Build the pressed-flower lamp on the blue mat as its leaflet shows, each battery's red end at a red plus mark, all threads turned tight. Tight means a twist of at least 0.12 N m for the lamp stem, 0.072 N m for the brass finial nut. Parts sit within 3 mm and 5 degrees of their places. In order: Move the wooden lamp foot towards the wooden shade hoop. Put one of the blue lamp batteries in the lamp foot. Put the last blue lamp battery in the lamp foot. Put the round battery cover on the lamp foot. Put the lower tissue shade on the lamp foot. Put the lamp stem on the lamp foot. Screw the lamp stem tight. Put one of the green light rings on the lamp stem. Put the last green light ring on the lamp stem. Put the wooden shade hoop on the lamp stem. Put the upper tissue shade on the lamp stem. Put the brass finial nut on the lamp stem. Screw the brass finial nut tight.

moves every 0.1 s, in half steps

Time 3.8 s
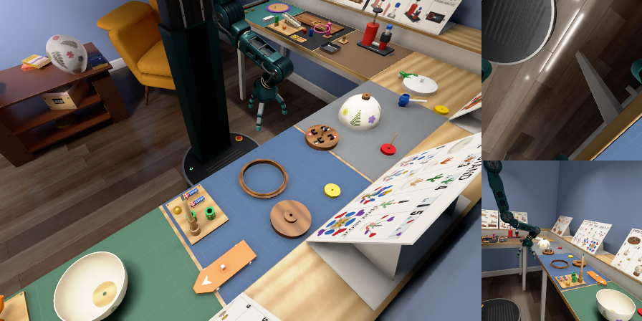C549 R517675462500600500565500424148t500416653i573542653m427542653e486590492

hold
R500486500492498492500t500501500i499499500m501499500
R500464502480494479500t500508503i490494504m510494504
R503450503473476476500t500503500i498499500m502499500
R514450501473448484500t500509502i488493503m512493503
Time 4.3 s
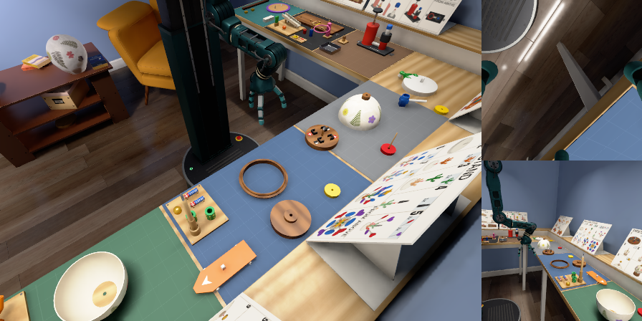C549 R518667462514598487572481434140t500421654i567539654m433539654e477592501

R525456497478424497500t500498498i503502498m497502498
R534462495482412508500t500503501i496498501m504498501
R536464494486408515500t500496498i506503497m494503497
R536464494493406521500
R534464493501406525500
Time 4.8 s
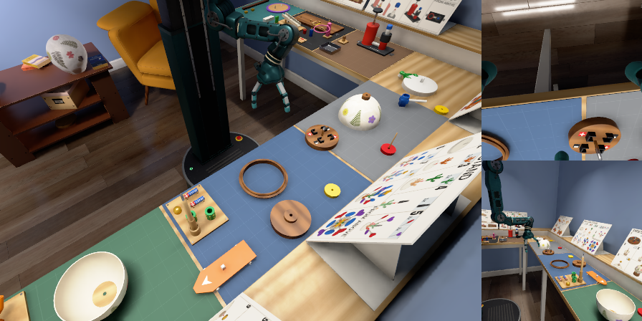C549 R527657460515598488598487512142t500420652i568540653m432540653e478592502

R534464495510404531500
R536464494510404529500
R536462494508404520500
R534464495504404509500
R531464497502404502500
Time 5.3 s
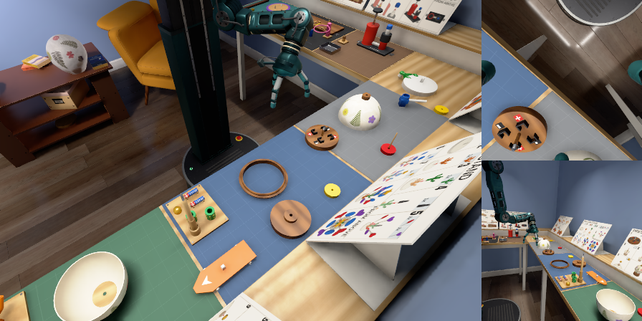C549 R535648459500600500561500579144t500419652i570540652m430540652e485591500

R531462499500404500500
R531462497500404500500
R532464495500408500500
R530468494500416500500
R526474495498430498500
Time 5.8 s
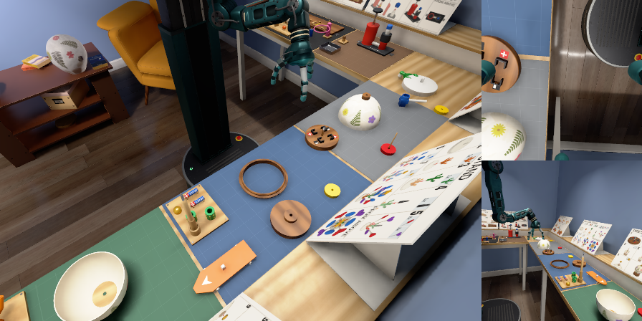C549 R544637458499600500474500596144t500419652i570540652m430540652e481592502

R517480496498448498500
R509486498500468498500
R502494500500486500500
hold
hold
hold
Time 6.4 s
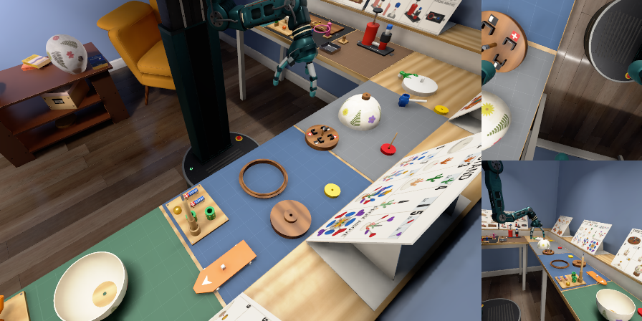C549 R546635457500600500455500589144t500419652i570540652m430540652e480592502

B504500500
R500500500 B515500500
B531500500
B545500500
B553500500
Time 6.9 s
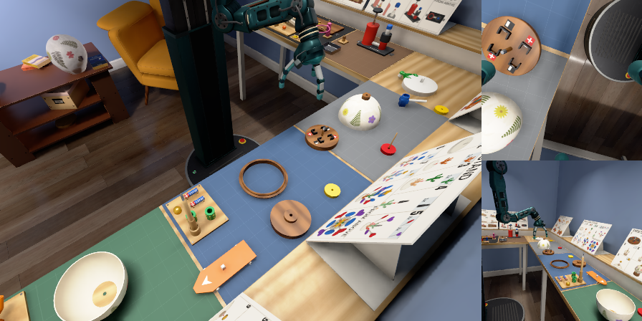C549 R553635450500600499455501589144t500419652i570540652m430540652e488592493

B555500500
B549500500
B538500500
B524500500
hold
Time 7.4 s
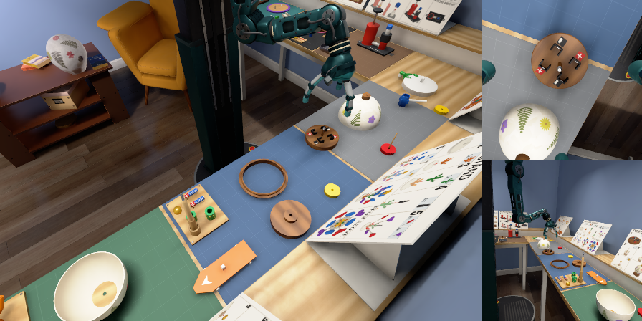C549 R568636431500600500455500589144t500419652i570540652m430540652e502592475

hold
hold
hold
hold
hold
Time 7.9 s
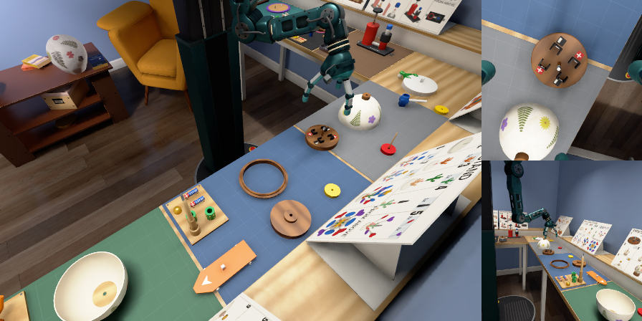C549 R568635431500600500455500589144t500419652i570540652m430540652e502592475

hold
hold
hold
R500502502
R500512500e500512500
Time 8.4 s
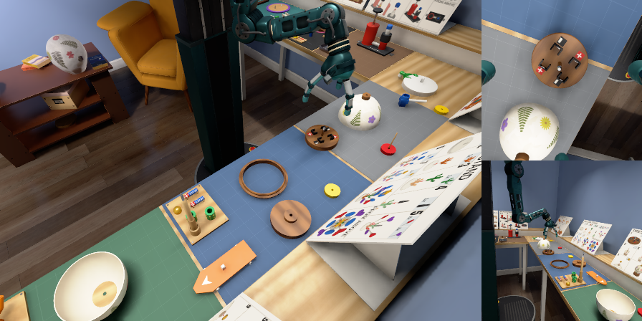C549 R568635431500600500455500589144t500419652i570540652m430540652e502592475

R500528498e500530500
R500544498e500542500
R500552500e498544500
R500550500e498542502
R500546502e498542500
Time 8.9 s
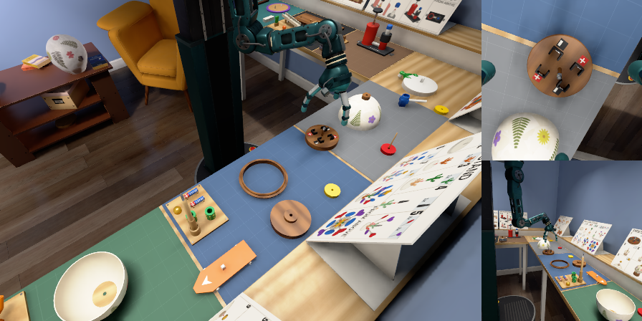C549 R568645431500600500455500589144t500419652i570540652m430540652e502602475

R500542500e500542500
R500542500e500542500
R500540500e500542500
R500536500e500542500
R500524500e502538498
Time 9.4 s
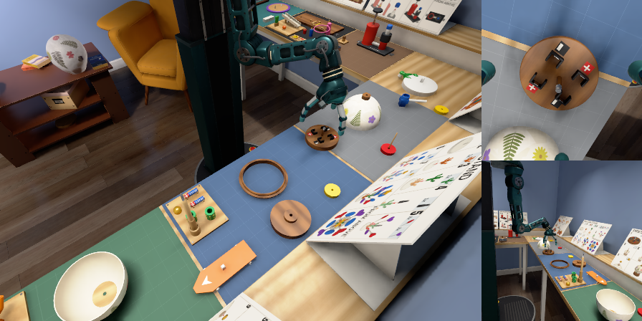C549 R568657431500600500455500589144t500419652i570540652m430540652e502613475

R500508500
hold
hold
hold
hold
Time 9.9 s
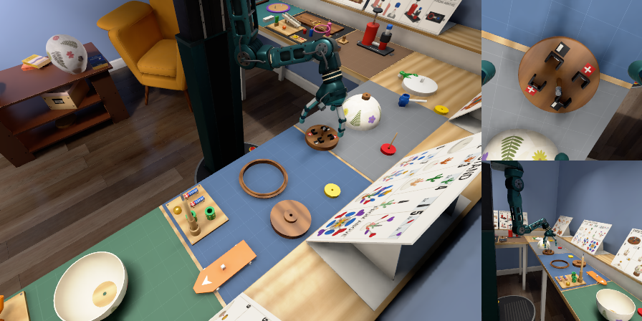C549 R568659431500600500455500589144t500419652i570540652m430540652e503616475

R501530496
R501558494
R501572494
R503570497
R500556498
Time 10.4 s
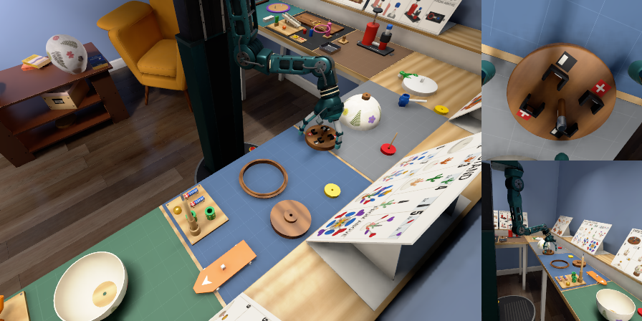C549 R569674430500600500455500589144t500419652i570540652m430540652e502616475

R500536500
R500518500
R500506500
hold
hold
Rt500507500i495497500m505497500
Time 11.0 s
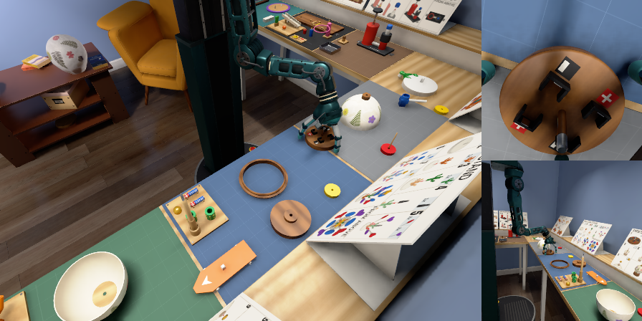C549 R569677430500600500455500589144t500420652i569540652m431540652e502616475

hold
Ri495497500m505497500
Ri495497500m505497500
Rt500501500i495497500m505497500
Rt500502500i495497500m505497500
Rt500503500i495497500m505497500
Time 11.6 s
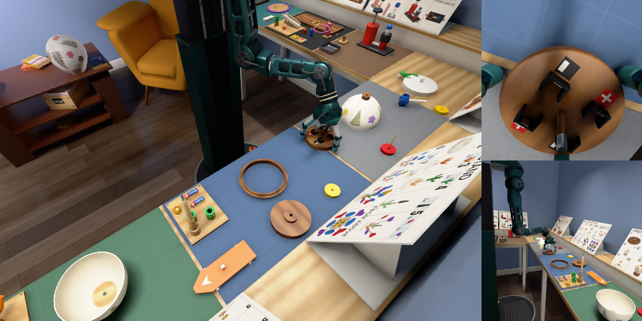C549 R569677430500600500455500589125t500428652i560535652m439535652e502616475

Rt500504500i495497500m501500500
Rt500504500i499500500
Rt500504500
Rt500499501i497499501m503498501
Rt500510501i482490501m518490501
Rt500523501i467481498m533481499
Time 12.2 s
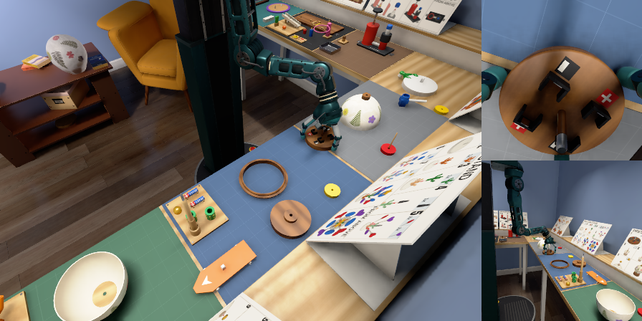C549 R569677430500600500455500589120t500432653i558534652m440534652e502616475

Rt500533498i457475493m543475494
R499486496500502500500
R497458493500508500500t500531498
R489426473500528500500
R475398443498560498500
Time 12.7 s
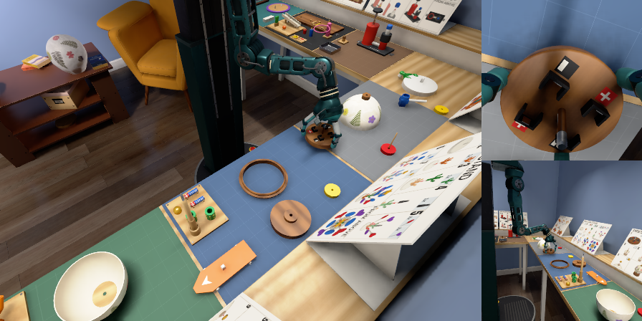C549 R568671428499600500463500593117t500434653i557533652m441534652e503616475

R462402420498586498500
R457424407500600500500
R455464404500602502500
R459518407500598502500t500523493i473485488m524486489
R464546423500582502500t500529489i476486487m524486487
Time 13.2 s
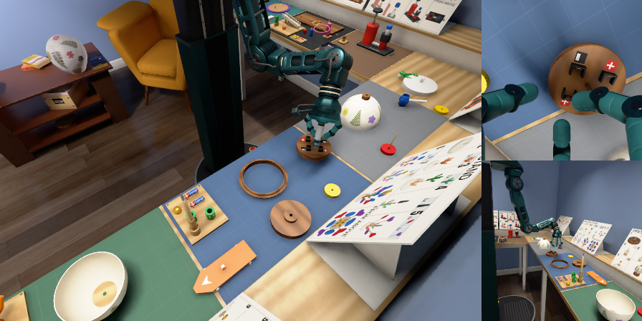C549 R557658405501600500546500589028t500468650i515508645m484509645e515612462

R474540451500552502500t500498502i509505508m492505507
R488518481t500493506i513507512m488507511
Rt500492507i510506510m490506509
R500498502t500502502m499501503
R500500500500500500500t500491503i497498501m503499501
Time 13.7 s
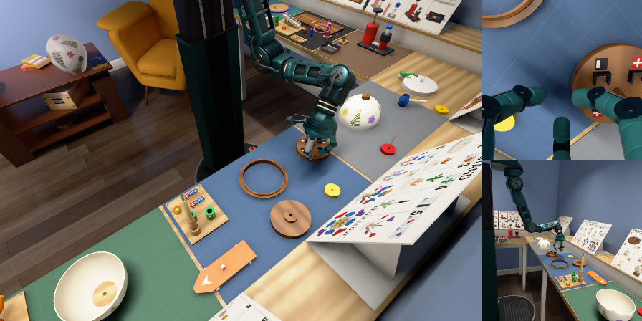C549 R553663398500600500565500576030t500473652i518510652m481511652e517610457

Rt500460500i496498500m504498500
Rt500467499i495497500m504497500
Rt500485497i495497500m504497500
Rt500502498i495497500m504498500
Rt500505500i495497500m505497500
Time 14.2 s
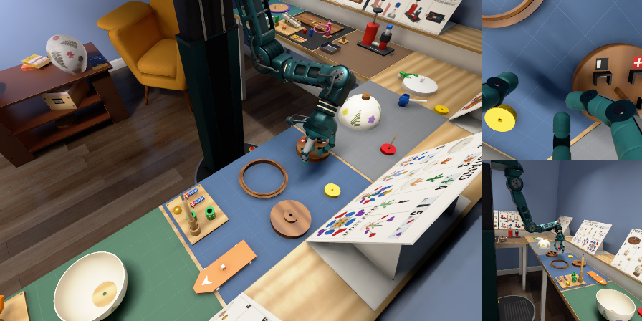C549 R553663398500600500565500576040t500443652i512507653m487508653e517610457

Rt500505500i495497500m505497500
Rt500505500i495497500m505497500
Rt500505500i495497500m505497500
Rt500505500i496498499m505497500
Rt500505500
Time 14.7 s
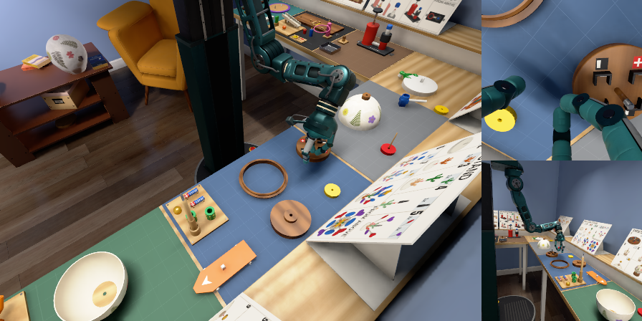C549 R553663398500600500565500576027t500451653i506504654m492504654e517610457

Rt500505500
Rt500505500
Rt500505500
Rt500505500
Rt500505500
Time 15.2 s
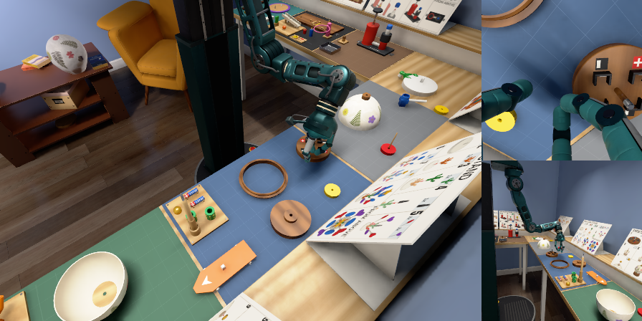C549 R553663398500600500565500576022t500459653i506504654m493504654e517610457

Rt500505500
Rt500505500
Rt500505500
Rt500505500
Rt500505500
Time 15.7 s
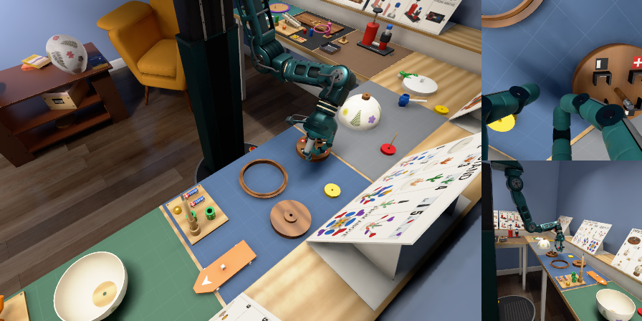C549 R553663398500600500565500576017t500466653i506504654m493504654e517610457

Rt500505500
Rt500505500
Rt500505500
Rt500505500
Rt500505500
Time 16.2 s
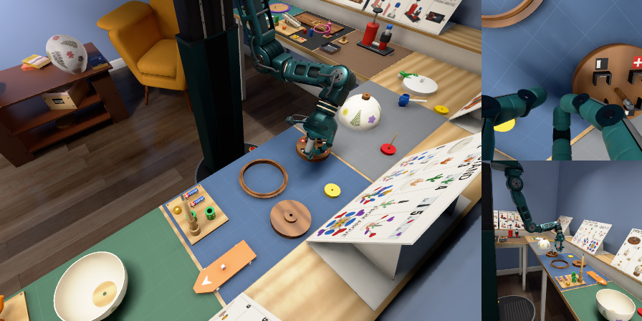C549 R553663398500600500565500576012t500474653i506504654m493504654e517610457

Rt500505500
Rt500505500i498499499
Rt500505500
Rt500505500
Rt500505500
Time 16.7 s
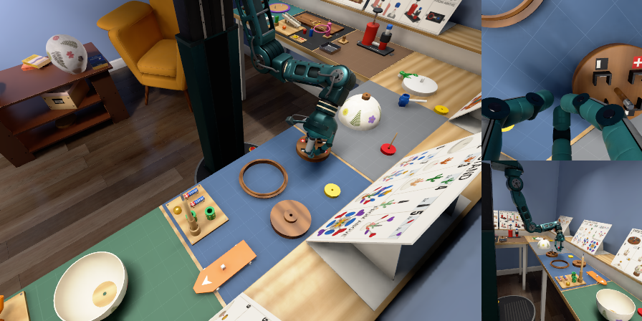C549 R553663398500600500565500576006t500482653i507504654m493504654e517610457

Rt500505500
R501496504500496500500t500501500i507504499m493504498
R505484515500484500500t500494500i512507499m489507498
R508480530500468500500t500488500i515509499m485509499
R512486548500448500500t500484500i516510500m484509500
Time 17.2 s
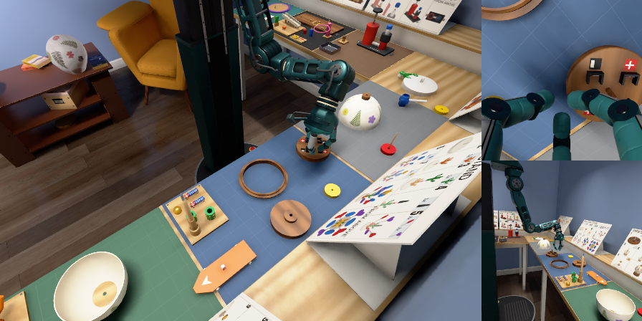C549 R554661400500600500559500581016t500482653i514508653m486508652e515611460

R516494559500436500500t500483500i516510500m484510500
R515496561500434500500t500482500i517510500m483510500
R515498552500440500500t500482500i517510500m483510500
R512500539502452500500t500482500i516509500m484509500
R507500526502470500500t500483500i516509500m484509500
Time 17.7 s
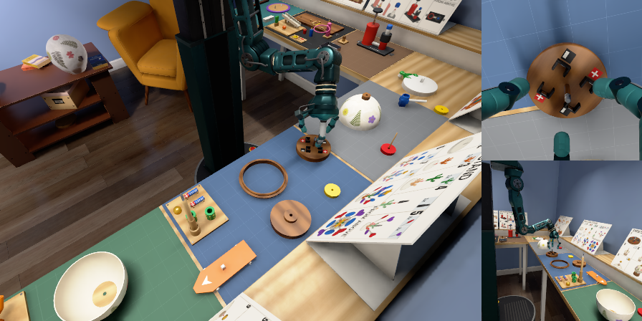C549 R558659414500600499508501600073t500455653i538522653m462522652e507615471

R504498511500486498500t500483500i516509500m484509500
R502500502t500483500i516509500m484509500
Rt500481500i516509500m484509500
Ri514508499m486508500
Rt500490499
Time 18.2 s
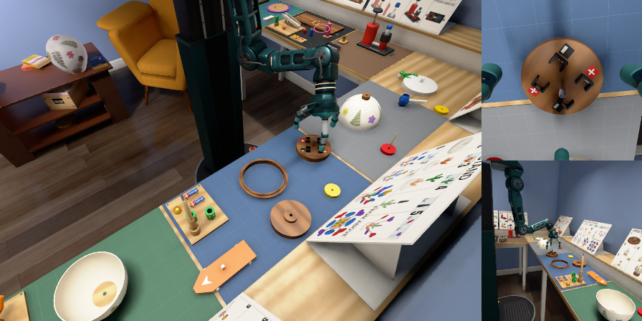C549 R559659417500600500498500600135t500424653i565538653m435538653e505615472

Rt500494499
Rt500497500
Rt500501500
Rt500502500
Rt500501500
R500510502
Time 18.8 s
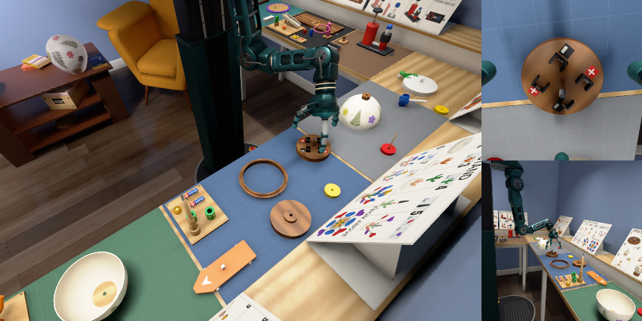C549 R559659417500600500498500600144t500420652i569540652m431540653e505615472

R500536502
R498560500
R498568500
R498564500
R500550500
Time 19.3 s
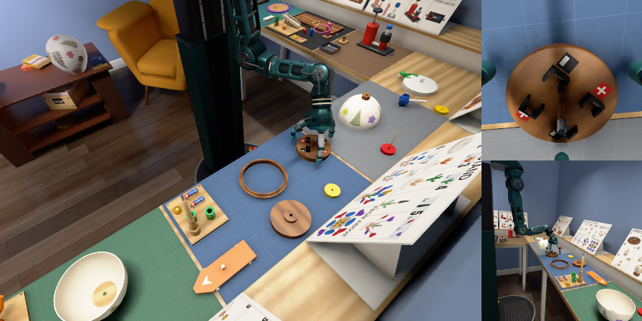C549 R558675417500600500498500600144t500420653i569540652m431540653e504615472

R500530500
R500512500
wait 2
Rt500502500i498499500m501500500
Rt500505500i495497500m504498500
hold
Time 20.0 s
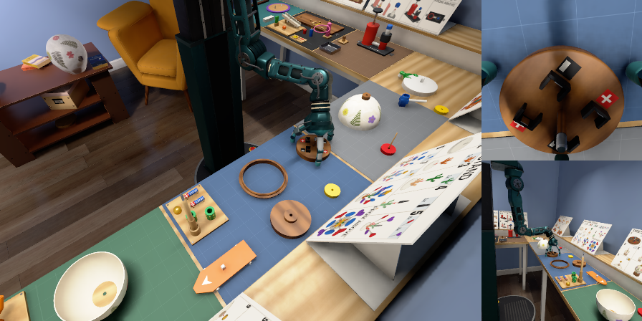C549 R558677417500600500498500600139t500422653i567539652m432539653e504615473

Rt500504500i495497500m503498500
Ri495497500m503498500
Rt500502500i495497500m503498500
Rt500502500i495497500m503498500
Rt500503500i495497500m503498500
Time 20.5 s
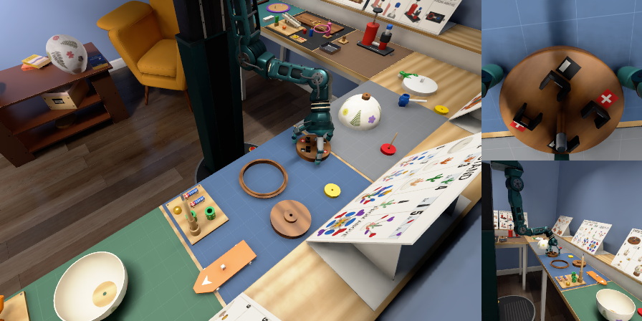C549 R558677417500600500498500600126t500427653i559534652m438536653e504615473

Rt500503499i499500500m503498499
Rt500503500m503498500
Rt500504500m499501500
Rt500504500
Rt500501501i496498501m504498501
Rt500513501i480488501m520488501
Rt500526500i465480497m535480498
Rt500532498i457476493m542476494
hold
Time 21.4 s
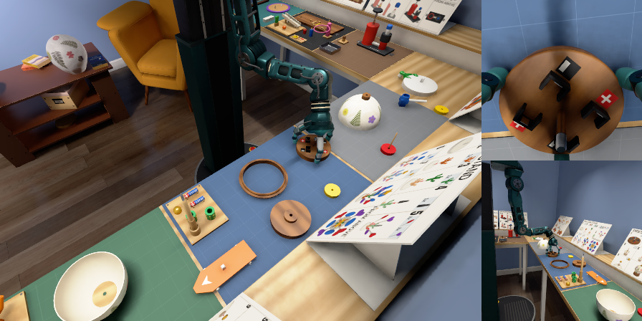C549 R558677417500600500498500600117t500433653i557533653m441534653e504615473

R499482494500508500500
R497460485500518500500
R492438461500540500500
R484424441500564500500
R480450432500576500500
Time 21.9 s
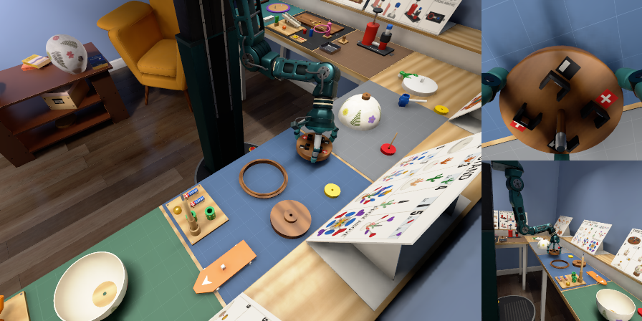C549 R556668410500600500527500596117t500434653i557533653m441534653e509614468

R482492433500578500500
R483520445500564502500
R489522459498546502500
R493514478498524500500
R495500493498508500500
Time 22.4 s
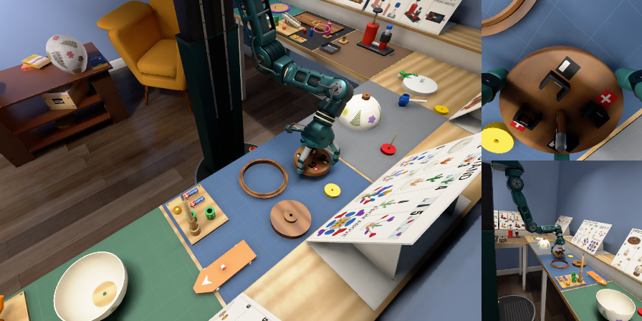C549 R552672397500600500570500571117t500434653i557533653m441534653e518609456

hold
hold
hold
hold
R502508500
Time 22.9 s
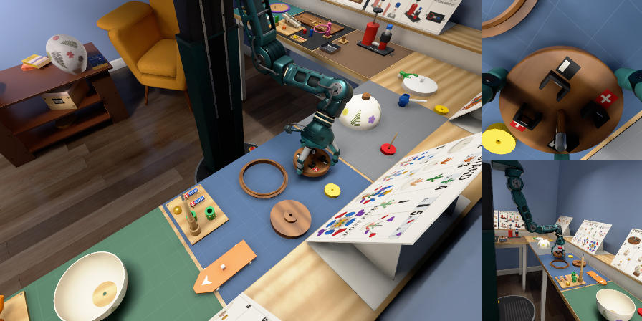C549 R552671397500600500570500571117t500434653i557533653m441534653e518609456

R502522502
R500522502
R500512500
R500502500
hold
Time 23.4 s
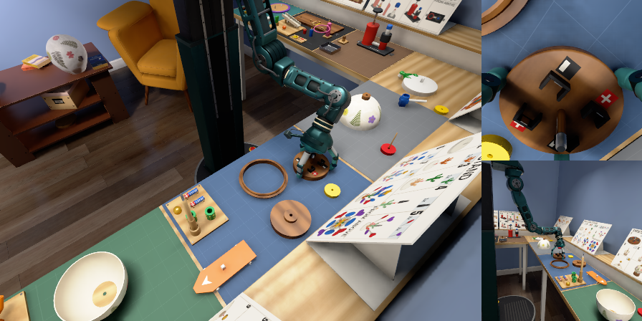C549 R553677397500600500570500571117t500434653i557533653m441534653e519609455

hold
hold
R498502502t500523499i469481497m532482498
Rt500508501i489493501m511494501
R500500502t500499500i501500500m499500500
Rt500499500
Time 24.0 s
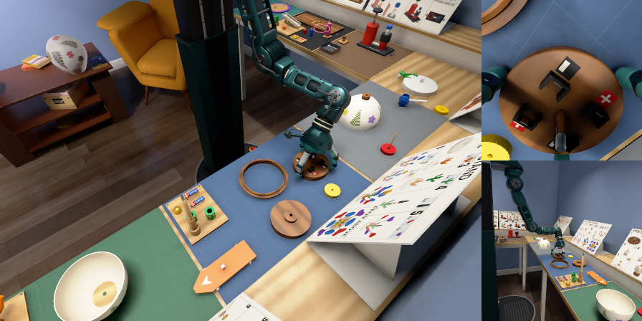C549 R553677397500600500570500571121t500432653i558534652m440535653e519609455

Rt500499500i501501500m499501500
Rt500498500i501501500m499501500
Rt500494500i505503500m495503500
Rt500493500i506503500m494504500
Rt500495500m496502500
Rt500499500m499500500
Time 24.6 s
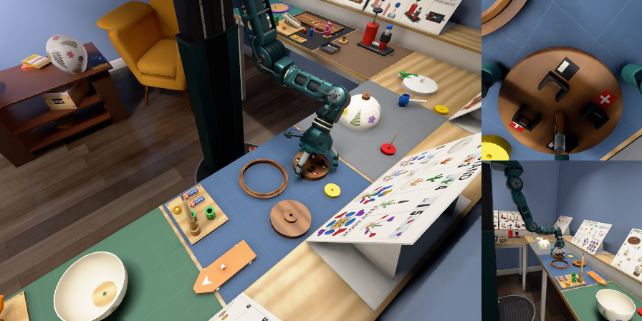C549 R553677397500600500570500571134t500425653i564537653m434538653e519609456

R498498500m502499500
R498484500
R500468500
R500462500
R500466500
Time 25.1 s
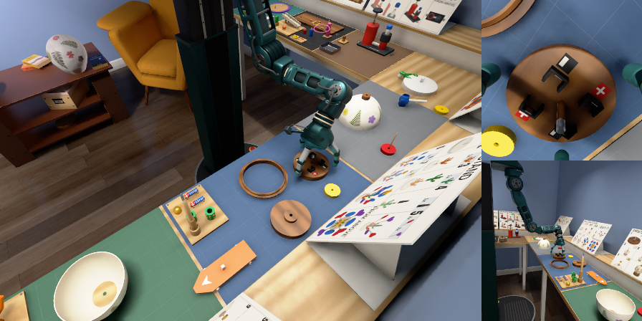C549 R552672397500600499570500571134t500425653i565537653m435537653e518609456

R500480500
hold
hold
R487476495502508498500t500502500i498499500m502499500
R470450489502516498500t500508500i493496500m507496500
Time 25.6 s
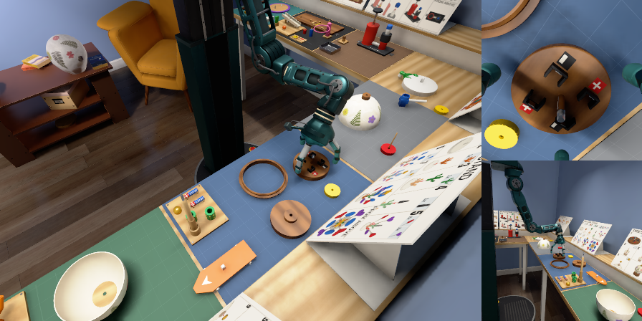C549 R552669397500600500571500571133t500425653i565537653m435537653e518609456

R445430480503528497500t500511500i490494500m510494500
R422422471503540495500t500510500i490494500m510494500
R399432464502552492500t500507500i490494500m510494500
R384454458498562489500t500504500i490494500m510494500
R372478456493568486500t500505500i490494500m510494500
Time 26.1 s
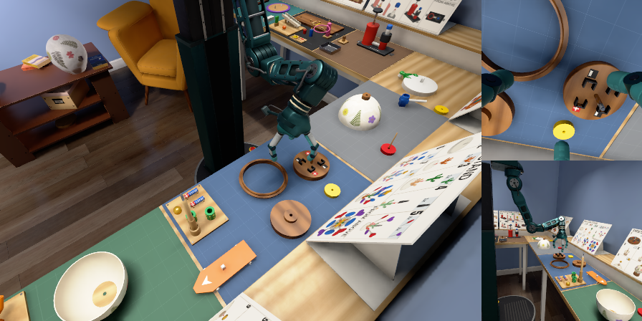C549 R530650389507600499593493536101t500438653i550529652m450529653e510609451

R367494453487568485500t500506500i490494500m510494500
R365500454486568487500t500508500i490494500m510494500
R367500455488568487500t500509500i490494500m510494500
R367500453488568487500t500509500i490494500m510494500
R369500453488564487500t500511500i490494500m511494500
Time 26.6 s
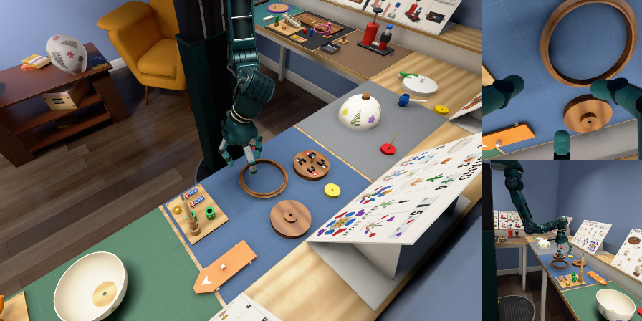C549 R494650376516597481595480475070t500450653i535520653m465520653e497609445

R369500451494562489500t500512500i489494500m511494500
R373502454501558488500t500512500i489494500m511494500
R392516460511548488500t500513500i489494500m510494500
R413530467519538490500t500513500i495497500m505497500
R432538473518530492500t500513500i496498500m504498500
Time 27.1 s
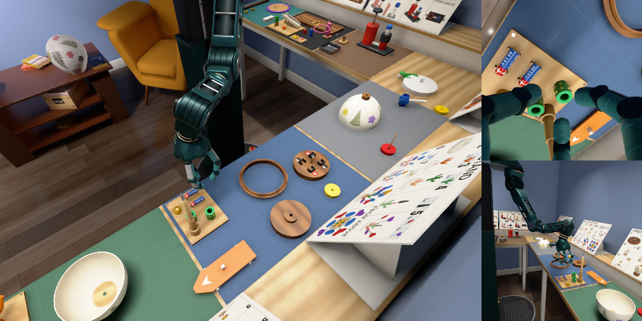C549 R464653364516596478570473433035t500470653i520512653m480512653e482599429

R451540481510522494500t500505498i493496497m508496497
R469536491502514498500t500502500i499499500m502499500
R486520497t500503499i498499499m503499499
Rt500511497i490494495m509495495
Rt500502501i501501501m498501501
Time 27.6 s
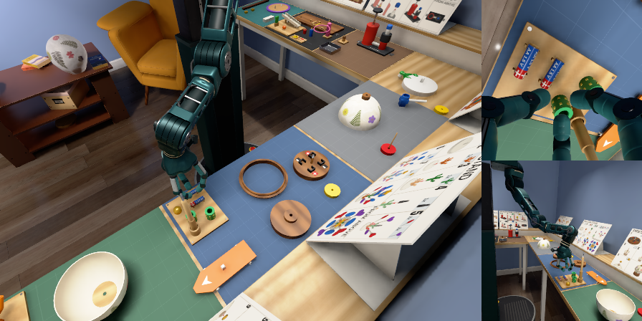C549 R456660361516597480561474425019t500480651i515508651m486508651e477592422

Rt500499501
hold
hold
R500506500e500508502
R500518500e500520502
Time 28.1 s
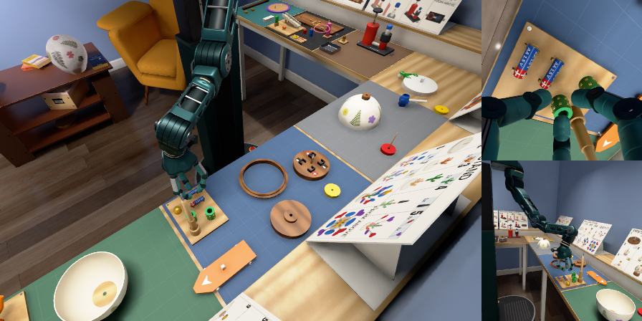C549 R456660361516597480561474425025t500479652i518510653m482510653e477592422

R500524500e500526502
R500518500e500520502
hold
hold
hold
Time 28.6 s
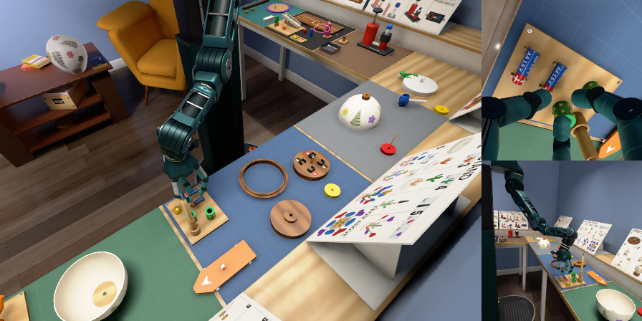C549 R456664361516597480561474425025t500479652i518510653m482510653e477596422

hold
hold
R504518501500504500500
R508536502500506500500
R508542502500506500500
R504540501
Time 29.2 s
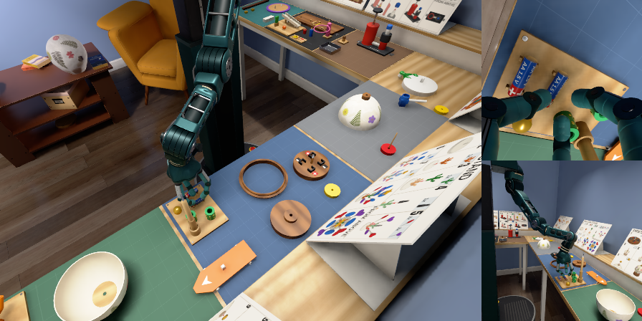C549 R457670362515597480558474423025t500479652i518510653m482510653e477595421

R502532500
R500524500
R500512500
hold
hold
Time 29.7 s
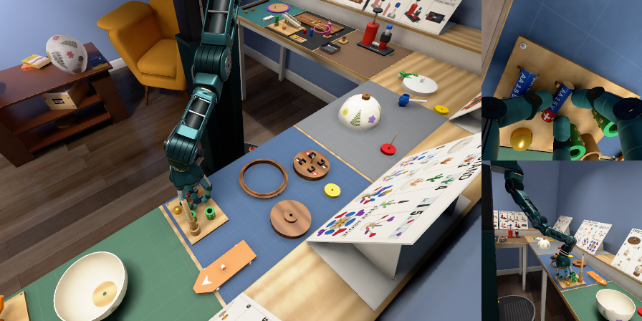C549 R457675362515597479558474423024t500480652i518510653m482510653e477593420

Rt500503501i495497500m505497500
hold
Rt500501501i495497500m505497500
Rt500497500i494497499m505497499
Ri494496499m506497499
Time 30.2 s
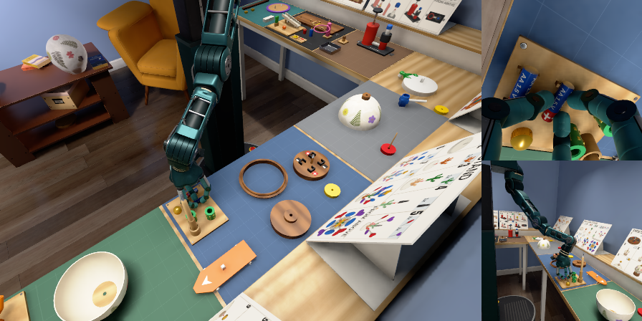C549 R457675362515597479558474423015t500481652i513507653m488507653e477593420

Ri494497499m506497499
Ri494497500m505497500
Ri494497499m505497499
Ri494496499m506496499
Rt500502500i495497497m505497497
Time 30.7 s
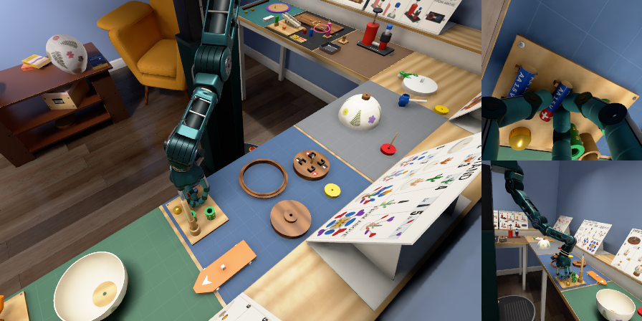C549 R457675361515597479558474423010t500480652i508505654m492505654e477593420

Rt500505498i492495494m508495494
hold
Rm506496496
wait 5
R500500502
R500494502
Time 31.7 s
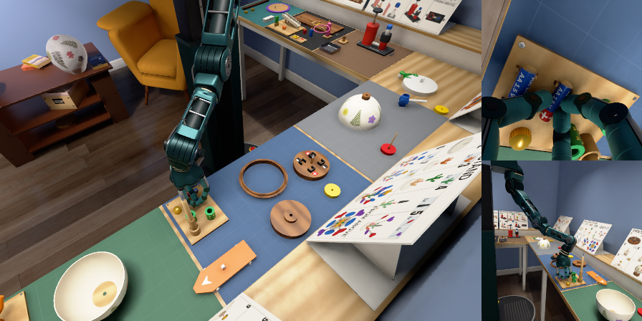C549 R457675361515597479558474423007t500480652i507504652m493504652e477594420

R500482502
R500466502
R507454504500498500500
R517448506500492498500
R533446509494486501500
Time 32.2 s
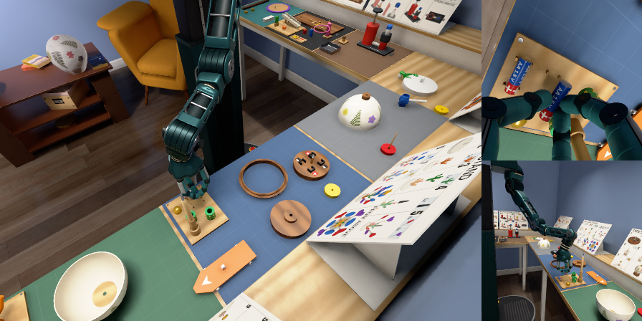C549 R459666362516597480560474424007t500480652i507504652m493504652e478598424

R548444516485480503500
R560442523481474504500
R583450532476464505500
R606462539474452505500
R620480542485444503500
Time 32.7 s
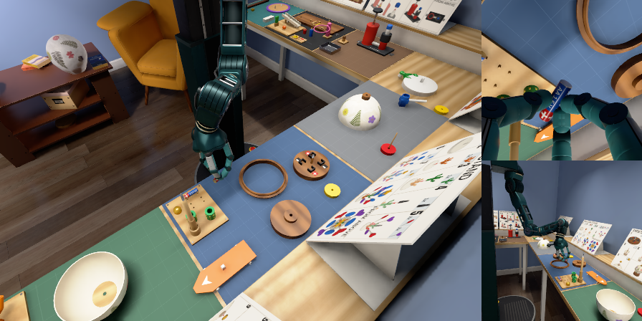C549 R481651370521592467582465455007t500480652i507504652m493504652e489611442

R626494542500440500500
R626500540506436499500
R626500540508434500500
R626500542508434500500
R628500542510434500500
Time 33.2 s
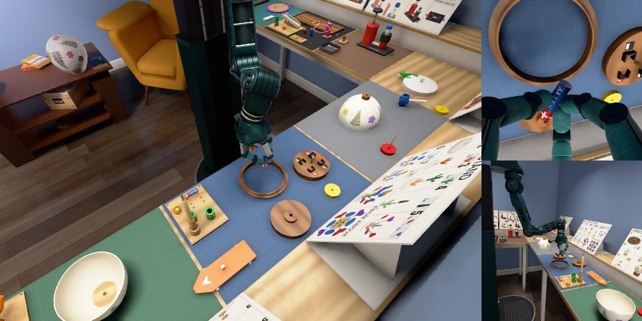C549 R515651382533594489594467507007t500480652i507504652m493504652e500615449

R628500542512432503500
R627502538516434503500
R617514536516440503500
R602528530512448501500
R569538523506464499500
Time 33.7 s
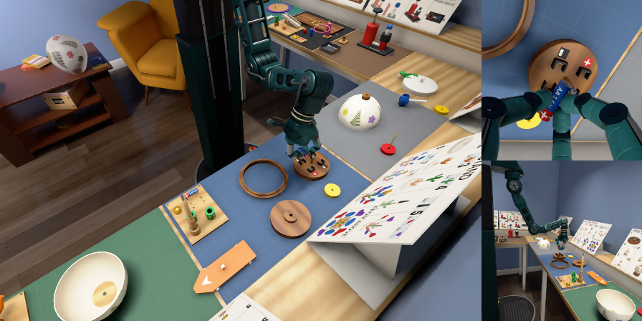C549 R544654392528594517581467549007t500480652i507504652m493504652e512612447

R538542512502480498500
R515530507
hold
hold
hold
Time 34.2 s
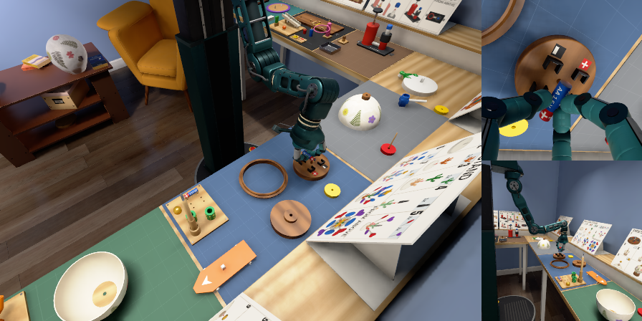C549 R549660394527594521576466556007t500480652i507504652m493504652e513612447

R496522499
R494542499500500500500
R496544499
R498536500
R500528500
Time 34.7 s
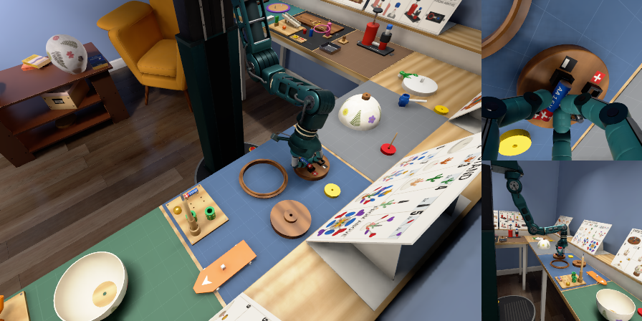C549 R548669394527594521576466556007t500480652i507504652m493504652e513612448

R500520500
hold
R498504500
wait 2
Rt500501499i497498498m503498498
Rt500499500i499500500m501500500
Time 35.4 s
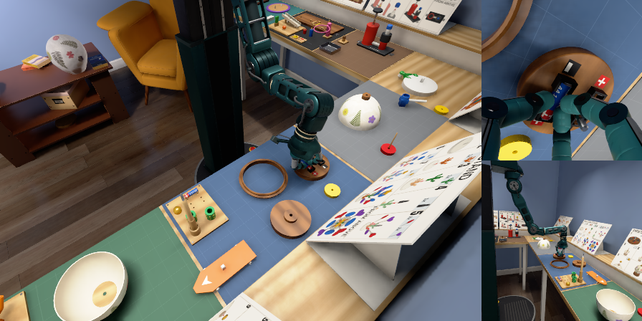C549 R548671394527594521576466556005t500482651i506504652m494504652e512613448

Ri501501500m499501500
Rt500498500i502501500m498501500
Rt500497500
Rt500497500i503502500m497502500
Rt500495501i510506500m490506500
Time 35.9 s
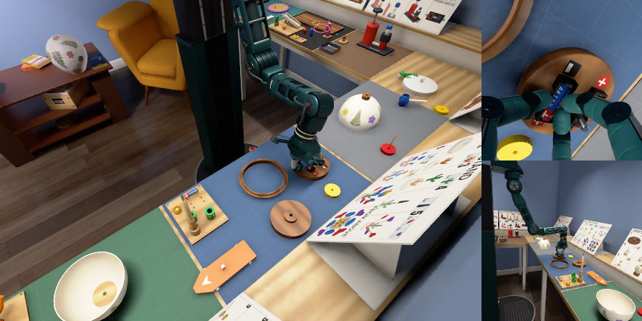C549 R548671394527594521576466555011t500479651i509505652m491505652e512613449

hold
Rt500499501i511506501m492505501
Rt500502501i509505502m493504502
Ri503502501
R500498500i499500500
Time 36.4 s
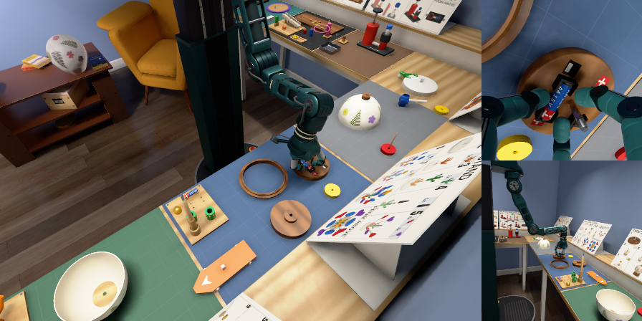C549 R548671394527594521576466555030t500477652i521512652m480511653e512613449

R500496500t500501500i498499500m501500500
R500496500
R500494500
R500490498
R500480498
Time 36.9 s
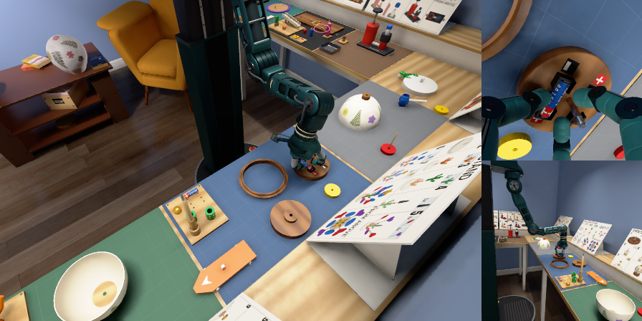C549 R548670394527594521576466555027t500478652i519511652m481511653e512613448

R500460500
R486440497500506500500
R463426492500516502500
R432434485496530499500
R402454479491544496500
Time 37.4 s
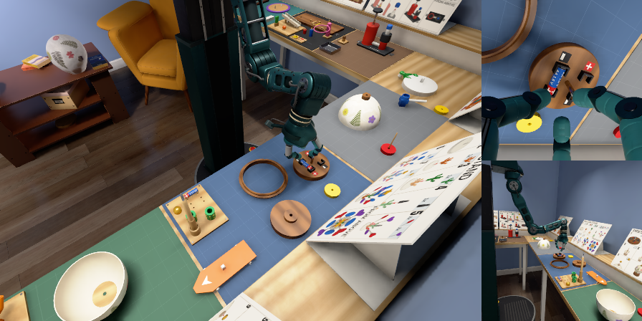C549 R541655391530594515582467547027t500478652i519511652m481511653e510613448

R383478475489554495500
R375492473488558497500
R375500473490560500500
R375500473492560500500
R375500471492560500500
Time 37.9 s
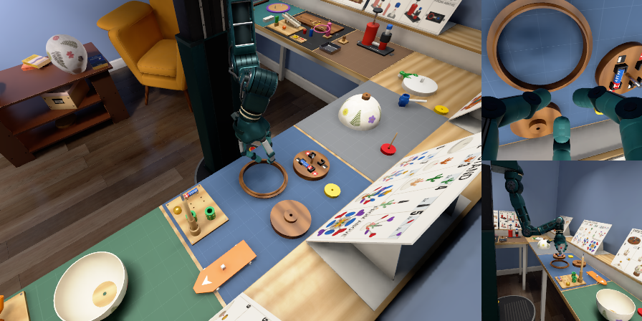C549 R508651383533594488594467502027t500478652i519511652m481511653e498616452

R375502471491560502500
R375502471493558503500
R378500469498556502500
R378502469502556500500
R378506469506554499500
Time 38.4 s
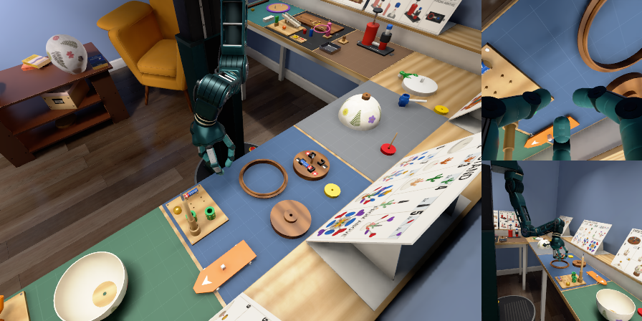C549 R474652375522593470582466454027t500478652i519511652m481511653e488613446

R390520470515546499500
R413540475523534497500
R434550482526526493500
R452546487517520496500
R467536493506514499500
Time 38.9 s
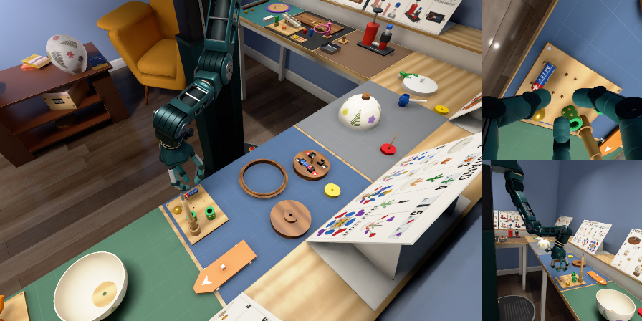C549 R452662369518596480562474426027t500478652i519511652m481511653e476602430

R484520499
hold
hold
hold
R506518501500502502500i499500500m501499500
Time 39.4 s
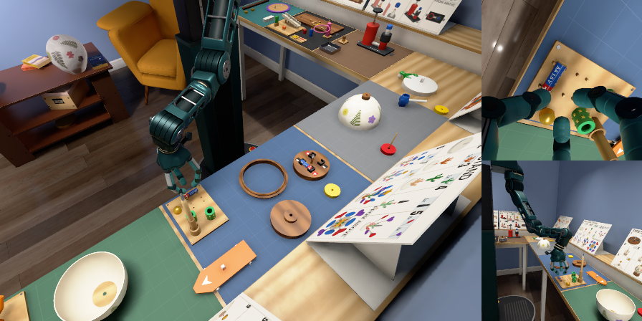C549 R450664369517597480560474425027t500478652i519511652m481511653e475601429

R507536504500506500500t500504499i495497498m505497498
R507542504t500501500i499500500m501500500
R504538501
R504532501
R502524500500502502500
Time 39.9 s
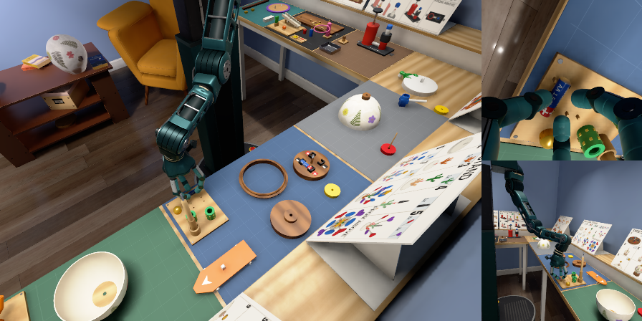C549 R451674369516597480558474423024t500480652i518510652m483510652e475601428

R500512502
R500504500
hold
Rt500498501
Ri498499500m502499500
Ri496498500m504498500
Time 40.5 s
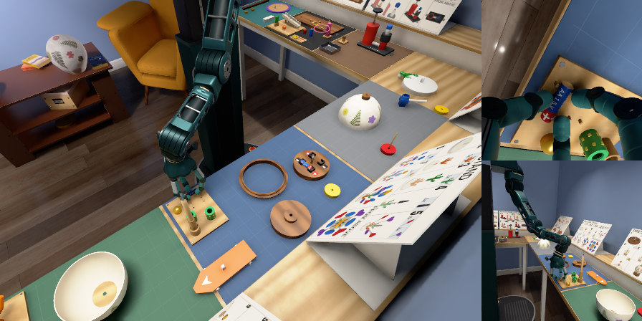C549 R451675370515597479558475423023t500481652i517510652m483510652e475601428

hold
Ri496498500m504497500
Ri496498500m504497500
Ri496498500m504497500
Ri496497500m505497500
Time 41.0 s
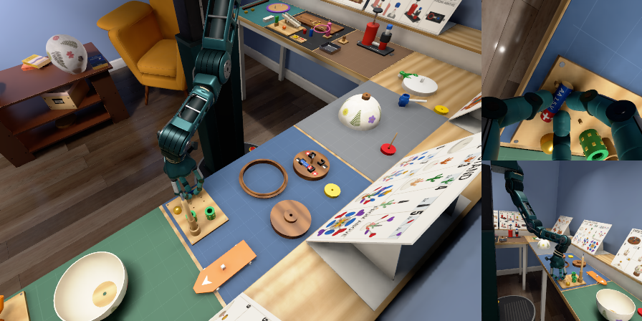C549 R451675370515597479558475423015t500480652i512507653m488507653e475601428

Ri495497500m505497500
Ri495497500m506497500
Ri495497500m506496499
Ri498499498m503498498
Rt500503499i494497496m507496495
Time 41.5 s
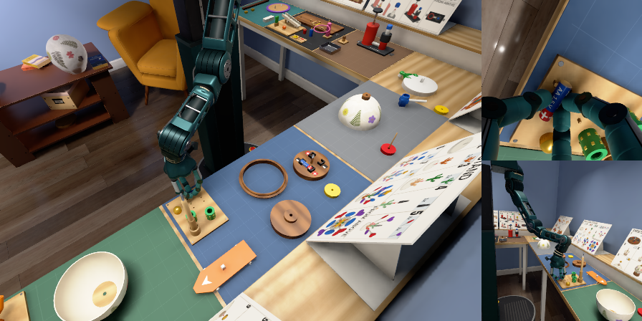C549 R451675369515597479558474423010t500479652i508505653m492505654e475601428

Rt500506498i492496495m509495494
hold
Rt500505498m507496496
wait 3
R500502500
R500498500
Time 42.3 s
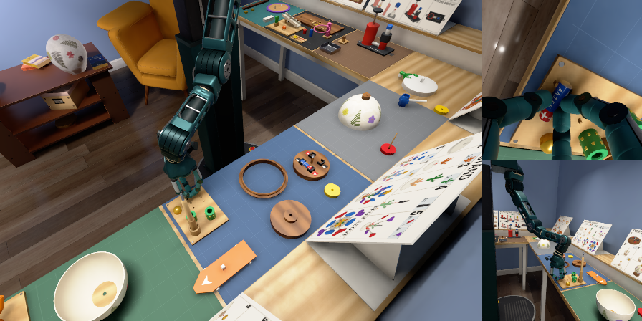C549 R451675369515597479558474423007t500480652i507504652m493504652e475601428

R500490500
R500474502496500501500
R502458502491500502500
R513452507480506506500
R527448510469512510500
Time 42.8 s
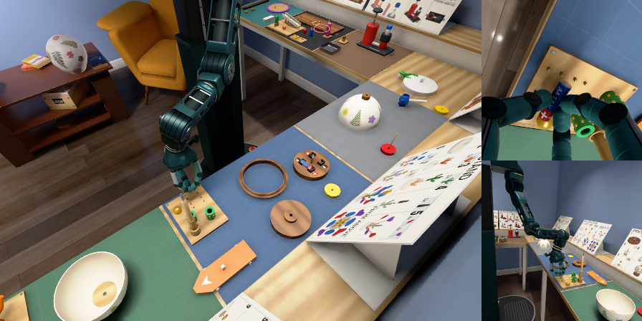C549 R453666370511594469557468424007t500480652i507504652m493504652e478606434

R549440519462522506500
R573432524459532499500
R596442531457542489500
R613460535457546480500
R625480537466548470500
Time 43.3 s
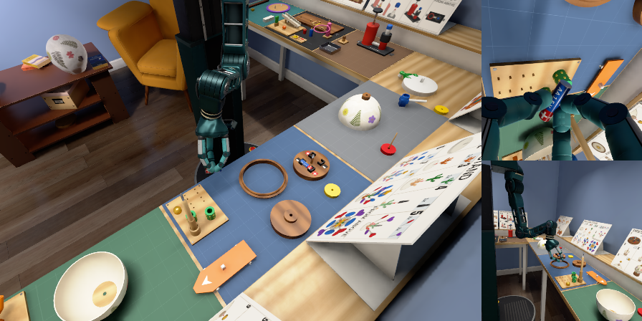C549 R476651376499576435527438427007t500480652i507504652m493504652e490618459

R629494538477548462500
R631502537491546457500
R632502535502544455500
R632502535509544459500
R632500535512544462500
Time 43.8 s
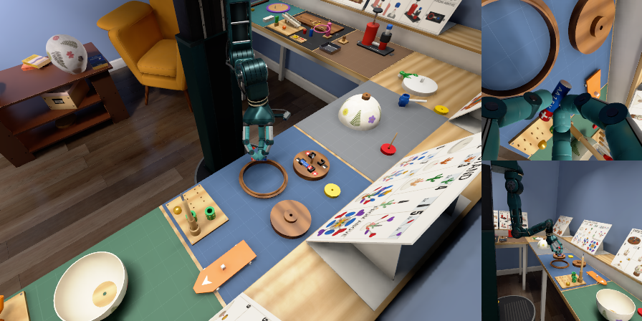C549 R510651386496575434472436429007t500480652i507504652m493504652e495620472

R632500535521544468500
R634500533530546474500
R634500533536548483500
R632502531539548492500
R623516529538546502500
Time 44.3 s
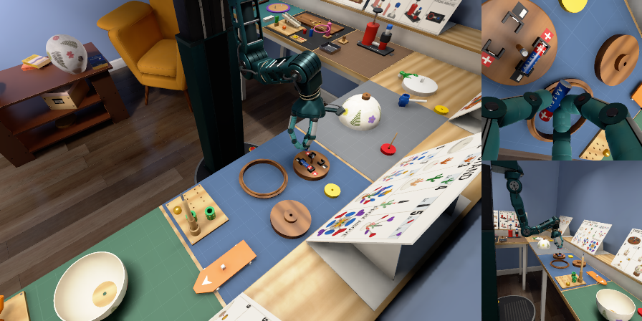C549 R541651395486589457436459435007t500480652i507504652m493504652e506617460

R605530525535542510500
R571538520525530509500
R541540511513516505500
R515528505506506501500
hold
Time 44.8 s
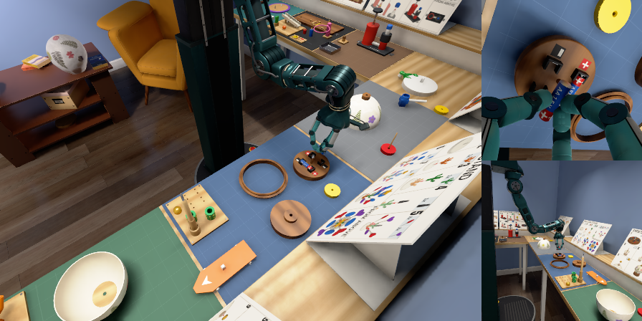C549 R557660399472594480424465444007t500480652i507504652m493504652e518612451

hold
hold
R502522498
R502544498
R502546500
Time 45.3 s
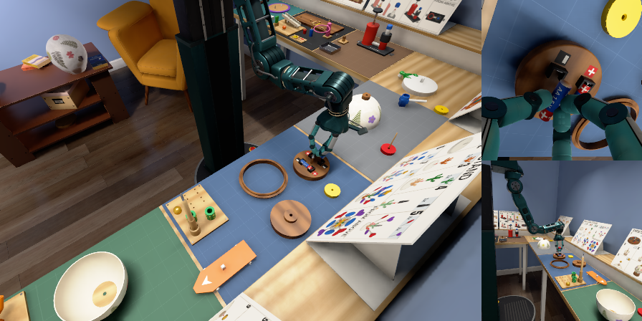C549 R557666399472594480424466444007t500480652i507504652m493504652e518612451

R502536500
R500528500
R500520500
R500510500498500498500
Rm507496496
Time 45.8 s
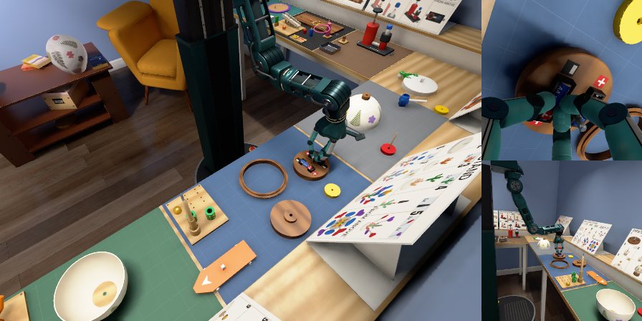C549 R557671399473594479424466444004t500483650i506504652m494504652e517613452

hold
hold
Rt500500501i497498497m504498497
Rt500493502i507504500m494504500
Rt500486502i518511501m482511501
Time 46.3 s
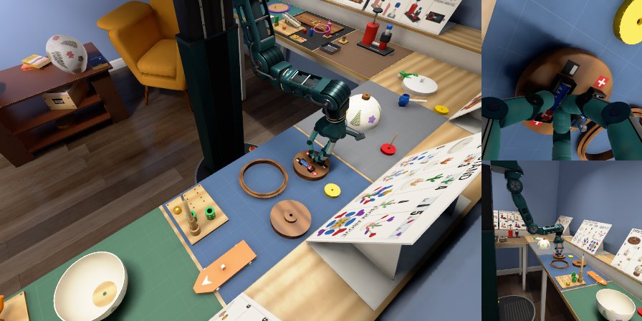C549 R557671399473594479424466445010t500480652i509505651m491505652e517613452

Rt500485501i521512501m478513501
Rt500489501i522513502
Rt500491501i511506501m488507501
Rt500491502m496502500
Rt500490502i499500500
Rt500490502
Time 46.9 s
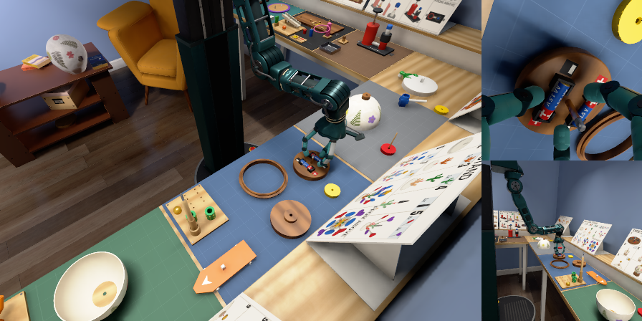C549 R557671399473594479424466445048t500471651i529517653m471517653e517613452

R502502502t500489502
R502500502t500489502
R502498502t500489503
R502496502
R502494502t500492502
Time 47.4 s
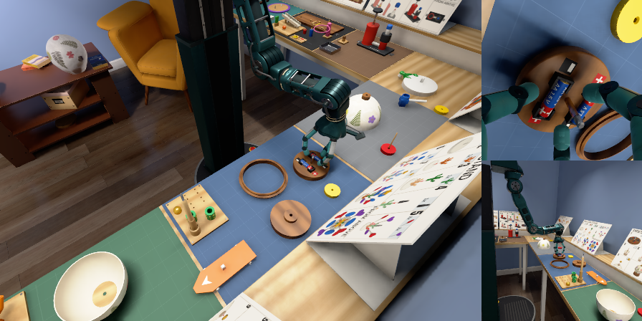C549 R557670399473594479424466445052t500464653i529517652m471517653e517613452

R502482500
R500460500t500497501
R493436484502514498500t500505500
R480422459505536495500t500507499
R464430431504560491500t500506499
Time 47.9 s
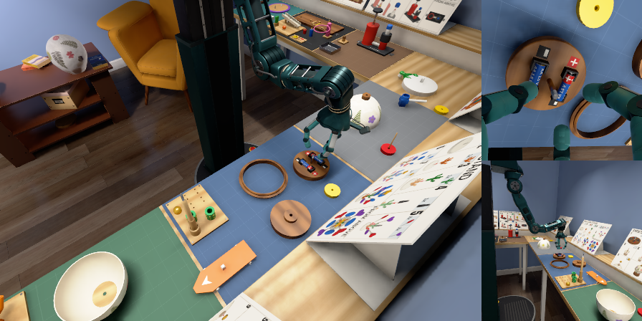C549 R555656394473595486415469458052t500464653i529517652m471517653e518611448

R451456407505582485500t500503499
R441480393504594480500
R439492386500596480500
R437498386496596481500
R437500386492598482500
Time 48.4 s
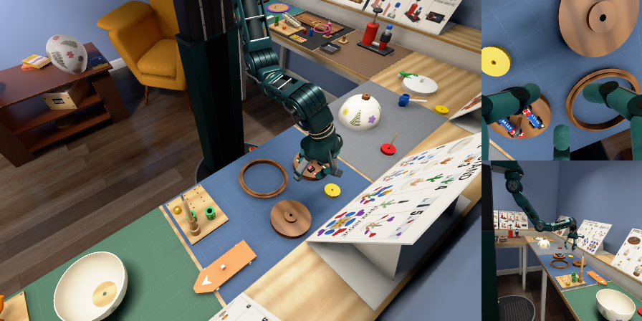C549 R539652366488599506409486539050t500466653i529517652m471517653e511604432

R441516393489590483500
R449540407486578487500
R460554428488560491500
R472548451489540495500
R484534472492524498500
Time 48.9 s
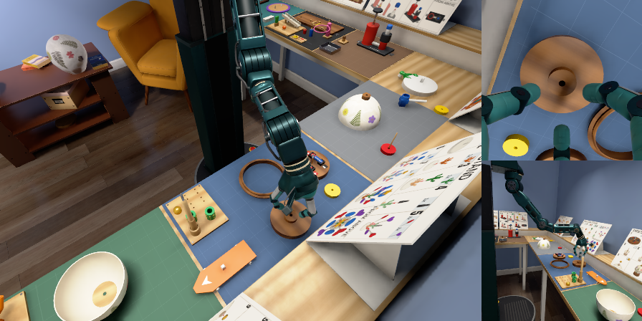C549 R528661346500600502445498583050t500466653i529517652m471517653e506599424

hold
R500504498
hold
hold
hold
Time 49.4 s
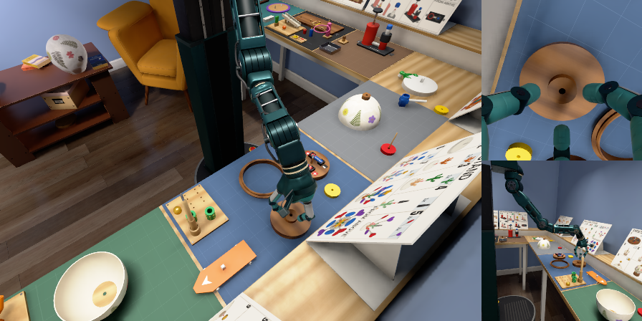C549 R528662345500600500447500585050t500466653i529517652m471517653e506599424

R502518502
R501534504
R501540504
R500534500
R500528500
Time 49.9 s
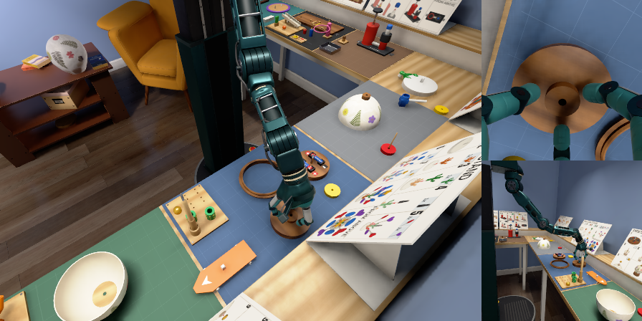C549 R528670345500600500447499584050t500466653i529517652m471517653e506598423

R500522500
R500512500
R500504500
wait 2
Rt500505500i496498500m505497500
hold
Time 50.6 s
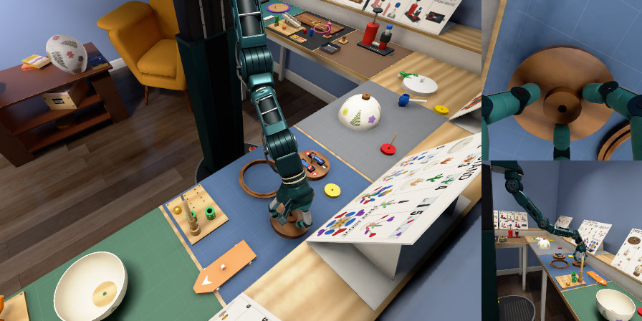C549 R528673345500600500447500585049t500467653i528516652m472516653e506598422

Rt500505500i496498500
Rt500505500i496498500m505497500
Rt500505500i496498500m505497500
Rt500505500i496498500
Rt500503499i496498499m504498499
Rt500508496i490494495m510494495
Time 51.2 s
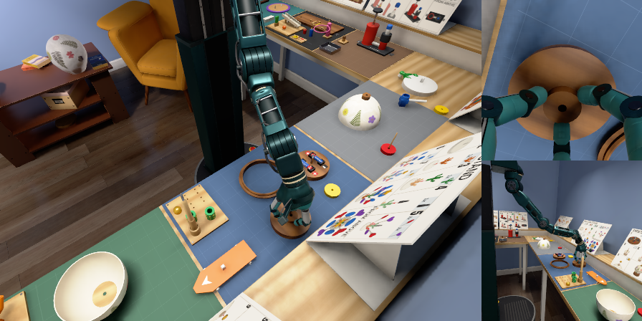C549 R528673345500600500447500585037t500474653i524514653m477513653e506598422

Rt500512494i484491492m516491491
Rt500513494i483490492m517490491
R500488500i484491493
R500466500
R500448500500498500500
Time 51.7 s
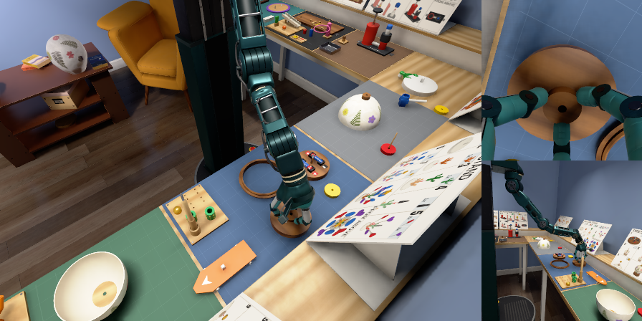C549 R528670345500600500447500585034t500475652i522513652m478513652e506599423

R498440502500496500500
R497438503500494500500
R498438502500492500500
R498438502500492500500
R496436501500492500500
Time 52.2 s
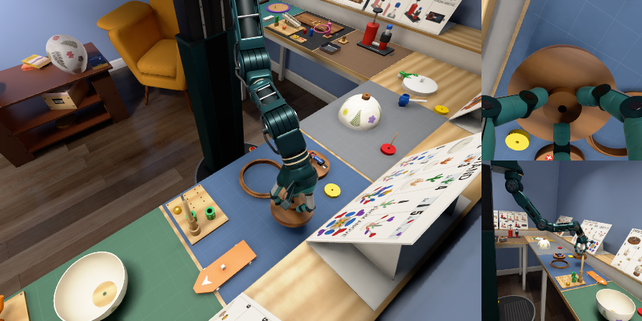C549 R528655346500600499442500582034t500475652i522513652m478513652e505600425

R495442503502492500500
R498448502502494500500
R498464502502496500500
R500482500
hold
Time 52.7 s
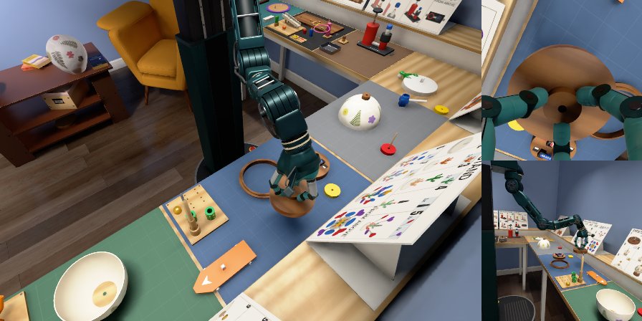C549 R527643346500600500438500578034t500475652i522513652m478513652e505599423

hold
hold
B500500502
B500500506
B500500513
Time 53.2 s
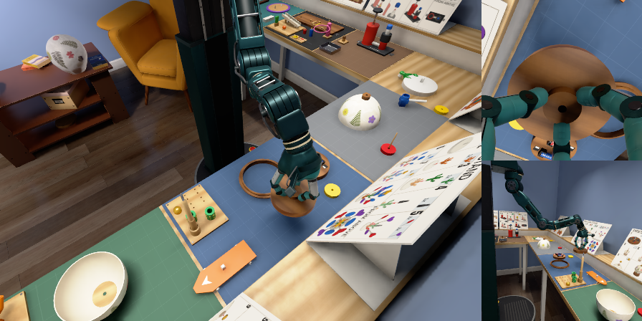C549 R527642346500600500438500578034t500475652i522513652m478513652e505599423

B500500521
B500500528
B500500535
R502500500 B500500541
B500500547
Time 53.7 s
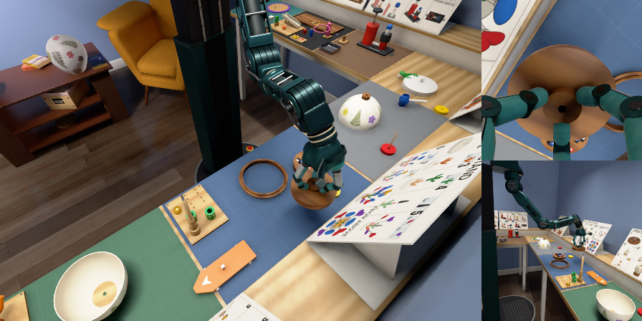C549 R542642351500600500431500572034t500475652i522513652m478513652e513599426

B500500553
R502498502 B500500559
B500500564
B500500568
B500500572
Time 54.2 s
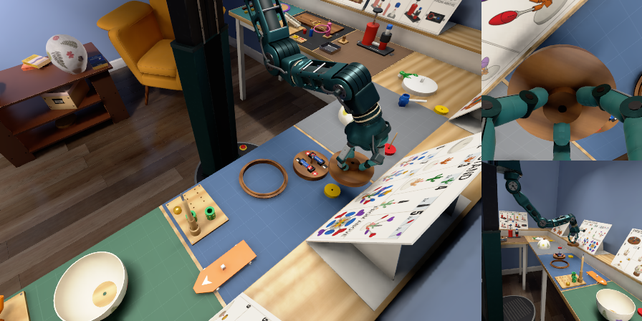C549 R574642370500600500415500553034t500475652i522513652m478513652e527599435

B500500575
B500500579
B500500582
R502500502 B500500584
B500500584
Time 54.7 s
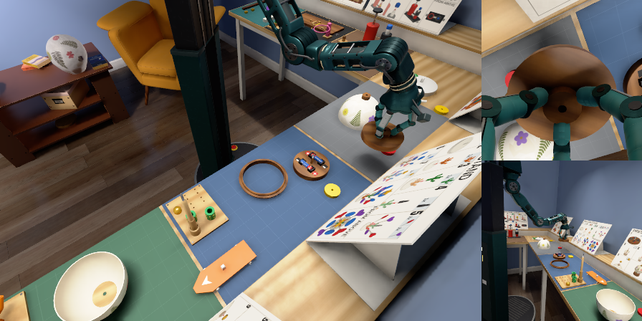C549 R604642399499600500404499529034t500475652i522513652m478513652e543599451

R500500500500498498500 B500500585
B500500586
R498498500500500500500 B500500586
B500500585
B500500583
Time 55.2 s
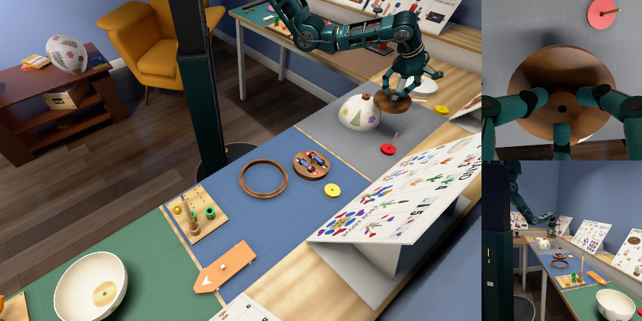C549 R628642442500600500400500497034t500475652i522513652m478513652e553599472

B500500582
R500500500 B500500578
B500500575
B500500571
B500500567
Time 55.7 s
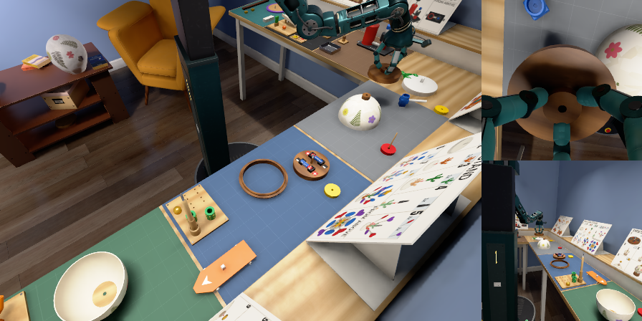C549 R637642490500600500406500466034t500475652i522513652m478513652e556599494

B500500562
B500500556
B500500551
B500500545
R500500498 B500500538
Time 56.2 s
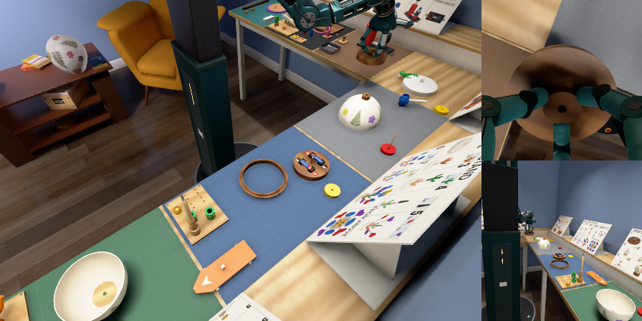C549 R634642522500600500415500448034t500475652i522513652m478513652e555599509

B500500531
R500498498 B500500525
R500498498 B500500519
Ri484490492m516491493 B500500511
R500500498 B499500504
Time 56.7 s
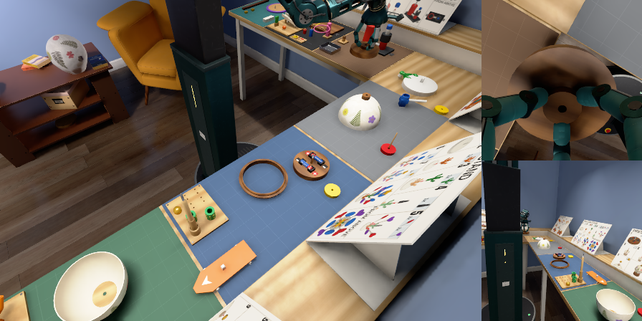C549 R632642534500600500419500441034t500475652i522513652m478513652e554599515

B495500500
B487500500
B477500500
B468500500
R493494494 B459500500
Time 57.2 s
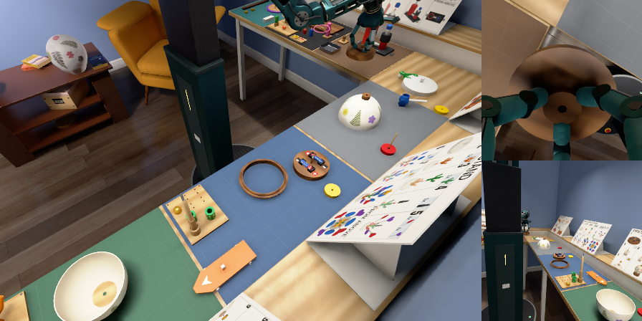C549 R625643529499600500420499441034t500475652i522513652m478513652e547599509

B452500500
B445500500
B440500501
B436500501
R498498500 B432500501
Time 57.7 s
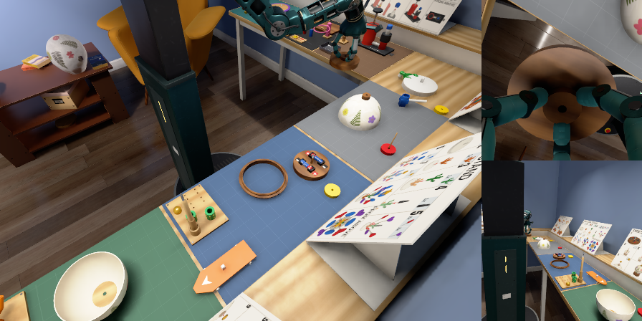C549 R601643511500600500420500440034t500475652i522513652m478513652e523599491

B430500501
B429500501
B430500501
B431500501
B434500501
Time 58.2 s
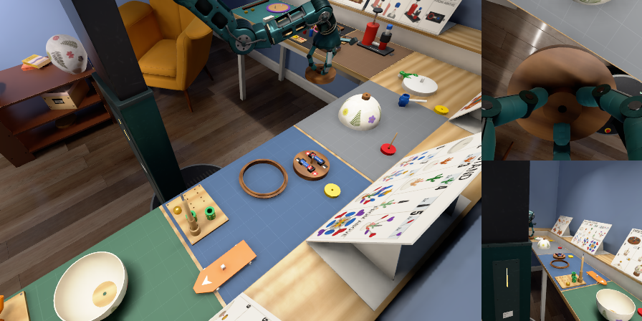C549 R571642488500600500420500440034t500475652i522513652m478513652e494599468

B438500501
B444500500
B450500500
B457500500
B465500501
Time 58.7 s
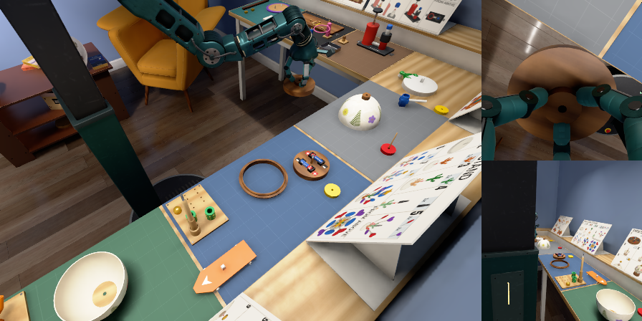C549 R548642470500600500420500440034t500475652i522513652m478513652e471599450

B474500500
B483500500
B492500500
B499500495
B501500483
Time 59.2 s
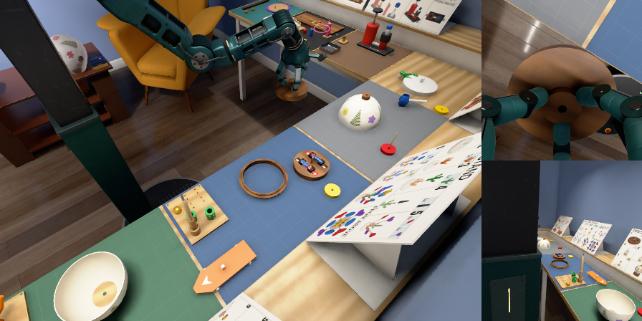C549 R542642465500600500420500440034t500475652i522513652m478513652e464599445

B500500467
R501498496500502500500 B500500453
B500500442
R499498496 B500500433
R500500498 B500500428
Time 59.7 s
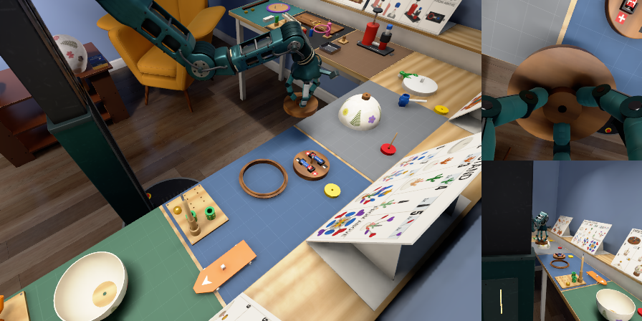C549 R547642437500600500410500456034t500475652i522513652m478513652e467599432

B500500425
R500500500 B500500426
B500500430
B500500437
B500500446
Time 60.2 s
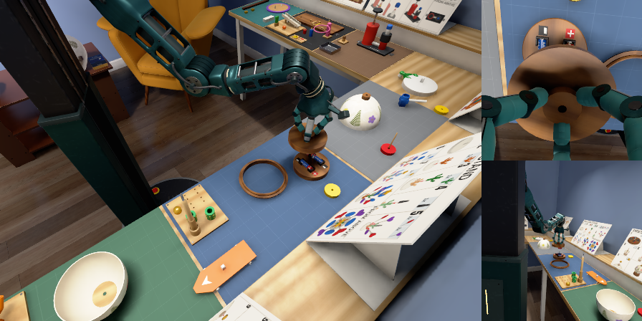C549 R545642396500600500402500481034t500475652i522513652m478513652e466599412

B500500457
R501500504 B500500471
B500500486
R501500504
hold
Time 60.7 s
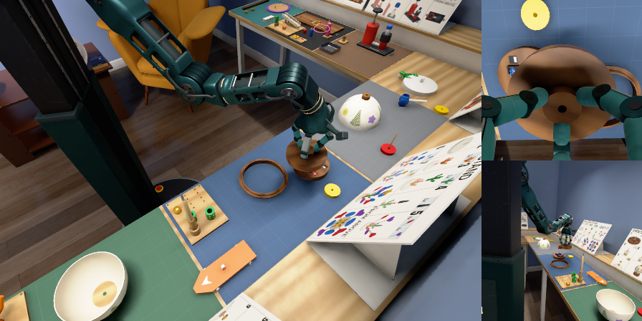C549 R542642382500600500400500491034t500475652i522513652m478513652e465599405

hold
hold
hold
R513508517500502500500
R529520537
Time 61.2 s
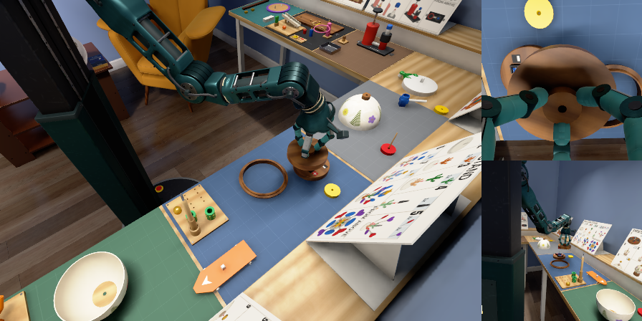C549 R544644385500600500400500491034t500475652i522513652m478513652e465599406

R545530557500504502500
R550540564500506502500
R538552549500506500500
R521562527
R506558510
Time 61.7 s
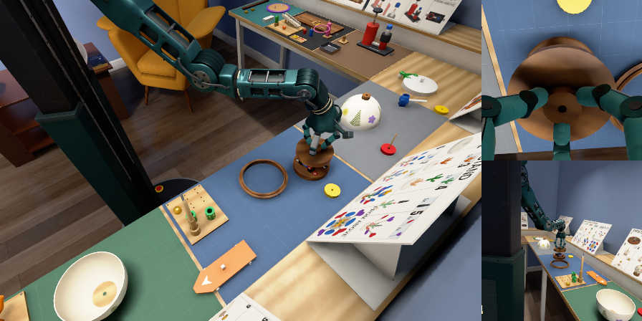C549 R553657397498600500400498495034t500475652i522513652m478513652e472594412

R500550502
R498546500
R500542500
R500532500
R500522500
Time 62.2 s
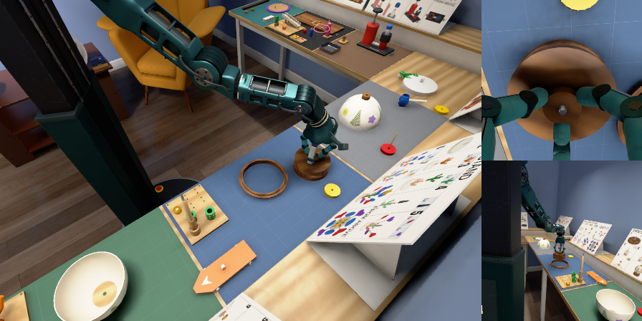C549 R553668397499600500400499495034t500475652i522513652m478513652e474592411

R500510500
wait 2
Rt500506498i491495497m508495497
R500500500t500501500i499500500m501500500
Rt500499500i501500500m499500500
R500496500t500499500i501501500m499501500
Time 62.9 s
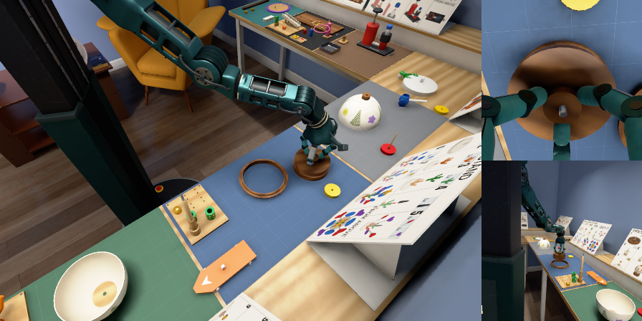C549 R553668397499600500400499495037t500474652i524514652m477513653e475591411

R497474497t500498500i502501500m498501500
R491448494500502500500t500498500i502501500m498501500
R468430479500504500500t500491500i507504500m493504500
R446422466500508500500t500486500i511507500m488507500
R430414454500510500500t500483500i515509500m485509500
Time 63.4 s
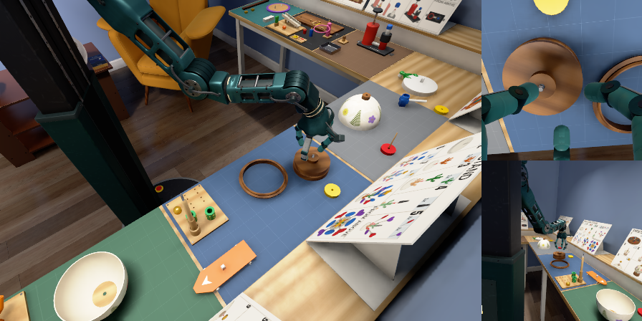C549 R545652392500600500400500499059t500462652i532519653m468519653e466599411

R423406449500512502500t500482500i516509500m484509500
R418404443502512502500t500482500i516509500m484509500
R418404443502514502500t500482500i516509500m484509500
R414412442502514502500t500482500i516510500m484509500
R411422440499516504500t500485500i516510499m484509499
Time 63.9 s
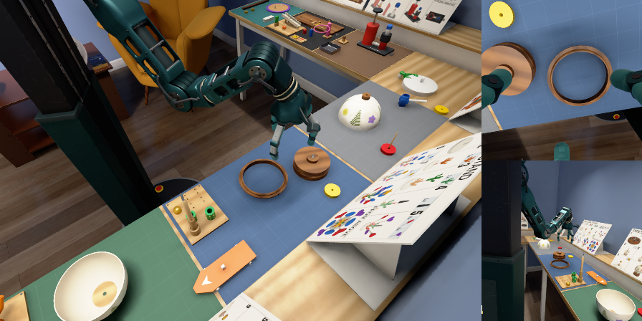C549 R523627377501600500401501511116t500433653i557533653m443533653e456605405

R400450433499520504500t500484500i516509499m484509499
R391480427502524502500t500488500i513508499m486508499
R384496422502528502500t500492501i508505500
R384500422500528502500t500494500
R386500422500528502500
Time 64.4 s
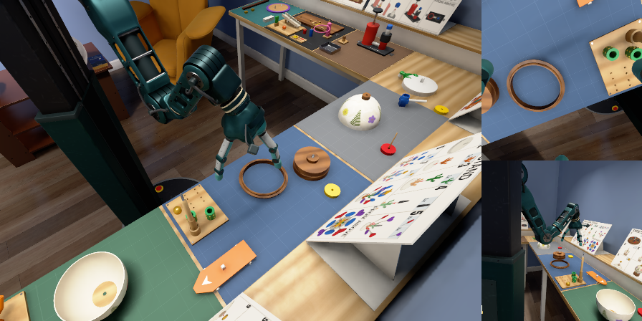C549 R494623357500600500406500534148t500416653i573542652m427542652e444609398

R386500422500530502500t500499499
R384502424500532502500
R386500424500532502500
R386500424500532502500
R386500422500532502500
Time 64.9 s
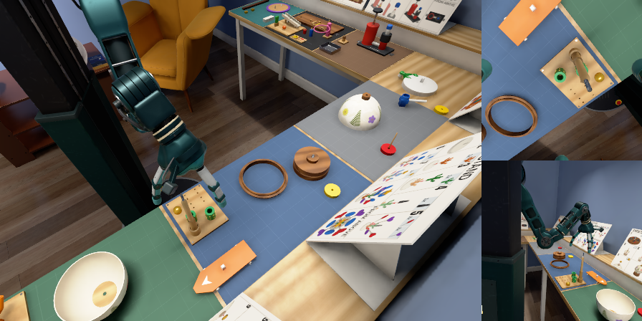C549 R463623337500600501420500560148t500416652i573542652m427542652e430611392

R386500422500532502500
R386500422500532502500
R387500424498530502500
R386500424498528502500
R391514427498526502500
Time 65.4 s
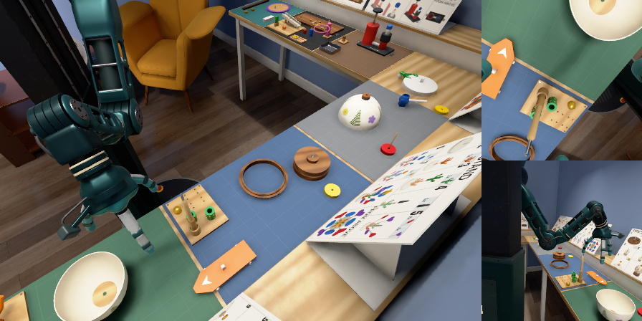C549 R432623316500600501439500580148t500416652i573542652m427542652e418607382

R396534430500524502500
R405560436500520502500
R414582442498516502500
R423592449498514502500
R430586454498512502500
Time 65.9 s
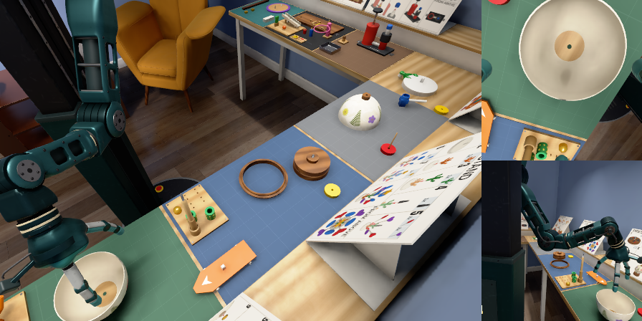C549 R409642301500600501453499589148t500416652i573542652m427542652e408605378

R445568463496510501500
R461550473496506499500
R481528484498504500500
R495510495
hold
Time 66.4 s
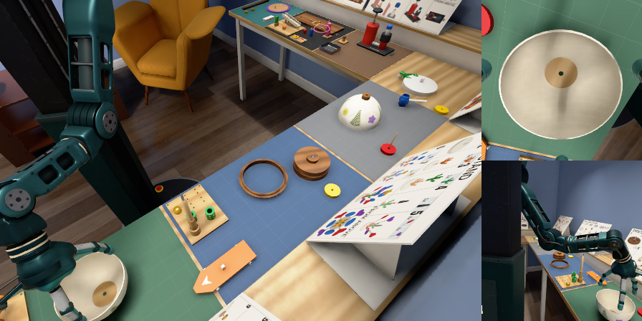C549 R401651296500600501458500591148t500416652i573542652m427542652e404603376

hold
hold
Rt500497499i503501499m498501499
Rt500489494i509505495m491505495
R500500500t500480488i516509489m484509490
Rt500479485i518511486m481511487
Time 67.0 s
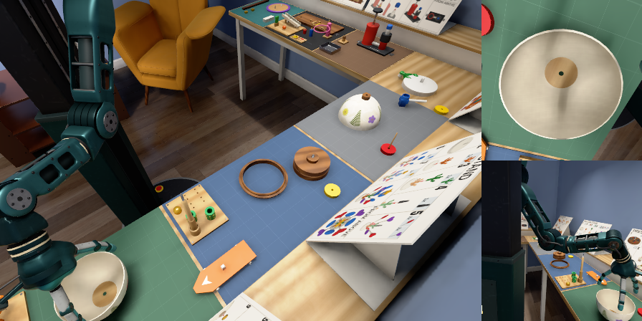C549 R401651296500600500458500591148t500409649i578545650m422545650e404603376

Rt500485488i514508489m486508489
Rt500493494
Rt500499498
hold
R500502500t500506504i498499501m502499501
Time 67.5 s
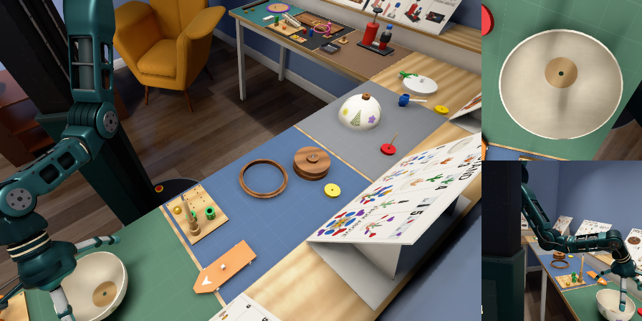C549 R401651296500600500458500591148t500392635i594554637m406554638e404603376

R503516503t500507506i493496505m507496505
R507536506t500505505i490494507m505497503
R507546506t500503503i496497503m504497503
R503548503t500504503i498499501m503498502
R502540500t500505503i498499501m503498502
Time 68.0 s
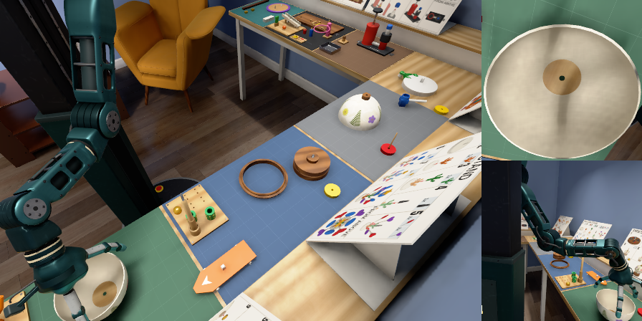C549 R402661296500600500458500591148t500400642i587550643m413550642e405604377

R500530500t500501500i496497503m504498502
R500516500t500503502i490494506m508495505
Rt500501501i499500500m501499501
Rt500503502i496498502m504498502
Rt500500501i504502498m498501499
Ri502501500m499501500
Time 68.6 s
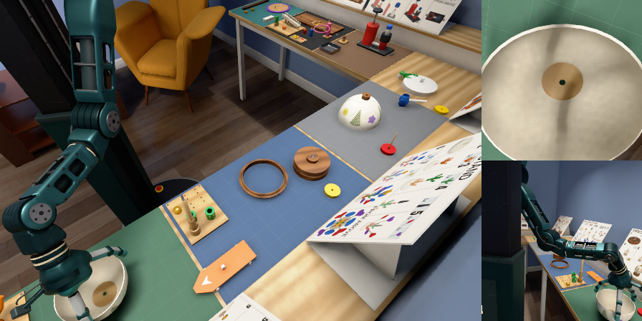C549 R402664296500600500458500591148t500403645i582547646m418547645e405604378

Rt500504503i499499502m501500502
Rt500507504i496498503
Ri495497504m504498503
Rt500504502i495497503m505497503
Rt500503501i495497503m505497503
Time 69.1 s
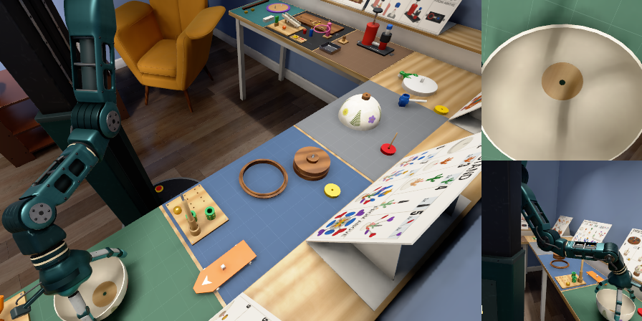C549 R402664296500600500458500591148t500410649i578545650m421545648e405604378

Rt500502501i495497503m504498503
Rt500502502m503498503
Rt500497499i499500500m501500500
Rt500501500i496498502m505497502
R500500500
R503480503500498500500t500504502i494496503m506497503
R509452506
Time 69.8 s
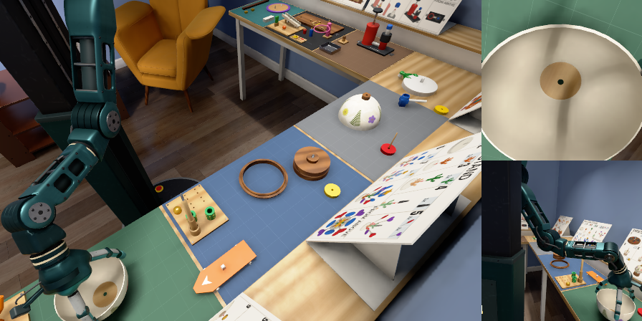C549 R403662297500600500457500590148t500411649i575543651m424544650e405604378

R531428519500494500500
R557414537500488500500
R575406551500482500500
R582402555502480500500
R584402555502480500500
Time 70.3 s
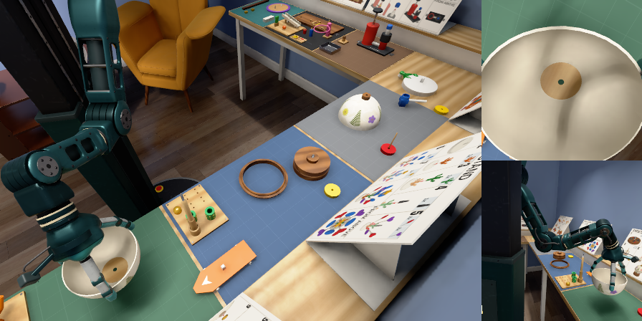C549 R415642305500600499448501586148t500412650i575543651m424544651e411608382

R584400555502478500500
R584400557502476500500
R584400555502476498500
R592412559502474498500
R599430564504470501500
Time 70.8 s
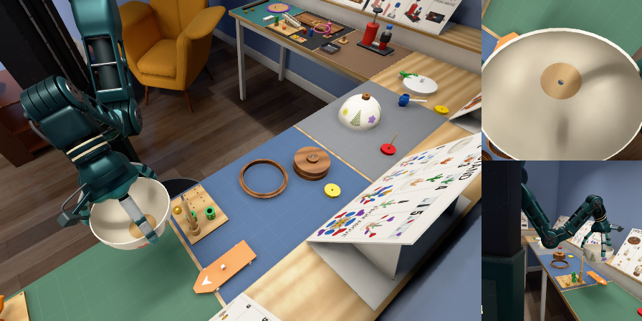C549 R440614321500600499430501571148t500412650i574543652m425543651e420605379

R608458570500466500500
R616482576497464497500
R619498581495462495500
R618500579493460494500
R618502579498460498500
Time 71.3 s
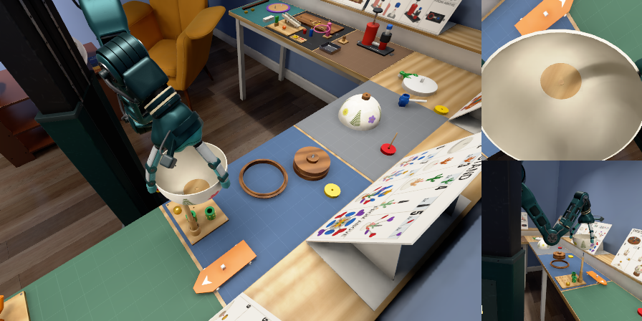C549 R470609341502600494410504544148t500412650i574543652m425543651e435606385

R620500577506460501500
R619500575507462504500
R619500575507464506500
R620500577505464503500
R618500579504466501500
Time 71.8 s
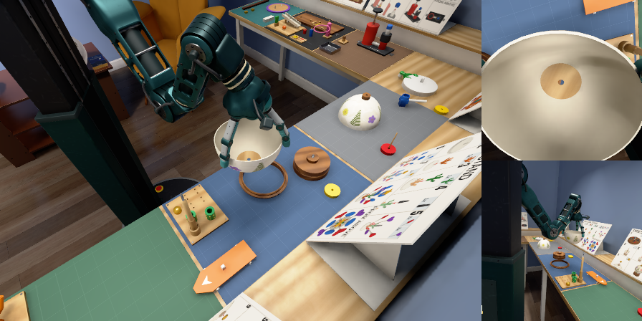C549 R502609362499600500401499511148t500412650i573542652m425543651e453601392

R616506578500468498500
R615514574500470498500
R606544568500474498500
R594576559500478498500
R584596555500480498500
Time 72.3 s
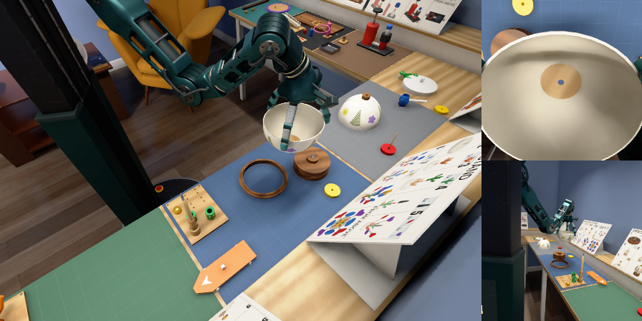C549 R531618381498600500401498485148t500412650i573542652m426543652e465597402

R583600553501482496500
R579596550499486496500
R574590545499488496500m501499500
R558574535500490498500m501499500
R540554525500492498500m501499500
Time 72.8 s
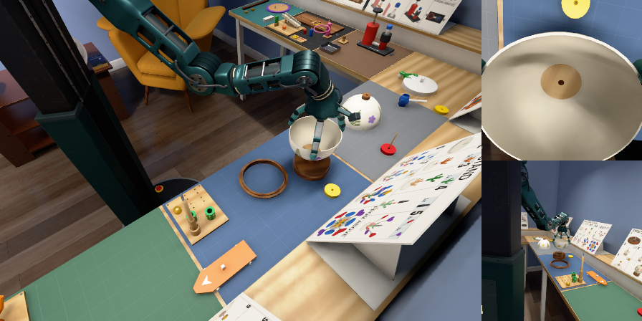C549 R550642395498600500404498471148t500412651i573542652m426543651e472593409

R522530511i498497501m502498501
Ri498497501m502498501
R500500498t500503501i497497502m502498502
hold
hold
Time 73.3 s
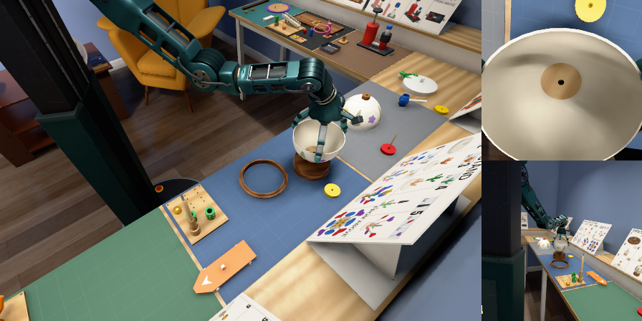C549 R553646396499600500405499470148t500412650i574543652m424544651e474592409

hold
R500500498
R502500498
R502498498
hold
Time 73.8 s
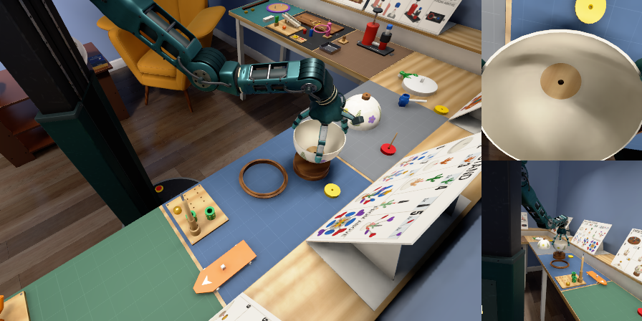C549 R554646396499600500405499470148t500412650i574543652m424544651e474592409

hold
R496512501
R493524505
R493528505
R498520502
R498512500
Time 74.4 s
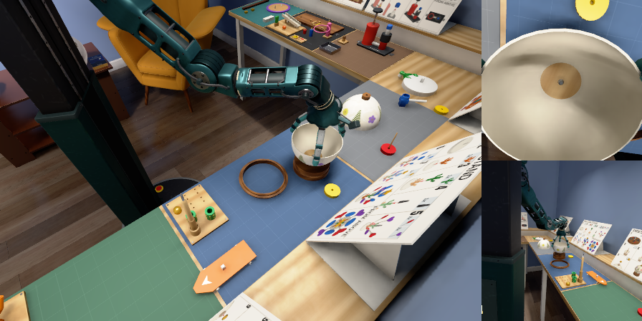C549 R553650397499600500405499470148t500412650i574543652m424544651e473593410

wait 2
Rt500501501i498498501m502499501
Rt500501500i500500501m500500501
Rt500499499i501500499m499501499
Rt500498499i501501499m499501499
Rt500497498i501501498m499501498
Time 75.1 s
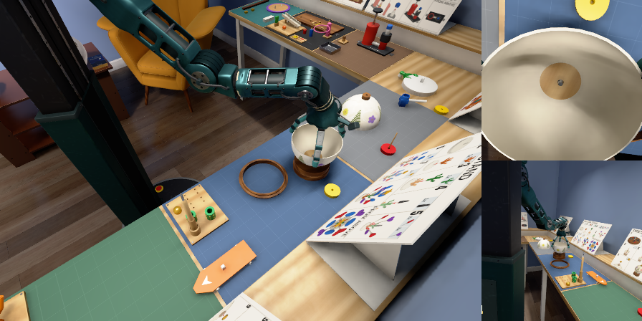C549 R552651396499600500405499470148t500410649i576544651m423545650e473593410

Rt500497498i502501498m498501498
Rt500493496i507504495m494504495
Rt500493496i508505494m493504495
hold
Rt500499499
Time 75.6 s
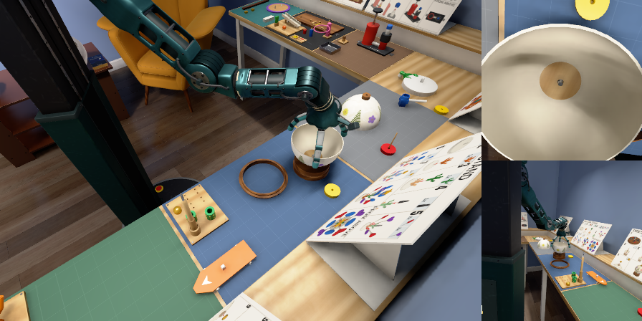C549 R552651396499600500405499470148t500402644i584549645m416549645e473593410

hold
hold
R500490500
R500474500
R500464500
R500464500
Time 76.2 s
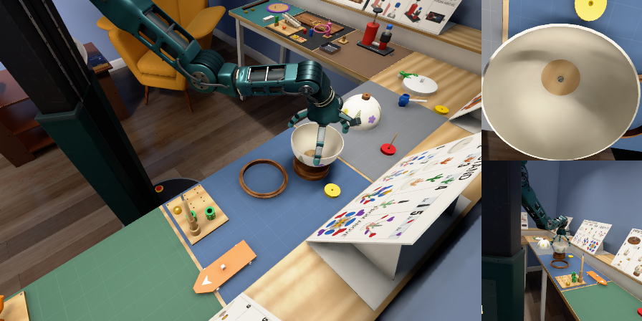C549 R553646396500600500405500470148t500403644i585549644m415549645e473593410

R500472500
hold
hold
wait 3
R500500502
hold
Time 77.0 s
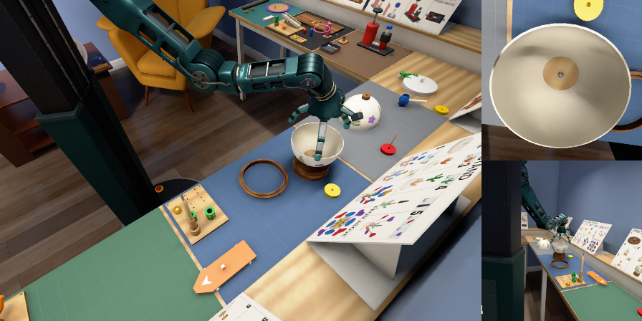C549 R553643397499600500405500470148t500403644i585549644m415549645e473593409

hold
hold
R485480493500502500500t500507505i495497504m506496505
R471458483500504500500t500513508i490494508m511494508
R451436469500508500500t500513507i489494508m512493507
R435424459500512500500t500510503i489493505m513493504
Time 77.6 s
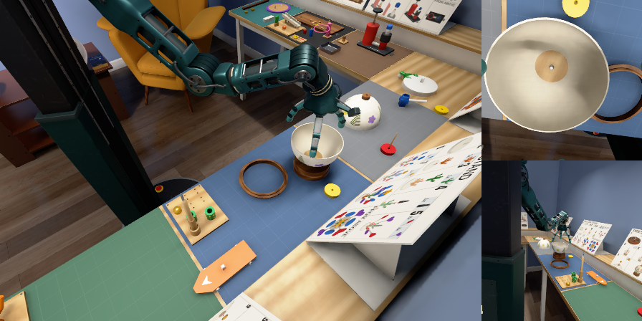C549 R547635393500600500404500473148t500414652i577544650m424544651e470596408

R419430450500516500500t500506501i488493502m512493501
R406444443500518502500i490494500m510494500
R397468437500522502500t500503500i490494500m510494500
R390490433502524502500t500505500i490494500m511494500
R386500430502526502500t500509500i490494500m511494500
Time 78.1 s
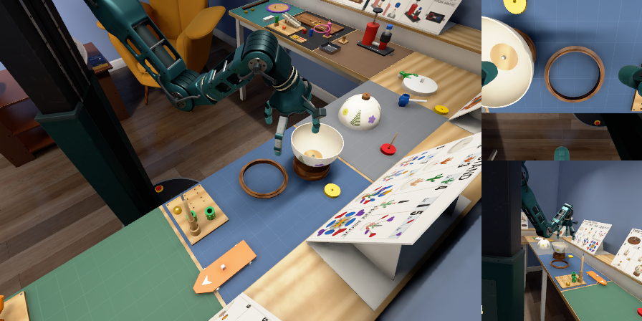C549 R522623378501600500400501490126t500422653i560535653m442534652e457604402

R387500428500528502500t500511500i490494500m511494500
R386500430500530502500t500510500i490494500m511494500
R384500430502532502500t500509500i490494500m511494500
R386500430502534502500t500509500i490494500m511494500
R387502428500536502500t500509500i490494500m510494500
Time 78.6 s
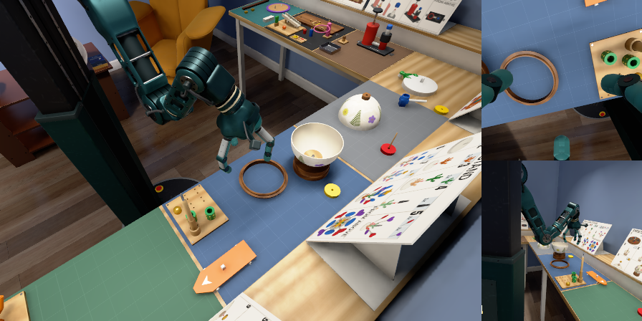C549 R491623359501600501402501519091t500438653i544526653m458524652e440610398

R387502428499536504500t500510500i490494500m510494500
R388500431499536504500t500510500i490494500m510494500
R395494436500536502500t500510500i490494500m510494500
R406490443500532500500t500512500i489494500m510494500
R428488456500524502500t500512500i489494500m509495500
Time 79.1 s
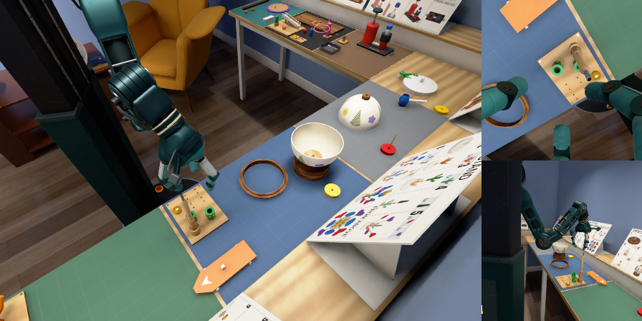C549 R463622342501600501413500549057t500454653i529517653m473515653e428611392

R450490469500516502500t500512500i494497500m504497500
R475494482498510502500t500513500i495497500m503498500
Rt500513500i497498500
Rt500502499i496497499m504497499
Rt500502499i494497498m505497498
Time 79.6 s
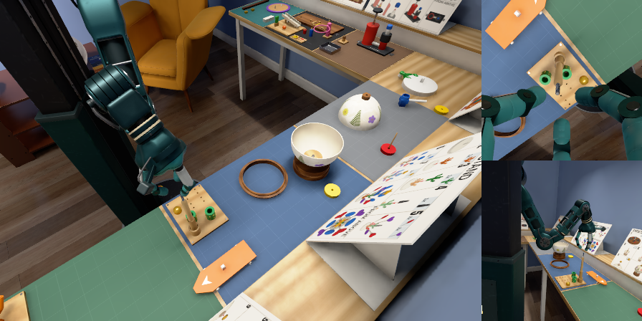C549 R456620337500600500417500556034t500473653i521512653m479512652e426611390

R500504500t500502500i499499500m501500500
R504520501t500506499i497498499m502499499
R510540502
R510554502t500501501i502501501m498501501
R504560501t500500501
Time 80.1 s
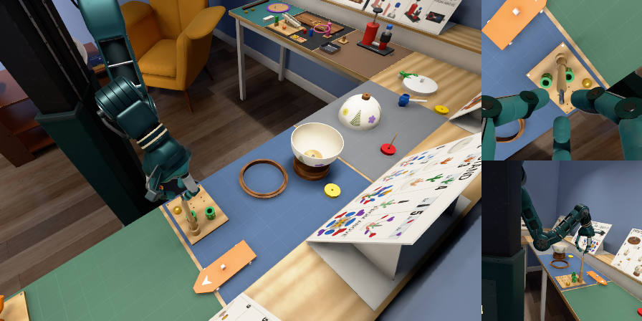C549 R458628338500600500417500556026t500476652i517510651m482510651e425613395

R500560500
R500560502
R500556502
R500550500
R500538500
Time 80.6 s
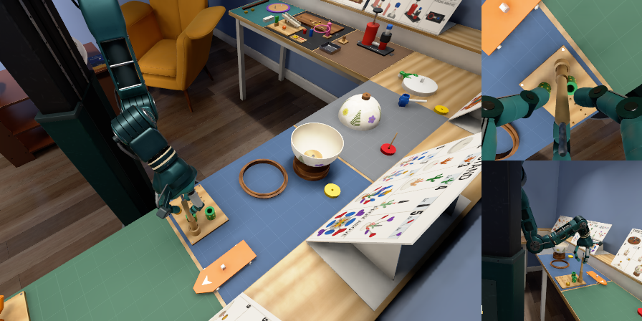C549 R458643338500600500417500556030t500476653i520512653m480512652e422616402

R500528500500500500500
R500514500
hold
hold
hold
Rt500505500i495497500m504497500
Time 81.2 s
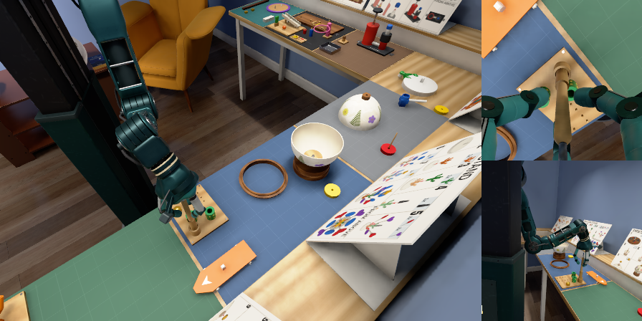C549 R458647338500600500417500556030t500476653i520512653m480512652e421617404

hold
Rt500505500i495497500m505497500
Rt500505500i495497500m505497500
Rt500505500i495497500m505497500
Rt500505500i495497500m505497500
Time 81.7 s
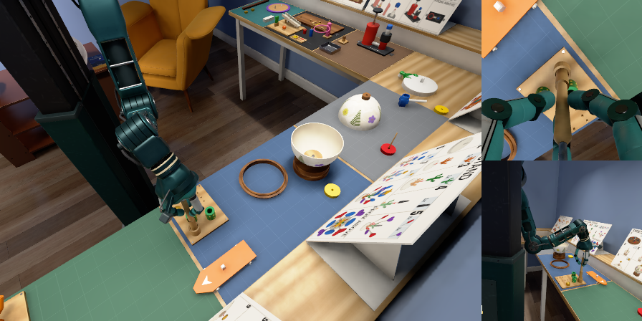C549 R458647338500600500417500556016t500483653i514508653m486508653e421617404

Rt500505500i495497500m505497500
Rt500501500i497499499m502499499
Rt500507496i490494494m509495494
Rt500513492i483490488m517490488
Rt500516491i479488485m521488486
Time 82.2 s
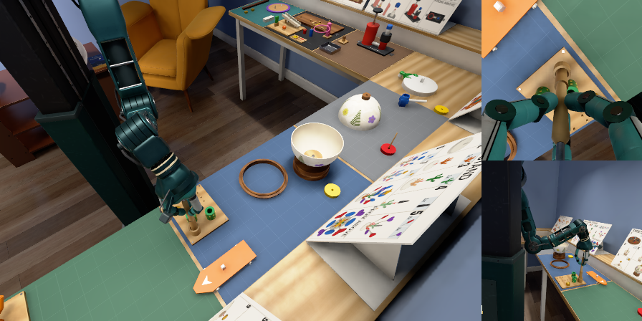C549 R458647338500600500417500556009t500487652i510506653m489506652e421617404

hold
R500486500i481489487m520489487
R500462500
R502442500500498500500
R503434503
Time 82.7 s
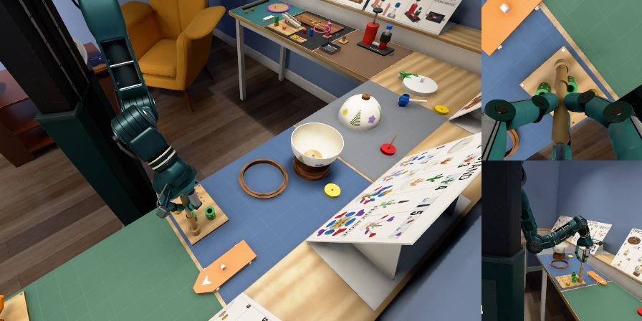C549 R458640338500600500417500555008t500487652i510506652m489506652e423616401

R520428512500488500500
R544422526500474500500
R563416538500462500500
R578410548497454497500
R594422557495444495500
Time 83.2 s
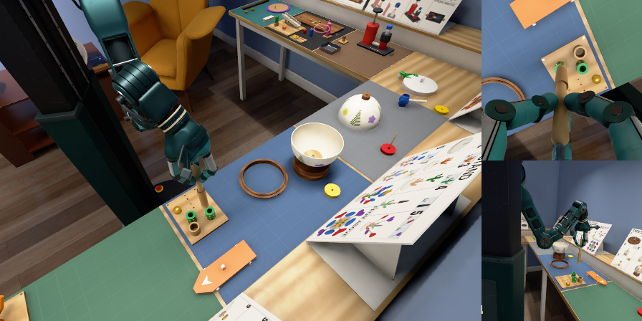C549 R468621344500600499407501537008t500487652i510506652m489506652e432610391

R606454566493436494500
R617482573495432497500
R621496575498430500500
R623500576502430502500
R623500574503434503500
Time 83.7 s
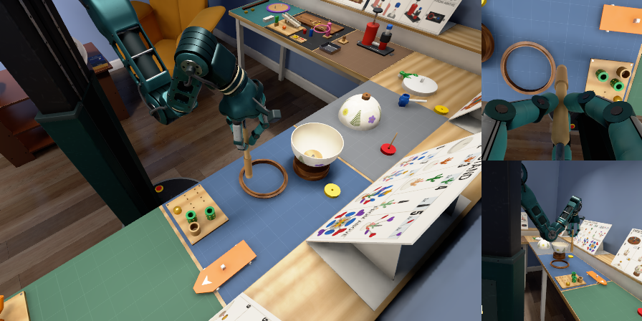C549 R501612364504600496404502471008t500487652i510506652m489506652e449604392

R623500574505436505500
R623500574505436507500
R623502576503438505500
R625502576502440500500
R617502573502446498500
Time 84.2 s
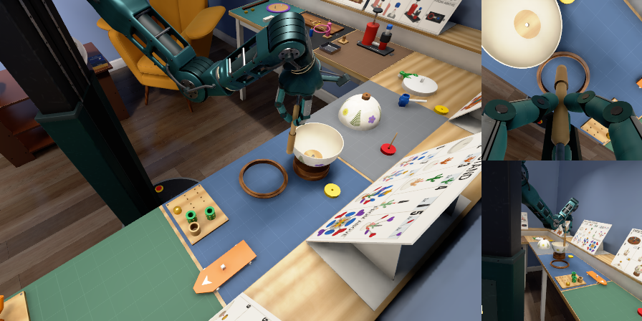C549 R530613382499600499431499427008t500487652i510506652m489506652e472588397

R605500564502452498500
R591510554500460498500
R560540536500474498500
R531568519500486498500
R511574505
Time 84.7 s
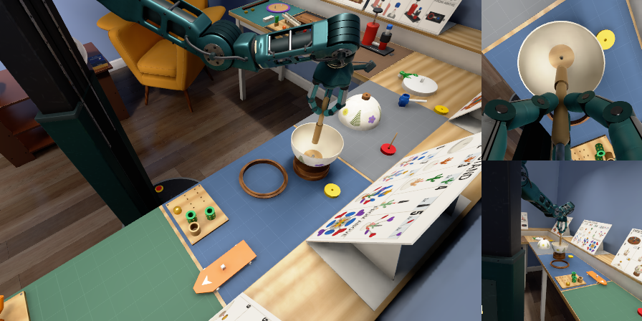C549 R553620397498600500462499408008t500487652i510506652m489506652e485572402

R502558498
R500534498
hold
hold
hold
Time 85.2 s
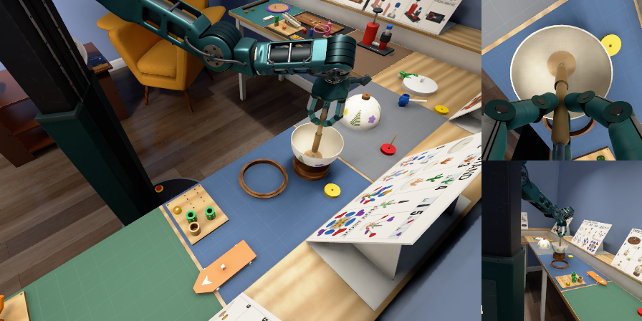C549 R553628397499600500462500407008t500487652i510506652m489506652e485573402

R496518499500500498500
R496534499
R496532499500500498500
R500520500500506498500
R500512500500540500500
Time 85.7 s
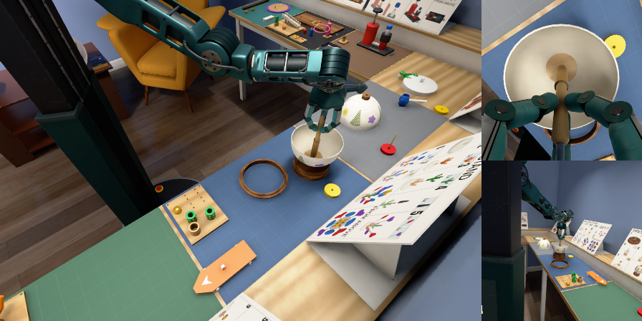C549 R553634396501600500458501409008t500487652i510506652m489506652e483576402

R498504502500578500500
R497502503500598500500
R497504503500604500500
R499504504500604500500m519488487
R499502504500600500500m519488487
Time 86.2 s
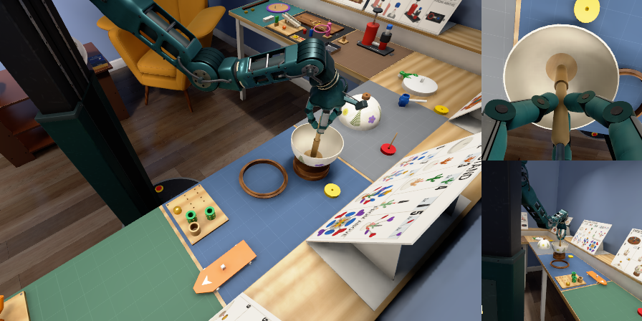C549 R553634397501600500403501476008t500487652i510506652m489506652e474591409

R499502504500566500500m519488487
R499502504498528500500m519488487
Rm518488487
Rm518488487
Rt500512493i484491490m515490490
Rt500505498i494496497m506496497
R500500502t500499500i501500500m499500500
Rt500499500
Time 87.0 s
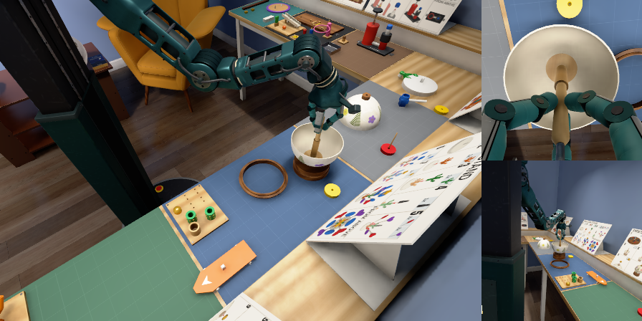C549 R553634397501600499400501497010t500486652i511506653m489507652e473594412

R500500502502496502500t500498500i501501500m499501500
R502502502498458510500t500498500i501501500m498501500
R504504501496414520500t500495500i505503499m495503500
R504506499491392523500t500494500i507504499m494503500
R506504499487388522500t500496500i507504499
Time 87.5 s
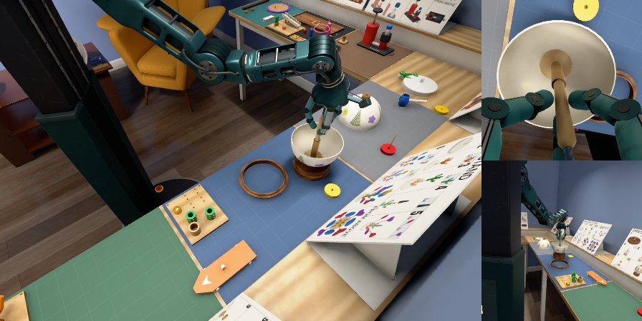C549 R553635397490599493415488448021t500480652i516509652m484509652e480584409

R503504503484388519500i503502500
R501504506481388514500
R497504503487386505500
R496500499496386501500
R495500497500386500500
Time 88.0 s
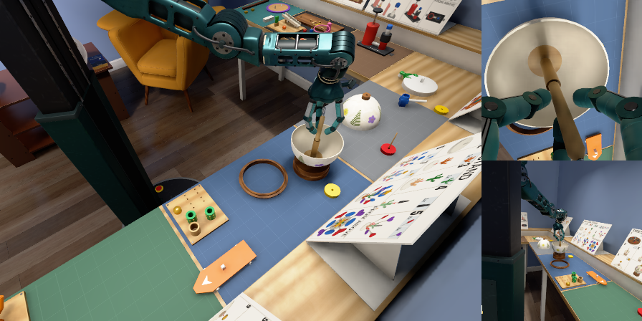C549 R553636397501596472503472404027t500479652i519511652m482510652e489570410

R495500497500388500500
R496500499500388500500
R498500502500388502500
R498498500500388502500
R498498498500386500500
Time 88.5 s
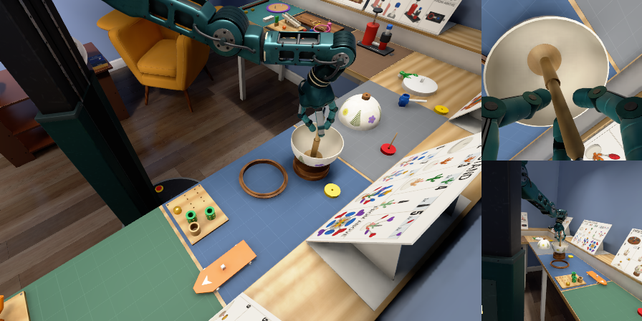C549 R553636397523596484579472446027t500479652i519511652m482510652e489568410

R497500495500386500500
R498502498500386502500
R502500498500388502500
R502498498500388500500
R502500498500388500500
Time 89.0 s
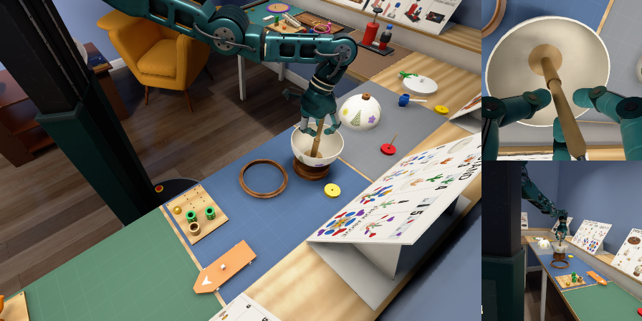C549 R553636396524596515582472550027t500479652i519511652m482510652e489568410

R502500498500386500500
R504500499500386500500
R504502499500386500500
R504500501498388500500
R504500501498388498500
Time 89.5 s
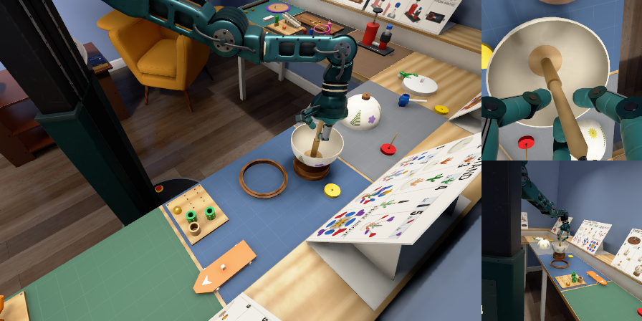C549 R553636396499596528497472596027t500479652i519511652m482510652e489569411

R503500503500388498500
R504500501500388500500
R503500503500386500500
R503500503500392498500
R502500500500430498500
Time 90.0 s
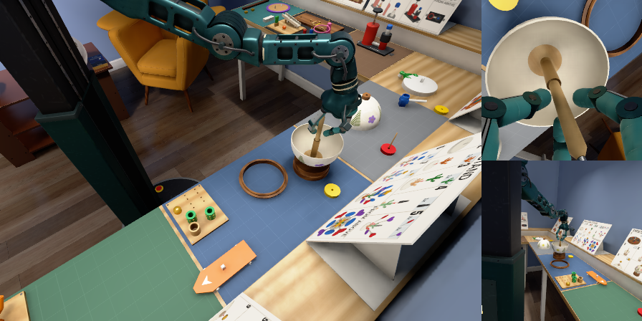C549 R553636397476596513416472547027t500479652i519511652m482510652e488571411

R500500498500472500500
hold
hold
R500500500t500502500i499499500m501499500
Rt500505500i497498500m504498500
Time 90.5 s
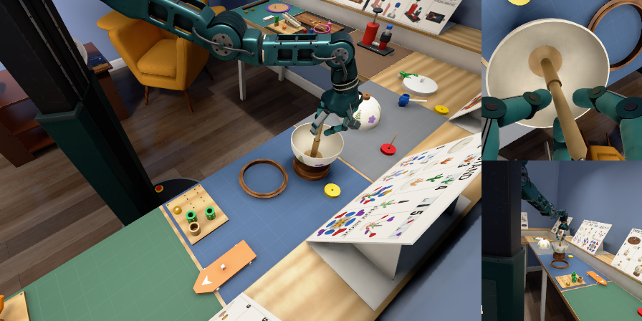C549 R553636396474596510411472536025t500480652i519511652m482510652e488571411

hold
Rt500505500i496498500m504498500
Rt500505500i496498500m504498500
Rt500505500i496498500m504498500
Rt500505500i496498500m504498500
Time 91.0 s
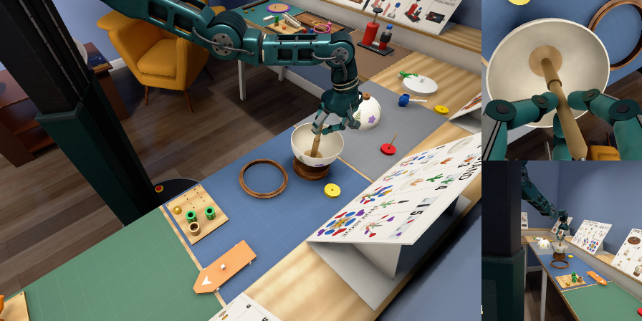C549 R553636396474596510411472536013t500487653i513508652m487507653e488571411

Rt500500499i496498500m499500500
Rt500502499i499499500m502499499
Rt500505497i495497497m507496496
Rt500508497i493496496m510494495
Ri493496496
R500500500500506500500
R496500499500542500500m508495496
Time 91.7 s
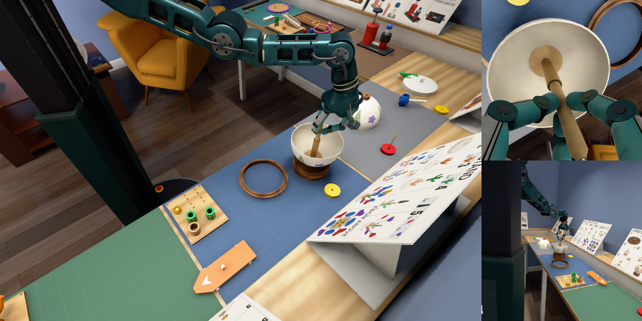C549 R554636396474596511412472538010t500488652i512507652m488507652e488571411

R495500497500586500500
R495500497500610500500
R494500499500616500500t500508496i492495495m510494494
R494502501500614502500i491495495m511493494
R494500501500614502500t500509496i490495495
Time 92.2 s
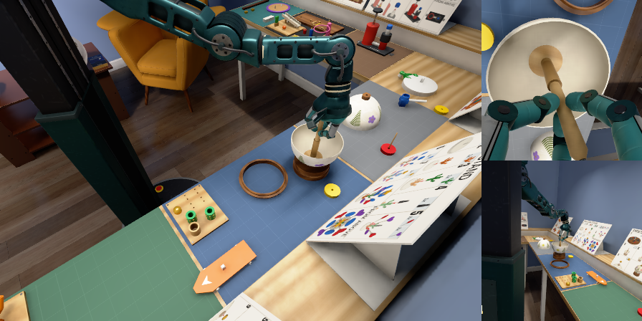C549 R553636396494596527478472593009t500488652i512507652m488507652e488571411

R495500503500614502500m511493494
R495500503500614502500
R495500503500614500500i490495494m511493494
R497500505500614500500
R499500506500614502500
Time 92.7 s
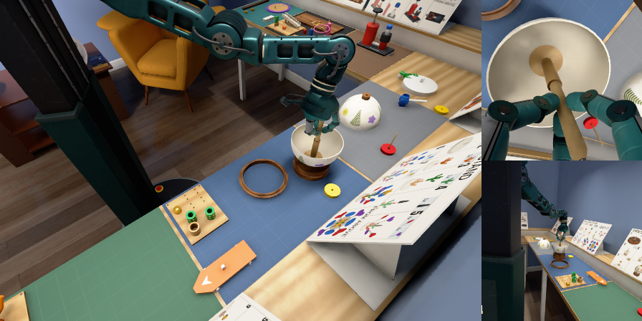C549 R552636396522596516577472557009t500488652i512507652m488507652e489570411

R501500506500614502500
R501500504500614500500
R501500504502614498500
R503500505502616498500
R505500503500616498500
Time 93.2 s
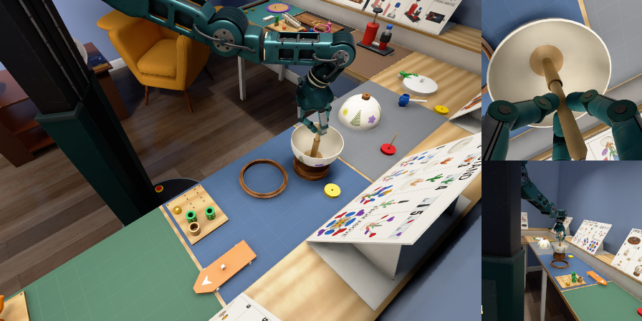C549 R552636397525596488588473461009t500488652i512507652m488507652e489569411

R505500503500614498500
R506500501502616498500
R506500499502616498500
R507500497500616498500
R507500495500614498500
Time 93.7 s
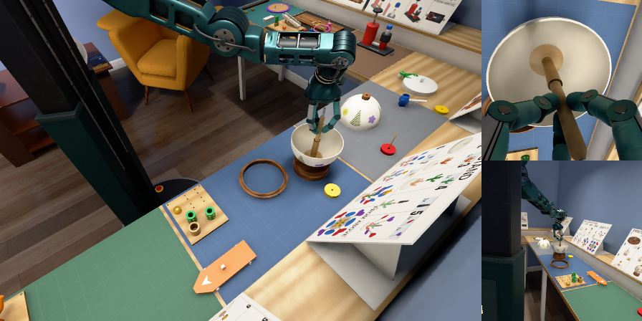C549 R553636397501596472510472404009t500489652i512507652m489507652e489568410

R505500495500616498500
R505500495498616498500
R506502493498616498500
R506502493498616498500
R502500492498616498500
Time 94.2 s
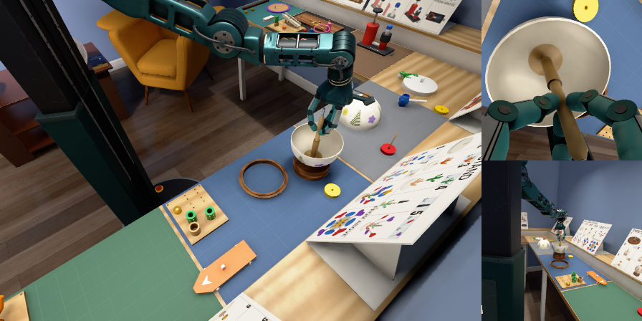C549 R553636397476596485421471445009t500488652i512507652m488507652e489569410

R501502494497616497500
R501502494497610497500
R501502496498574498500
hold
hold
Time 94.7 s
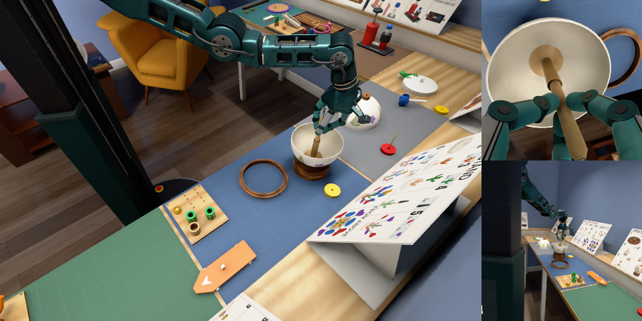C549 R554637397472596502404472504009t500488652i512507652m488507652e488572410

R498500500
Rt500507497i492496496m509494495
Rt500503499i497498499m503498499
R498498500t500499500i501500500m499500500
Rt500499500
R498498500500494500500t500499499i501501499m498501499
R498500500500458500500t500498499i502501499
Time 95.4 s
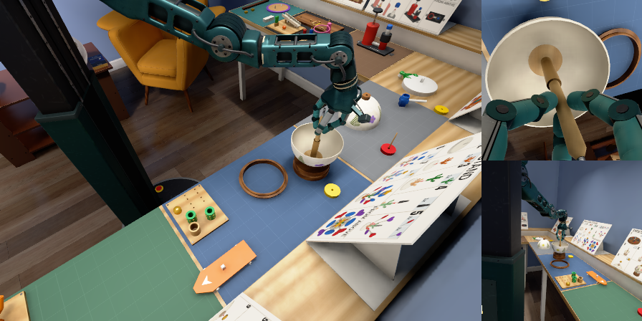C549 R553636397472596501404472502013t500486653i513508652m487507652e488572411

R500500502500414500500t500495499i505503500m496503500
R499500504500390500500t500493500i505503501m495503501
R499498504500386500500t500493500i503502501
R497498503500386498500t500497500m498501500
R497498503502386498500
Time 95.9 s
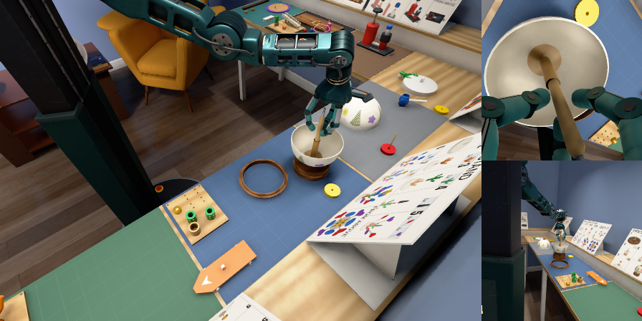C549 R553636397483596478441472424026t500477652i518510652m482510653e488571411

R496500501502386500500t500501500
R496498499500384500500t500501500
R496500499500384500500
R496502499500386502500
R497500497500386502500
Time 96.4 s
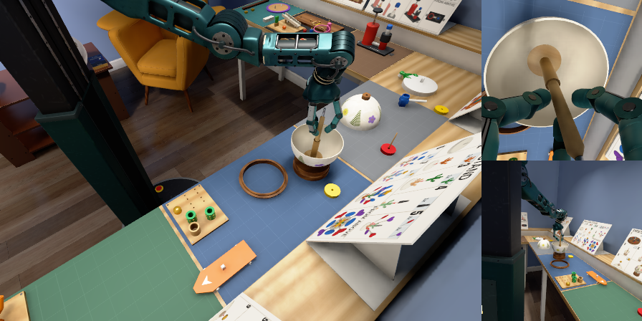C549 R553636397511596474537472412026t500478652i518510652m482510652e489569410

R496500499502386500500
R497498497502386500500
R497498495500386500500
R498498498500386500500
R498500498500386502500
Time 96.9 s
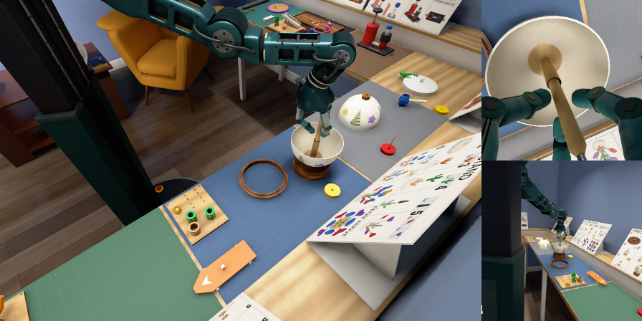C549 R552636396528596497595472489026t500478652i518510652m482510652e489569410

R502500498498386500500
R502500498500386500500
R502502498500386500500
R503498497500386500500
R502502498498386500500
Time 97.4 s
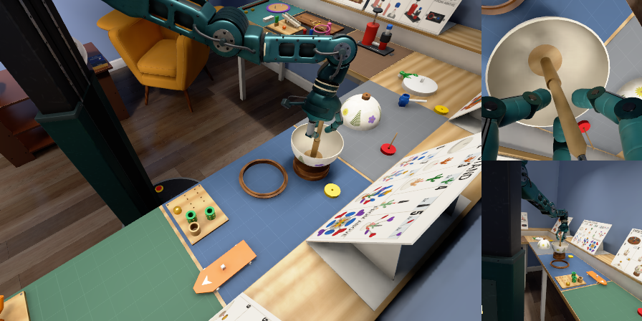C549 R553636396516596523556472578026t500478652i518510652m482510652e489569410

R504500501498386500500
R504500501500386500500
R506500501500386500500
R506500501500386498500
R503500503500384498500
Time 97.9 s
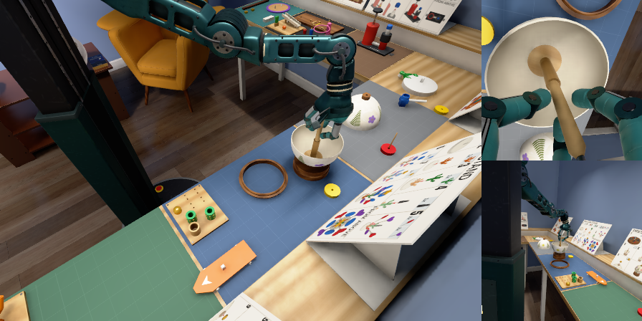C549 R553636396488596525460472587026t500478652i518510652m482510652e489570411

R502500502500386498500
R502500502500390500500
R502500500500428498500
R502500498500472498500
hold
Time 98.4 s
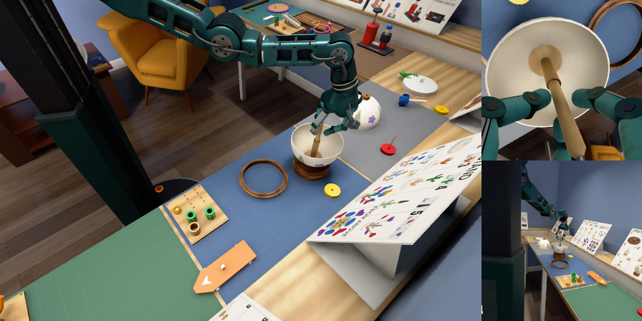C549 R553636396474596510411472536026t500478652i518510652m482510652e488572411

hold
R500500500500502500500t500502500i499499500m502499500
Rt500505500i496498500m504498500
Rm504498500
Rt500505500i496498500m504497500
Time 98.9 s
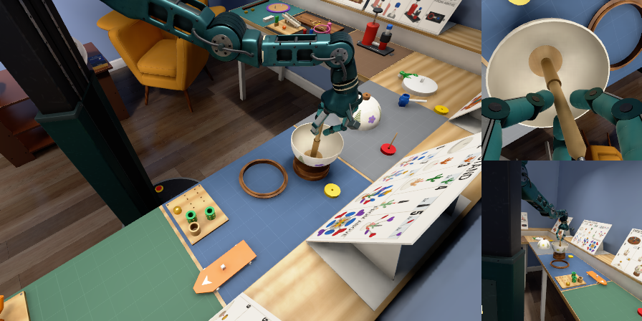C549 R553636396474596511411472537019t500483652i515509652m485509653e488571411

Rt500505500i496498500m504497500
Rt500505500i496498500m504497500
Rt500505500i496498500m502499500
Rt500501499i498499499m503498498
Rt500504497i494497496m507496496
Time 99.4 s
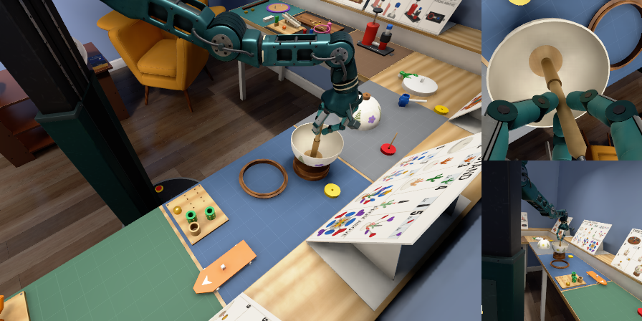C549 R553636396474596510411472537012t500487653i512507653m487507653e488571411

Rt500506496i492495495m509495495
R500500500500506500500
R498498500500542500500
R497498497500586500500t500505498
R497500497500610500500
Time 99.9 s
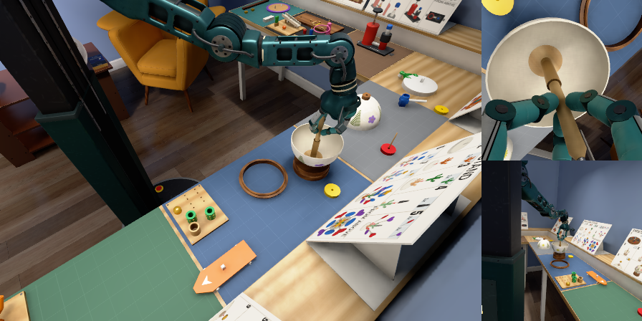C549 R553636396481596520434472569010t500487652i512507652m488507652e488572411

R497500497500614502500t500506497m509495495
R494500499500614502500t500507497i491495495m510494495
R496500501498614500500t500508496i490494494m511493493
R496500501498616500500
R496498501500614502500m511494494
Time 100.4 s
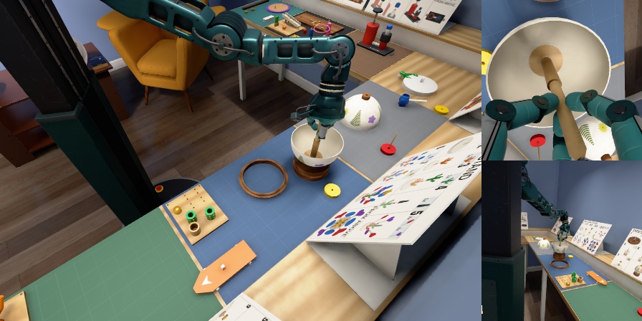C549 R553636396509596526528472592009t500488652i512507652m489507652e488571411

R495498503500614502500
R497500503500614500500
R497498503500614500500
R499498504502616500500
R501500504502616500500
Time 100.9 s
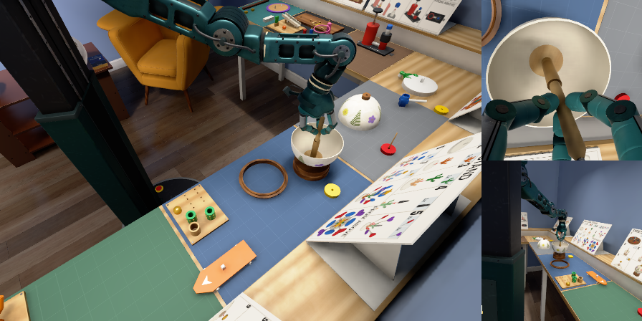C549 R552637396527596505594473521009t500488652i512507652m489507652e489569411

R501498504502614498500
R503498505500614498500
R503500505502614498500
R505498503502614498500
R506498501502616498500
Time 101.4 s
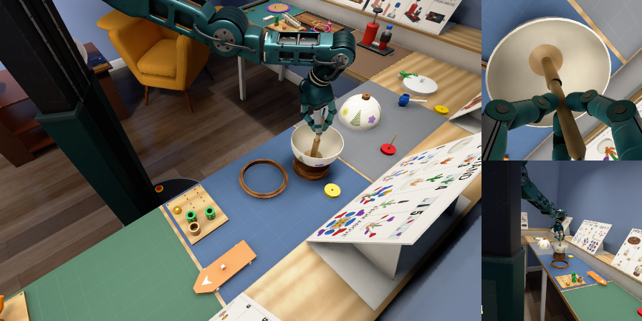C549 R552637397518596479565472429009t500488652i512507652m489507652e489569411

R506500501500616498500
R506500499500616498500
R507498497500616498500
R505498497501616496500
R505500495501616496500
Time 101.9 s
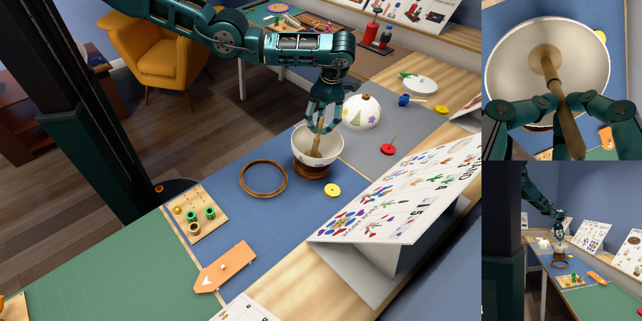C549 R553637397490596473469471409009t500488652i512507652m489507652e489569410

R505500495501616496500
R505500497500616498500
R505500495498616498500
R503500495498614498500
R501500494498610498500
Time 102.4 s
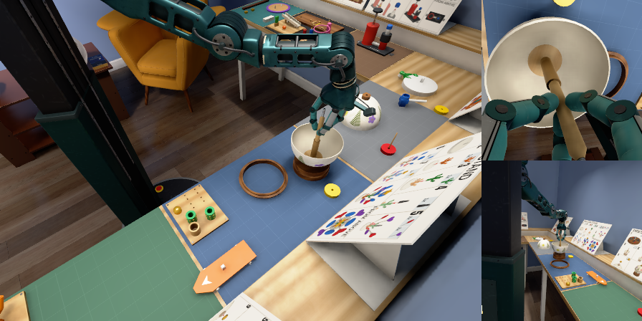C549 R553637397472596496406472483009t500487652i511507652m489507652e488571410

R501500496498572498500
R500500498498528498500
hold
hold
R500498500t500506497i492495496m509495495
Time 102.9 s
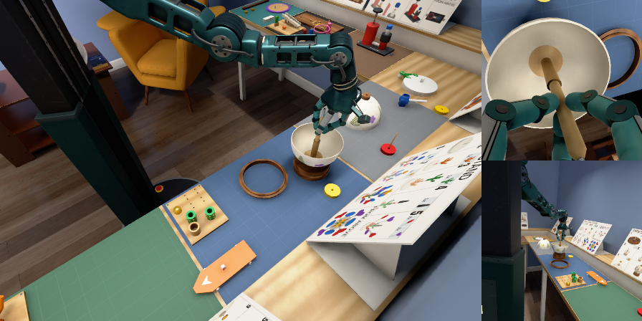C549 R553637397473596501404473504009t500488652i511507652m489507652e488572411

R500496500t500502499i497498498m503498498
Rt500499500i501500500m499500500
R500496500500492500500t500499500
R500496502500454500500t500498500i501501500m499501500
R497498503500410500500t500498500i502501500m498501500
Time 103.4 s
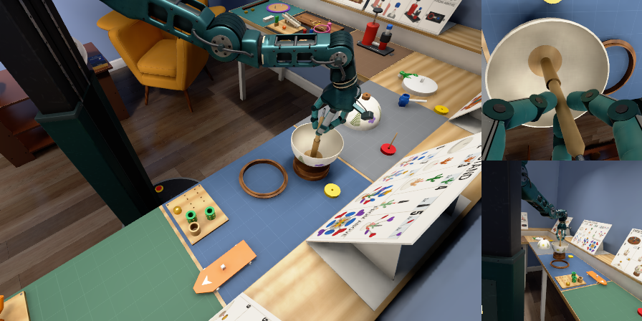C549 R553636397473596495406472482014t500485652i513508652m487508653e488572411

R497500503500390500500t500495500i504503500m495503500
R497500503500386500500t500494500
R497500503502384500500t500496500i504502500
R497500503502386500500
R498500502500386500500
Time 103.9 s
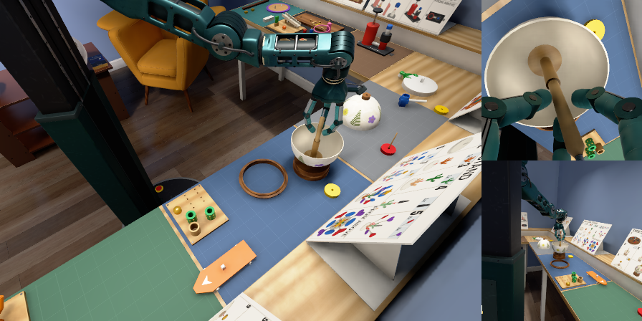C549 R553636397491596473469472409025t500479652i518510652m482510653e488571410

R496500501500386500500
R494500501502384502500
R494500499502386502500
R497498497500386500500
R497498497500386500500
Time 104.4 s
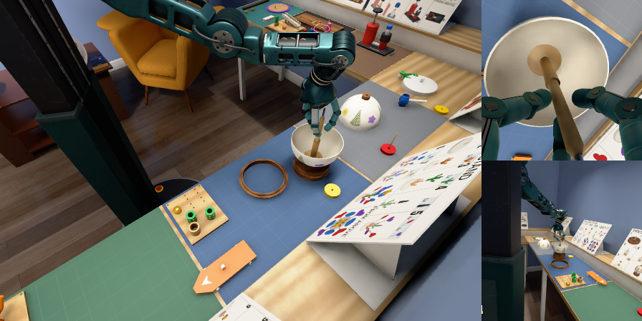C549 R553636397519596479565472429025t500479652i518511652m482510653e489569410

R497500497500386500500
R498500498500386500500
R498500498500386502500
R501498496500384502500
R503498497500386500500
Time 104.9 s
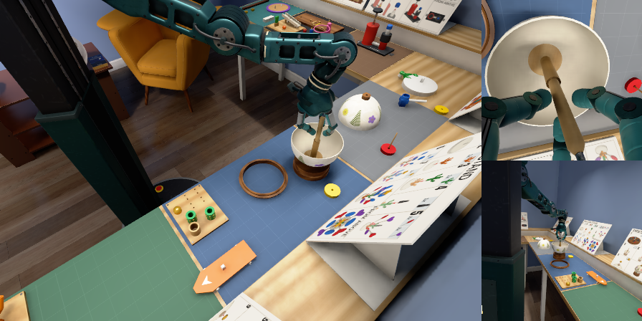C549 R553636396527596506594472521025t500479652i518511652m482510653e490568410

R500500498500386500500
R502500498500386500500
R502502498500384500500
R504500499498384500500
R504502501498386500500
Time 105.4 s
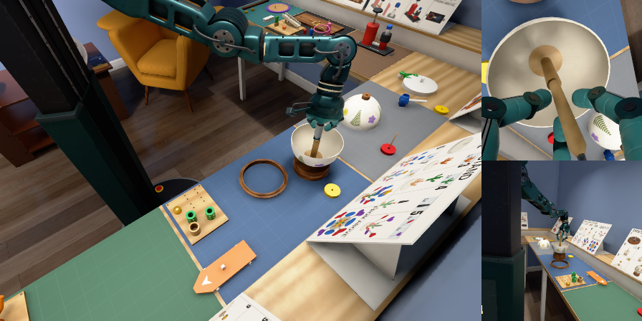C549 R553636396507596527527472592025t500479652i518511652m482510653e489569411

R506500501500386500500
R504500501500386500500
R504498501500386498500
R503500503500386498500
R503500503500386498500
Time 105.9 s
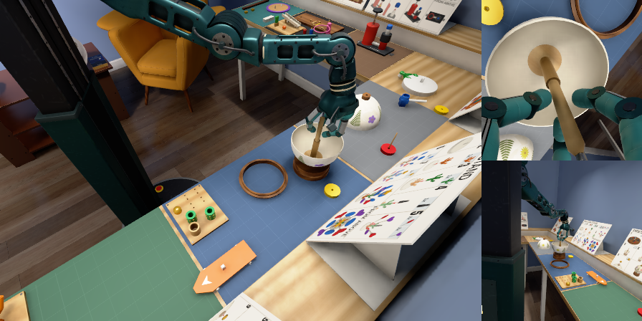C549 R553636396480596520433472569025t500479652i518511652m482510653e488571411

R503500503500394500500
R502500500500432500500
R500500498500474498500
hold
hold
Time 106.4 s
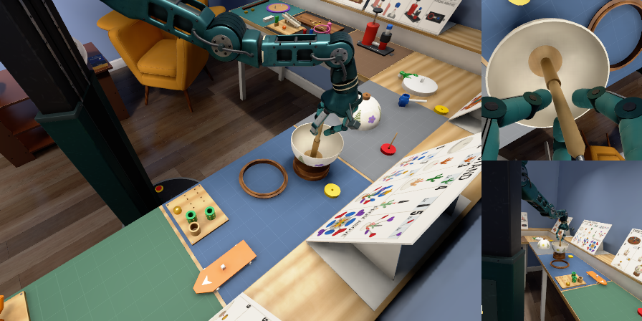C549 R553636396474596510411472536025t500479652i518511652m482510653e488572411

R500498498
hold
R500500498
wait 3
Rt500504500i496498500m505497499
Rm505497499
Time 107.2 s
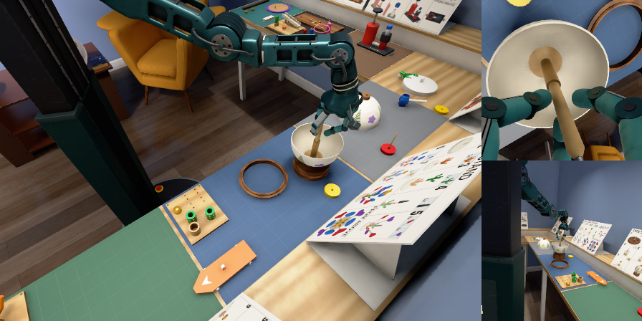C549 R553636396474596511411472536024t500480652i518510652m483510653e488571410

Rt500504500m505497500
Rt500504500i496498500m504498500
Rt500504500i496498500m499500500
Rt500504500i496498500
Rt500504500i496498500
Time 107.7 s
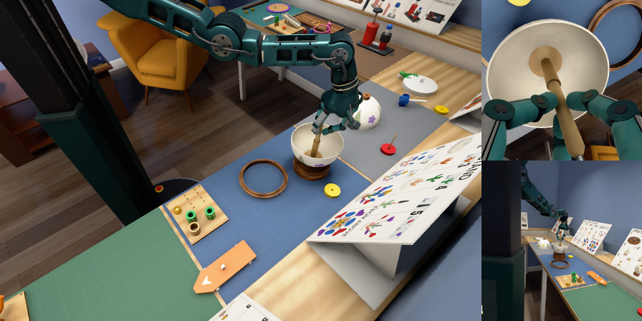C549 R553636396474596511411472536013t500486652i512507652m486508653e488571410

Rt500499500i496498500
Rt500502499i497498498m504498498
Rt500505497i493496495m508495496
Rt500506497i493496495m509495496
hold
R500498500500526500500
R498498498500570500500
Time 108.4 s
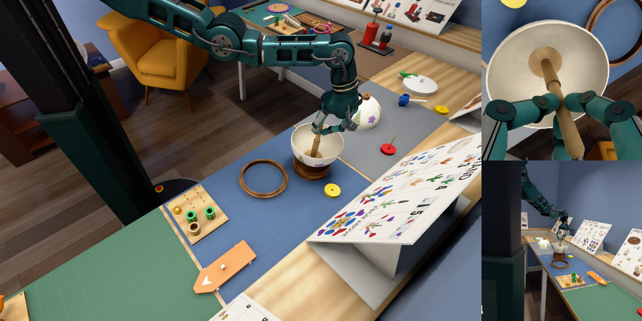C549 R553636396475596512414472543010t500488652i510506652m486508652e488571410

R497498497500602500500
R497500497500614500500
R497500497500616502500t500506498i492495496m509495496
R496498499498614502500t500507497i491495495m510495495
R498498500498614502500i490494495m510494495
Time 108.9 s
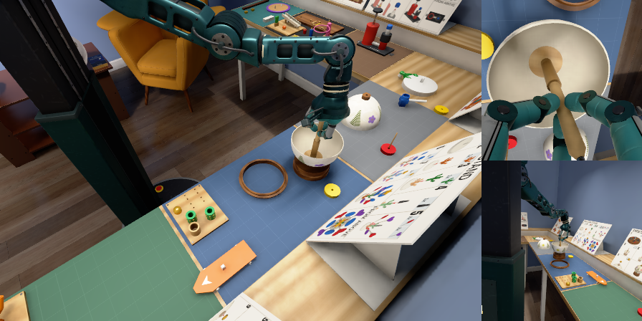C549 R553636396497596528490472595010t500489652i511506652m487508652e488571411

R498500500500616500500i490494494
R498500502500616500500m510495495
R498500502500616502500m510495495
R498500502500616502500
R500500502500614500500
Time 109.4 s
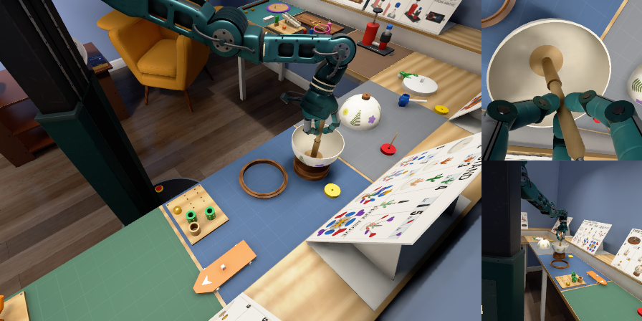C549 R552636396524596513584472547009t500489652i511506652m487508652e489569411

R500500502502614500500
R500500502502616500500
R500500500502616500500m510496495
R502500500502616500500m511496495
R502500500502616500500m511496495
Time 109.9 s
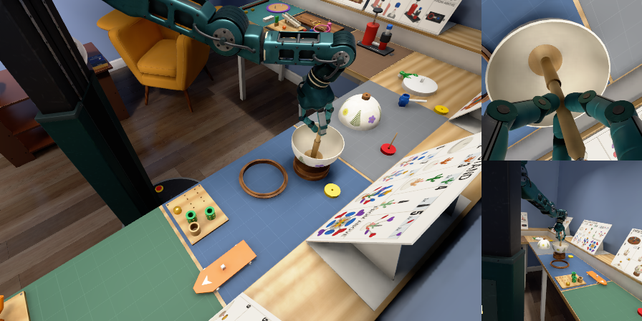C549 R553636397523596485582472450009t500489652i511506652m487508652e489568410

R502502500500614500500m511496495
R504502499500616500500m511496495
R505500497502616498500m511496495
R505500497502616498500i491494495m511496495
R505502495500616498500i491494495m511496494
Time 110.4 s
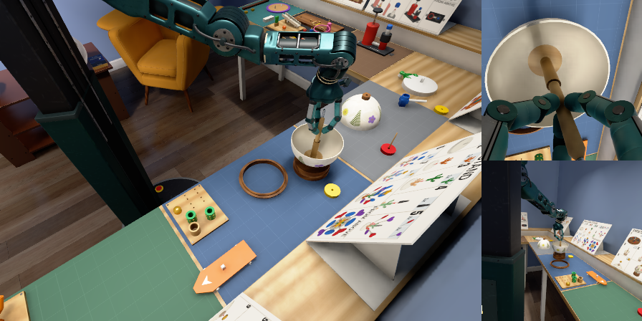C549 R553636397498596472497472404009t500488652i510506652m487508652e489568410

R503502495500616498500i491494495m511496494
R503502497500614498500t501507496i491494495m511496494
R503500495500614500500i491494495m511496495
R501500494498616500500i491494495m511496495
R502500492498616500500t501507497i491494495m511496495
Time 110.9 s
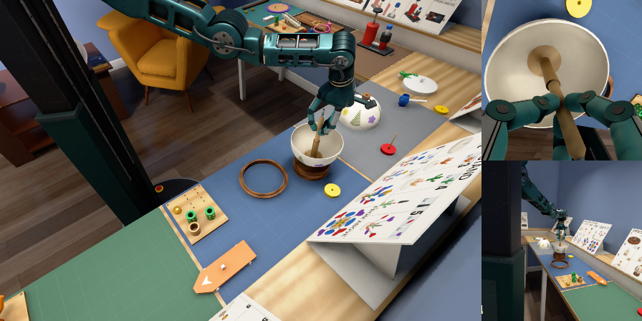C549 R553636396476596485420471447009t500488651i510506652m487508652e489570410

R501500494498616498500t501507497i491494495m511496495
R499500494498590498500t501507497i491494495m511496494
R498500498498544498500i491494495m511496494
R498500498498512500500t501507496i491494495m511496494
Rt501507496i491494495m512496494
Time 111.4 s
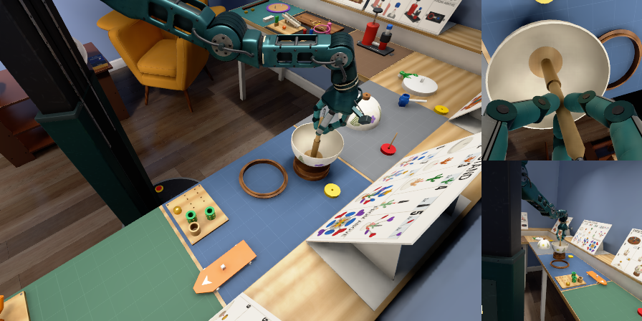C549 R554637396473596502404473504009t500488652i510506652m487508652e488571410

R498498500t501507497i491494495m512496495
Rt500504499i496497498m506498498
R496496499t500500501i499500500m501500500
Rt500499500i501500500m499500500
Rt500499499i501501499m499501499
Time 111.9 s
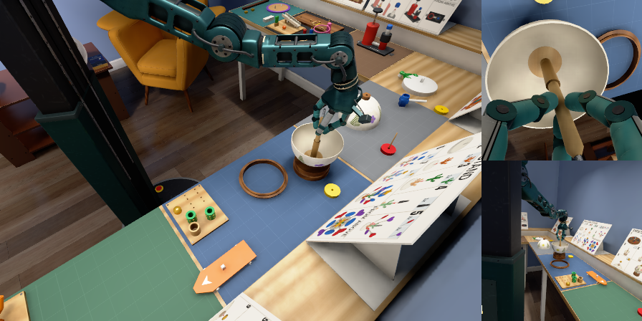C549 R553636396472596501404472504013t500486653i511506652m485508653e488572410

R498498500500474500500t500499498i502501499m498501499
R498500502500430500500t500498499i503502500m498501500
R499500504500398500500t500494500i506503501m495503501
R499500506502386500500t500493501i505503501m497502501
R497498505502386500500i504502500m499501500
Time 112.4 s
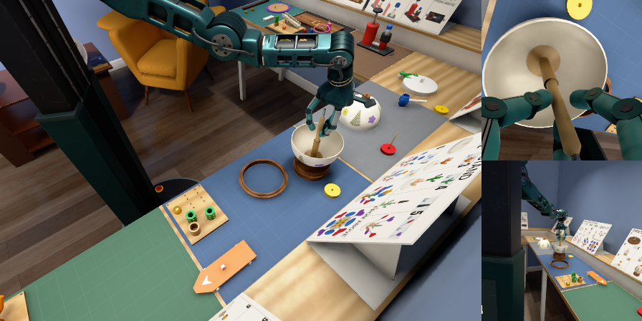C549 R553636396477596484421472445024t500480652i516509652m482511652e488571410

R497498503500386500500t500498500i502501500
R496500501500386500500t500501500
R496500501502386500500t500501500
R496500499502386500500
R496500499500386500500
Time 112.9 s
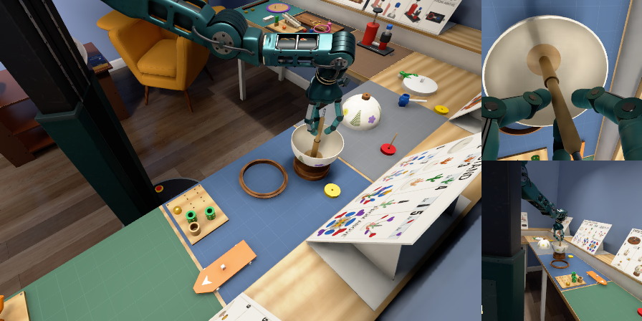C549 R553636396506596473520472406025t500479653i518510652m482511652e489570410

R496498499500386500500
R496500499500386502500
R497498497500386502500
R497498497500386502500
R497500497500386500500
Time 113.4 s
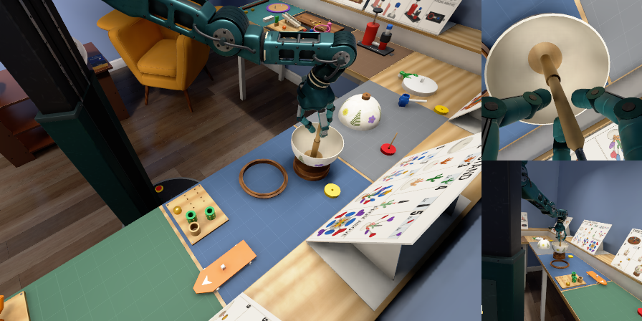C549 R553636396526596489588472462025t500479653i518510652m482511652e489568410

R498500498500386500500
R500500498500386502500
R503500497500386502500
R502500498500384500500
R502500498500384500500
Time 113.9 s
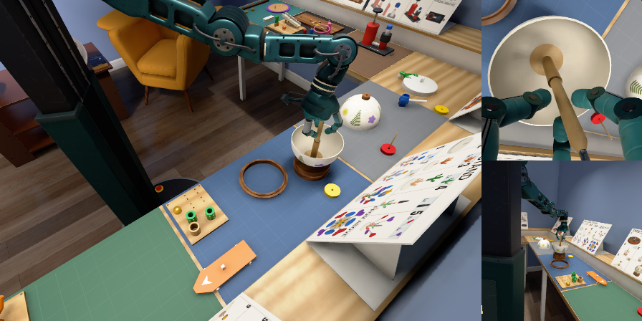C549 R553636396520596519570472566025t500479653i518510652m482511652e490568410

R502500498500386500500
R504500499500386500500
R504500499500386500500
R506500501500386498500
R505500503500386498500
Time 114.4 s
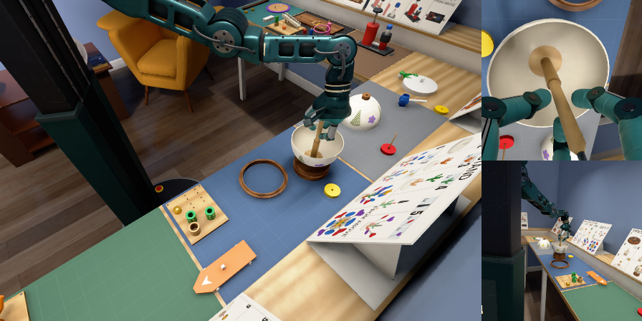C549 R553636396493596528477472593025t500479653i518510652m482511652e489569410

R503500503498386498500
R504500501498386498500
R502502502500386500500
R502500500500410500500
R502500498500456498500
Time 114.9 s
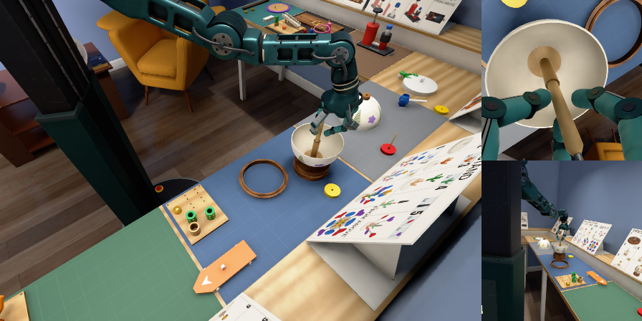C549 R553636396474596510412472538025t500479653i518510652m482511652e488571411

R500500498
hold
hold
R499500504
R501500506
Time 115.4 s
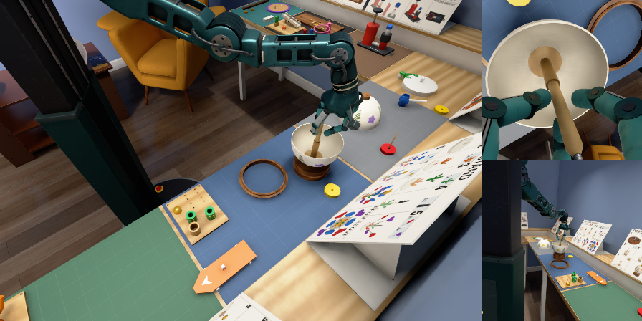C549 R553636396475596511411472537025t500479653i518510652m482511652e488572410

hold
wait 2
Rt500503500i498499500m502499500
Rt500505500i496498500m504498500
Rt500505500
Rt500505500i496498500m504498500
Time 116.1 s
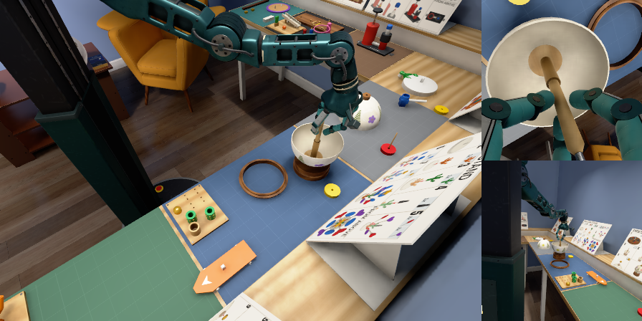C549 R553636396475596511411472537020t500482653i516509652m484509652e488571411

Rt500505500i496498500m504498500
Rt500505500i496498500m504498500
Rt500500499i496498500m504498500
Rt500502499i498499499m502499499
Rt500506497i494497496m506497496
Rt500510496i490494494m509495494
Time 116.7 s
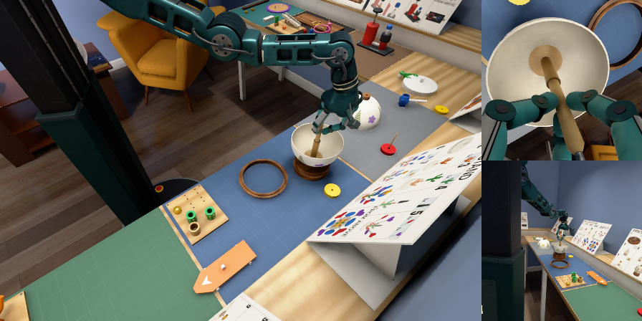C549 R553636396475596511411472537011t500487652i512507652m488507652e488571411

R500502500500508500500i489493494m511494494
R498500498500546500500t500509496
R497502497500588500500
R497502497500610502500
R495502497500616502500
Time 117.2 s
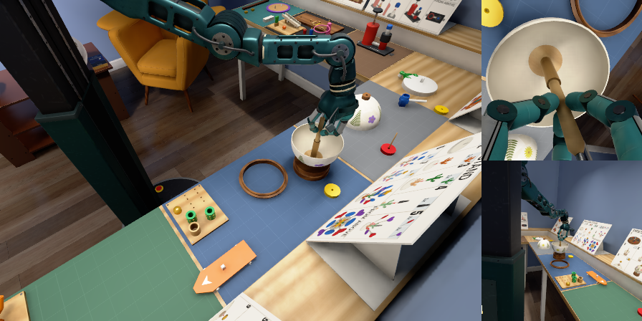C549 R553636396486596524452472583009t500488652i512507652m488507652e488571411

R494502499500616500500
R496502501500614500500
R496502501500614502500
R495502503500614502500
R497502503500616502500
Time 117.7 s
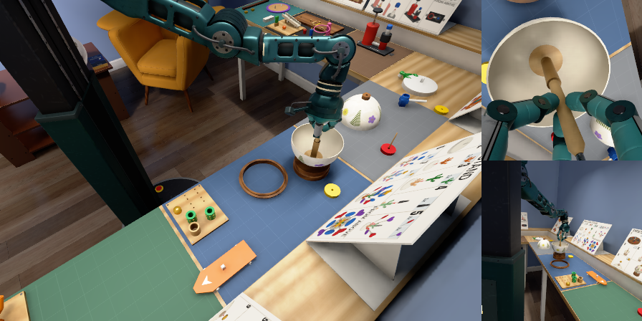C549 R553636396514596524549472583009t500488652i512507652m489507652e489570411

R497502503500616502500
R499502504500614500500
R499502506502614500500
R501502504502614500500
R501502504502614500500
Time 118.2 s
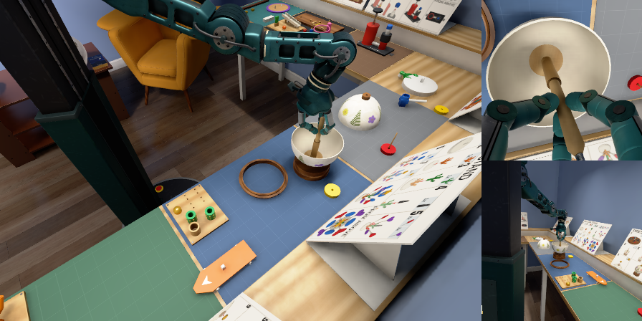C549 R552636397527596499596473498009t500488652i512507652m489507652e490567411

R503502505502616498500
R503502503502616498500
R505502503502614498500
R506502501502614498500
R506502499500616498500
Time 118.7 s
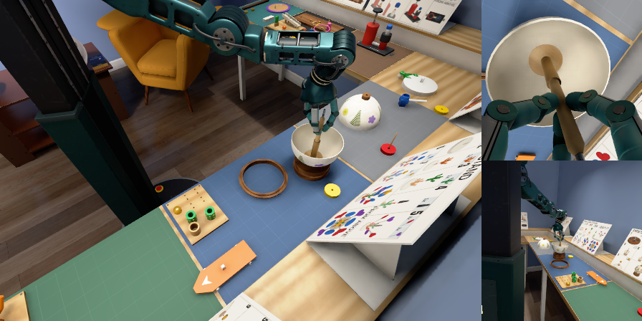C549 R553636397515596476554472421009t500488652i512507652m489507652e490568410

R506502499500616498500
R507502497500616498500
R505502495502616498500
R505502495500616498500
R505502495500616498500
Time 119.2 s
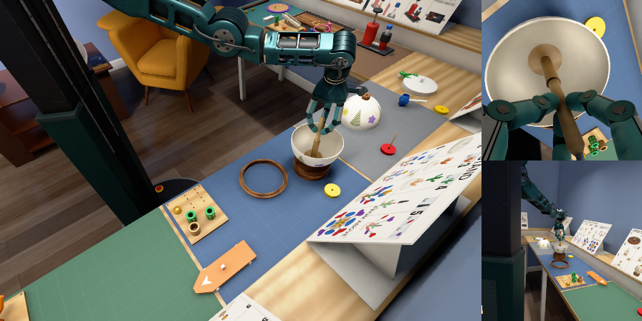C549 R553636397484596476449471419009t500488652i512507652m489507652e489569410

R503502495498616498500
R504502493498616498500
R501502494498616498500
R501502494498606498500
R501502496498568498500
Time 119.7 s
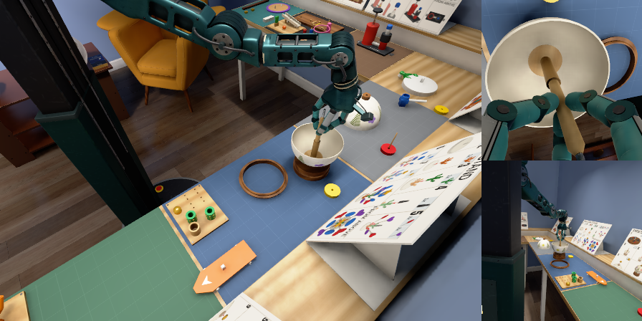C549 R554636397472596500404472500009t500488652i511507652m488507652e488571410

hold
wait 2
Rt500504498i494497497m505497497
R500500500t500499500i499500500m501500500
R500498500i501500500m499500500
R500500500500492500500t500499500i501501500m499501500
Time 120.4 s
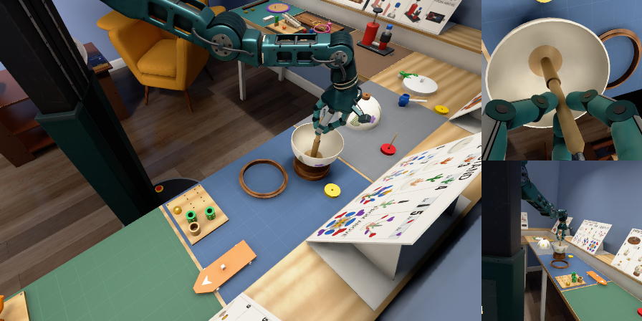C549 R554636397472596501404472504012t500486653i512507653m487507653e488571411

R500500502500454500500t500498500i502501500m498501500
R497500503500412500500t500497500i502501500m498501500
R497500503500390500500t500493500i505503500m495503500
R497500503502384500500t500493500
R499498504502384500500t500496500
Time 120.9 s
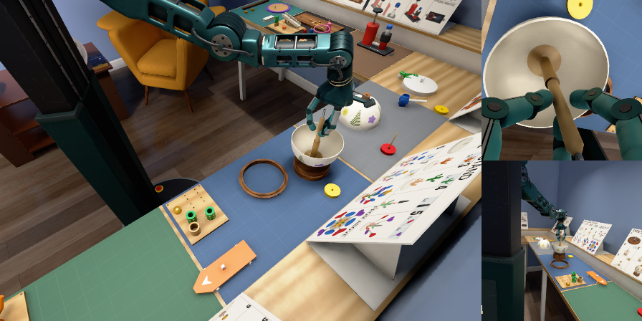C549 R553637397477596484421472445021t500481653i516509653m484509652e488571410

R498498502502386500500
R496500501500386500500t500501500
R496500501500386500500
R496500501502386500500
R496498499502386500500
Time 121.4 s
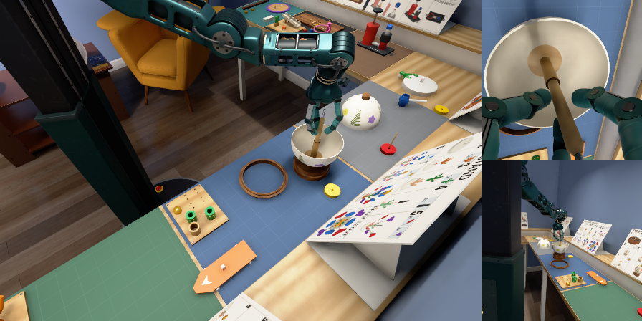C549 R553636397506596473520472406026t500479653i518510653m482511653e489569410

R495498497500386500500
R497500497500386500500
R497500497500386502500
R498498498500386502500
R498500498500386502500
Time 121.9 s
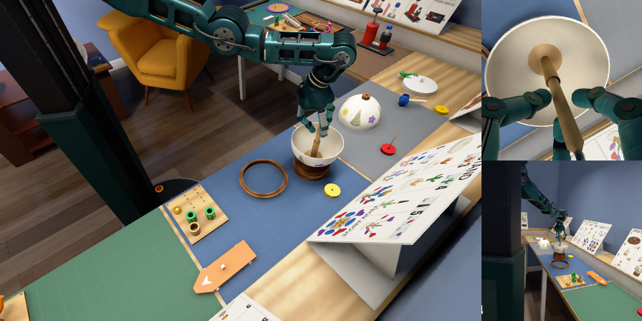C549 R553636396526596492592472471026t500479653i518510653m481511653e490567410

R498500498500386500500
R500500498500384500500
R500500498500384500500
R502500498500386500500
R504500499500386500500
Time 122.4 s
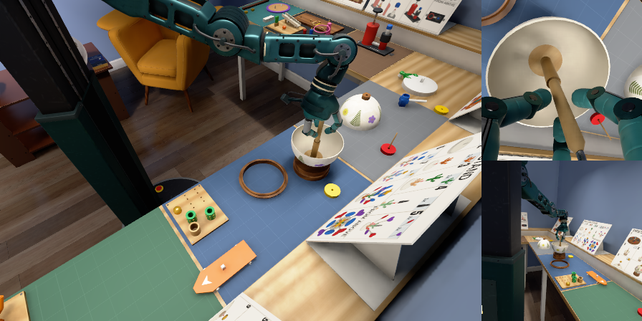C549 R553636396520596520570472565026t500479653i518510653m481511653e489568410

R504500499498386500500
R504500499498386500500
R504502501500386500500
R506500501500386500500
R504500501500386498500
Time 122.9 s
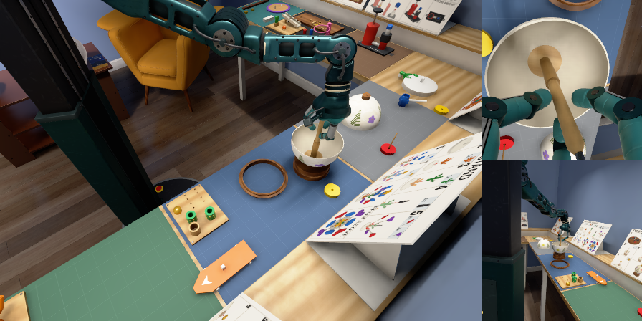C549 R553636396492596527477472593026t500479653i518510653m481511653e489569411

R504500501500386498500
R503500503500384498500
R503500503500392500500
R502502500500432500500
R500500498500476498500
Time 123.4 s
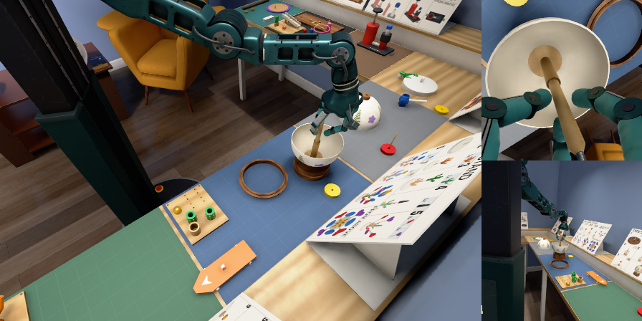C549 R554636396474596511412472538026t500479653i518510653m481511653e489570411

hold
R498500500
Rt500503500i497498500m503498500
Rt500506500i495497500m505497500
hold
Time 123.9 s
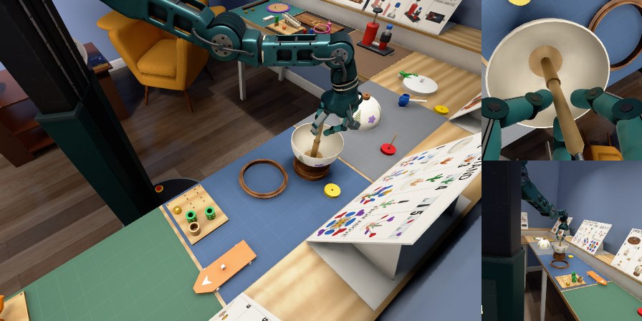C549 R553636396475596511411472537021t500482653i516509653m484509653e488571411

Rt500506500i495497500m505497500
Rt500505500i496497500m505497500
Rt500504498i496497498m504497498
Rt500506496i492495495m508495495
Rt500508495i490494493m510494493
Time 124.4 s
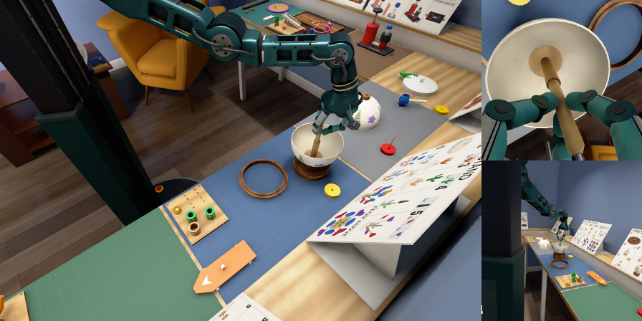C549 R553637396474596511411472537010t500487652i511507652m488507652e488571411

R500498500500508500500
R498498498500546500500m510494494
R497498497500588500500
R497498497500610500500
R497498497500614502500
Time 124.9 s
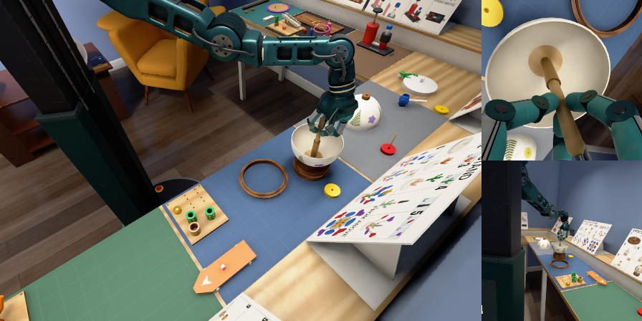C549 R553637396484596523443472577010t500487652i511506652m488507652e488572411

R494498499500616502500
R496498499498616502500
R496498501498616500500
R496498501500614500500
R495498503500614500500
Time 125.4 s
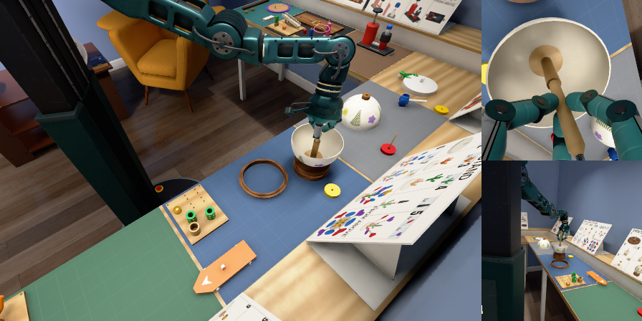C549 R553637396514596524548472583010t500488651i512507652m488507652e489570411

R497498503500614502500
R499498504502614500500
R499498504502616500500
R499498506502616500500
R501498506502614500500
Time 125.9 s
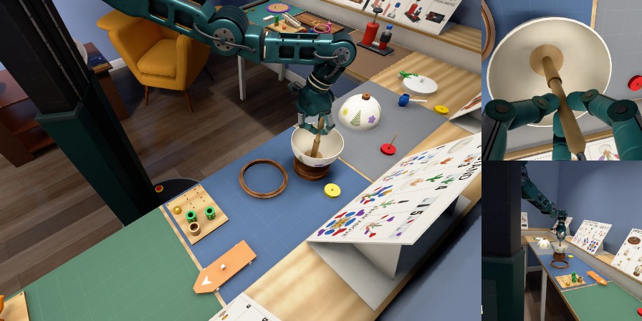C549 R552637396527596499596473499009t500488651i513507652m489506651e490568411

R503498507502614498500i488493494
R503500505502616498500
R505500505502616498500m508496495
R507500504502616498500
R508500502500616498500
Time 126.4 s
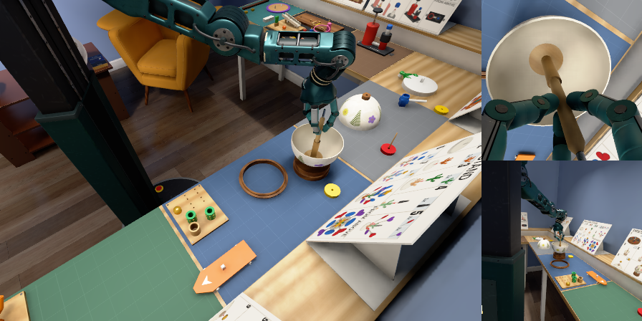C549 R552636397512596475546472416009t500488651i513507652m489506651e489568410

R508500502500616498500m508496496
R506500499500616498500
R507500495501616496500
R505502495501616496500m509496496
R506502493501616496500m508497496
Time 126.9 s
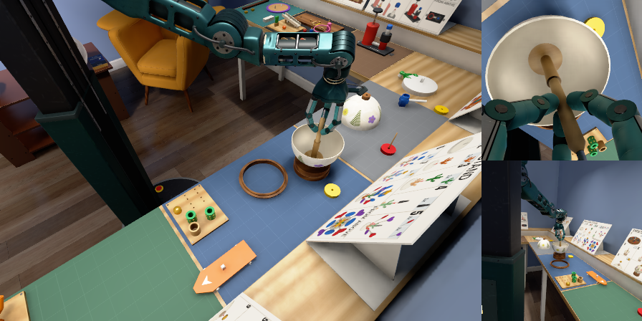C549 R553636397487596475458471414010t500488651i513507652m489506651e489570410

R504502493500616498500m508497496
R504502493498616498500i488492493m507498496
R503502495498616498500i488492493m507498497
R501502496498608498500i488492493m507498497
R500502498498568498500t501507497i488492493m506499498
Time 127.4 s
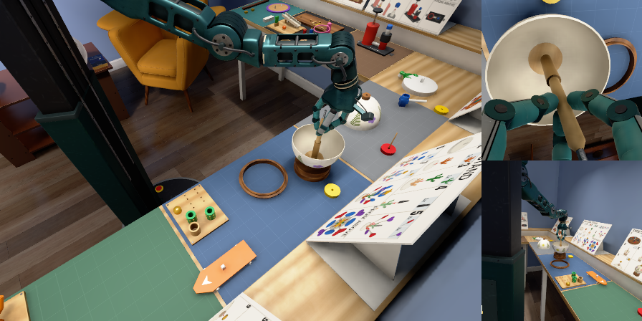C549 R554636396472596498404472493009t500487652i513508653m491505651e488571410

R498502500500526500500t501507497i488491492m506499497
Rt501507497i488491492m506499497
Rt501507497i487491492m505500498
R498502500t501505498i490493495m504500499
R498500500t500502499i497498498m501500499
Rt500499500i501500500m499500500
R498500500t500499500m499501500
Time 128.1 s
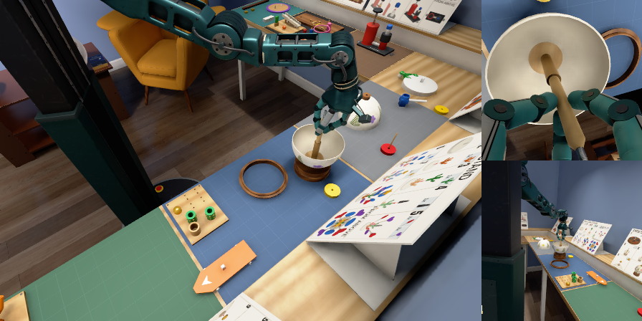C549 R554636396472596502404472504011t500486652i514508653m491505651e488571410

R498500500498494498500t500498500i501501500m498501500
R496502499500464490500t500498500i502501500m497501500
R496502499502434482500t500495500i504502500m494503501
R496502499507416477500t500495500m494504501
R497502497511412476500m495503501
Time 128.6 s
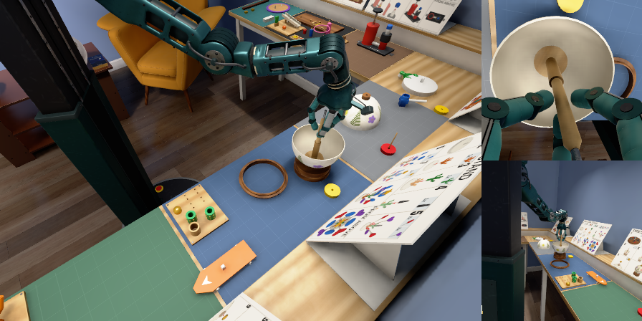C549 R553636396484599494408483464021t500480652i518510653m486508651e482581409

R497502495515410479500m496502501
R499502496516412483500
R503500497513426488500
R502502498507440495500
R502500498502448500500
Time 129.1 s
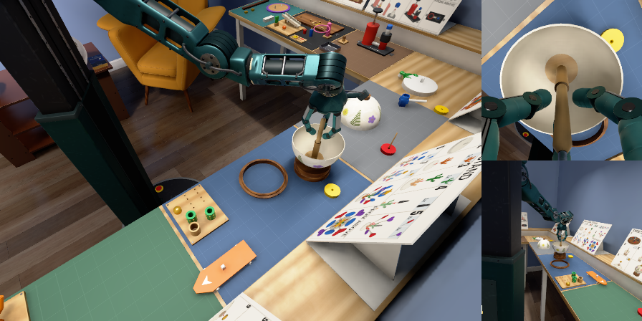C549 R553637395500600500454500411026t500479652i519511653m482510652e483577402

R500498500500458500500
R498498502500478500500
hold
hold
hold
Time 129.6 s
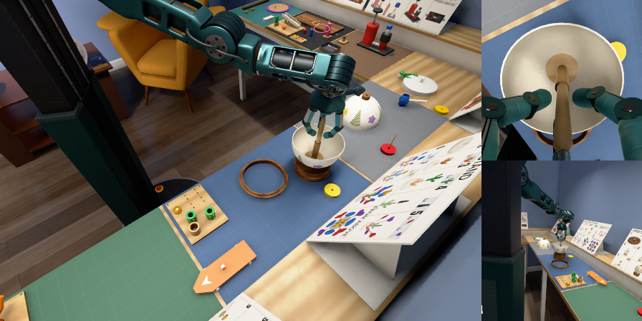C549 R553637396500600500472500404026t500479652i519511653m482510652e487567401

Rt500504500i495497499m504498500
hold
Rt500504500i495497499m504498500
Rt500504500i496498500m504497500
Rt500504500i496498500m504498500
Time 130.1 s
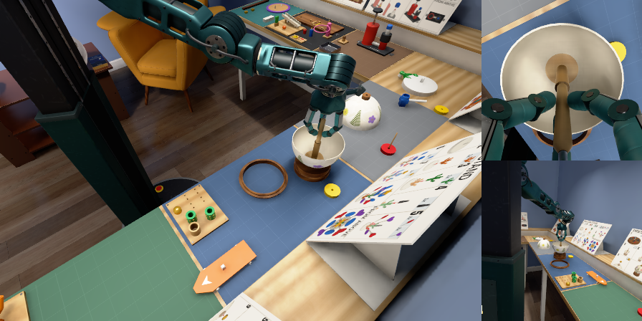C549 R553637396500600500472500404014t500485652i513508652m487508653e487567401

Rt500504500i496498500m504497500
Rt500504500i501500500m505497500
Rt500503498i495497497m505497497
Rt500512493i483490489m516491489
Rt500517489i476486483m522487483
R502500500500510500500t500516491i477487485m521488485
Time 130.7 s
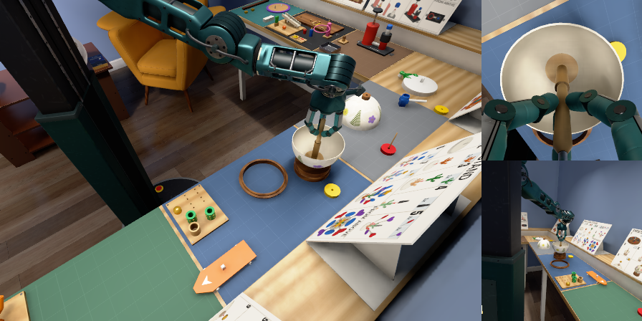C549 R553637396500600500472500404008t500488651i511507652m490506652e487567401

R502498500500532500500
R504498501500548500500
R504500501500558500500t500517491i477487484m522487484
R502502498500570500500t500519489i474485481m525486481
R502502498500582500500t500521487i472484478m528484478
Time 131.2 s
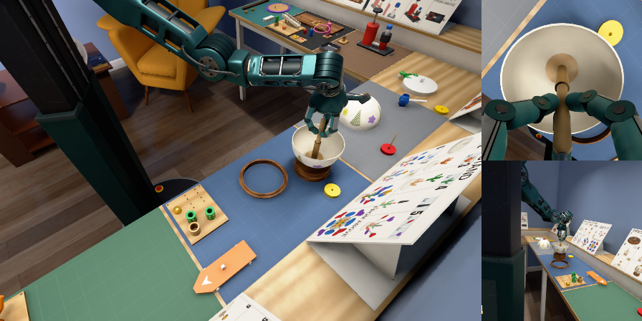C549 R553637396499600500439499421008t500488651i511506652m490506652e480582404

R502502498498586500500t500522486i471483477m529484477
R502502498498586498500
R500502498498586500500m528484477
R500502498500574500500
R498502500500542500500
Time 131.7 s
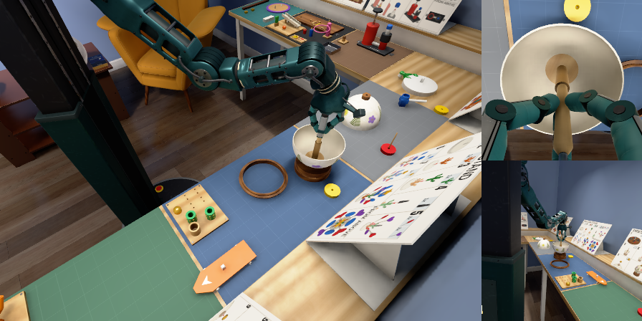C549 R554637396500600500401500486007t500488651i511506652m490506652e474592411

R498502500
hold
R500502500
R500500500t500514493i481489488m518490488
Rt500502499i496498499m503498499
R500498500t500499500i501500500m499500500
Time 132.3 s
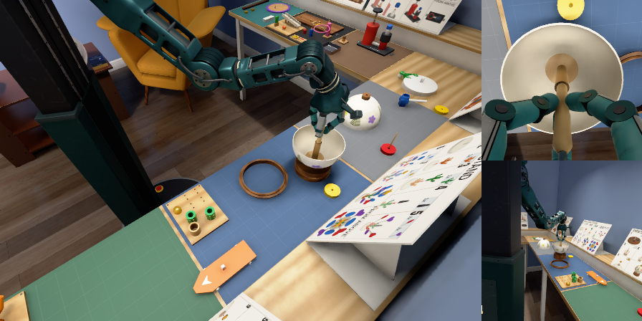C549 R554637396500600500400500496009t500487652i512507652m490506652e474593411

R500498500500502500500t500499500m499501500
R500498500t500499499i501501499m499501499
Rt500498499i502501499m498501499
R500488500t500492500i507504500m492505500
R500466500t500486501i511507501m487508501
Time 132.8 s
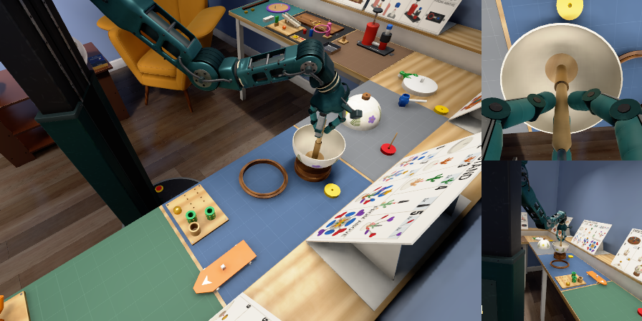C549 R554636396500600500400500497017t500483651i515509652m486508651e474592411

R500442500t500489501
R500424500
R496416499
R489416495
R469428483
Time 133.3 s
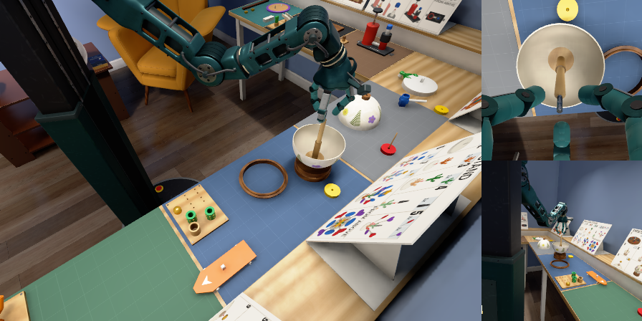C549 R553619395500600500400500497041t500472652i525514653m475514653e477588410

R432456463
R401484446502498502500
R385498438
R381500437500500502500
R381502437500502502500
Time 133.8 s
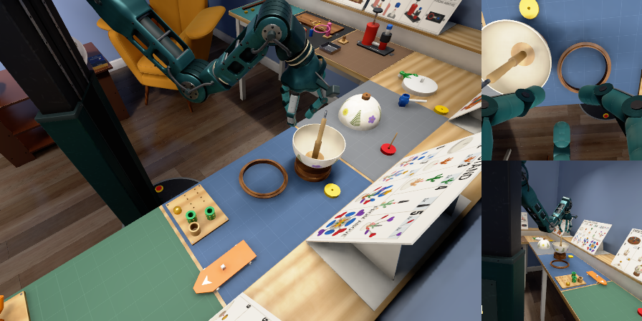C549 R528611382501600500400501497041t500472652i525514653m475515653e465597402

R386514440502504502500
R393540444502506502500
R403566448500506502500
R410582452500508502500
R416590455500508502500
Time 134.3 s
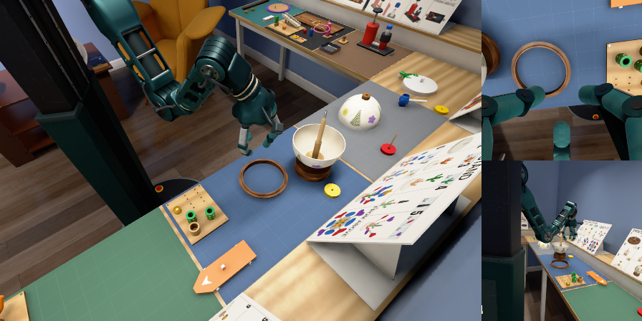C549 R501623367500600500400500502041t500472652i525514653m475515653e445609400

R417592457500508502500
R417594457500510500500
R417594457500510500500
R419590458500510500500
R426584462500512502500
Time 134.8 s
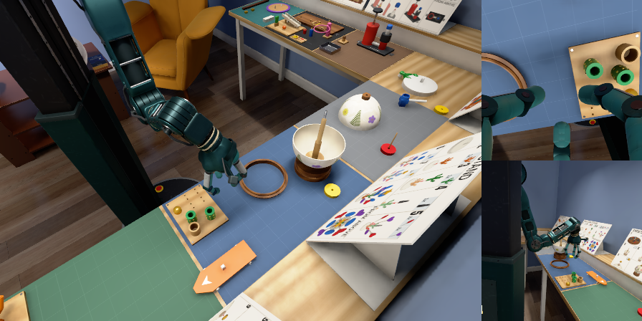C549 R479648356500600501401500511041t500472652i525514653m475515653e426617407

R435572468498510502500
R452554475498508500500
R469536483
R485516493
R496504499
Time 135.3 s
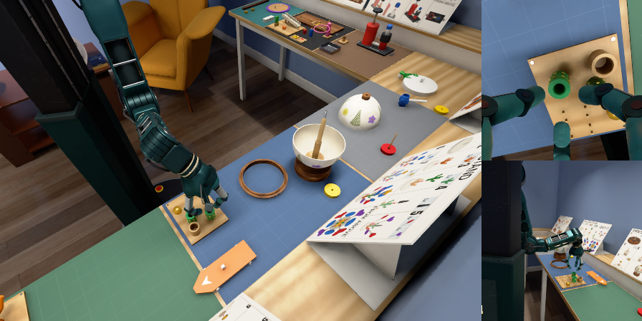C549 R467661350500600500401500516041t500472652i525514653m475515653e421618410

hold
hold
R504516501
R508534500
R506540501
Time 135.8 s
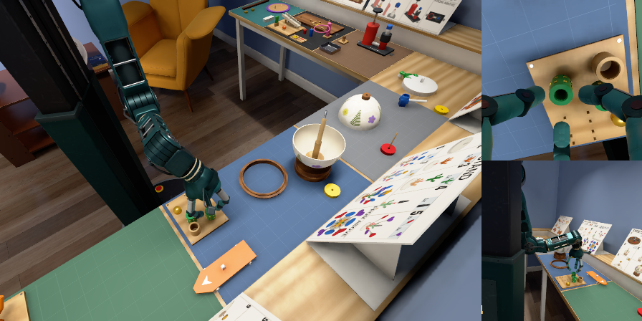C549 R468664350500600500401500517041t500472652i525514653m475515653e421618410

R504536501
R502530500
R500524500
hold
hold
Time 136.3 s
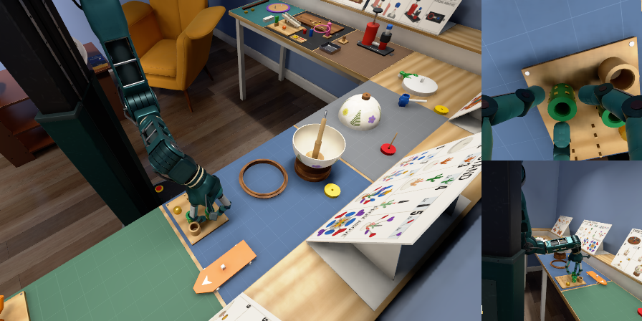C549 R468671350500600500401500516041t500472652i525514653m475515653e421618411

hold
R500500500
Rt500502500i497498500m503498500
Rt500504500i495497500m505497500
Rt500504500
Rt500504501i495497500m505497500
Rt500504501i495497500m505497500
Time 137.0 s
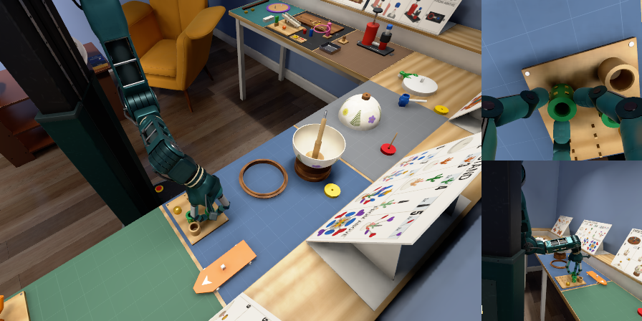C549 R468671350500600500401500517029t500477653i519511653m480511653e421618411

Rt500505500i495497500m505497500
Ri499499499m501500499
Rt500504498i494497497m505497497
Rt500507497i490494495m510494495
Rt500510496i487493494m513493494
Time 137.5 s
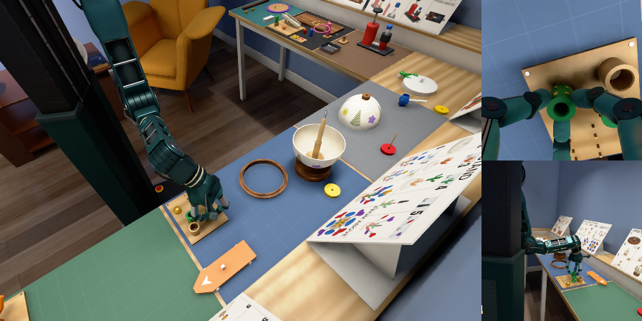C549 R468671350500600500401500516025t500479653i517510653m482510652e421618411

R500496500
R504474501t500509496
R511448505500498500500
R537428520500488502500
R560416534500480502500
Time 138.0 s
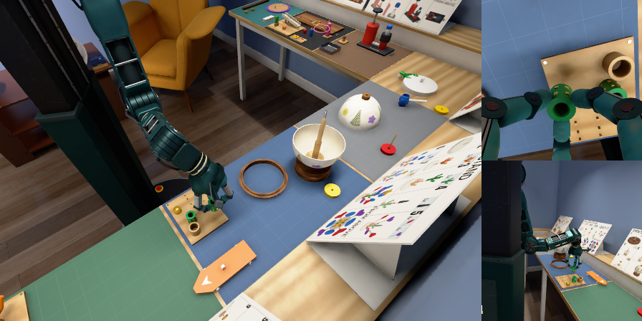C549 R474659353500600499401500511024t500479653i517510653m482510652e422618410

R577408541502474500500
R584404545502472500500
R588404546502474500500
R586404545502474500500
R586402545500474498500
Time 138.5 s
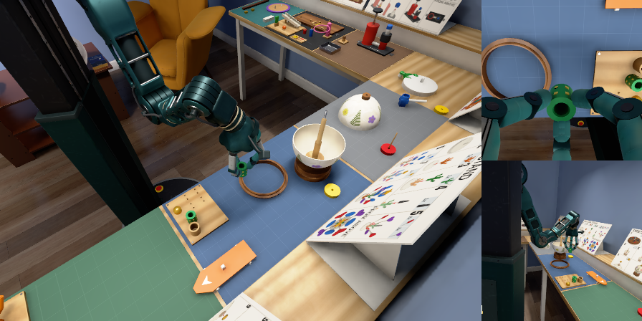C549 R494636363499600500401499489024t500479653i517510653m482510652e437613402

R586404545500476498500
R586404545502478500500
R588404546502478500500
R592416549500478500500
R599432552500478500500
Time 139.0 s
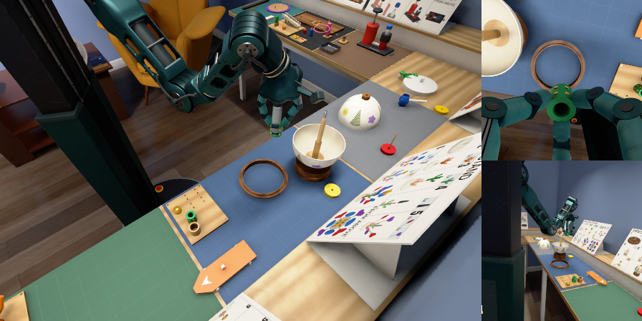C549 R520610377499600499406499466024t500479653i517510653m482510652e460599397

R608460558502478498500
R615486562502478498500
R612500559500478498500
R605500555498482498500
R581500542498486498500
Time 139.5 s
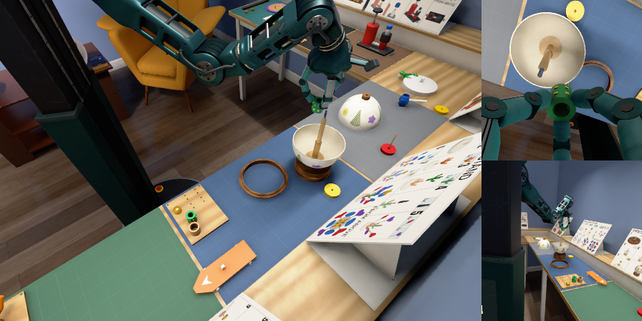C549 R546606392499600500413499450024t500479653i517510653m482510652e479583402

R555500528500490498500
R528500514
hold
hold
hold
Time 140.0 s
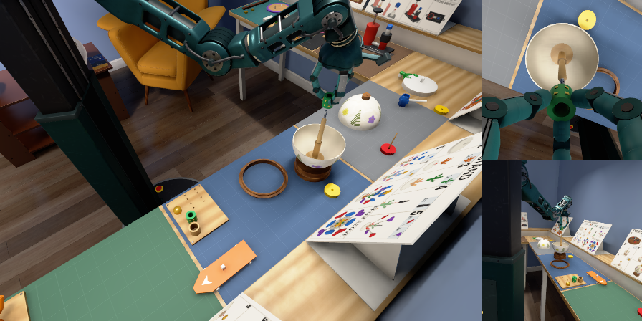C549 R554606396499600500416499446024t500479653i517510653m482510652e483577404

hold
hold
R500522498
R501542496
R501554496
R502552498
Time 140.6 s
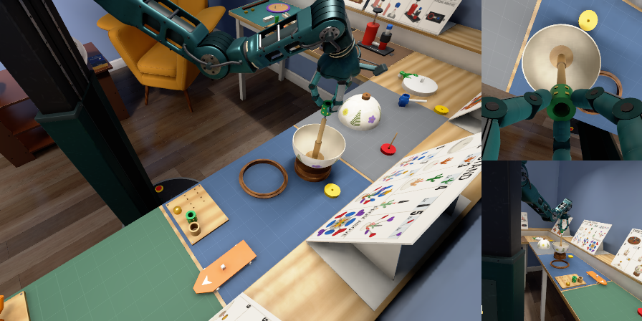C549 R554613395499600500416499446024t500479653i517510653m482510652e481580405

R500556500
R500560500
R500572500i488494494m512494495
R500582500498500498500i488494494m512494495
R500574500i488494494m512494495
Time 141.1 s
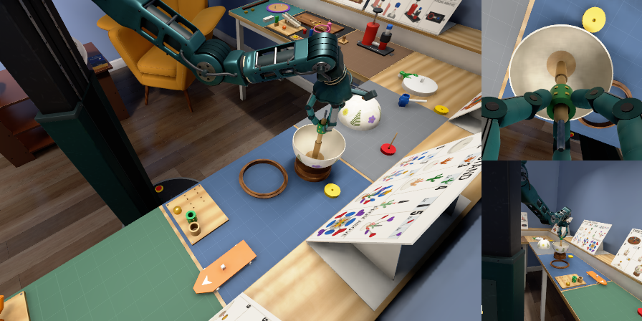C549 R554631395499600500416499446024t500479652i517510652m482510652e478586406

R500558500i488495494m512494494
R500538500i488495494m512494494
R500524500i488495494m512494494
R500512500i488495494m512495495
Ri488495494m512495495
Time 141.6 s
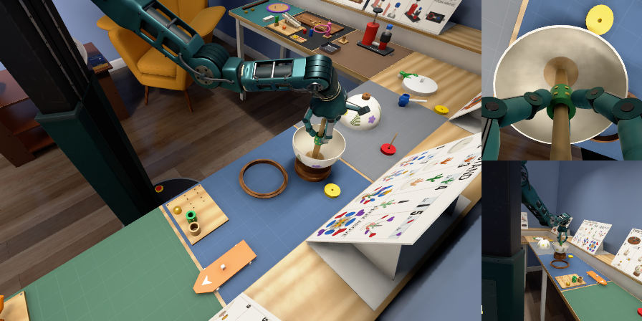C549 R554641395500600500416500446024t500479652i517510652m482510652e477587406

Ri488495495m512495495
Ri488495495m512495495
Rt500507497i491496496m509496496
R500500500t500502499i497499499m503499499
R502498500t500499500i501500500m499500500
Rt500499500
R500494500t500498500i501501500m499501500
R500472500t500498500i502501500m498501500
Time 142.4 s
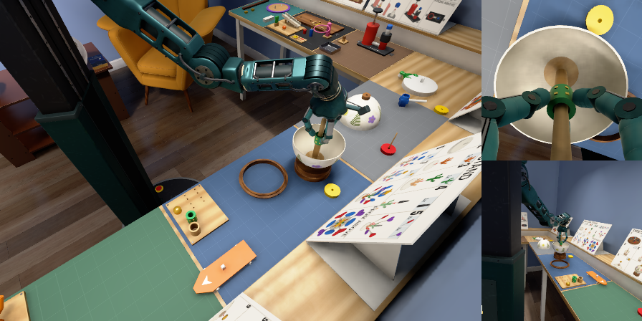C549 R554641395500600500416500446028t500478653i519511653m480511653e477588406

R500448500t500495500i505503500m495503500
R500426500t500495500i506503500
R500416500
R498410498
R491414496502502502500
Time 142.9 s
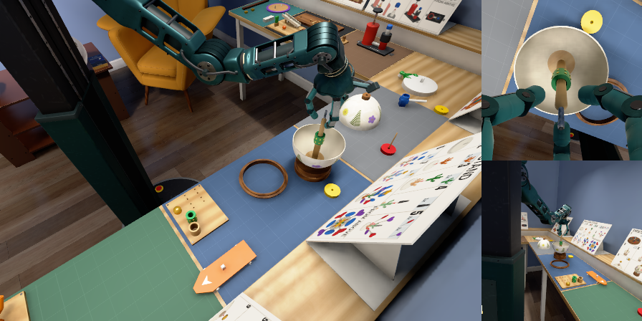C549 R554621395501600500416500446040t500472653i525514653m476514653e479584405

R457434480502506502500
R421458460500512500500
R393484448500516500500
R379496443502520502500
R376502440502522502500
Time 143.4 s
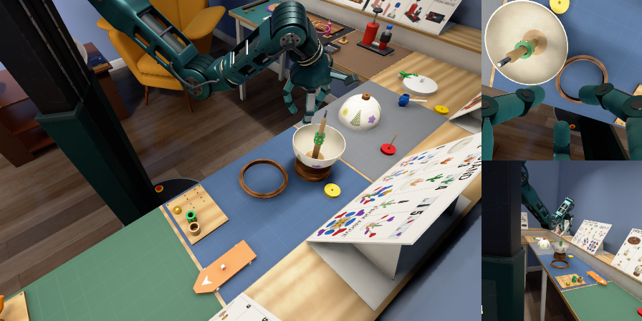C549 R536611386501600500411501455041t500471653i525514653m475514653e469593400

R376502440500524502500
R375502442498526500500
R377506443498528498500
R381526444500528502500
R389548447503528507500
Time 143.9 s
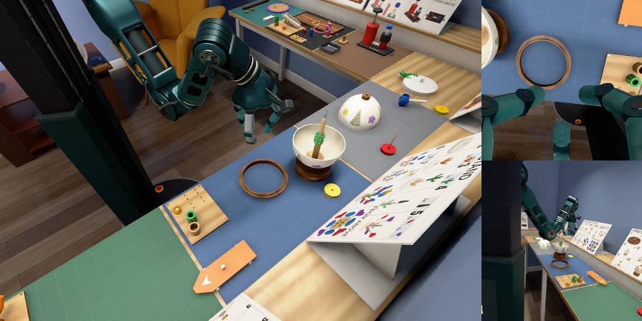C549 R501613369503600499402502479041t500471653i525514653m475514653e449605395

R402572452503528507500
R409590456501526504500
R412596461500526502500
R412596461500528500500
R413596459500528500500
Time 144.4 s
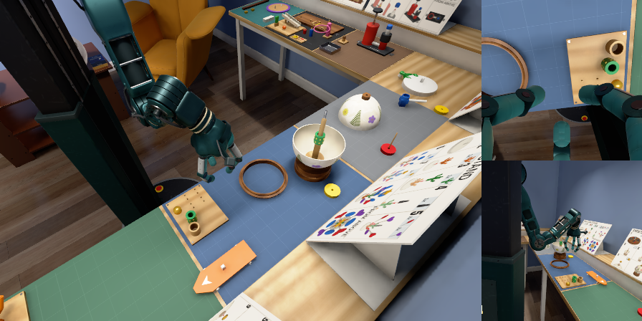C549 R476636357500600501400500505041t500471653i525514653m475514653e428615403

R415594459498528502500
R420590462498528502500
R428580466498526502500
R442564473498520500500
R459544481498514500500
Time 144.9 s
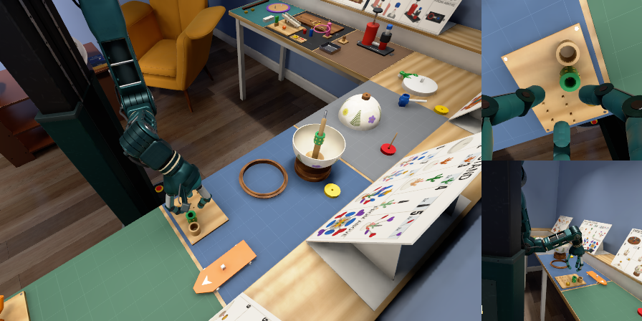C549 R456658348500600500404500528041t500471653i525514653m475514653e418619412

R480522489
R495506497
hold
hold
R506516501
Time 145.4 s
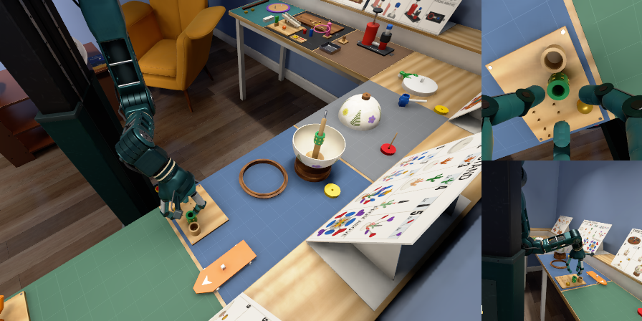C549 R453661347500600500405500531041t500471653i525514653m475514653e417619413

R510534502
R508540502
R502536500
R500530502
R500522502
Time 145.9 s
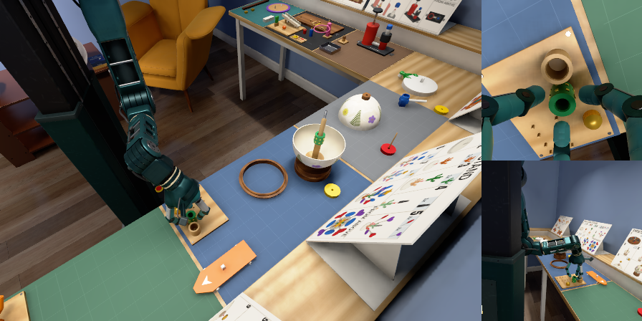C549 R454669347500600500405500531041t500471653i525514653m475514653e417619415

R500512500
hold
hold
hold
Rt500506500i495497500m505497500
hold
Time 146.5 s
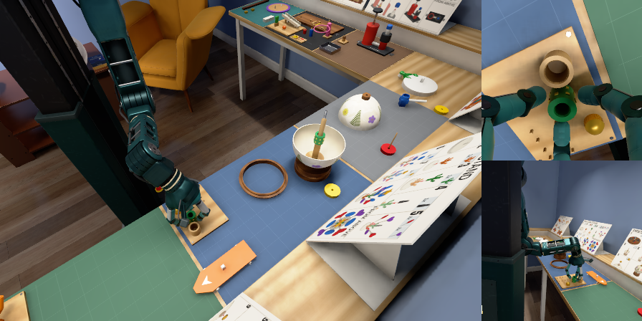C549 R454671347500600500405500531036t500475653i523513653m477513653e417619415

Rt500506500i495497500m505497500
Rt500506500i495497500m505497500
Rt500505500i495497500m505497500
Rt500501499i499499499m502499499
Rt500504498i495497497m506497497
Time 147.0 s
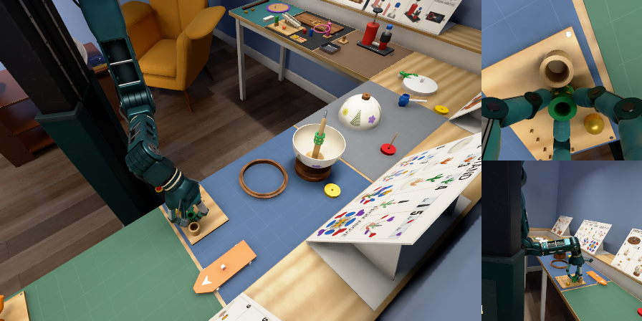C549 R454671347500600500405500531027t500479653i519511653m481511654e417619415

Rt500507496i491495495m510494495
Rt500510496i488493494m512493494
Rt500509496
R500486500
R500460500
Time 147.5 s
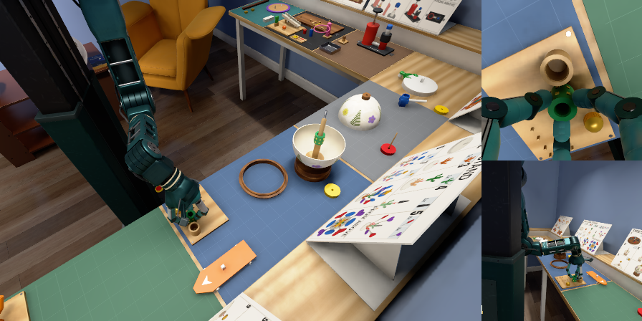C549 R454669347500600500405500531025t500480652i518511652m482510652e417619415

R511434505500498500500
R532418515500492500500
R556410526502484500500
R576406537502480500500
R587402541502478500500
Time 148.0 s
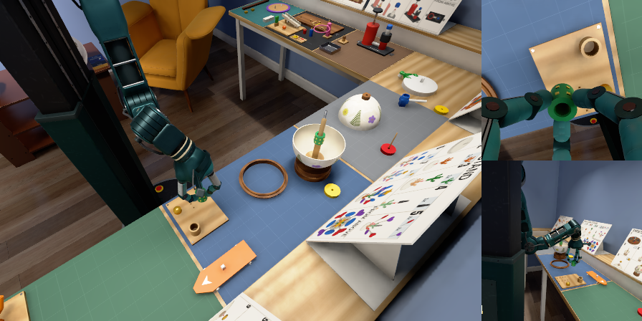C549 R467646353500600500402500519024t500480652i518511652m482510652e421618410

R591402542502476500500
R591402542502476500500
R591400544500478500500
R591400544500480500500
R591400542502480500500
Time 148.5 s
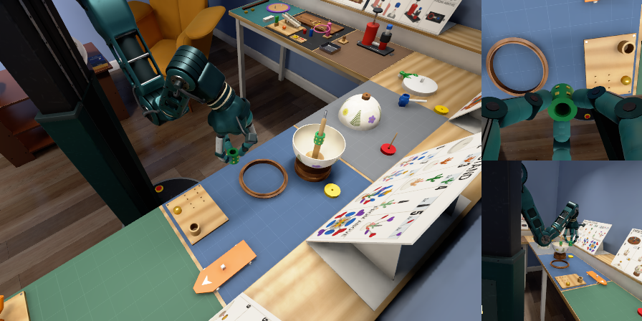C549 R492620365499600499400499499024t500480652i518511652m482510652e439611399

R597410546502480498500
R604430549502480498500
R613456553500482500500
R620480559500482500500
R626496562500482498500
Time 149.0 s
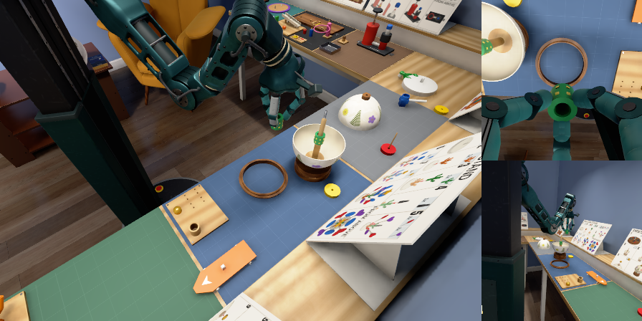C549 R521606379499600500402499481024t500480652i518511652m482510652e463597397

R628502561500484498500
R623502557500488498500
R615500554500490498500
R597500546499492496500
R572500534499494496500
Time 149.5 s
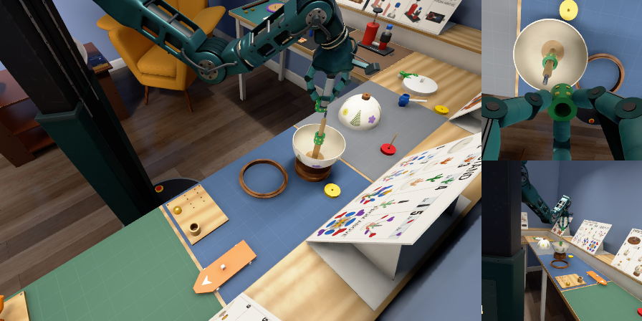C549 R551606394499600500404499471024t500480652i518511652m482510652e479583405

R543500520
R519500506
hold
hold
hold
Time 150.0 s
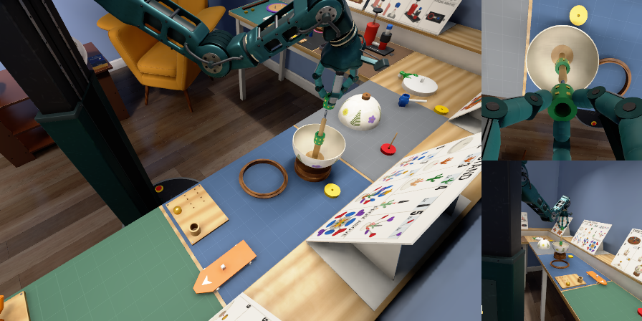C549 R555606395500600500404500471024t500480652i518511652m482510652e482580407

hold
R498522500
R496544501
R496556501
R498556502
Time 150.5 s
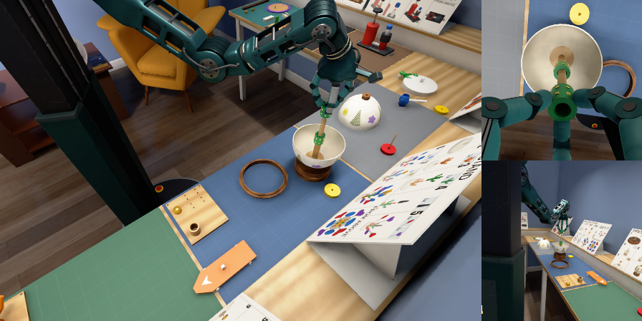C549 R554614395500600500404500471024t500480652i518511652m482510652e480584407

R500560500
R500564500
R500560500
R498556500
R500542500
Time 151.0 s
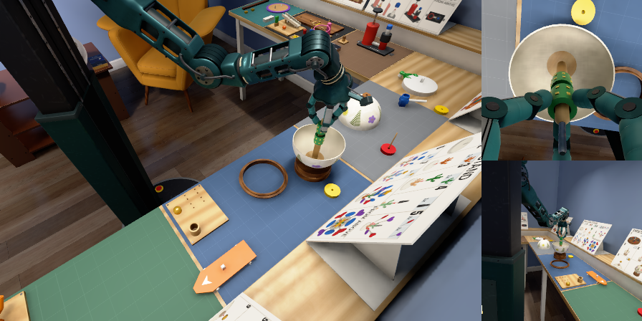C549 R554631395499600500404499471024t500480652i518511652m482510652e476589408

R500526500
R500510500
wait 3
Rt500504499i495497498m506497498
R500500500t500499500i499500500m501500500
Ri501500500m499500500
R500496500t500499500i501501500m499501500
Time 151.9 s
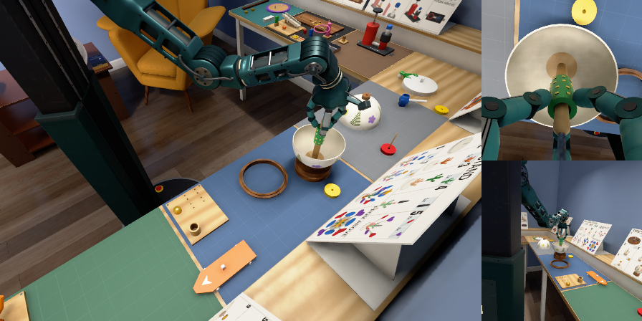C549 R554633395500600500404500471027t500479652i519511652m481511653e475590408

R500474500t500498500i502501500m498501500
R502446500t500497500i502501500m498501500
R502424500t500495500i504502500m496503500
R494418499
R474426486500504500500t500497500
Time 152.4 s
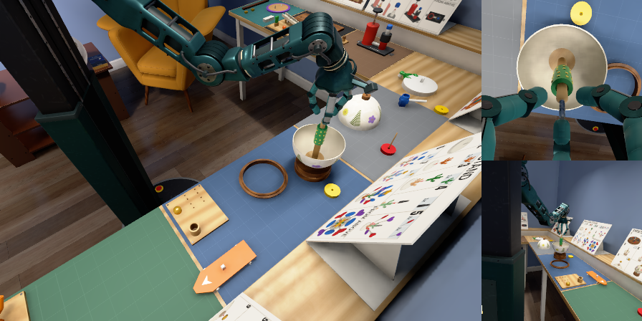C549 R554621395500600500404500471035t500474653i522513652m478513653e478586408

R451446471500508502500
R421472450500514502500
R395492436500520502500
R382500429502524500500
R380502429502526500500
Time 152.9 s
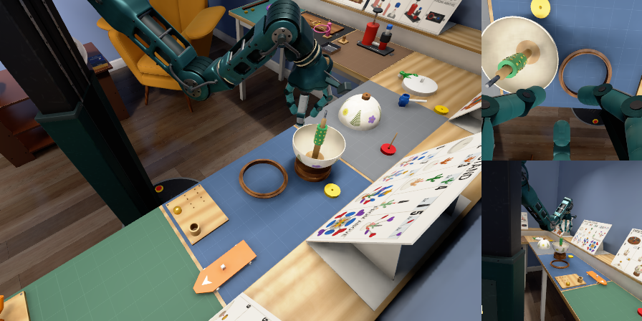C549 R532611382501600500401501485039t500472653i524514653m476514653e467595401

R380502429502528502500
R382502431499530504500
R382502429499532504500
R382502429500534502500
R380502429500536502500
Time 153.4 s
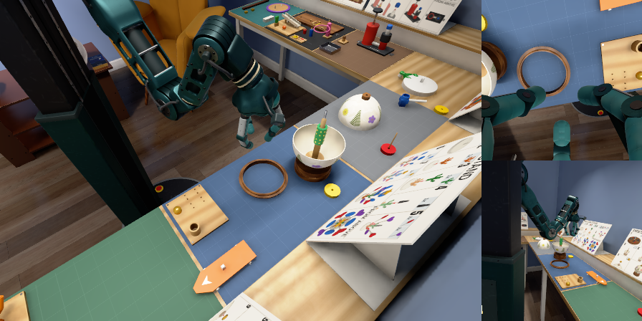C549 R504611365501600500400501509039t500472653i524514653m476514653e450604394

R380502429500536502500
R382500429498538500500
R382500431497540497500
R382500431496540499500
R382502429498540502500
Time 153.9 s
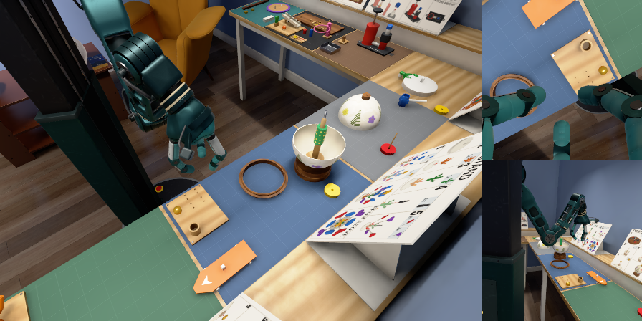C549 R472611347502600498410503543039t500472653i524514653m476514653e434608388

R382500429502540502500
R384500430505540503500
R385500428505540503500
R385500428502538502500
R382500429500538502500
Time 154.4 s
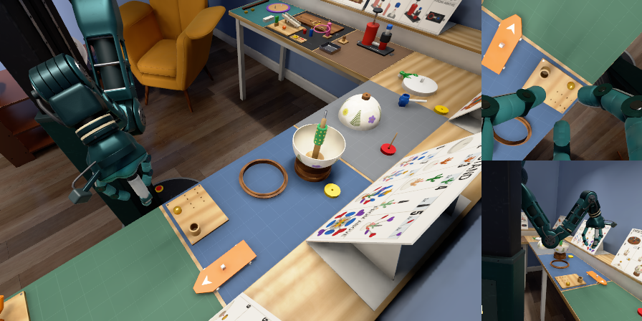C549 R438611326501600501434500575039t500472653i524514653m476514653e420605379

R384506432500536502500
R393534438498530502500
R406564445498526502500
R418580452500522502500
R429580458498518502500
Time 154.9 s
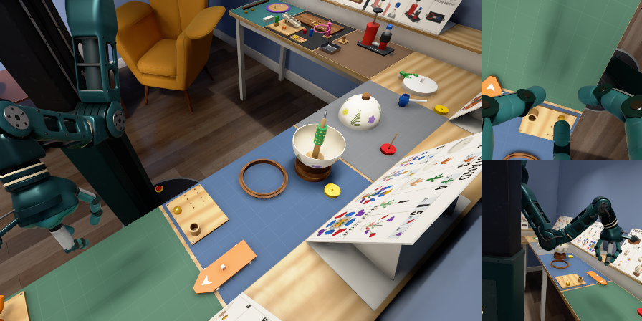C549 R411622310501600501457499590039t500472653i524514653m476514653e408604378

R446564468498514502500
R464546478498510502500
R482524488
hold
hold
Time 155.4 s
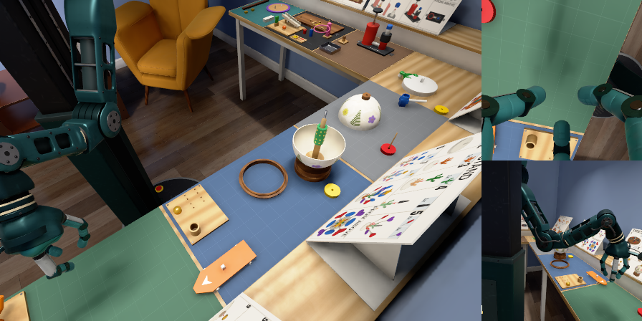C549 R402633304500600500464500593039t500472653i524514653m476514653e405605379

R502500500
hold
B500500507
B500500520
R502500500 B500500536
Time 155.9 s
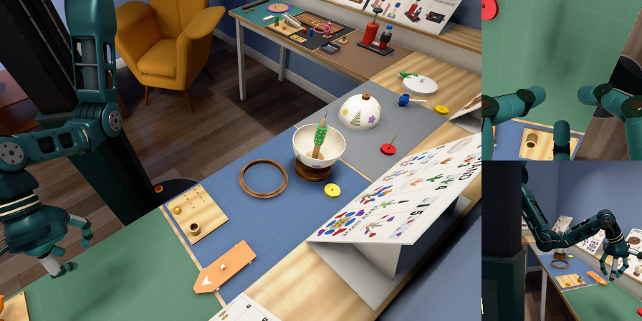C549 R403633305500600500463500593039t500472653i524514653m476514653e406605379

B500500550
R504500501 B500500560
B500500568
B500500573
B500500575
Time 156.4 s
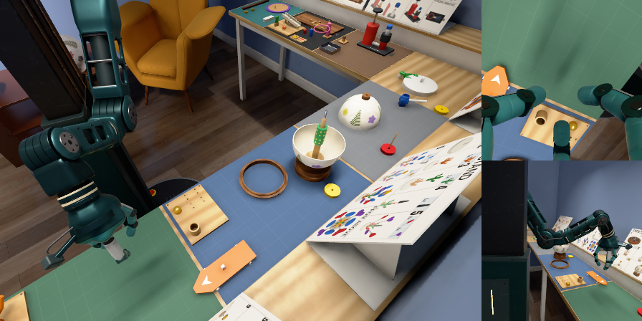C549 R432633310500600500442500581039t500472653i524514653m476514653e416605383

B500500573
B500500568
B500500561
B500500550
B500500537
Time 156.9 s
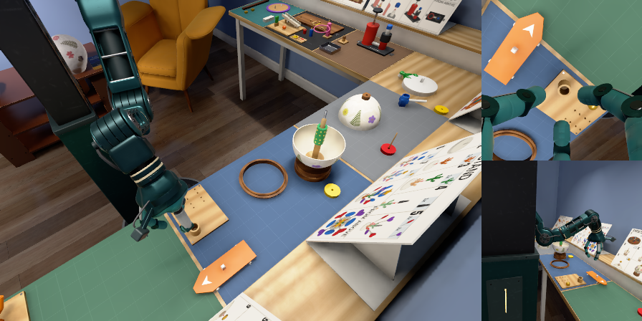C549 R458633323500600500424500565039t500472653i524514653m476514653e425605390

R498500500 B500500523
B501500509
R496500499 B507500501
R498500500 B517500499
B528500499
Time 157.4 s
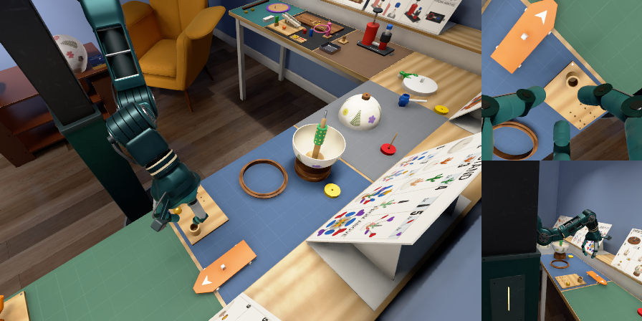C549 R462633327500600500422500562039t500472653i524514653m476514653e429605394

B539500499
B549500500
B557500500
B562500500
B566500500
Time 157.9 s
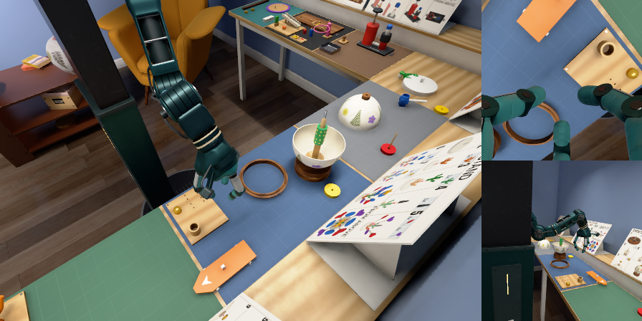C549 R485633344500600500422500562039t500472653i524514653m476514653e450605410

B567500500
B567500500
B564500500
B559500500
B553500500
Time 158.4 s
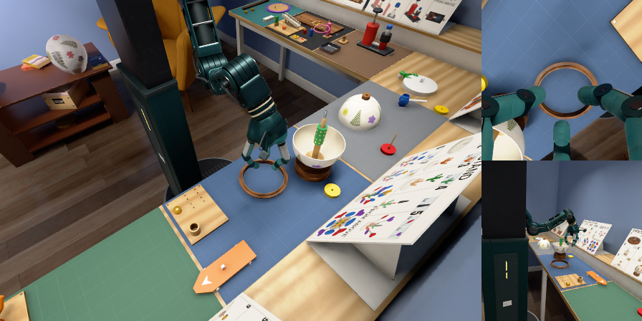C549 R513633366500600500421500562039t500472653i524514653m476514653e477605431

B545500500
B535500500
B524500500
B512500500
hold
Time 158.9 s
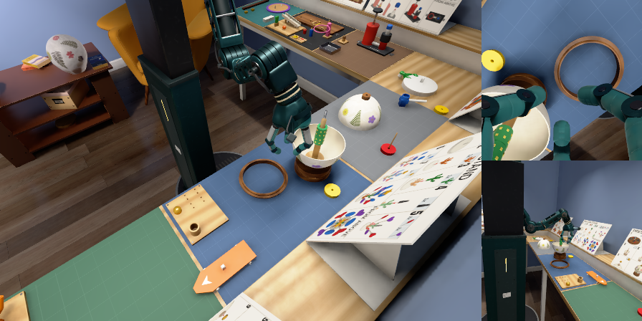C549 R526633376500600500422500562039t500472653i524514653m476514653e490605441

hold
hold
hold
hold
R502524500
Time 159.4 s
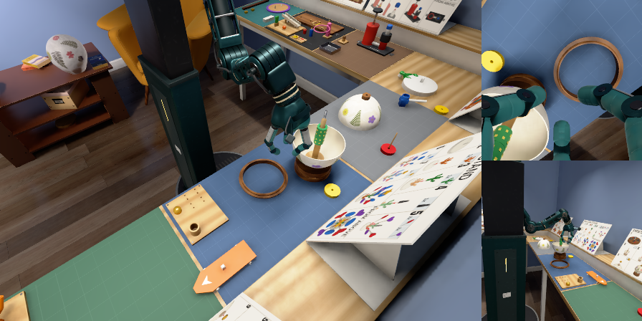C549 R525633376500600500422500562039t500472653i524514653m476514653e490605441

R497550497
R495564497
R497566495500502500500
R498568498
R498568498
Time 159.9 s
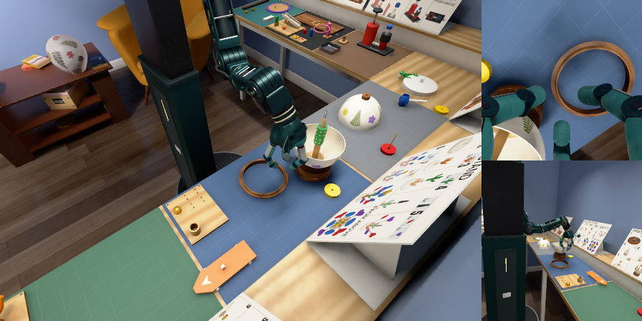C549 R525647375500600501422499563039t500472653i524514653m476514653e488608445

R497568497
R497568497498502500500
R498562498
R500552500
R500530500
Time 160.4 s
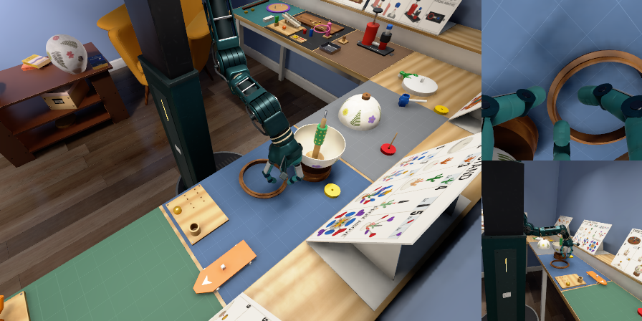C549 R524666374500600500423500563039t500472653i524514653m476514653e487609447

hold
R498500500
hold
hold
hold
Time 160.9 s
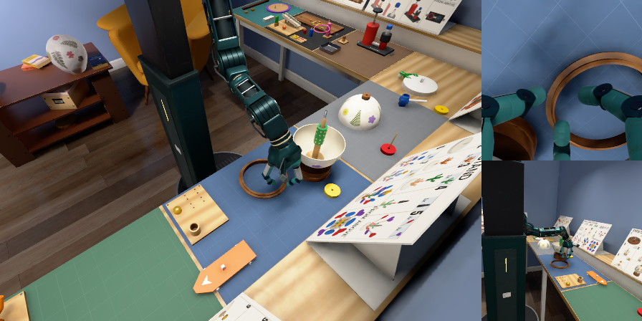C549 R524667374500600500423500563039t500472653i524514653m476514653e487609447

R500518500
R498534500
R498538500
R500534500
R500528500
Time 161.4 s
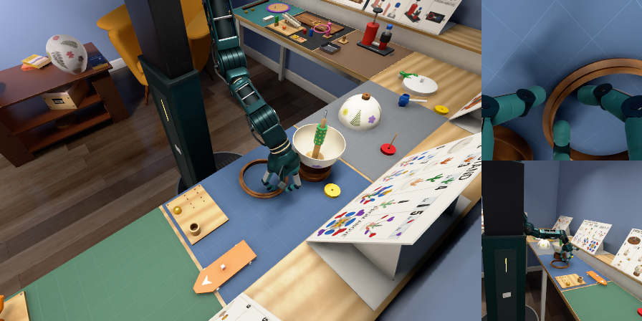C549 R524675374500600500423500563039t500472653i524514653m476514653e487609447

R500522500
R500512500
hold
hold
Rt500503500i497499500m503498500
Rt500505500i496497500m505497500
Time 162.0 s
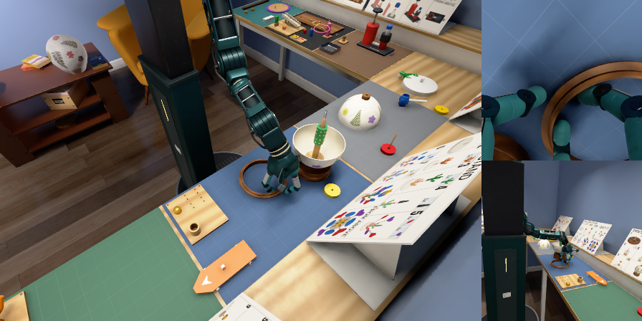C549 R524678374500600500423500563036t500474653i523513653m477513653e487609446

Rt500505500m505497500
Rt500505500i495497500m505497500
Rt500505500i495497500m505497500
Rt500505500m505497500
Rt500501500i495497500m506497500
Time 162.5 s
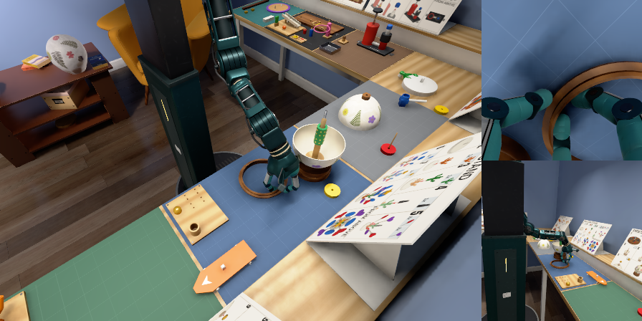C549 R524678374500600500423500563023t500480653i517510653m484509653e487609446

Rt500500499i495497499m506497499
Ri495497500m507496499
Ri495497500m507496499
Ri495497500
Rt500501500i494497500m506496499
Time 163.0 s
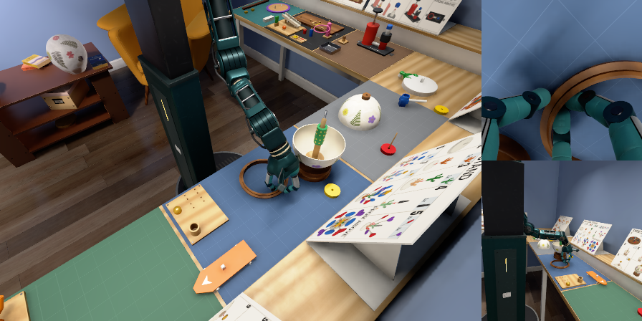C549 R524678374500600500423500563014t500478653i511506653m490506654e487609446

Ri494497499m506496499
Ri494496499
Rt500508497i492495495m509495495
Rt500514493i485491489m515491488
R500496500t500519491i480488484m521488483
R500476500m520489485
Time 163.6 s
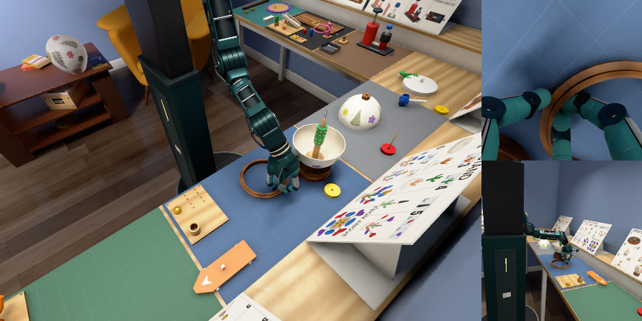C549 R524678374500600500423500563007t500478652i506504652m494503652e487609446

R500452500
R500430500
R500418500
R500412500
R500412500
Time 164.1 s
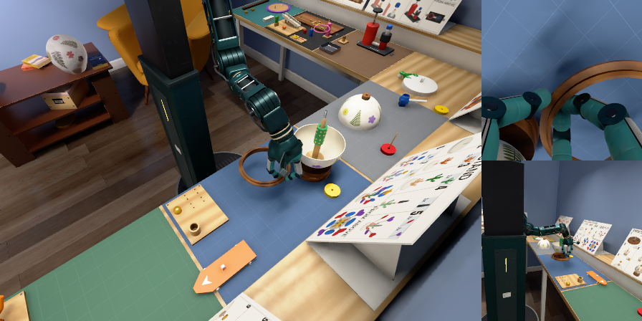C549 R524659374500600499423501563007t500479652i506503652m495503652e487609447

R500414500
R500412500
R504412501502498500500
R512414503502496500500
R538414512502490500500
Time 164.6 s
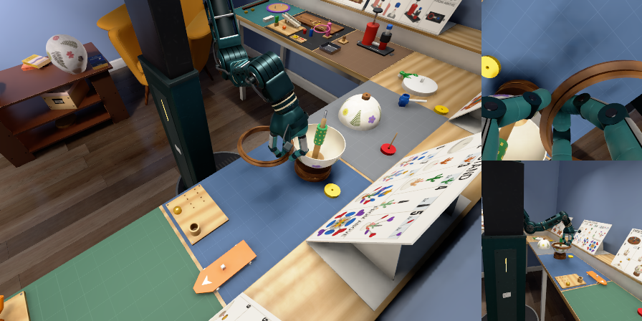C549 R524638374500600499422500563006t500479652i506503652m495503652e489605442

R565414522502486500500
R582412528500482500500
R588414529500480500500
R599430534502476500500
R606454537502474500500
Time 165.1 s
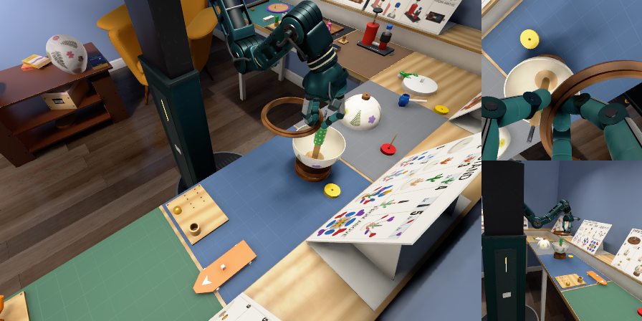C549 R546613382500600500412500548006t500479652i506503652m495503652e503596435

R606478537500476500500
R601492534500478500500
R580498528500484500500
R555498520500488498500
R528498510
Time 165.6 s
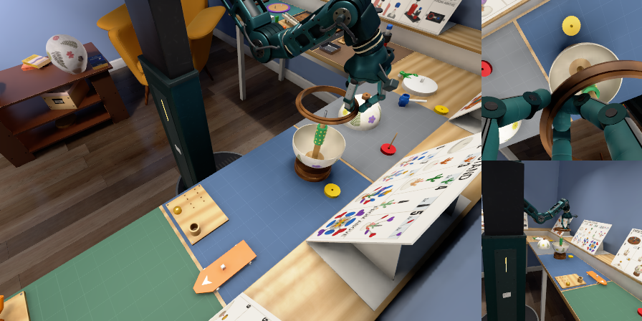C549 R570611390499600500405499532006t500479652i506503652m495503652e516589437

hold
hold
hold
hold
hold
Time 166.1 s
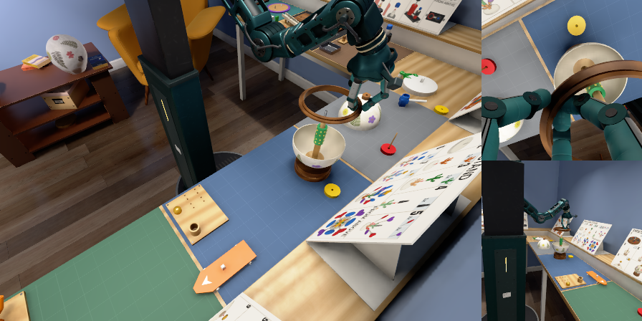C549 R571610390500600500405500531006t500479652i506503652m495503652e517588437

R498522500
R496546499
R496560499
R498562500
R498568500
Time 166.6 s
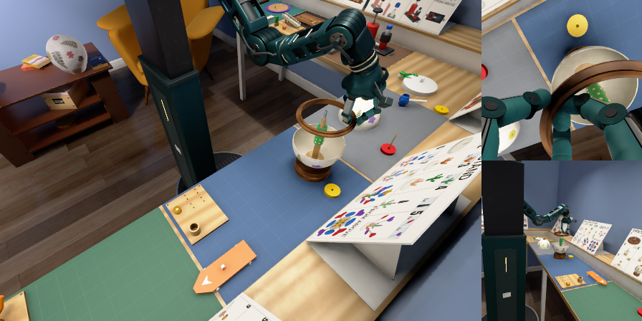C549 R570624390500600500405500531006t500479652i506503652m495503652e514593440

R498572500
R498578500500500500500
R498580502
R500564502
R500544500
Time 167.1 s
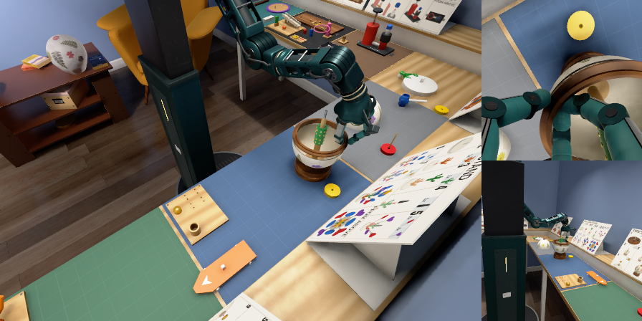C549 R570643390500600500405500531006t500479652i506503652m495503652e510598443

R502528500
R500520500
R500510502
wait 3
Rt500515493i485491489m516491488
R500498500t500506496i498499495m502499495
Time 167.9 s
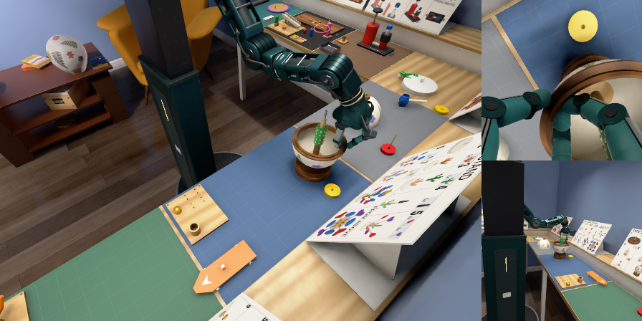C549 R570646390500600500405500531007t500479652i506503652m495503652e510599444

Rt500496500i514508500m486508500
R498498500t500492500i519511501m480511501
R496496501t500492501i520512502m479512502
R496492501i511507501m488507501
R498474502t500499500i504502500m496502500
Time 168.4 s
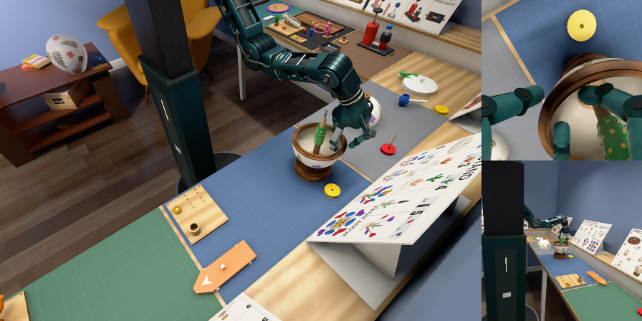C549 R569645390500600500405500531043t500470653i526515652m474515652e509599444

R500452502
R507434508500498500500i499499500m501499500
R516432522500494500500
R536456553500486502500
R556482584502478502500
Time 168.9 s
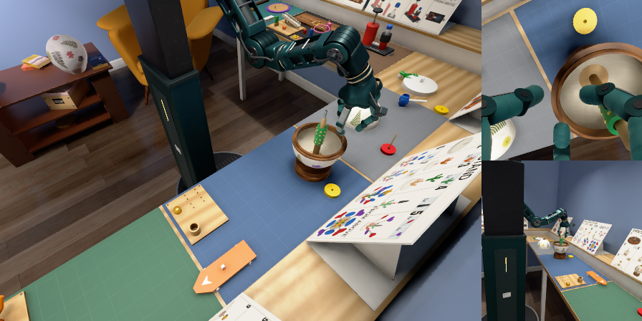C549 R573631395500600500403500526043t500470652i526515652m474515652e513597445

R568498603502472500500
R568500609500470500500
R568500609500470500500
R569500607500470500500
R571500607500470498500
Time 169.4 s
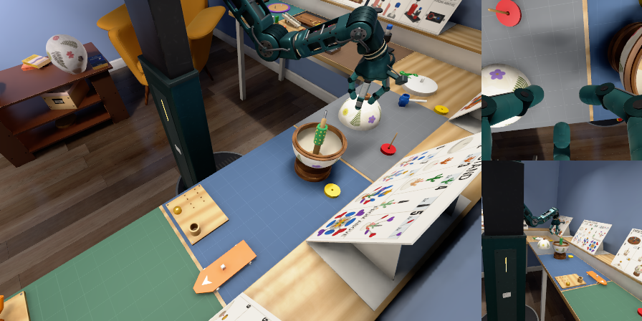C549 R589631421499600500400499502043t500470652i525515652m474515652e522598456

R571500607500470498500
R571506607502470500500
R568514603502472500500
R557536588500478498500
R544558569500484498500
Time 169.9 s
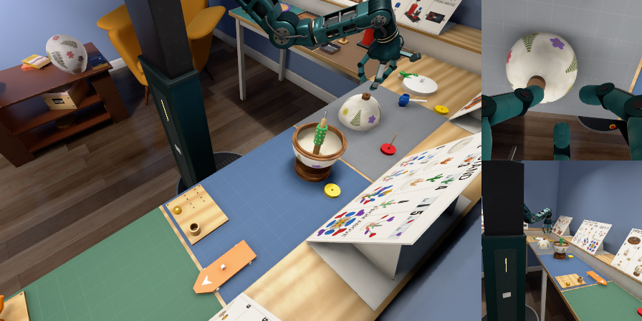C549 R609635451499600500404499474042t500470652i525515652m474515652e532593467

R530556550500488498500
R521540533500492498500
R511520517500496498500
R503506503
hold
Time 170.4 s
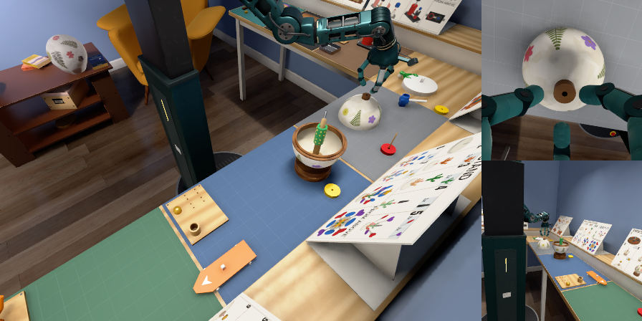C549 R614644459500600500405500467042t500470652i525515652m474515652e534592470

hold
R494516499
R490532500
R490540500
R496536499
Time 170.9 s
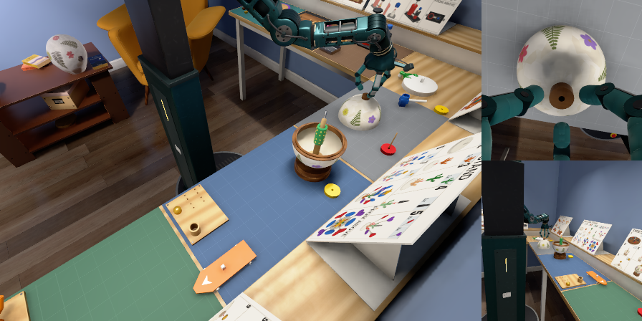C549 R613649459500600500405500467042t500470652i525515652m474515652e532594471

R500530500
R500522500
hold
R500504500
hold
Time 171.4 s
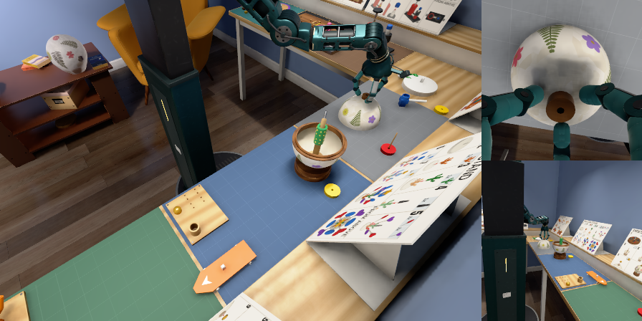C549 R613654459500600500405500467042t500470652i525515652m474515652e532594470

hold
Rt500502500i499499500m502499500
Rt500505500i497498500m504498500
hold
Rt500505500i497498500m504498500
Rt500505500i497498500m504498500
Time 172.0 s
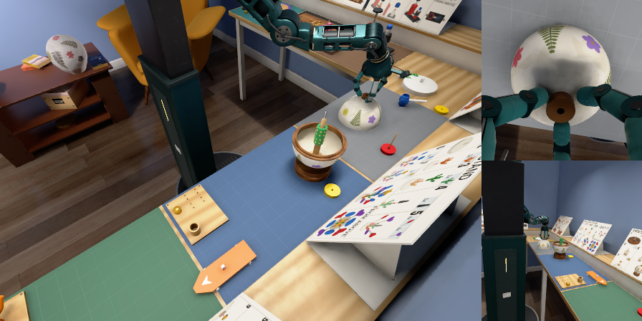C549 R613654459500600500405500467034t500476652i522513652m478513652e532594470

Rt500505500i497498500m504498500
Rt500505500i497498500m504498500
Rt500499500i497498500m499500500
Rt500499500i497498501
Ri496498501
Rt500505498i497499498m505497498
Rm506496498
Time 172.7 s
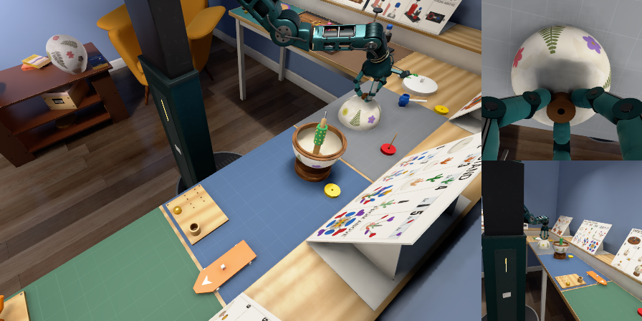C549 R613654459500600500405500467027t500478653i517510653m480512652e532594470

R500496500i498499498
R497474497t500504499
R492448490i497498499
R476428470500504500500
R456416449500506500500
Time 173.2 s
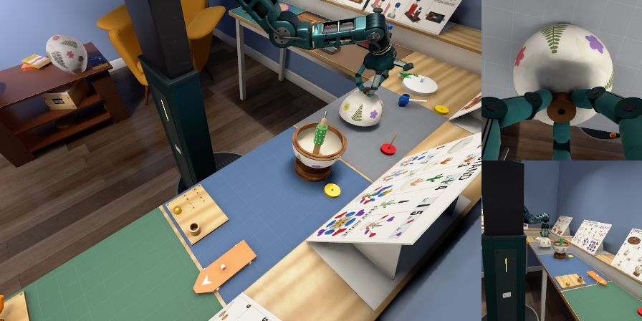C549 R611645456500600500405500468026t500480652i518510652m481511652e531595469

R443410434502508500500
R438406427502508502500
R436406427500508502500
R438408427500510502500
R437424425500512502500
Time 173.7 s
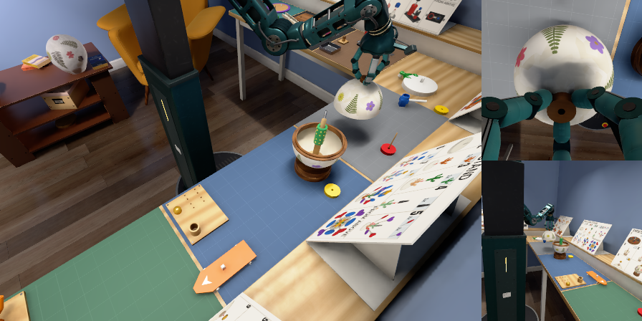C549 R596622440501600500403501475026t500480652i518510652m481511652e526596459

R438442425502512502500
R450458440502508502500
R466466460500506502500m505499498
R484480480m505499498
Rm505499498
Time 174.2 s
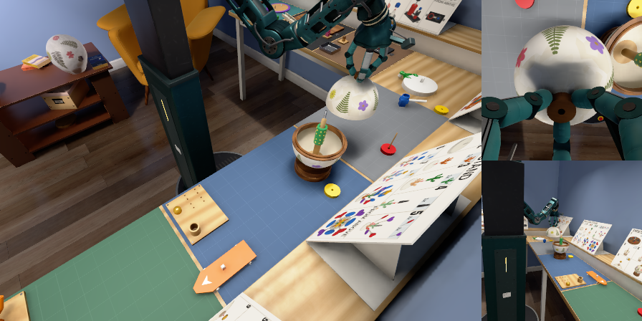C549 R583609424501600500401501483025t500480652i518510652m481511652e524593451

R500500502m505499499
Rm505499499
R500498500m505499499
R500490500m506499498e500490500
R500476500m506499498e500476500
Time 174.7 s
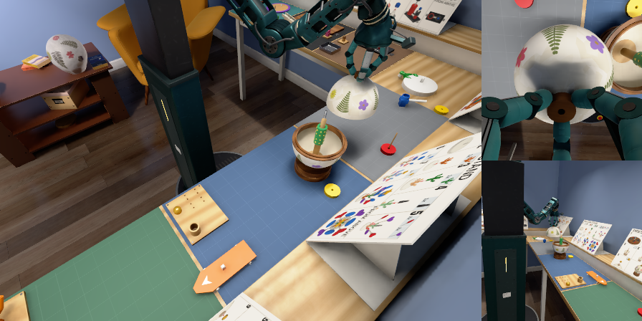C549 R583608424500600500401500483025t500480652i518510652m481511653e524592451

R500460500m505499498e500462498
R500450500m505499498e503454497
R500448500m505499498e503452497
R500452500m505499498e502454498
R500458500m505499498e500458500
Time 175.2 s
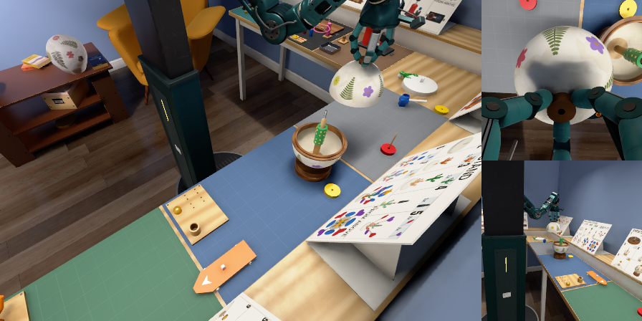C549 R583596424500600500401500483025t500480652i518510652m481511652e524581450

R500460502m505499498e500460500
R500460502m505499499e500460500
R500466500m505499499e498462502
R500482500m505499499e495474503
Rm505499498
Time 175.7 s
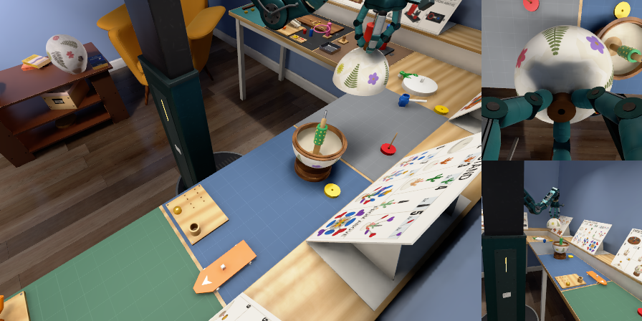C549 R583587424500600500401500483025t500480652i518510652m481511653e524571451

Rm505499498
Rm505499498
R500498500m505499498
Rm505499498
Rm505499498 B496500500
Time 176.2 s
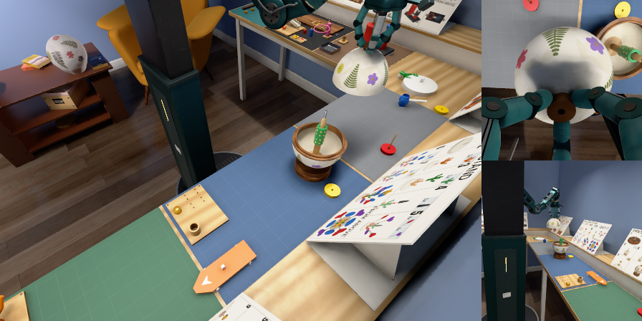C549 R583587424500600500401500483025t500480652i518510652m481511652e524571451

Rm505499498 B486500500
Rm505499498 B473500500
Rm505499499 B461500500
Rm505499499 B451500500
Rm505499499 B443500500
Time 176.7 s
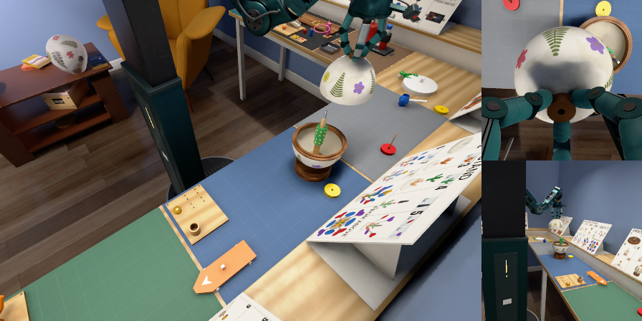C549 R571587415500600500401500483025t500480652i518510652m481511653e511571441

Rm505499498 B438500501
Rm505499498 B435500501
Rm505499498 B435500501
Rm505499498 B438500500
Rm505499498 B443500500
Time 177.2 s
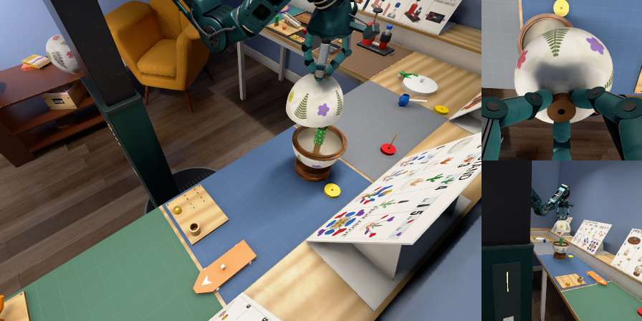C549 R542587392500600500401500483025t500480652i518510652m482511652e485571420

Rm505499498 B450500500
Rm505499498 B460500500
Rm504499498 B473500500
Rm504499499 B485500500
Rm504499499
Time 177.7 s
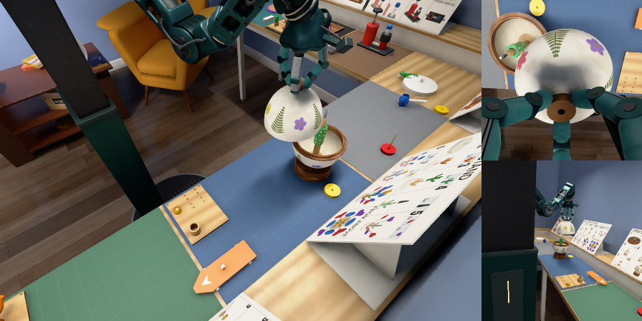C549 R529587382501600500402501483025t500480652i518510652m482511652e470571409

Rm505499499
Rm505499498
Rm505499498
Rm505499498
Rm504499498
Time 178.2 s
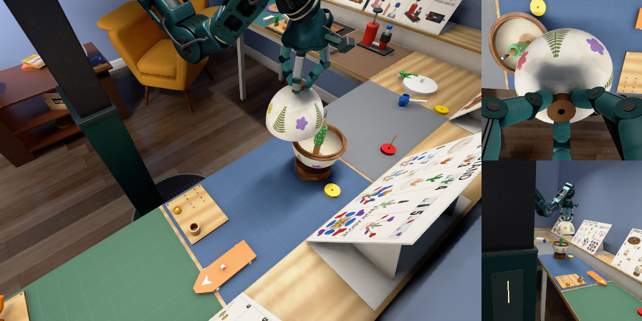C549 R530587383500600500402500483024t500480652i518510652m482511652e470571409

Rm504500499
Rm504500499
Rm505499499
Rm505499498
R511498506m505499498
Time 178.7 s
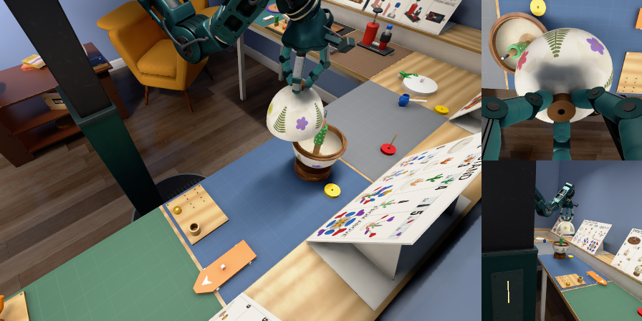C549 R530587383500600500401500483024t500480652i518510652m482511652e470571409

R533494517m505499498
R561490532m504500499
R589486544m504500499
R596494549m504500499
R586510545m505499498
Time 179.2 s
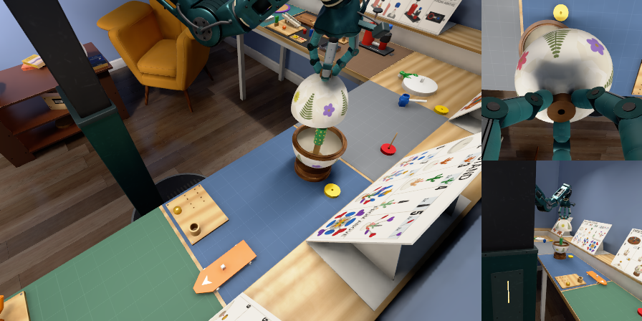C549 R547585391499600500402499483024t500480652i518510652m482511652e480563413

R559540531m505499498
R526572512m505499498
R502592500m504500499
R497598497m504500499
R498588500m504500499
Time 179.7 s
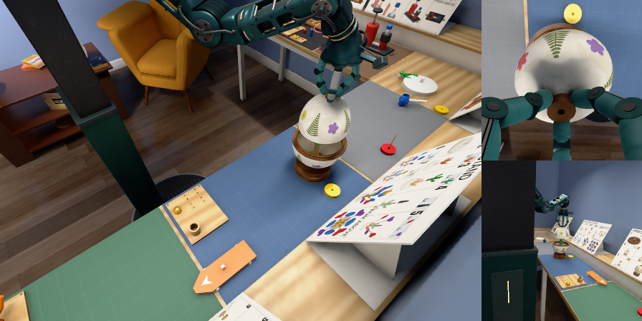C549 R554604395500600500402500483024t500480652i518510652m482511652e480566417

R500572500m505500498
R500554500m505500498
R500540500m504500499
R500530500m504500499
R500524500m505499499
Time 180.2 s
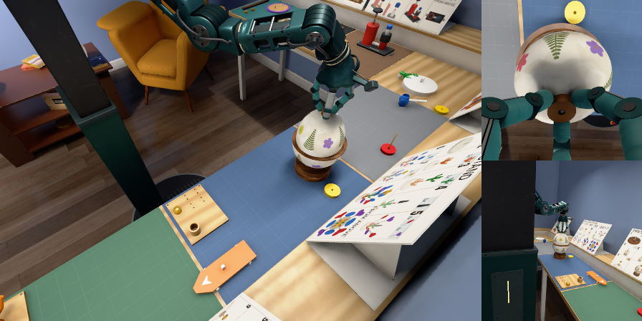C549 R554618395500600500402500483024t500481652i518510652m481511652e477569418

R500516500m505499498
Rm505499498
Ri499499499m505499498
Ri497498499m505499499
Ri498499500m505499499
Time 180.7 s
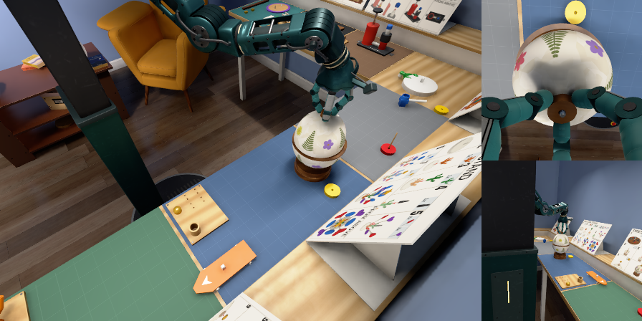C549 R554620395500600500402500483025t500481652i518510652m481511652e477570419

Ri497498499m505499499
Rm506499498
Rt500501499i499499499m503499499
R502500500t500501500i500500499m501500500
R502498500t500499500i501501500m499500500
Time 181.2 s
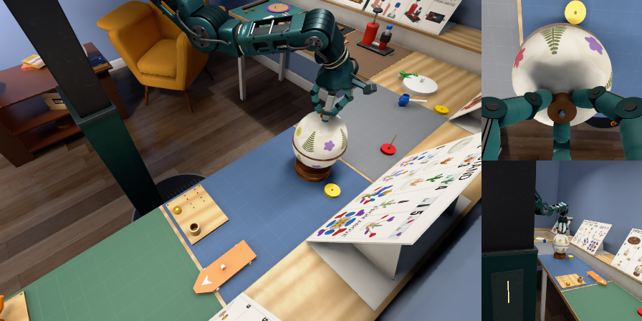C549 R555620395500600500402500483027t500480652i519511652m480511653e477570419

R500496500t500499500i501501500m499501500
R498484500t500498499i502501500m498501499
R496462499t500497499i503502500m498501499
R475454493500504500500t500494500i504502500m496502500
R437466478500508500500
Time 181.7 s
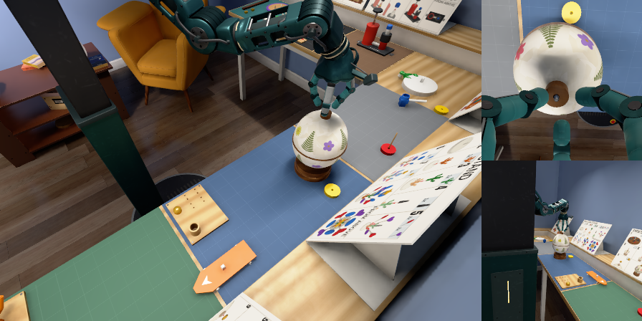C549 R551613394501600500401500485035t500474652i522513652m477513652e476570418

R403484467500514500500
R384494460502518500500
R374498456502520502500
R372502456502522502500
R374502456500524502500
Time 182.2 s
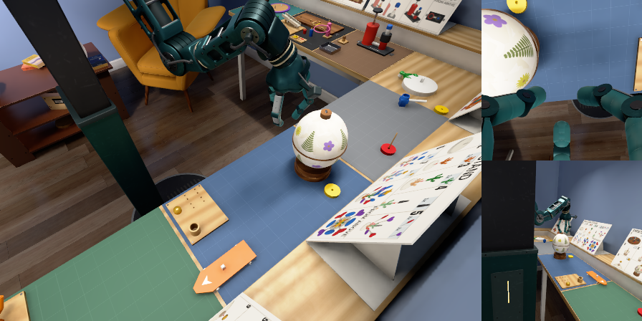C549 R523611384501600500400501500039t500473652i523513652m476514652e457584417

R374502456500526502500
R374506456502530502500
R374514456502530502500
R384536460501530504500
R397568465500528502500
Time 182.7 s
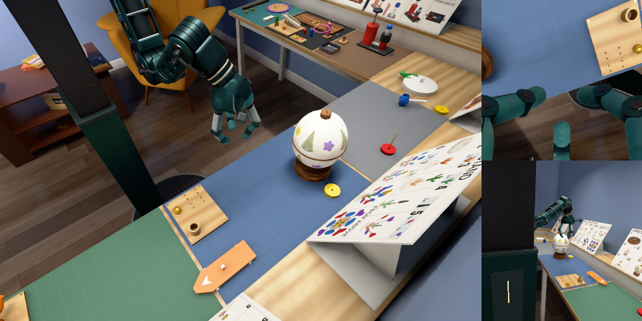C549 R488616371501600500404501529039t500473652i523513652m476514652e438592420

R409588468500526502500
R411594468500526502500
R411594468500526502500
R411596468500528502500
R413594469498528502500
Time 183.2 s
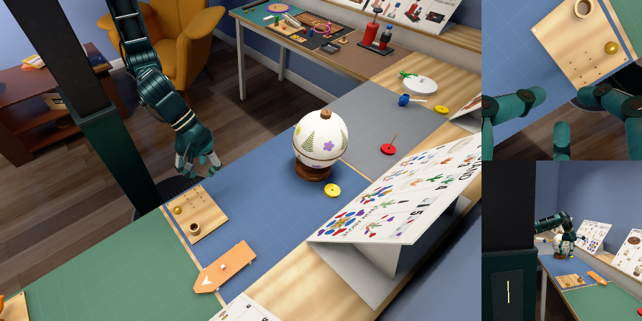C549 R464641363500600501414500551039t500473652i523513652m476514652e425597430

R412594471498528500500
R416590472498528500500
R422584473498526502500
R433570477498522502500
R451552481498516502500
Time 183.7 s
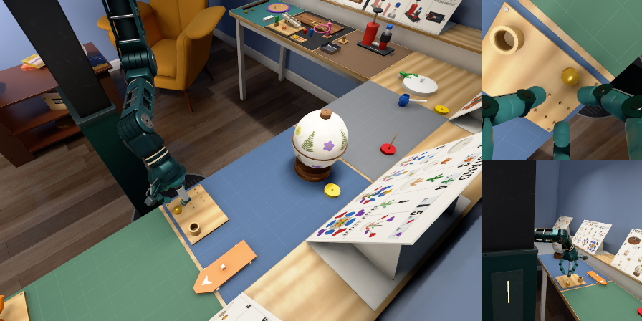C549 R444663356501600500428500569039t500473652i523513652m476514652e420598433

R470530487500510502500
R489512495
hold
hold
hold
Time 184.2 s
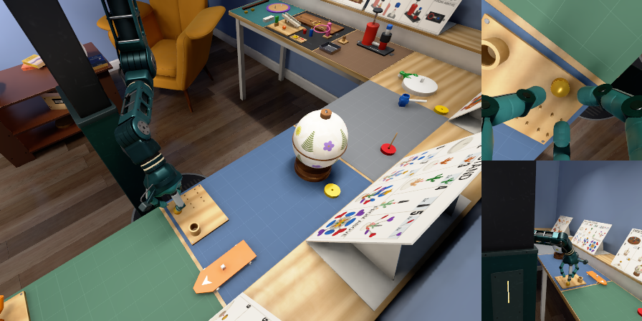C549 R441666355500600500430500572039t500473652i523513652m476514652e420598432

R502516498
R504534499
R504540499
R502534500
R500528500
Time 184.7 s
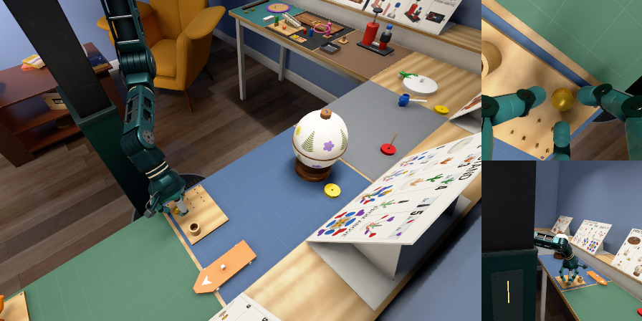C549 R442674355500600500430499572039t500473652i523513652m476514652e420597430

R500522500
R498512500
hold
R500500500
hold
Rt500502500i499499500m502499500
Rt500504500i497498500m504498500
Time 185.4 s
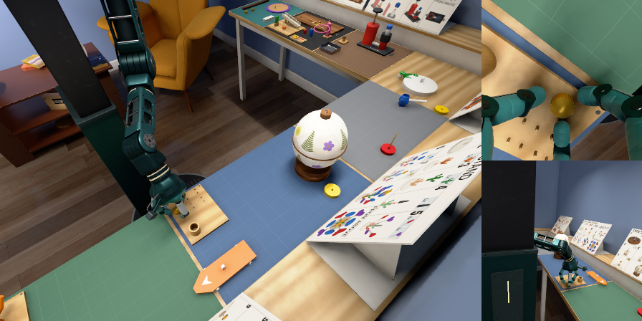C549 R442676355500600500430500571038t500473652i523513652m476514652e421597429

Rt500504500
Rt500504500i497498500m504498500
Rt500504500i497498500m504498500
Rt500504500i497498500m504498500
Rt500504500i497498500m504497500
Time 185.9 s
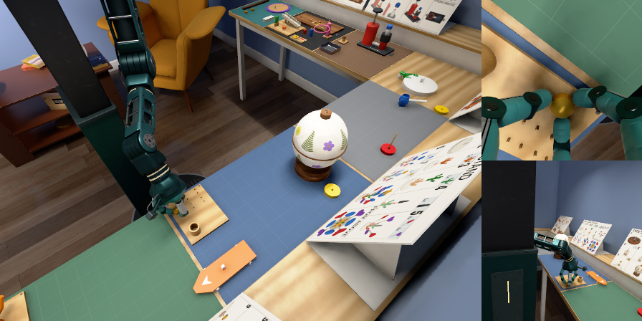C549 R442676355500600500430500571027t500479652i519511652m481511652e421597429

Rt500504500i497498500m504497500
Rt500504500i497498500m502499500
Rt500501499i499499499m503498498
Rt500504498i494497497m507496496
Rt500507496i490495495m511494494
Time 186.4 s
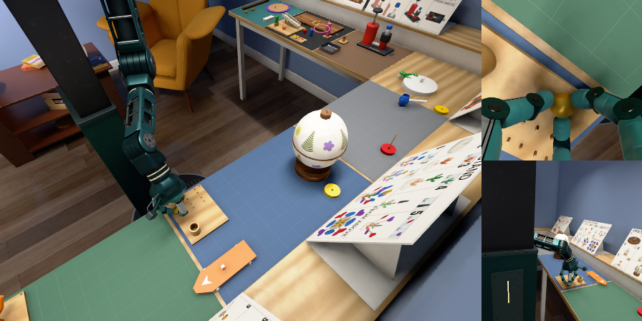C549 R442676355500600500430500571021t500482652i517510652m484509652e421597429

R500496500t500508496i490494495m511494495
R504474501498498500500
R511450505500494500500
R534432514500482500500
R560420523500468500500
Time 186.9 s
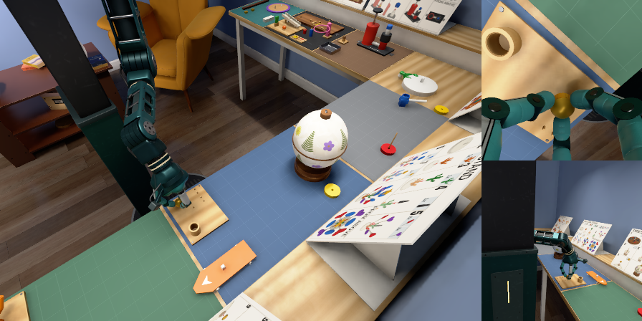C549 R447665357500600499424500565020t500483652i516509652m484509652e421598432

R578412527500458500500
R586408529502456500500
R589406532502454498500
R589406532502454498500
R589406532502454500500
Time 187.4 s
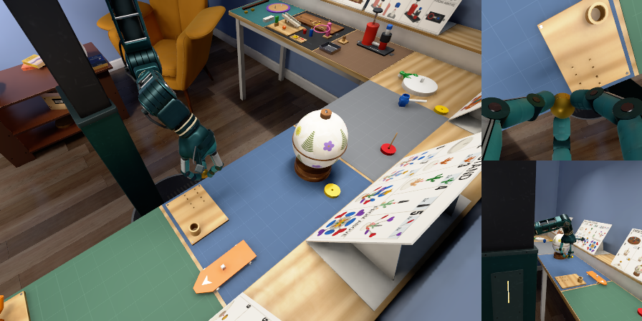C549 R470640365500600499404500529020t500483652i516509652m484509652e425597430

R589406532502454500500
R589406532502456498500
R590406530502456498500
R594410531502456498500
R597420533502456500500
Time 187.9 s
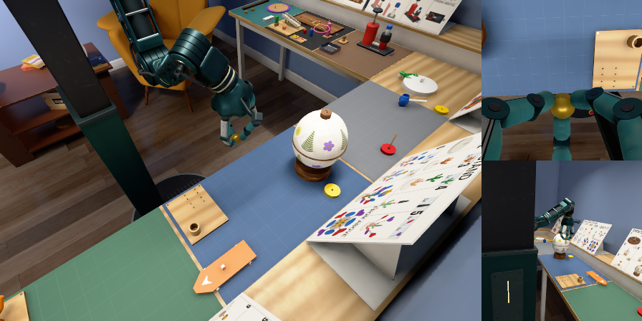C549 R494616373500600499401500488020t500483652i516509652m484509652e438592418

R608448538500452500500
R620478542500448500500
R623494545502448498500
R625498546502450498500
R626500544500452498500
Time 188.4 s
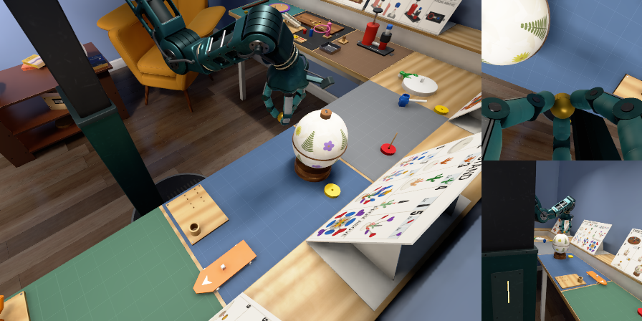C549 R522611384499600500414499449020t500483652i516509652m484509652e460580412

R624500543500454498500
R616498540500458498500
R605498535500462498500
R582500528501472496500
R557500519499482496500
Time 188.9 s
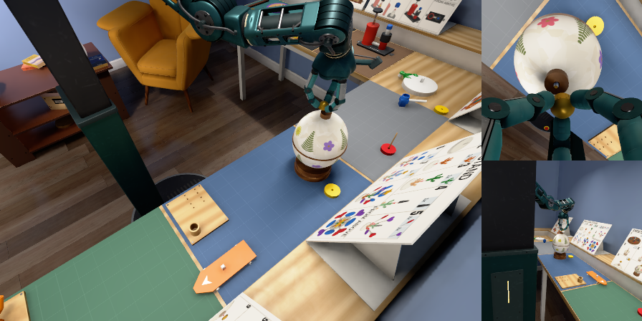C549 R551611394499600500438500422020t500483652i516509652m484509652e482559411

R529500508498490498500
R508498502
R498498500500500498500
R498500500
R500502500
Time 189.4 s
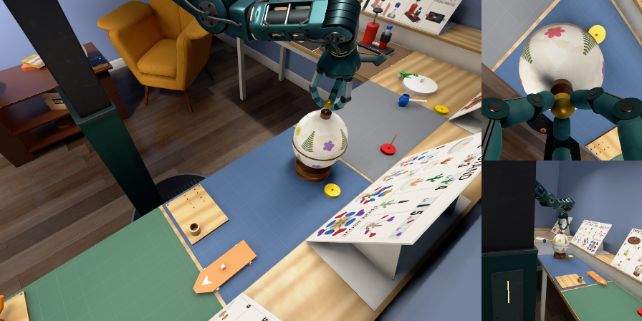C549 R554611395500600500441500419020t500483652i516509652m484509652e485555411

R498512500
R496522501
R496524501
R500516502500506500500
R500508500500538500500
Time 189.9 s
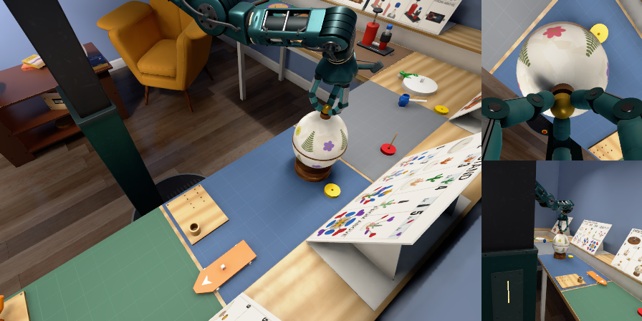C549 R554615395500600500438500422020t500483652i516509651m484509652e484556411

R500504500500574500500
R500502500500592500500
R500504500500596500500
R500504500500596500500
R500502500498590500500
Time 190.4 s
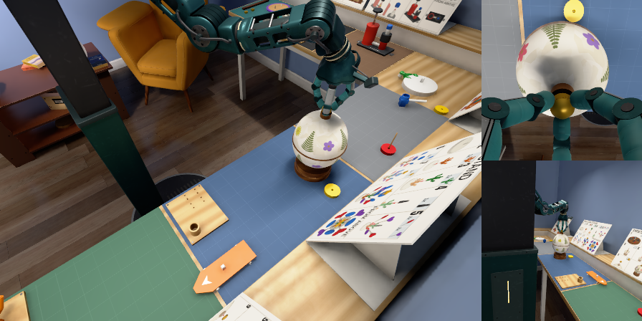C549 R554615395500600501400500494020t500483651i516509651m484509652e477569419

R502502500498556500500
R502502500498522500500
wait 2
R500502500t500505498i493495496m508496496
R500500500t500502499i498498499m503498499
Rt500499500i501500500m499500500
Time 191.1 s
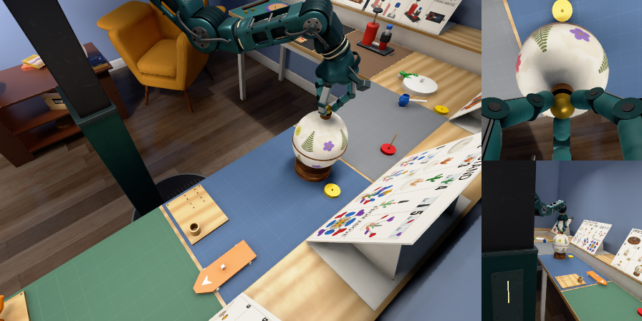C549 R554615395500600500401500511020t500482652i517510651m484509652e476571421

R500500500500492502500t500499500m499501500
R500500500499454512500t500498500i501501500m498501500
R502500500497412522500t500498500i502501500m498501500
R504498501495390523500t500497500i503502500m497502500
R504498501491388523500i502501500m498501500
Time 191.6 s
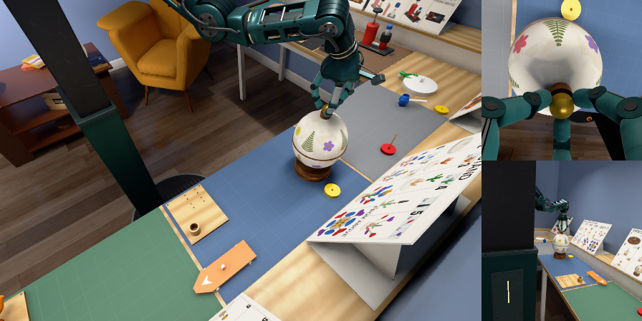C549 R554616395488599494410487459027t500479652i519511652m481511652e484561417

R502498502484386519500t500498500m498501500
R499498506482386515500t500498500i501501500m498501500
R497498505488386508500
R496496501495388503500
R494498499498388500500
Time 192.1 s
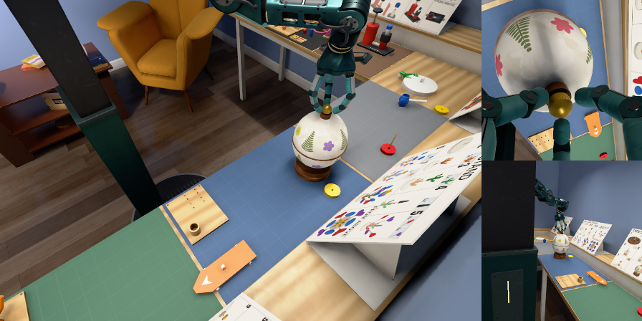C549 R554615396497596471491471405032t500476652i521512652m479512652e492546417

R494500499500386500500
R494502499500386502500i500500501
R497500497500388502500
R498500500500388500500
R498498498500388500500
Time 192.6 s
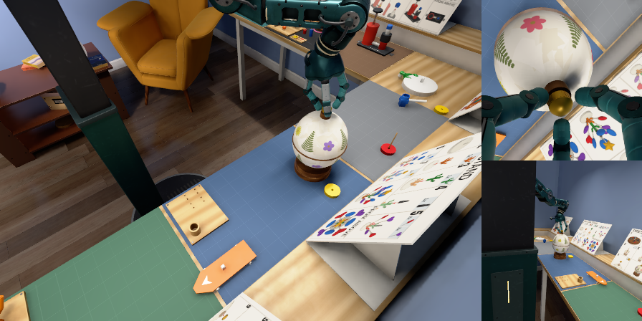C549 R554615395524596483578471445032t500476652i521512653m479512652e492547418

R497500497500386502500
R499498496500386502500
R501500496500388502500
R502500498500388500500
R502500498500386500500
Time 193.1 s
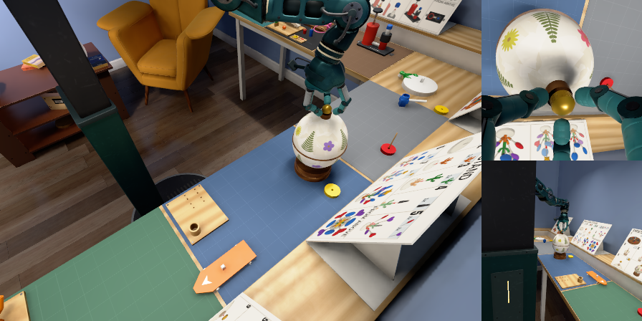C549 R554615395526596512587471540032t500476652i521512653m479512652e493546417

R502500498498386500500
R504500499498388500500
R504500499500388500500
R504500499500386500500
R504500501498386500500
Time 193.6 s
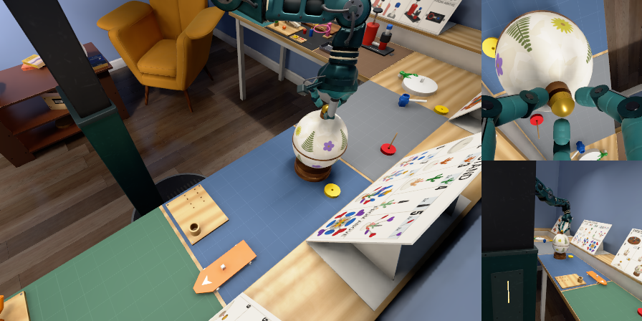C549 R554615395505596528518471594032t500476652i521512653m479512652e493546417

R506500501498388500500
R505500503500388500500
R503500503500386500500
R503500503500394498500
R504500501500434498500
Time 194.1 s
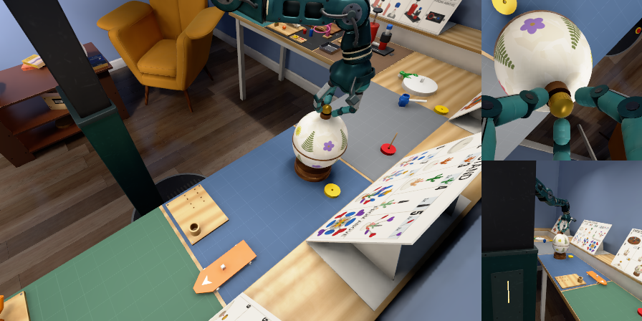C549 R554615395477596517423471557032t500476652i521512653m479512652e493546418

R500500498500476498500
hold
hold
R500500500
hold
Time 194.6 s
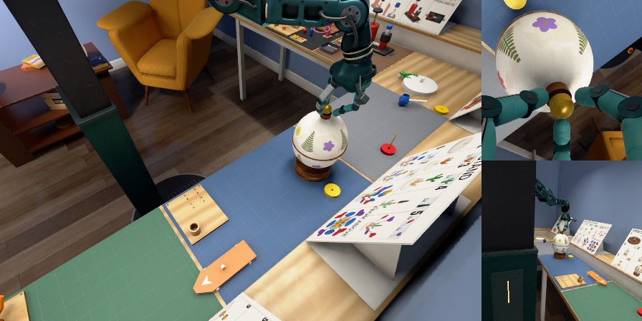C549 R554615395476596514417472548032t500476652i521512653m479512652e492547417

Rt500504501i495497500m504498500
hold
Rt500504500i495497500m504498500
Rt500506500i495497500m504498500
Rt500506500i499499500m501500500
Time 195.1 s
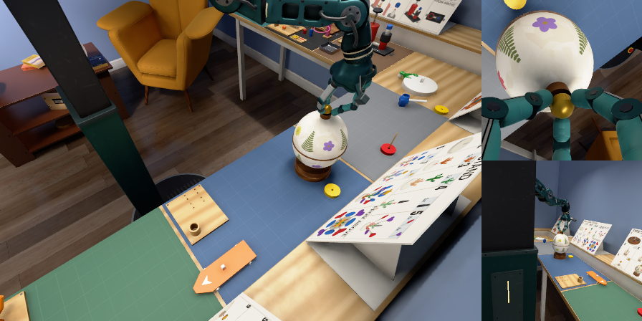C549 R555615395476596514417472548024t500480653i517510653m482511653e492547417

Rt500505500i500500499
Rt500503498i494496497m505497498
Rt500505496i489494494m510494495
R498500502500524500500t500506496i488493495m511494495
R496500501500570500500i489494495
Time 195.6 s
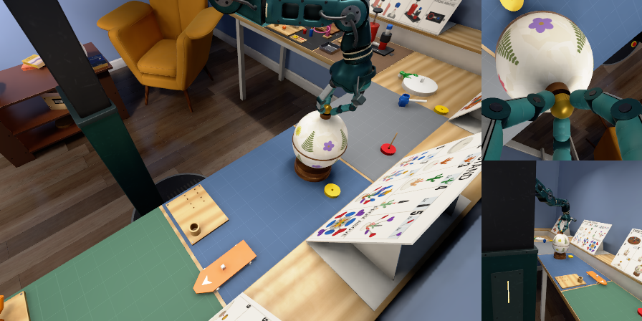C549 R554615395477596516420472553021t500483652i516509653m483510652e492547418

R496500499500602500500i490495496
R496500499500614502500m509495496
R496500501500616502500
R496500501500616500500
R495500503500616500500
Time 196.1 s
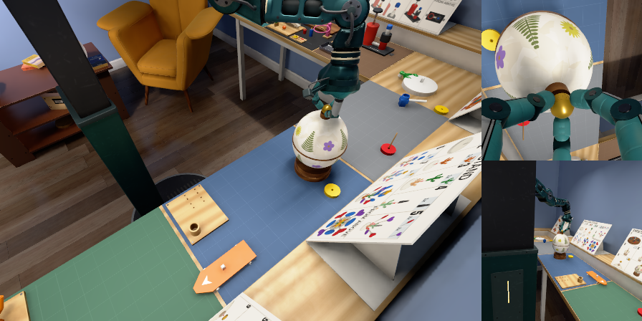C549 R554615395501596529502471596020t500483652i516509653m483510652e492547417

R497500503500616500500
R499500504500614502500
R499500504500616502500
R499500506500616500500
R499500506500614500500
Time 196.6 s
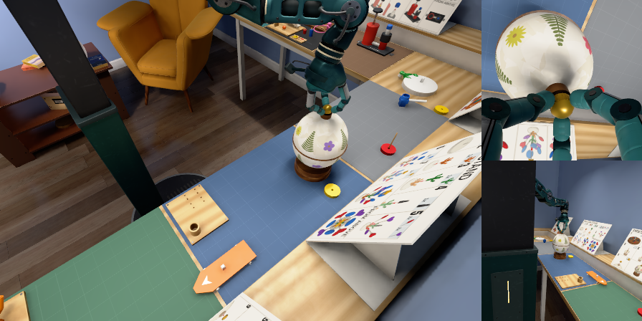C549 R553615395527596510589471536020t500483652i516509653m483510652e492548418

R501500504502614500500
R503500505502616500500
R503500505502616500500
R503502503502616500500
R506500501502616498500
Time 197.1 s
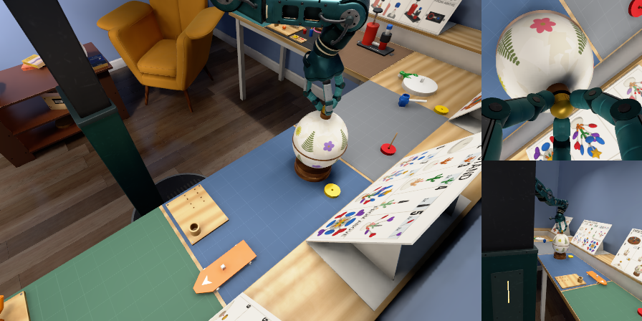C549 R554615396522596481575471440020t500483652i516509653m483510652e493546418

R506500501500616498500
R506502499500616498500
R506500499502616498500
R505500497502616498500
R505500495500614498500
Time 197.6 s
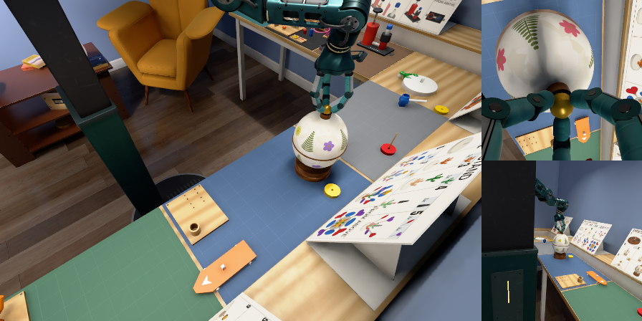C549 R554615396495596472484471406020t500482652i516509653m483510652e493546418

R505500495500614498500
R503502497500616498500
R501500494500616498500
R501502494500616498500
R501502494498616500500
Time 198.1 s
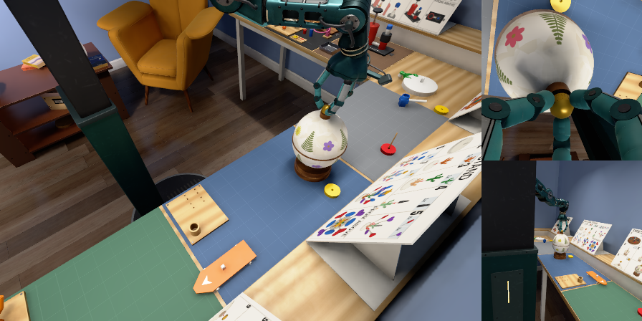C549 R554615395473596491410471468020t500482652i516509653m483510652e492546418

R501502494498616500500
R501502496498590498500
R500500498500546498500
hold
hold
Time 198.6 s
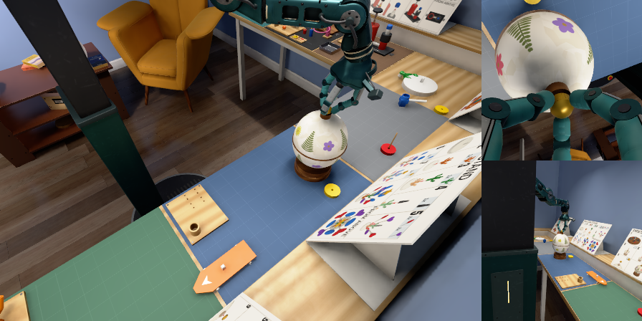C549 R555615395472596505406472517020t500483652i516509653m483510652e492546417

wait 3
R500500502
hold
hold
Rt500505498i492496496m507497497
R499498504t500502499i497499499m502499499
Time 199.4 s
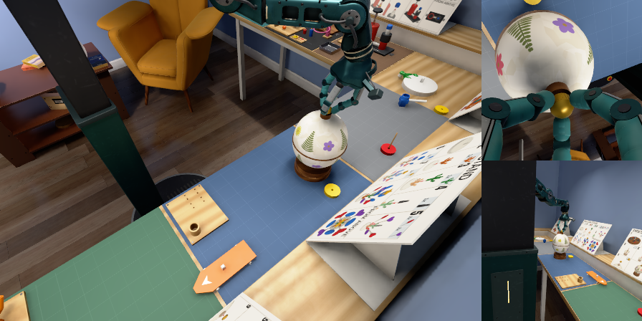C549 R555615395472596505406472517020t500482652i516509653m483510652e492546418

Rt500499500i501500500m499500500
R500498502500492500500t500499500m499501500
R497498503500454500500t500498500i501501500m498501500
R497500505500412500500t500498500i502501500m498501500
R499500506500390500500t500496500i505503500m496502500
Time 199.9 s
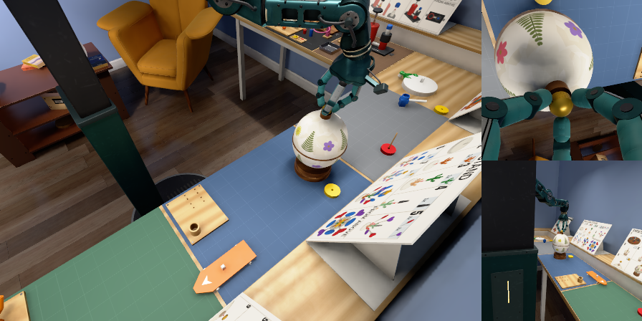C549 R554615396472596496405472485026t500479653i518510653m481511652e492548418

R499498504500384500500t500495499i504502499m497501500
R497498503500384500500t500497500
R495500503500386500500
R496500501500386500500
R496500501500384500500
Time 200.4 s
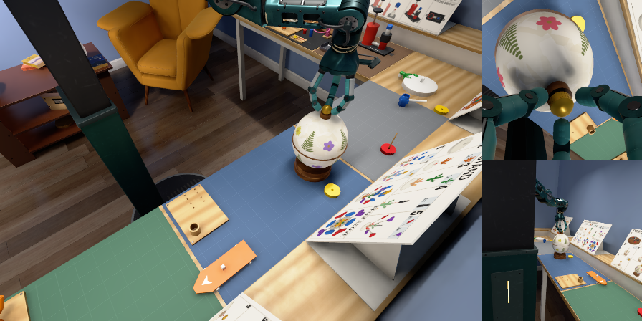C549 R554615396488596474457471414033t500475652i522513652m479512653e492548418

R496500501502384500500
R494500499502386502500
R495498497500388502500
R494498499500386500500
R496500499500386500500
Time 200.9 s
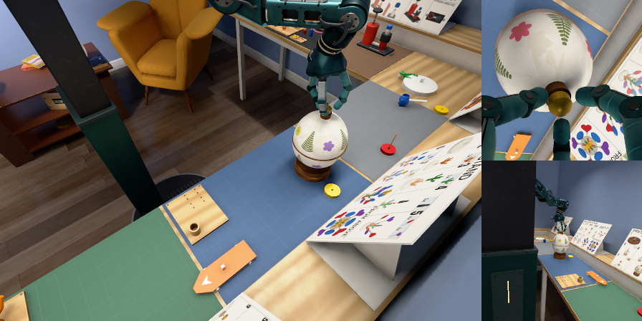C549 R554615396519596478562471427033t500475653i522513652m479512653e492548418

R497500497500386500500
R498500498500386502500
R498500498500386502500
R501498496498384500500
R501500496498386500500
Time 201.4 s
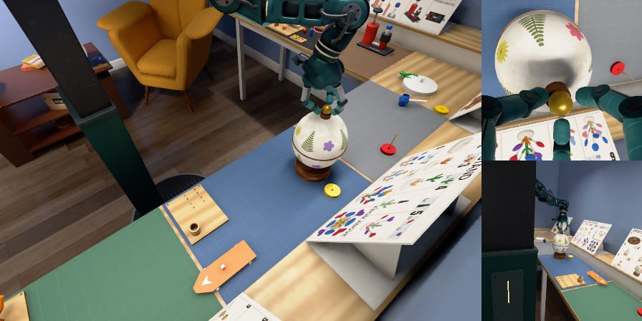C549 R554615395528596506594471519033t500475653i522513652m479512653e492547418

R502500498500386500500
R504500499500384502500
R504500499498386500500
R504500499498386500500
R504500499498386500500
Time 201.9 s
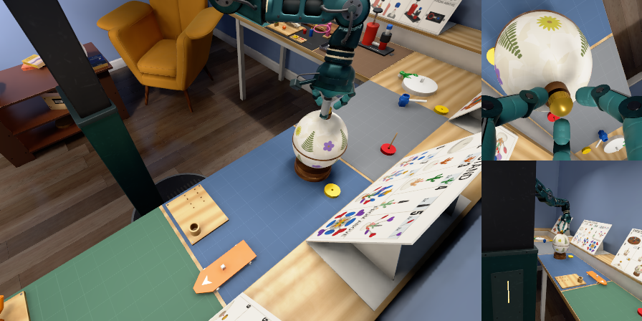C549 R554615395509596527530471591033t500475653i522513652m479512653e492547418

R506498501500386500500
R503500503500386500500
R503500503500386500500
R503502503500386498500
R504500501500394498500
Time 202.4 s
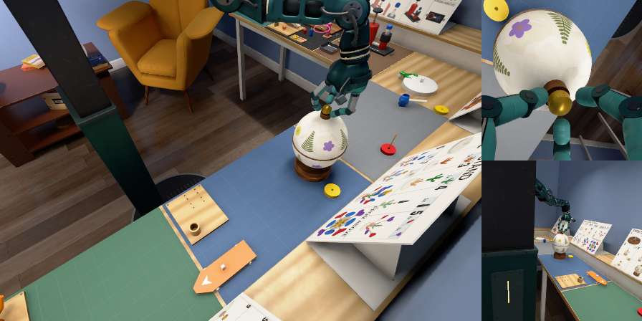C549 R554615395480596521435471571033t500475653i522513652m479512653e492547418

R502502500498432498500
R502500498498474498500
R500500500500496500500
hold
hold
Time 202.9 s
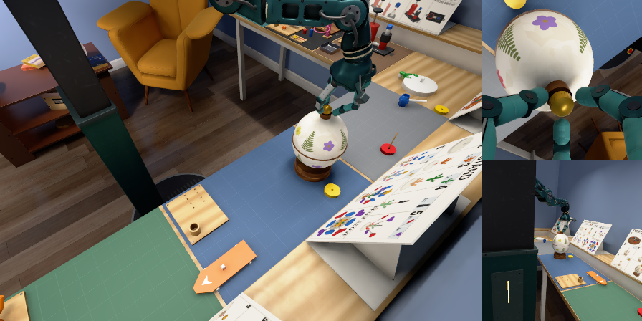C549 R555615395476596514417472548033t500475653i522513652m479512653e492547418

Rt500503500i498499500m503499500
Rt500505500i496498500m504497500
Rt500505500i496498500
Rt500505500i496497500m505497500
Rt500505500i496497500m505497500
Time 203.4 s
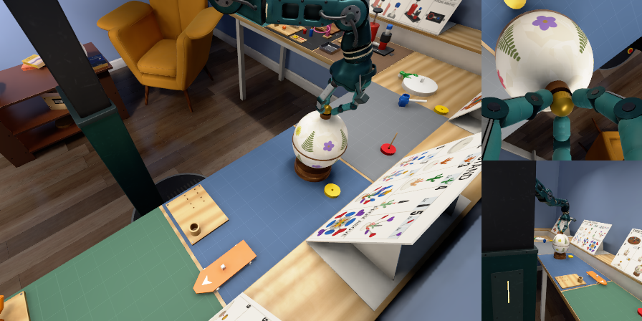C549 R555615395476596514417472548023t500481653i518510653m483510653e492547418

Rt500500499i495497500m505497500
Rt500503498i496498498m504498498
Rt500507497i492496496m508496496
R498502500500508500500t500508497i492495495m508495495
R497500497500546500500
R493500494500590500500
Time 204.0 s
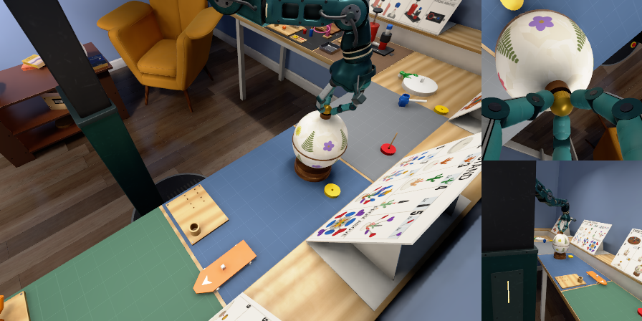C549 R554615395478596517424472559020t500482652i516509652m485509653e492548418

R493502496500610500500
R492502498500614500500
R492500498500616500500
R492502500500616502500
R493502503500614502500
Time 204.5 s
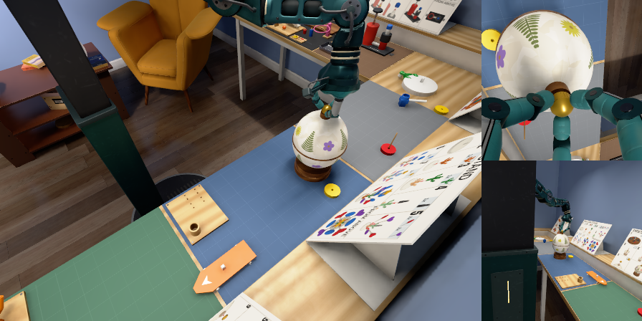C549 R554615395502596528503472596020t500482652i516509652m484509653e492548418

R493500503500614500500
R495500505502614500500
R497500505502614500500
R497500505502614500500
R499500506500614500500
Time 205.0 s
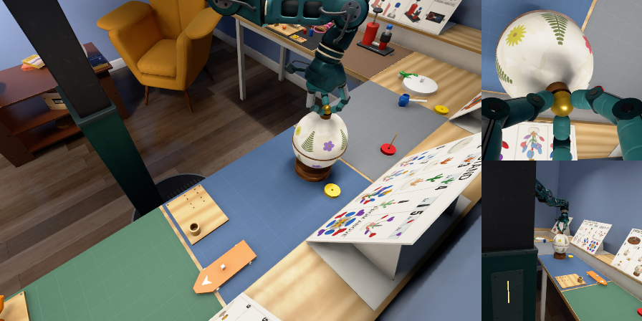C549 R553615395527596510589471535020t500482652i516509652m485509652e492548418

R501500506500614500500
R501500506502614500500
R503502505502614500500
R503502503502614500500
R505500503500614500500
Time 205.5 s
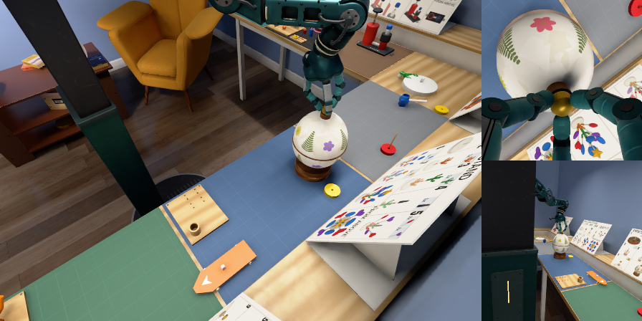C549 R553615396524596484580471448020t500482652i516509652m485509652e492547418

R506502501500614500500
R506502499500614498500
R507502497500616498500
R505502497500616498500
R505502495500614498500
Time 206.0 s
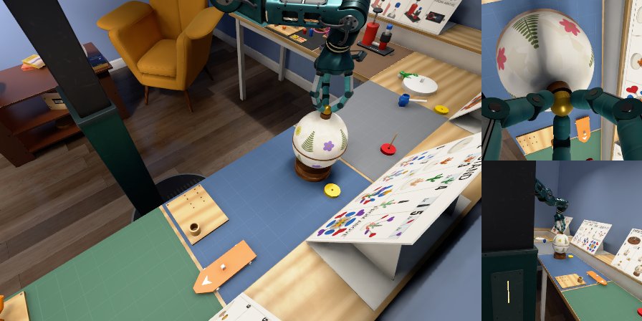C549 R554615396498596471493471405020t500482652i516509652m485509652e492547418

R505502495500614500500
R504502493500614500500
R502502492500614498500
R500502492498616498500
R500502492498614500500
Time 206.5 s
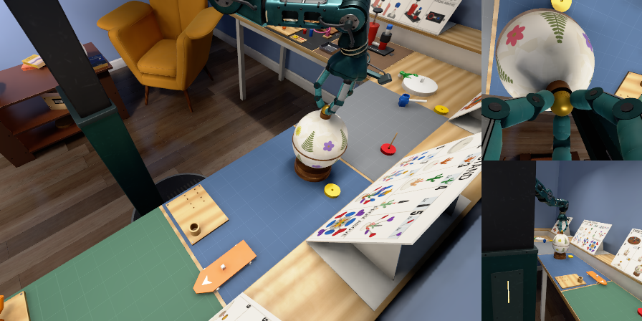C549 R554615396473596491409472468019t500482652i516509652m485509652e492547418

R499502494498606500500
R497502493498568500500
hold
hold
R498502498500500502500
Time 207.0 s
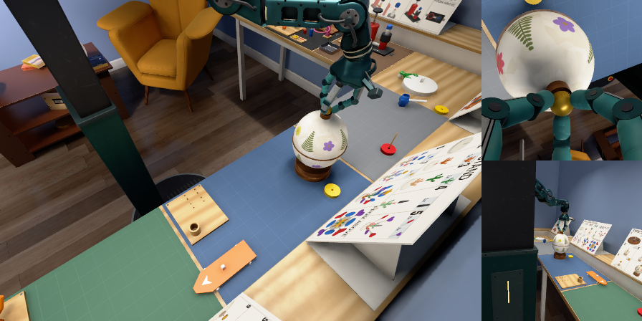C549 R555615395473596505405472517019t500482652i516509652m485509652e492548418

hold
hold
R497500497t500505498i495496498m505496497
Rt500502499i498499499m502499499
Rt500499500i501500500m499500500
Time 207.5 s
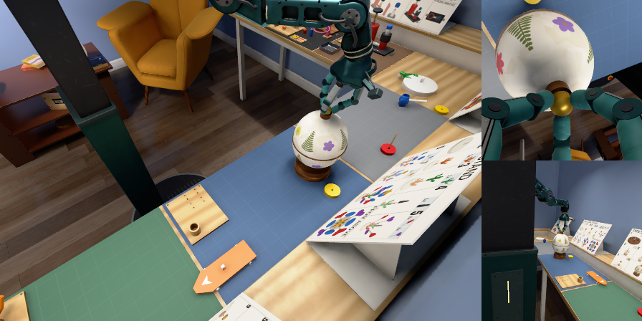C549 R555615395472596505406472517020t500482652i516509652m485509652e492547418

R496500499500490500500t500499500i501501500
R498500502500452500500t500498500i502501500m499501500
R497500503500410500500t500498500i503501500m498501500
R497498505500390500500t500497500i503502500m497502500
R499498506500386500500t500497499
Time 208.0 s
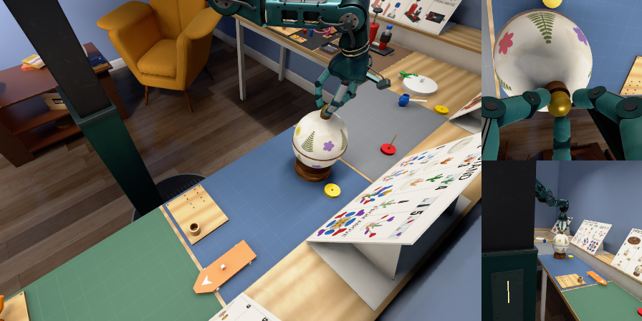C549 R554615395473596490411471466027t500477653i519511652m482510652e492548418

R497500505500384500500
R497500503500386500500t500499500m498501500
R496500501500386500500
R496498501500386500500i501501500
R494500501502386500500
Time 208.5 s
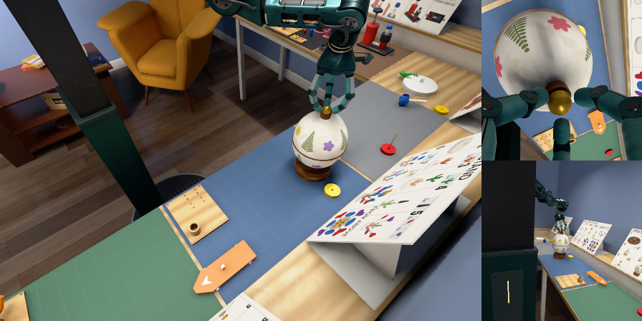C549 R554615396497596471487471405032t500476652i520512652m479512652e492548418

R494500499500386502500
R494500499500386502500
R496498499500386502500m499500500
R497498497500386500500
R498500498500386500500
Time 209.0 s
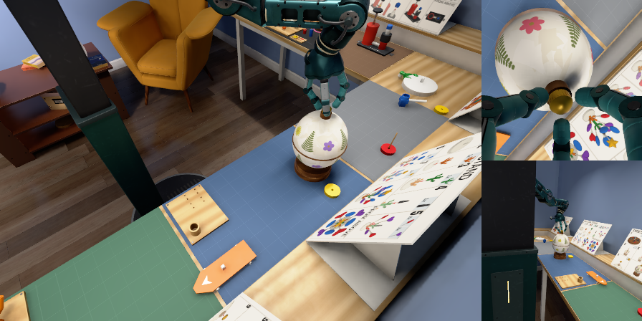C549 R553615395521596480570471434033t500476652i521512652m479512652e492548418

R498500498500386502500
R498500498500386502500
R501500496500386502500
R503500497500386500500
R502498498500384500500
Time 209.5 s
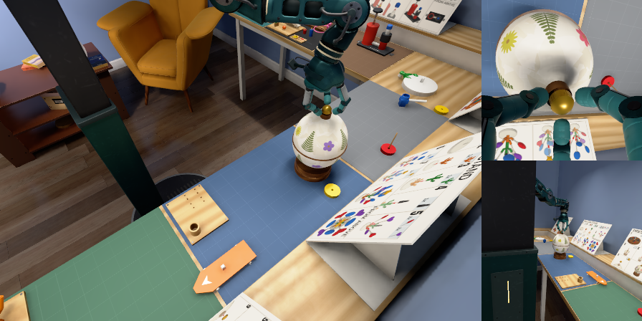C549 R554615395527596511588471538033t500476652i521512652m479512652e492546417

R500500498498386500500
R502500498498384500500
R504500499500386500500
R506500499500386500500
R506500499498386500500
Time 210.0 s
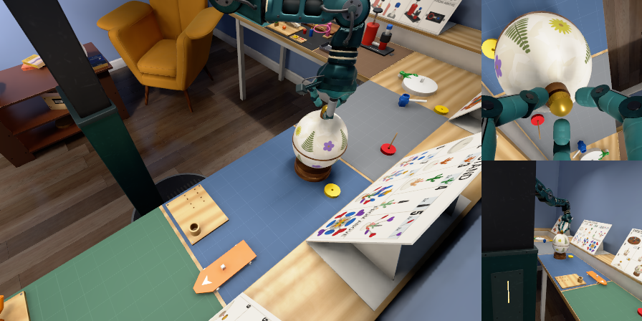C549 R554615395503596529510471595033t500476652i521512652m479512652e492546417

R506500501498386500500
R505500503500386500500
R503500503500386498500
R502500502500394498500
R502502500498434498500
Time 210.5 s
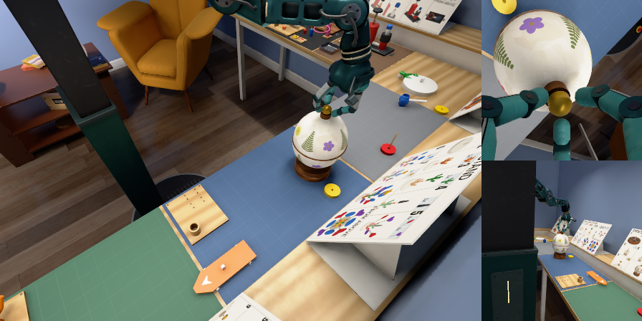C549 R554615395477596517423471557033t500476652i521512652m479512652e492547418

R502500498500474500500
R500500500500496500500
hold
hold
Rt500503500i499499500m502499500
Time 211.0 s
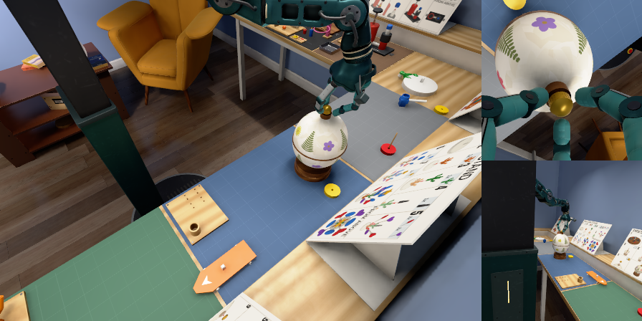C549 R554615395476596514417472548033t500476652i521512652m479512652e492548418

Rt500505500i497498500m504498500
Rt500505500
Rt500505500i497498500m504498500
Rt500505500i497498500m504498500
Rt500499500i497498500m504498500
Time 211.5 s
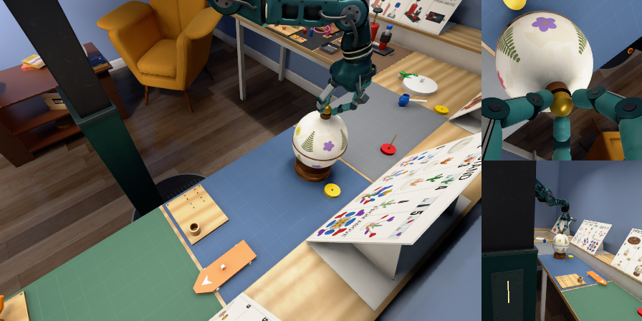C549 R554615395476596514417472548023t500481653i518510652m483510653e492548418

Rt500499500i497498501m500500499
Ri496498500m500500499
Rt500503499i499499499m503498499
Rt500506497i496497497m507496497
R500502500500508500500t500506498i497498498m506496498
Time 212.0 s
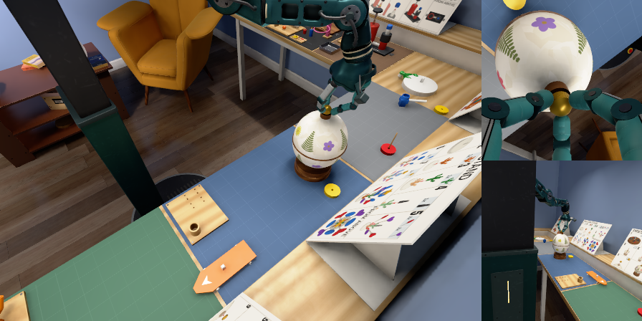C549 R554615395476596514417472548020t500481653i515509652m484509652e492548418

R498502500500546500500i496497498m506496498
R495500497502590500500
R495502497502610500500t500506497i495497497m507496497
R495502497500614500500t500507497
R494502499498616502500i494496497m509495496
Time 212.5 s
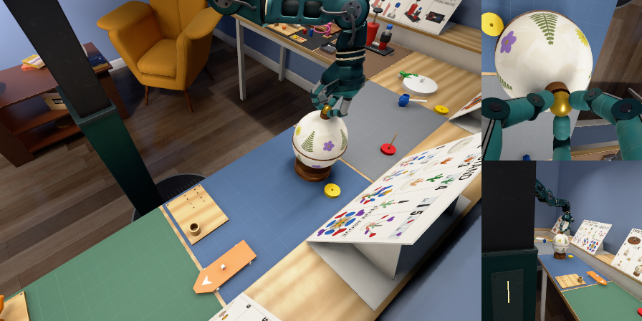C549 R554615395492596528472471592019t500482652i515509651m485509652e492547417

R494502501500616502500
R496502501500614502500
R496502501500614502500
R495502503500614500500
R497502503500614500500
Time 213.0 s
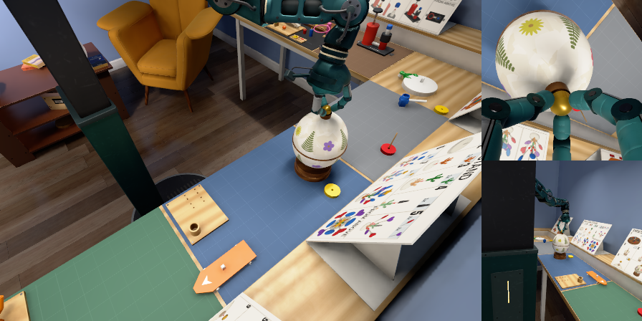C549 R553615395523596518573471561018t500482652i515509652m485508652e492548418

R499502504502614500500
R499502504502614500500
R501502504502614500500
R501502504502616500500
R503502505502616500500
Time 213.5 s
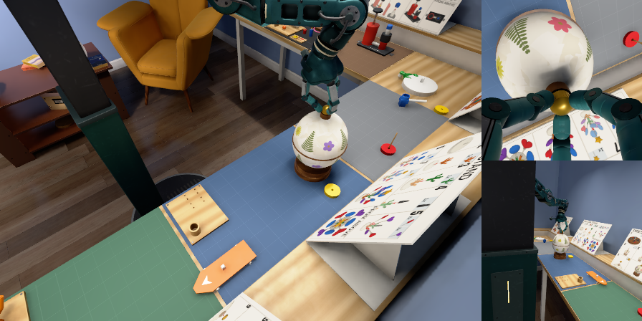C549 R553615395527596489589471466018t500482652i515509652m486508652e492547418

R503502503502616500500
R506502501502614498500
R506502501502614498500
R506502499502616498500
R506502499500616498500i494495497m508496496
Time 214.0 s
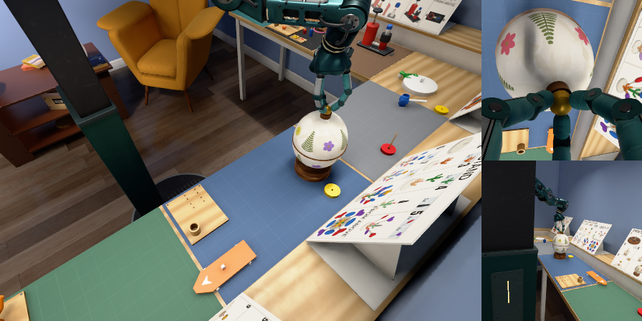C549 R554615396503596471514471405018t500482652i515509652m486508652e493546418

R505502497500614498500i495495497m508496496
R505502497501614496500i495495497m508496496
R505502495501616496500i495495497m508496496
R505502495500616498500i495495498m508496496
R504502493500616498500i495495498m508496496
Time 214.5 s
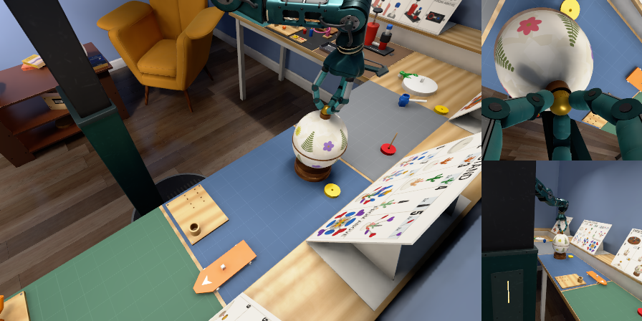C549 R554615396476596483424471442018t500482653i515509652m486508652e493546418

R504502493498614498500i495495498m508496496
R501504494498614498500i495495497m508496496
R501504494498608498500i496495497m508496496
R501502494498568498500i496495497m508496496
R500502498498526498500i496495498m508496496
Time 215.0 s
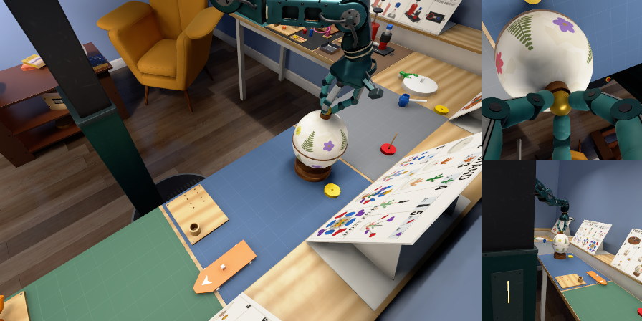C549 R554615395472596505406472517018t500482652i515508651m485508652e492547417

Ri496495498m508496496
Ri496495498m508496496
Rt500506498i497496498m506497497
R498500498t500502499i499499499m502499499
Rt500499500i501500500m499500500
Rt500499500i501501500
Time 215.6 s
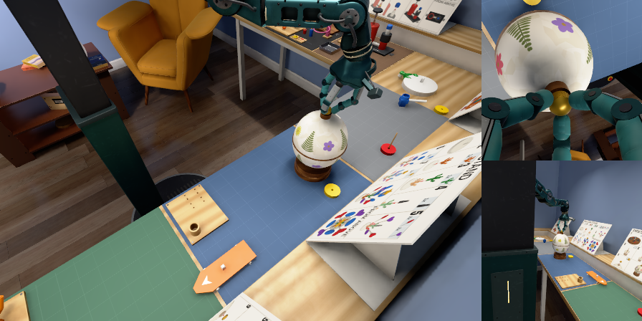C549 R554615395473596505406472517020t500481653i515509652m484509652e492548418

R500500500500492500500t500498500i502501500m499501500
R500500502500452502500t500498500i503501500m498501500
R499500504500410502500t500495500i504502500m495503500
R499498506500390500500t500495499i504502500
R499500506502386498500
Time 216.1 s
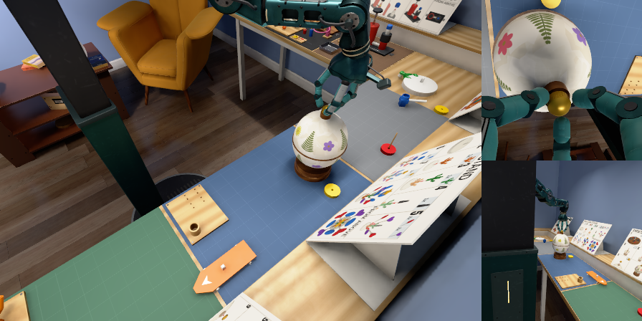C549 R554615395473596489411471466030t500475653i519511652m480511652e492548418

R499500504502384500500t500499500i502501501
R498498502500386500500t500501500
R496498501500386500500
R494500501500386500500
R496498501502386500500
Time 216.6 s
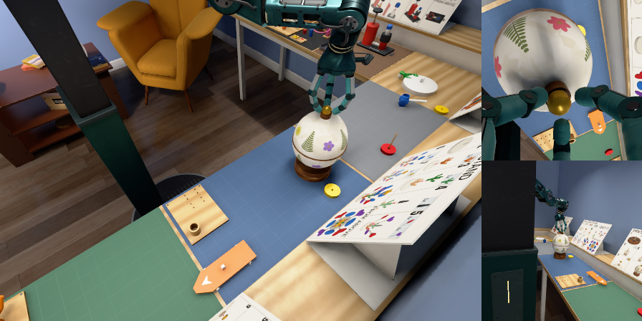C549 R554615395497596471487471405033t500475652i521512653m479512652e492548418

R494500501502386502500
R494500499500386502500
R494500499500386500500
R497500497500386500500
R497498497500386500500
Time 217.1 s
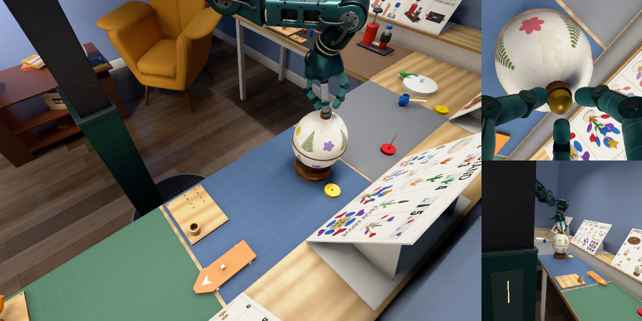C549 R554615395523596482576471442033t500475652i521512653m479512652e492548417

R498498498500386502500
R498500498500386502500
R500500498500384500500
R500502498500386500500
R503500497498386500500
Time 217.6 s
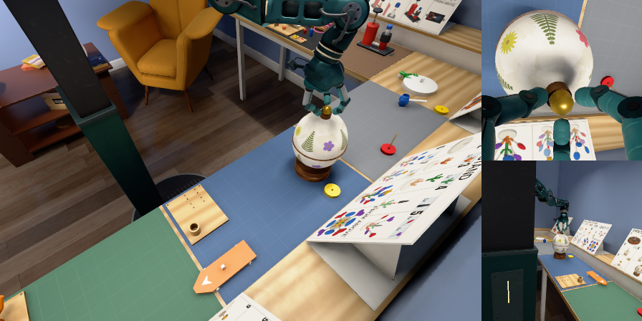C549 R553615395527596512588471537033t500475652i521512653m479512652e492547417

R505498497498384500500
R502500498498384500500
R504500499498386500500
R504502501498386500500
R506498501500386500500
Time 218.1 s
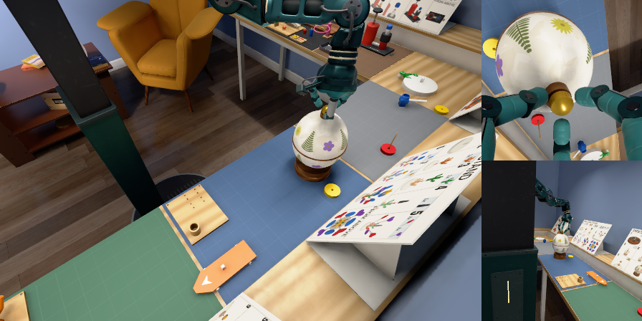C549 R554615394506596528519471594033t500475652i521512653m479512652e492547418

R506500501500386500500
R506500501500386500500
R503502503498386500500
R503500503498394498500
R502500500500432498500
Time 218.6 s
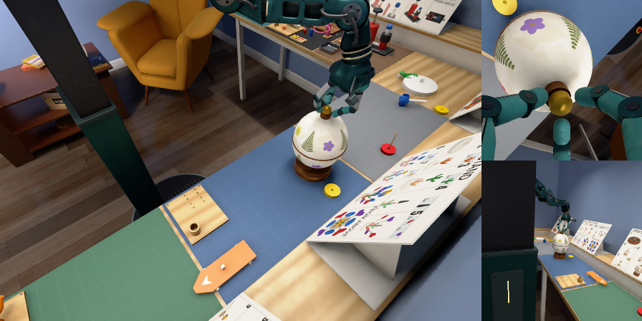C549 R554615395478596518428472564033t500475652i521512653m479512652e492547418

hold
hold
hold
hold
hold
Rt500504500i496497500m504498500
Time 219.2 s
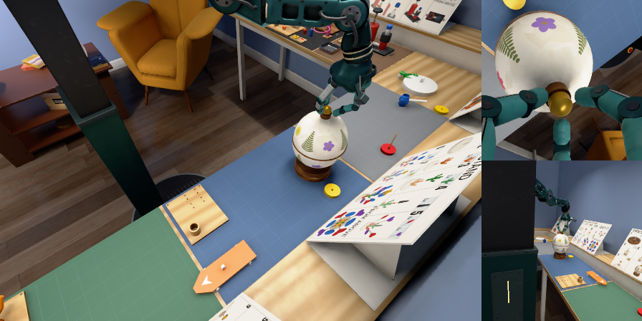C549 R554615395476596514417472548033t500475652i521512653m479512652e492547418

hold
Rt500504500i495497500m504498500
Rt500504500i495497500m504498500
Rt500504500i495497500m504498500
Rt500504500i495497500m500500501
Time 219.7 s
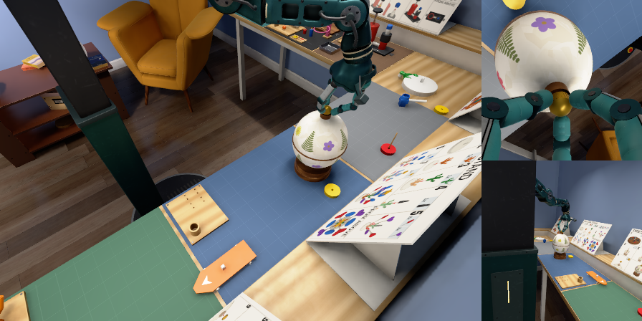C549 R554615395476596514417472548021t500481652i515509653m483510653e492547418

Rt500501499i497498498m503498498
Rt500504498i493496496m507496496
hold
Ri495497497m505497497
R500500500500524500500m505497498
R498500500500570500500t500504498i495497497
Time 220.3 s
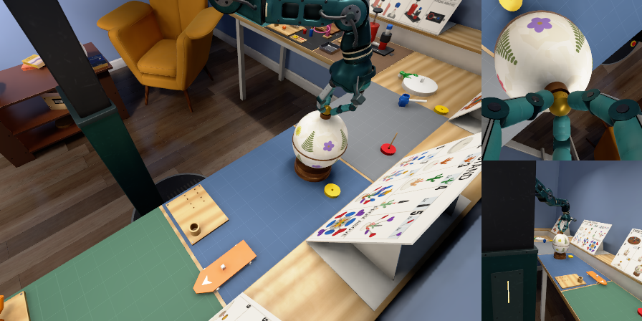C549 R554615395478596518425471559019t500481652i514508652m484509652e492547418

R496502499500602500500
R496502499500614500500t500505498m505497498
R496502499500616500500i493496497m506496497
R496502501500614502500t500506498m507496497
R496502501500614502500m506496497
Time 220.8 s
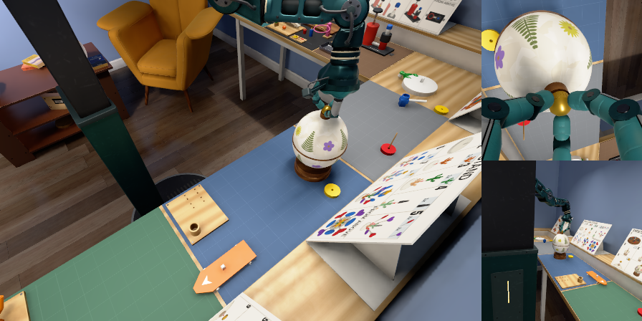C549 R554615395504596529513471595018t500482652i514508652m485509652e492547417

R498502502500614502500m506496497
R497502503500616502500t500506497m506496497
R497502503500614500500
R499502504500614500500
R499502504500616500500
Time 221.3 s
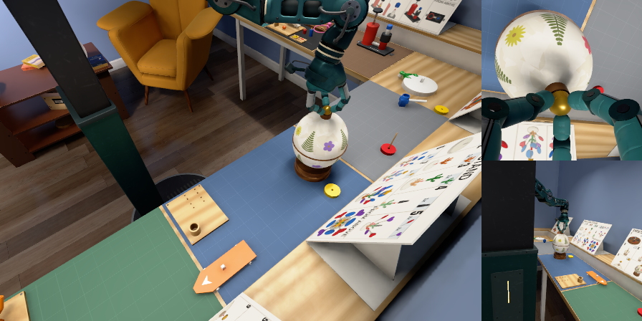C549 R553615395526596513585471545018t500482652i514508652m485509651e492548418

R499502506502616502500
R501502504502614500500
R503502503502614500500
R503502503502614500500
R503502503502614500500
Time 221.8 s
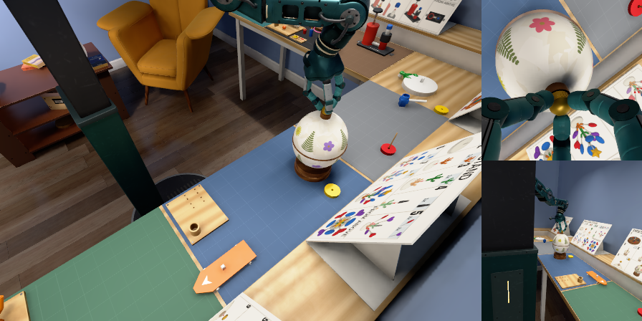C549 R554615396522596481575471440018t500482652i514508652m485508651e493546418

R504502501502616498500
R504502501502616498500i493495497m505496498
R504502499502616498500i493495497m505496498
R504502499500614498500i493495497m505496498
R505502497500616498500i493494496m505496497
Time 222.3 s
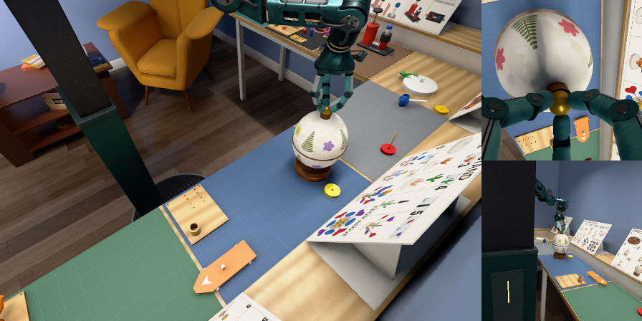C549 R554615396495596471484470406018t500482652i514508652m485509652e492546418

R505502497500616498500i494494496m505496497
R503502497502616498500i494494496m505496497
R501502496500614498500i494494497m505496498
R501502494500614498500i494494497m504496498
R501502496500614498500i494494497m504496498
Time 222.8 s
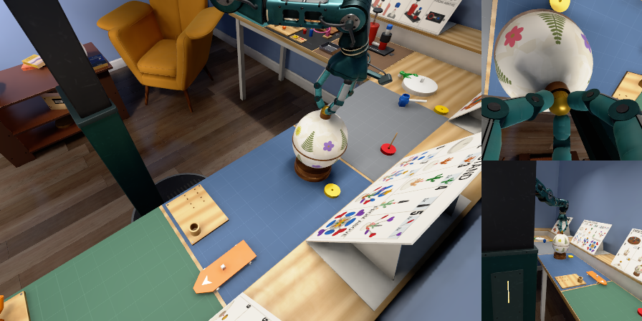C549 R554615395473596491410471468018t500482652i513508652m485509652e492546418

R499502496500616498500i494494496m505496497
R501502496498590498500i494494496m505496497
R500502498498544500500i494494496m505495497
Ri495494497m505495498
Ri495494497m505495498
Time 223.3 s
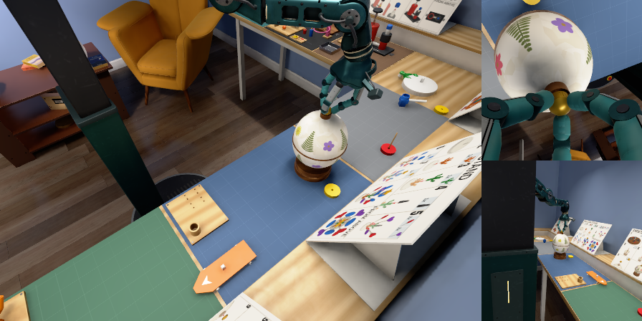C549 R554615395472596505406472517018t500482652i513508652m485509652e492547418

Ri495494497m505495498
Rt500503499i497497499m502498499
R500500502t500499500i499500500m500500499
Ri501500500m499500500
Rt500499500i501501500m499501500
R500500502500476500500t500498500i502501499m498501500
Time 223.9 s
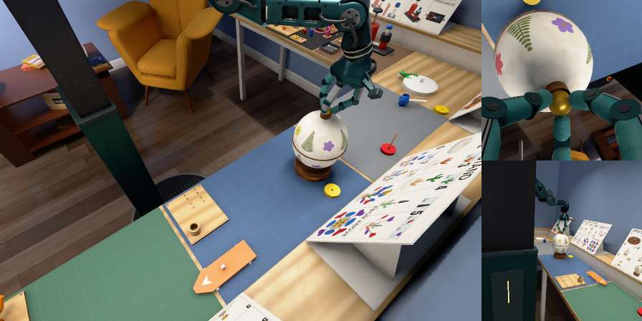C549 R554615395472596505406472517021t500480652i515509652m484509652e492547418

R499500504500430500500t500497500i502501500m497502500
R499500506500398500500t500496500i504502500m496502500
R499498504500388500500i503502500
R497498503500384500500t500499500i504502500
R497500503502384500500
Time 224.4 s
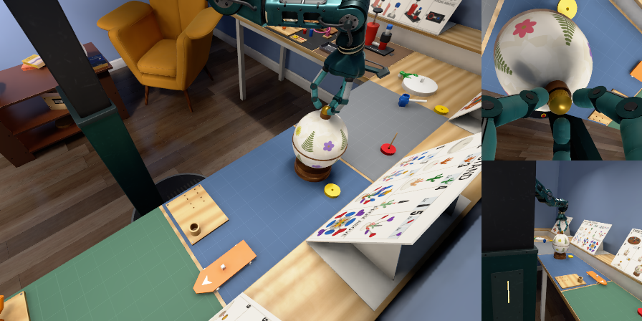C549 R554615396480596479433471432030t500476652i519511652m480512652e492548418

R496500501502384500500m499501500
R496498501502386500500i501501500
R496500501500386500500t500499500
R496500499500386500500
R494500499500386500500
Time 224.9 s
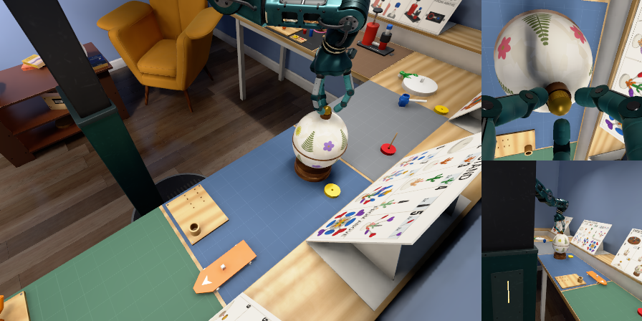C549 R554615396506596471517471406032t500475652i521512652m479512652e492547418

R494498499500386502500
R494500499500386502500
R497500497500386502500
R499500496500386500500
R500498498500386500500
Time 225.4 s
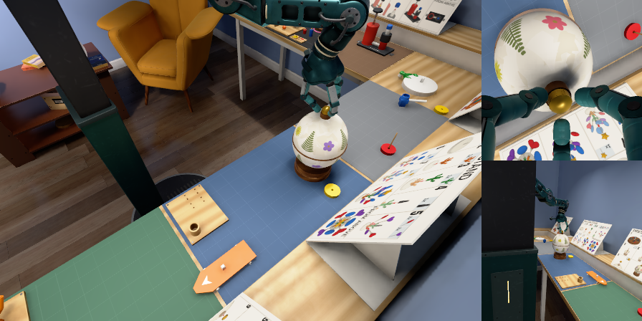C549 R554615395528596493593471478033t500475652i521512652m479512652e492547417

R498500498500384502500
R500500498500384502500
R503498497500386500500
R502500498498386500500
R502500498498386500500
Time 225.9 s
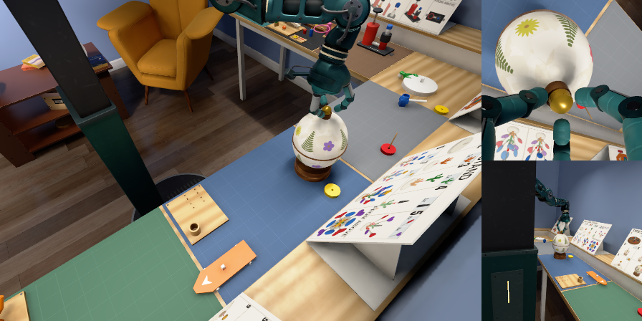C549 R554615395519596521564471571033t500475652i521512652m479512652e492547417

R504500499500386500500
R504500499500386500500
R504500499498386500500
R506500501498386500500
R505500503500384500500
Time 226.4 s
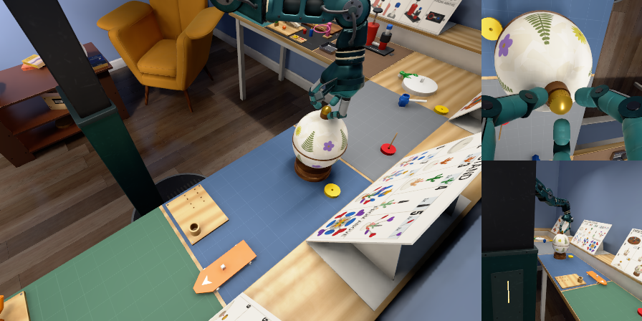C549 R554615395491596527470471591033t500475652i521512652m479512652e492546418

R503500503500386500500
R503500503500386498500
R504502501500412498500
R502500498498456498500
hold
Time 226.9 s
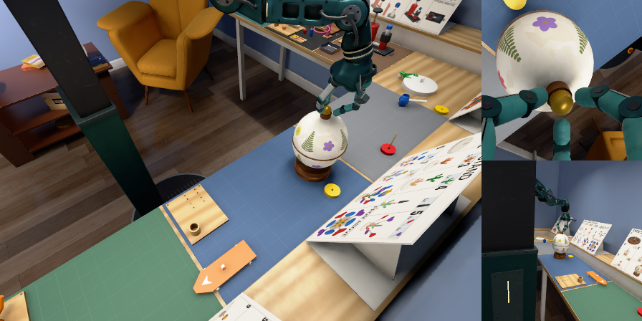C549 R555615395476596514417472548033t500475652i521512652m479512652e492547418

hold
R498500500
hold
hold
Rt500505500i497498500m503498500
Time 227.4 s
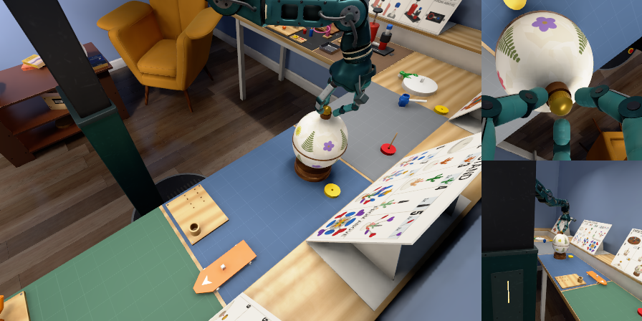C549 R554615395476596514417472548033t500475652i521512652m479512652e492548418

hold
Rt500505500i497498500
Rt500504500i496498500m503498500
hold
Rt500499500m503498501
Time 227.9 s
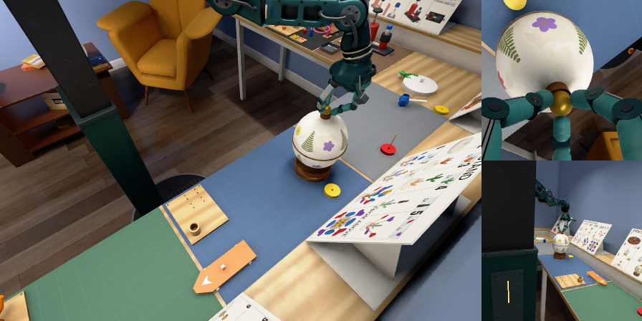C549 R554615395476596514417472549021t500481653i516509652m483510652e492548418

Rt500503499i498499499m502499499
Rt500506497i494497497m506497497
R498500500502524500500t500505498i496498498m503498498
R496500499502570500500t500505498m503498498
R495500497500602500500i497498499
R492502498500614502500t500506498m504498498
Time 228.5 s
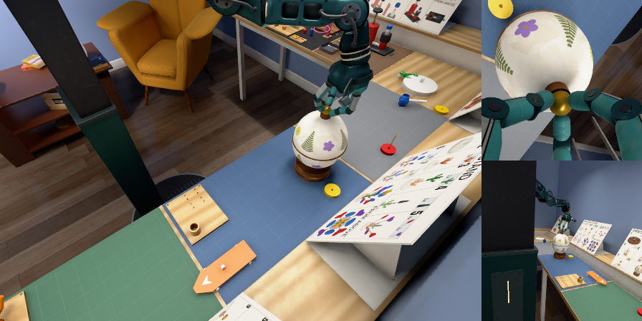C549 R554615395484596524445472578018t500482652i514508651m485509651e492548418

R492500500500616502500t500506498i496497498m505497498
R494500501500614500500t500507498i495497498m506496498
R495502503500614500500
R495502503500616502500t500505498i497498499m504497498
R495502505500614502500
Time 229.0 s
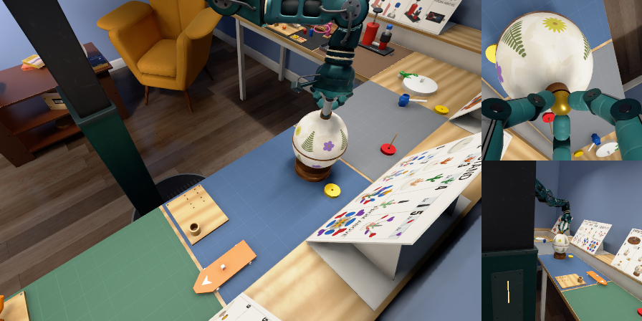C549 R553615395510596527533471590017t500483652i514508651m485509652e492547418

R497502505500614500500
R499502506500614500500
R499502506502614500500
R501502504502614500500i496497498
R503502505502616500500
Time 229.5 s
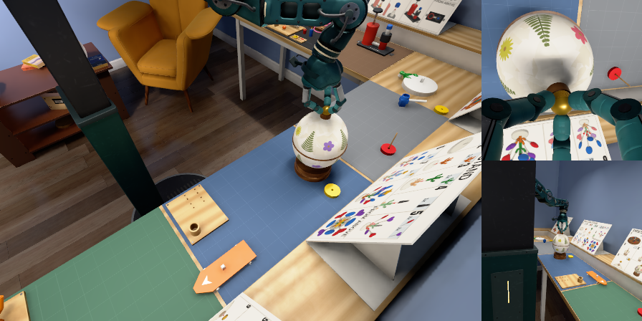C549 R553615395529596501596471506017t500483652i515508651m485508651e492548418

R503502505500614500500
R505502503500614500500
R506502501502614498500
R506500501502616498500
R506502499502616498500
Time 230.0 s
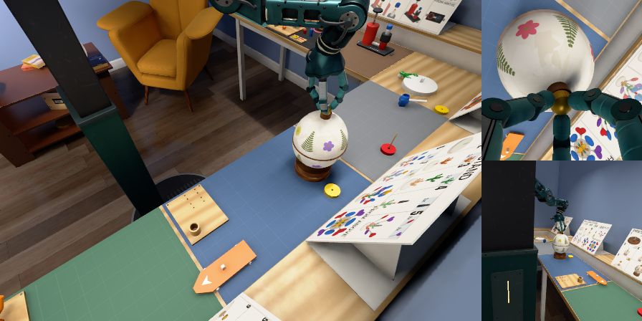C549 R553615396518596477561471426017t500483652i514508651m486508651e492547418

R507502497500616498500
R505502497500616498500
R505502497500616498500
R505502495500616498500i497497498m502498499
R505502495500616498500t500506497i497497498m502498499
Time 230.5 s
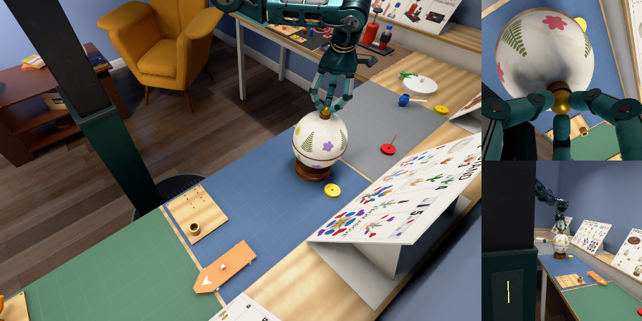C549 R554615396485596474456471415017t500483652i514508651m486508651e493546418

R503502495501616496500i497496499m502498499
R504502493499614496500i497496499m502498499
R502502492498614498500i497496499m502498499
R501502494498616500500i495495498m503497499
R501504494498590498500i495495497m504497498
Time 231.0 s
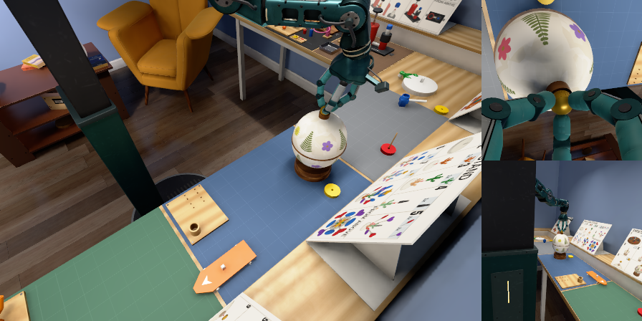C549 R554615395471596499404471497017t500483652i514508651m485508651e492547418

R503504497498546498500i496495498m504497498
Ri496496498m504497498
Rt500505498i498497499m502498499
Ri497496499m502498499
Ri497496499m502498499
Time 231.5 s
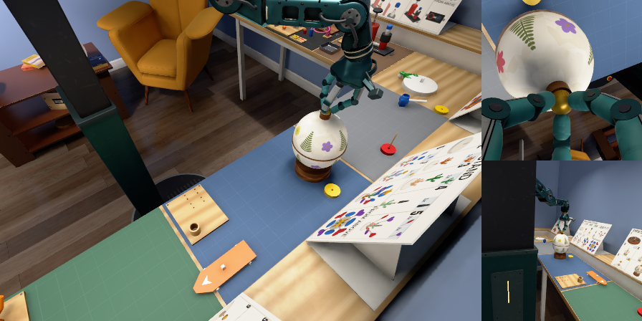C549 R554615395472596505406472517017t500483652i514508651m486508651e492547418

Ri497496498m502498499
Ri497496498m502498499
R498502502t500503499i499498499m501499499
Rt500501500i500500501m501500500
R498500502t500499500i501500500m499500500
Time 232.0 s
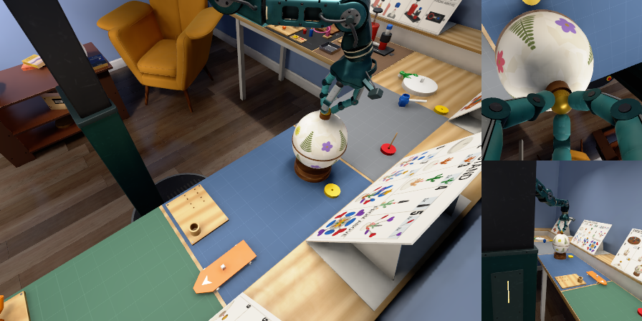C549 R554615395472596505406472517017t500483652i514508651m486508651e492547418

Rt500498500i501501500m498501500
R498502502499484494500t500498499i502501500m497502500
R498502502501456486500t500498499i503502500m497502500
R495504503500436482500t500496500i505503501m496502501
R496504501503424478500t500496500i505503500m496502501
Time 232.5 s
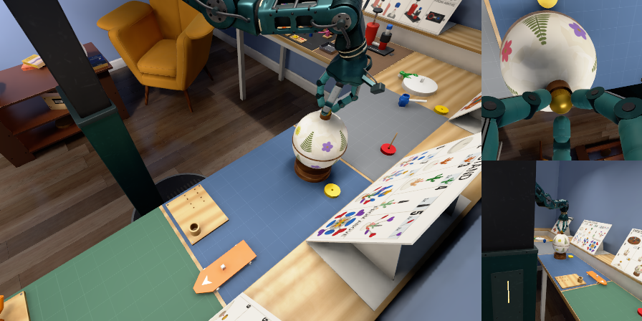C549 R554615395479598498403479491026t500478652i518510652m482510651e487557418

R496504501507416477500
R498504498511414476500t500499500m498501501
R499504496515414479500
R498502498511422488500
R500500498505428495500m499500500
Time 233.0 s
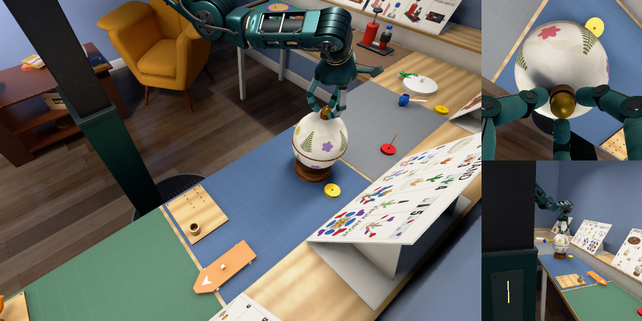C549 R554616395499600499430499429033t500475652i522513652m479512652e483558412

R502500500502444500500i500500501
R502498502502472500500
R500498502
R498500500500500500500
hold
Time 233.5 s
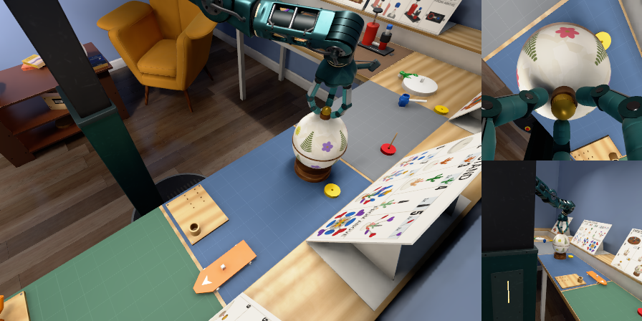C549 R554616395500600500456500410033t500475652i522513653m479512652e488548409

Rt500504501i495497500m504498500
hold
Rt500505500i495497499m504498500
Rt500506500i495497500m504497500
Rt500506500i497498500m504497500
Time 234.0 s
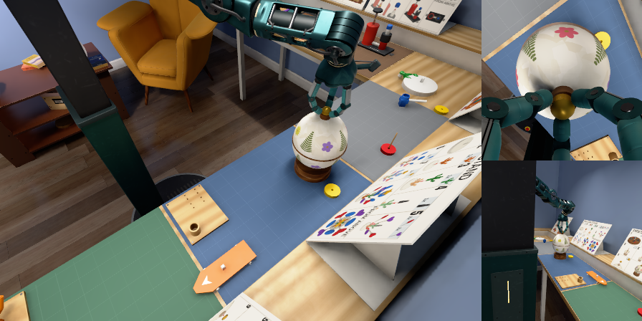C549 R554616395500600500456500410024t500480653i517510653m482510653e488548409

Rt500505500i499500500m501500500
Rt500503498i494497497m505497498
Rt500507496i489494494m510495495
Rt500510494i485491491m514492492
Ri486492493m513493493
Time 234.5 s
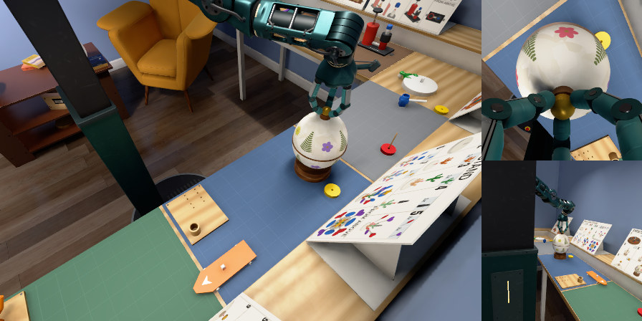C549 R554617395500600500456500410019t500483652i516509652m484509652e488548409

R498498500500512500500
R498496498500538500500t500509496
R498496498500558500500t500506498i491495496m508496496
R498498498498572500500t500507497i490494495m510495495
R498498498498580500500t500509495i489494494m511494494
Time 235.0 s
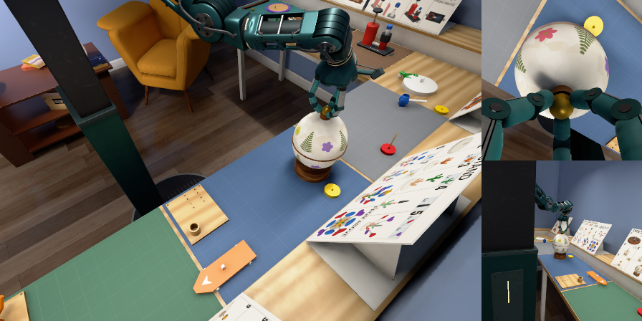C549 R554616395500600500421500439020t500482653i515509652m484509652e482561413

R498500500500582500500t500511495i488493494m512493494
R498500500500582500500t500508496i492496496m508496496
R498498500500584500500t500509496i491495496m509495496
R498500500500580500500t500510496i490494495m511494495
R500500500498552498500i492495496m510494495
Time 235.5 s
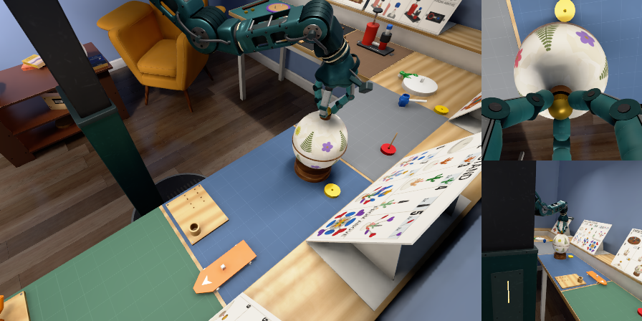C549 R554616394500600500400500506019t500482653i514508652m484509652e476571420

R500498502498520500500t500509496i493496497m509494496
R500498500500504500500t500510496i492495496m511493495
Rt500510495i490494495m512492494
R498498500t500509496i491494495m510494495
Rt500503498i497498498m504497498
R498496500t500499500i501500500m499500500
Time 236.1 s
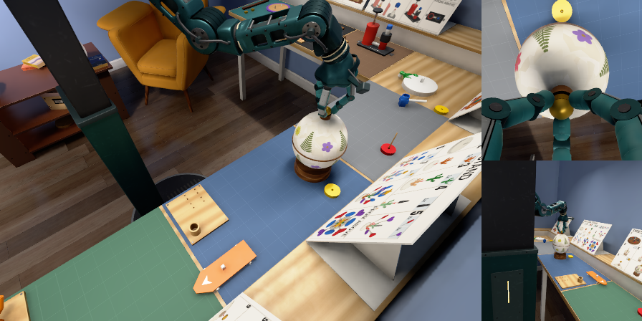C549 R554616395500600500401500510020t500482652i515509652m484509653e476572421

Rt500499500i501501500m499501500
Rt500498500i502501500m498501500
Rt500498500i502501500m498501500
R500494500t500495500i505503500m496502500
R500480502t500490500i509505500m492505500
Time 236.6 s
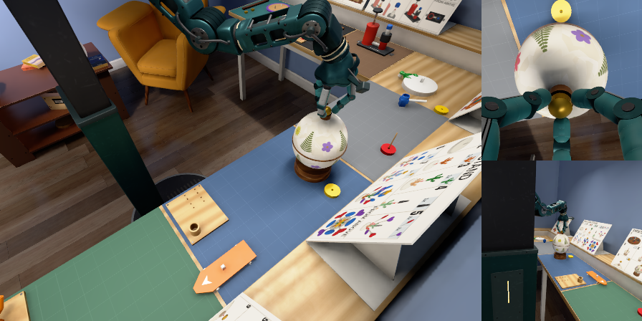C549 R554616394500600500401500510028t500478653i518511652m480511653e476572421

R500462502i508505500
R493452505
R482450506
R460460514
R442470522
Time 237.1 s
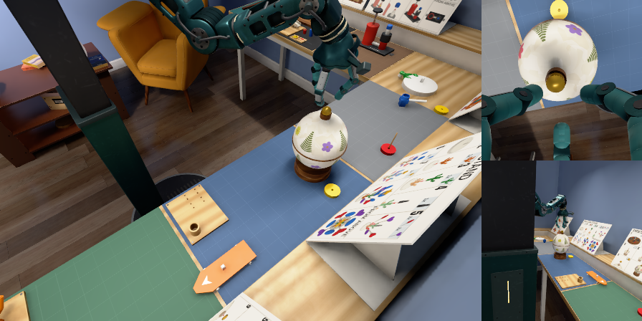C549 R550604396501600500401501510045t500469653i526515652m473515653e475573421

R431476526
R431480526
R442484522
R455488517
R476494509
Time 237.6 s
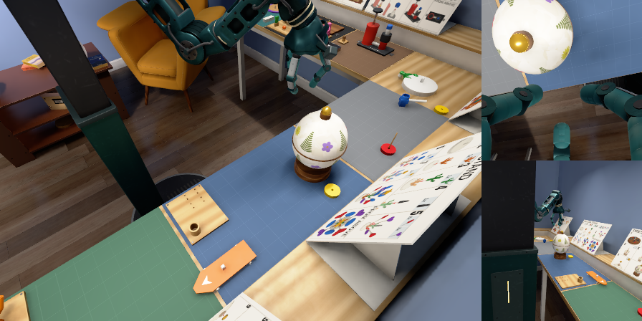C549 R534599402501600500401501510045t500469653i526515652m473515653e466581425

hold
R500500500
R500500500
hold
hold
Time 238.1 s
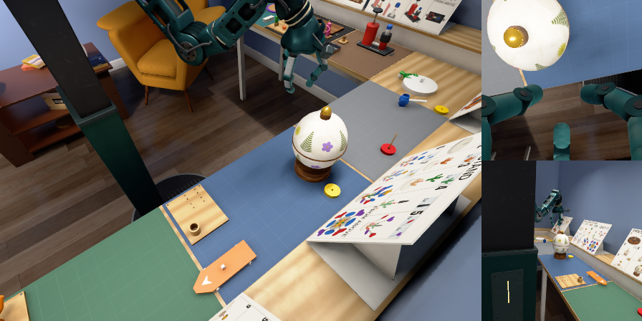C549 R532599402500600500401500510045t500469653i526515652m473515653e466581425

hold
hold
hold
hold
hold
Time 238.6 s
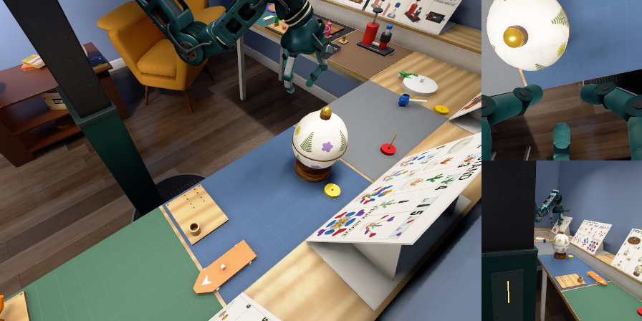C549 R532599402500600500401500510045t500469653i526515652m473515653e466581425

done
